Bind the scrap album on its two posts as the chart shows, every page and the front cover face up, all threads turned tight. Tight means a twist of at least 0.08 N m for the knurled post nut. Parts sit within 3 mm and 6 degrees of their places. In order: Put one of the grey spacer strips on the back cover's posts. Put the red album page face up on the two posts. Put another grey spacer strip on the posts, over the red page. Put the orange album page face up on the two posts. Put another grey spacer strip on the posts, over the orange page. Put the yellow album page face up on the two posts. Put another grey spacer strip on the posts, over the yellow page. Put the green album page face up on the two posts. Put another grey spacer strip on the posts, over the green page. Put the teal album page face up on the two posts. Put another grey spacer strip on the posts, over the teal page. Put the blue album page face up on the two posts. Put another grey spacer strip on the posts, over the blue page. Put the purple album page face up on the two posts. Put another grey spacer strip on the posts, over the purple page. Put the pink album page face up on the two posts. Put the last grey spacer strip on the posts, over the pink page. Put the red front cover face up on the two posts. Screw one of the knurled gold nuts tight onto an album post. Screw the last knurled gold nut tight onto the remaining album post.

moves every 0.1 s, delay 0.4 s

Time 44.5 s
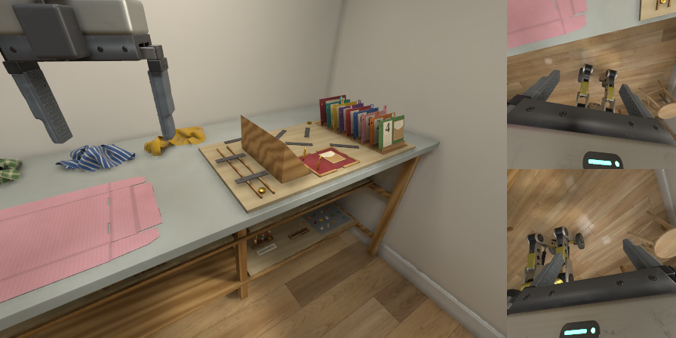C532 R593550279500600500600500508110e623512216 L458528305500600500600500508110e404485259 E496532

hold
B500500497
B500500488
B500500475
L501500500 B500500463
R501500499 B500500453
B500500444
L501500500 B500500437
B500500431
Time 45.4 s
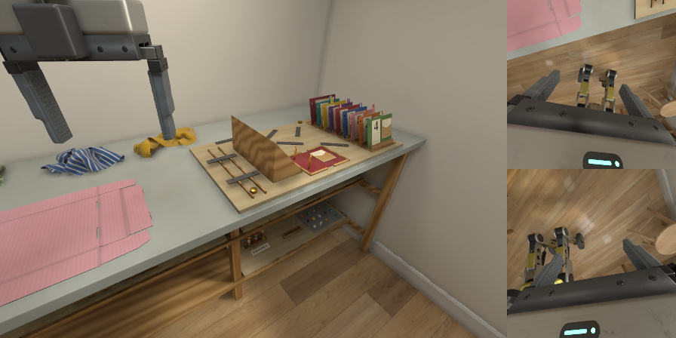C532 R593550279500600500600500508110e623512215 L458528305500600500600500508110e404485259 E496532

B500500427
B500500425
B500500425
B500500427
B500500432
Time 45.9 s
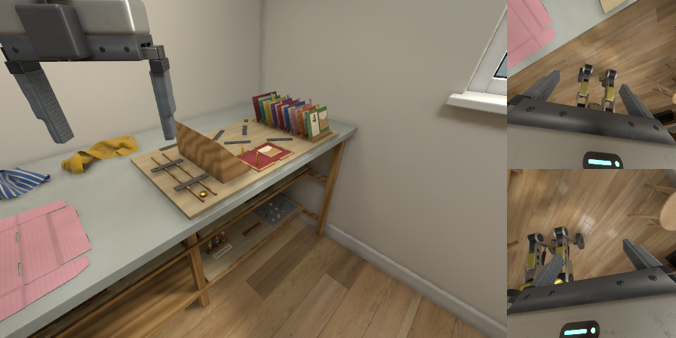C532 R594550279500600500600500508110e623512215 L458528305500600500600500508110e404485259 E496532

B500500438
B500500446
B500500455
L499500500 B500500465
B500500477
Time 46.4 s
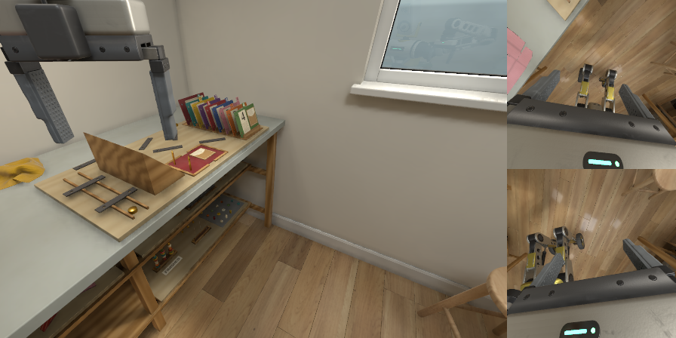C532 R594550279500600500600500508110e623512215 L458528305500600500600500508110e404485259 E496532

B500500489
R499500501 L499500500 B503500498
B509500501
B517500501
B525500500
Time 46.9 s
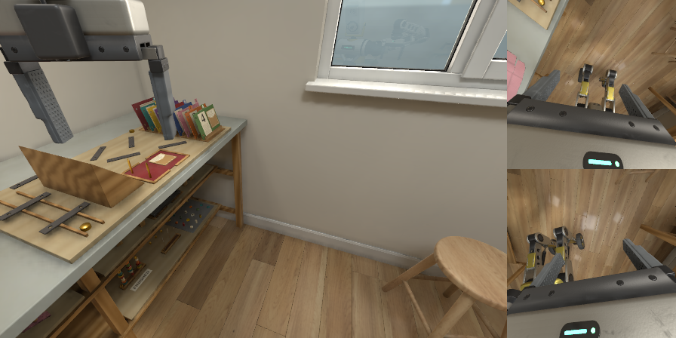C532 R594550279500600500600500508110e623512215 L458528305500600500600500508110e404485259 E496532

B532500500
B539500500
B545500500
B551500500
B557500500
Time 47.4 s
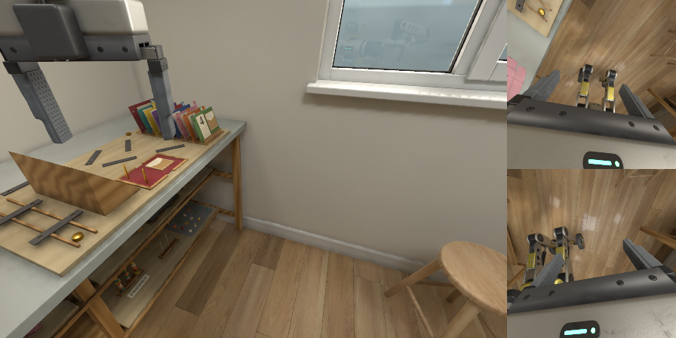C532 R593550279500600500600500508110e623512216 L458528305500600500600500508110e404485259 E496532

B561500500
B564500501
B567500501
B569500500
B569500500
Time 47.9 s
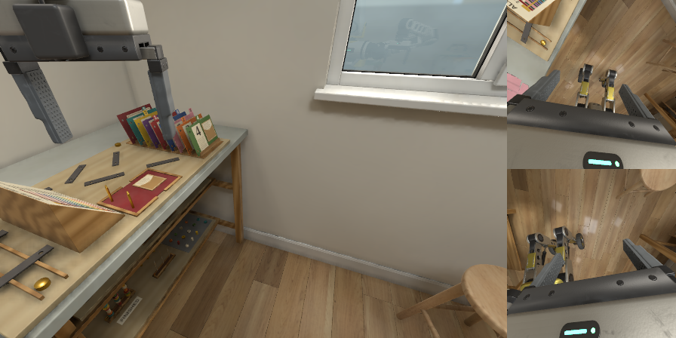C532 R593550279500600500600500508110e623512215 L458528305500600500600500508110e404485259 E496532

B569500500
B568500501
B567500501
B564500500
B560500500
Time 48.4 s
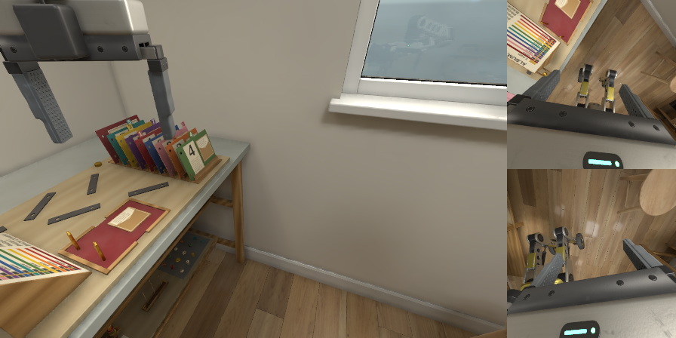C532 R593550279500600500600500508110e623512216 L458528305500600500600500508110e404485259 E496532

B556500500
B551500500
B545500500
B538500501
B531500501
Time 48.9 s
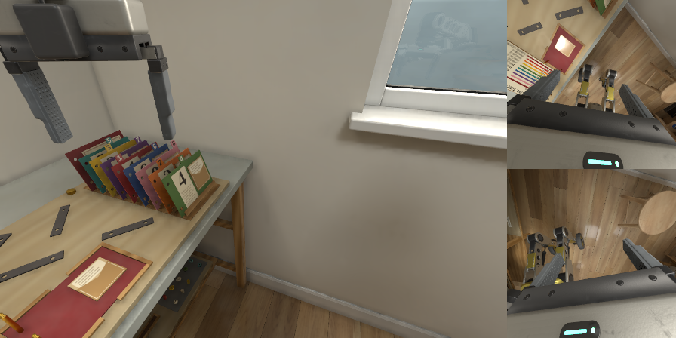C532 R593550279500600500600500508110e623512215 L458528305500600500600500508110e404485259 E496532

B524500500
B516500500
B508500500
B502500502
B500500508
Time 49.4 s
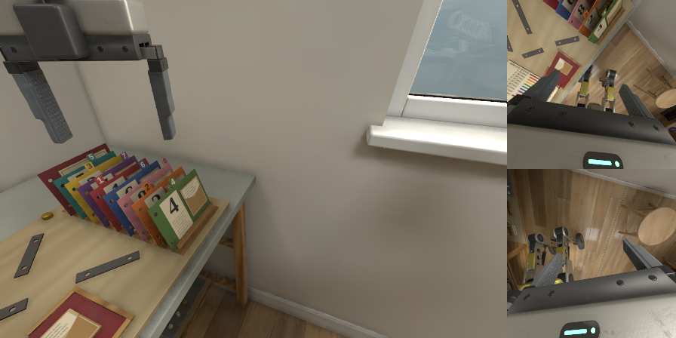C532 R593550279500600500600500508110e623512215 L458528305500600500600500508110e404485259 E496532

B500500518
B500500528
L499500500 B500500537
B501500545
R499500501 B501500553
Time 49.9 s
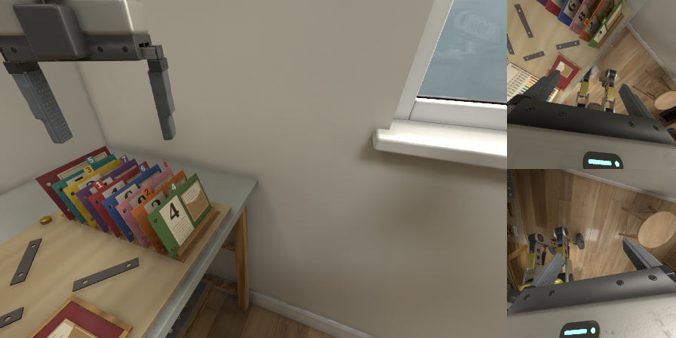C532 R593550279500600500600500508110e623512216 L458528305500600500600500508110e404485259 E496532

B500500559
L499500499 B500500565
B500500570
B500500575
B500500577
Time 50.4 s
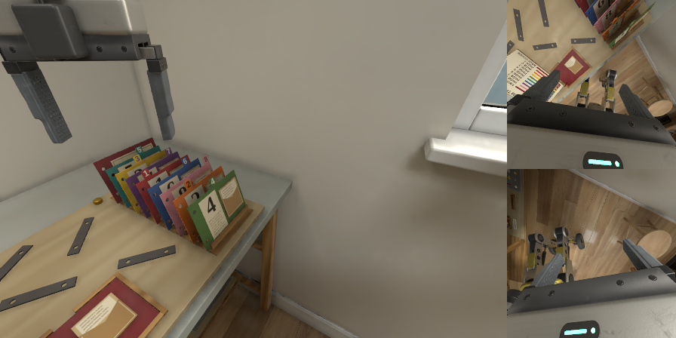C532 R593550279500600500600500508110e623512216 L458528305500600500600500508110e403485259 E496532

B500500579
B500500579
B500500578
B500500577
B500500574
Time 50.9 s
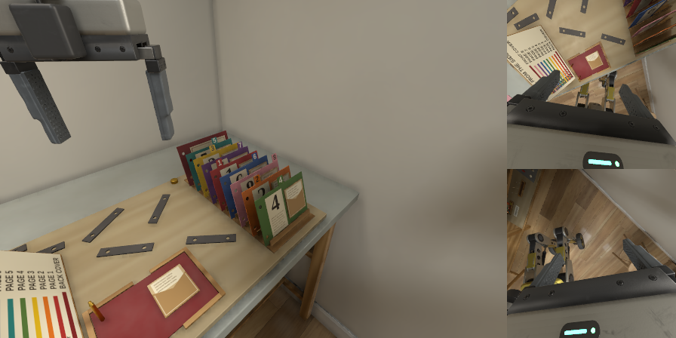C532 R593550279500600500600500508110e623512216 L458528304500600500600500508110e403486259 E496532

B500500570
B500500564
B500500558
B500500551
L501500500 B500500544
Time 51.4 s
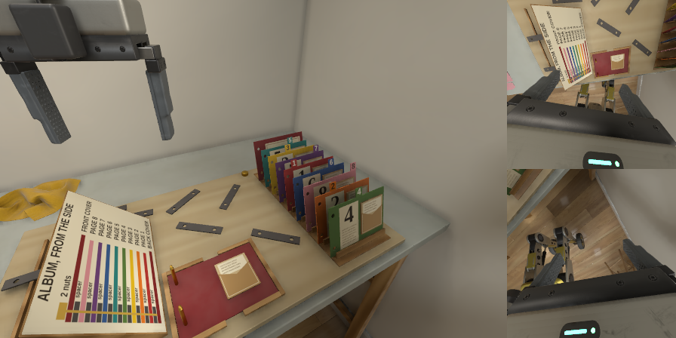C532 R593550279500600500600500508110e623512216 L458528304500600500600500508110e403486259 E496532

B500500535
B500500526
B500500517
R501500499 L501500501 B500500508
hold
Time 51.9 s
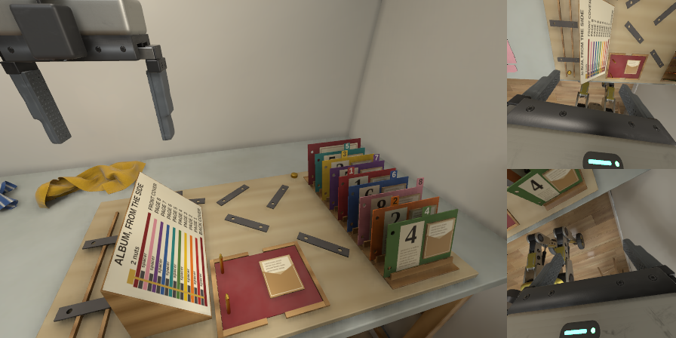C532 R593550279500600500600500508110e623512216 L458528304500600500600500508110e403486259 E496532

hold
hold
hold
hold
hold
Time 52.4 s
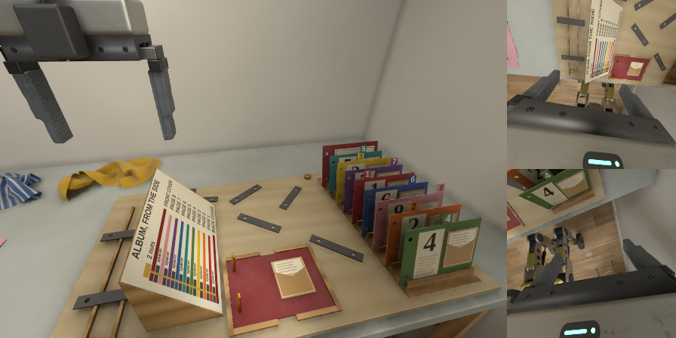C532 R593550279500600500600500508110e623512216 L458528305500600500600500508110e404485259 E496532

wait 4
R500501501
R500502504501501502500
R500504507503501503500e504511502
R500505510504501504500e506516504
R499506514505502505500e506518507
R497507518506502506500e506519509
R496508522506501507500e506521513
R494508526507501507500e506523516
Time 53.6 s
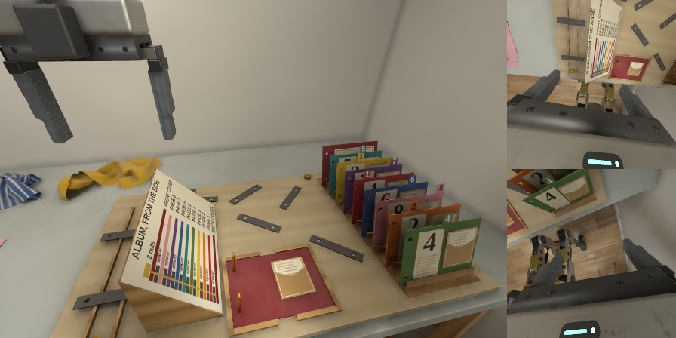C532 R593551282496600504600504506110e624516217 L458528305500600500600500508110e404485259 E496532

R490508529507500506500e505521520
R487506531507499505500e504519524
R485504533507499505500e503517528
R483501535508498504500e500512530
R480499536508498502500
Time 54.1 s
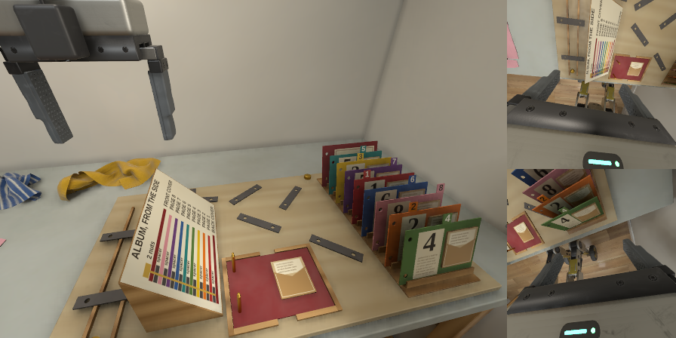C532 R590556295484597516599516506110e627528225 L458528305500600500600500508110e404485259 E496532

R478496535508498500500e496505533
R478493534508497499500e494498531 Le499499500
R479491532508497497500e493493528
R479487532509497495500e491488528
R481487528508498495500e491485524
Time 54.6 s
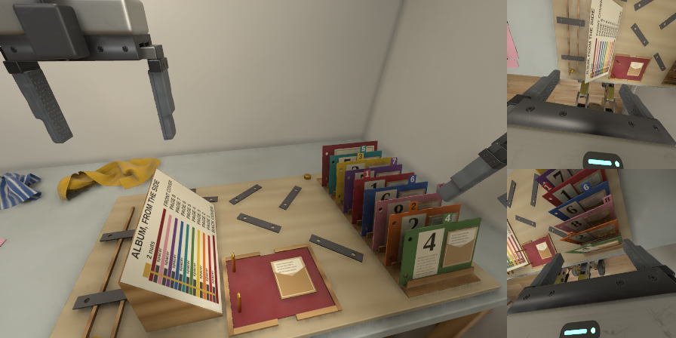C532 R580556314478593528597520512110e627535242 L458528305500600500600500508110e404485259 E496532

R485487523508499495500e492485518
R487487519507499495500e492487516
R490488516506499495500e492486513
R493489513505499495500e494487509
R495491510504500496500e495490507
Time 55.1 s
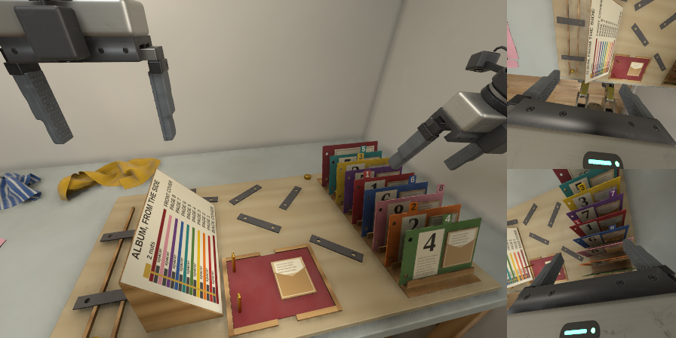C532 R570550330483590541598510518110e622528256 L458528305500600500600500508110e404486259 E496532

R496494507503500498500e497494504
Re499497501
hold
hold
hold
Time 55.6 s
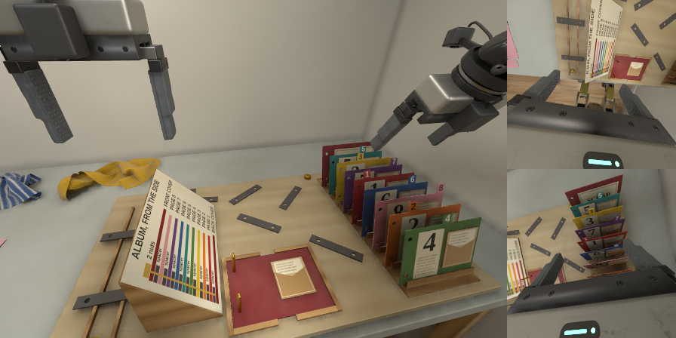C532 R566544336490587548598500520110e619522262 L458528305500600500600500508110e404485259 E496532

R493520505504500500460 L511516508500492500490
R486539509508500501460 L523531517500484500479
R487542512507500501460 L528537521500481500500
R490532511505500501460 L527536520500481500490e525502520
R494518506 L526536519500481500500e527503520
L527536519500481500489e527507521
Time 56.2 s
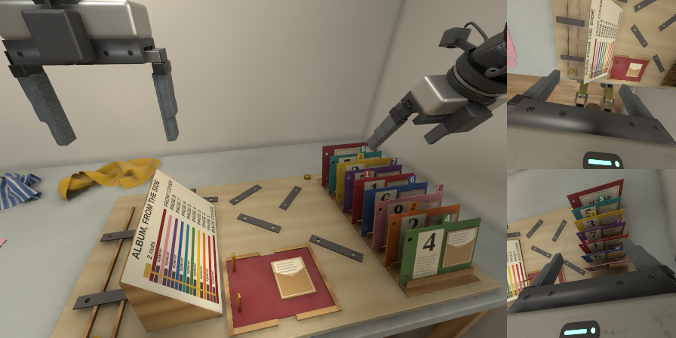C532 R563550338490585552598500520084e620525261 L462533307500600500599500516090e407486263 E496532

L527536520501481499500e528510521
L527536520501481499490e529512520
L526536520501482500500e530514520
L526536520500482500489e531516519
L526536519500481500500
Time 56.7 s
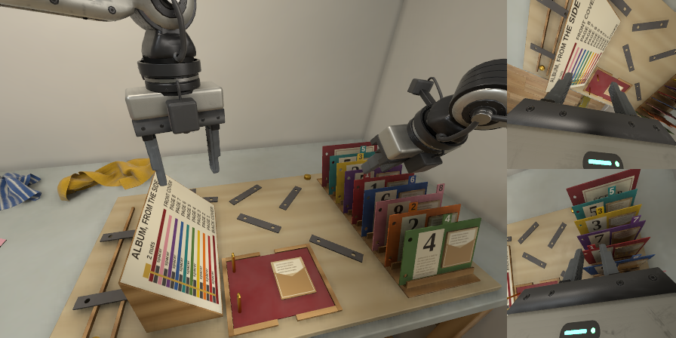C532 R560562341489581557598500520030e620527262 L476553318500600499586501551068e422489275 E496532

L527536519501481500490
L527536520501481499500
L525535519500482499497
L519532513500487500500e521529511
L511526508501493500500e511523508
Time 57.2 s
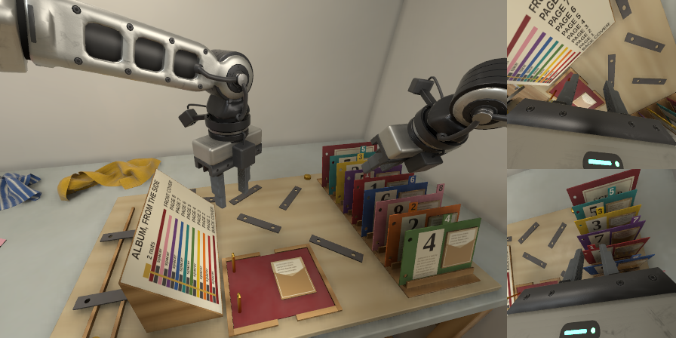C532 R560562341489581557598500520030e620527262 L491574329499600499563501578037e440500286 E496532

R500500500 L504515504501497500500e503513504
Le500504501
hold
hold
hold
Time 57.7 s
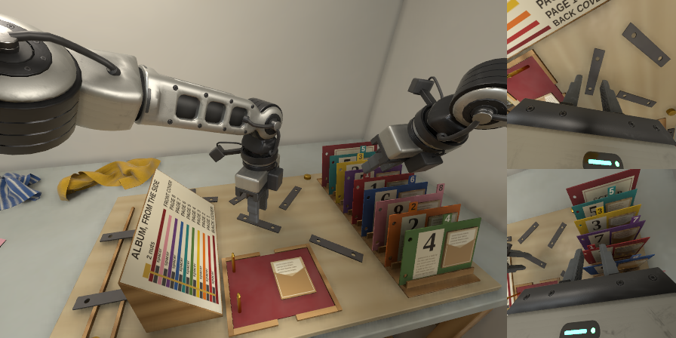C532 R560562341489581557598500520030e620527262 L501590336500600500542500591034e450513291 E496532

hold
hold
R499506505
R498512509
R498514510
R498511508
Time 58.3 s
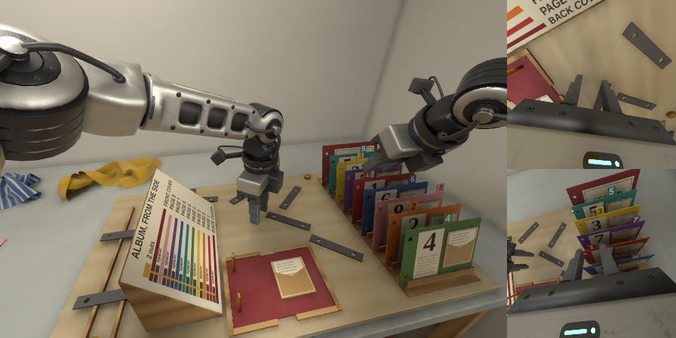C532 R560561341489581557598500520030e620527262 L501591336500600500542500591034e450513291 E496532

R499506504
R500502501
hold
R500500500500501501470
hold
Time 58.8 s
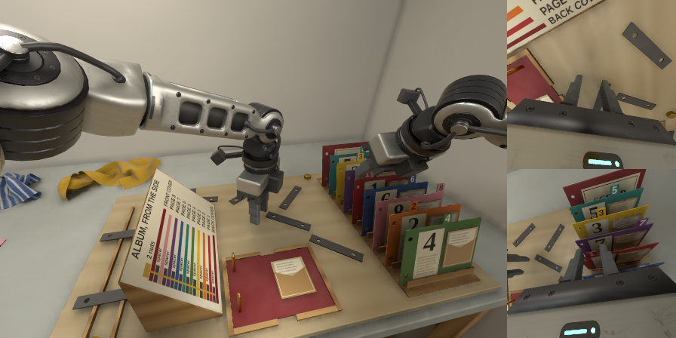C532 R559567346489581557598500520030e618528265 L501591336500600500542500591034e450513291 E496532

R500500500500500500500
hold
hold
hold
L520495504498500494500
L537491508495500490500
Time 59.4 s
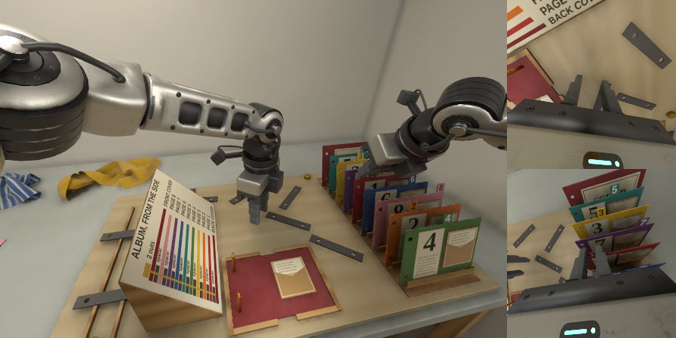C532 R559567346489581557598500519015e618528265 L501591336500600500542500591034e450513291 E496532

L534498506496500492500
L523506503498500494500
L511506502
hold
L500500500
hold
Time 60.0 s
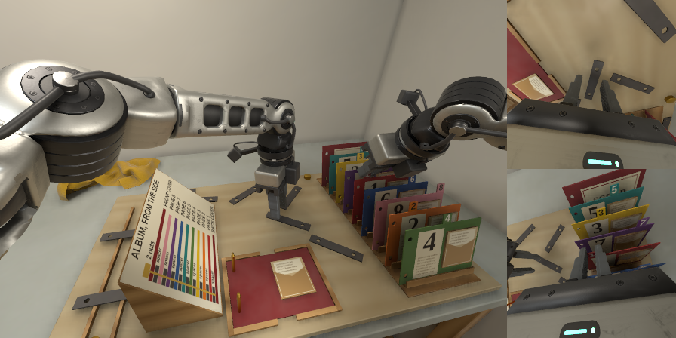C532 R559567346489581557598500519015e618528265 L515590339512599495542500591034e458521292 E496532

hold
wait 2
L501508501499500500500
L501515501
L501515500e499513502
L501510500
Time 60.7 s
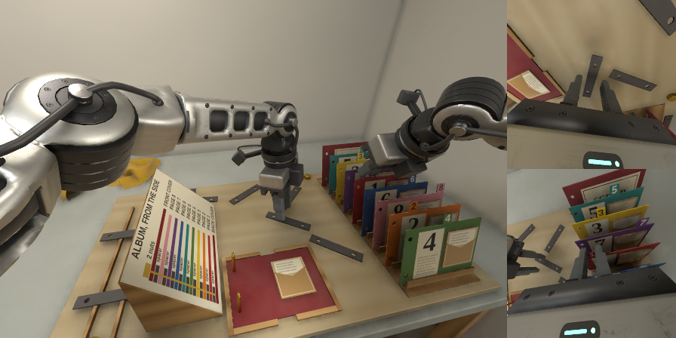C532 R559567346489581557598500519015e618528265 L515590339513599495542500591034e459521292 E496532

L501505500
hold
L501501500500500500466
hold
L500501499
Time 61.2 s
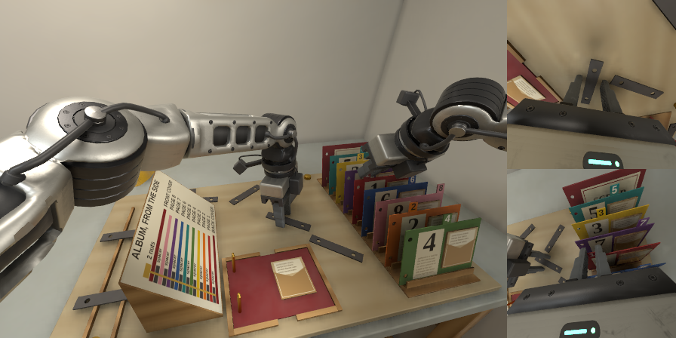C532 R559567346489581557598500519015e618528265 L516596339513599494542500591034e459527293 E496532

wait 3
L500495500
L499488498500501500500
L494482491500506500500
L488480482500512500500
L485484478500515500500
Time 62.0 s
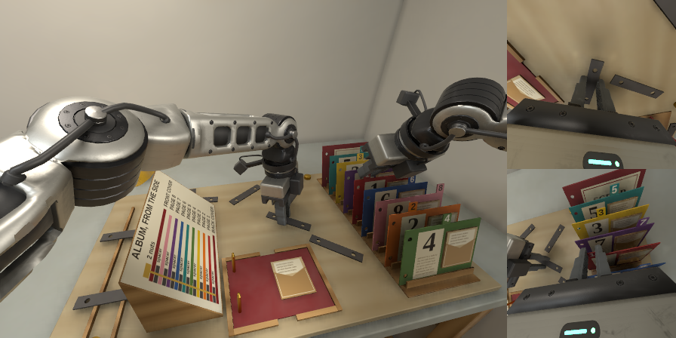C532 R559567346489581557598500519015e618528265 L516596339513599494542500591019e459526293 E496532

L485490476499516500500
L485493475499517500500
L484493475500517500500
L484492476500517500500
L484492476499517500500e481487495
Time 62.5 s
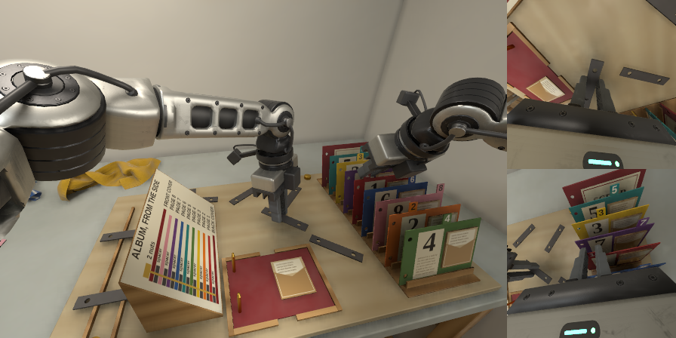C532 R559567346489581557598500519015e618528265 L511587331511599492558500582019e448516292 E496532

L484493476499516500500
L484493476500516500500
L484493475500517500500
L484493476500517501500
L484493476500516501500
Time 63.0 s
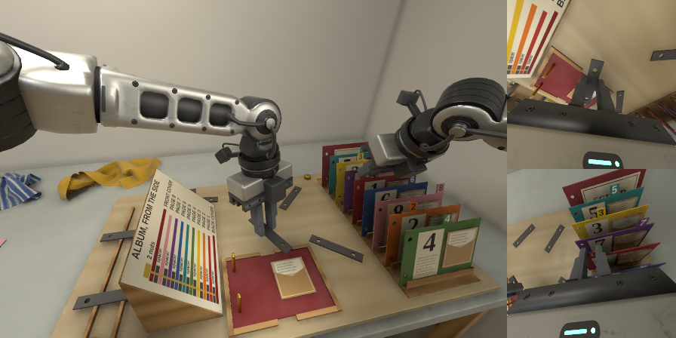C532 R559567346489581557598500519015e618528265 L502583318509599489581500559019e435509290 E496532

L485494477499516500500
L488500482499513500500
L493506488500508500500
L497506494
L499503498500501500500
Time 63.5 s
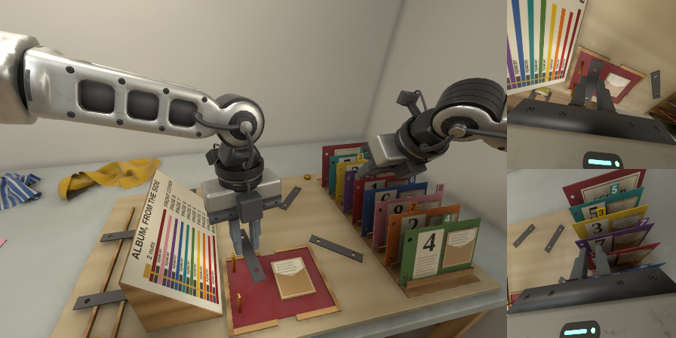C532 R559567346489581557598500519015e618528265 L493580304504599487595500530019e425506286 E496532

hold
hold
hold
hold
hold
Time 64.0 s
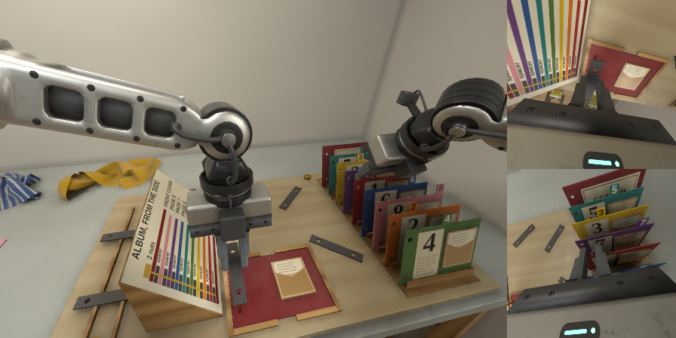C532 R559567346489581557598500519015e618528265 L491581299503599487598500520019e423506286 E496532

L500501501
L500503502499499501500
L500505501
L500507500500500500500
L500508500
L499508500e502500500
L500505500
hold
L500500500
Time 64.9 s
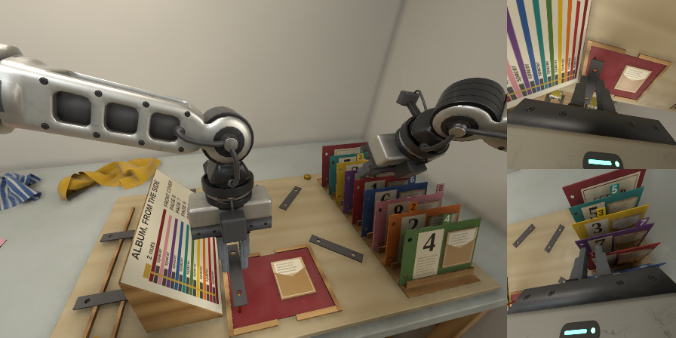C532 R559567346489581557598500519015e618528265 L491584300503599486598500520019e424508287 E496532

hold
L499501500
L499507500
L500514499
L500517499
L500517500
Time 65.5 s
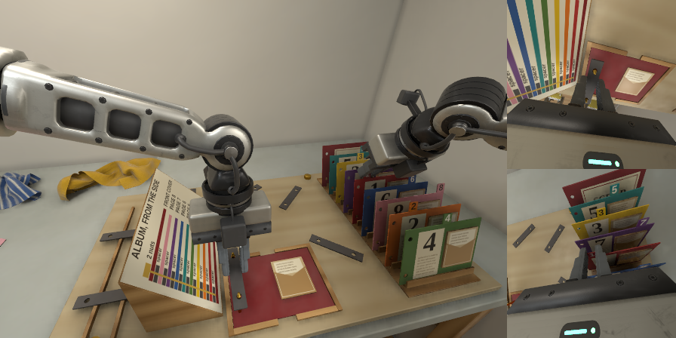C532 R559567346489581557598500519015e618528265 L490585300503599486598500520019e424507287 E496532

L500513500
L500509500500500500510
L500505500500500500509
hold
hold
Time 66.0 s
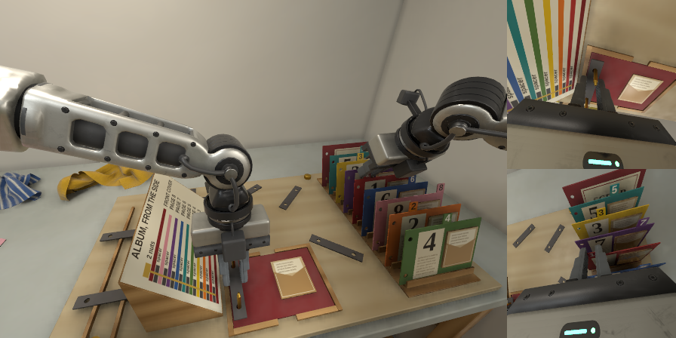C532 R559567346489581557598500519015e618528265 L490593300503599486598500520019e425511289 E496532

R500499500 L500496501
R499492503 L499478503
R498482506 L499458505
R494469510498500499500e490484512 L498449504e494476488
R489461514496500499500e483477520 L498448502e495475487
R478464515491500498500 L496449500501500500500e494478487
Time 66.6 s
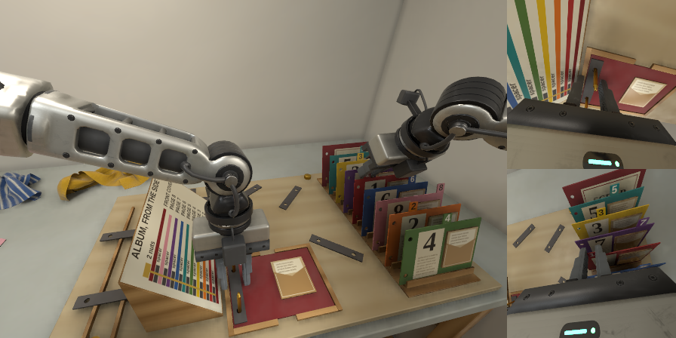C532 R559567346489581557598500519015e618528266 L490593300503599486598500520028e424510288 E496532

R467473513486500497500 L491452500e491481486
R462483508484500496500 L477463501501500500500e481486483
R462490502483500496500 L463476501502500501500
R463496496483500497500 L453489500503500501500
R464501492483500497500 L449497501504500501500
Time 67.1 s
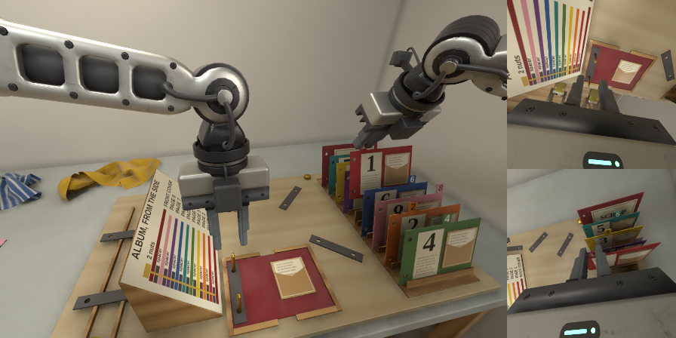C532 R551550352490587548598500519015e605516279 L488565301503599487598500520028e420498281 E496532

R466507488483500496500 L448501501504500501500e460507475
R467510485483500496500 L449502501504500501500e463508473
R467513483483500497500 L449502500504500501500e465511472
R467514481483500497500 L451506500504500502503
R468516479483500496500 L461520501
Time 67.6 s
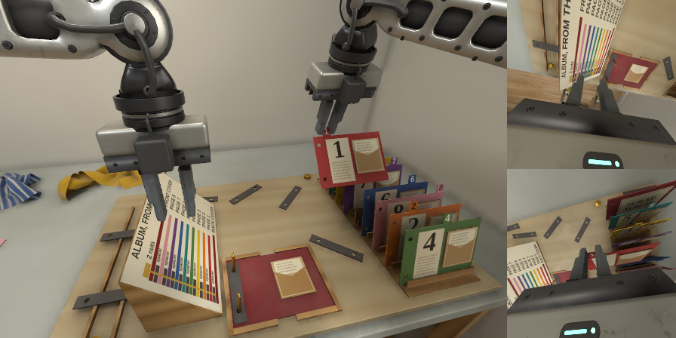C532 R531547351497598517598500520015e581510293 L466556302502600493598500521028e400498269 E496532

R468518477483500496500 L474531501502500501500
R469523474483500497500 L487523501
R471526470483500497500e472511504 L496507500
R474529467484500497500e478512503
R476531466486500497500e484519504
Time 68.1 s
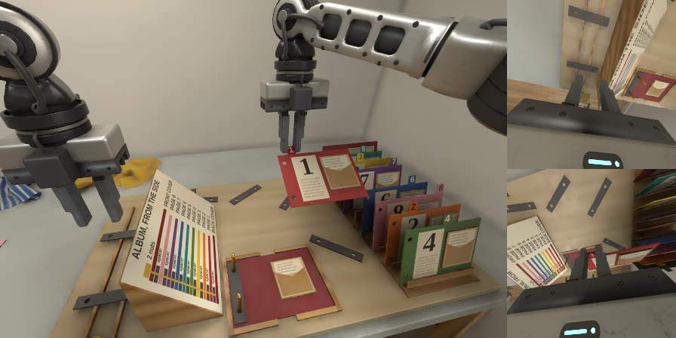C532 R513554340504599484598499519015e560514300 L441563302500600499598500521031e384508257 E496532

R479533465486500498500e488522504
R481533467487500498500
R487529477491500499500
R492522487496500499500
R497512495498500500500
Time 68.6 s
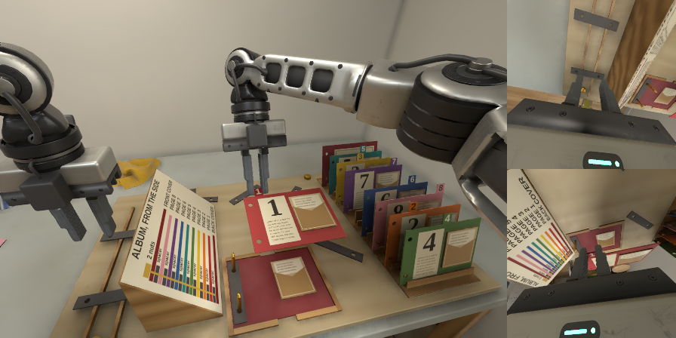C532 R498570323510589456598499520015e548523302 L439566302500600500598500520031e383509256 E496532

hold
R500500500500500500500
hold
hold
hold
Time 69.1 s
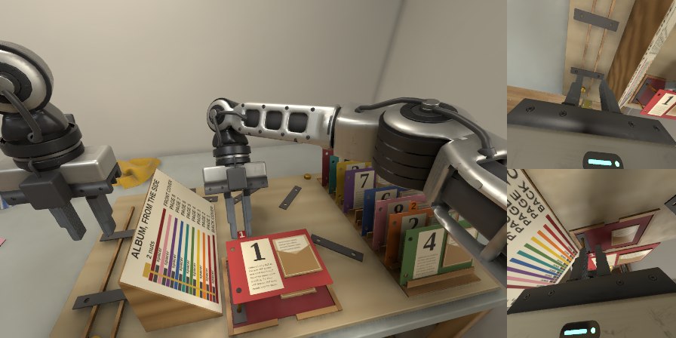C532 R493582314511583445598500520015e546530303 L439566302500600500598500521031e383509256 E496532

hold
R501501500
R501503501501500499500
R501506501
R500507500
R500508500501500500500
R500508500
hold
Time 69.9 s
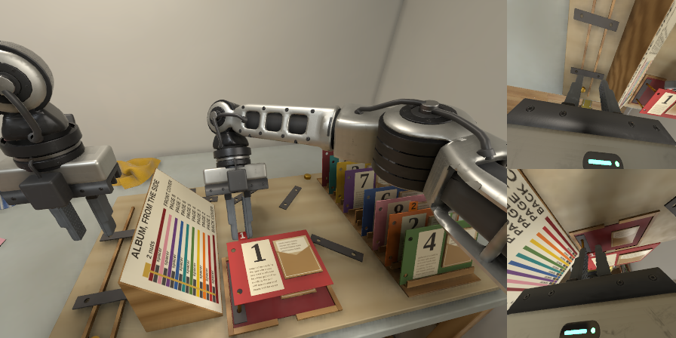C532 R493583314512583446598499520015e546530303 L439566302500600500598500521031e383509256 E496532

R500501500501500500500
hold
hold
R500505500
R500511500
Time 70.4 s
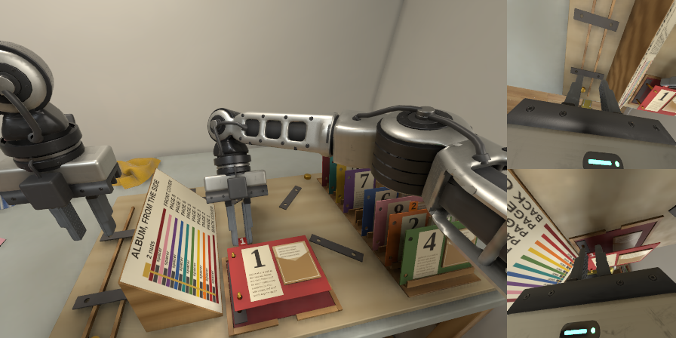C532 R493586314512584447598499520015e546531303 L439566302500600500598500521031e383509256 E496532

R500514500
R500514500501501501500
R500511500
R500508500501500500510
R500505500500500500509
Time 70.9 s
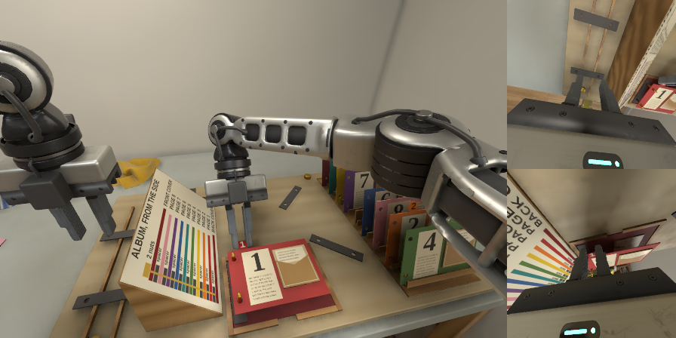C532 R493590314512584447598499520015e546533303 L439566302500600500598500521031e383509256 E496532

R500502500500500500500
hold
R502497501 L502499502500498500500
R510486505504500501500 L509489516500488500500e513488511
R520475510509500502500 L516478531500477500500e525480521
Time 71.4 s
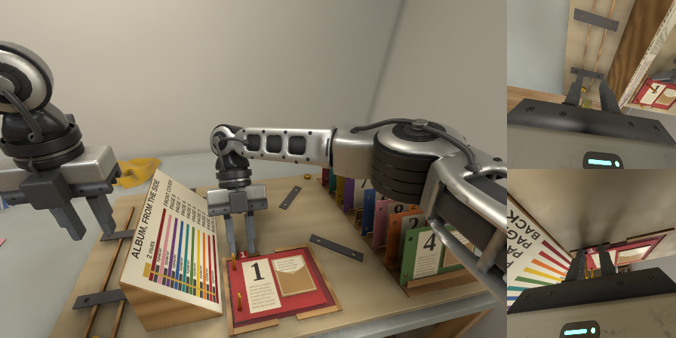C532 R493594314511585448598499519024e547535303 L439566302500600500598500521031e383509256 E496532

R532476507514500503500 L521477539500471500500e532481527
R539482501516500503503 L523483542500469500500e535485528
R542484499517499503500 L524492543500468500500e538490529
R543484498517499503500 L524500544501467500500
R543484498517500503500 L523508544501467500500
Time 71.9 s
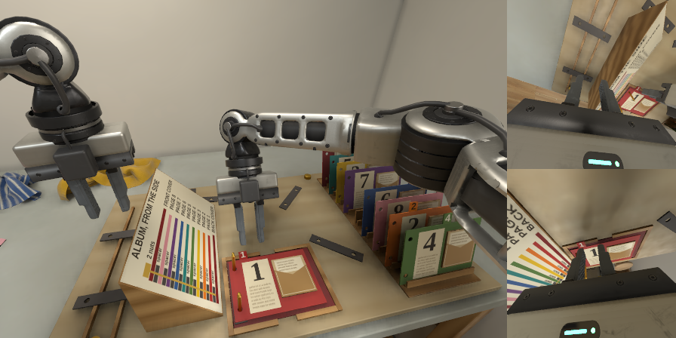C532 R501586317508591460598499519024e559527303 L445559314500600500587500549031e393502264 E496532

R543484498517500504500e553487471 L522513543500468500500
R542484498516499504500e550490467 L522515543500468500500
R542483498516499503500 L523516543501468500500
R543483499517500503500 L521520540501470500500
R543483499517500503503 L518523535501474500500
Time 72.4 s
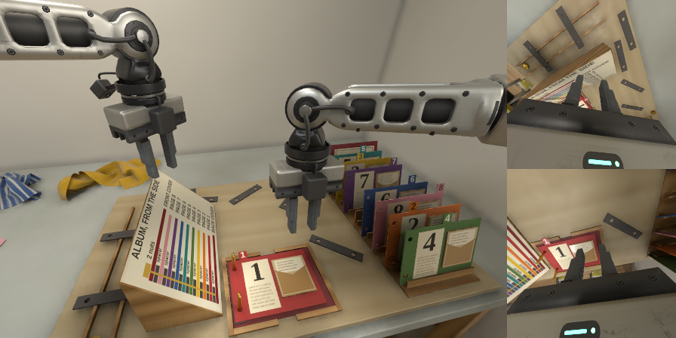C532 R525577316502600493598500519027e590518291 L458560337500600499543501590031e415502280 E496532

R543482498517500503500 L511528523501483500500
R543482498517500503500 L504533510501493500500
R542482498517500503500 L500534503501498501500
R541483499516500503500 L500534501
R534491502513500502500 L500534500500500500500
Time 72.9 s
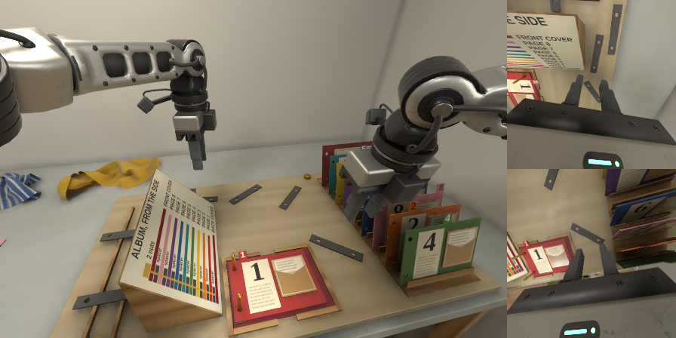C532 R549567315495597525598500520030e615520268 L468571357501600499494501600031e437514292 E496532

R524499505510500502500 L499531500
R512502504505500501500 L499519500
R504501502 L500506500
hold
hold
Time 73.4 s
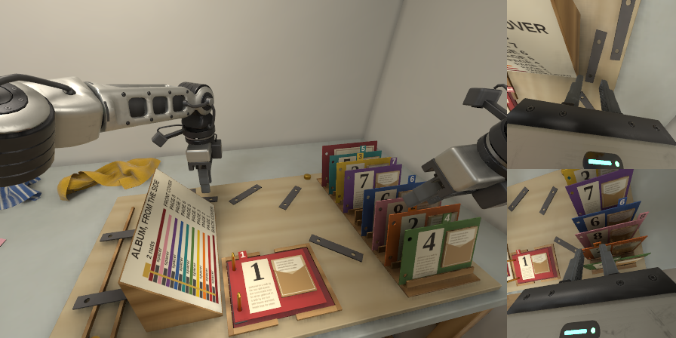C532 R568561316489586551598500520030e627533242 L468589357500600500492500600031e437523294 E496532

hold
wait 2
R499507504 L500507500
R498514507500501501500 L500514500
R498515508 L500515500
R498511506 L500510500
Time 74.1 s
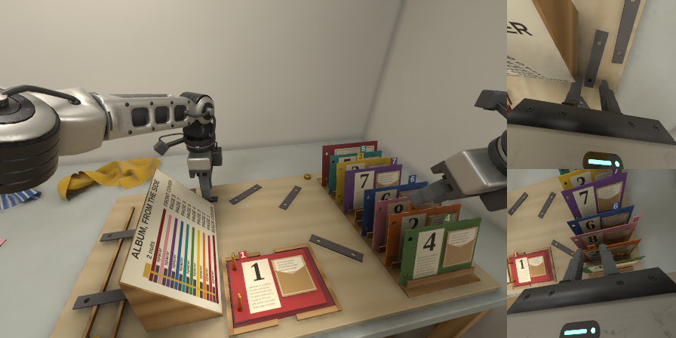C532 R569561316490585552598500520030e627533241 L468591357500600500492500600031e437524294 E496532

R499506503 L500505500
R500503501
hold
R500500500500500500470 L500501500500500499469
hold
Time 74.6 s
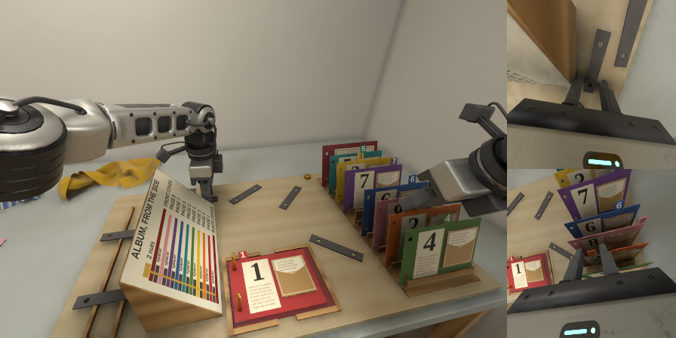C532 R568567319489585552598501519030e627533243 L468596357500600500492500600031e437527294 E496532

hold
hold
hold
hold
L500493500
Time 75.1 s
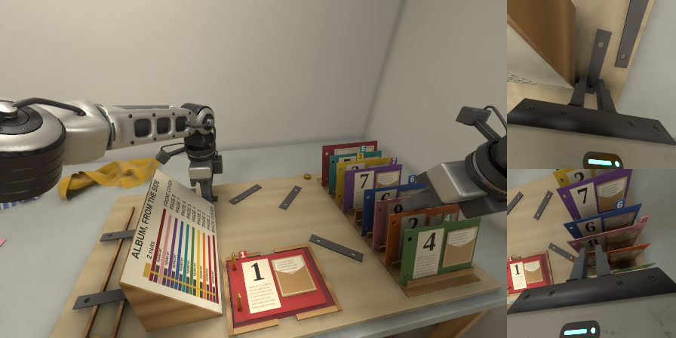C532 R568567320489585552598501519015e627533243 L468596357501600500492500600019e436527294 E496532

L503485499500502500500e502488498
L515477492500511500500
L529474483500521500500
L537476477500526500500
L539479474500529500500
L538482470500530500500
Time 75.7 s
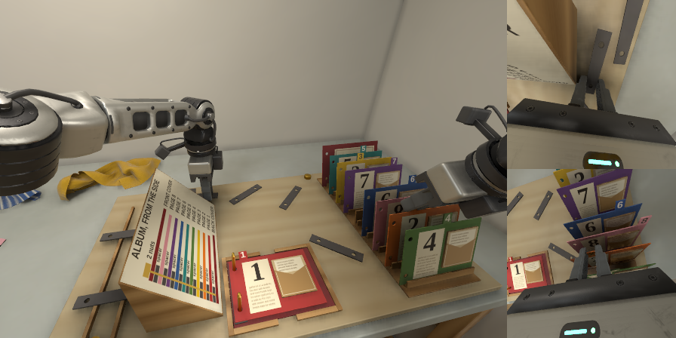C532 R568567320489585552598501519015e627533243 L471591356501600500499500600019e437522294 E496532

L534484466500531500500
L525488459500530500500
L516492454500528500500
L506496450499526500500e482482491
L499500449499524500500
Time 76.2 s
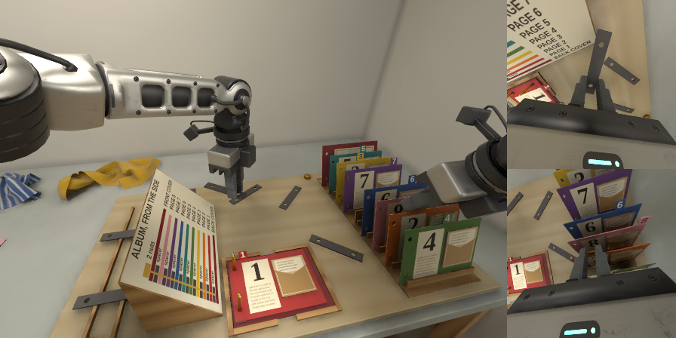C532 R568567320489585552598501519015e627533243 L491579340500600500552500585019e440512291 E496532

L496502449499522500500
L495502449499521500500
L494501448499521500500
L494502451499520500500e488491492
L496508463499515500500
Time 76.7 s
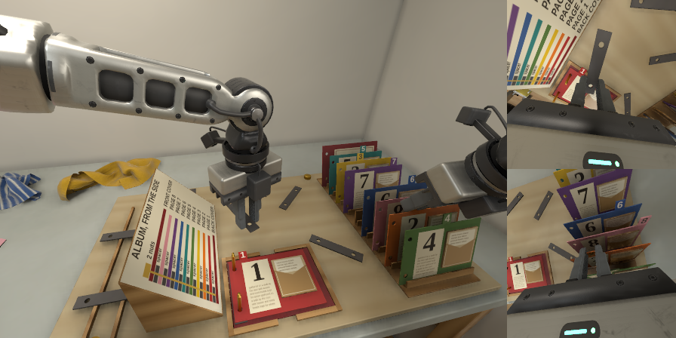C532 R568568320489585552598501519015e627533243 L495578313500600501586500550019e430504287 E496532

L498512477499509500500
L499508490
L499502498500501500500
hold
hold
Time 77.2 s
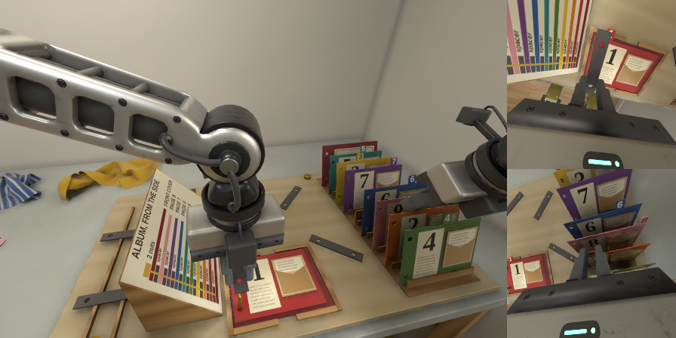C532 R568567320489585552598501519015e627533243 L493581291500600500598500521019e425501284 E496532

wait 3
L500502500
L500504500500500501500
L500506500
L500507500
L500508499
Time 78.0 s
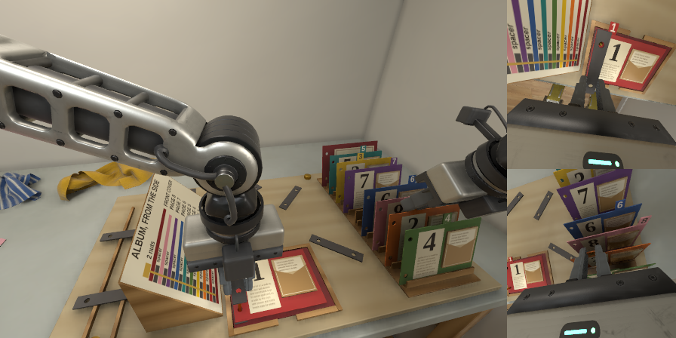C532 R568567320489585552598501519015e627533243 L492581290500600500598500520019e425501284 E496532

L501508499
L501505500
hold
hold
L499506500
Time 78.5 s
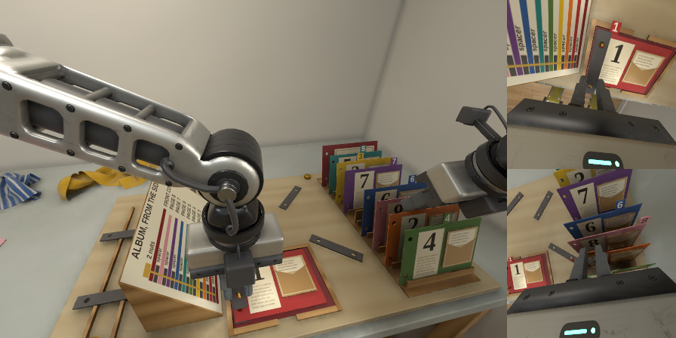C532 R568567320489585552598501519015e627533243 L493585290499600500598501520019e426503285 E496532

L499513501500500499500
L499516501
L500514500
L500511500
L500509500500500500510
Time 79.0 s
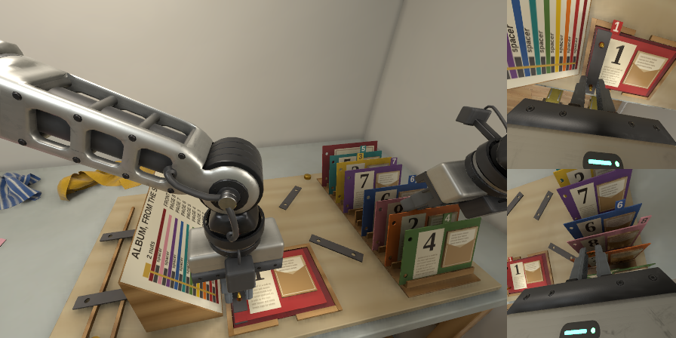C532 R568567320489585552598501519015e627533243 L492589290500600500598500520019e426505286 E496532

L500505500500500500509
hold
hold
R500498501 L500496500
R500491503 L498478503500499500500e495487493
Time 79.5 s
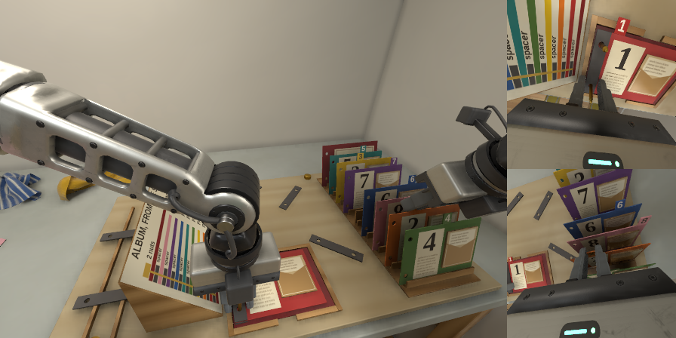C532 R568567320489585552598501519015e627533243 L492594290500600500598500520028e427508288 E496532

R498482506 L496461510500497500500e489480488
R492470511498500499500 L489466526500491500500
R484464516494500498500e487472536 L482480541500486500503
R473474515488500497500 L478488548500483500500
R464487512484500497500 L478489548500483500500
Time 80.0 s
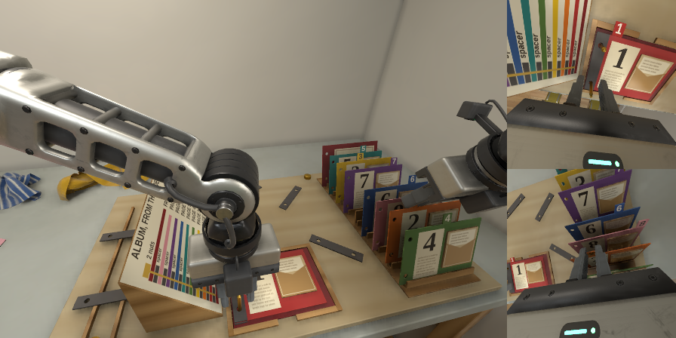C532 R568564321489585552598501519015e626532245 L491585293500600500598500522028e425503285 E496532

R460495511483500497500 L478489549500483500500
R460498510483500496500 L478489549500483501500
R461498509483500496500e456479540 L478490548500483501500e505504503
R461499507483500497500e454483536 L478489548501484500503e509504505
R461503504483499497500e454490532 L478489548501483500500e512507507
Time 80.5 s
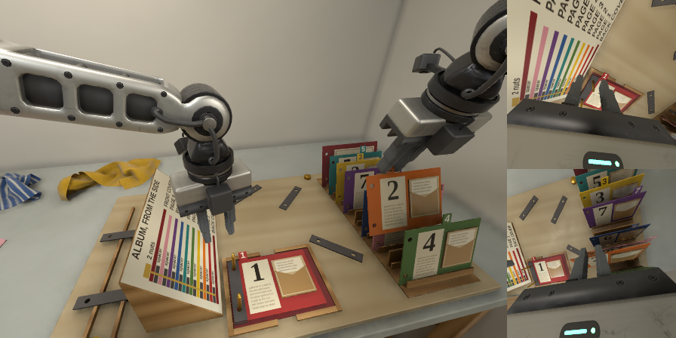C532 R552552328494595530598500519015e613516270 L480577317501600500587500550031e419505284 E496532

R461508500482499497500e454496529 L477492548501481500500e516510510
R463513496482500496500 L475498546500476500500
R464517491483500496500 L472505543501471500500
R465523486483500497500 L470515534501468501500
R466527483482500497500 L470522524500465501500
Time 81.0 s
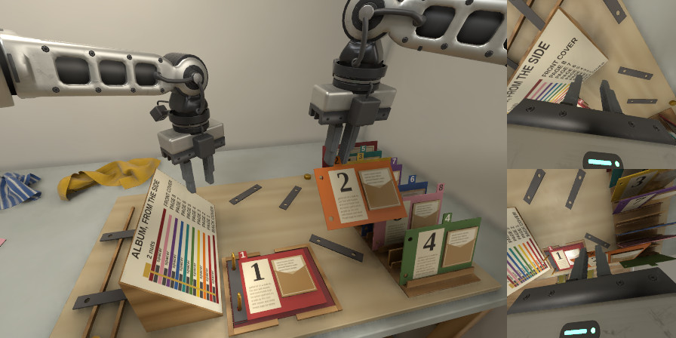C532 R531553331501600496598500520015e587508289 L468571344500600499565500576034e424508287 E496532

R467529481482500497500 L472528517501464500500
R466529480483500497500 L474531513501466500500
R466529480483500496500 L479530509500473501500
R468529481483500496500 L486527506500482501500
R477526486487500498500 L493516503501491500500
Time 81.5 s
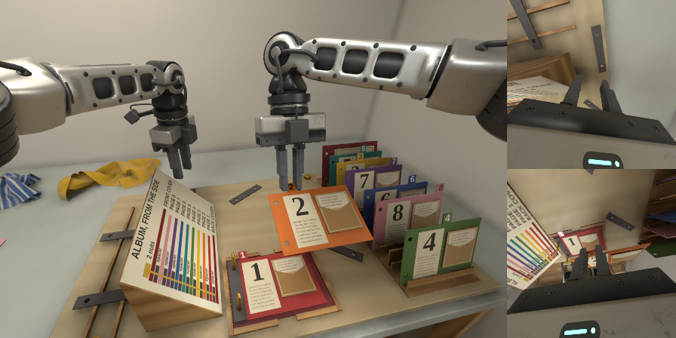C532 R511566323507593463598500520015e565517300 L452580361500600500509500600034e430520292 E496532

R487521492493500499500 L498505501
R495512496
hold
R500500501500500500500
hold
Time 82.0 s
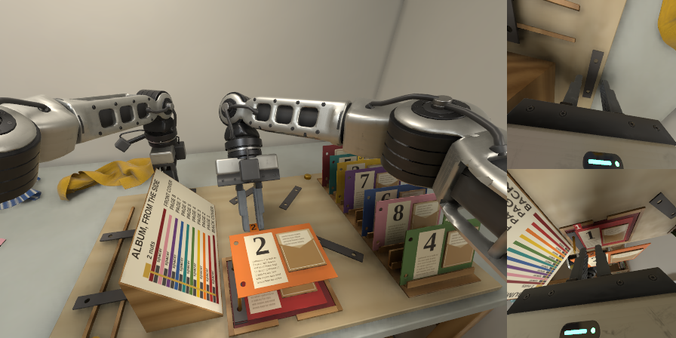C532 R497580315512579440598500520015e547530303 L445591363500600500478500598034e429527293 E496532

R500500500
hold
hold
R500501500 L501507500
R500502499 L501514500
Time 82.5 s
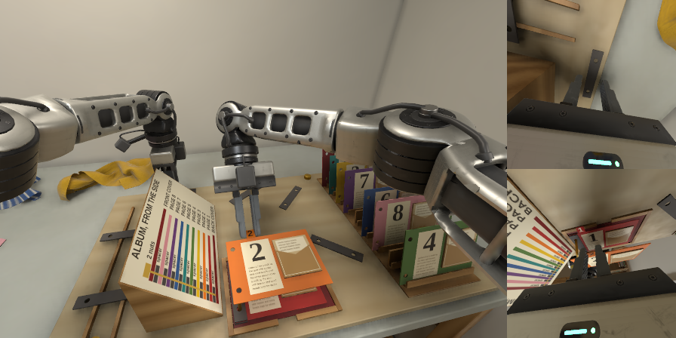C532 R497582314512579440598500520015e546531303 L445591363500600500479500598034e429527293 E496532

R500505499501500499500e501497499 L501515501
R501507500 L500510501500500501466
R500508500501500500500 L500505500
R500508500
R500505500501500500500
hold
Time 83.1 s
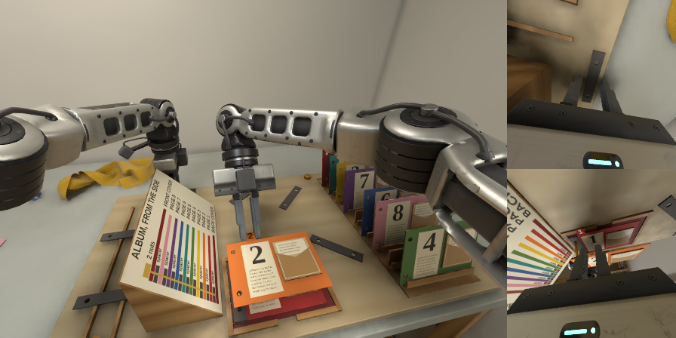C532 R497584314513580441598499520015e547530303 L446596364500600500479500598023e431530294 E496532

hold
hold
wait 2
R500509500500500501500
R500517500501500501500
R500516500
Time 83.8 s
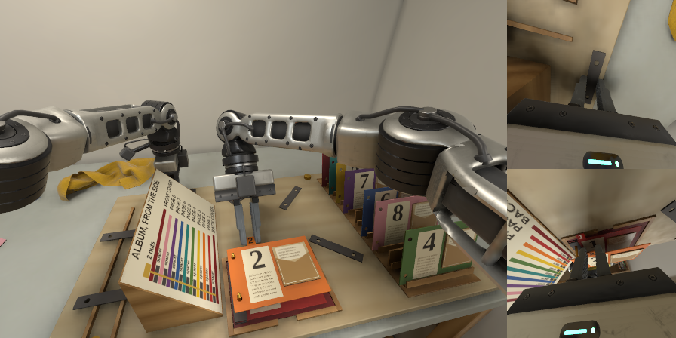C532 R497586314513580442598499520015e547531303 L446596364500600500479500598019e431530294 E496532

R500510500501500500511
R500505500
R500502500
hold
R501498502501500500500 L499500500
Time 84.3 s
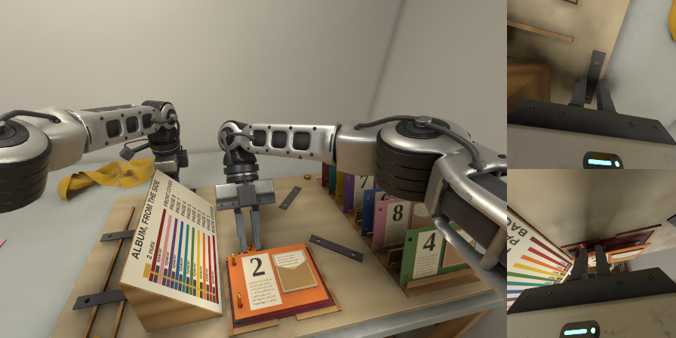C532 R497592314512581443598500520019e547534303 L446596364500600500479500598019e431530294 E496532

R507486512504500501500 L500493500
R515474522508500502500 L502483500500502500500
R524473523513500503500 L510469498500513500500
R531479521516500503503 L519462495500526500500
R534481521517500504500 L525460493500533500500
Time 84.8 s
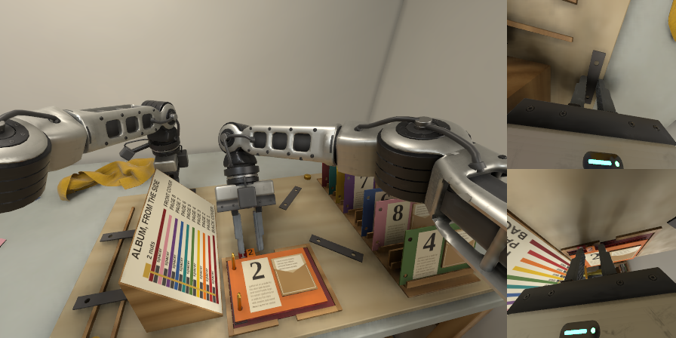C532 R498590316512583445598499520026e549533303 L445595363499600500479500598019e430530294 E496532

R534481521518500504500e542477489 L527464491499535500500
R534481520518500503500e540479486 L529470483499535500500e501476494
R534482520517500503500e538484485 L530476474500535500500e491473491
R533483520517500504500 L528486465500531500500e482475488
R534485521517500503500 L527496457499526499500e479480488
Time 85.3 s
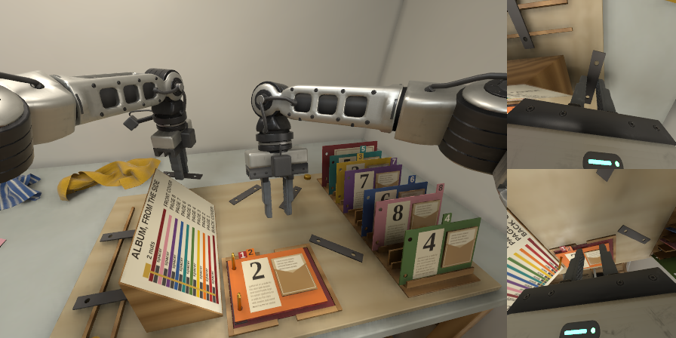C532 R514577329506596472598500520029e569520300 L455576361499600500526500597019e433519292 E496532

R534486521517500503500 L525503453499522499500
R534487520517500503500 L524508451500519500500
R534488521518500503500 L523510451500517500500
R533489521517500504500 L522510451499517500500
R533490521517500504500 L523509451499517499500e498492495
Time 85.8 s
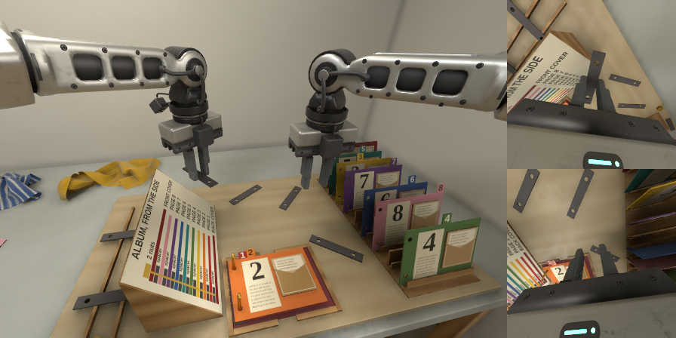C532 R533569340499600505598500520029e589514291 L471570341499600501573500568019e424507287 E496532

R534490520518500503500 L523509451499517500500
R535490520518500503500 L522509451499518500500
R533491520517500503500 L521510453499517500500
R525498519513500503500 L516512465500512500500
R517504517509500502500 L510514479500508500500e508499502
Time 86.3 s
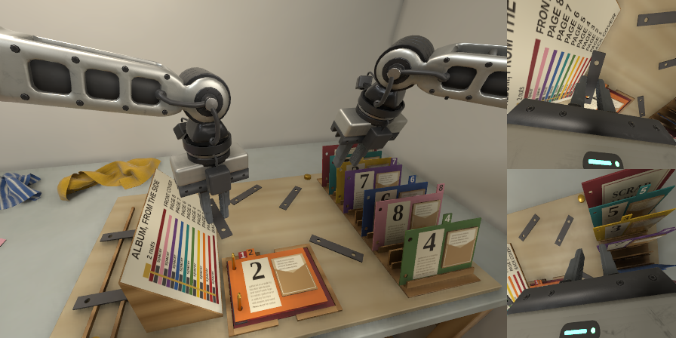C532 R552562351492592538598500520029e606517279 L484575313500600501592500540019e421502283 E496532

R509505511505500501500 L505510490
R503502504
hold
R499500500
hold
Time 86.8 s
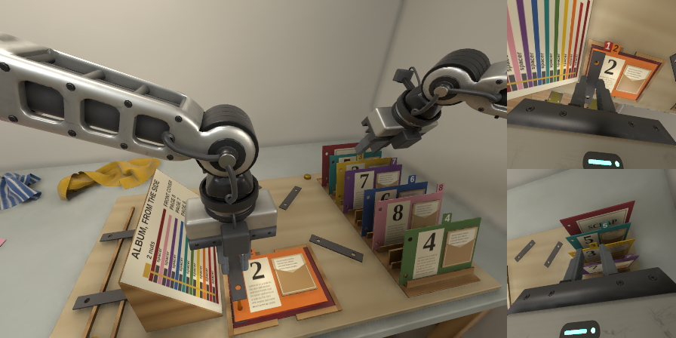C532 R564561361488581557598500520029e613523271 L491581297500600501598500520019e425501284 E496532

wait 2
R499506504 L499501500
R498513508 L499503501
R498514509 L500506501500501500500
R498511508501500500471 L500508500
R499506504 L500509499
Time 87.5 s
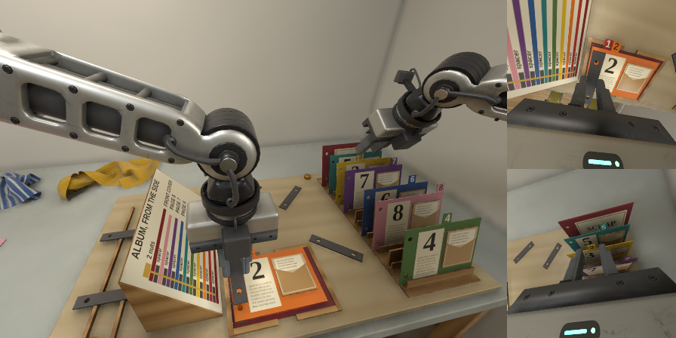C532 R564562362488581557598500520029e613523272 L491581297500600501598500520019e425501284 E496532

R500502501500500500500 L500508500
R500501500
L500501500
hold
hold
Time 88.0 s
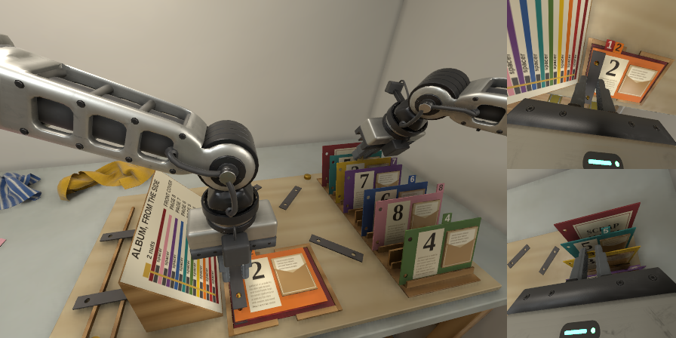C532 R563567365488581558598500520015e612524274 L491585297500600501598500520019e425503285 E496532

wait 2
L501506500500499500500
L501511500
L500513500
L500512500
L500510500
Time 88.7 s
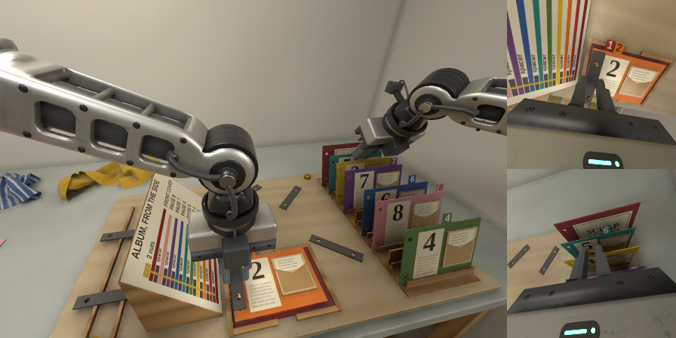C532 R563567365488581558598500520015e612524274 L491587297500600501598500520019e426504286 E496532

L500508500500500500511
hold
L500501501
hold
R500500501 L500497500
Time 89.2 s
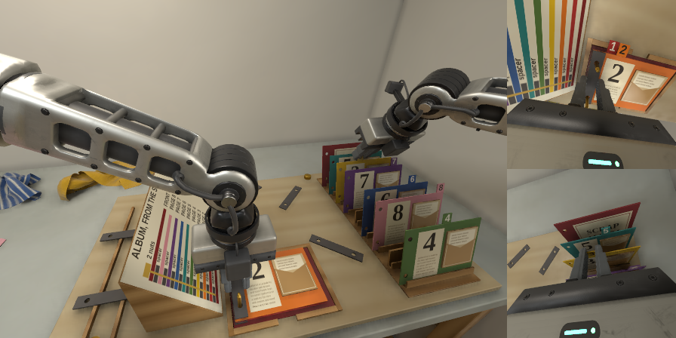C532 R563567365488581558598500520015e612524274 L491593297500600501598500520030e427507287 E496532

R499493503e497493502 L497478500500497500500
R496484505 L494457500500495500500
R489469508 L490448498500492500500
R481459510 L487448498500489500500e482475479
R477454511 L484449499500487500500e483476477
R476456509499500499500 L481450499500484500500e482480476
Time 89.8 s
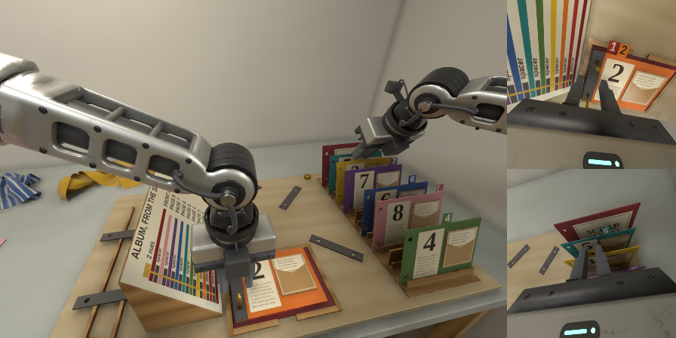C532 R563565365488581557598500520015e610522275 L490586297500600501597500523030e424502284 E496532

R474469499494500499500 L474456498499478500500e478483474
R471484487489500498500 L467464497499471500503
R472498478486501497500 L462476497500467500500
R474508474483500496500 L460488496500466500500
R475512472482500496500 L459499496499465500500e472501474
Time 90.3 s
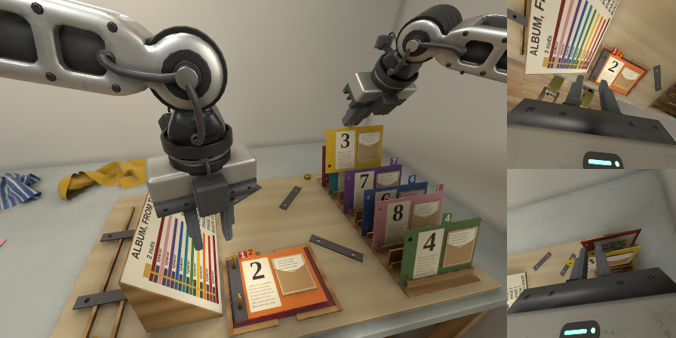C532 R552543370489582556598500520015e598512283 L481558296500600501588500547030e413490271 E496532

R475512472483500497500 L459508497499465500500e474504475
R475512472483500497500 L462520497500467501500
R475512472482500497500 L465532497500470501500
R475512472482500496500 L472542498500476500500
R475512471483500496500 L479549499500483500500e481527502
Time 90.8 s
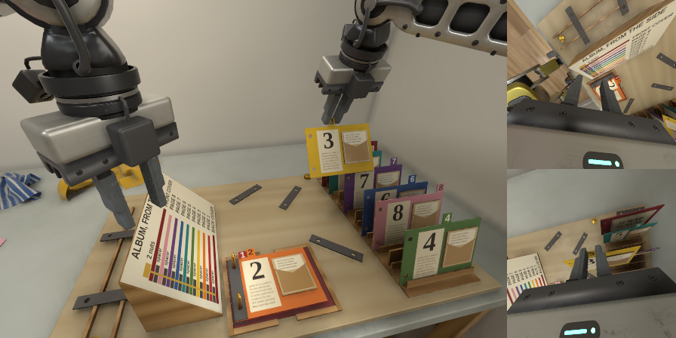C532 R537545357495596529598500520015e587507289 L460550294500600500542500591033e396490256 E496532

R475514472483500497500 L484551499500486500500e482535508
R475517472482500497500 L487550499500488500500e484537508
R475520472482500497500 L490543499500492500500e489531507
R476524472483500496500 L494533499500495501500e494520506
R476529472483500496500 L498518500e498509504
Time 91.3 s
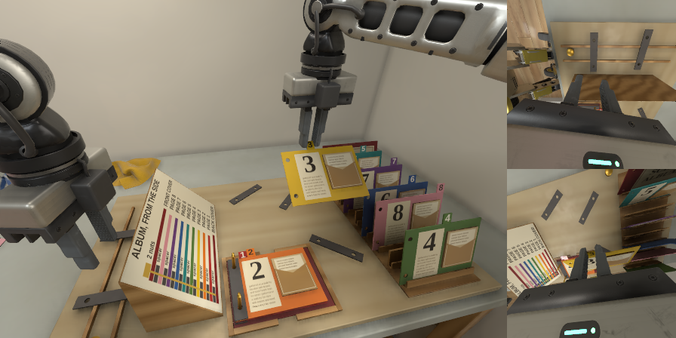C532 R523551341501600497598499520015e573508295 L444571293500600500497500600033e385503254 E496532

R476534473483500497500 L499506500e500502501
R476536473484500497500
R478536475485500497500
R484531483489500498500e483520503
R492524491494500499500
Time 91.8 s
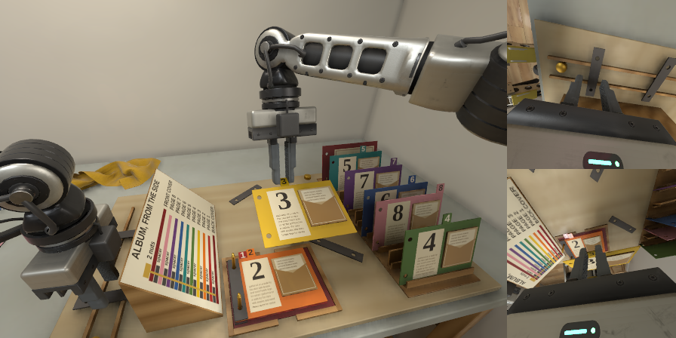C532 R509565325508593464598499520015e560518301 L440589293500600500485500599033e382513257 E496532

R497513496
hold
hold
hold
hold
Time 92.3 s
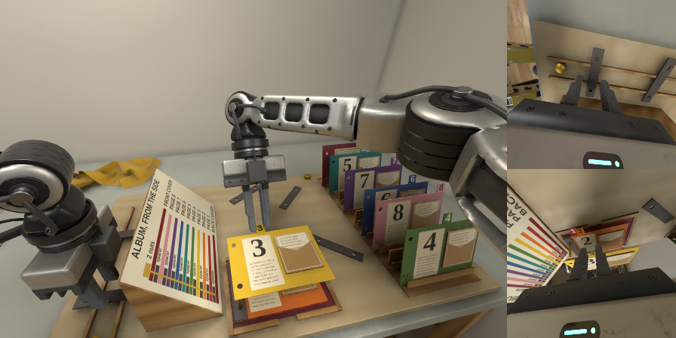C532 R501581316512583445598499520015e552527303 L440588293500600500485500599033e382513257 E496532

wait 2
R500500501500500501500 L503508503501497500500e501507506
R500501501501500501500 L506515505501495499500e502512510
R500505501 L504515503500496499500e502510508
R500507500501500500500 L501510501500498500467e502506505
R500508500 L500505500
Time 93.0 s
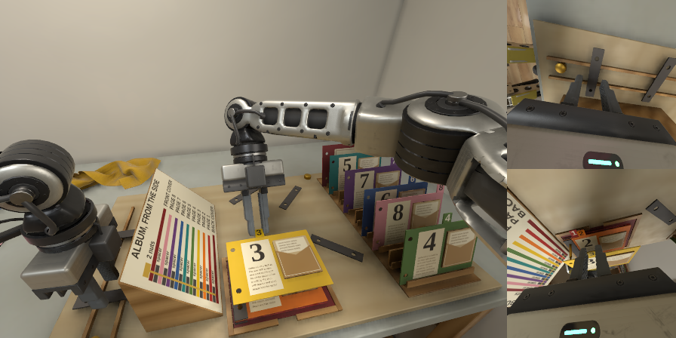C532 R501581316511583446598500520015e552527303 L441590293500600500484500599033e382514258 E496532

R500508500501500500500
R500505500
hold
hold
R500507500501500500500
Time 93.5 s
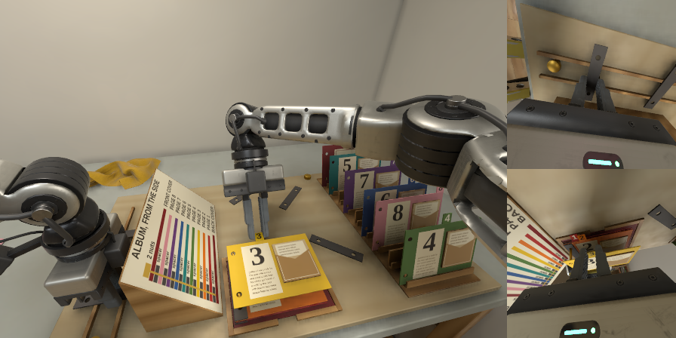C532 R501585316511584447598500520015e553529303 L442594294500600501480499598019e382517260 E496532

R500513500502500500500
R500513500502500500500
R500509500501500500511
R500505500
hold
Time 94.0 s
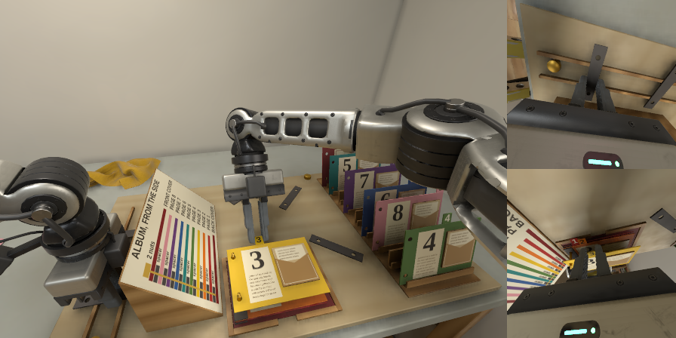C532 R501588316511585449598500520015e553530303 L442594294500600501480499598019e382517260 E496532

hold
R502498501501500500500 L500500500
R512486504505500501500 L500493500
R524474506510500502500 L500483500
R537475502514500503500 L500466499
R546481496517500504500e562474482 L500452499
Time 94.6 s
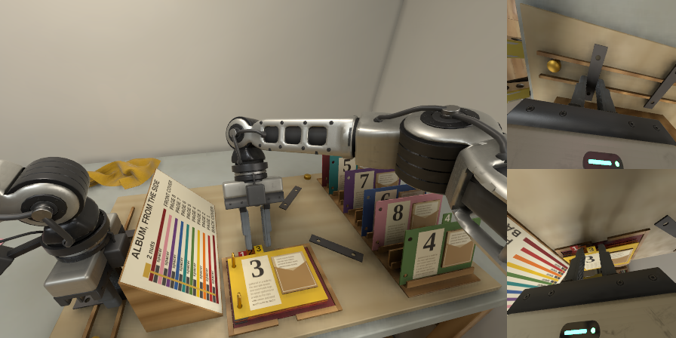C532 R501591316511586450598500520026e554531303 L442594294500600501480499598019e382517260 E496532

R550483493518500504500 L500446500
R550483492518500504503 L500448501500502500500
R549484493517500503500 L502455505499514500500e506484497
R550483493517500503500 L504463510499526501500e509485503
R550483493517500503500 L505471512500532501500e510490508
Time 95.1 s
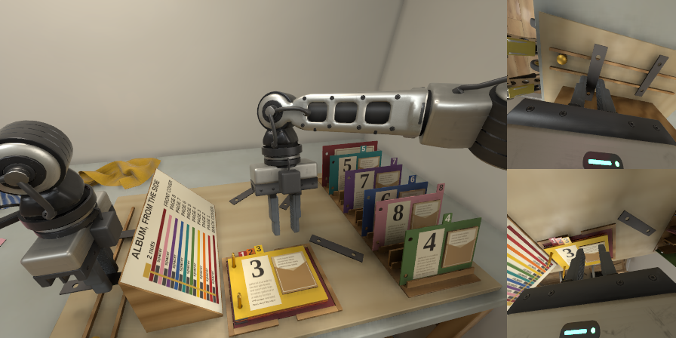C532 R519580316506596472598500520026e582518295 L442577294500600501480499598019e381511255 E496532

R550483493518500504500 L507477512500534500500e509494510
R550482493518500503500 L512486511500535500500e511495513
R550482493517500503500 L520494508500535500500e514496517
R550482493517500503500 L532506503500534500500e518497522
R549483494517500503500 L541517498500531500500
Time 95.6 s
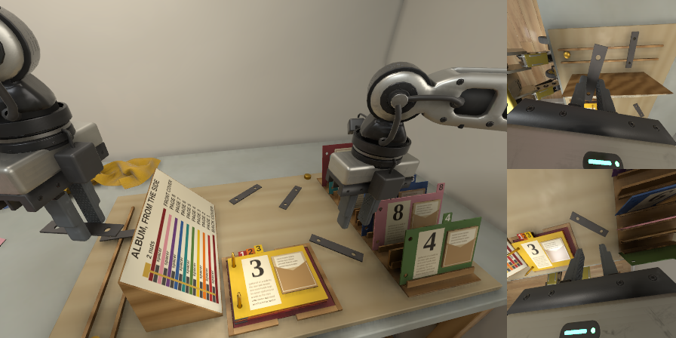C532 R546570312499600507598500520029e613518270 L444556298500600500520500598019e386504256 E496532

R540491497514500503500 L544524495500527500500
R528500501510500502500 L544528494501523500500
R514503502 L544529493500522499500e532504527
R504501501501500500500 L545528493500521499500
L545528493500521499500
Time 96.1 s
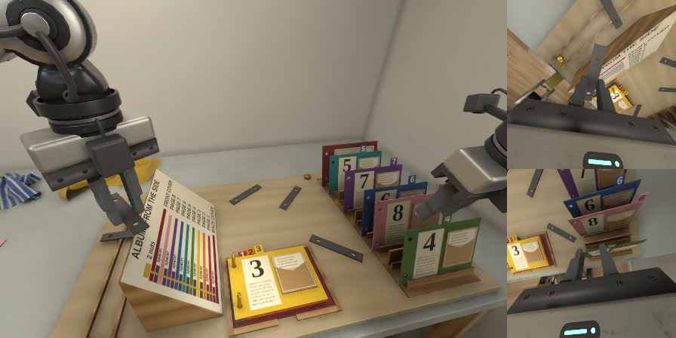C532 R573561309492592539598500520029e627535238 L460558300500600500574501568019e397503270 E496532

R500500500 L543528493500520499500
L531526495500515500500
L518521497500509500500
L507512499
hold
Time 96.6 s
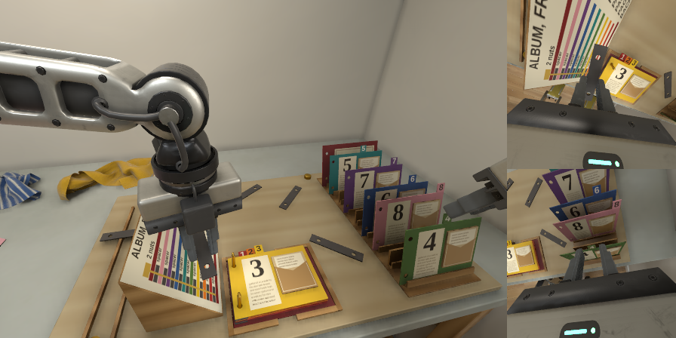C532 R579561309491589545598500520029e628538233 L485574296500600500595500532019e417507284 E496532

L500500500
hold
L500500500
hold
hold
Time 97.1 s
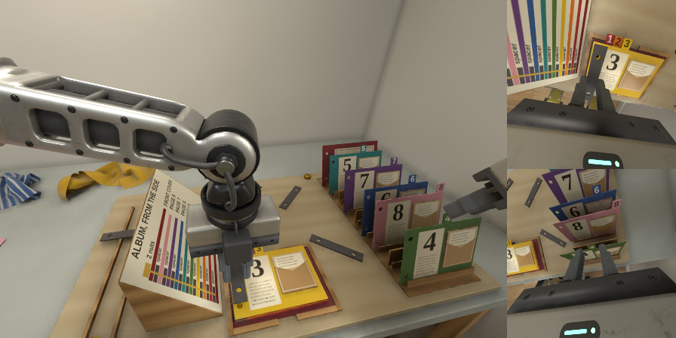C532 R579561309491589545598500520029e628538233 L492581295500600500598500520019e422511287 E496532

R499507503501500500500 L500501500
R499513507 L500503500501500500500
R499514507 L500506500
R499512506500500500471 L500507500
R499507503 L500508500e501501501
L500508500e501500501
L500505500
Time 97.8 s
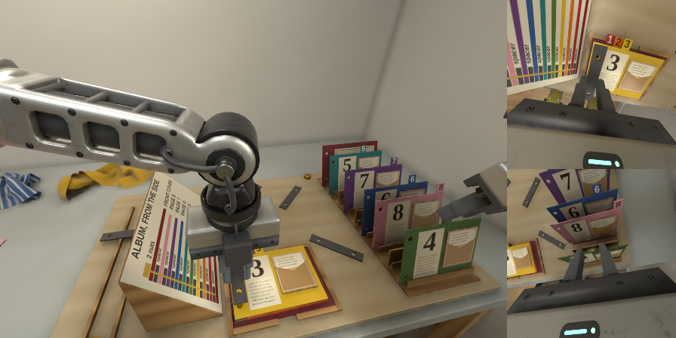C532 R578565312490588546598500520029e628538233 L492582295500600500598500520019e422511288 E496532

hold
hold
hold
hold
hold
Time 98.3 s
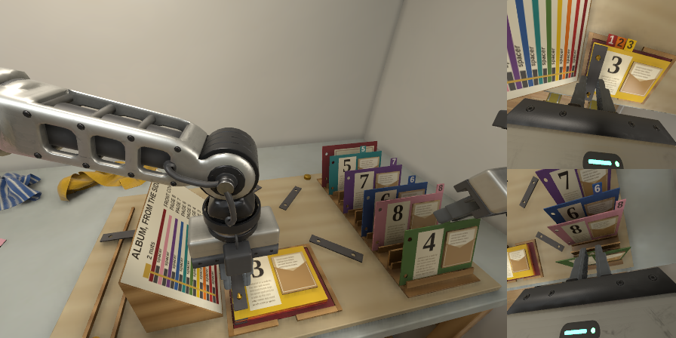C532 R578567312491588546598500520015e628538234 L492586295500600500598500520019e422512288 E496532

L500508500
L500515500499500500500
L500515500
L500510501500501500511
R500501500
L500501500500500500500
hold
R500500501 L499496500
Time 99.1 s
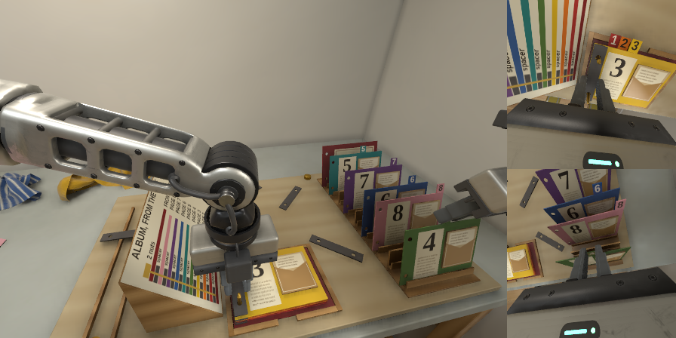C532 R578567312491588546598500520015e628538234 L492591295500600499598500520021e423515289 E496532

R499493503 L497478502500498500500
R498483506 L494460504500495500500
R492472510498501500500 L490452506500492500500
R484469512494501499500 L486452507500490500500e486476484
R473485508488500497500 L484453508500488500500
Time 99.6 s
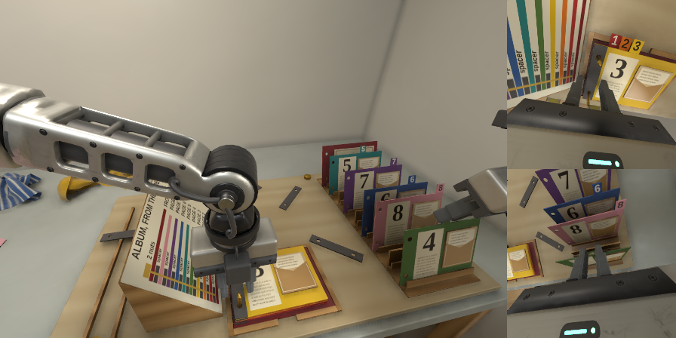C532 R578566313491589545598500520015e628537235 L491588295500600500598500521030e422513288 E496532

R465504502484499496500e483469545 L483454509500487500500
R463514500483500496500 L478458512500483500500
R463514500483500497500 L471463516500478500500
R462515499482500497500 L465473519500473500500
R463514499482500497500 L460483522500470501503
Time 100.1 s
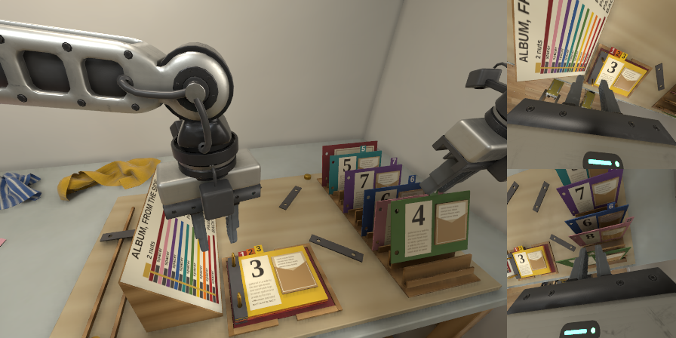C532 R567557317494595530598500520015e622524255 L483561299500600500592500540030e414501280 E496532

R463514500483500497500e464488538 L457492524499468501500e481499485
R463513500483500497500 L457499524500467500500
R463513499483500497500 L458508523501467500500
R463513499483500497500 L459517522500469500500
R463512500483500496500 L465527520500473500500
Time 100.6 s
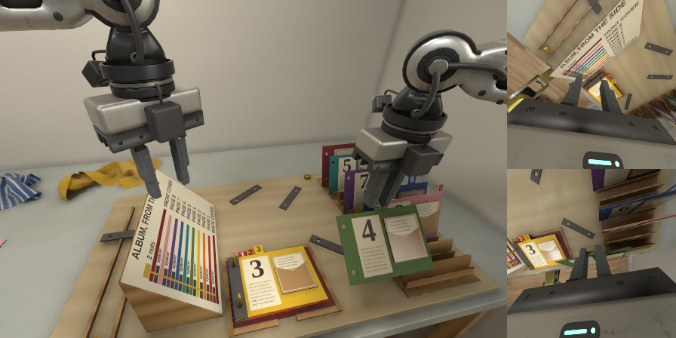C532 R546565317501600497598500520015e605514278 L464548310500600499559500581033e403498271 E496532

R462512500483500497500 L471536516500478501500
R463512500482500497500 L477543512500483501500e491515501
R464511500482500497500 L483546510501487500500e493515502
R463511500483500497500 L485547509501489500500e494517503
R464512501484500497500 L486546507500490500500e496517505
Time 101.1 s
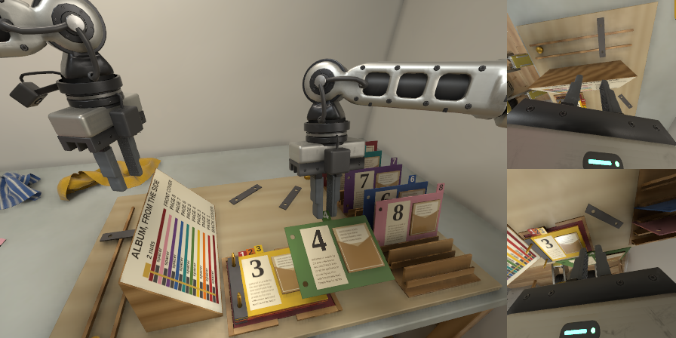C532 R525572316507593464598500520015e581517296 L443559321500600500508500600033e394505268 E496532

R473514501488500497500 L490540505500492500500e497516505
R484515500493500498500 L494531503500495500500
R493510500497500500500 L498517502
R498503500
R500500500500500500500 L500499500501500500500
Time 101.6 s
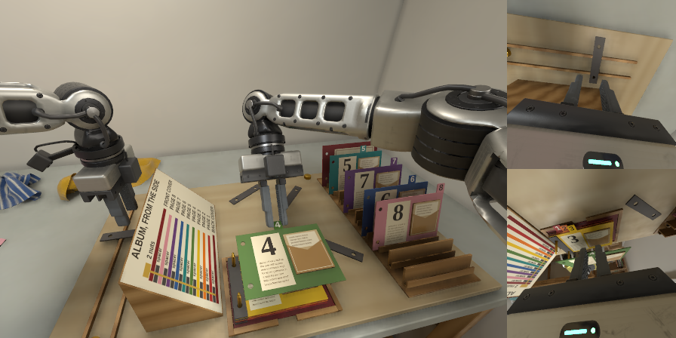C532 R507579316513577437598500520015e553528303 L435584326500600500487500599033e392514270 E496532

hold
L500500500
hold
hold
R500500500501500500500 L498507501500498500500
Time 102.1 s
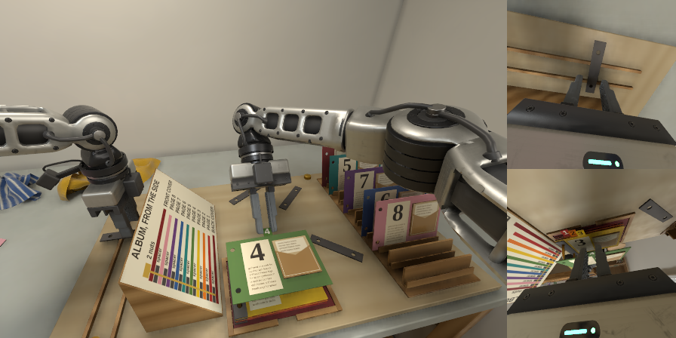C532 R504581316513575435598500520015e549531303 L434589326500600500485500599033e391516271 E496532

R500501501502499500500 L496514502500496501500
R500504501502499500500 L497515501
R500507500502500501500 L499511500500499500467
R500508499 L500505500
R500507500501500500500
R500505500
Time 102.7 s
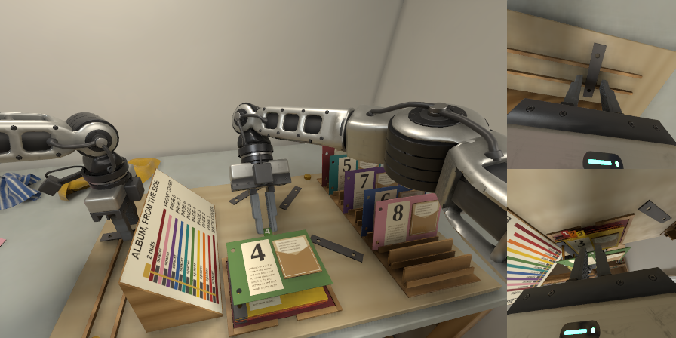C532 R505582317514576437598500521015e550530303 L433593327499600500481500598033e391518272 E496532

hold
hold
hold
hold
hold
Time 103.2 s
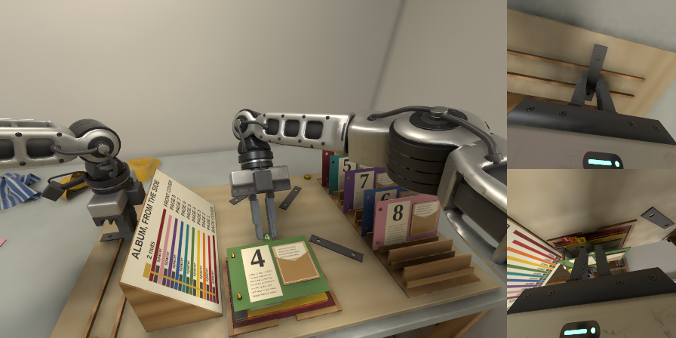C532 R505585316513577438598500521015e551531303 L433594327500600500481500598019e391519272 E496532

R500504501
R500509501501499501500
R500510500
R500508500501500500511
R500505500
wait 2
R501498502501500500500 L500499500
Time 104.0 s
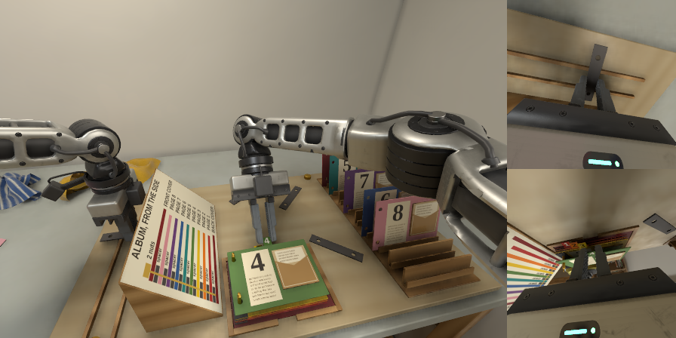C532 R504589317513578439598500521015e551533303 L433594327500600500481500598019e391519272 E496532

R506488512505500501500 L500493500
R512478523510500502500e510478498 L500484500
R520479524514500503500 L500468500
R525486520516500504500 L500455500
R527489519517500504500 L501449501e503479493
R527489519518500503500 L502449500499501500500e505478494
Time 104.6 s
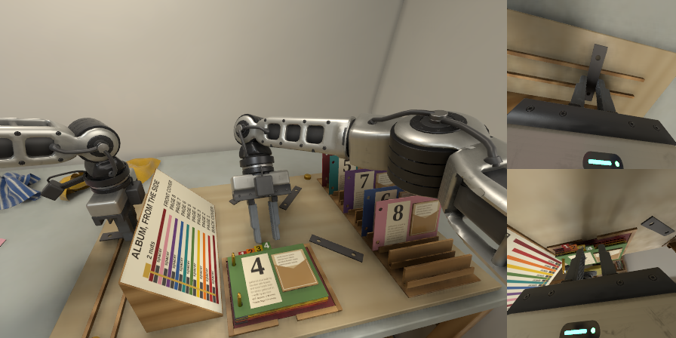C532 R506586320512582444598500521026e553528303 L433592327500600500481500598019e391517271 E496532

R527488519518500503500 L509452495499507500500e507480496
R527488520518500504503 L519457489500514500500
R527488520518500504500 L530467484500522501500
R527487519517500504500 L537478480500529501500
R527487519517500504500 L541490477499532500500
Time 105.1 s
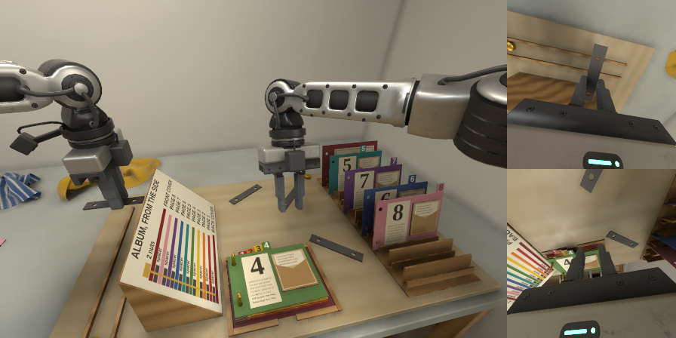C532 R520578332506596472598500521026e573518299 L434567327500600500483500599019e393507268 E496532

R527487520518500503500 L543499476499533499500
R527487520518501503500 L544506476500534499500e515496511
R527488519517501504500 L544511477500534500500e518497513
R527488519517500504500 L543514477500533500500e521500515
R527489519518500503500 L542517477500532499500
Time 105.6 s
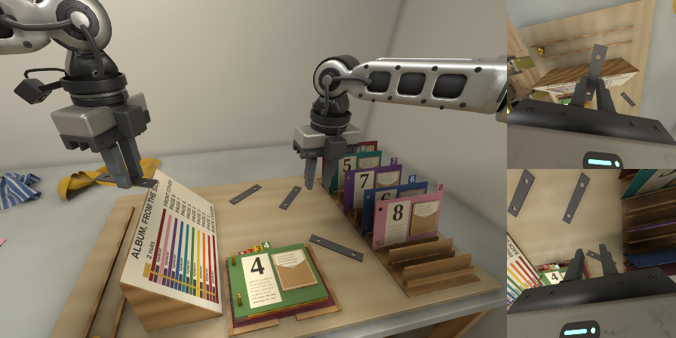C532 R535571343499600506598500521029e591514290 L453554316499600500532500595019e399502270 E496532

R527490519518500503500e524505479 L540522478500530499500
R527491519518500504500e523508479 L537528480499528500500
R527493519517500504500e522512479 L533534482499525500500
R527496519517500504500e519512480 L528537485500521500500
R527496519518500504500 L518533490500514499500
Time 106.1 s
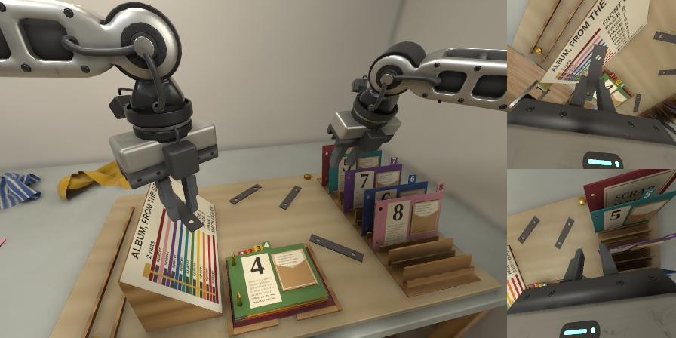C532 R550564353492592539598499520029e606516279 L476561303500600501582500557019e411502279 E496532

R526496518517501503500 L509525495500507499500
R521500519514501503500 L503514498500503500500
R514505519510500502500 L501504499
R507505512506500501500
hold
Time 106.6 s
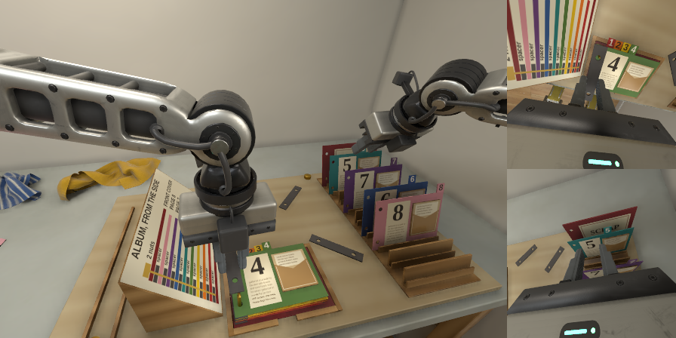C532 R565561364486573567598500520029e616523268 L491579295500600500598500522019e421510287 E496532

R500500500500500500500
hold
hold
hold
hold
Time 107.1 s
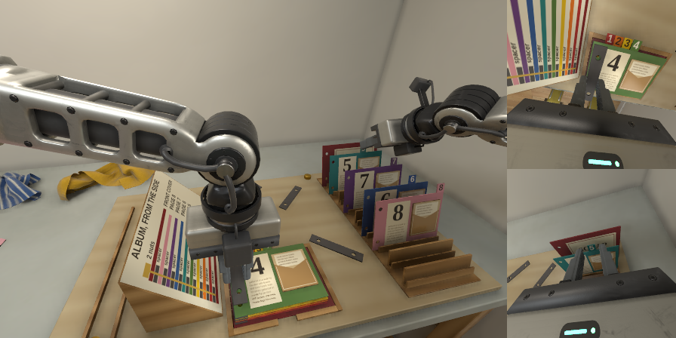C532 R570562370484563576598500520029e617526267 L492581295500600500598500520019e422510287 E496532

R498504505 L500501501
R497509511 L500502502
R498511512 L500505501
R498508510500500500471 L500508500
R499505506 L500509499501500500500
L499508500
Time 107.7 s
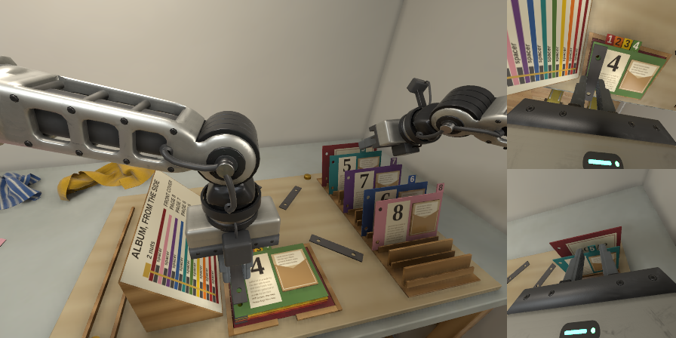C532 R570564372485563576598500520029e616526269 L492582295500600500598500520019e422510287 E496532

hold
L500502500
hold
hold
hold
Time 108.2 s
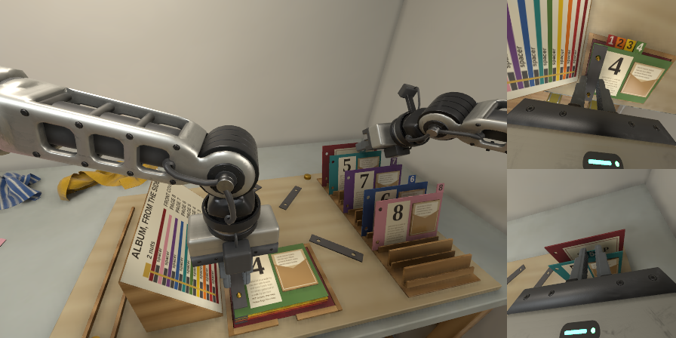C532 R569566375485564576598500520015e614526272 L491585295500600501598500520019e422512288 E496532

hold
L500505501
L500510501499500500500
L500511500
L500508500500500500511
L500505500
hold
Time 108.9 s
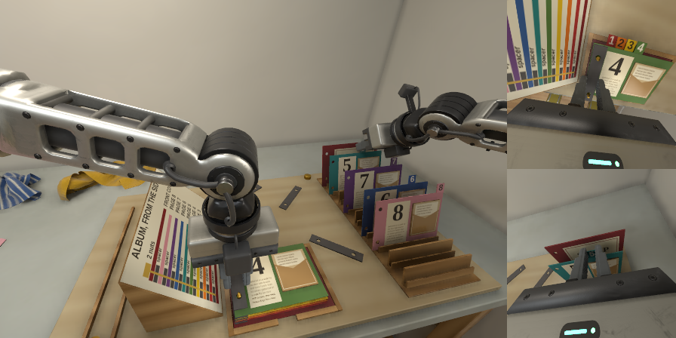C532 R569566375485564576598500520015e614526272 L491587295500600501598500520019e422513289 E496532

hold
R499499501 L499496500
R499492503 L494478501
R498481506 L488458502e484478487
R493466509499500500500 L479452503e476477482
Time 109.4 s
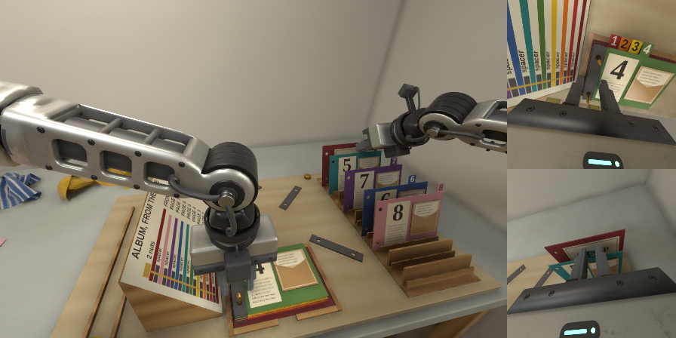C532 R569566375485564576598500520015e614526271 L491590295500600500598500520030e423515289 E496532

R487459511496500499500 L470456503e470483479
R476464508490500498500 L462463505e465490477
R467473502485500497500 L456469506e462495475
R464483495482500496500 L452476506e462501474
R465491488482500496500 L449482506e463505472
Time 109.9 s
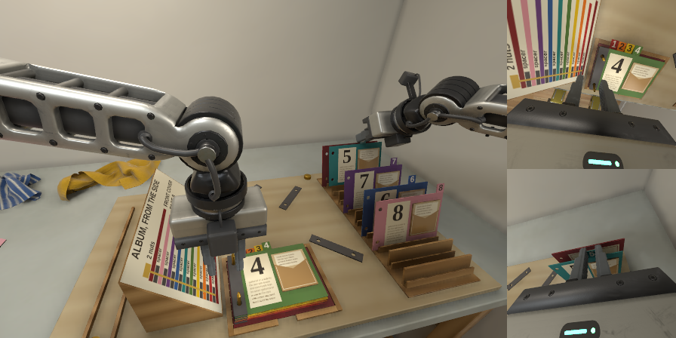C532 R567556378485565574598500520015e610521276 L484573296500600501598500520030e412506282 E496532

R466498482483500496500 L448490507e465510472
R467503477482500496500 L448499507e468514473
R468508474482500497500 L453515506e472518476
R469511471482500497500 L460527505
R469514468482500496500 L477520503
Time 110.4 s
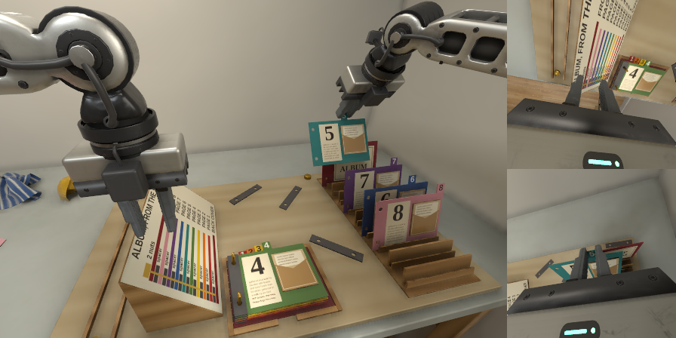C532 R549545376489585552598500520015e591510288 L459559299500600500598499520030e392507266 E496532

R469514467482500496500 L493507501
R471517465482500496500
R471520463482500497500
R472523460483500497500e484504506
R475526458484500497500
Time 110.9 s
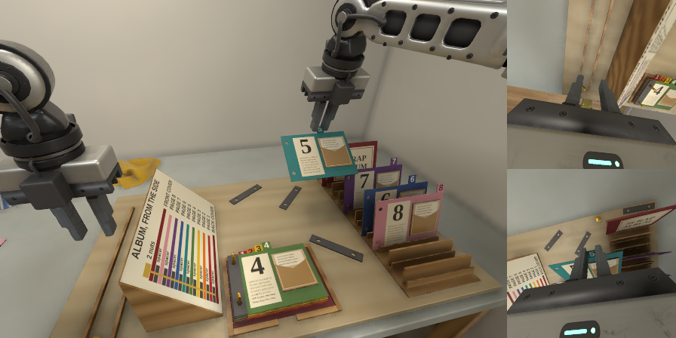C532 R532551360496598520598500520015e577508294 L439566302500600500598500520030e382515258 E496532

R479528458485500497500
R482530458487500498500
R483531458488500498500
R484530461488500498500
R488527471491500498500
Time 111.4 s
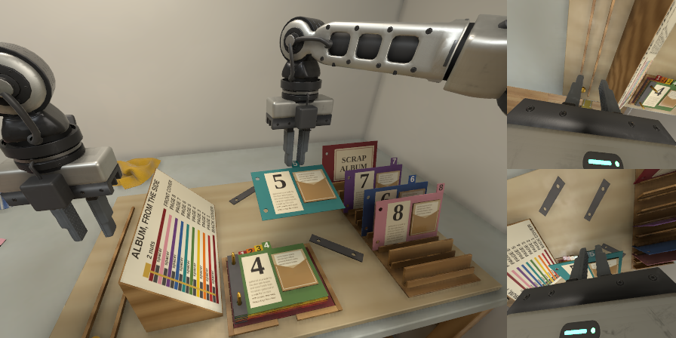C532 R517563338503599488598500520015e569511298 L439566302500600500598500520030e382515258 E496532

R493523483495500499500e496508503
R497513493
hold
hold
hold
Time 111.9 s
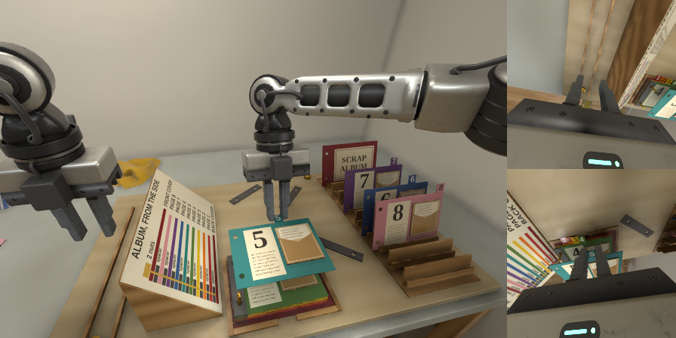C532 R509579319507595469598499520015e567518300 L439566302500600500598500520030e382515258 E496532

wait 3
R501501500
R501502500501500500500
R500505500502500500500
R500507500
R500508500501500500500
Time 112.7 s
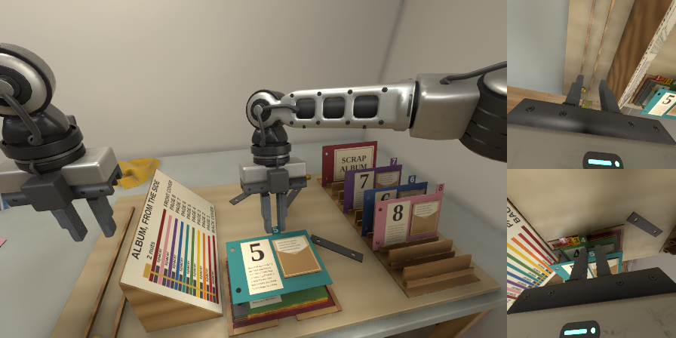C532 R508581318507595468598500520015e567519300 L439566302500600500598500520030e382515258 E496532

R500507500
R500504500
hold
hold
R500503500501500501500
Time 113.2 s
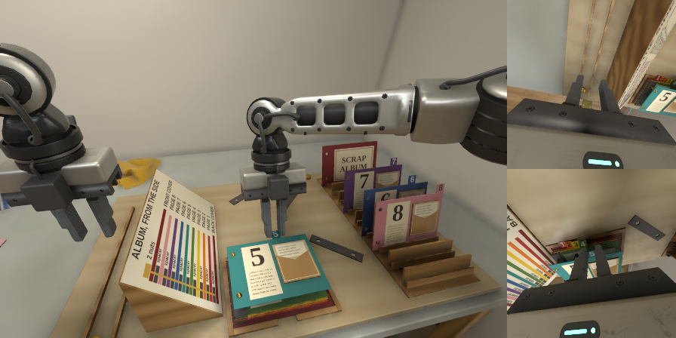C532 R508585318507595471598499520015e567520300 L439566302500600500598500520030e382515258 E496532

R500506500502500501500
R500507500
R500506500501500500511
hold
hold
hold
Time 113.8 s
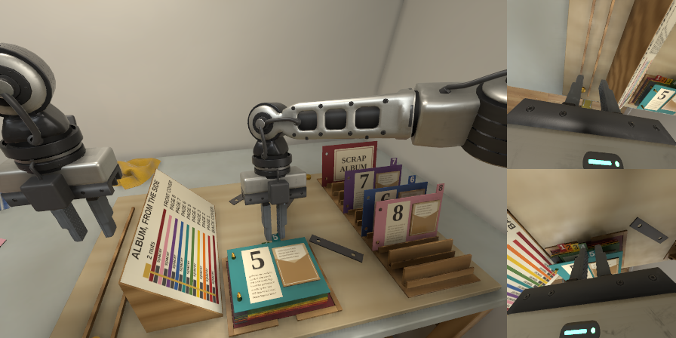C532 R508587318506596472598500520015e568521301 L439566302500600500598500520030e382515258 E496532

R502498501501500501500 L502497501500499500500
R510485505504500501500 L515484503499496499500
R520471510507500501500 L529470506499493499500
R533469511511500502500 L537465508499490499500
R542475510514500503503 L541469508498489499500e532476522
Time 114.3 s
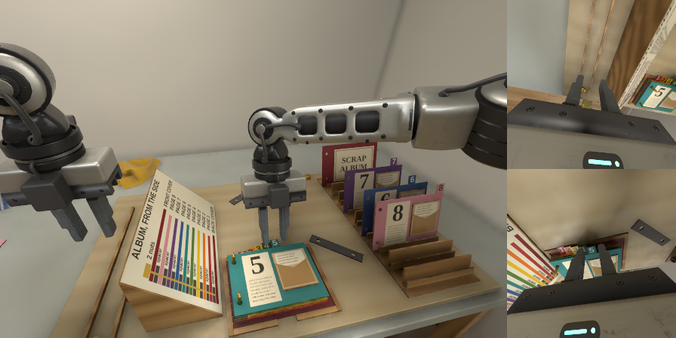C532 R509588318506596473598500520026e569521300 L439566302500600500598500520030e382515258 E496532

R545479510516500503500e548487472 L545477509498489499500e536477522
R545480510516500503500e546491469 L548486510499488499500
R546480510516500503500e545497466 L549496511499487498500
R547482510516500503500 L550503511498487498503
R547484510516500503500 L550508511498487498500
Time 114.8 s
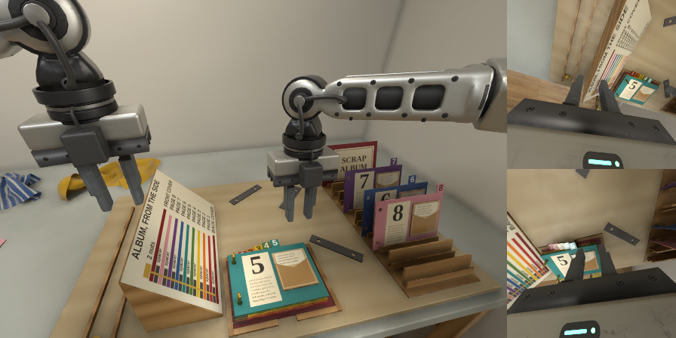C532 R525575323501600492598500520029e589513290 L457551306502600498593499536030e398503270 E496532

R548486510516500503500 L550510510499488498500
R549489510516500503500 L550511510499488499500
R549490510517500503500 L550512510498487499500e545502513
R549491511517500503500 L549514511499487498500e544504510
R547492510516500503500 L547517511499488498500e543509509
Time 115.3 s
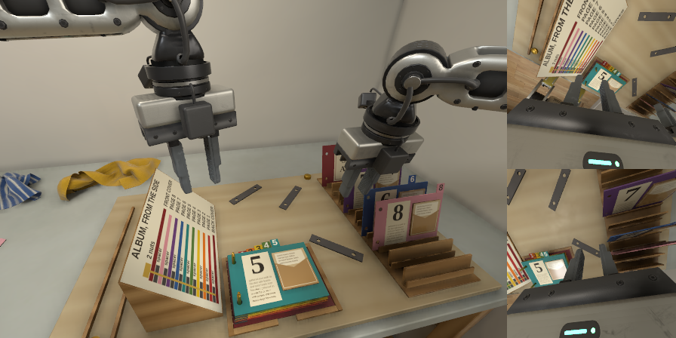C532 R550565328495597524598500520029e613516270 L484551312505600495582499558033e420500282 E496532

R537499511513501502500 L544524510499489498500
R524505512509501501500 L541529509499490498500
R512505508504500501500 L536535508499491499500
L533539507499491499500
L530541507500492499500
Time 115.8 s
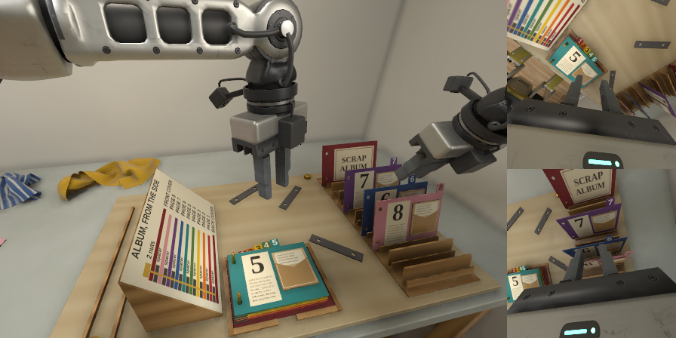C532 R577560334489585552598500520029e625529248 L512559317508599493566499575033e445504288 E496532

L527542507500493499500
L521538504500495499500
L513530502500497499500
L506516501
L501505501
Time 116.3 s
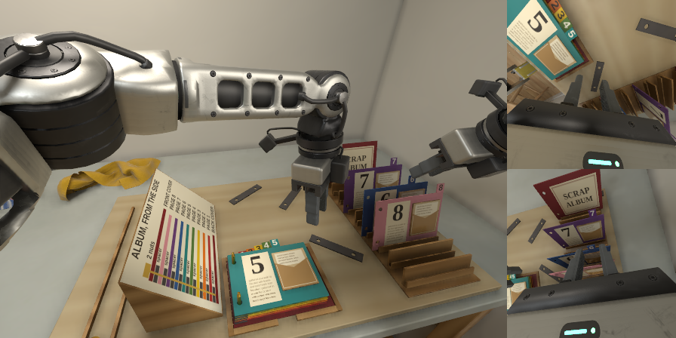C532 R581561337488581557598500520029e626531246 L531580321511599493552500585033e464519290 E496532

hold
hold
hold
hold
hold
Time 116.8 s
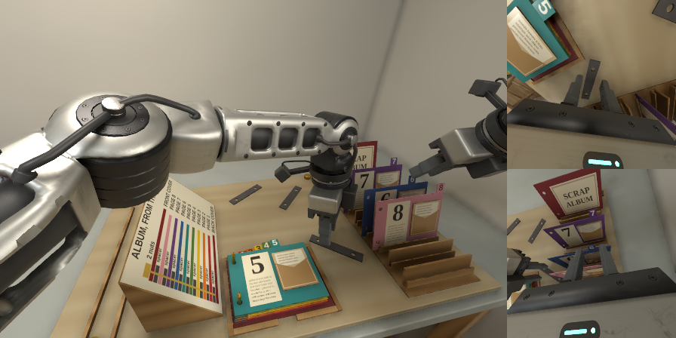C532 R581561337488581557598500520029e626531246 L536590322512599493548500587033e468524290 E496532

R499507504501500500500 L501508499
R498513508 L502515498500500501500
R498514509 L502515498
R498511508 L501510499
R499506505 L500506499
hold
R500501500 L500501500
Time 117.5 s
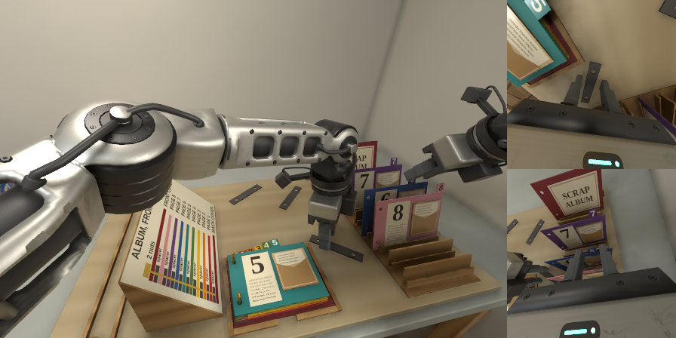C532 R581566339488581557598500520029e625531248 L536595322512599493549500587033e469527290 E496532

R500501500500500500471 L500501500500500500467
R500500500
hold
hold
hold
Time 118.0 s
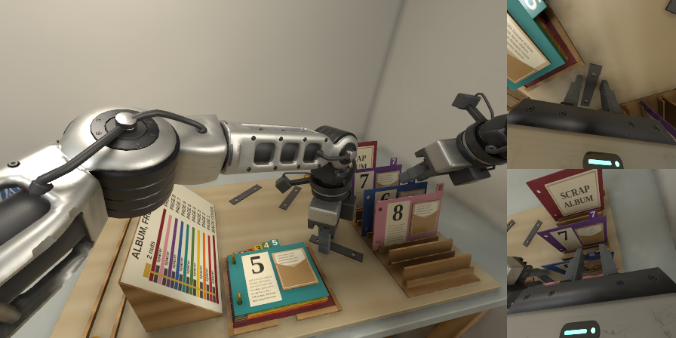C532 R580567341488581558598500520021e625531249 L536596322512599493548500588032e469527290 E496532

hold
L500494500
L498485499500501500500
L487477494500507500500
L475475490500513500500e471475504
L469477487500516500500
L468481486499518500500
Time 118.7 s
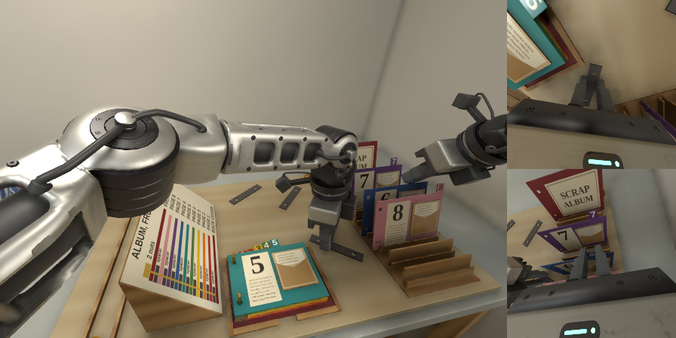C532 R580567341488581558598500520015e625531248 L536594322512599493549500587019e468526290 E496532

L467484486499518500500
L467487486500518500500
L467490485500518501500
L467493485499518501500
L467495486499517500500
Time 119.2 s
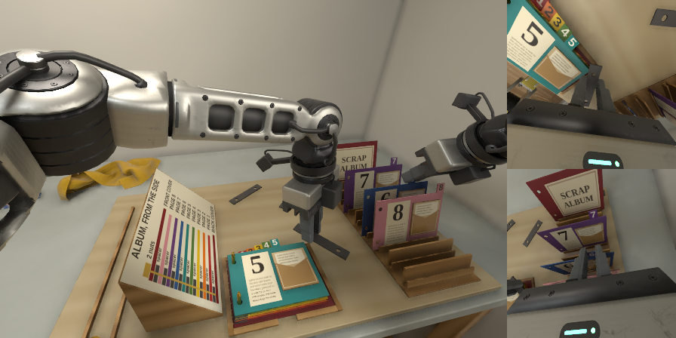C532 R580567341488581558598500520015e625531249 L522582315510599491570500571019e449514292 E496532

L466498487500517500500
L466499486500518501500e470496494
L469501486500517501500e473497493
L476507490500513500500e479502495
L484511494499508500500
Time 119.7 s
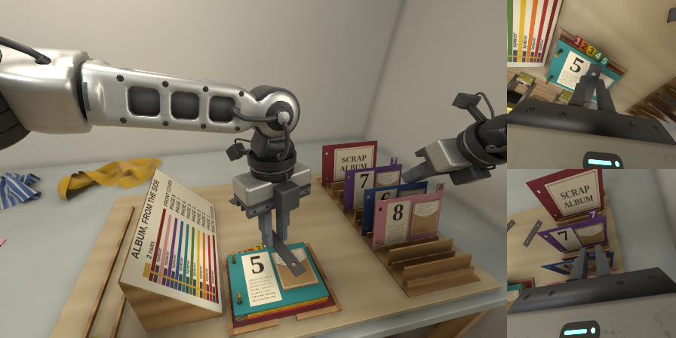C532 R580567341488581558598500520015e625531249 L504578307507599488590499544019e431512290 E496532

L492508497499504500500
hold
hold
hold
hold
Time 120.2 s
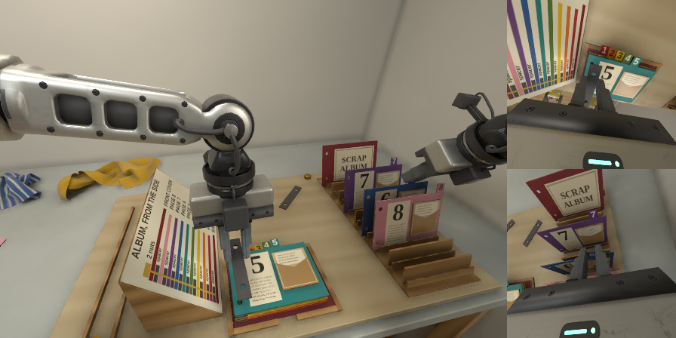C532 R580567341488581558598500520015e625531248 L490581302503599487598500521019e421512288 E496532

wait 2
L500501500500500501500
L500502500501500501500
L500505500
L500507500
L500509500
L500508500
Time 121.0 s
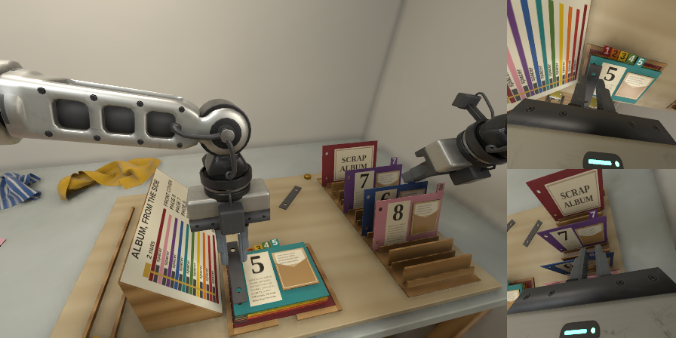C532 R580567341488581558598500520015e625531249 L490581302502599487598500520019e421512288 E496532

L500505500
hold
hold
hold
L500503501
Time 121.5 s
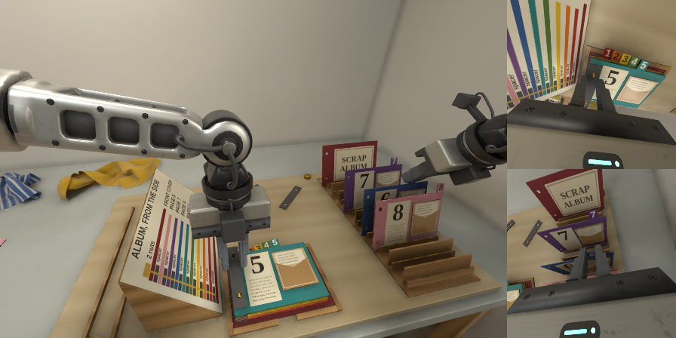C532 R580567341488581558598500520015e625531249 L490585302502599487598500520019e422514289 E496532

L501506501499499500500
L501508500
L500508500500500500511
hold
hold
hold
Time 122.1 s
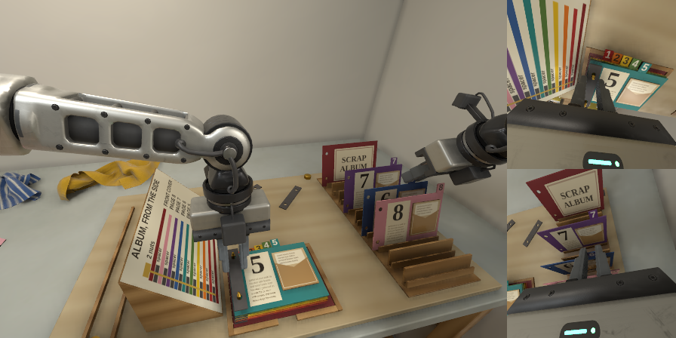C532 R580567341488581558598500520015e625531249 L490587302502599486598501521019e422516289 E496532

R500499500 L499496500
R500491503 L494478501
R498482506 L488460503501500500500
R491472512497500499500e492482519 L479454502502500500500e481476484
R483467518494500499500e485472532 L471457500502500501500e475477480
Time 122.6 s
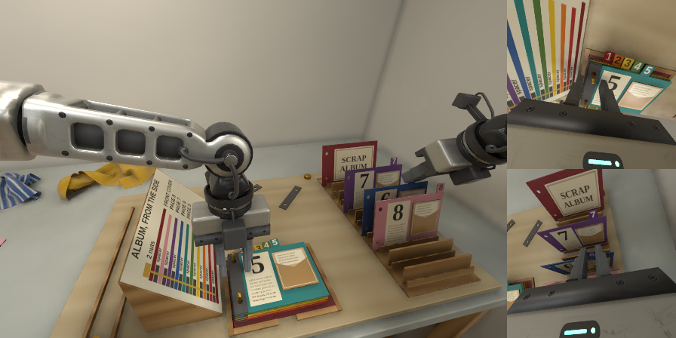C532 R580567341488581558598500520015e625531249 L490588302502599487598501521030e422516289 E496532

R472481519489500498500 L463463499502500501500
R463500517485500496500 L457470500503500501500
R459509517483500496500 L453477500503500501500
R458510516482500497500 L450483499503500501500
R459510514482500497500 L448491499504500501500e464504469
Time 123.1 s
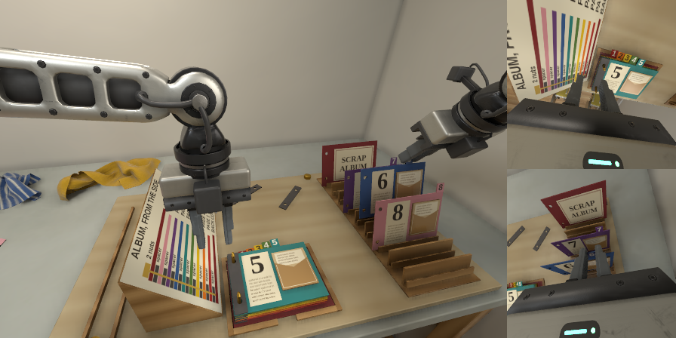C532 R575555347489585552598500520015e618520262 L479568303502599490598500521030e410506280 E496532

R460510512483500496500 L449500500504500501500e466508468
R461510505483500496500 L454515499503500501500
R463512497483500496500 L462527499503500501500
R465513488483500496500 L478521500
R467514478483500497500e466504515
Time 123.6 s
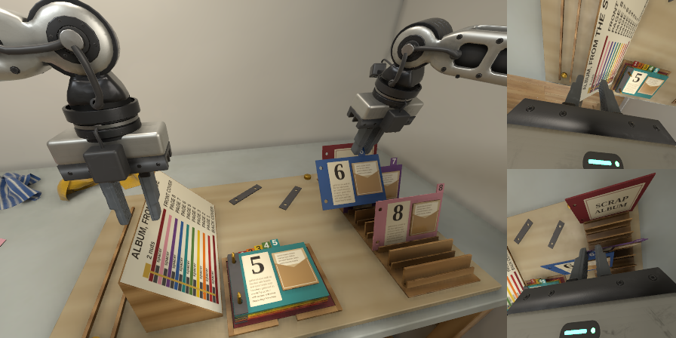C532 R553560355495598520598500520015e593512287 L452558302501600497598500521030e389507264 E496532

R469515468482500497500e474504510
R471517461482500496500
R472517457482500496500
R471517456482500497500
R471516456482500497500 L500500500
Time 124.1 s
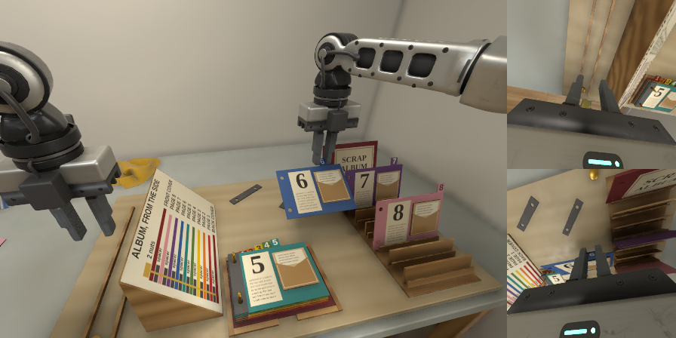C532 R533567349503599487598500520015e572514298 L439566302500600500598500521030e382513257 E496532

R473516458483500497500
R480517469487500498500
R488517481492500499500
R495510492
R499503498499500500500
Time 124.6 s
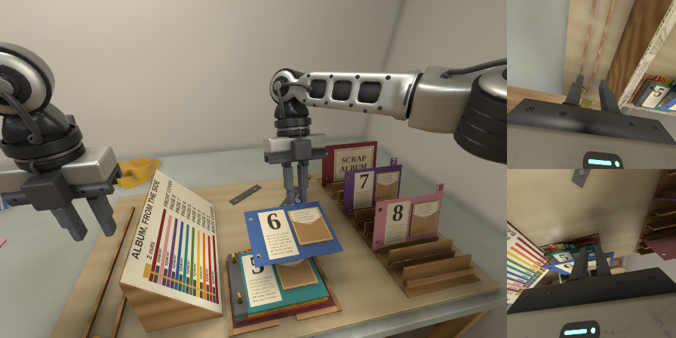C532 R517576325510589455598500520015e563522301 L439566302500600500598500521030e382513258 E496532

hold
hold
hold
R500500500
hold
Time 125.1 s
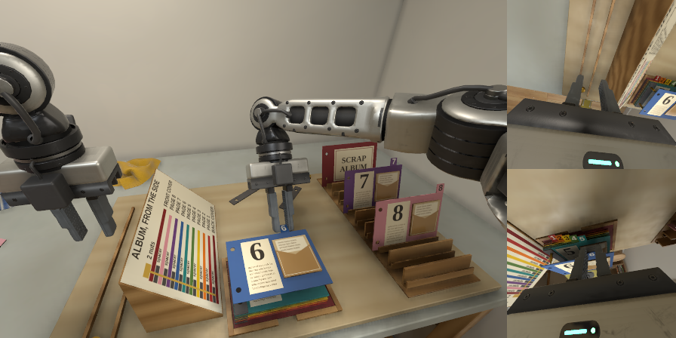C532 R512582318511583446598500520015e561526302 L439566302500600500598500521030e382513258 E496532

hold
R500501501501500500500e500496499
R500503501502500500500
R499505500502499500500
R500507500502500500500
R500508500
R501507500501500500500
R500504500
hold
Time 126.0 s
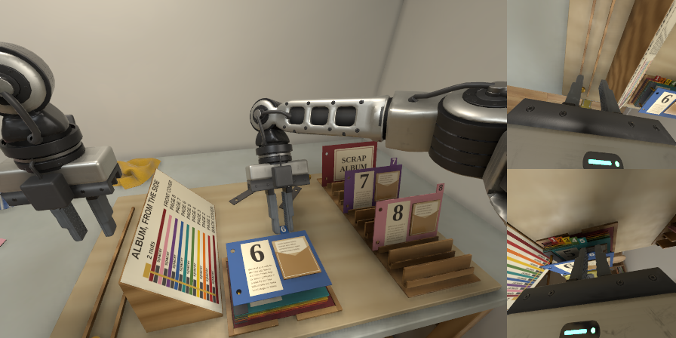C532 R512583318512585448598500521015e562525302 L439566302500600500598500521030e382513258 E496532

hold
R500500500
R500501500
R500503500501500501500
R500506500502500501511
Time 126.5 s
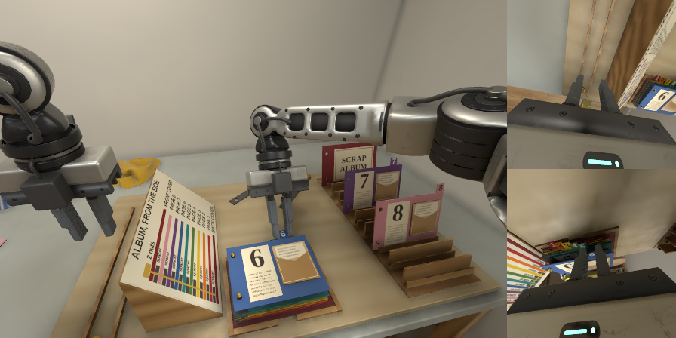C532 R512586318511585449598499521015e562526302 L439566302500600500598500521030e382513258 E496532

hold
hold
hold
R502498501501500500500 L503498501500501500500
R508488509505500501500 L518488511502505500500
R515479517510500502500 L534477522503509500500
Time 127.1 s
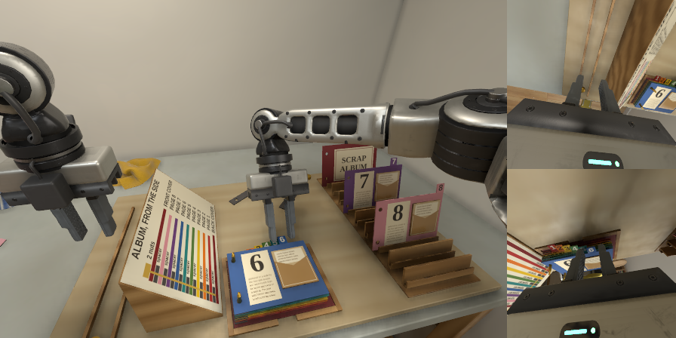C532 R512588318511586450598500521026e563526302 L439566302500600500598500521030e382513258 E496532

R523481518514500503500 L542475526504512499500e532481528
R529489516516500504500 L543479527505512499500e535483527
R531492514517500504500 L545488528505512499500e536489527
R531492514518500503500 L547498529505513499500e537496528
R531492514518500503500 L545510529505513499500e536503526
R531492514517500504500 L543519528505512499503e535508524
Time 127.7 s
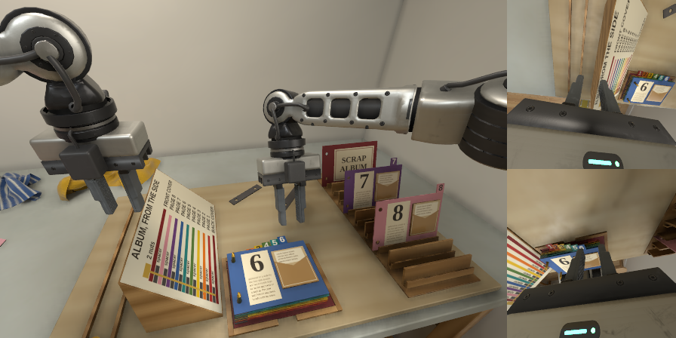C532 R520580325507594466598500520026e575519298 L454557311501600505600498507030e396506270 E496532

R531491514517500504500 L542525527505512499500e534512523
R531490514518500503503 L541527526505512499500e534515521
R531491513518500503500 L541528526505511499500e536517519
R531490514517500504500 L541529526505511499500e537519516
R531489514517500504500 L541529526505512499500e537520513
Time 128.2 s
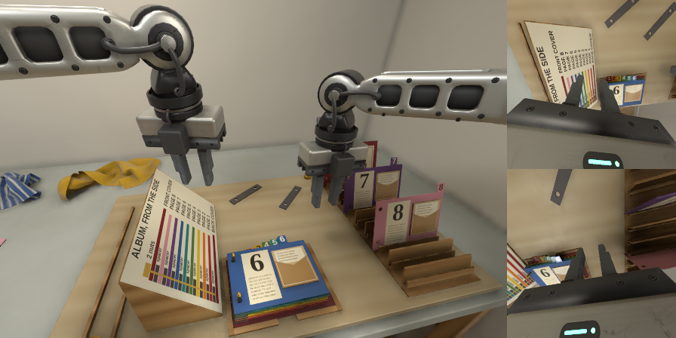C532 R538576332500600499598500520026e596515287 L479560327505599513598498483033e416507284 E496532

R531490514518500503500 L540528526505512499500
R531490514518500503500 L540528527505511499500
R531489513517500504500 L539529526504511499500
R532488513517500504500 L531528521503508499500
R532488513518500503500 L520525515503505499500
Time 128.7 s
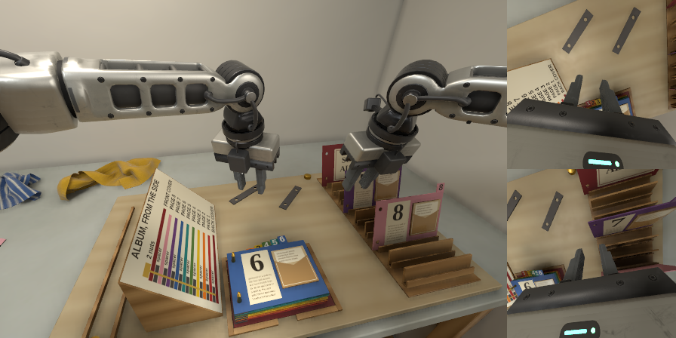C532 R555570340493594533598500520029e613519271 L502576341510598519592499461033e438518293 E496532

R531488513518500503500 L509515509
R529489513517500504500 L502505503501501500500
R524495515514501503500
R517501516510501502500
R508502511505500501500
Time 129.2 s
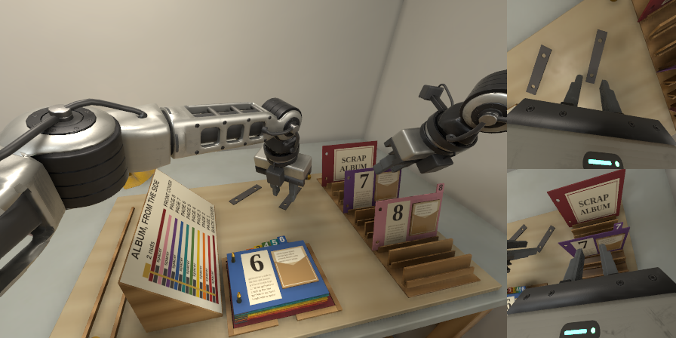C532 R572564347487577562598500521029e623528254 L518590352514596523585500447033e455530294 E496532

hold
L500500500
hold
hold
hold
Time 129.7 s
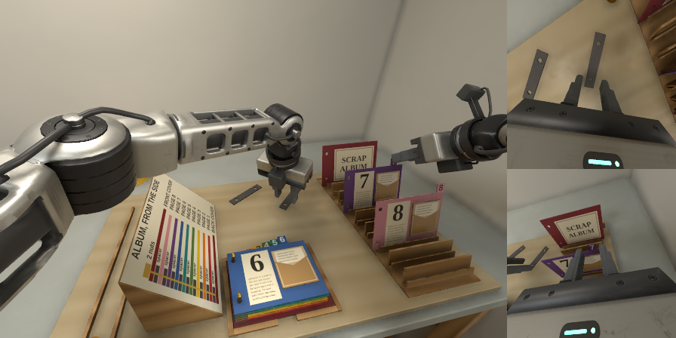C532 R582562354484563576598500520029e625532249 L519590352514596523585500447033e455530294 E496532

hold
R499505505 L501508502
R498510510501500500500 L502515504
R497512512 L502514504
R498509510 L502509503
R499505505 L501505502
R500502502
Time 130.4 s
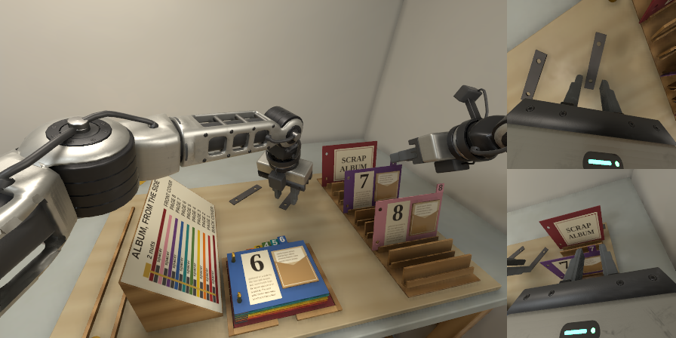C532 R581564356485563576598500520029e624531251 L519594353514596523585500447033e457532294 E496532

Re500496499
R500500500500500500471 L500502500500500500467
R500499500
hold
hold
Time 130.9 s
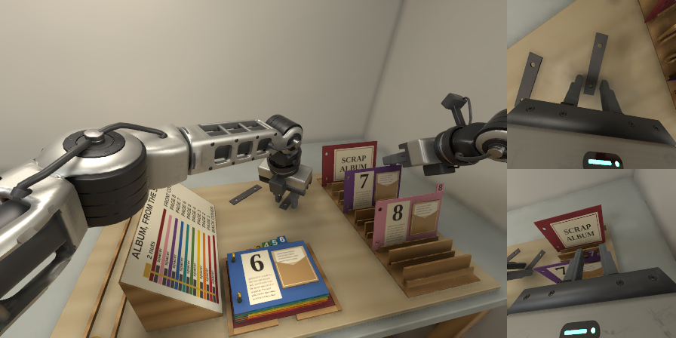C532 R581567359485563576598500520029e624530254 L519596354514596523585500447033e458534294 E496532

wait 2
L500495500
L499488498500499500500
L494481485500494500500
L487481470500489500500
L482484460500487500500
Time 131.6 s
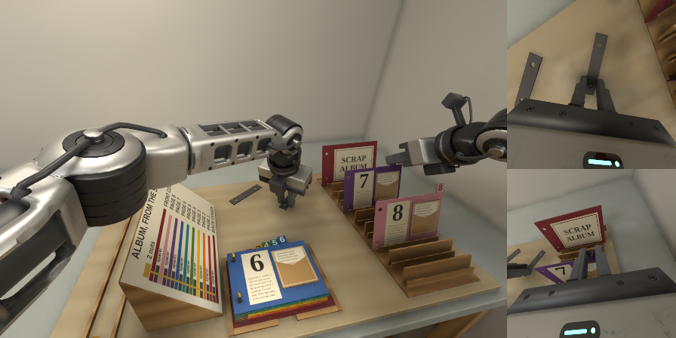C532 R581567359485563576598500520015e624530254 L519595354514596523585500447019e458533293 E496532

L481489455499485500500
L480491453499484500500
L479492453499483500500e476473492
L479492453499483500500e481475491
L480492453499484501500
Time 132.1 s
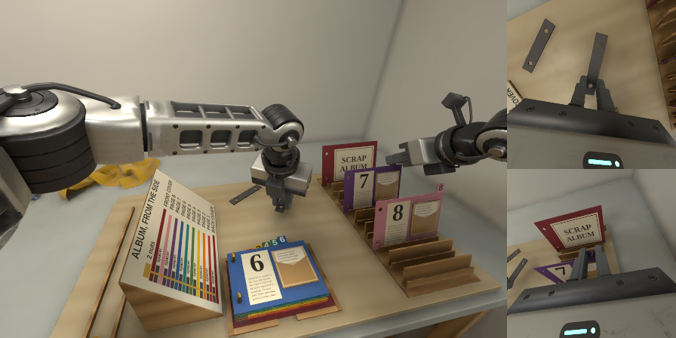C532 R581567359485563576598500520015e624530254 L513586338510596526593500464019e443521294 E496532

L480491453499484501500
L479491453500483500500
L479492453500483500500
L480493454499484500500
L485499465499488500500
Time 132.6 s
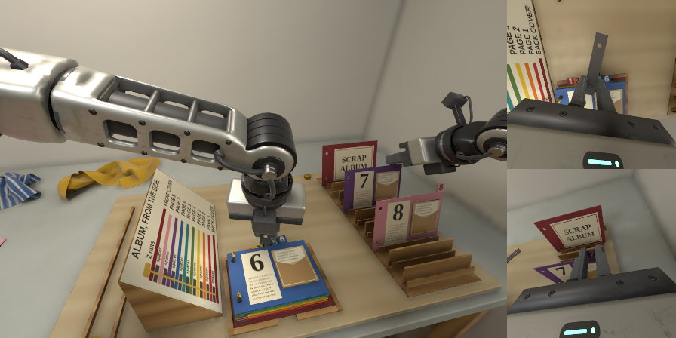C532 R581567359485563576598500520015e624530254 L502581312502596528600500494019e432508289 E496532

L491506478499492501500
L496506489
L498502496500499500500
hold
L500500500
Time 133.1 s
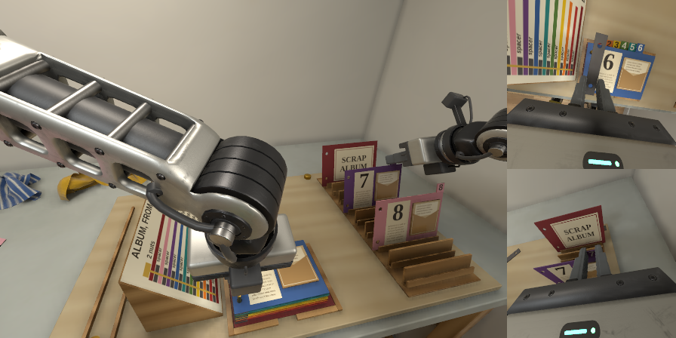C532 R581567359485563576598500520015e624530254 L493580291495596527598500519019e429502285 E496532

hold
hold
hold
L500501501
L500503501500501500500
L500506501e503500501
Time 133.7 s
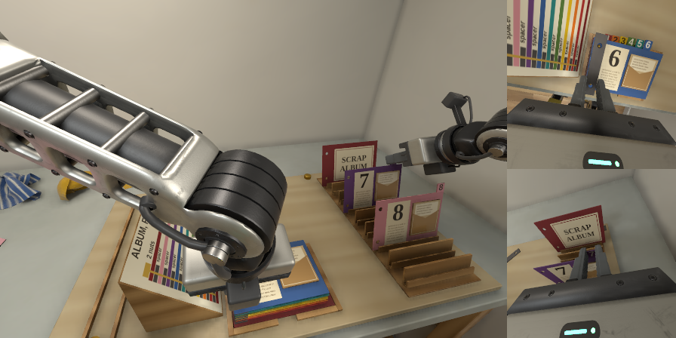C532 R581567359485563576598500520015e624530254 L492580290495596527598500520019e429502285 E496532

L500508500
L501508500
L500508500
L500505500
hold
hold
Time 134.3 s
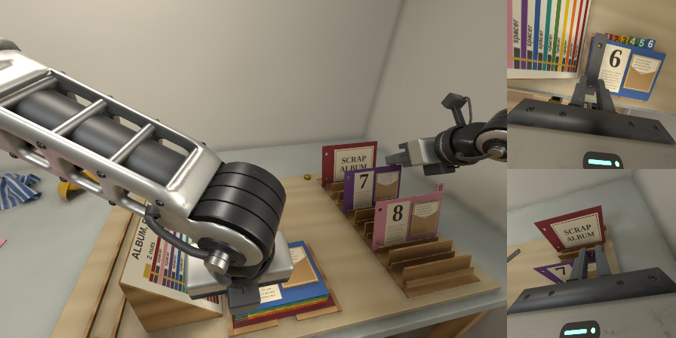C532 R581567359485563576598500520015e624530254 L493584291495596527598500519019e430503286 E496532

hold
L500503500
L500507500500500500511
L500506500
hold
hold
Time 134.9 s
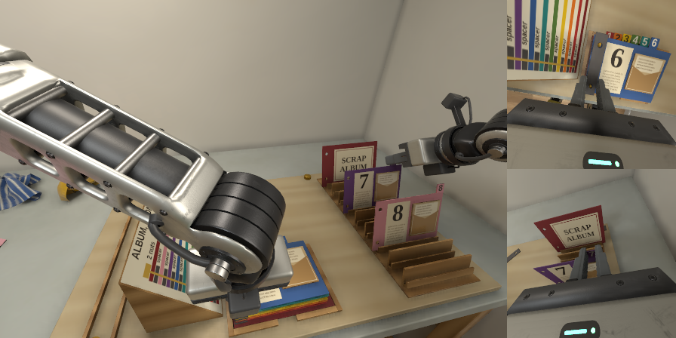C532 R581567359485563576598500520015e624530254 L493586291495596527598500519019e430504287 E496532

R500499500 L500498501499499500500
R499492503 L500486508499491498500
R498482506 L499476516499481496500
R491472508497500500500 L498479526498473494500
R484469509493500499500 L497489535498468492500
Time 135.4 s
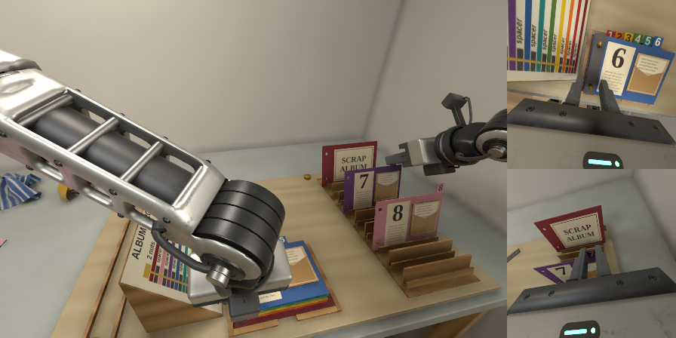C532 R581567359485563576598500520015e624530254 L493587291495596527598500520030e430505287 E496532

R474481504488500497500 L497496539498466492500e496505501
R467499497484500496500 L497498538497466492500e500505502
R464508493483500497500 L498501538498466492500
R464510492482500497500 L498504538498466492500
R465511491482500496500e472484529 L498506538498467493500
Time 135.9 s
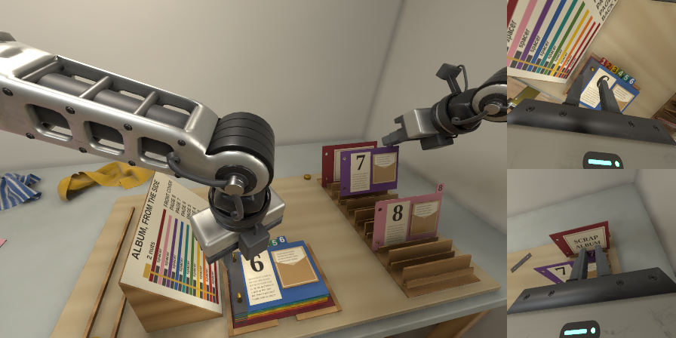C532 R574555362486571569598500520015e619523263 L492579306494598520575491566030e426505286 E496532

R465511489482500496500e470484527 L498507539498467493503
R466511485482500497500 L498507539498467492500
R466512482482500497500 L498508538498466492500
R467514478483500496500 L498508539499466492500
R468514474483500496500 L499508539499467492500
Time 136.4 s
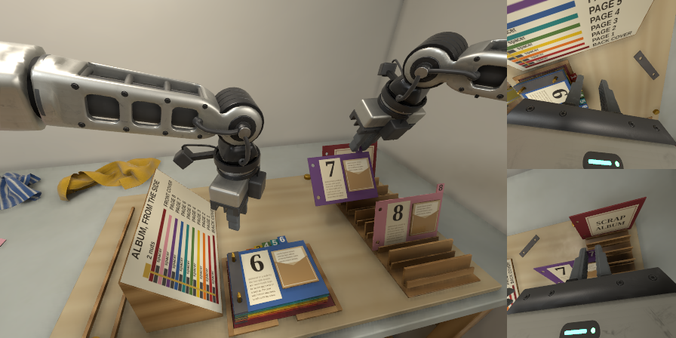C532 R554560358492591541598500520015e604514279 L490581328498599512518488598031e429511289 E496532

R469515469482500497500 L498507539498467493500
R470516465482500497500 L499508538498467493500
R471517463482500497500e477501512 L500513531499474494500
R471517462482500497500 L500516522500482496500
R470516462482500496500 L500510512500491498500
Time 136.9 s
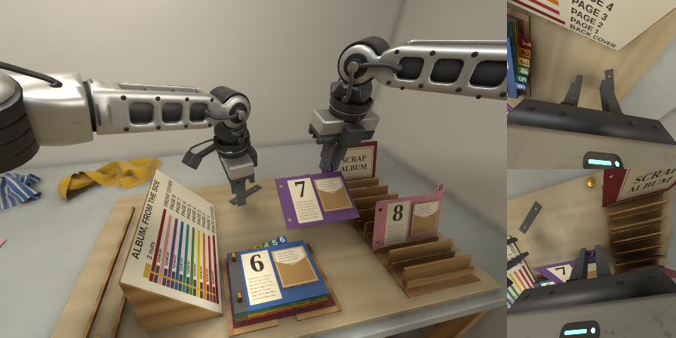C532 R536568344498600509598500520015e589512290 L489585349506599509453495588033e436520293 E496532

R472516464483500497500 L501503504
R479517473487500498500 L501500501501500500500
R488517483492500499500
R494511493
R498503498499500500500
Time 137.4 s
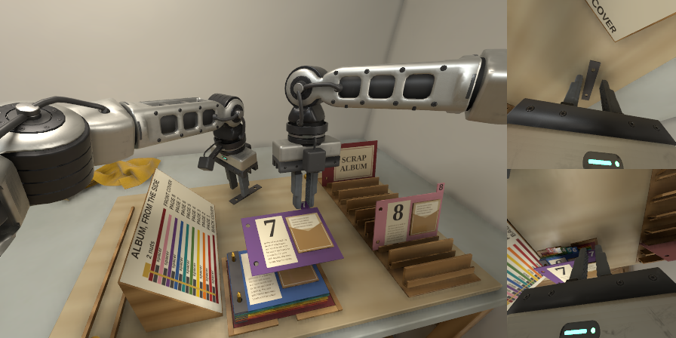C532 R520577324505597475598500520015e576515297 L489590359510599509429500571033e444528295 E496532

hold
hold
hold
hold
hold
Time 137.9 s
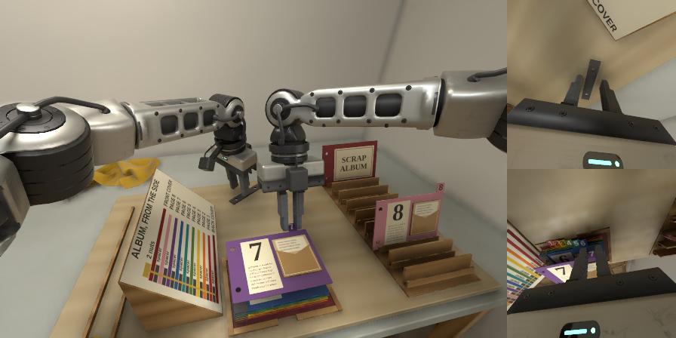C532 R516581319506595468598500520015e573518299 L489590359510599510429500571033e444527295 E496532

R500501501501500500500 L500507500
R500503501502500500500 L501514500
R500505500 L501515501
R500507499501500500500 L501510501500500500467
R500508500501500501500
R500508500501500501500 L500502500
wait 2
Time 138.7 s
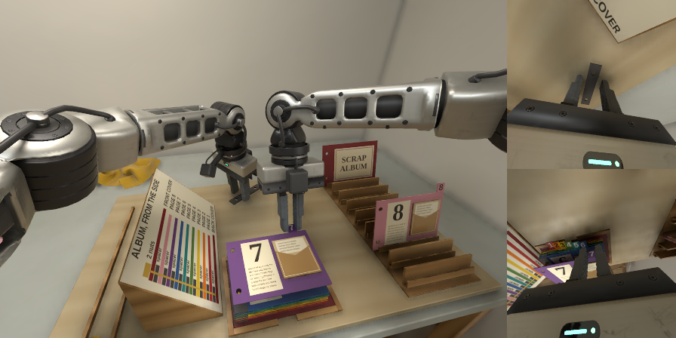C532 R516583319506595470598500520015e573518299 L490595360510599510429500571031e445530295 E496532

R500500501
hold
hold
R500501500502500499500
R500501500503500499511
hold
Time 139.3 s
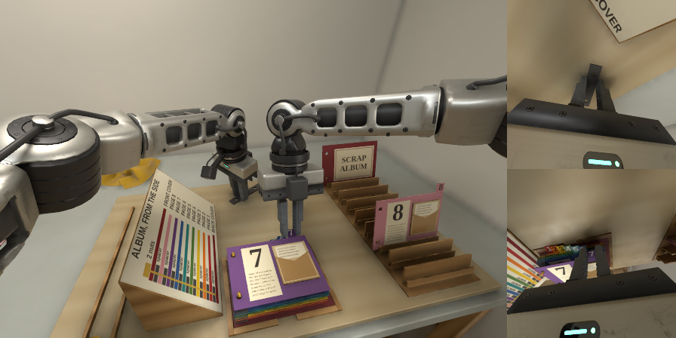C532 R516585319506596471598500520015e574519299 L490596360510599510429500571019e445531295 E496532

hold
hold
R501498501501500500500 L500500500
R509485508504500501500e509488494 L500493500
R518473515508500502500 L500485497500499500500
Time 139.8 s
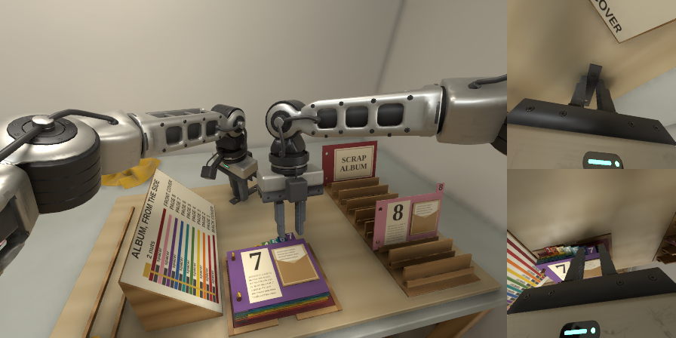C532 R516586319507596474598499520026e574519299 L490596360510599510429500571019e445531295 E496532

R526475517512500502500 L502481483500495500500
R530484517514500502503 L503482469500491500500
R534486517515500503500 L503483458500487500500e472467492
R537485518516500504500 L504486451499485499500e476466489
R539485517517500504500 L504488447499485500500
R540486515517500503500 L504488446499484500500
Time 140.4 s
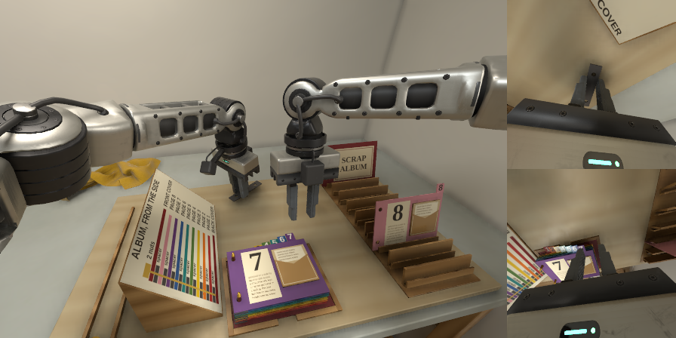C532 R525577326504599488598499520026e585513292 L490590355509599511426499567019e438523294 E496532

R540487511517500503500e538505466 L504488448499483500500
R541488506518500503500e538509461 L503490450499483500500
R543489501518500504500 L502492454499482500500
R544491496517499504500 L501494459499481500500
R544492492517500503500 L500495465499481500500
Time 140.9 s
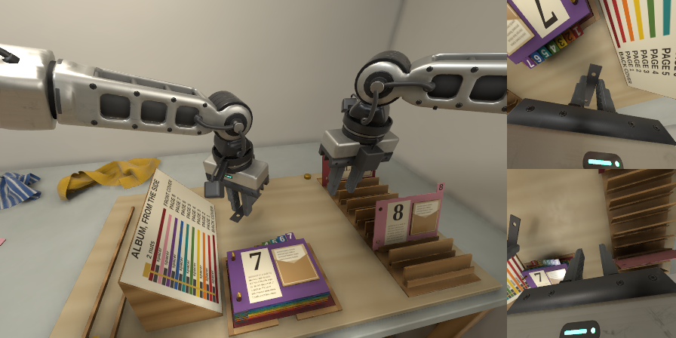C532 R546568334497598520598499520029e606513277 L493582327506599513410500543019e428505287 E496532

R545493488517500503500 L499497470499481500500
R545493486517500504500 L498498473499481500500
R546493486517500504500 L498499475500482501500
R539497491515500503500 L498503479500484501500
R529503499511501502500 L499508485499488500500
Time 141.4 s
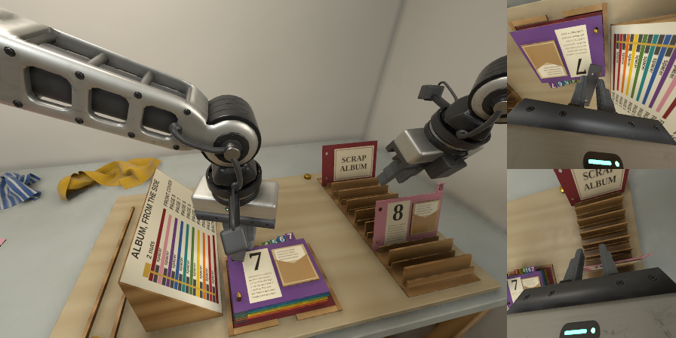C532 R570563333490585551598499520029e625529249 L493578305502599514400500510019e428494280 E496532

R517505502506501501500 L499509492499493500500
R507503502
L500501499
R500500500500500500500
hold
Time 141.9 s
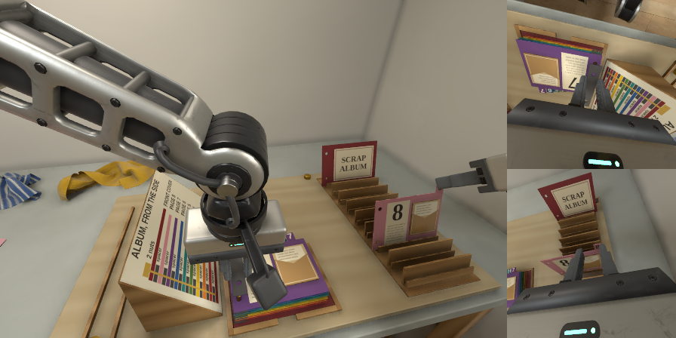C532 R590562329486568572598500520029e628544226 L492580293497599513402500481019e431490278 E496532

hold
hold
R499505505500499501500 L500501501501500499500
R498510510 L500502502
R497511511 L499505501
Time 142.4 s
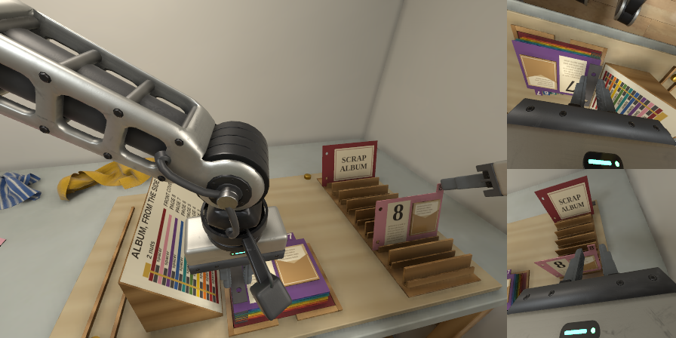C532 R591562329486567573598500520029e628544225 L492581293497599513402499480019e432490278 E496532

R498510509500500500471 L499507500
R499505505 L500508500
L501508500
R500500500 L500505500
hold
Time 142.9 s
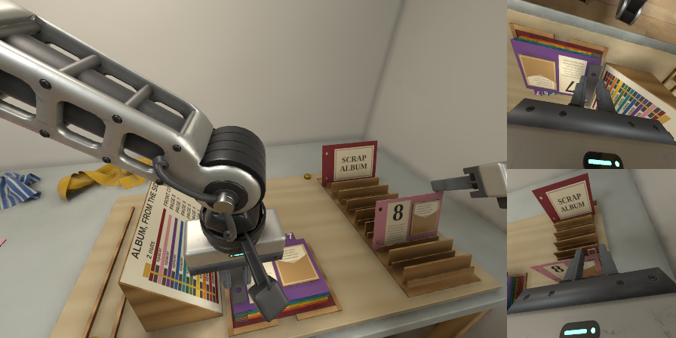C532 R590566333484567572598500521029e628542228 L492583293498599514402500480019e432491279 E496532

hold
hold
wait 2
L500502501
L500504501500499501511
L500504501
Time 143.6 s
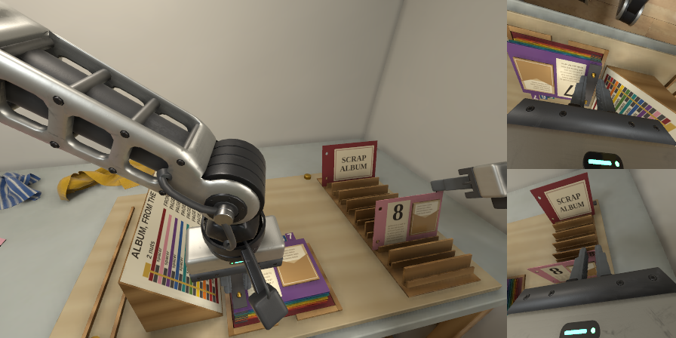C532 R590567333484567573598500521015e628542229 L492585293498599514402501480019e432492280 E496532

hold
hold
R500499501 L500496499
R499492503 L498478498
R497482505 L493460497499500500500
R491472508498500499500 L478460500498500499500e466487480
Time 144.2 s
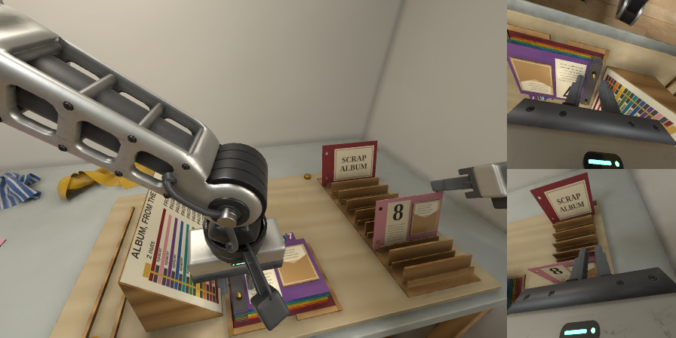C532 R590567333484567573598500521015e628542229 L492586293497599514402500479030e433492280 E496532

R484470509493500499500 L462469506497500499500
R474485503488500498500 L454475509496500499500
R468504495484500496500 L454477509496500500500
R465514492483500496500e490473534 L453478509497500500500
R465515492483500496500 L452481509497500500500
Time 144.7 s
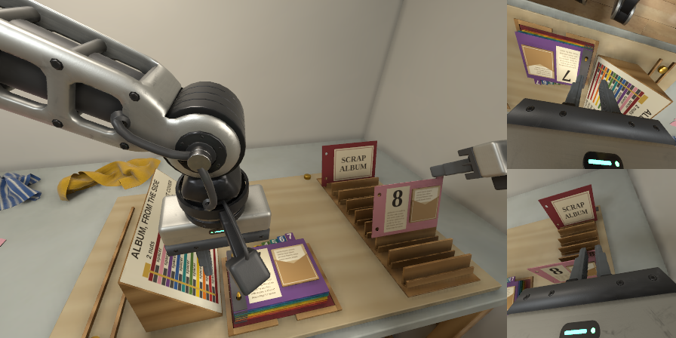C532 R586556337485571569598501521015e628536237 L482570294498599511402500479030e419487272 E496532

R465514491482500496500 L451490509496500500500
R464515490482500497500 L450501510496500500500
R464514491482500497500 L452515510497500499500
R465513491482500497500e472479536 L458523508497500500500e478520487
R465513491483500496500 L476517504
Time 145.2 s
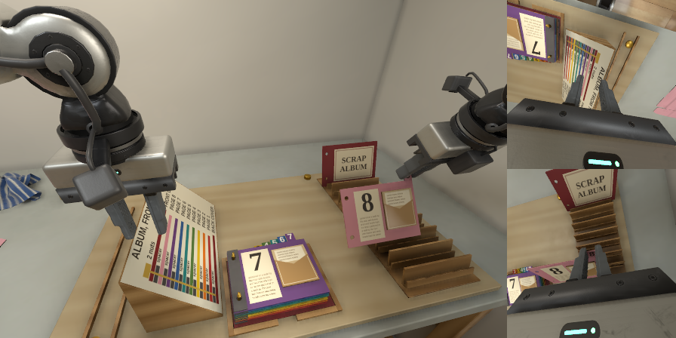C532 R567562333491590543598500521015e621522257 L456559299499600504402500480030e395494260 E496532

R465513490483500496500 L493505501
R465513490482500497500
R465512491483500497500
R465512491483500497500
R465512490483500497500
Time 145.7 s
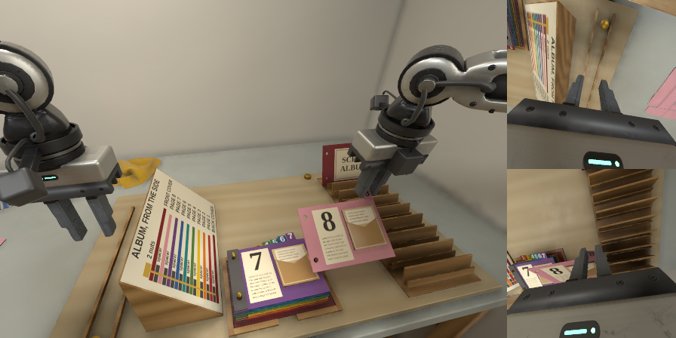C532 R548569327498599510598500520015e605512277 L439566302500600500402500480030e386502254 E496532

R465512491483500497500e457504526
R466511491483500497500
R474513493487500497500
R484515496492500498500
R493510498
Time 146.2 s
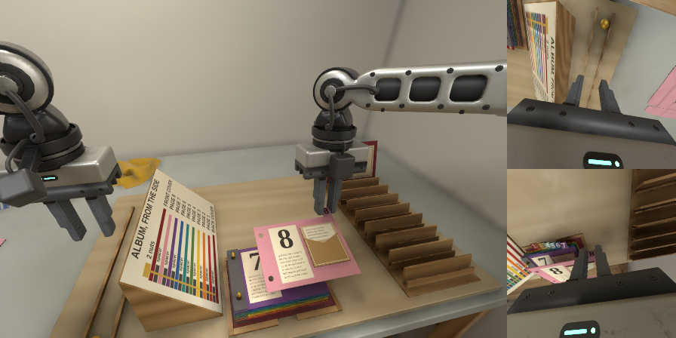C532 R528576322505597477598500520015e584513293 L439566302500600500402500480030e386502254 E496532

L500500500
hold
hold
hold
hold
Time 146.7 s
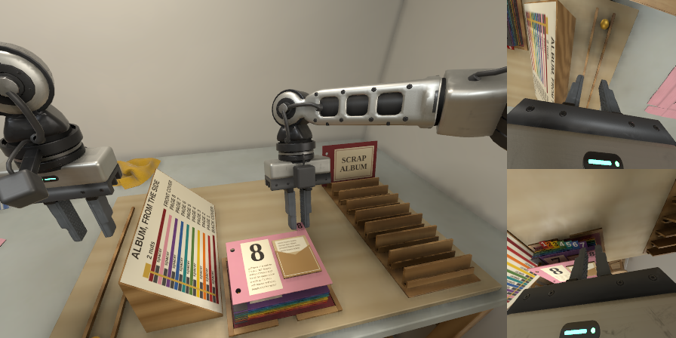C532 R520582320508593464598500520015e573517298 L439566302500600500402500480030e386502254 E496532

hold
R500501501
R500502501
R500504500501499500500
R500506500502499500500
R500506500503500500500
R500506500
R500503500501500500500
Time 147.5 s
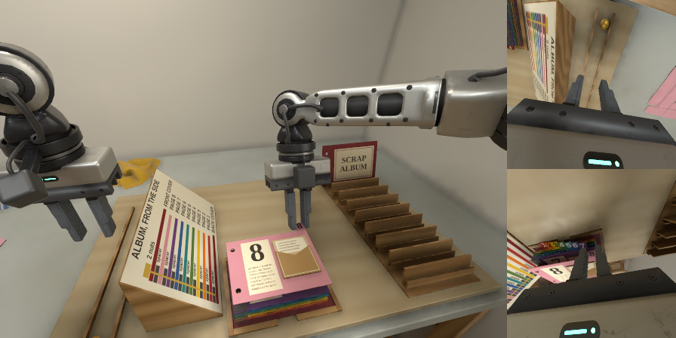C532 R520582320508593465598500521015e573517298 L439566302500600500402500480030e386502254 E496532

hold
hold
R500500500500500500511
hold
hold
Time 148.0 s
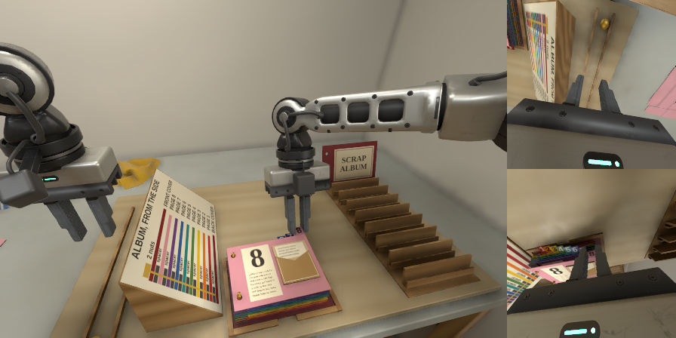C532 R520585320508594467598499521015e574518298 L439566302500600500402500480030e386502254 E496532

hold
R500489502502500501500
R499469506506500502500
R499455507510500502503e508473488 L500500500
R499454503514500503500e512470484
R499455501516500504504
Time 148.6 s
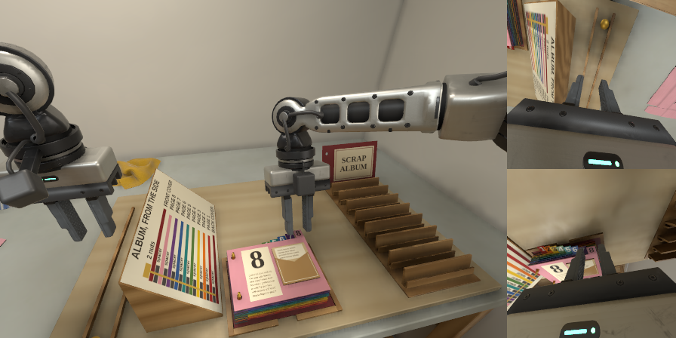C532 R520584320508594468598499521026e575517298 L439566302500600500402500480030e386502254 E496532

R500455501517500504500
R500465501513500503500
R500484500506500501500
hold
hold
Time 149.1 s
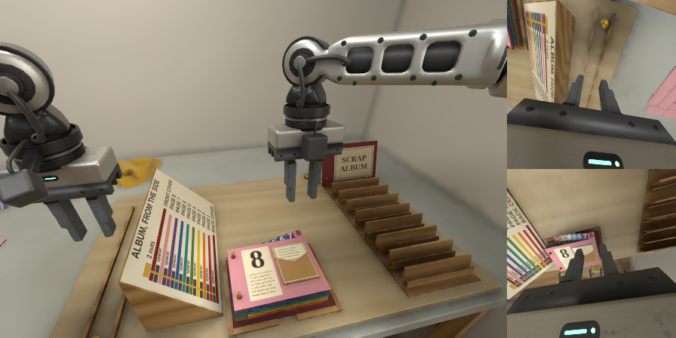C532 R520560322502600491598500521030e582503289 L439566302500600500402500480030e386502254 E496532

R500500500
B500500501
B500500506
B500500512
B500500519
B500500525
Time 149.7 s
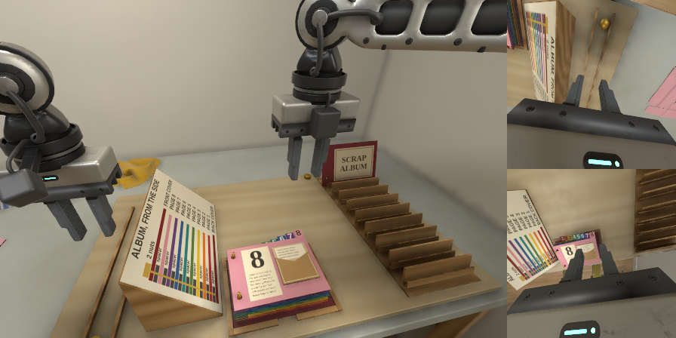C532 R520554323500600500598500521030e583501288 L439566302500600500402500480030e386502254 E496532

R499500500 B500500531
B500500537
B500500543
L499500499 B500500548
B500500553
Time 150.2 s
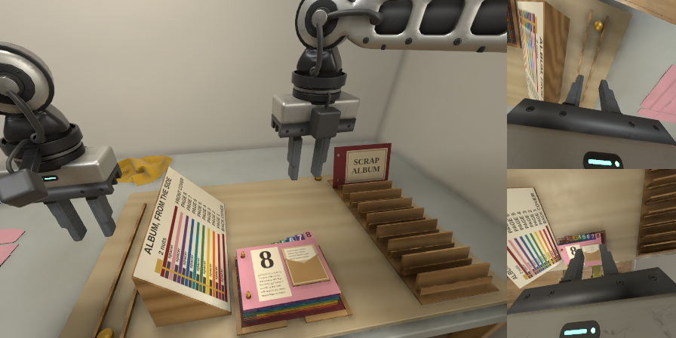C532 R520554323500600500598500521030e582501289 L439566302500600500402500480030e385502253 E496532

R499500500 B500500558
B500500563
B500500567
B500500570
B500500573
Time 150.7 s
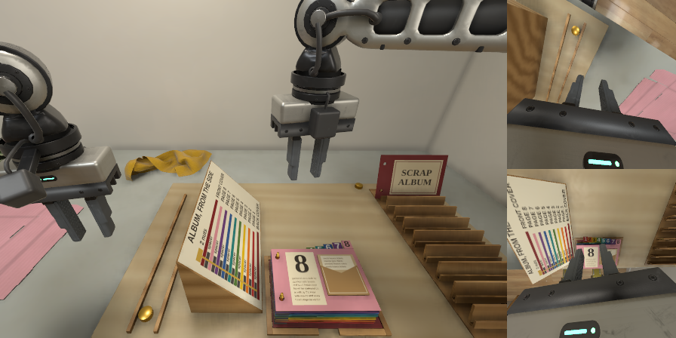C532 R519554323500600500598500521030e581501290 L439566302500600500402500480030e384502251 E496532

B500500576
B500500579
B500500581
L500500500500499500500 B500500582
B500500582
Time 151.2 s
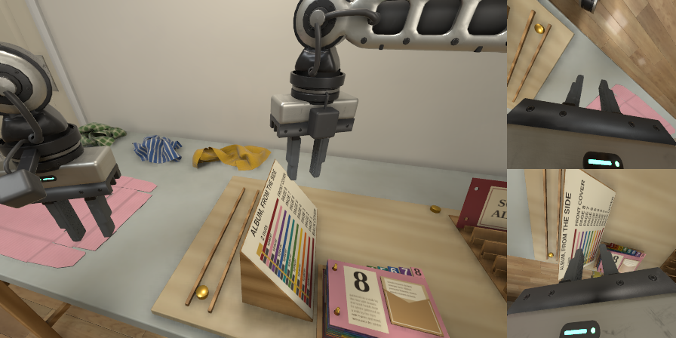C532 R519554323500600500598500521030e580501290 L439566302500600500402500480030e384502251 E496532

L499500500500500500500 B500500583
B500500583
B500500583
B500500581
B500500580
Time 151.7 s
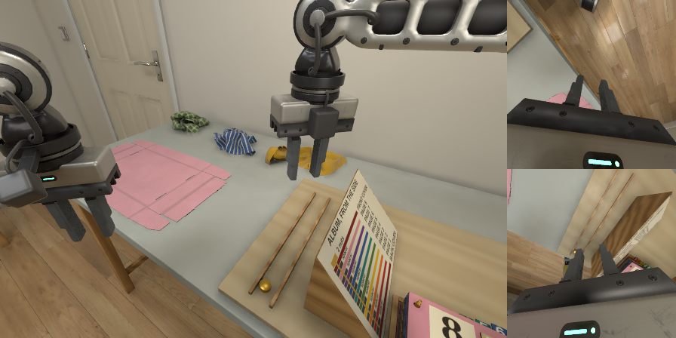C532 R519554323500600500598500521030e580501291 L439566302500600500402500479030e384502250 E496532

B500500578
B500500575
L501500500 B500500572
B500500569
B500500565
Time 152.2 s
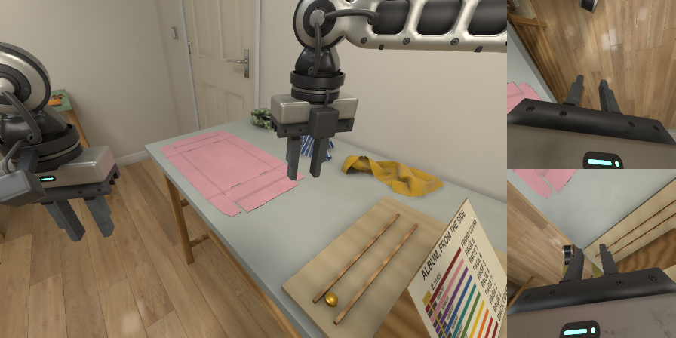C532 R519554323500600500598500521030e580501290 L439566302500600500402500479030e384502250 E496532

B500500561
B500500556
B500500551
B500500546
B500500541
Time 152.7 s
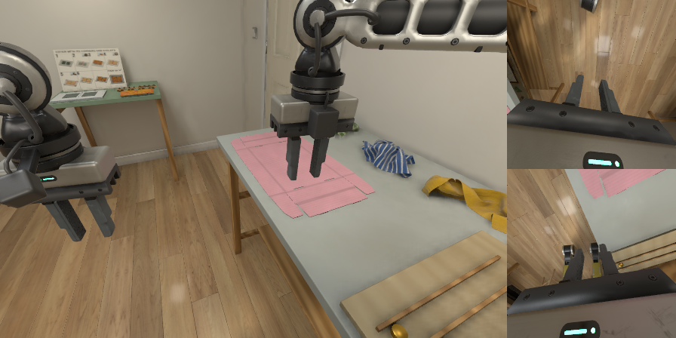C532 R519554323500600500598500521030e581501290 L439566302500600500402500479030e384502251 E496532

R501500500 B500500535
B500500529
L501500500 B500500523
B500500517
R501500500 L501500501 B500500510
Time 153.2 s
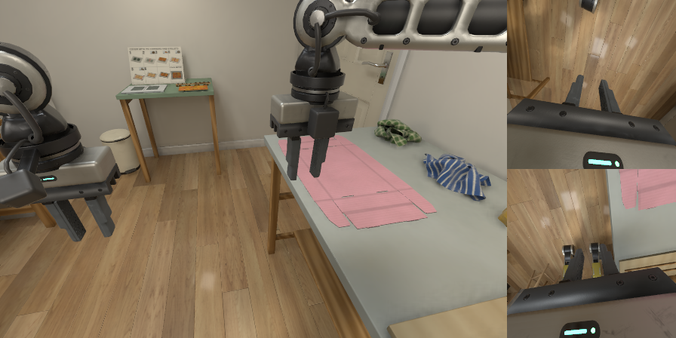C532 R519554323500600500598500521030e582501289 L439566302500600500402500479030e385502253 E496532

B499500504
B492500500
B479500499
B465500499
B453500499
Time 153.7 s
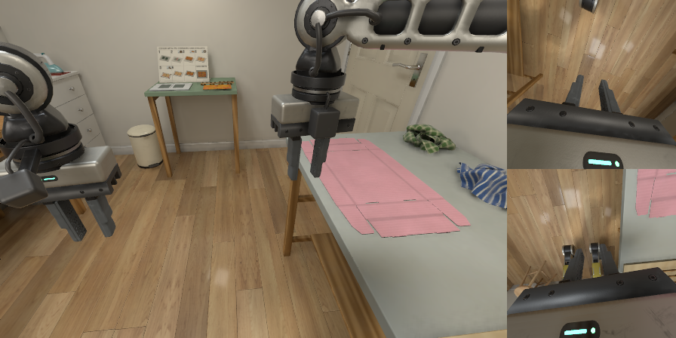C532 R520554323500600500598500521030e583501288 L439566302500600500402500479030e386502254 E496532

B446500499
B442500500
B443500500
B448500499
B457500499
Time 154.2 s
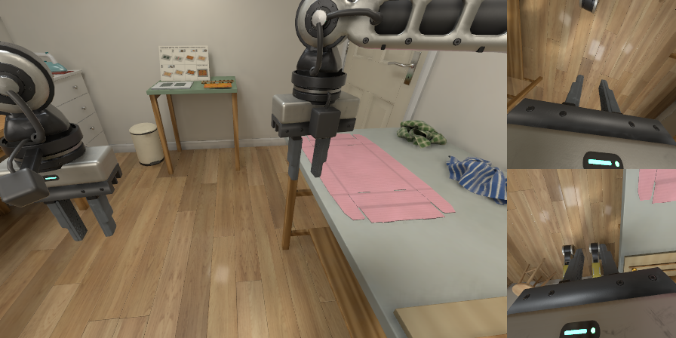C532 R520554323500600500598500521030e583501284 L439566302500600500402500479030e386502251 E496532

B469500499
B483500500
B495500498
B501500493
B502500484
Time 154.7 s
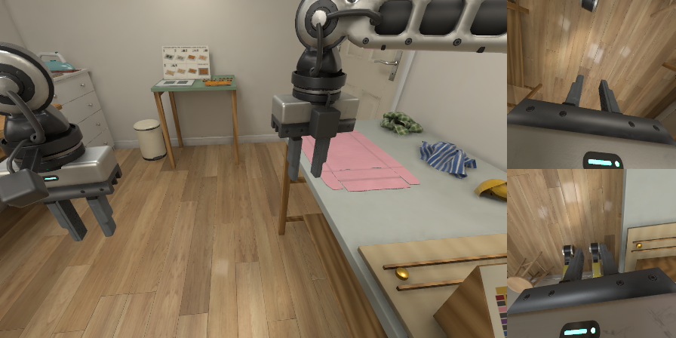C532 R520554323500600500598500521030e583501287 L439566302500600500402500479030e386502253 E496532

B500500475
L501500500500501500500 B499500466
R501500500 B499500458
B500500450
B500500444
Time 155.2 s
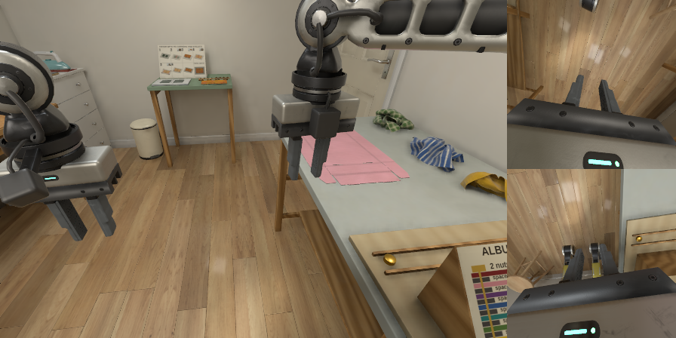C532 R520554323500600500598500521030e584501287 L439566302500600500402500479030e386502256 E496532

B500500438
B500500432
B500500428
R501500500 B500500424
L501500500 B500500422
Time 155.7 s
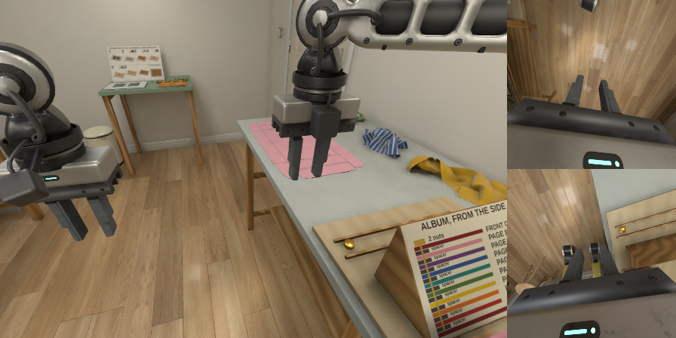C532 R520554323500600500598500521030e585501286 L439566302500600500402500480030e387502257 E496532

R500500500500501500500 B500500420
B500500420
R500500499500500500500 B500500421
B500500422
B500500424
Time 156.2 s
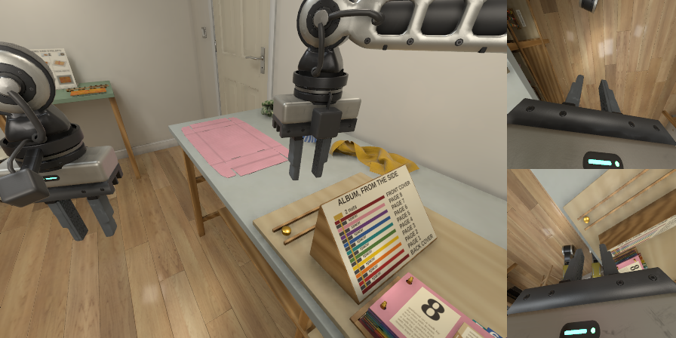C532 R520554323500600500598500520030e585501285 L439566302500600500402500480030e387502258 E496532

B500500428
B500500433
B500500438
B500500444
L499500500 B500500451
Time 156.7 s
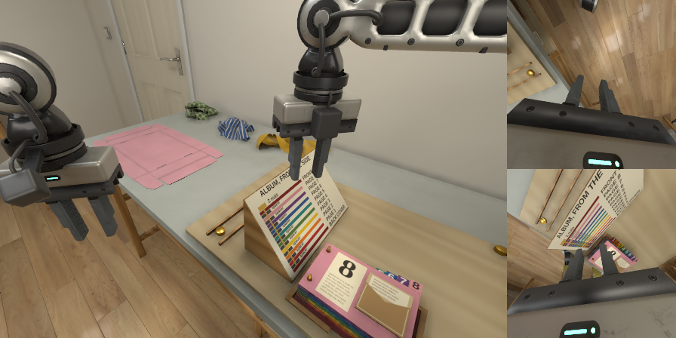C532 R520554322500600500598500520030e585501285 L439566302500600500402500480030e387502258 E496532

R499500500 B500500459
B500500467
B500500475
B500500484
R499500501 L499499499 B500500493
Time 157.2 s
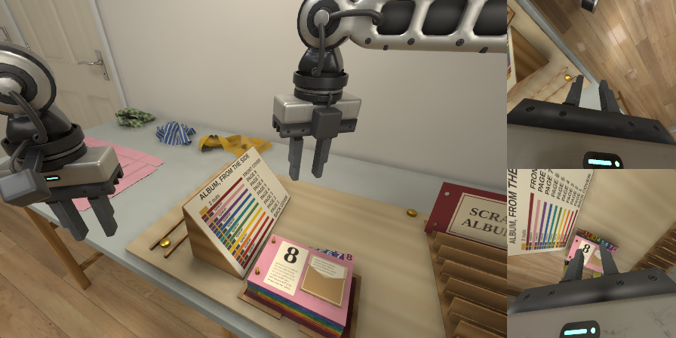C532 R520554322500600500598500520030e584501286 L439566302500600500402500480030e386502256 E496532

hold
hold
hold
hold
E487507
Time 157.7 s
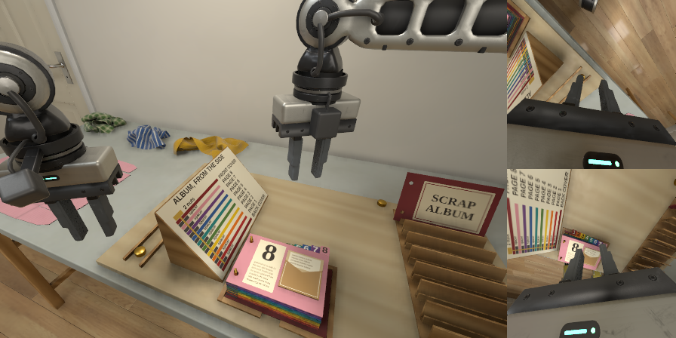C532 R520554323500600500598500520030e583501288 L439566302500600500402500480030e385502254 E496532

E466520
E448530
E449530
hold
hold
hold
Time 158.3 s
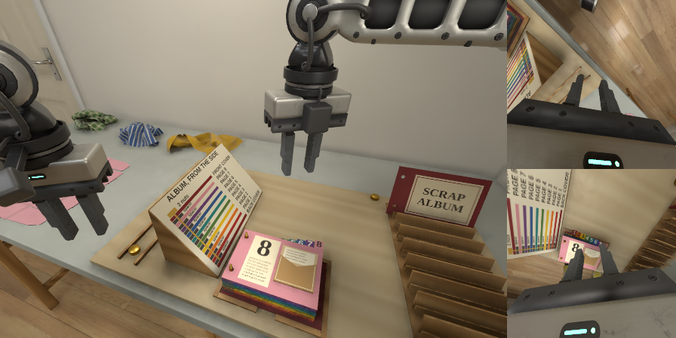C535 R511552324500600500596500528030e577500295 L433565297500600500404500472030e383501245 E491535

hold
hold
hold
hold
R516504516499503500514
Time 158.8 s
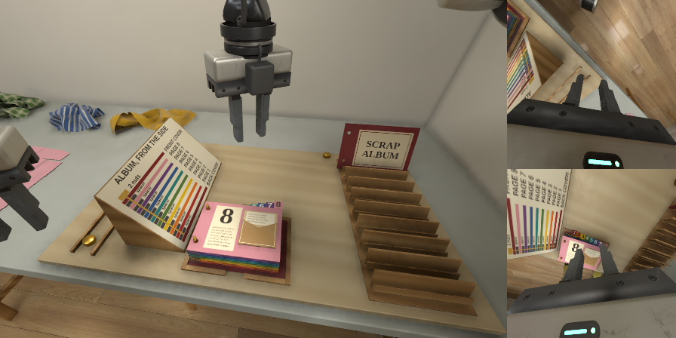C540 R496550326500600500591500542030e566497306 L423562287500600500409500458030e381498229 E483540

R532508533497506500527
R539510539496507500500
R538509539497507499514
R537509538497507499500e509509501
R538509538497507499514
R538509538498507500500
R537509538498507500510
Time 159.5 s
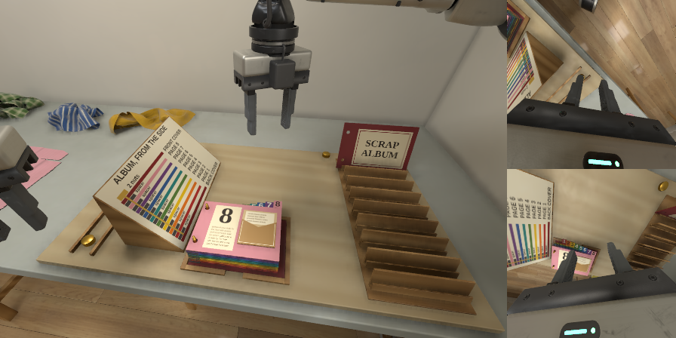C540 R509553339500600496594501534069e573503307 L423562287500600500409500458030e381498229 E483540

R538509538497507499500
R539510535497507499508
R542514529497508499500
R545517522496509499507
R547520511496510499500
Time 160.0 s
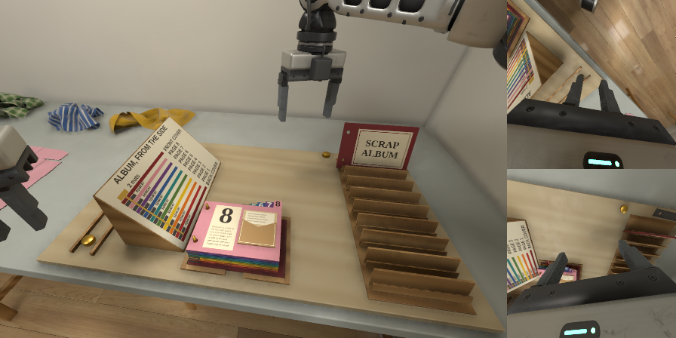C540 R530558361500599490598503521095e573510310 L423562287500600500409500458030e381498229 E483540

R548523502496510499500
R548524495496510499500
R547525491496510499500
R547525489495511499500
R545525489495510499500
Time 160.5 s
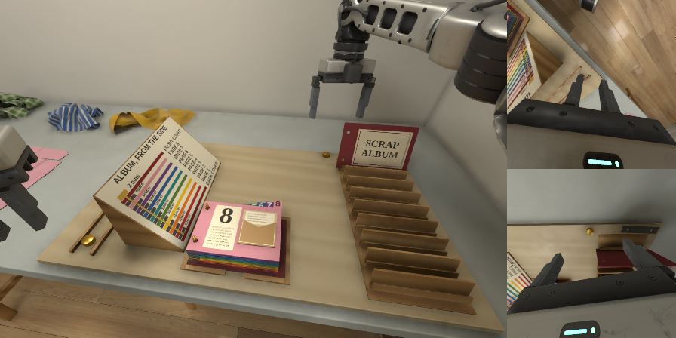C540 R555567372498598482600502504110e574518312 L423562287500600500409500458030e381498229 E483540

R534525489497508500500e514509496
R522523491498505500500
R510513495
R503504499
R500500500
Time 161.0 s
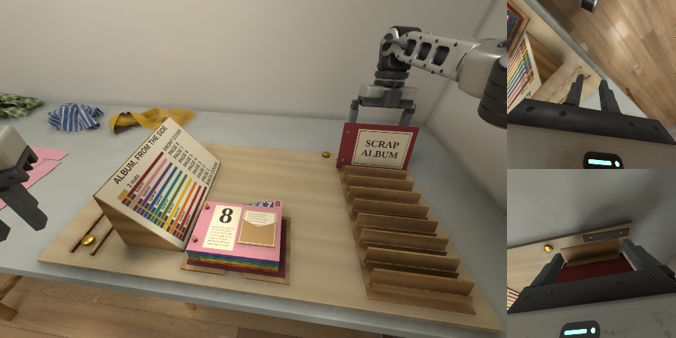C540 R580581367495596474599501484110e584525309 L423562287500600500409500458030e381498229 E483540

hold
hold
hold
hold
R499507499500501500500
R499515498
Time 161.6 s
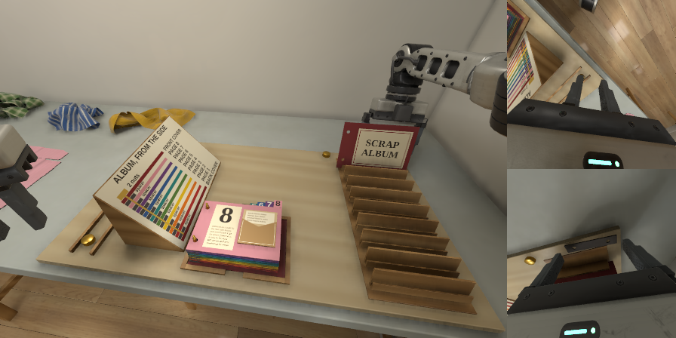C540 R585586365495596473598500482110e585526308 L423562287500600500409500458030e381498229 E483540

R499515498
R499509498
R500504498
R500502499
hold
R500501500500500500460
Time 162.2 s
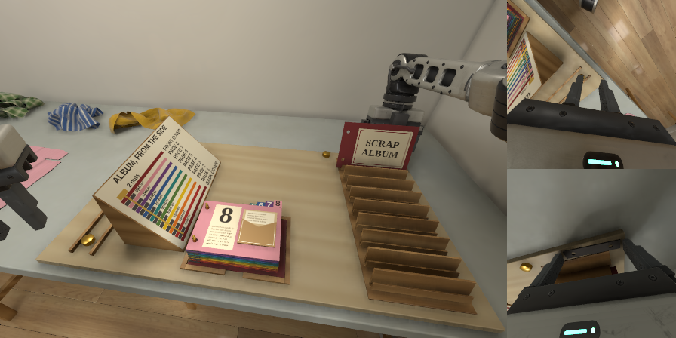C540 R584591364494596473598500481110e586528308 L423562287500600500409500458030e381498229 E483540

R500501500500500500460
R500501500500500500460
R500501500500500500490
R500501500500500500490
R500501500500500500490
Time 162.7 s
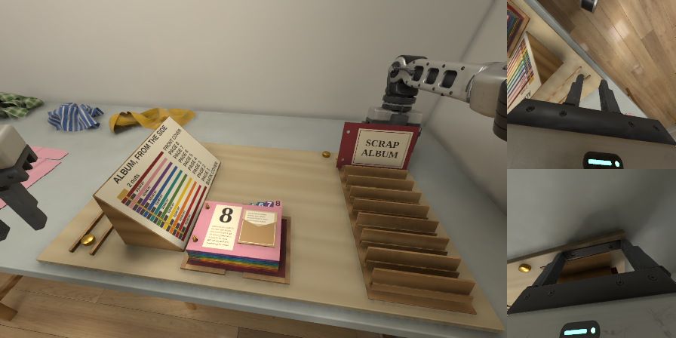C540 R584592364495596473598500481104e587528308 L423562287500600500409500458030e381498229 E483540

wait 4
R499494500
R495486502
R480481505
R463482507
R453488508
R450493508
R448496507
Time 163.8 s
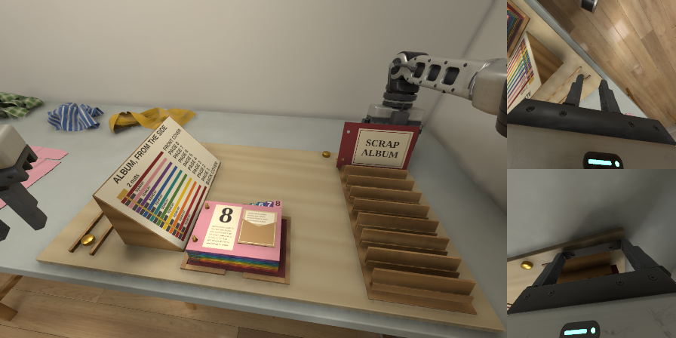C540 R582588365495596473598500481104e585526308 L423562287500600500409500458030e381498229 E483540

R448496507500501500500
R448495506500504500500
R448492504500508500500
R449488499500518500500
R451484493500527501500e498485498
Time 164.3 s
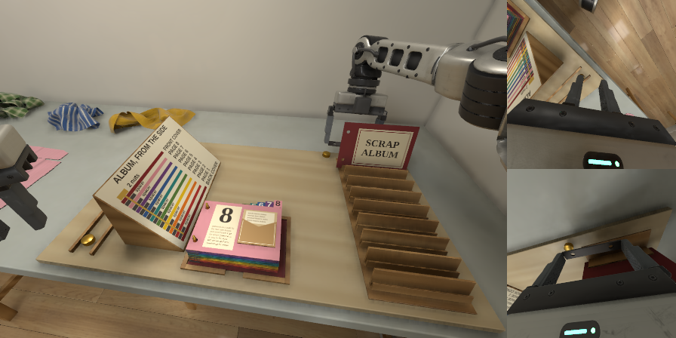C540 R555582369495596473598500481104e571524314 L423562287500600500409500458030e381498229 E483540

R455484483500530501500
R458487473500530500500
R460491467500528500500
R462494464500526501500
R463495463500525501500
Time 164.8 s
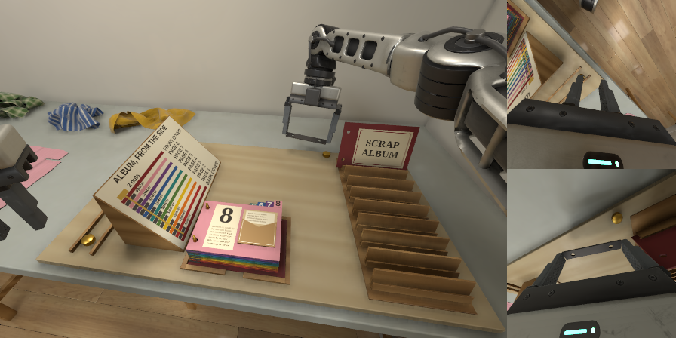C540 R527576368487596476587500451104e565519314 L423562287500600500409500458030e381498229 E483540

R464496463500525501500
R465497462500524500500e502483494
R467498461499522500500e497481494
R468499459499521500500
R470500458500520500500
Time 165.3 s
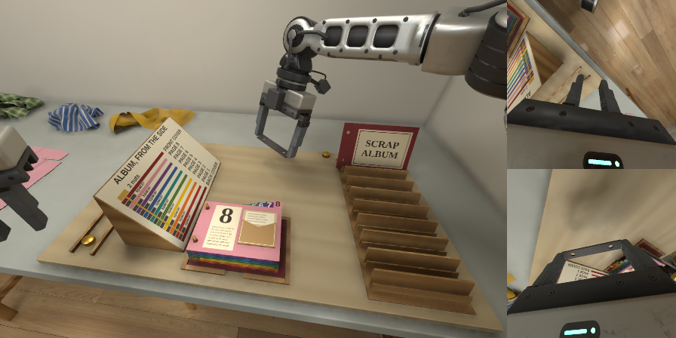C540 R506572349477596486552500415104e574512310 L423562287500600500409500458030e381498229 E483540

R472501458500519500500
R473503457500517501500
R474504456500516501500e475477494
R476505457499515500500
R482509468499512500500
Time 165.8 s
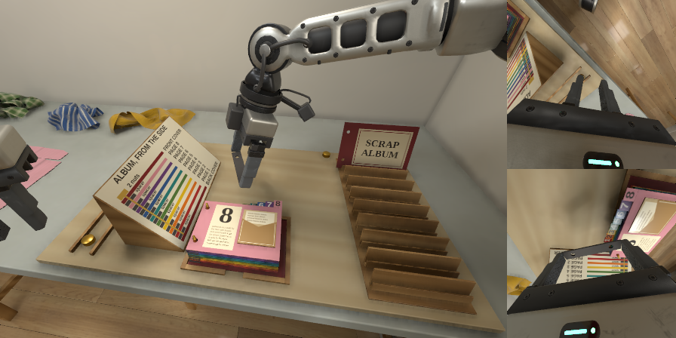C540 R488571327474596497514500401104e569501308 L423562287500600500409500458030e381498229 E483540

R489512481500507500500
R495508492500503500500
hold
R500500500
hold
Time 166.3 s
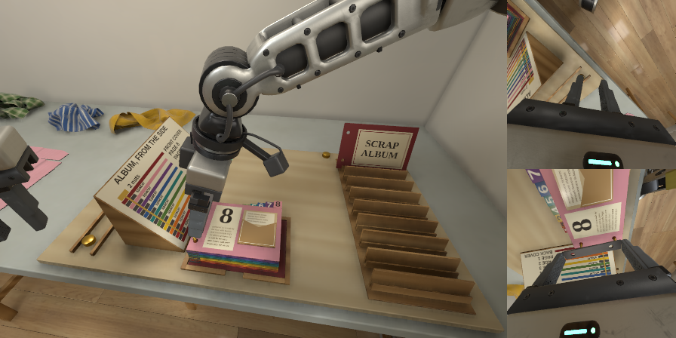C540 R476576306473596504488500401104e555492305 L423563287500600500409500458030e381498229 E483540

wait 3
R500501501499501501500
R499502501
R499505500
R500507500
R500508500
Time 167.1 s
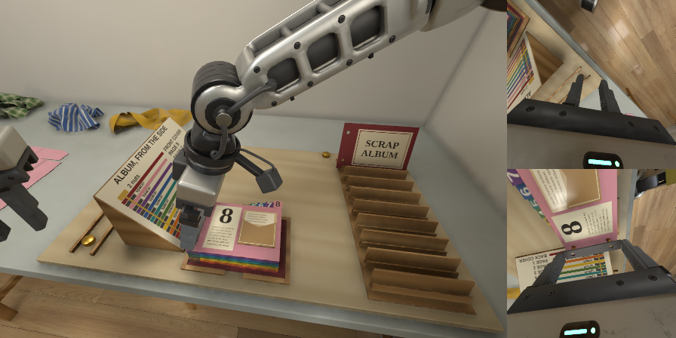C540 R475577304473596504486500401104e555492305 L423562287500600500409500458030e381498229 E483540

R500507500
R500504500
hold
hold
R500500500
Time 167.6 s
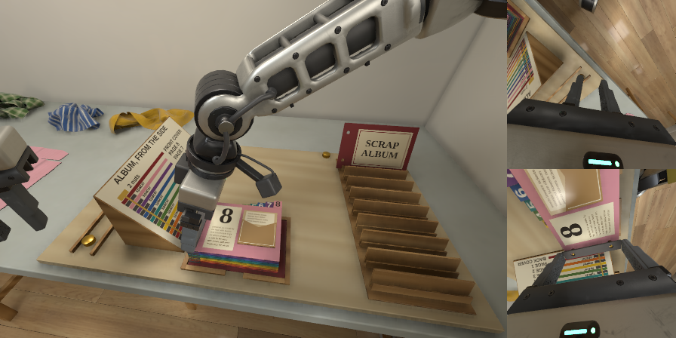C540 R475580305473596503486499401104e554494306 L423562287500600500409500458030e381498229 E483540

R500500500500500500510
hold
hold
hold
R502498501500500500494 L500501501500499500500
R513487506500500501500 L500505504500493500500
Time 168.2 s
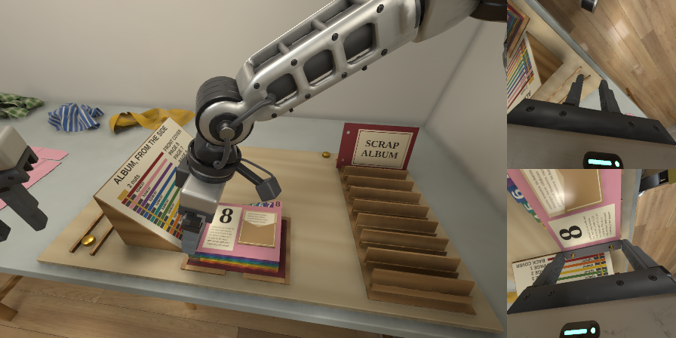C540 R475581305473596503486499401110e553494306 L423562287500600500409500458030e381498229 E483540

R525476512499500501488 L500510507500486500500
R534478519498500502500 L500511508500483500500
R539487524498500503487e549511492 L500512508500482500500
R541491527498500502500e547514490 L500512509500483500500e501504509
R541491527498500502488e543517489 L500512509500483500500e501505509
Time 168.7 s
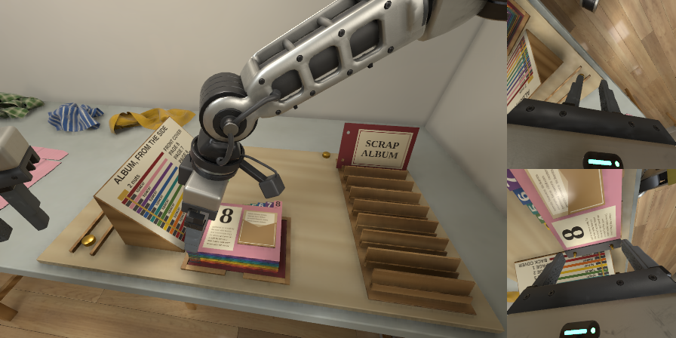C540 R479577307472596503486499401092e562493305 L423564289500600500413500452030e382498231 E483540

R541491527497501502500e540517487 L500512508500483500500e500507509
R541491527498501502488e535517487 L500512508500483500500e499510509
R541491528498500502500e530516487 L499512509500483500500e500508509
R541491528498500503490e526519488 L499512509500483500500
R541491527498500503500 L500512508500483500500
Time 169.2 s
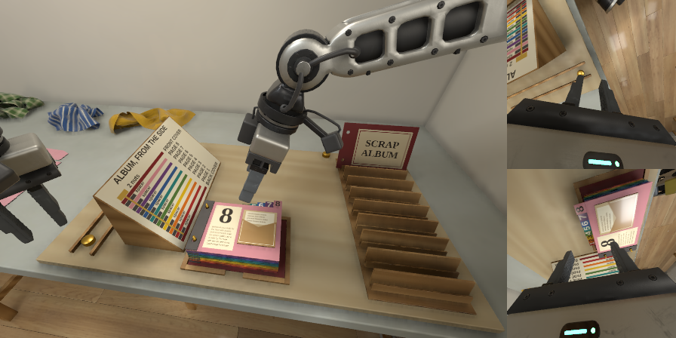C540 R500569320467594499486494401067e588501299 L422571293500600500433500425030e383501236 E483540

R541492526498500502494 L500512508500483500500
R542492525498500502500 L500512508500483500500
R543492523498501502494 L500512508501483500500
R545493520498501502500 L500516507500486500500e501509509
R545494518497500503495 L500519505500490500500
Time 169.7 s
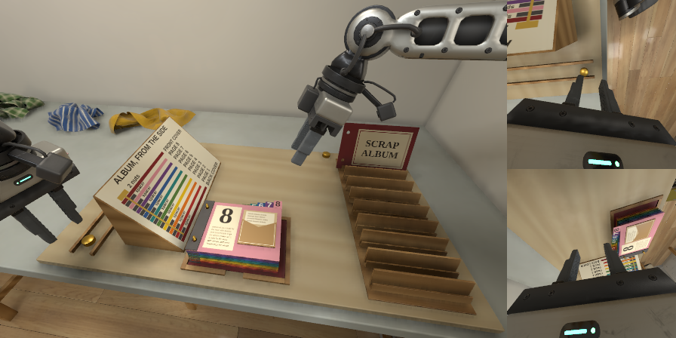C540 R523564335462592496486489402039e601511292 L422577298500600500461500408030e384503241 E483540

R547495515497500503500 L500512503
R548496512497500503500e506504494
R548496511498501503500e504502496 L500500500500500500500
R548496510498501503500e502503499
R549498509497500502500e498502503
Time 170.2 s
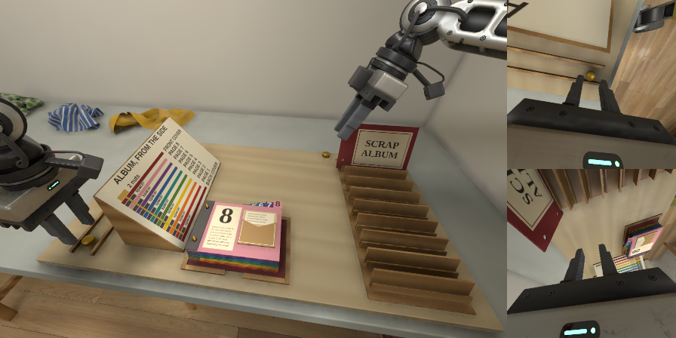C540 R548560347457590491486484402028e607517288 L422586301500600500486500401030e384507245 E483540

R548497510497500503500e493499508
R546497510497500503500
R544498509497500502500
R534502507498500502500
R522507504
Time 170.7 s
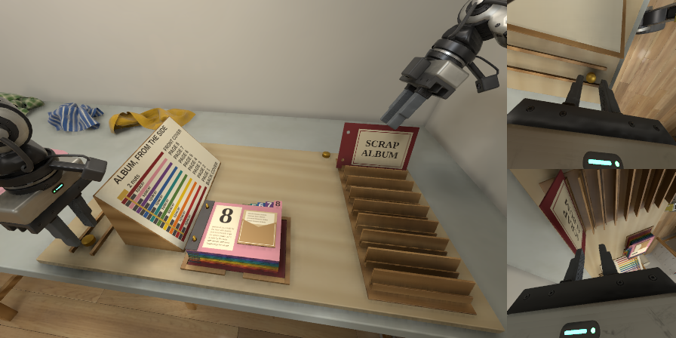C540 R575558353451586487486478404028e607517289 L422586302500600500486500401030e384507245 E483540

R511507502499500500500
hold
hold
hold
hold
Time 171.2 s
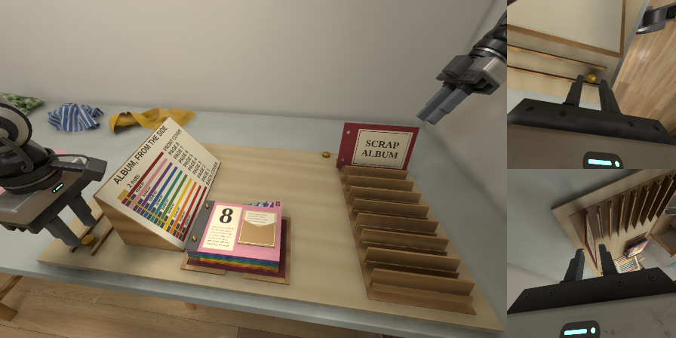C540 R594559356447583484487474404028e600519297 L422586302500600500486500401030e384507245 E483540

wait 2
R496506499 L499508500
R491512499 L499515500500500501500e498510503
R491513498 L499515500e497513503
R493511498 L500510500e497511502
R496507499 L500505500
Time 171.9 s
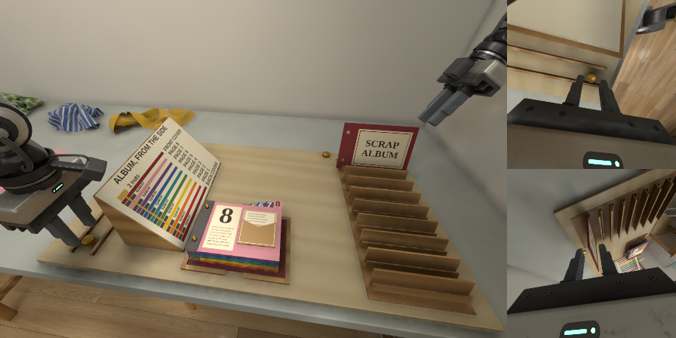C540 R594560356447584484487473405028e600519296 L422586302500600500486500401030e384507245 E483540

hold
R500500500
R500499499500500501472 L500500500500500500470
hold
R500500500
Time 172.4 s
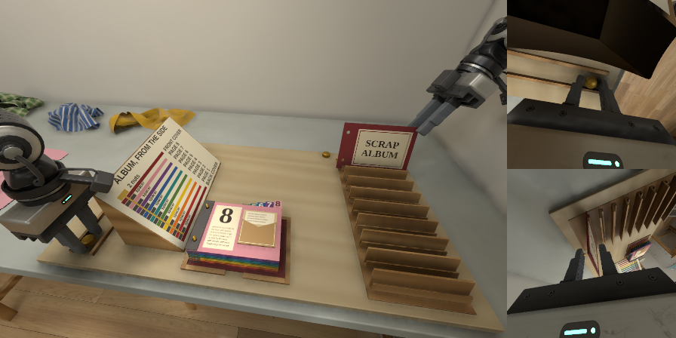C540 R590565355448584484487473405028e603521294 L422592302499600500486500401030e383512246 E483540

hold
hold
hold
R500494502
R501487504
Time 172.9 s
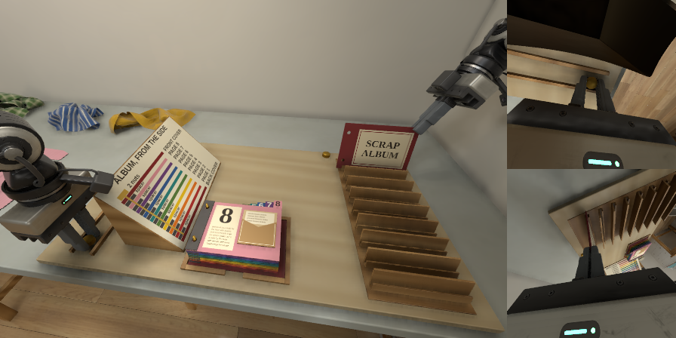C540 R590565355447583484487473405002e603521294 L422592302499600500486500401019e383512246 E483540

R500481505
R500478505501500500500
R500476502505500499500
R498477496509500499500
R488484488503500499500
R477492482494501500500
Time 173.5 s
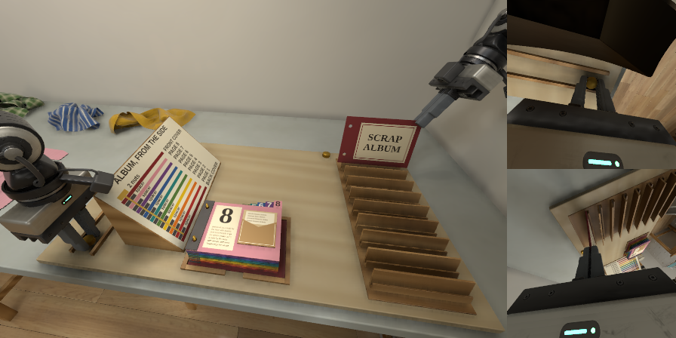C540 R590559357447583484487473405002e599518297 L422592302499600500486500401019e383512246 E483540

R469499480487502501500e504496495
R466502479483502501500e499498499
R465503479482501501500e496499505
R465504480482501501500
R465503480482502501500
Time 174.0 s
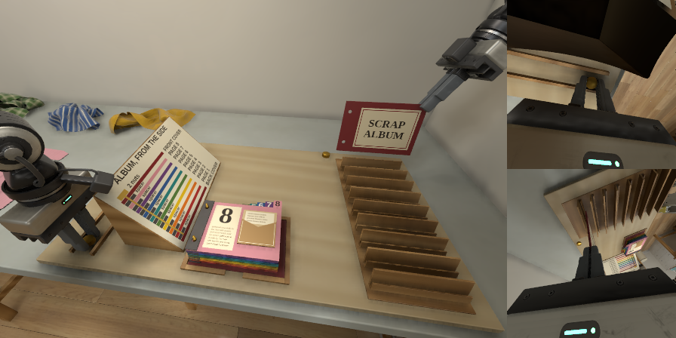C540 R584550352448584485485474405002e606515289 L422592302499600500486500401019e383512246 E483540

R465503479481502501500
R466504479481502502500
R466505480482502502500
R465507481482502501500
R465508481482501501500
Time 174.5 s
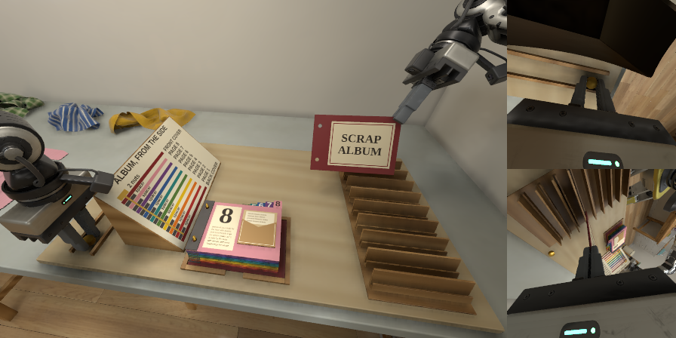C540 R564552340446574459483443419002e604516292 L422592302499600500486500401019e383512246 E483540

R466509481482501501500
R466510480482502501500
R465511481482502501500
R465512482482502501500
R466512482481502501500
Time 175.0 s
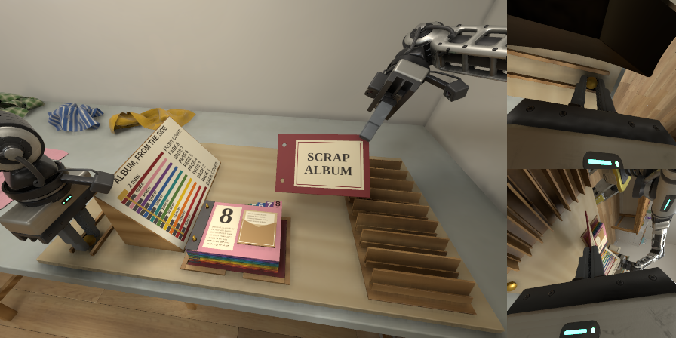C540 R545556329444554438482418445002e600519296 L422592302499600500486500401019e383512246 E483540

R466512482481502501500
R465512482482502501500
R467513483483502501500
R475515487487502501500
R484516492492501500500
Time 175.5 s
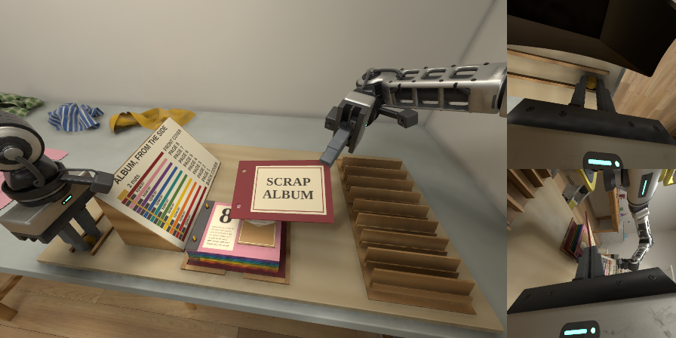C540 R525563318441528425482404478002e594525303 L422592302499600500486500401019e383512246 E483540

R493510496496500500500
hold
hold
hold
hold
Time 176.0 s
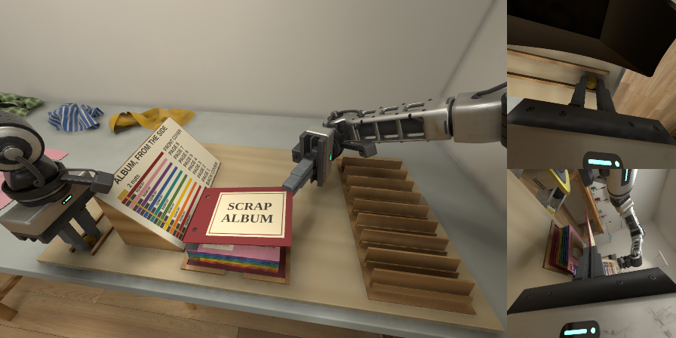C540 R512570311439509421483402502002e588532307 L422592302499600500486500401019e383512246 E483540

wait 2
R500501500
R500502500501500500500
R500504500
R500506500
R500507500
R499506500
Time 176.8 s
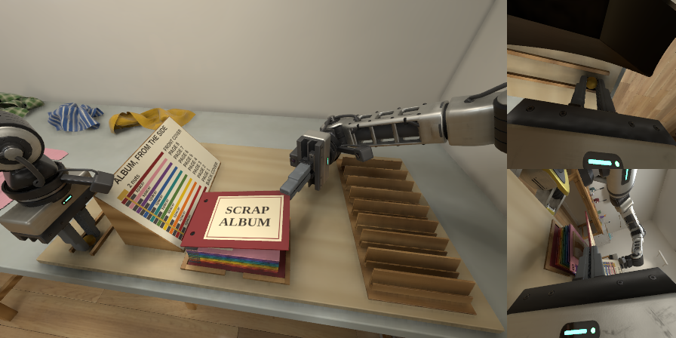C540 R512571311439509421483402502002e588532307 L422592302499600500486500401019e383512246 E483540

R499504500
hold
hold
hold
R501500500500500499512
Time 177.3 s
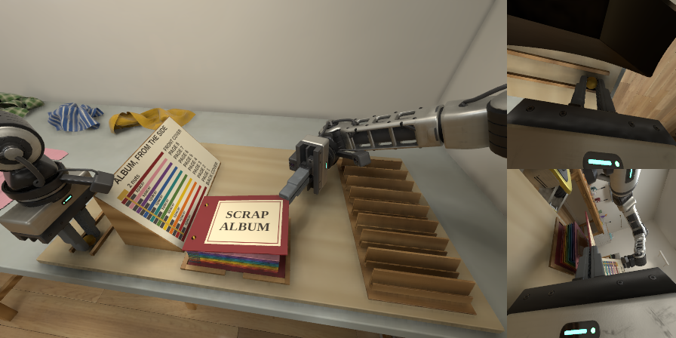C540 R512574311439509421483401502002e587533307 L422592302499600500486500401019e383512246 E483540

R502500500500500499525
R503500500
R503500500500500499514
R502499501
R501499501499500499513
R501500501499500499500
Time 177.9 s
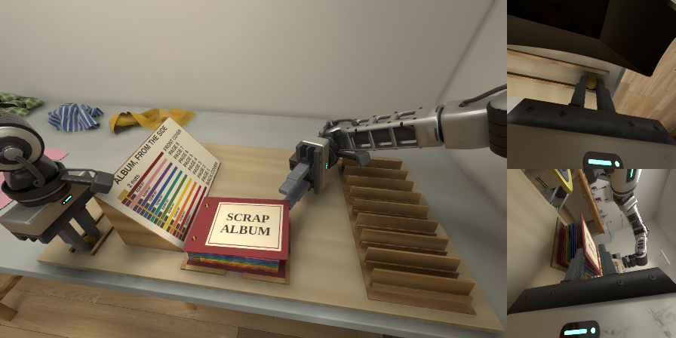C540 R512574311439510421482402502027e587533307 L422592302499600500486500401019e383512246 E483540

R502500502500500498500 L500499500
R505499506500500494500 L500494500
R507496510499500490500 L501486499
R507486510498500488500 L503474491500497500500
R506476508499499487496 L507464483500494500500
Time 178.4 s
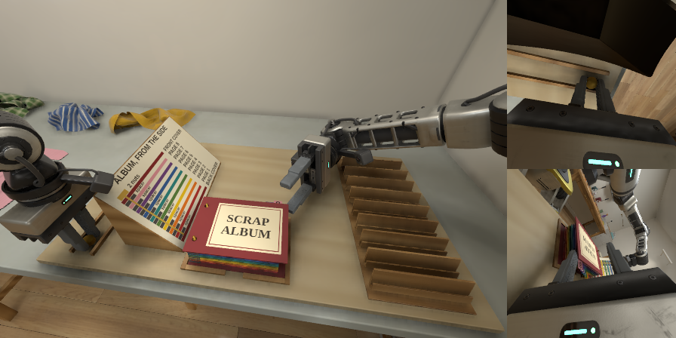C540 R513574312439511421479402502054e588533307 L422592302499600500486500401019e383512246 E483540

R508474506505492489500 L514462477500493500500
R510480505512485493500 L521466477500492500500
R512490505517479499500 L532476485499492500500e511480503
R513500506520475504495 L542485494499494500500
R514505507521474505500 L547492501499495500500
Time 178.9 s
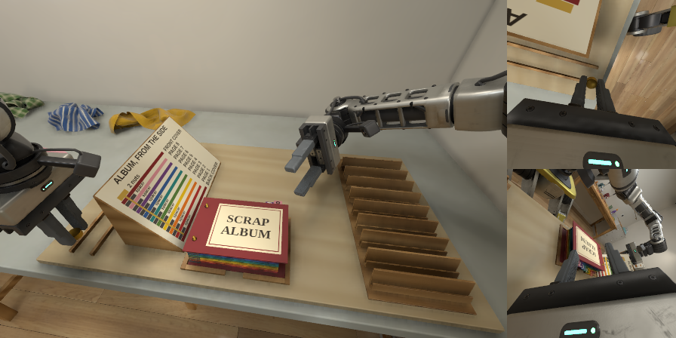C540 R517565317447525419459409499050e586525307 L425577295499600500493500400019e382506240 E483540

R513506507521474505497 L548497504500496499500
R513506507521473506500 L549499506500496499500
R513507509520473506500e493487500 L548499507500496500500
R513507511520474506500 L548499507500496500500
R513507513519474506496 L546500506500497499500
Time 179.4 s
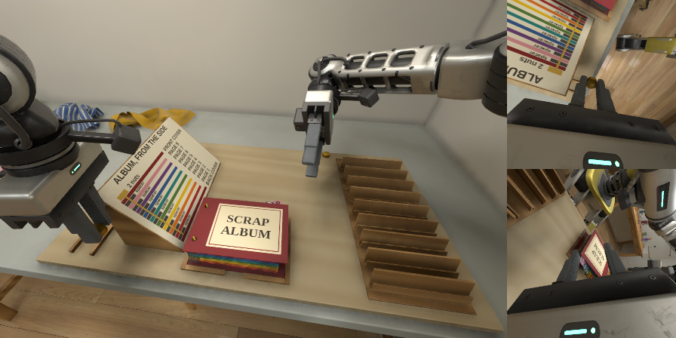C540 R524564320482555418475417450042e578518310 L448569292499600500505500400019e393496249 E483540

R513507515518473507500 L534505504500498499500
R512507518518472508500 L519510503
R512507520517471509500 L507508502501499500500
R513508523515471509495
R513509526513471509500e510499495 L500500500
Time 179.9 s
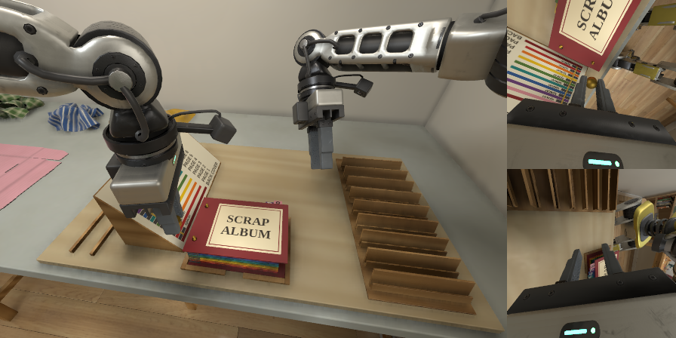C540 R532568327510581443518442421038e578513309 L472570295499600499511499401019e411494263 E483540

R513510529511470509500e509501496
R513511532508469510500e508504497
R514512535506468510500e507509499
R514512537506468510500e506511500
R513513537506468510500e505510500
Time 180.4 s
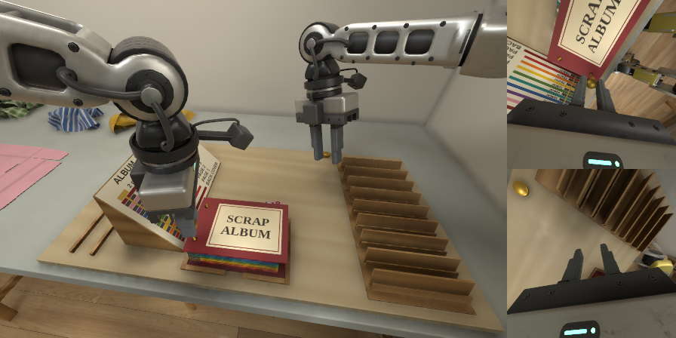C540 R539573340518595476569471434033e583513307 L474572296499600500512500401019e413494265 E483540

R513513536505468510500
R512513535505469509500
R509516528504475507500
R506517518503483505500
R503511509502491502500
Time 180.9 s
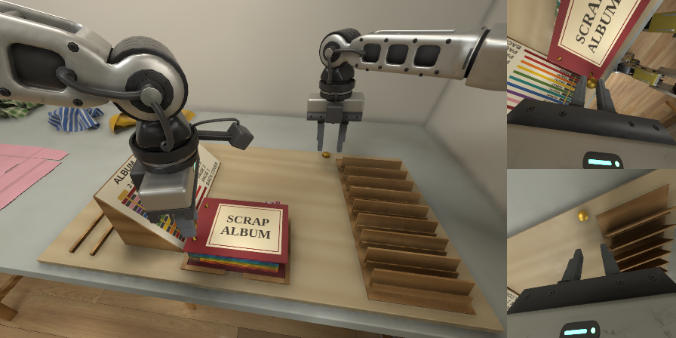C540 R546580360507600494598492484033e586518306 L474572296499600500512500401019e413494265 E483540

hold
hold
hold
hold
hold
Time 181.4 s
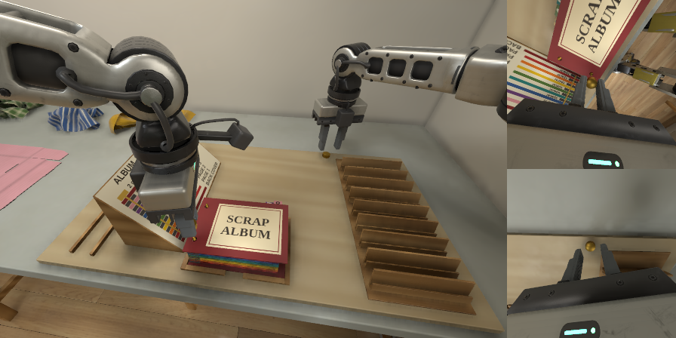C540 R549586369500600500599500512033e586523307 L474572296499600500512500401019e413494265 E483540

hold
R499508500500500501500 L500505500
R498516499 L500510500499500499500
R499516499 L500513500
R499510500500499500467 L500512500
R500505500 L501509500
L500506500
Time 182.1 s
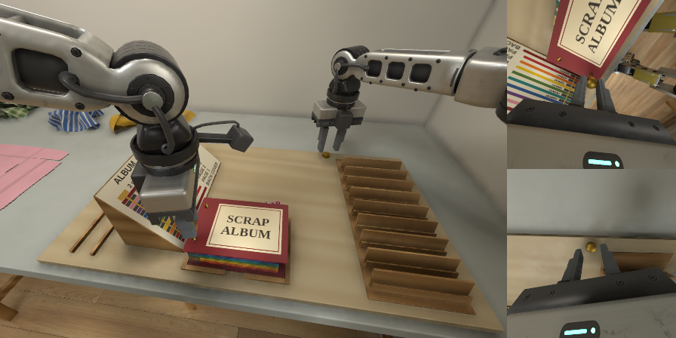C540 R549589369500600500599500512033e586524308 L474574296500600499512499401019e413495266 E483540

L500505500
L500504500
L500503500
hold
hold
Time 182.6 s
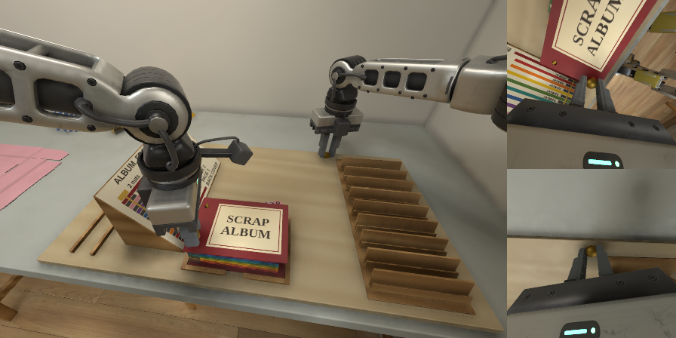C540 R549592369500600500599500513019e586525308 L474579296500600499512499401019e414497267 E483540

L500501500500525500500
L500501500500550500500
L500501500500558499500e494512503
L500501501500558499500
L500501501500559500500
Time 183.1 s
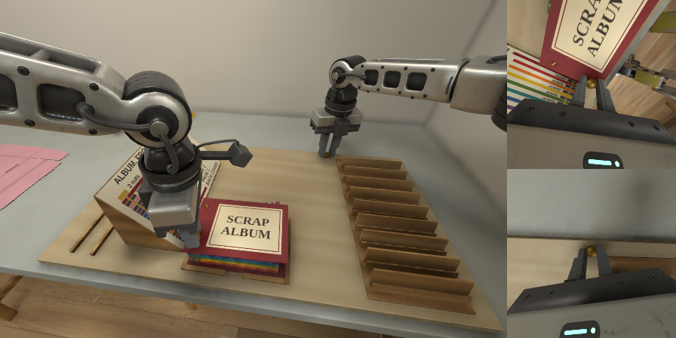C540 R549592369500600500599500513019e586525308 L474579296500600499497499400019e413499268 E483540

L500501501500559499500
L500501501500559499500
L500501501500559499500
L500501501500559499500
L500501501500559499500e499508502
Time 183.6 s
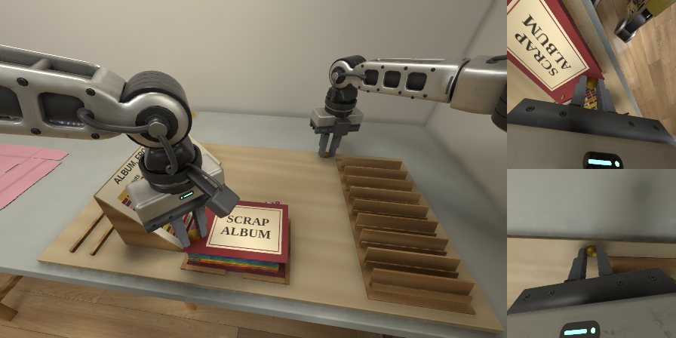C540 R549592369500600500599500513019e586525308 L474579296500600499409499458019e410505269 E483540

L501501501500559499500
L501501501500559499500
L501501500500558499500
L500501500500558499500
L500500500499559499500
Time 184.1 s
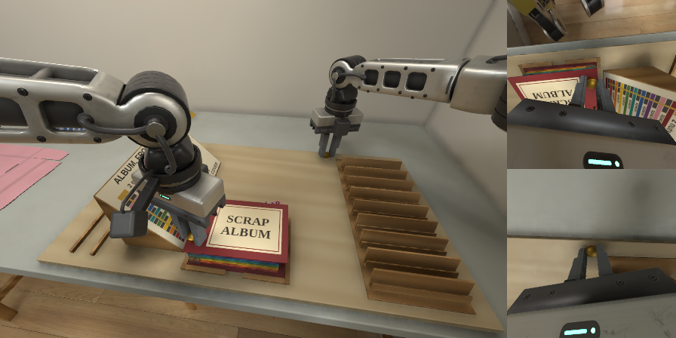C540 R549592369500600500599500513019e586525308 L474579296499600499422500563019e408511271 E483540

L500500500499559499500
L501500500499558499500e499506501
L501500500499558500500
L500500500500559500500
L500500500500559499500
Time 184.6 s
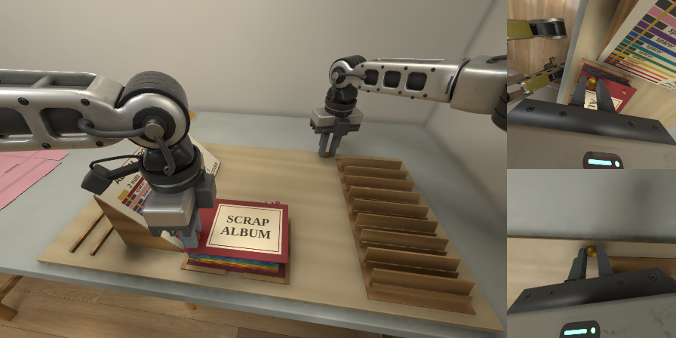C540 R549592369500600500599500513019e586525308 L474579296500600499522501597019e407517271 E483540

L500500500499558499500
L500500500499558500500e500504501
L501500500500559499500
L501500500500559499500
L500500500500559499500
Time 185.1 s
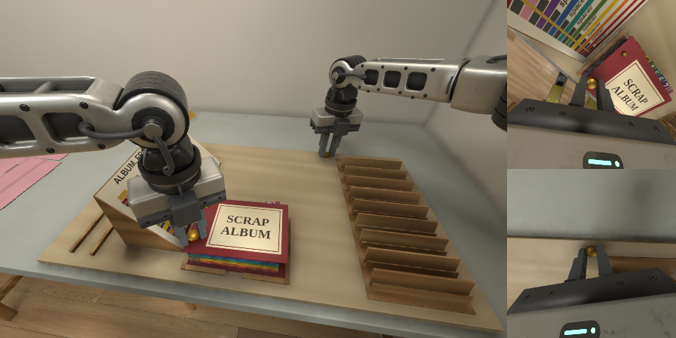C540 R549592369500600500599500513019e586525308 L474579296500600499597500524019e406521272 E483540

L500500500500551499510
L500500500500509500506e501498500
L500500501500465500500
L501500501500446500500
L500501500500442501500
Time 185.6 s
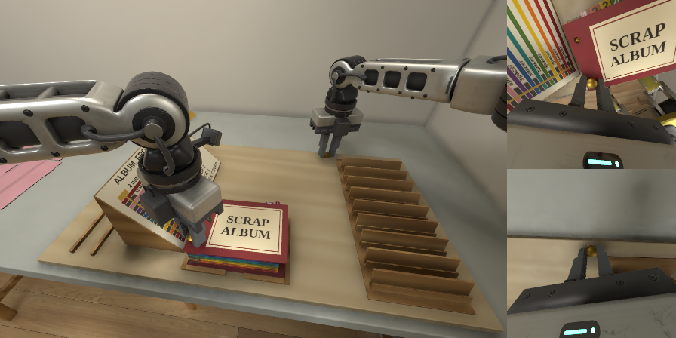C540 R549592369500600500599500513019e586525308 L474579296500600499567499426029e406524272 E483540

L500500500500442501500e500492499
L500500500500442500500
L500500500500441500500
L500500500500441500500
L500500501500442500500e502492499
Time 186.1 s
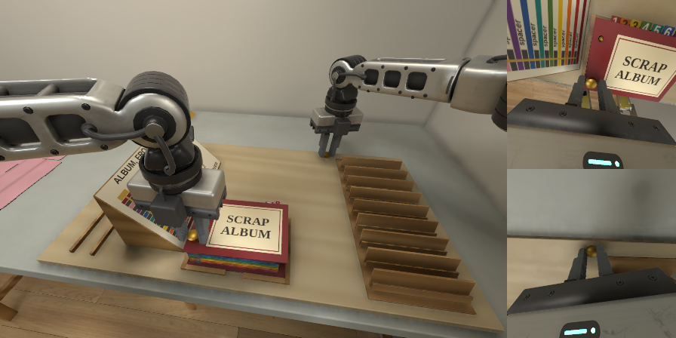C540 R549592369500600500599500513019e586525308 L474579296499600499600501506025e406521272 E483540

L500500501500442501500
L500500500500442501500
L500500500500442500500
L500500500500442500500e501490498
L500500500500442501500
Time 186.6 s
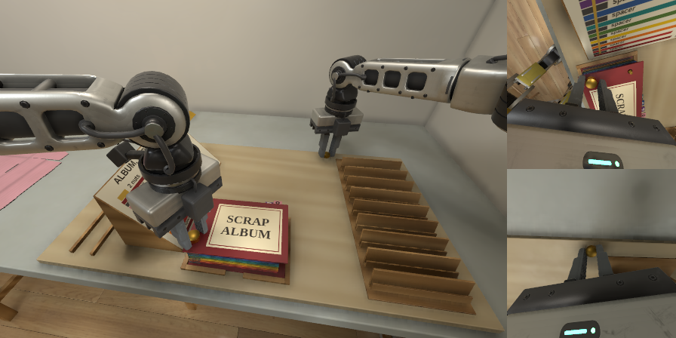C540 R549592369500600500599500513019e586525308 L474579296499600499538501592025e407517272 E483540

L501500500500442501500
L500500501500442500500
L500500501501442500500
L500501500500442501500e502488497
L500500500500442501500
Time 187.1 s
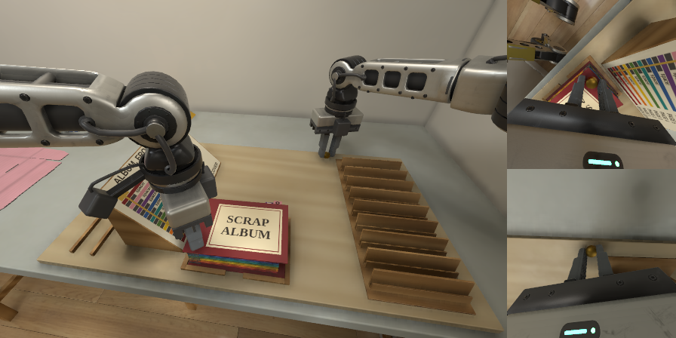C540 R549592369500600500599500513019e586525308 L474579296499600499435501576025e408512271 E483540

L500500500500442501500
L500500500500442500500
L500500500500442500500
L500500500500441501500e506486497
L500500500500441501500
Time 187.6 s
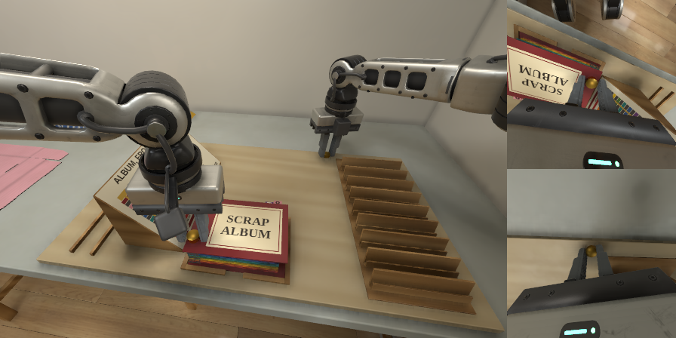C540 R549592369500600500599500513019e586525308 L474579296500600499403499476025e409507270 E483540

L500500500500442500500
L500500500500446500500
L501500501500467500500
L500500501500489500500
hold
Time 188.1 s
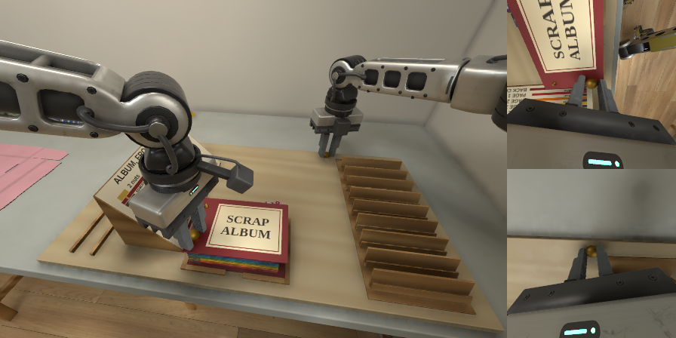C540 R549592369500600500599500513019e586525308 L474579296500600499479499402025e412500268 E483540

hold
L500500500500525500487
L500500500500549500500
L500501500500557500500e495511503
L500501500500558500500
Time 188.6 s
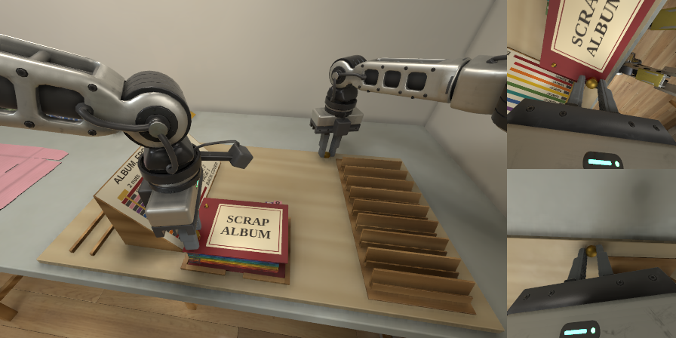C540 R549592369500600500599500513019e586525308 L474579296500600499509499400025e413498267 E483540

L500501500500558500492
L500501500499558499500
L500501500499559499500
L500501500500558499500
L500500501500558499500e498508502
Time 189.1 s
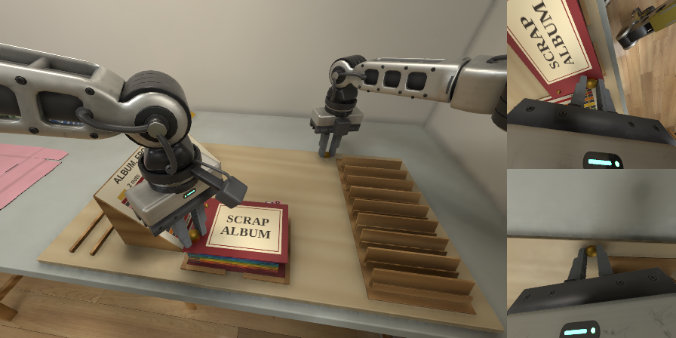C540 R549592369500600500599500513019e586525308 L474579296500600500419499441019e410505269 E483540

L501500500500558499500
L501500500500558499500
L501500500500558499500
L500500500500558499500
L501500500500559499500
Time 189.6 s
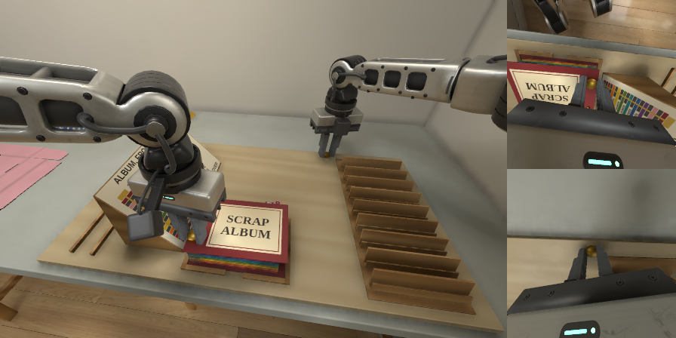C540 R549592369500600500599500513019e586525308 L474579296500600499411500546019e408511270 E483540

L501500500499559500500e499505501
L501500500499558500500
L501500500499558499500
L501500500499558499500
L501500500500558499500
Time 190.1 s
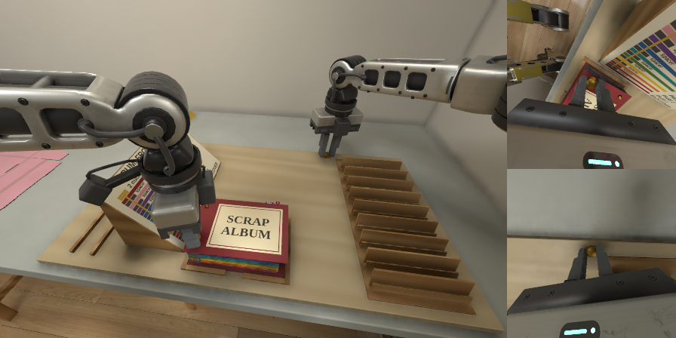C540 R549592369500600500599500513019e586525308 L474579296499600499502501600019e407516271 E483540

L500500500500558499500e498506500
L500500500499558499500
L500500500499558500500
L500500500500558500500
L500500500500559499500e499503500
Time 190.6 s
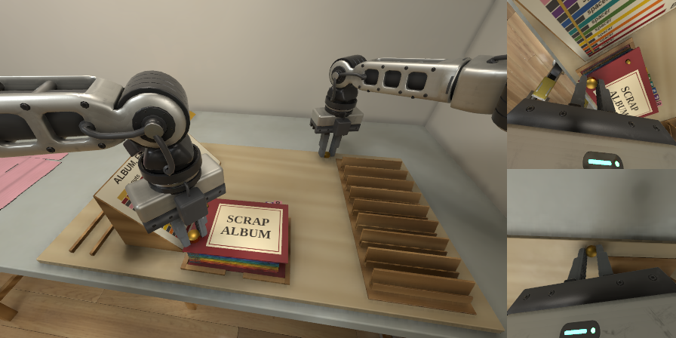C540 R549592369500600500599500513019e586525308 L474579296500600500590500543019e406520272 E483540

L500500500500559499500
L500500500500550500510
L500500500500508500506
L501500500500464500500
L500500500500445500500
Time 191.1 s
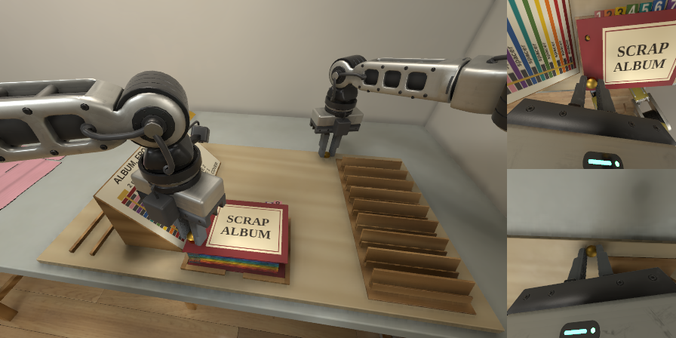C540 R549592369500600500599500513019e586525308 L474579296500600499579500438019e406523272 E483540

L500500500500442500500e501492499
L500500500500441501500
L500500501500441501500
L500501501500441500500
L500500500500441500500
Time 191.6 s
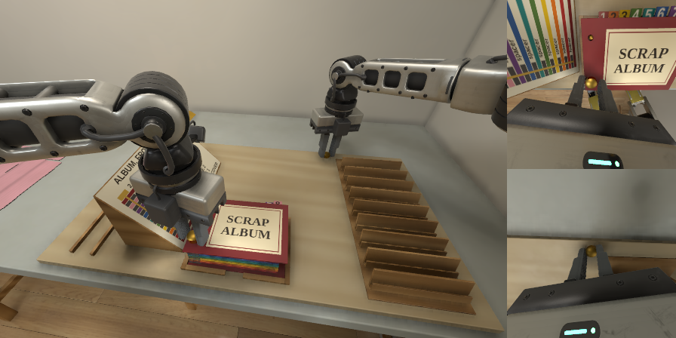C540 R549592369500600500599500513019e586525308 L474579296500600499599500485025e406522272 E483540

L500500500500441500500e500491498
L500500500500441500500
L500500500500441501500
L501500500500441501500
L500500501500441500500
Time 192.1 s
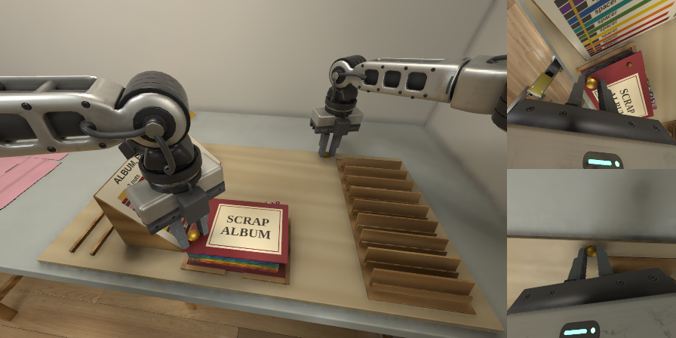C540 R549592369500600500599500513019e586525308 L474579296500600499556501583025e407518272 E483540

L500500501500441500500e502489498
L500500500500441501500
L500500500500441501500
L500500500500441500500
L500500500500441501500
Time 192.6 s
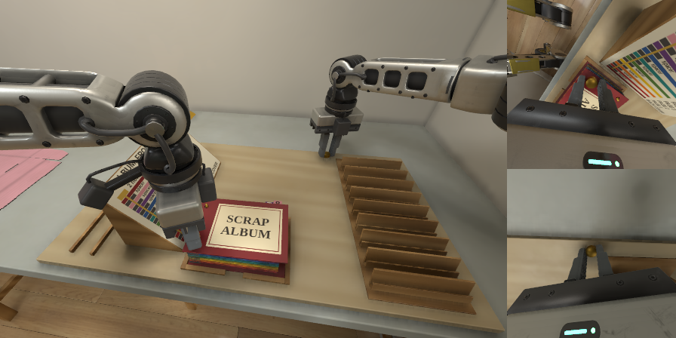C540 R549592369500600500599500513019e586525308 L474579296500600499449501586025e407513271 E483540

L500500500500441501500
L500501500500441501500e504487497
L500500500500441500500
L500500501501441501500
L500500500500441501500
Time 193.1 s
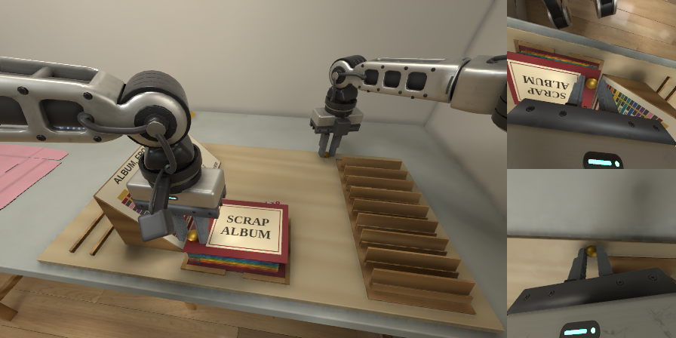C540 R549592369499600500599500513019e586525308 L474579296500600499400500492025e409509270 E483540

L501500500500445500500
L500500500500466500500
L500500500500488500500
hold
hold
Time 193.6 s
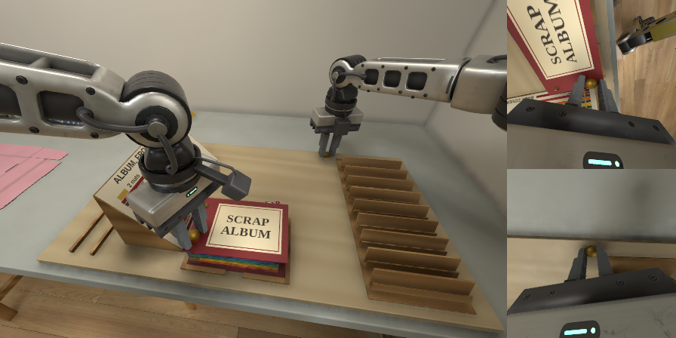C540 R549591369500600500599500513019e586525308 L474579296500600499463499407025e411502268 E483540

L500500500500526500487
L500500500500550500500
L500501501500558500500e496510503
L500501501500559500500
L500500501500559499500
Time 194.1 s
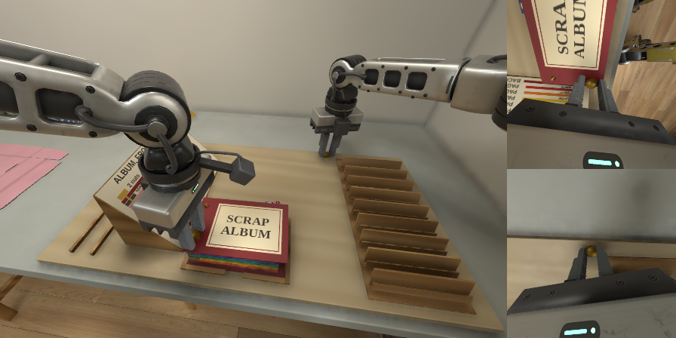C540 R549591369500600500599500513019e586525308 L474579296500600499458499409019e411502269 E483540

L500500500499559499490
L500500500500559500500
L501500500500559499500
L501500501500559499500e497508501
L501500501500559499500
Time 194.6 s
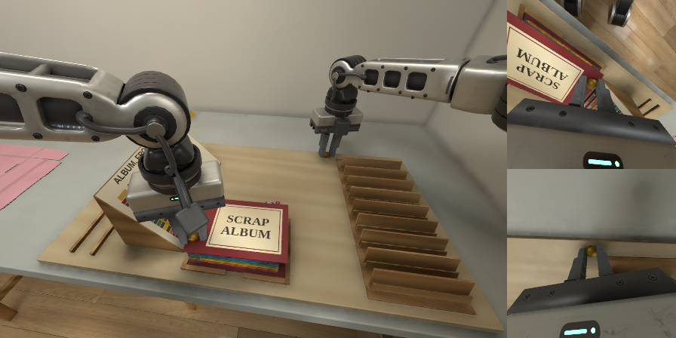C540 R549592369500600500599500513019e586525308 L474579296500600499400500498019e409509270 E483540

L501500500500559499500
L501500500499559499500
L501500500499559499500
L501500500500559499500e499506501
L501500500500559499500
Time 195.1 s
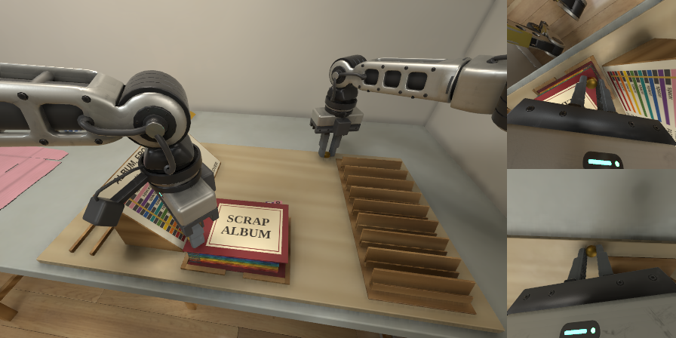C540 R549592369500600500599500513019e586525308 L474579296499600500454500589019e407514271 E483540

L501500500499559499500
L501500500499559499500
L501500499500560499500
L501500499500560500500e501503501
L501500500499559500500
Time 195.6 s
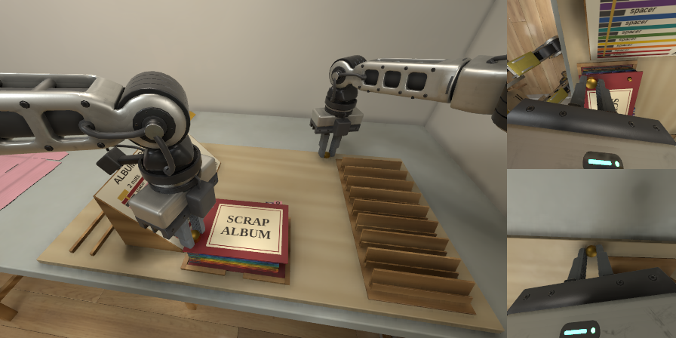C540 R549592369500600500599500513019e586525308 L474579296500600499560501580019e407518272 E483540

L501500500499559499500
L500500500500559499500
L500500500500559499500
L500500500500551500510
L500500500500509500505e501498500
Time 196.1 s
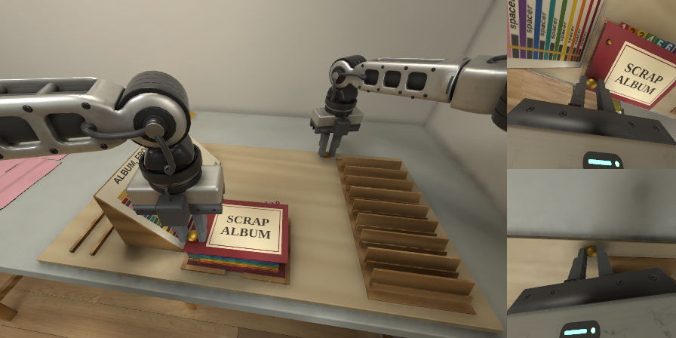C540 R549592369500600500599500513019e586525308 L474579296500600499598500479019e406522272 E483540

L500500500500465500500
L500500500500445500500
L500500500499441500500
L500500500499441500500
L500500501500441501500e500492499
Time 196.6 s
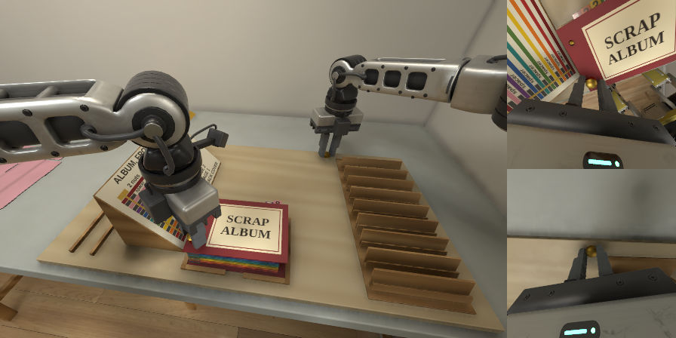C540 R549591369500600500599500513019e586525308 L474579296500600500583500444024e406523272 E483540

L500500500500441501500
L500500500500441500500
L500501500500441500500
L500500500500441501500e502490499
L501500500500441501500
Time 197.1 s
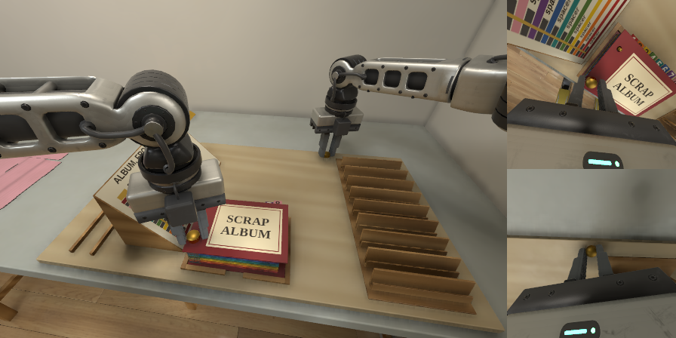C540 R549592369499600500599500513019e586525308 L474579296500600499586501550024e406520272 E483540

L500500501500441501500
L500500501500441500500
L500500500501441500500
L500500500500441501500e502489498
L500500500500441501500
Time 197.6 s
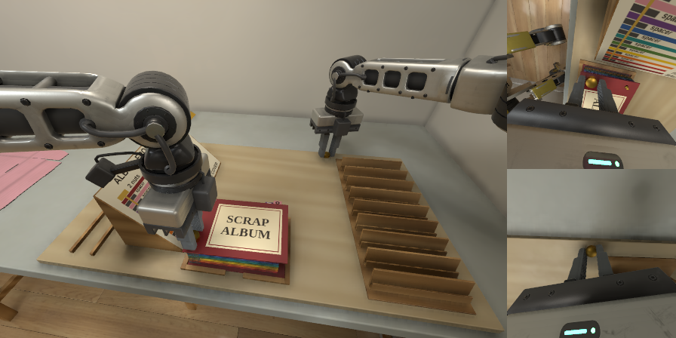C540 R549592369500600500599500513019e586525308 L474579296500600499492501600024e407516271 E483540

L500500500500441500500
L500501500500441500500
L500500500500441501500e504488498
L501500500500441501500
L500500500500441500500
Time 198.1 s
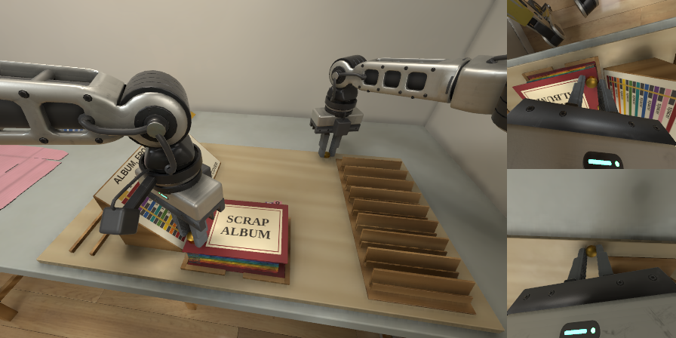C540 R549592369500600500599500513019e586525308 L474579296500600499407500536024e408511270 E483540

L500500501500441500500
L500500501500441501500e506486497
L500500500500445501500
L500500500500466500500
L500500500500488500500
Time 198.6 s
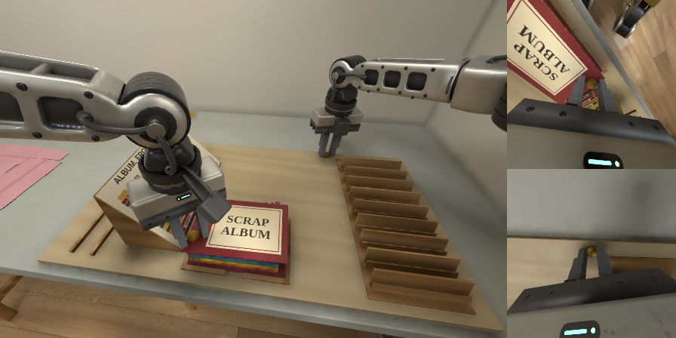C540 R549592369500600500599500513019e586525308 L474579296500600499427500431024e410505269 E483540

hold
hold
L500500500500525500488
L500500500500550500500
L500501500500559499500
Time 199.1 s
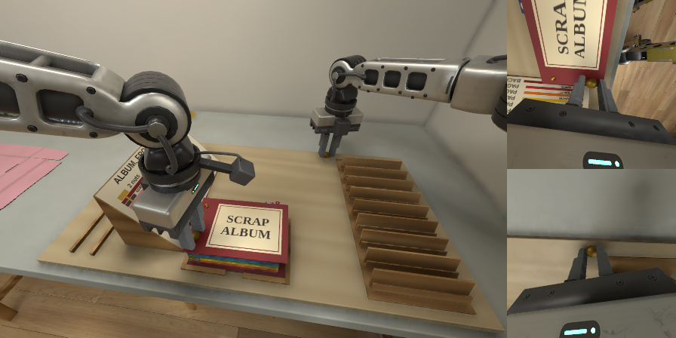C540 R549592369500600500599500513019e586525308 L474579296500600499473499404024e412501268 E483540

L500501501500559499500
L500501501500559500500
L500501501500559500492e498509502
L501501501500559499500
L501500501500559499500
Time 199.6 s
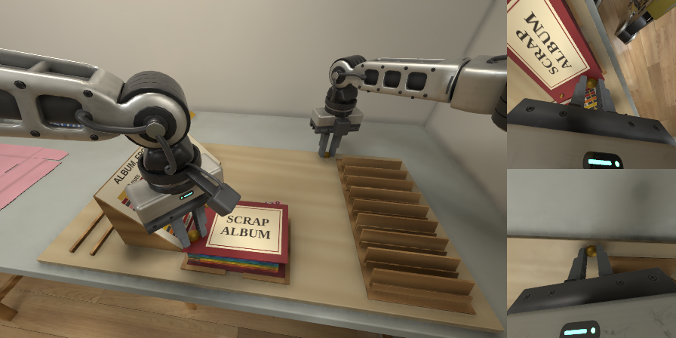C540 R549592369500600500599500513019e586525308 L474579296500600499411500454019e409507270 E483540

L501500501500559499500
L501500500499559499500
L500500500499559499500e498507501
L500500500500559499500
L501500500500559499500
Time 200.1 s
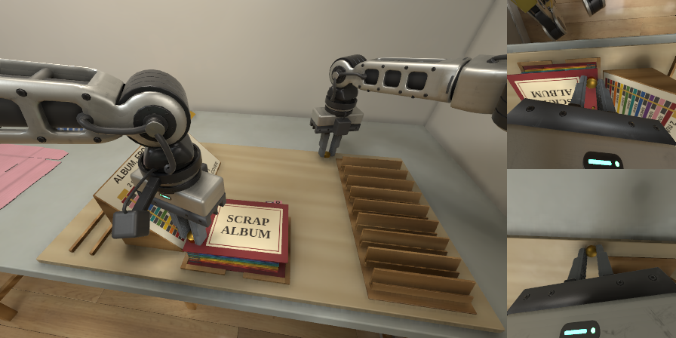C540 R549591369500600500599500513019e586525308 L474579296500600499420500561019e408512271 E483540

L501500500499559500500
L501500500500559500500
L501500500500559499500e498504500
L500500500499559499500
L500500500499559499500
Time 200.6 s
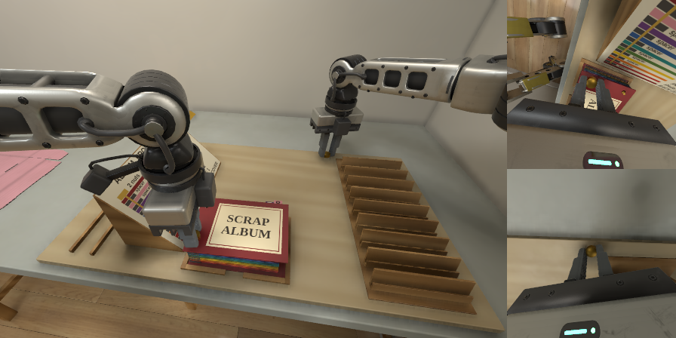C540 R549591369500600500599500513019e586525308 L474579296499600499520501598019e407517272 E483540

L500500500499559499500
L500500500500559500500
L500500500500559500500
L500500500500560499500e499504500
L500500500500559499500
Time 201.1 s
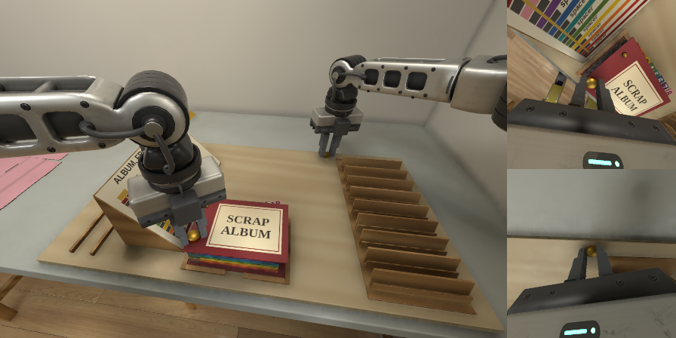C540 R549592369500600500599500513019e586525308 L474579296500600499597500524019e406521272 E483540

L500500500500551500510
L500500500500509500506
L500500500500465500500
L500500500500445500500e500493499
L501500500500441500500
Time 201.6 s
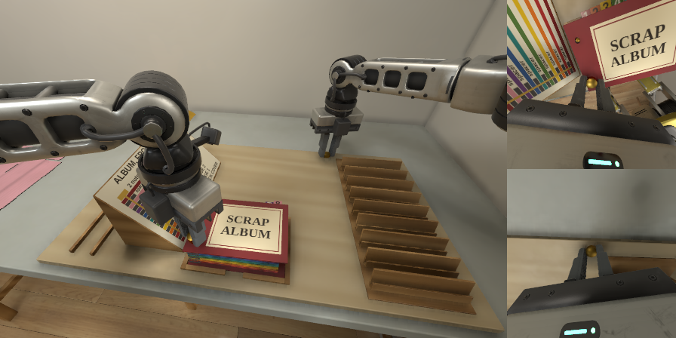C540 R549592369500600500599500513019e586525308 L474579296500600499567500426023e406524272 E483540

L500500500499441501500
L500501500500441501500
L500500500500441500500e499492498
L500500500500441500500
L500500501500441501500
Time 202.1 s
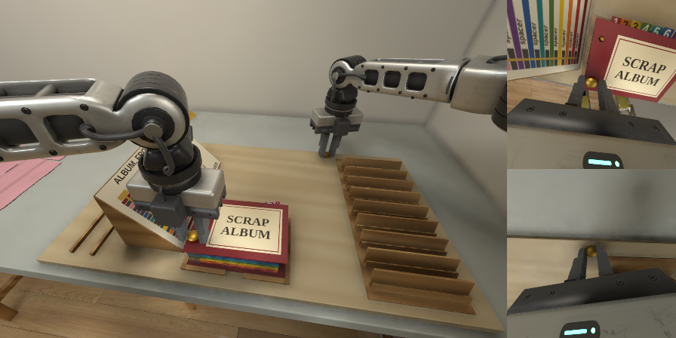C540 R549592369500600500599500513019e586525308 L474579296500600499600500508025e406521272 E483540

L501500501500441500500
L500500500500441500500
L499500500500441501500e501490498
L500500500500441501500
L500500500500441501500
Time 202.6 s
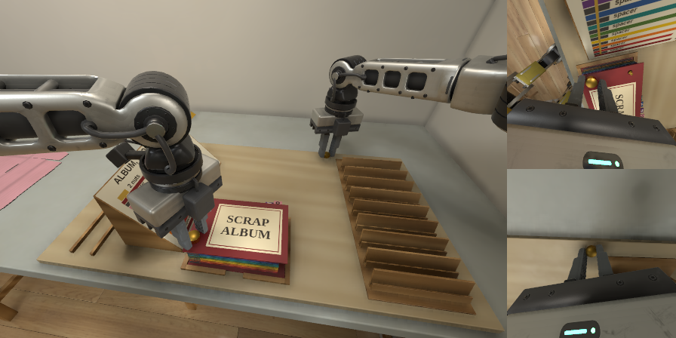C540 R549592369499600500599500513019e586525308 L474579296500600499536501593025e407518272 E483540

L500500500500441500500
L500500500500441500500
L500500500500441501500e503488498
L501500501500441501500
L500500501500441501500
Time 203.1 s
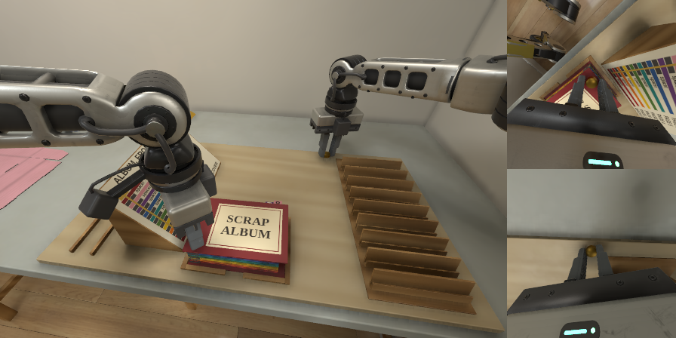C540 R549592369500600500599500513019e586525308 L474579296500600499431501573025e407513271 E483540

L500501500500441501500
L500500500500441501500
L500500500501441500500
L500500500501441500500e505485496
L500500500500445500500
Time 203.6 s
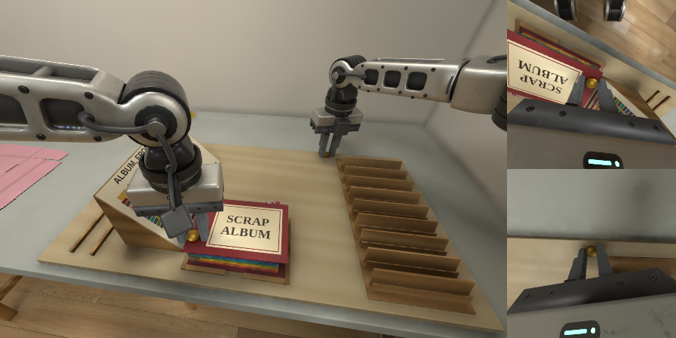C540 R549592369500600500599500513019e586525308 L474579296500600499405499469025e409508270 E483540

L500500500499466501500
L500500500499488500500
hold
hold
L500500500500526500487
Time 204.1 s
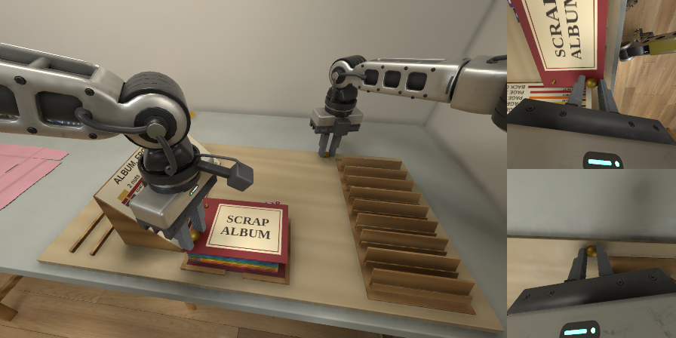C540 R549592369500600500599500513019e586525308 L474579296500600499471499404025e411502269 E483540

L500500500500550500500
L500501500500558500500
L501501501500559499500
L501501501500559499500
L501501501500559499491e497509502
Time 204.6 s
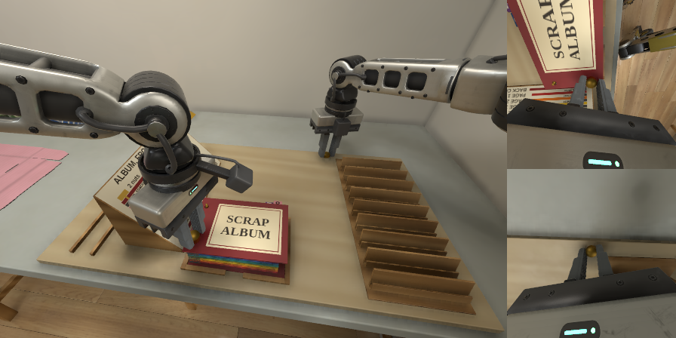C540 R549592369500600500599500513019e586525308 L474579296500600499440499420019e410504269 E483540

L500501501500559499500
L500500501500559499500
L501500500500559499500
L501500500500559499500
L501500500500559499500
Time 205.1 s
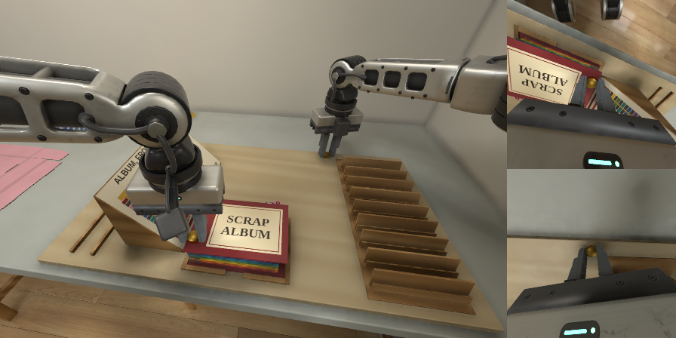C540 R549592369499600500599500513019e586525308 L474579296499600499402500520019e408510271 E483540

L500500500499559499500e499507501
L501500500499559499500
L501500500499559499500
L501500500499559499500
L500500500500559499500e498505500
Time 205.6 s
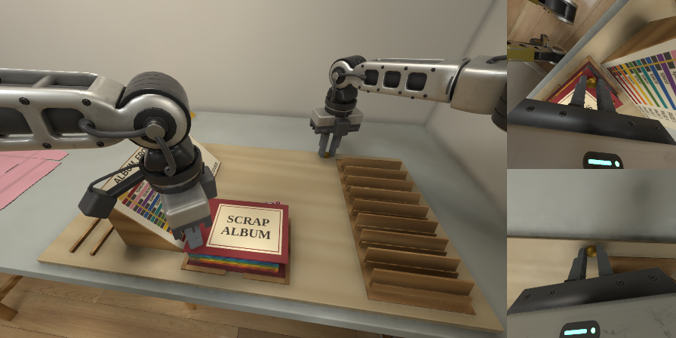C540 R549592369500600500599500513019e586525308 L474579296499600499475500597019e407516271 E483540

L500500500500559499500
L500500500499559500500
L500500500500560500500
L500500500500560500500
L500500500500559500500
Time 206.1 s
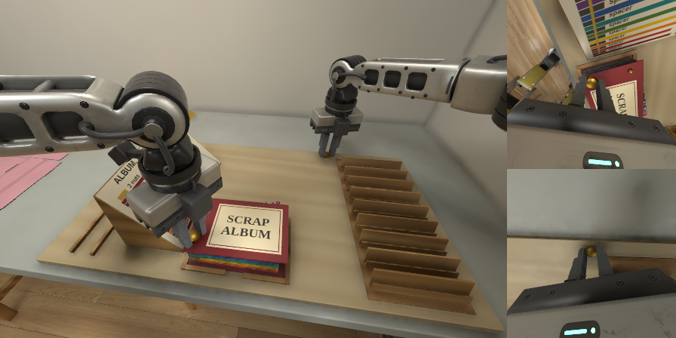C540 R549592369499600500599500513019e586525308 L474579296500600500577500564019e406519272 E483540

L500500500500559500500e499503500
L501500500499560499500
L501500500499552499510
L501501500500512500505
L501501500500470501500
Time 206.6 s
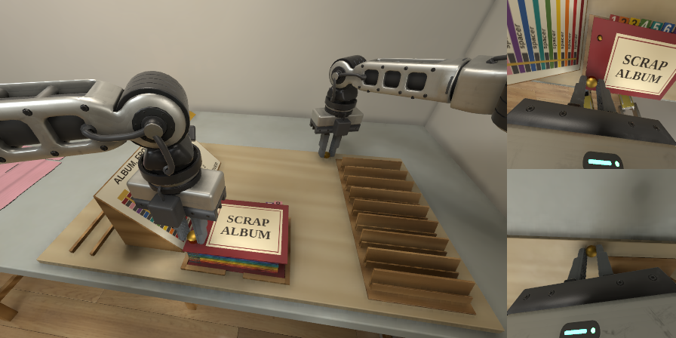C540 R549592369500600500599500513019e586525308 L474579296500600500591500459020e406523272 E483540

L500500500500451501500e500492499
L500500500500447500500
L500500500500446500500
L499500501500450500500
L500500501500469500500
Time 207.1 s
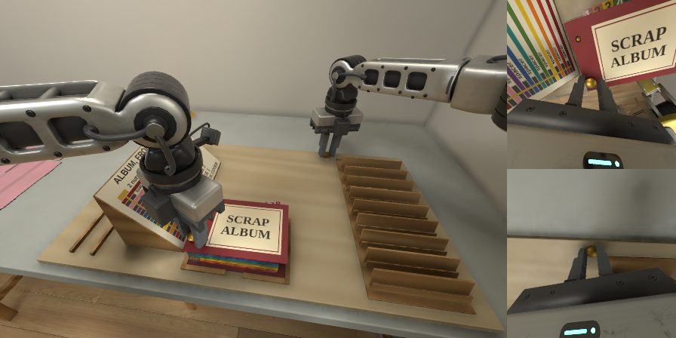C540 R549592369500600500599500513019e586525308 L474579296499600499591500459025e406523272 E483540

hold
hold
L500500500
L500500500500504500475
L500500500500523500500
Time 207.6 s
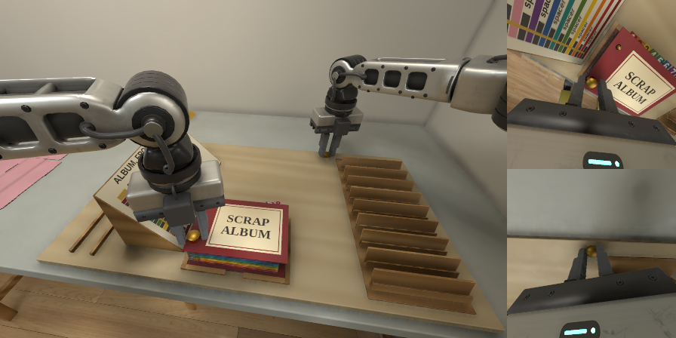C540 R549592369500600500599500513019e586525308 L474579296500600499597500526025e406521272 E483540

L500500500500540500500
L500500501500530500500
L501500501500512500500
L501500500
hold
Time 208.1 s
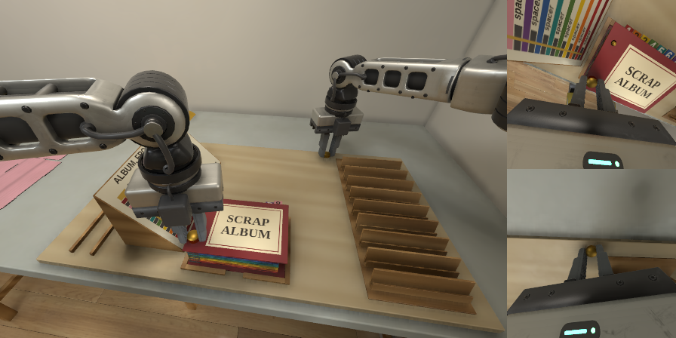C540 R549592369500600500599500513019e586525308 L474579296500600499600500494020e406522272 E483540

hold
L501500500500500500511
hold
hold
hold
hold
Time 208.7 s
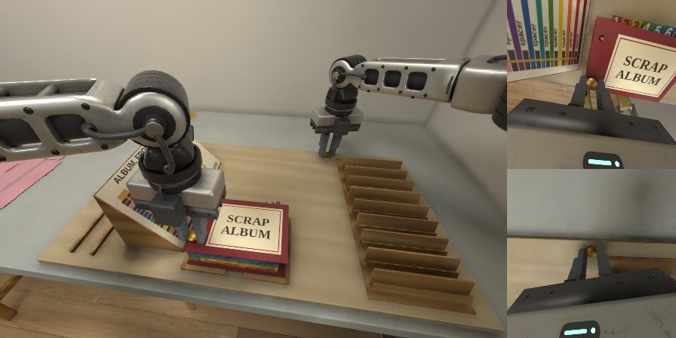C540 R549592369500600500599500513019e586525308 L474579296499600499599500484024e406522272 E483540

hold
L500495500
R500501500 L498488502500499500500
R500495500 L490479512500494500500
R498487498 L481473522500489500500
R485481489500494500500 L474474529500485500500e492487492
R472480479500488500500 L471478533500483500500e494488493
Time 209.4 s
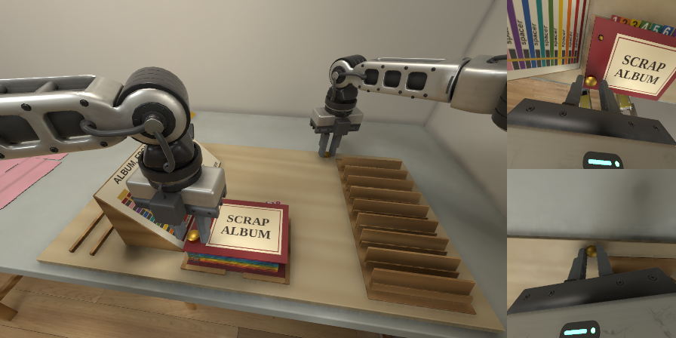C540 R549592369499600500599500513019e586525308 L474577296499600499599500485030e406521272 E483540

R464483473500485500500 L470480535500483500500
R462488470499484500500e495490501 L469481535501482500500
R460490469499484500500e492490502 L469480535501482500500
R460491469500484500500e489491504 L469480535501482500500
R461491470500483501500e487493505 L470481535500483501500
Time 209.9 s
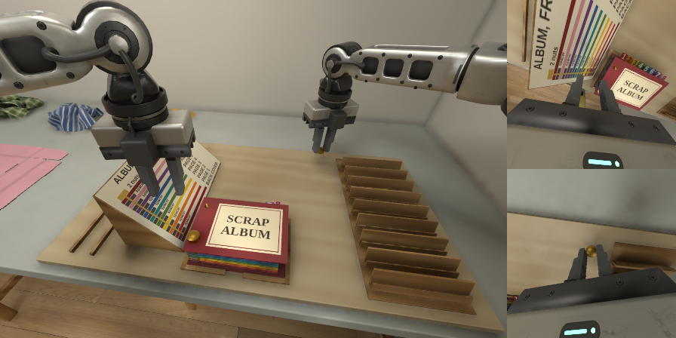C540 R538583361500600501596500527019e586521307 L460563312500600499599500512030e403515269 E483540

R460490470500483501500e484493506 L470481535500483501500
R460490470500484500500e481492506 L469481535501482500500
R460490470500484500500e477492507 L471482533501483500500
R460491469499483500500e474493507 L483489520501490501500
R461491469499483500500e472492506
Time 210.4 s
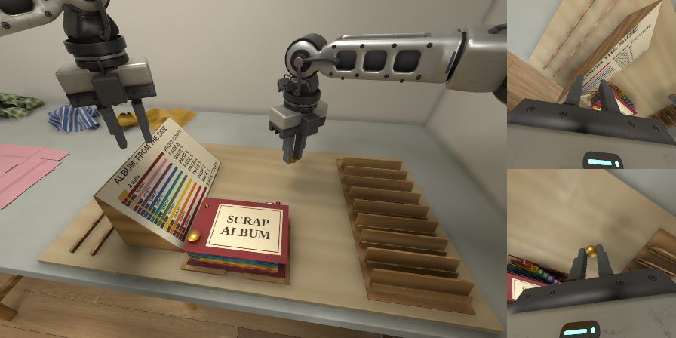C540 R516578344499600500583500556019e580517309 L443553331500600499589500545030e407511270 E483540

R461490469500484500500e471492505
R460490470500484501500e468493504
R460491470500483501500e466494503 L500501501
R462492471500484500500e466494501
R472499478500488500500 L500500500
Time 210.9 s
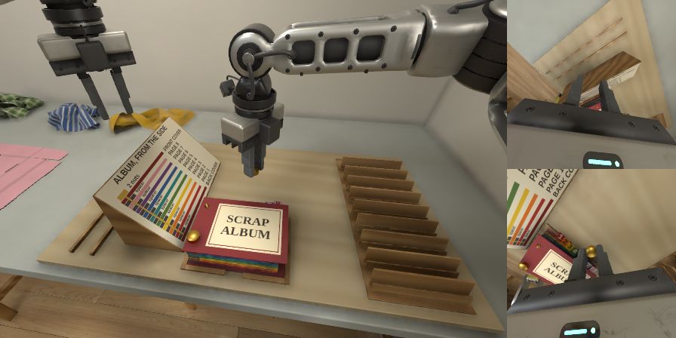C540 R494572327500600500561500579019e565512313 L435547340500600500581500559030e414510273 E483540

R482506487500493500500
R492505495
R498502499
R500500500500500501500
hold
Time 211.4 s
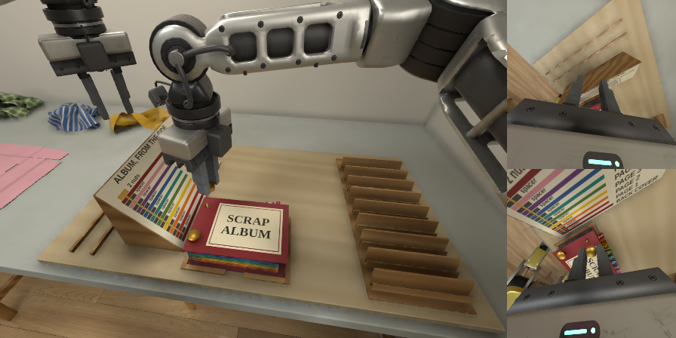C540 R477570314500600500539500592019e549510313 L435547340500600500581500559030e414510273 E483540

hold
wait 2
R501506500
R501511500
R500513500
R500512500499499499500
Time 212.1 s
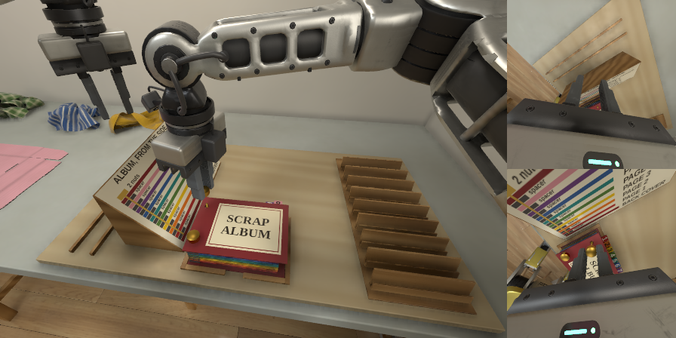C540 R476571313499600500539500592019e549510314 L435547340500600500581500559030e414510273 E483540

R500510500
R500507500500500500500
R500505500
R500504500
R500503500
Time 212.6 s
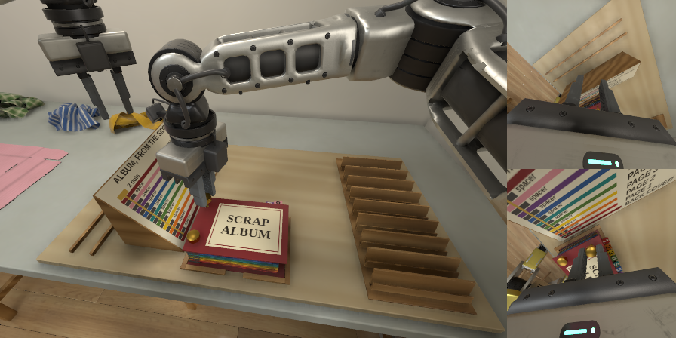C540 R476576313500600499538501592019e548513314 L435547340500600500581500559030e414510273 E483540

hold
hold
R500501500500524500500
R500501500500548500500e499492498
R500501500500556500500
R500501500500556500500
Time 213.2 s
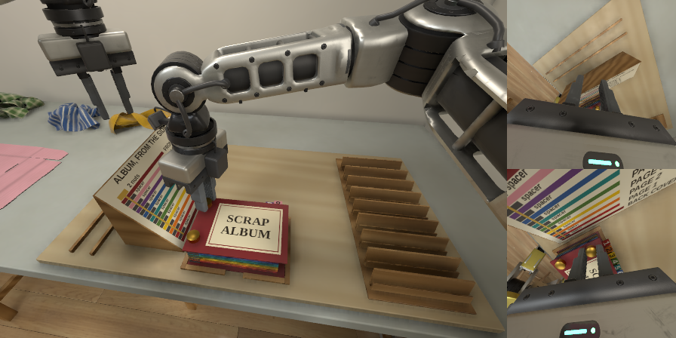C540 R476579313500600500538501592019e548514315 L435547340500600500581500559030e414510273 E483540

R501501500499556500500e498491497
R501501500499556500500
R500501500500556499500
R500501500500557499500e496489496
R500501500500557500500
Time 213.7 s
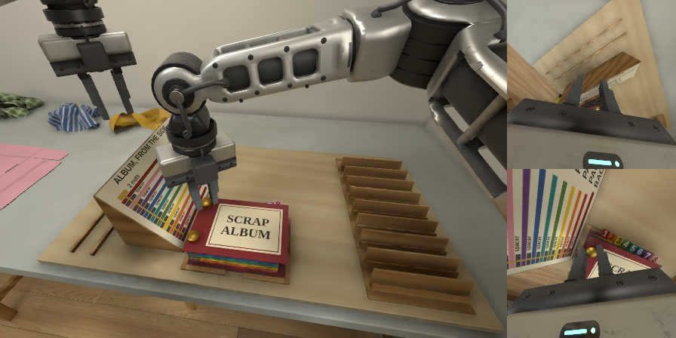C540 R476579313499600500596501529019e548510313 L435548340500600500581500559030e414510273 E483540

R501501500500556500500
R501501500499556500500e497489495
R501501500499556500500
R501501500500556499500
R501501500499556499500
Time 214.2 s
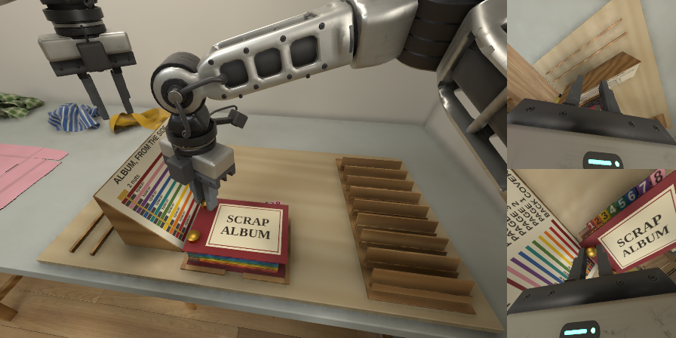C540 R476579313499600500571500429019e546504311 L435547340500600500581500559030e414510273 E483540

R501501500499557499500e493487493
R500501500500557499500
R500501500500556499500
R501501500500556500500
R501501500500556500500e491484489
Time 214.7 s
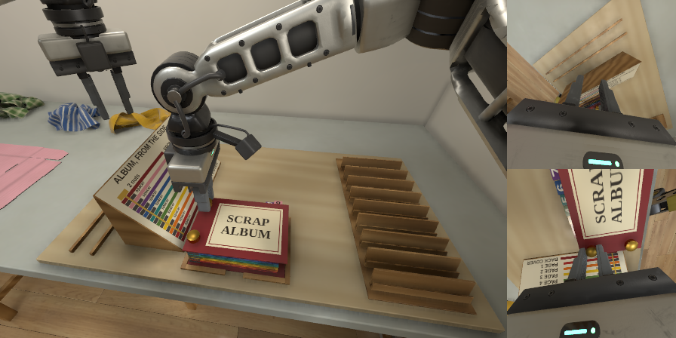C540 R476579313499600499472499404019e544498308 L435547340500600500581500559030e414510273 E483540

R501501500499556499500
R500501500499556499500
R500501500500557499500e493493493
R500501500500557499500e498498498
R501501500500556499500e499499499
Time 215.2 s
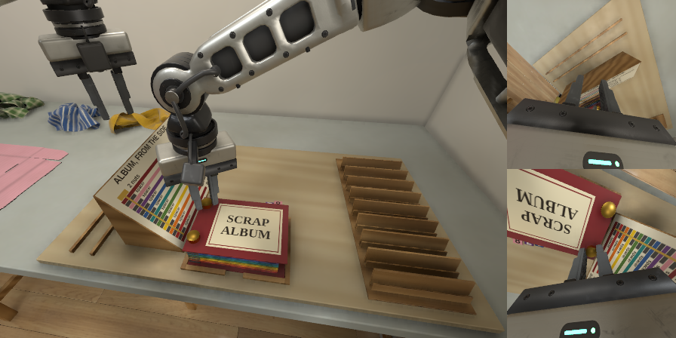C540 R476579313499600500402499479019e540490303 L435548340500600500581500559030e414510273 E483540

R501501500500556500500e498498498
R500501500499548500510
R500501500499508499506
R500500500500465500500
R500499500500445501500
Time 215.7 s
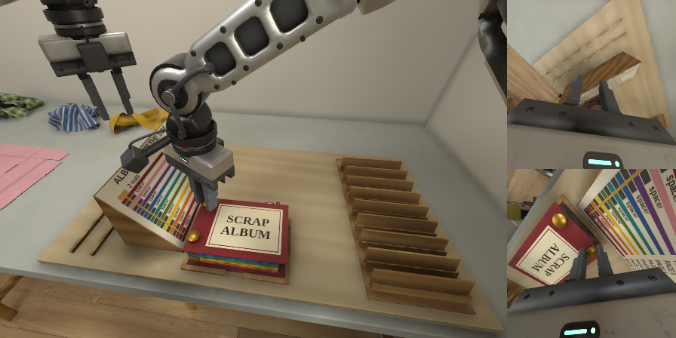C540 R476579313499600500435499576019e538487301 L435548340500600500581500559030e414510273 E483540

R500500500501442500500
R500500500501442500500
R500500500500442500500
R500500500500442500500
R500500501500442500500
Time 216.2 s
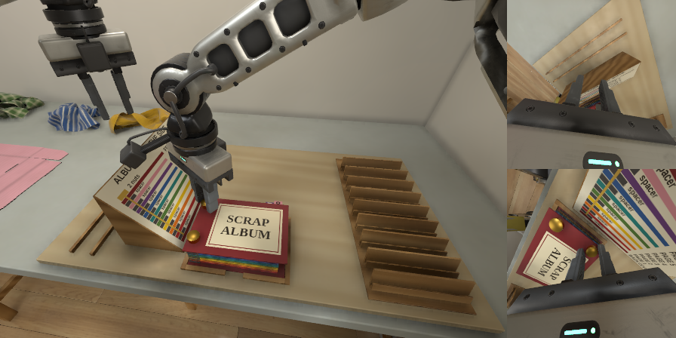C540 R477579313499600499415500553025e541492304 L435547340500600500581500559030e414510273 E483540

R500500500500442501500e505511506
R500500500500442501500
R500500500501442500500
R500501500500442500500
R500500500500442500500
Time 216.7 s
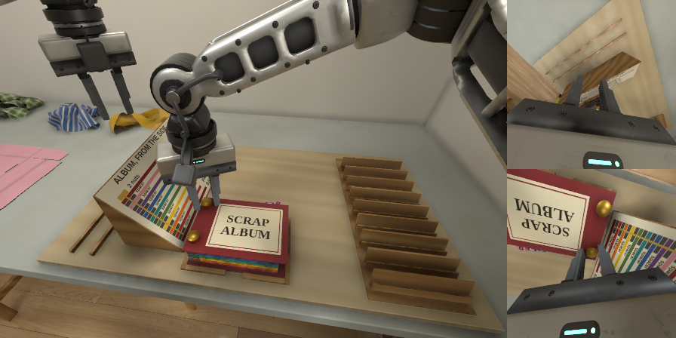C540 R476579313500600499414500448025e545500309 L435548340500600500581500559030e414510273 E483540

R500500500500442501500e503510504
R500500500500442501500
R500500500500442500500
R500500500500441500500
R499500500500441500500e501507502
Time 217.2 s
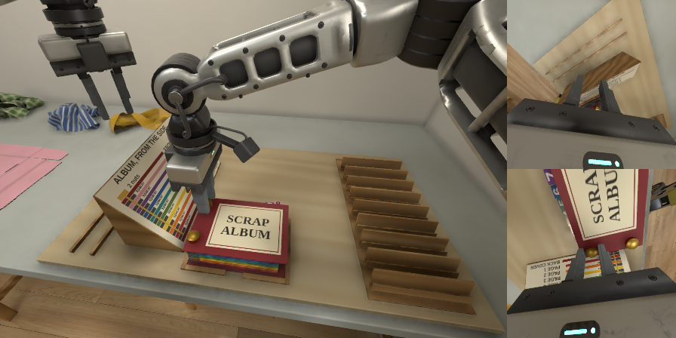C540 R477579313500600500508500400025e547507312 L435548340500600500581500559030e414510273 E483540

R500500500501442500500
R500500499500442500500
R500501500500442500500
R500500501500442501500e502506502
R500500500500442500500
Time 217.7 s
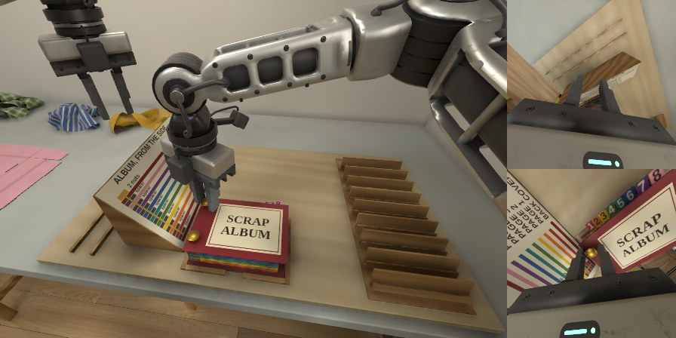C540 R476579313500600500593500463025e548512314 L435547340500600500581500559030e414510273 E483540

R500500500500442500500
R500501500500442500500
R500500500500446501500
R500500500500466500500e500501500
hold
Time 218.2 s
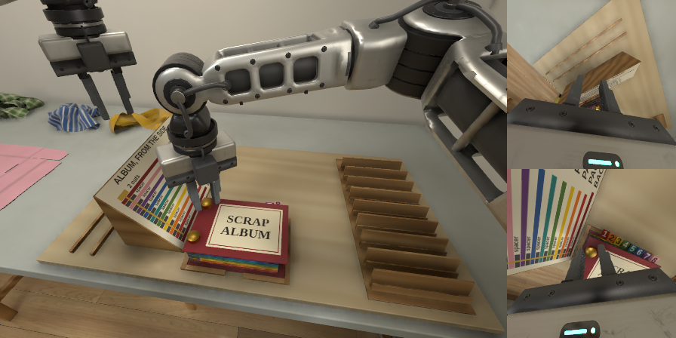C540 R476579313500600500575500566025e548517315 L435548340500600500581500559030e414510273 E483540

hold
hold
R500500500500525500487
R500500500500549500500
R500500500500557500500
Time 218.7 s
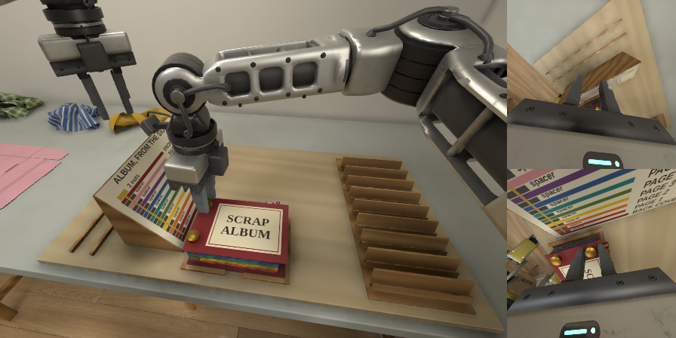C540 R477579313500600499521501598025e548518315 L435547340500600500581500559030e414510273 E483540

R500500501500558500500e499491498
R500500501500558500500
R500500501500559500490
R500500501500559500500
R501500501500558499500e498490497
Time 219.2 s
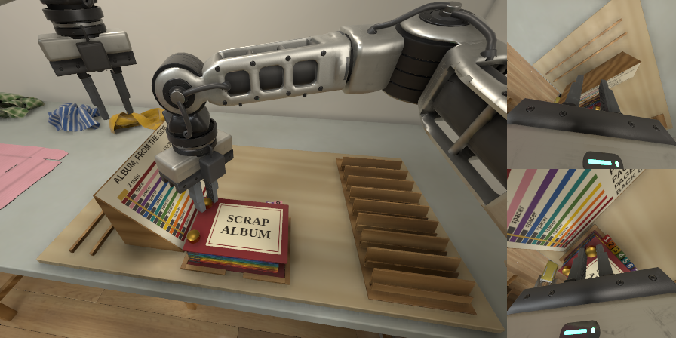C540 R476579313499600499579501562019e548515315 L435547340500600500581500559030e414510273 E483540

R501500501500558500500
R501500501500558500500
R501500501500558499500e497490497
R501500501500559499500
R501500500500559499500e497489496
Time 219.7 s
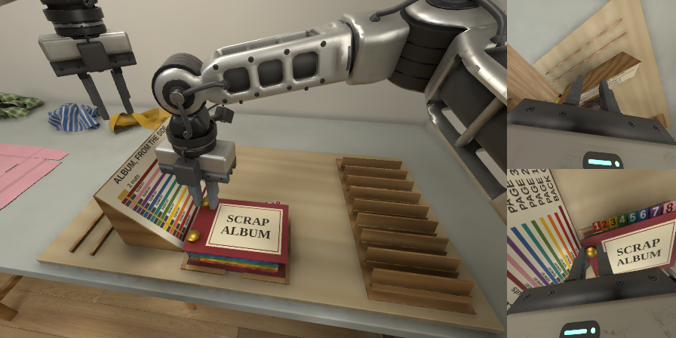C540 R476579313499600500590500457019e548511314 L435547340500600500581500559030e414510273 E483540

R501500500499558500500
R501500500499558500500e497488495
R501500500499558499500
R501500500500558499500
R501500500500558499500
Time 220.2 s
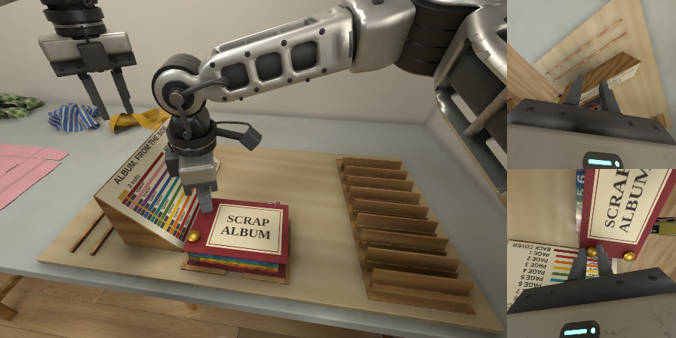C540 R476579313499600500502500400019e547506312 L435548340500600500581500559030e414510273 E483540

R501500500499558499500e494485492
R501500500499559499500
R501500500500558499500
R501499500500558499500
R500499500500558499500
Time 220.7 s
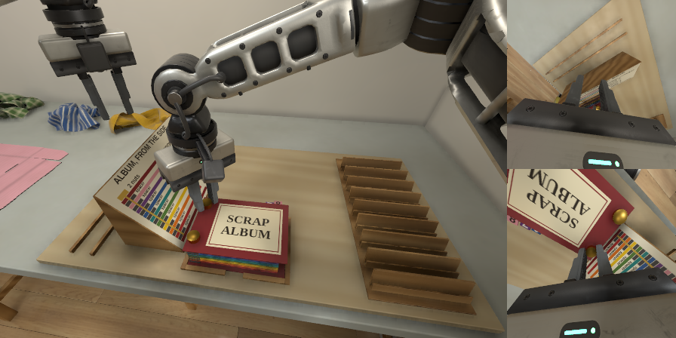C540 R476579313499600499411499454019e544499309 L435548340500600500581500559030e414510273 E483540

R500499500500558499500
R500499500500558499500
R500499500500550500510
R500499500500509500506
R500499500500465500500
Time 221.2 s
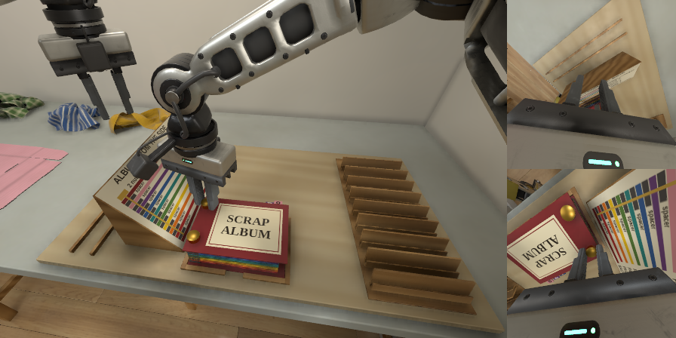C540 R476579313499600500419500559019e540491303 L435547340500600500581500559030e414510273 E483540

R500501500500446500500e508513510
R500501500500442500500
R500500500500442500500
R500500500500442500500
R500500500501442500500
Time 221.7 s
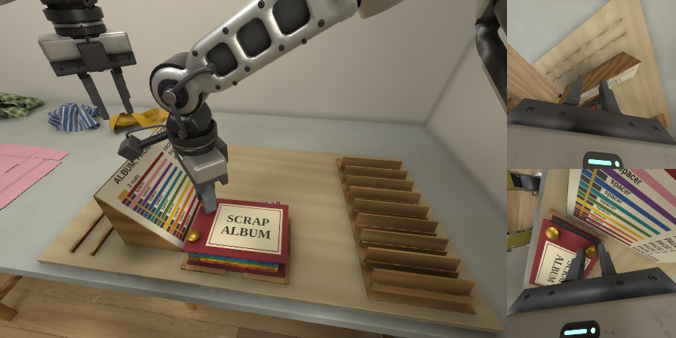C540 R476579313499600500429500571025e540491304 L435547340500600500581500559030e414510273 E483540

R500500500501442501500
R500500500500442501500e505511506
R500500500500442500500
R500500500500442500500
R501501500500442500500
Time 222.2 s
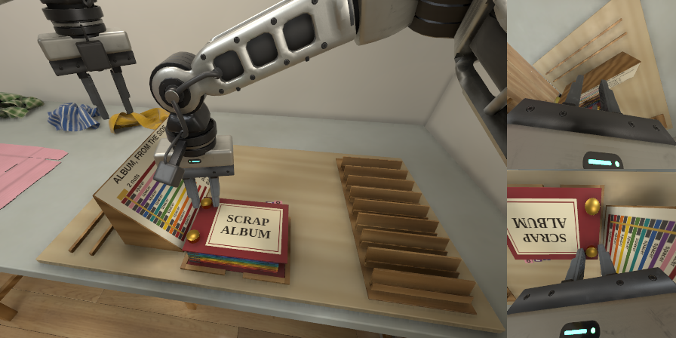C540 R476579313500600500405500468025e545499309 L435547340500600500581500559030e414509273 E483540

R500500500500442500500
R499500500500442500500e502509504
R500500500500442501500
R500500500500442501500
R500500500501441500500e501507502
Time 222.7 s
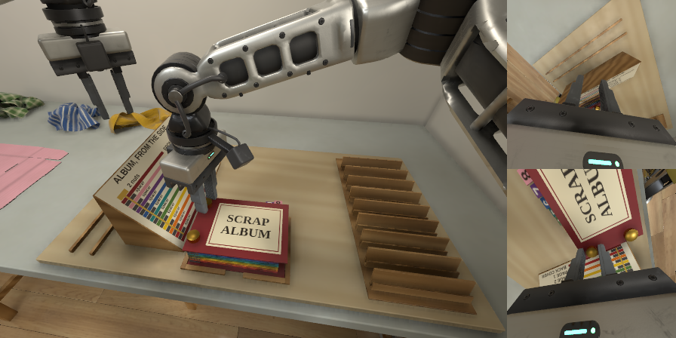C540 R477579313500600499486499401025e547506312 L435547340500600500581500559030e414509273 E483540

R500500500501441500500
R500500500500442500500
R500500500500442500500
R500500500500442500500e501506502
R500501500500442500500
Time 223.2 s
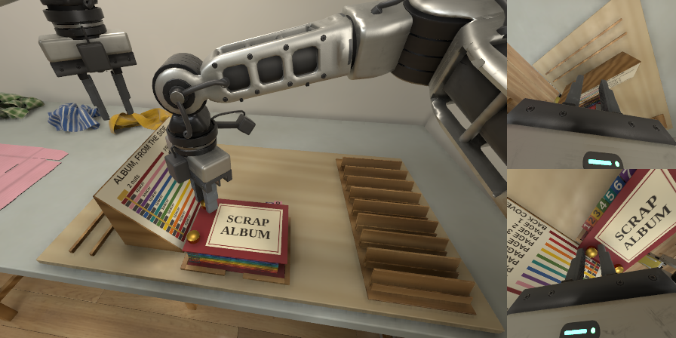C540 R476579313500600500583500444025e548511314 L435548340500600500581500559030e414510273 E483540

R500500500500442500500
R500500500500442500500
R500500500500442500500e501505501
R500500500500446501500
R500500500500466500500
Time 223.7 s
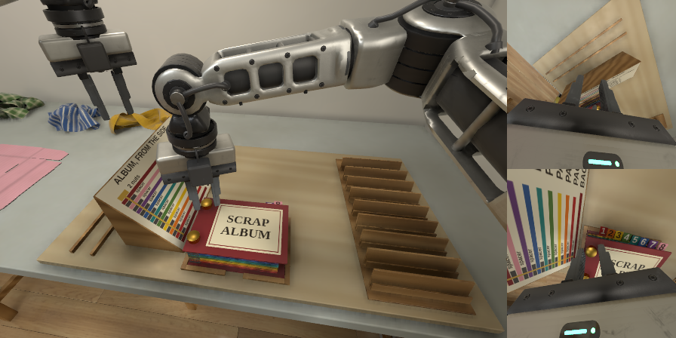C540 R476579313500600500588500548025e548516315 L435548340500600500581500559030e414510273 E483540

hold
hold
hold
R500500500500525500487
R500500500500549500500
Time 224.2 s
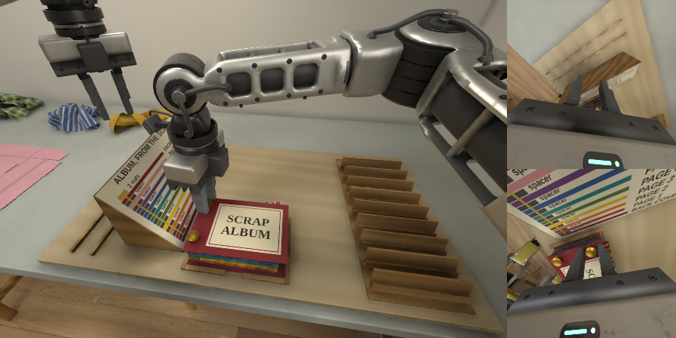C540 R476579313500600499521501598025e548518316 L435548340500600500581500559030e414510273 E483540

R500500501500557500500e500491498
R500500501500558500500
R500500501500559500491
R500500501500559500500
R500500501500558500500e499489497
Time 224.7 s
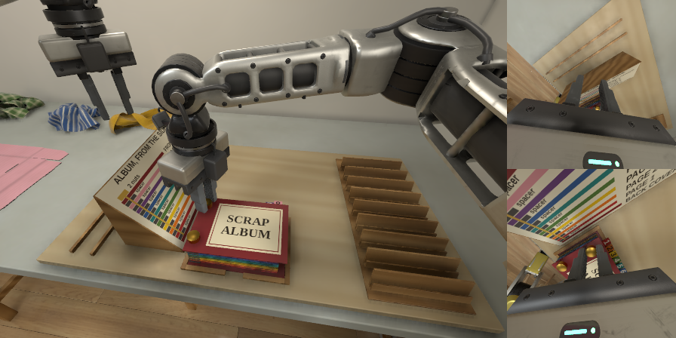C540 R476579313500600499563501577019e548516315 L435548340500600500581500559030e414510273 E483540

R501500501500558500500
R501500501500558499500
R501500501500558499500
R501500501500559500500
R501500501500559500500e498489496
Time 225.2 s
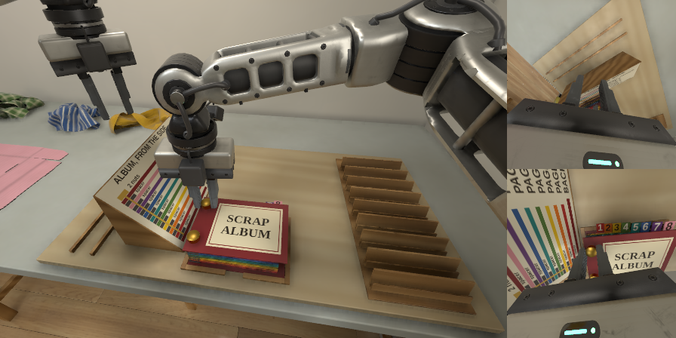C540 R476579313499600499598501478019e548512314 L435547340500600500581500559030e414510273 E483540

R501500500500558499500
R501500500499558499500
R501500500499558499500
R501499500500558499500e496486494
R501499500500558499500
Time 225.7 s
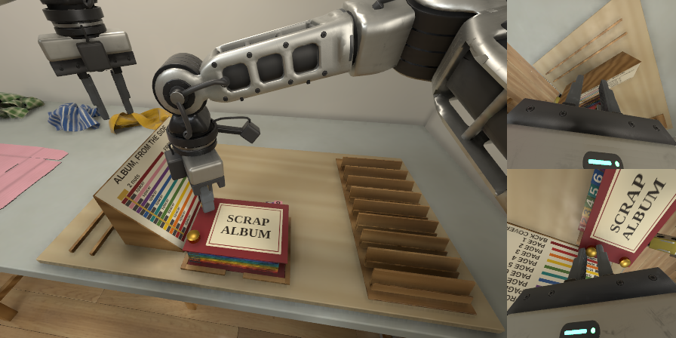C540 R476579313499600500523500403019e547507312 L435547340500600500581500559030e414510273 E483540

R501499500500558500500
R501500500500558500500
R501500500499558499500e493485492
R501500500499558499500
R500499500500559499500
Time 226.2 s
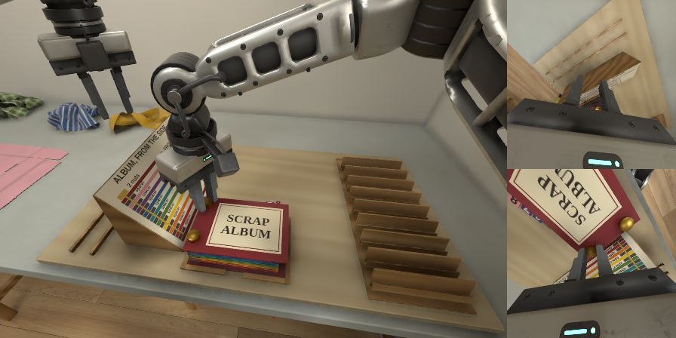C540 R476579313499600500424499435019e545501310 L435547340500600500581500559030e414509273 E483540

R500499500500559499500
R500499500500558500500
R500499500500558500500
R500499500500550499510
R500499500500508499506
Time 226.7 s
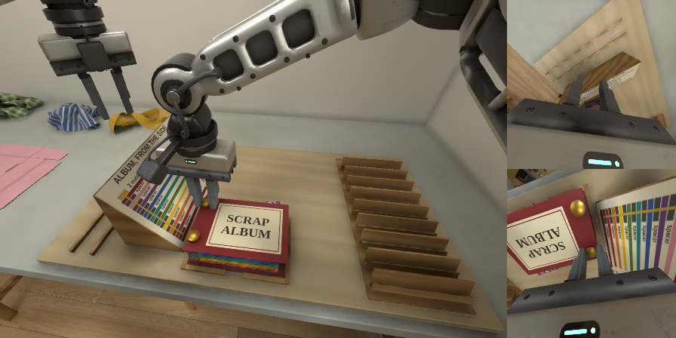C540 R476579313500600499408500540019e541493305 L435547340500600500581500559030e414510273 E483540

R500499500500464500500
R501501500500445501500
R500501500500441500500
R500500500500441500500e506513509
R500500500500441500500
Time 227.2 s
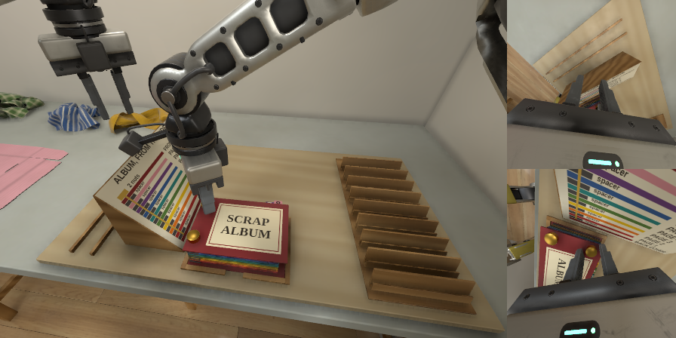C540 R476579313500600500445500584025e540490303 L435547340500600500581500559030e414510273 E483540

R500500500500441500500
R500500500500441501500
R500500500500441501500
R500500500501441500500e504510505
R500500500501441500500
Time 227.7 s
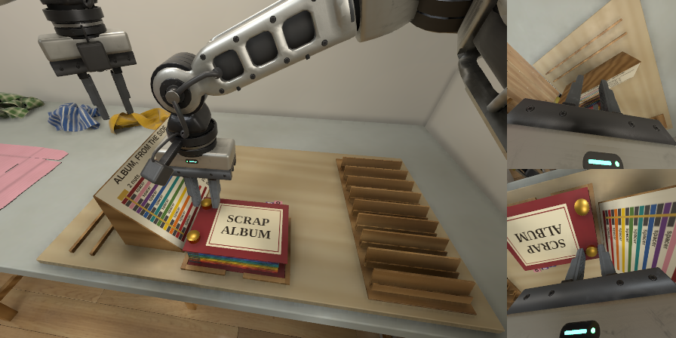C540 R476579313500600499401500488025e544499308 L435547340500600500581500559030e414510273 E483540

R500500500500441500500
R500501500500441500500
R500501500500442501500e503509503
R500500500500442501500
R500499500500441500500
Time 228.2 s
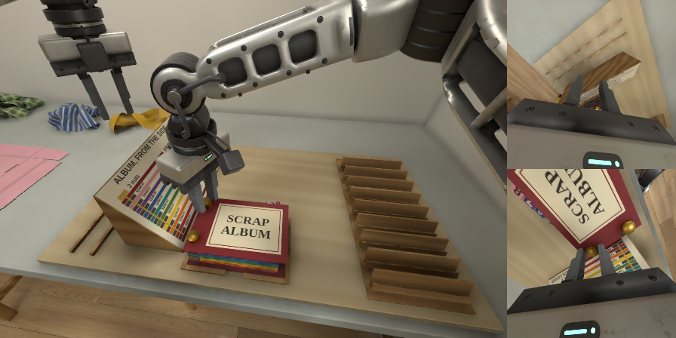C540 R476579313500600500468500405025e546506312 L435548340500600500581500559030e414510273 E483540

R500500500500441500500
R500501500500441500500e501508503
R500500500500441500500
R500500500501441500500
R500500500500441501500
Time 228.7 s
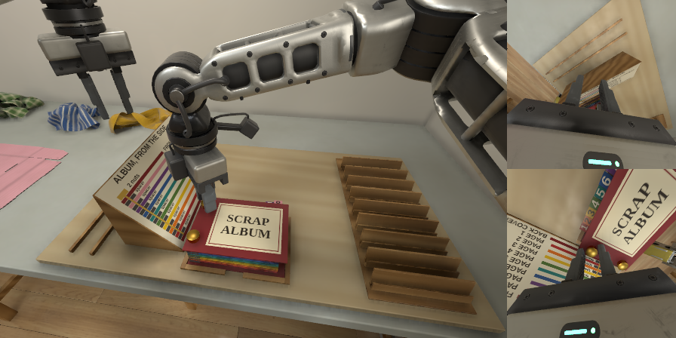C540 R476579313500600499571500430025e548511314 L435547340500600500581500559030e414509273 E483540

R500500500500441500500e501505501
R500500500500441500500
R500500500500445500500
R500500500500466500500
R500500500500488500500
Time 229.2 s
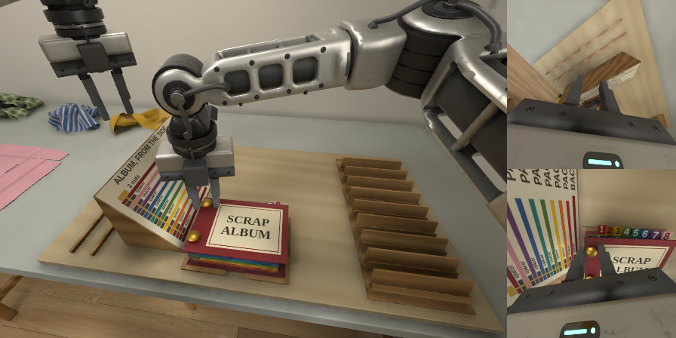C540 R476579313499600499594501534025e548516315 L435548340500600500581500559030e414510273 E483540

hold
hold
R500500500500525500487
R500500500500550500500e500491498
R500500501500559500500
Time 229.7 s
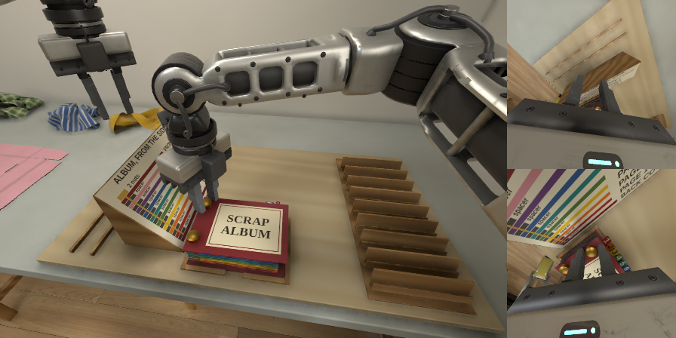C540 R476579313500600499554501584025e548517315 L435547340500600500581500559030e414510273 E483540

R500500501500559500500
R500500501500559500500
R500500501500559499490
R501500501500559499500e498490497
R501500501500559500500
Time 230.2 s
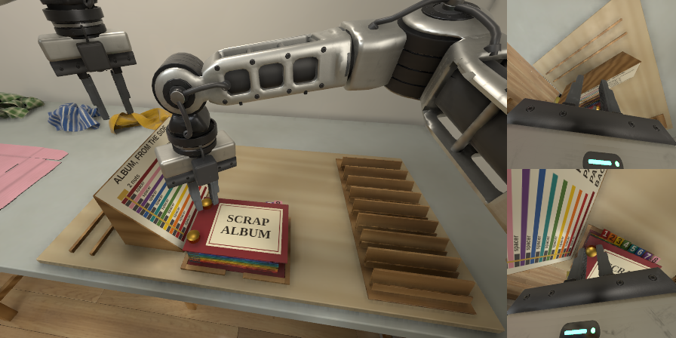C540 R476579313499600499596501528019e548514315 L435547340500600500581500559030e414510273 E483540

R501500501500559500500
R501500500500559499500e497490497
R501500500500559499500
R501500500500560499500e497487495
R501500500499559499500
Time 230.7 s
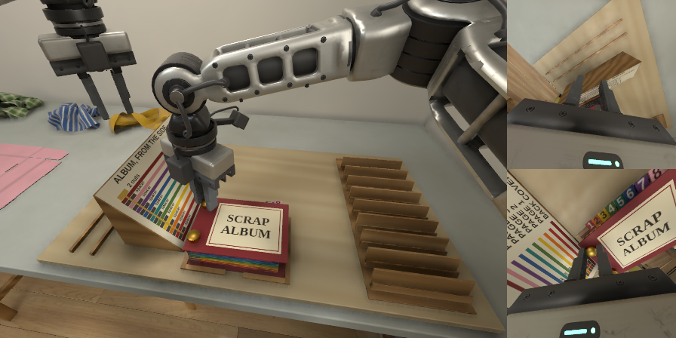C540 R476579313499600499567500426019e548510314 L435547340500600500581500559030e414510273 E483540

R501500500499559499500
R501500500500559499500
R501500500500559500500e495486494
R501500500500559500500
R501500500500559499500
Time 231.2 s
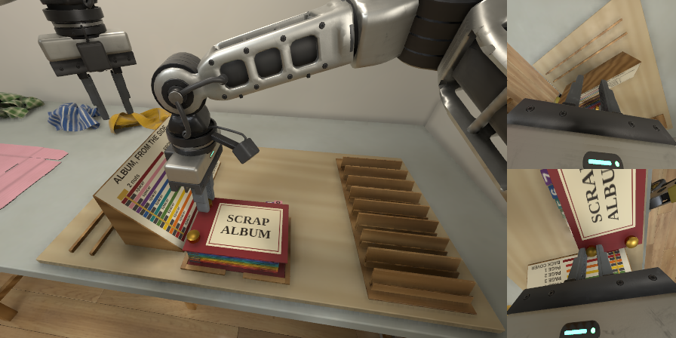C540 R476579313499600499462499407019e546504311 L435547340500600500581500559030e414510273 E483540

R501500500499559499500
R500500500499559500500e493484490
R500500500500559499500
R500500500500559499500
R500500500500559500500
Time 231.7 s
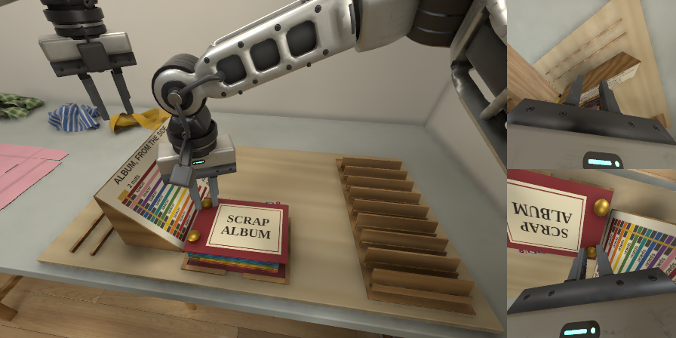C540 R476579313499600500400499494019e544497308 L435548340500600500581500559030e414510273 E483540

R500500500500551500510
R500500500500509499506
R500499500500464500500
R500500500500445500500
R500500500500441500500
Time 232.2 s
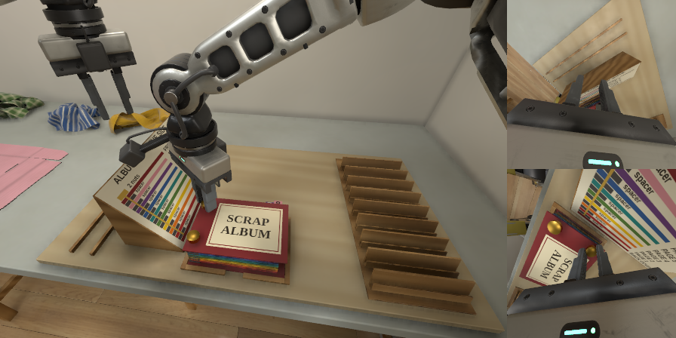C540 R476579313499600500451500587023e539489302 L435547340500600500581500559030e414510273 E483540

R500500500500441500500
R500500500500441501500
R500500500500441501500e506512507
R500500500500441500500
R500500500501441500500
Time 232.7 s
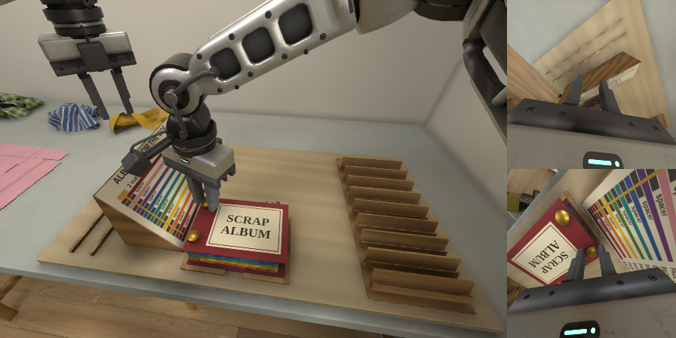C540 R476579313500600499405500532025e543496307 L435547340500600500581500559030e414510273 E483540

R500500501501441501500
R500500500500441500500
R500501500500441500500e502510504
R500501500500441500500
R500500500500441500500
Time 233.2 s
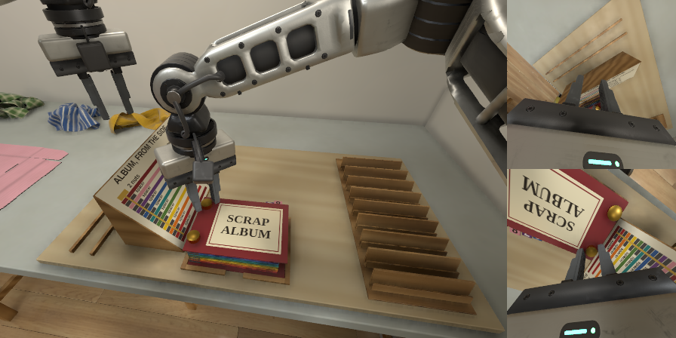C540 R476579313500600500430500429025e546503311 L435547340500600500581500559030e414510273 E483540

R500500500500441501500
R500500500500441501500e503508503
R500500500500441500500
R500500500501441500500
R500500500500442500500
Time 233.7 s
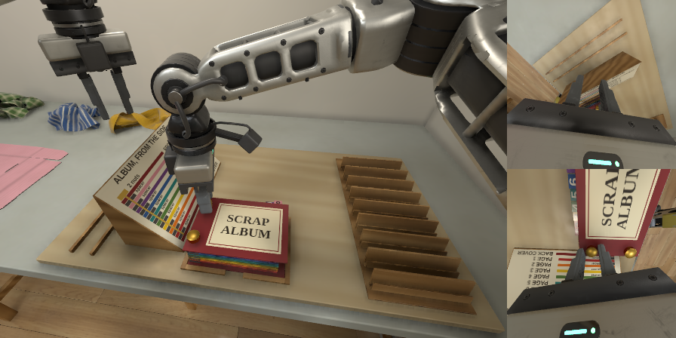C540 R476579313500600499534500406025e548510313 L435547340500600500581500559030e414510273 E483540

R500500500500441500500e501507502
R500500500500441500500
R500500500500441501500
R500500500500441501500
R500500500501445500500e500502500
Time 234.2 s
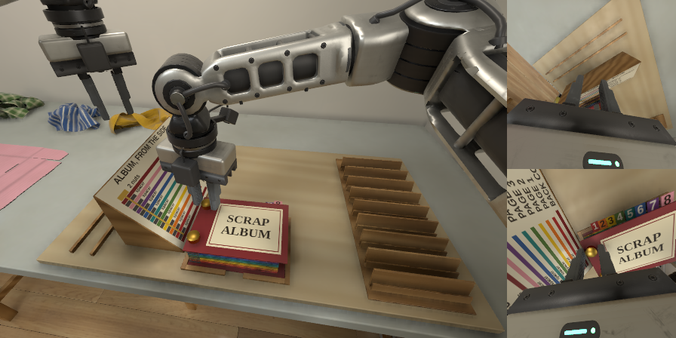C540 R476579313500600499599500490025e548514315 L435548340500600500581500559030e414510273 E483540

R500500500501466500500
R500500499500488500500
hold
hold
R500500500500524500475
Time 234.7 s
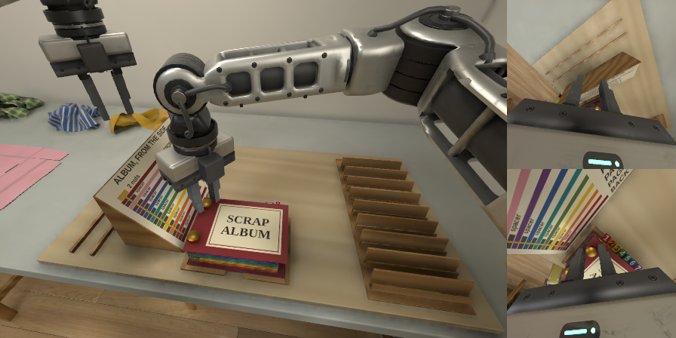C540 R476579313499600500558500581025e549517315 L435547340500600500581500559030e414510273 E483540

R500500500500546500500
R500500501500554499500
R500500501499555499500
R500500501500555500500e500491498
R500500501500554500500
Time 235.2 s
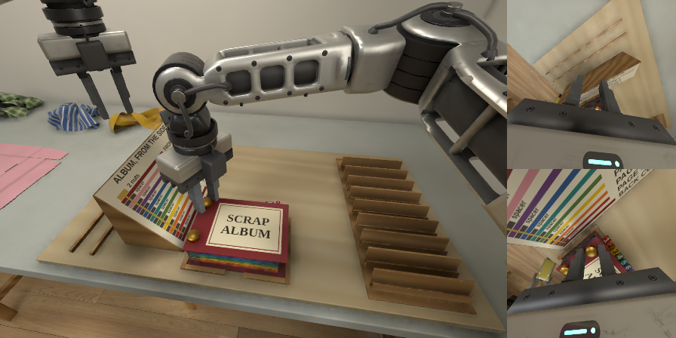C540 R476579313499600500573501568019e549516315 L435547340500600500581500559030e414509273 E483540

R501500501500554500500
R501500501500555500500
R501500501500555499500e498490497
R501500501500554499500
R501500501500554499500
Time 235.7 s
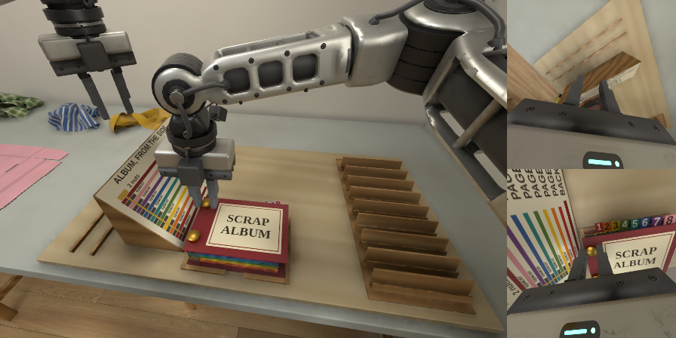C540 R476579313499600499596500472019e548513314 L435547340500600500581500559030e414510273 E483540

R501500501500555499500
R501500500500555499500e497488496
R501500500500554500500
R501500500500554500500
R501500500499555499500
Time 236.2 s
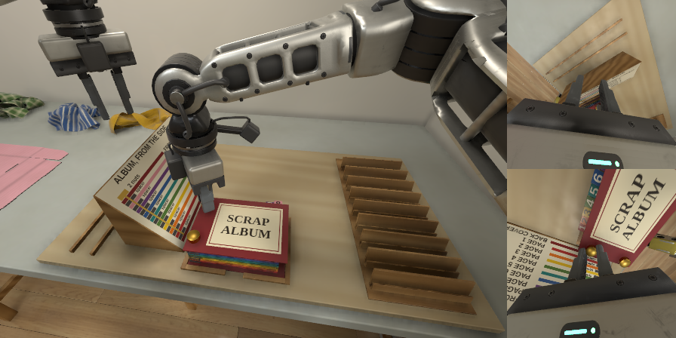C540 R476579313499600500525500403019e547508313 L435547340500600500581500559030e414510273 E483540

R501500500499555499500e496487494
R501500500500554499500
R501500500500554500500
R501500500500555500500
R500499500500555499500
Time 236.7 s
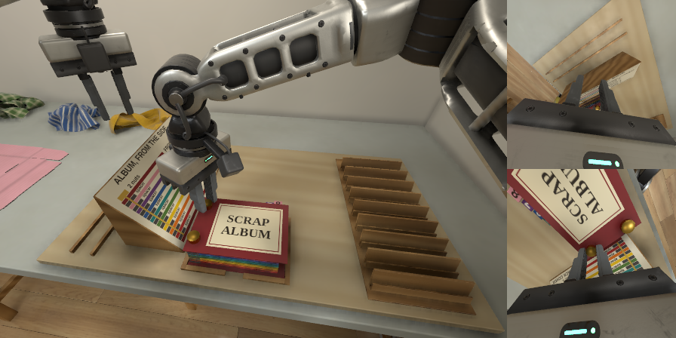C540 R476579313499600499429499430019e545502310 L435548340500600500581500559030e414510273 E483540

R500499500499555499500e492485491
R500500500500555500500
R500500500500555500500
R500500500499555500500
R500499500499551500500
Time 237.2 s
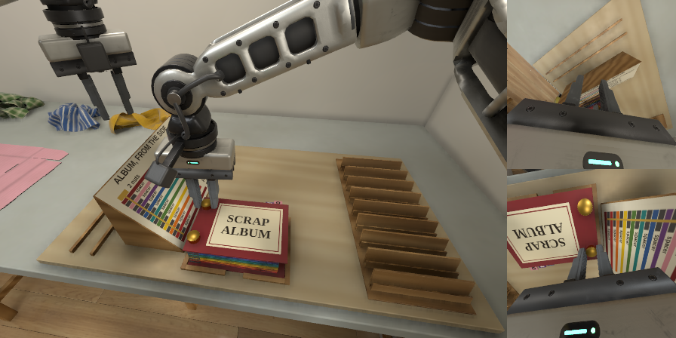C540 R476579313500600500403500524019e543495307 L435548340500600500581500559030e414510273 E483540

R500499500500532500500
hold
R500500500500502500500
hold
hold
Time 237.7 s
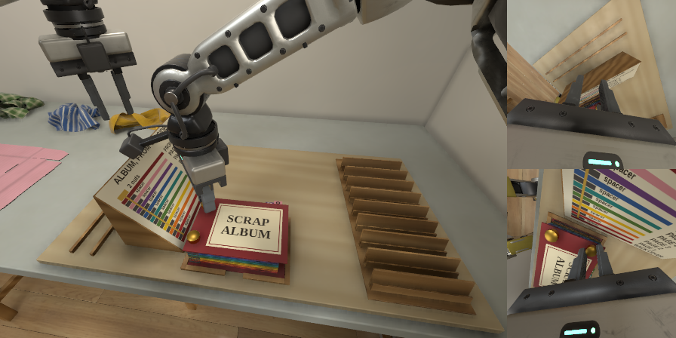C540 R477579313499600499465500594019e539489302 L435548340500600500581500559030e414510273 E483540

R500500500500501500511
hold
hold
hold
hold
hold
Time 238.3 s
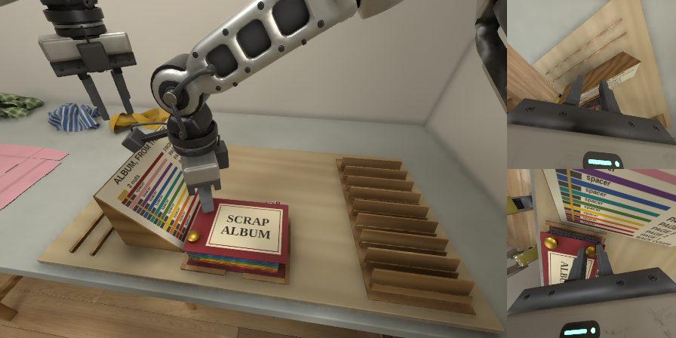C540 R476579313499600500470500595030e539489302 L435548340500600500581500559030e414510273 E483540

R500494500
R500487500
R500475500
R500465500
R500461500
R500461500
R500461500500500499500
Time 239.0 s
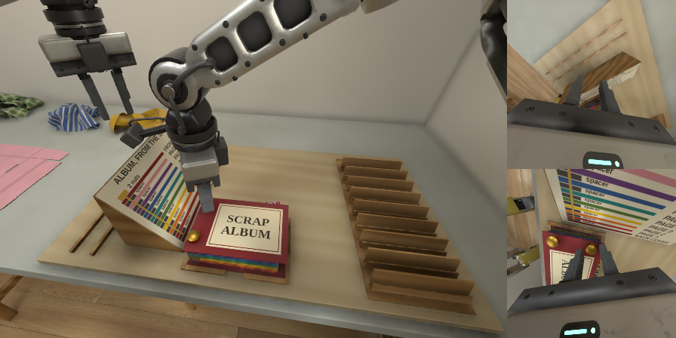C540 R477575313499600500470500595030e541487300 L435548340500600500581500559030e414510273 E483540

R500463500
R500478500
R500493500
hold
hold
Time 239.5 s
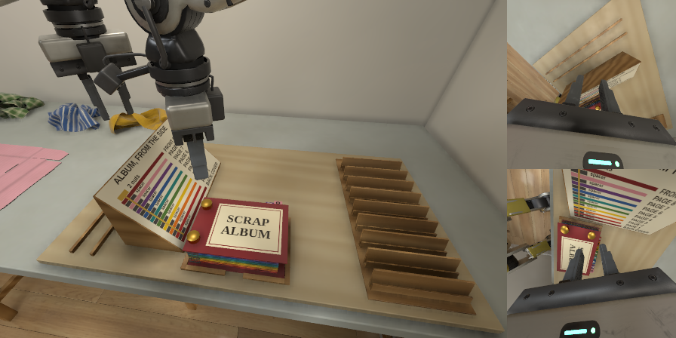C540 R477554313500600500470500595030e544480295 L435548340500600500581500559030e414510273 E483540

R500501500
hold
hold
hold
hold
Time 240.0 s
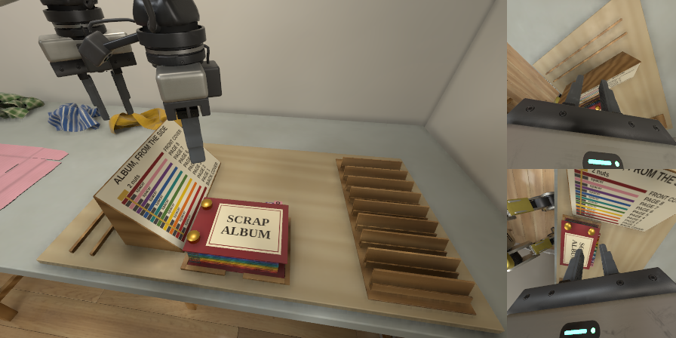C540 R477550313500600500470500595030e545480295 L435548340500600500581500559030e414510273 E483540

hold
hold
hold
hold
hold
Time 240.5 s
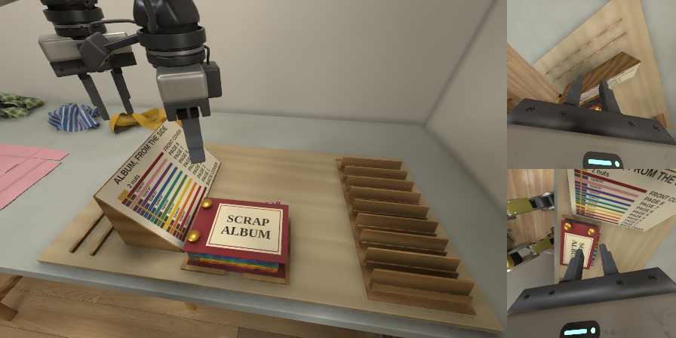C540 R477550313500600500470500595030e545480295 L435548340500600500581500559030e414510273 E483540

done
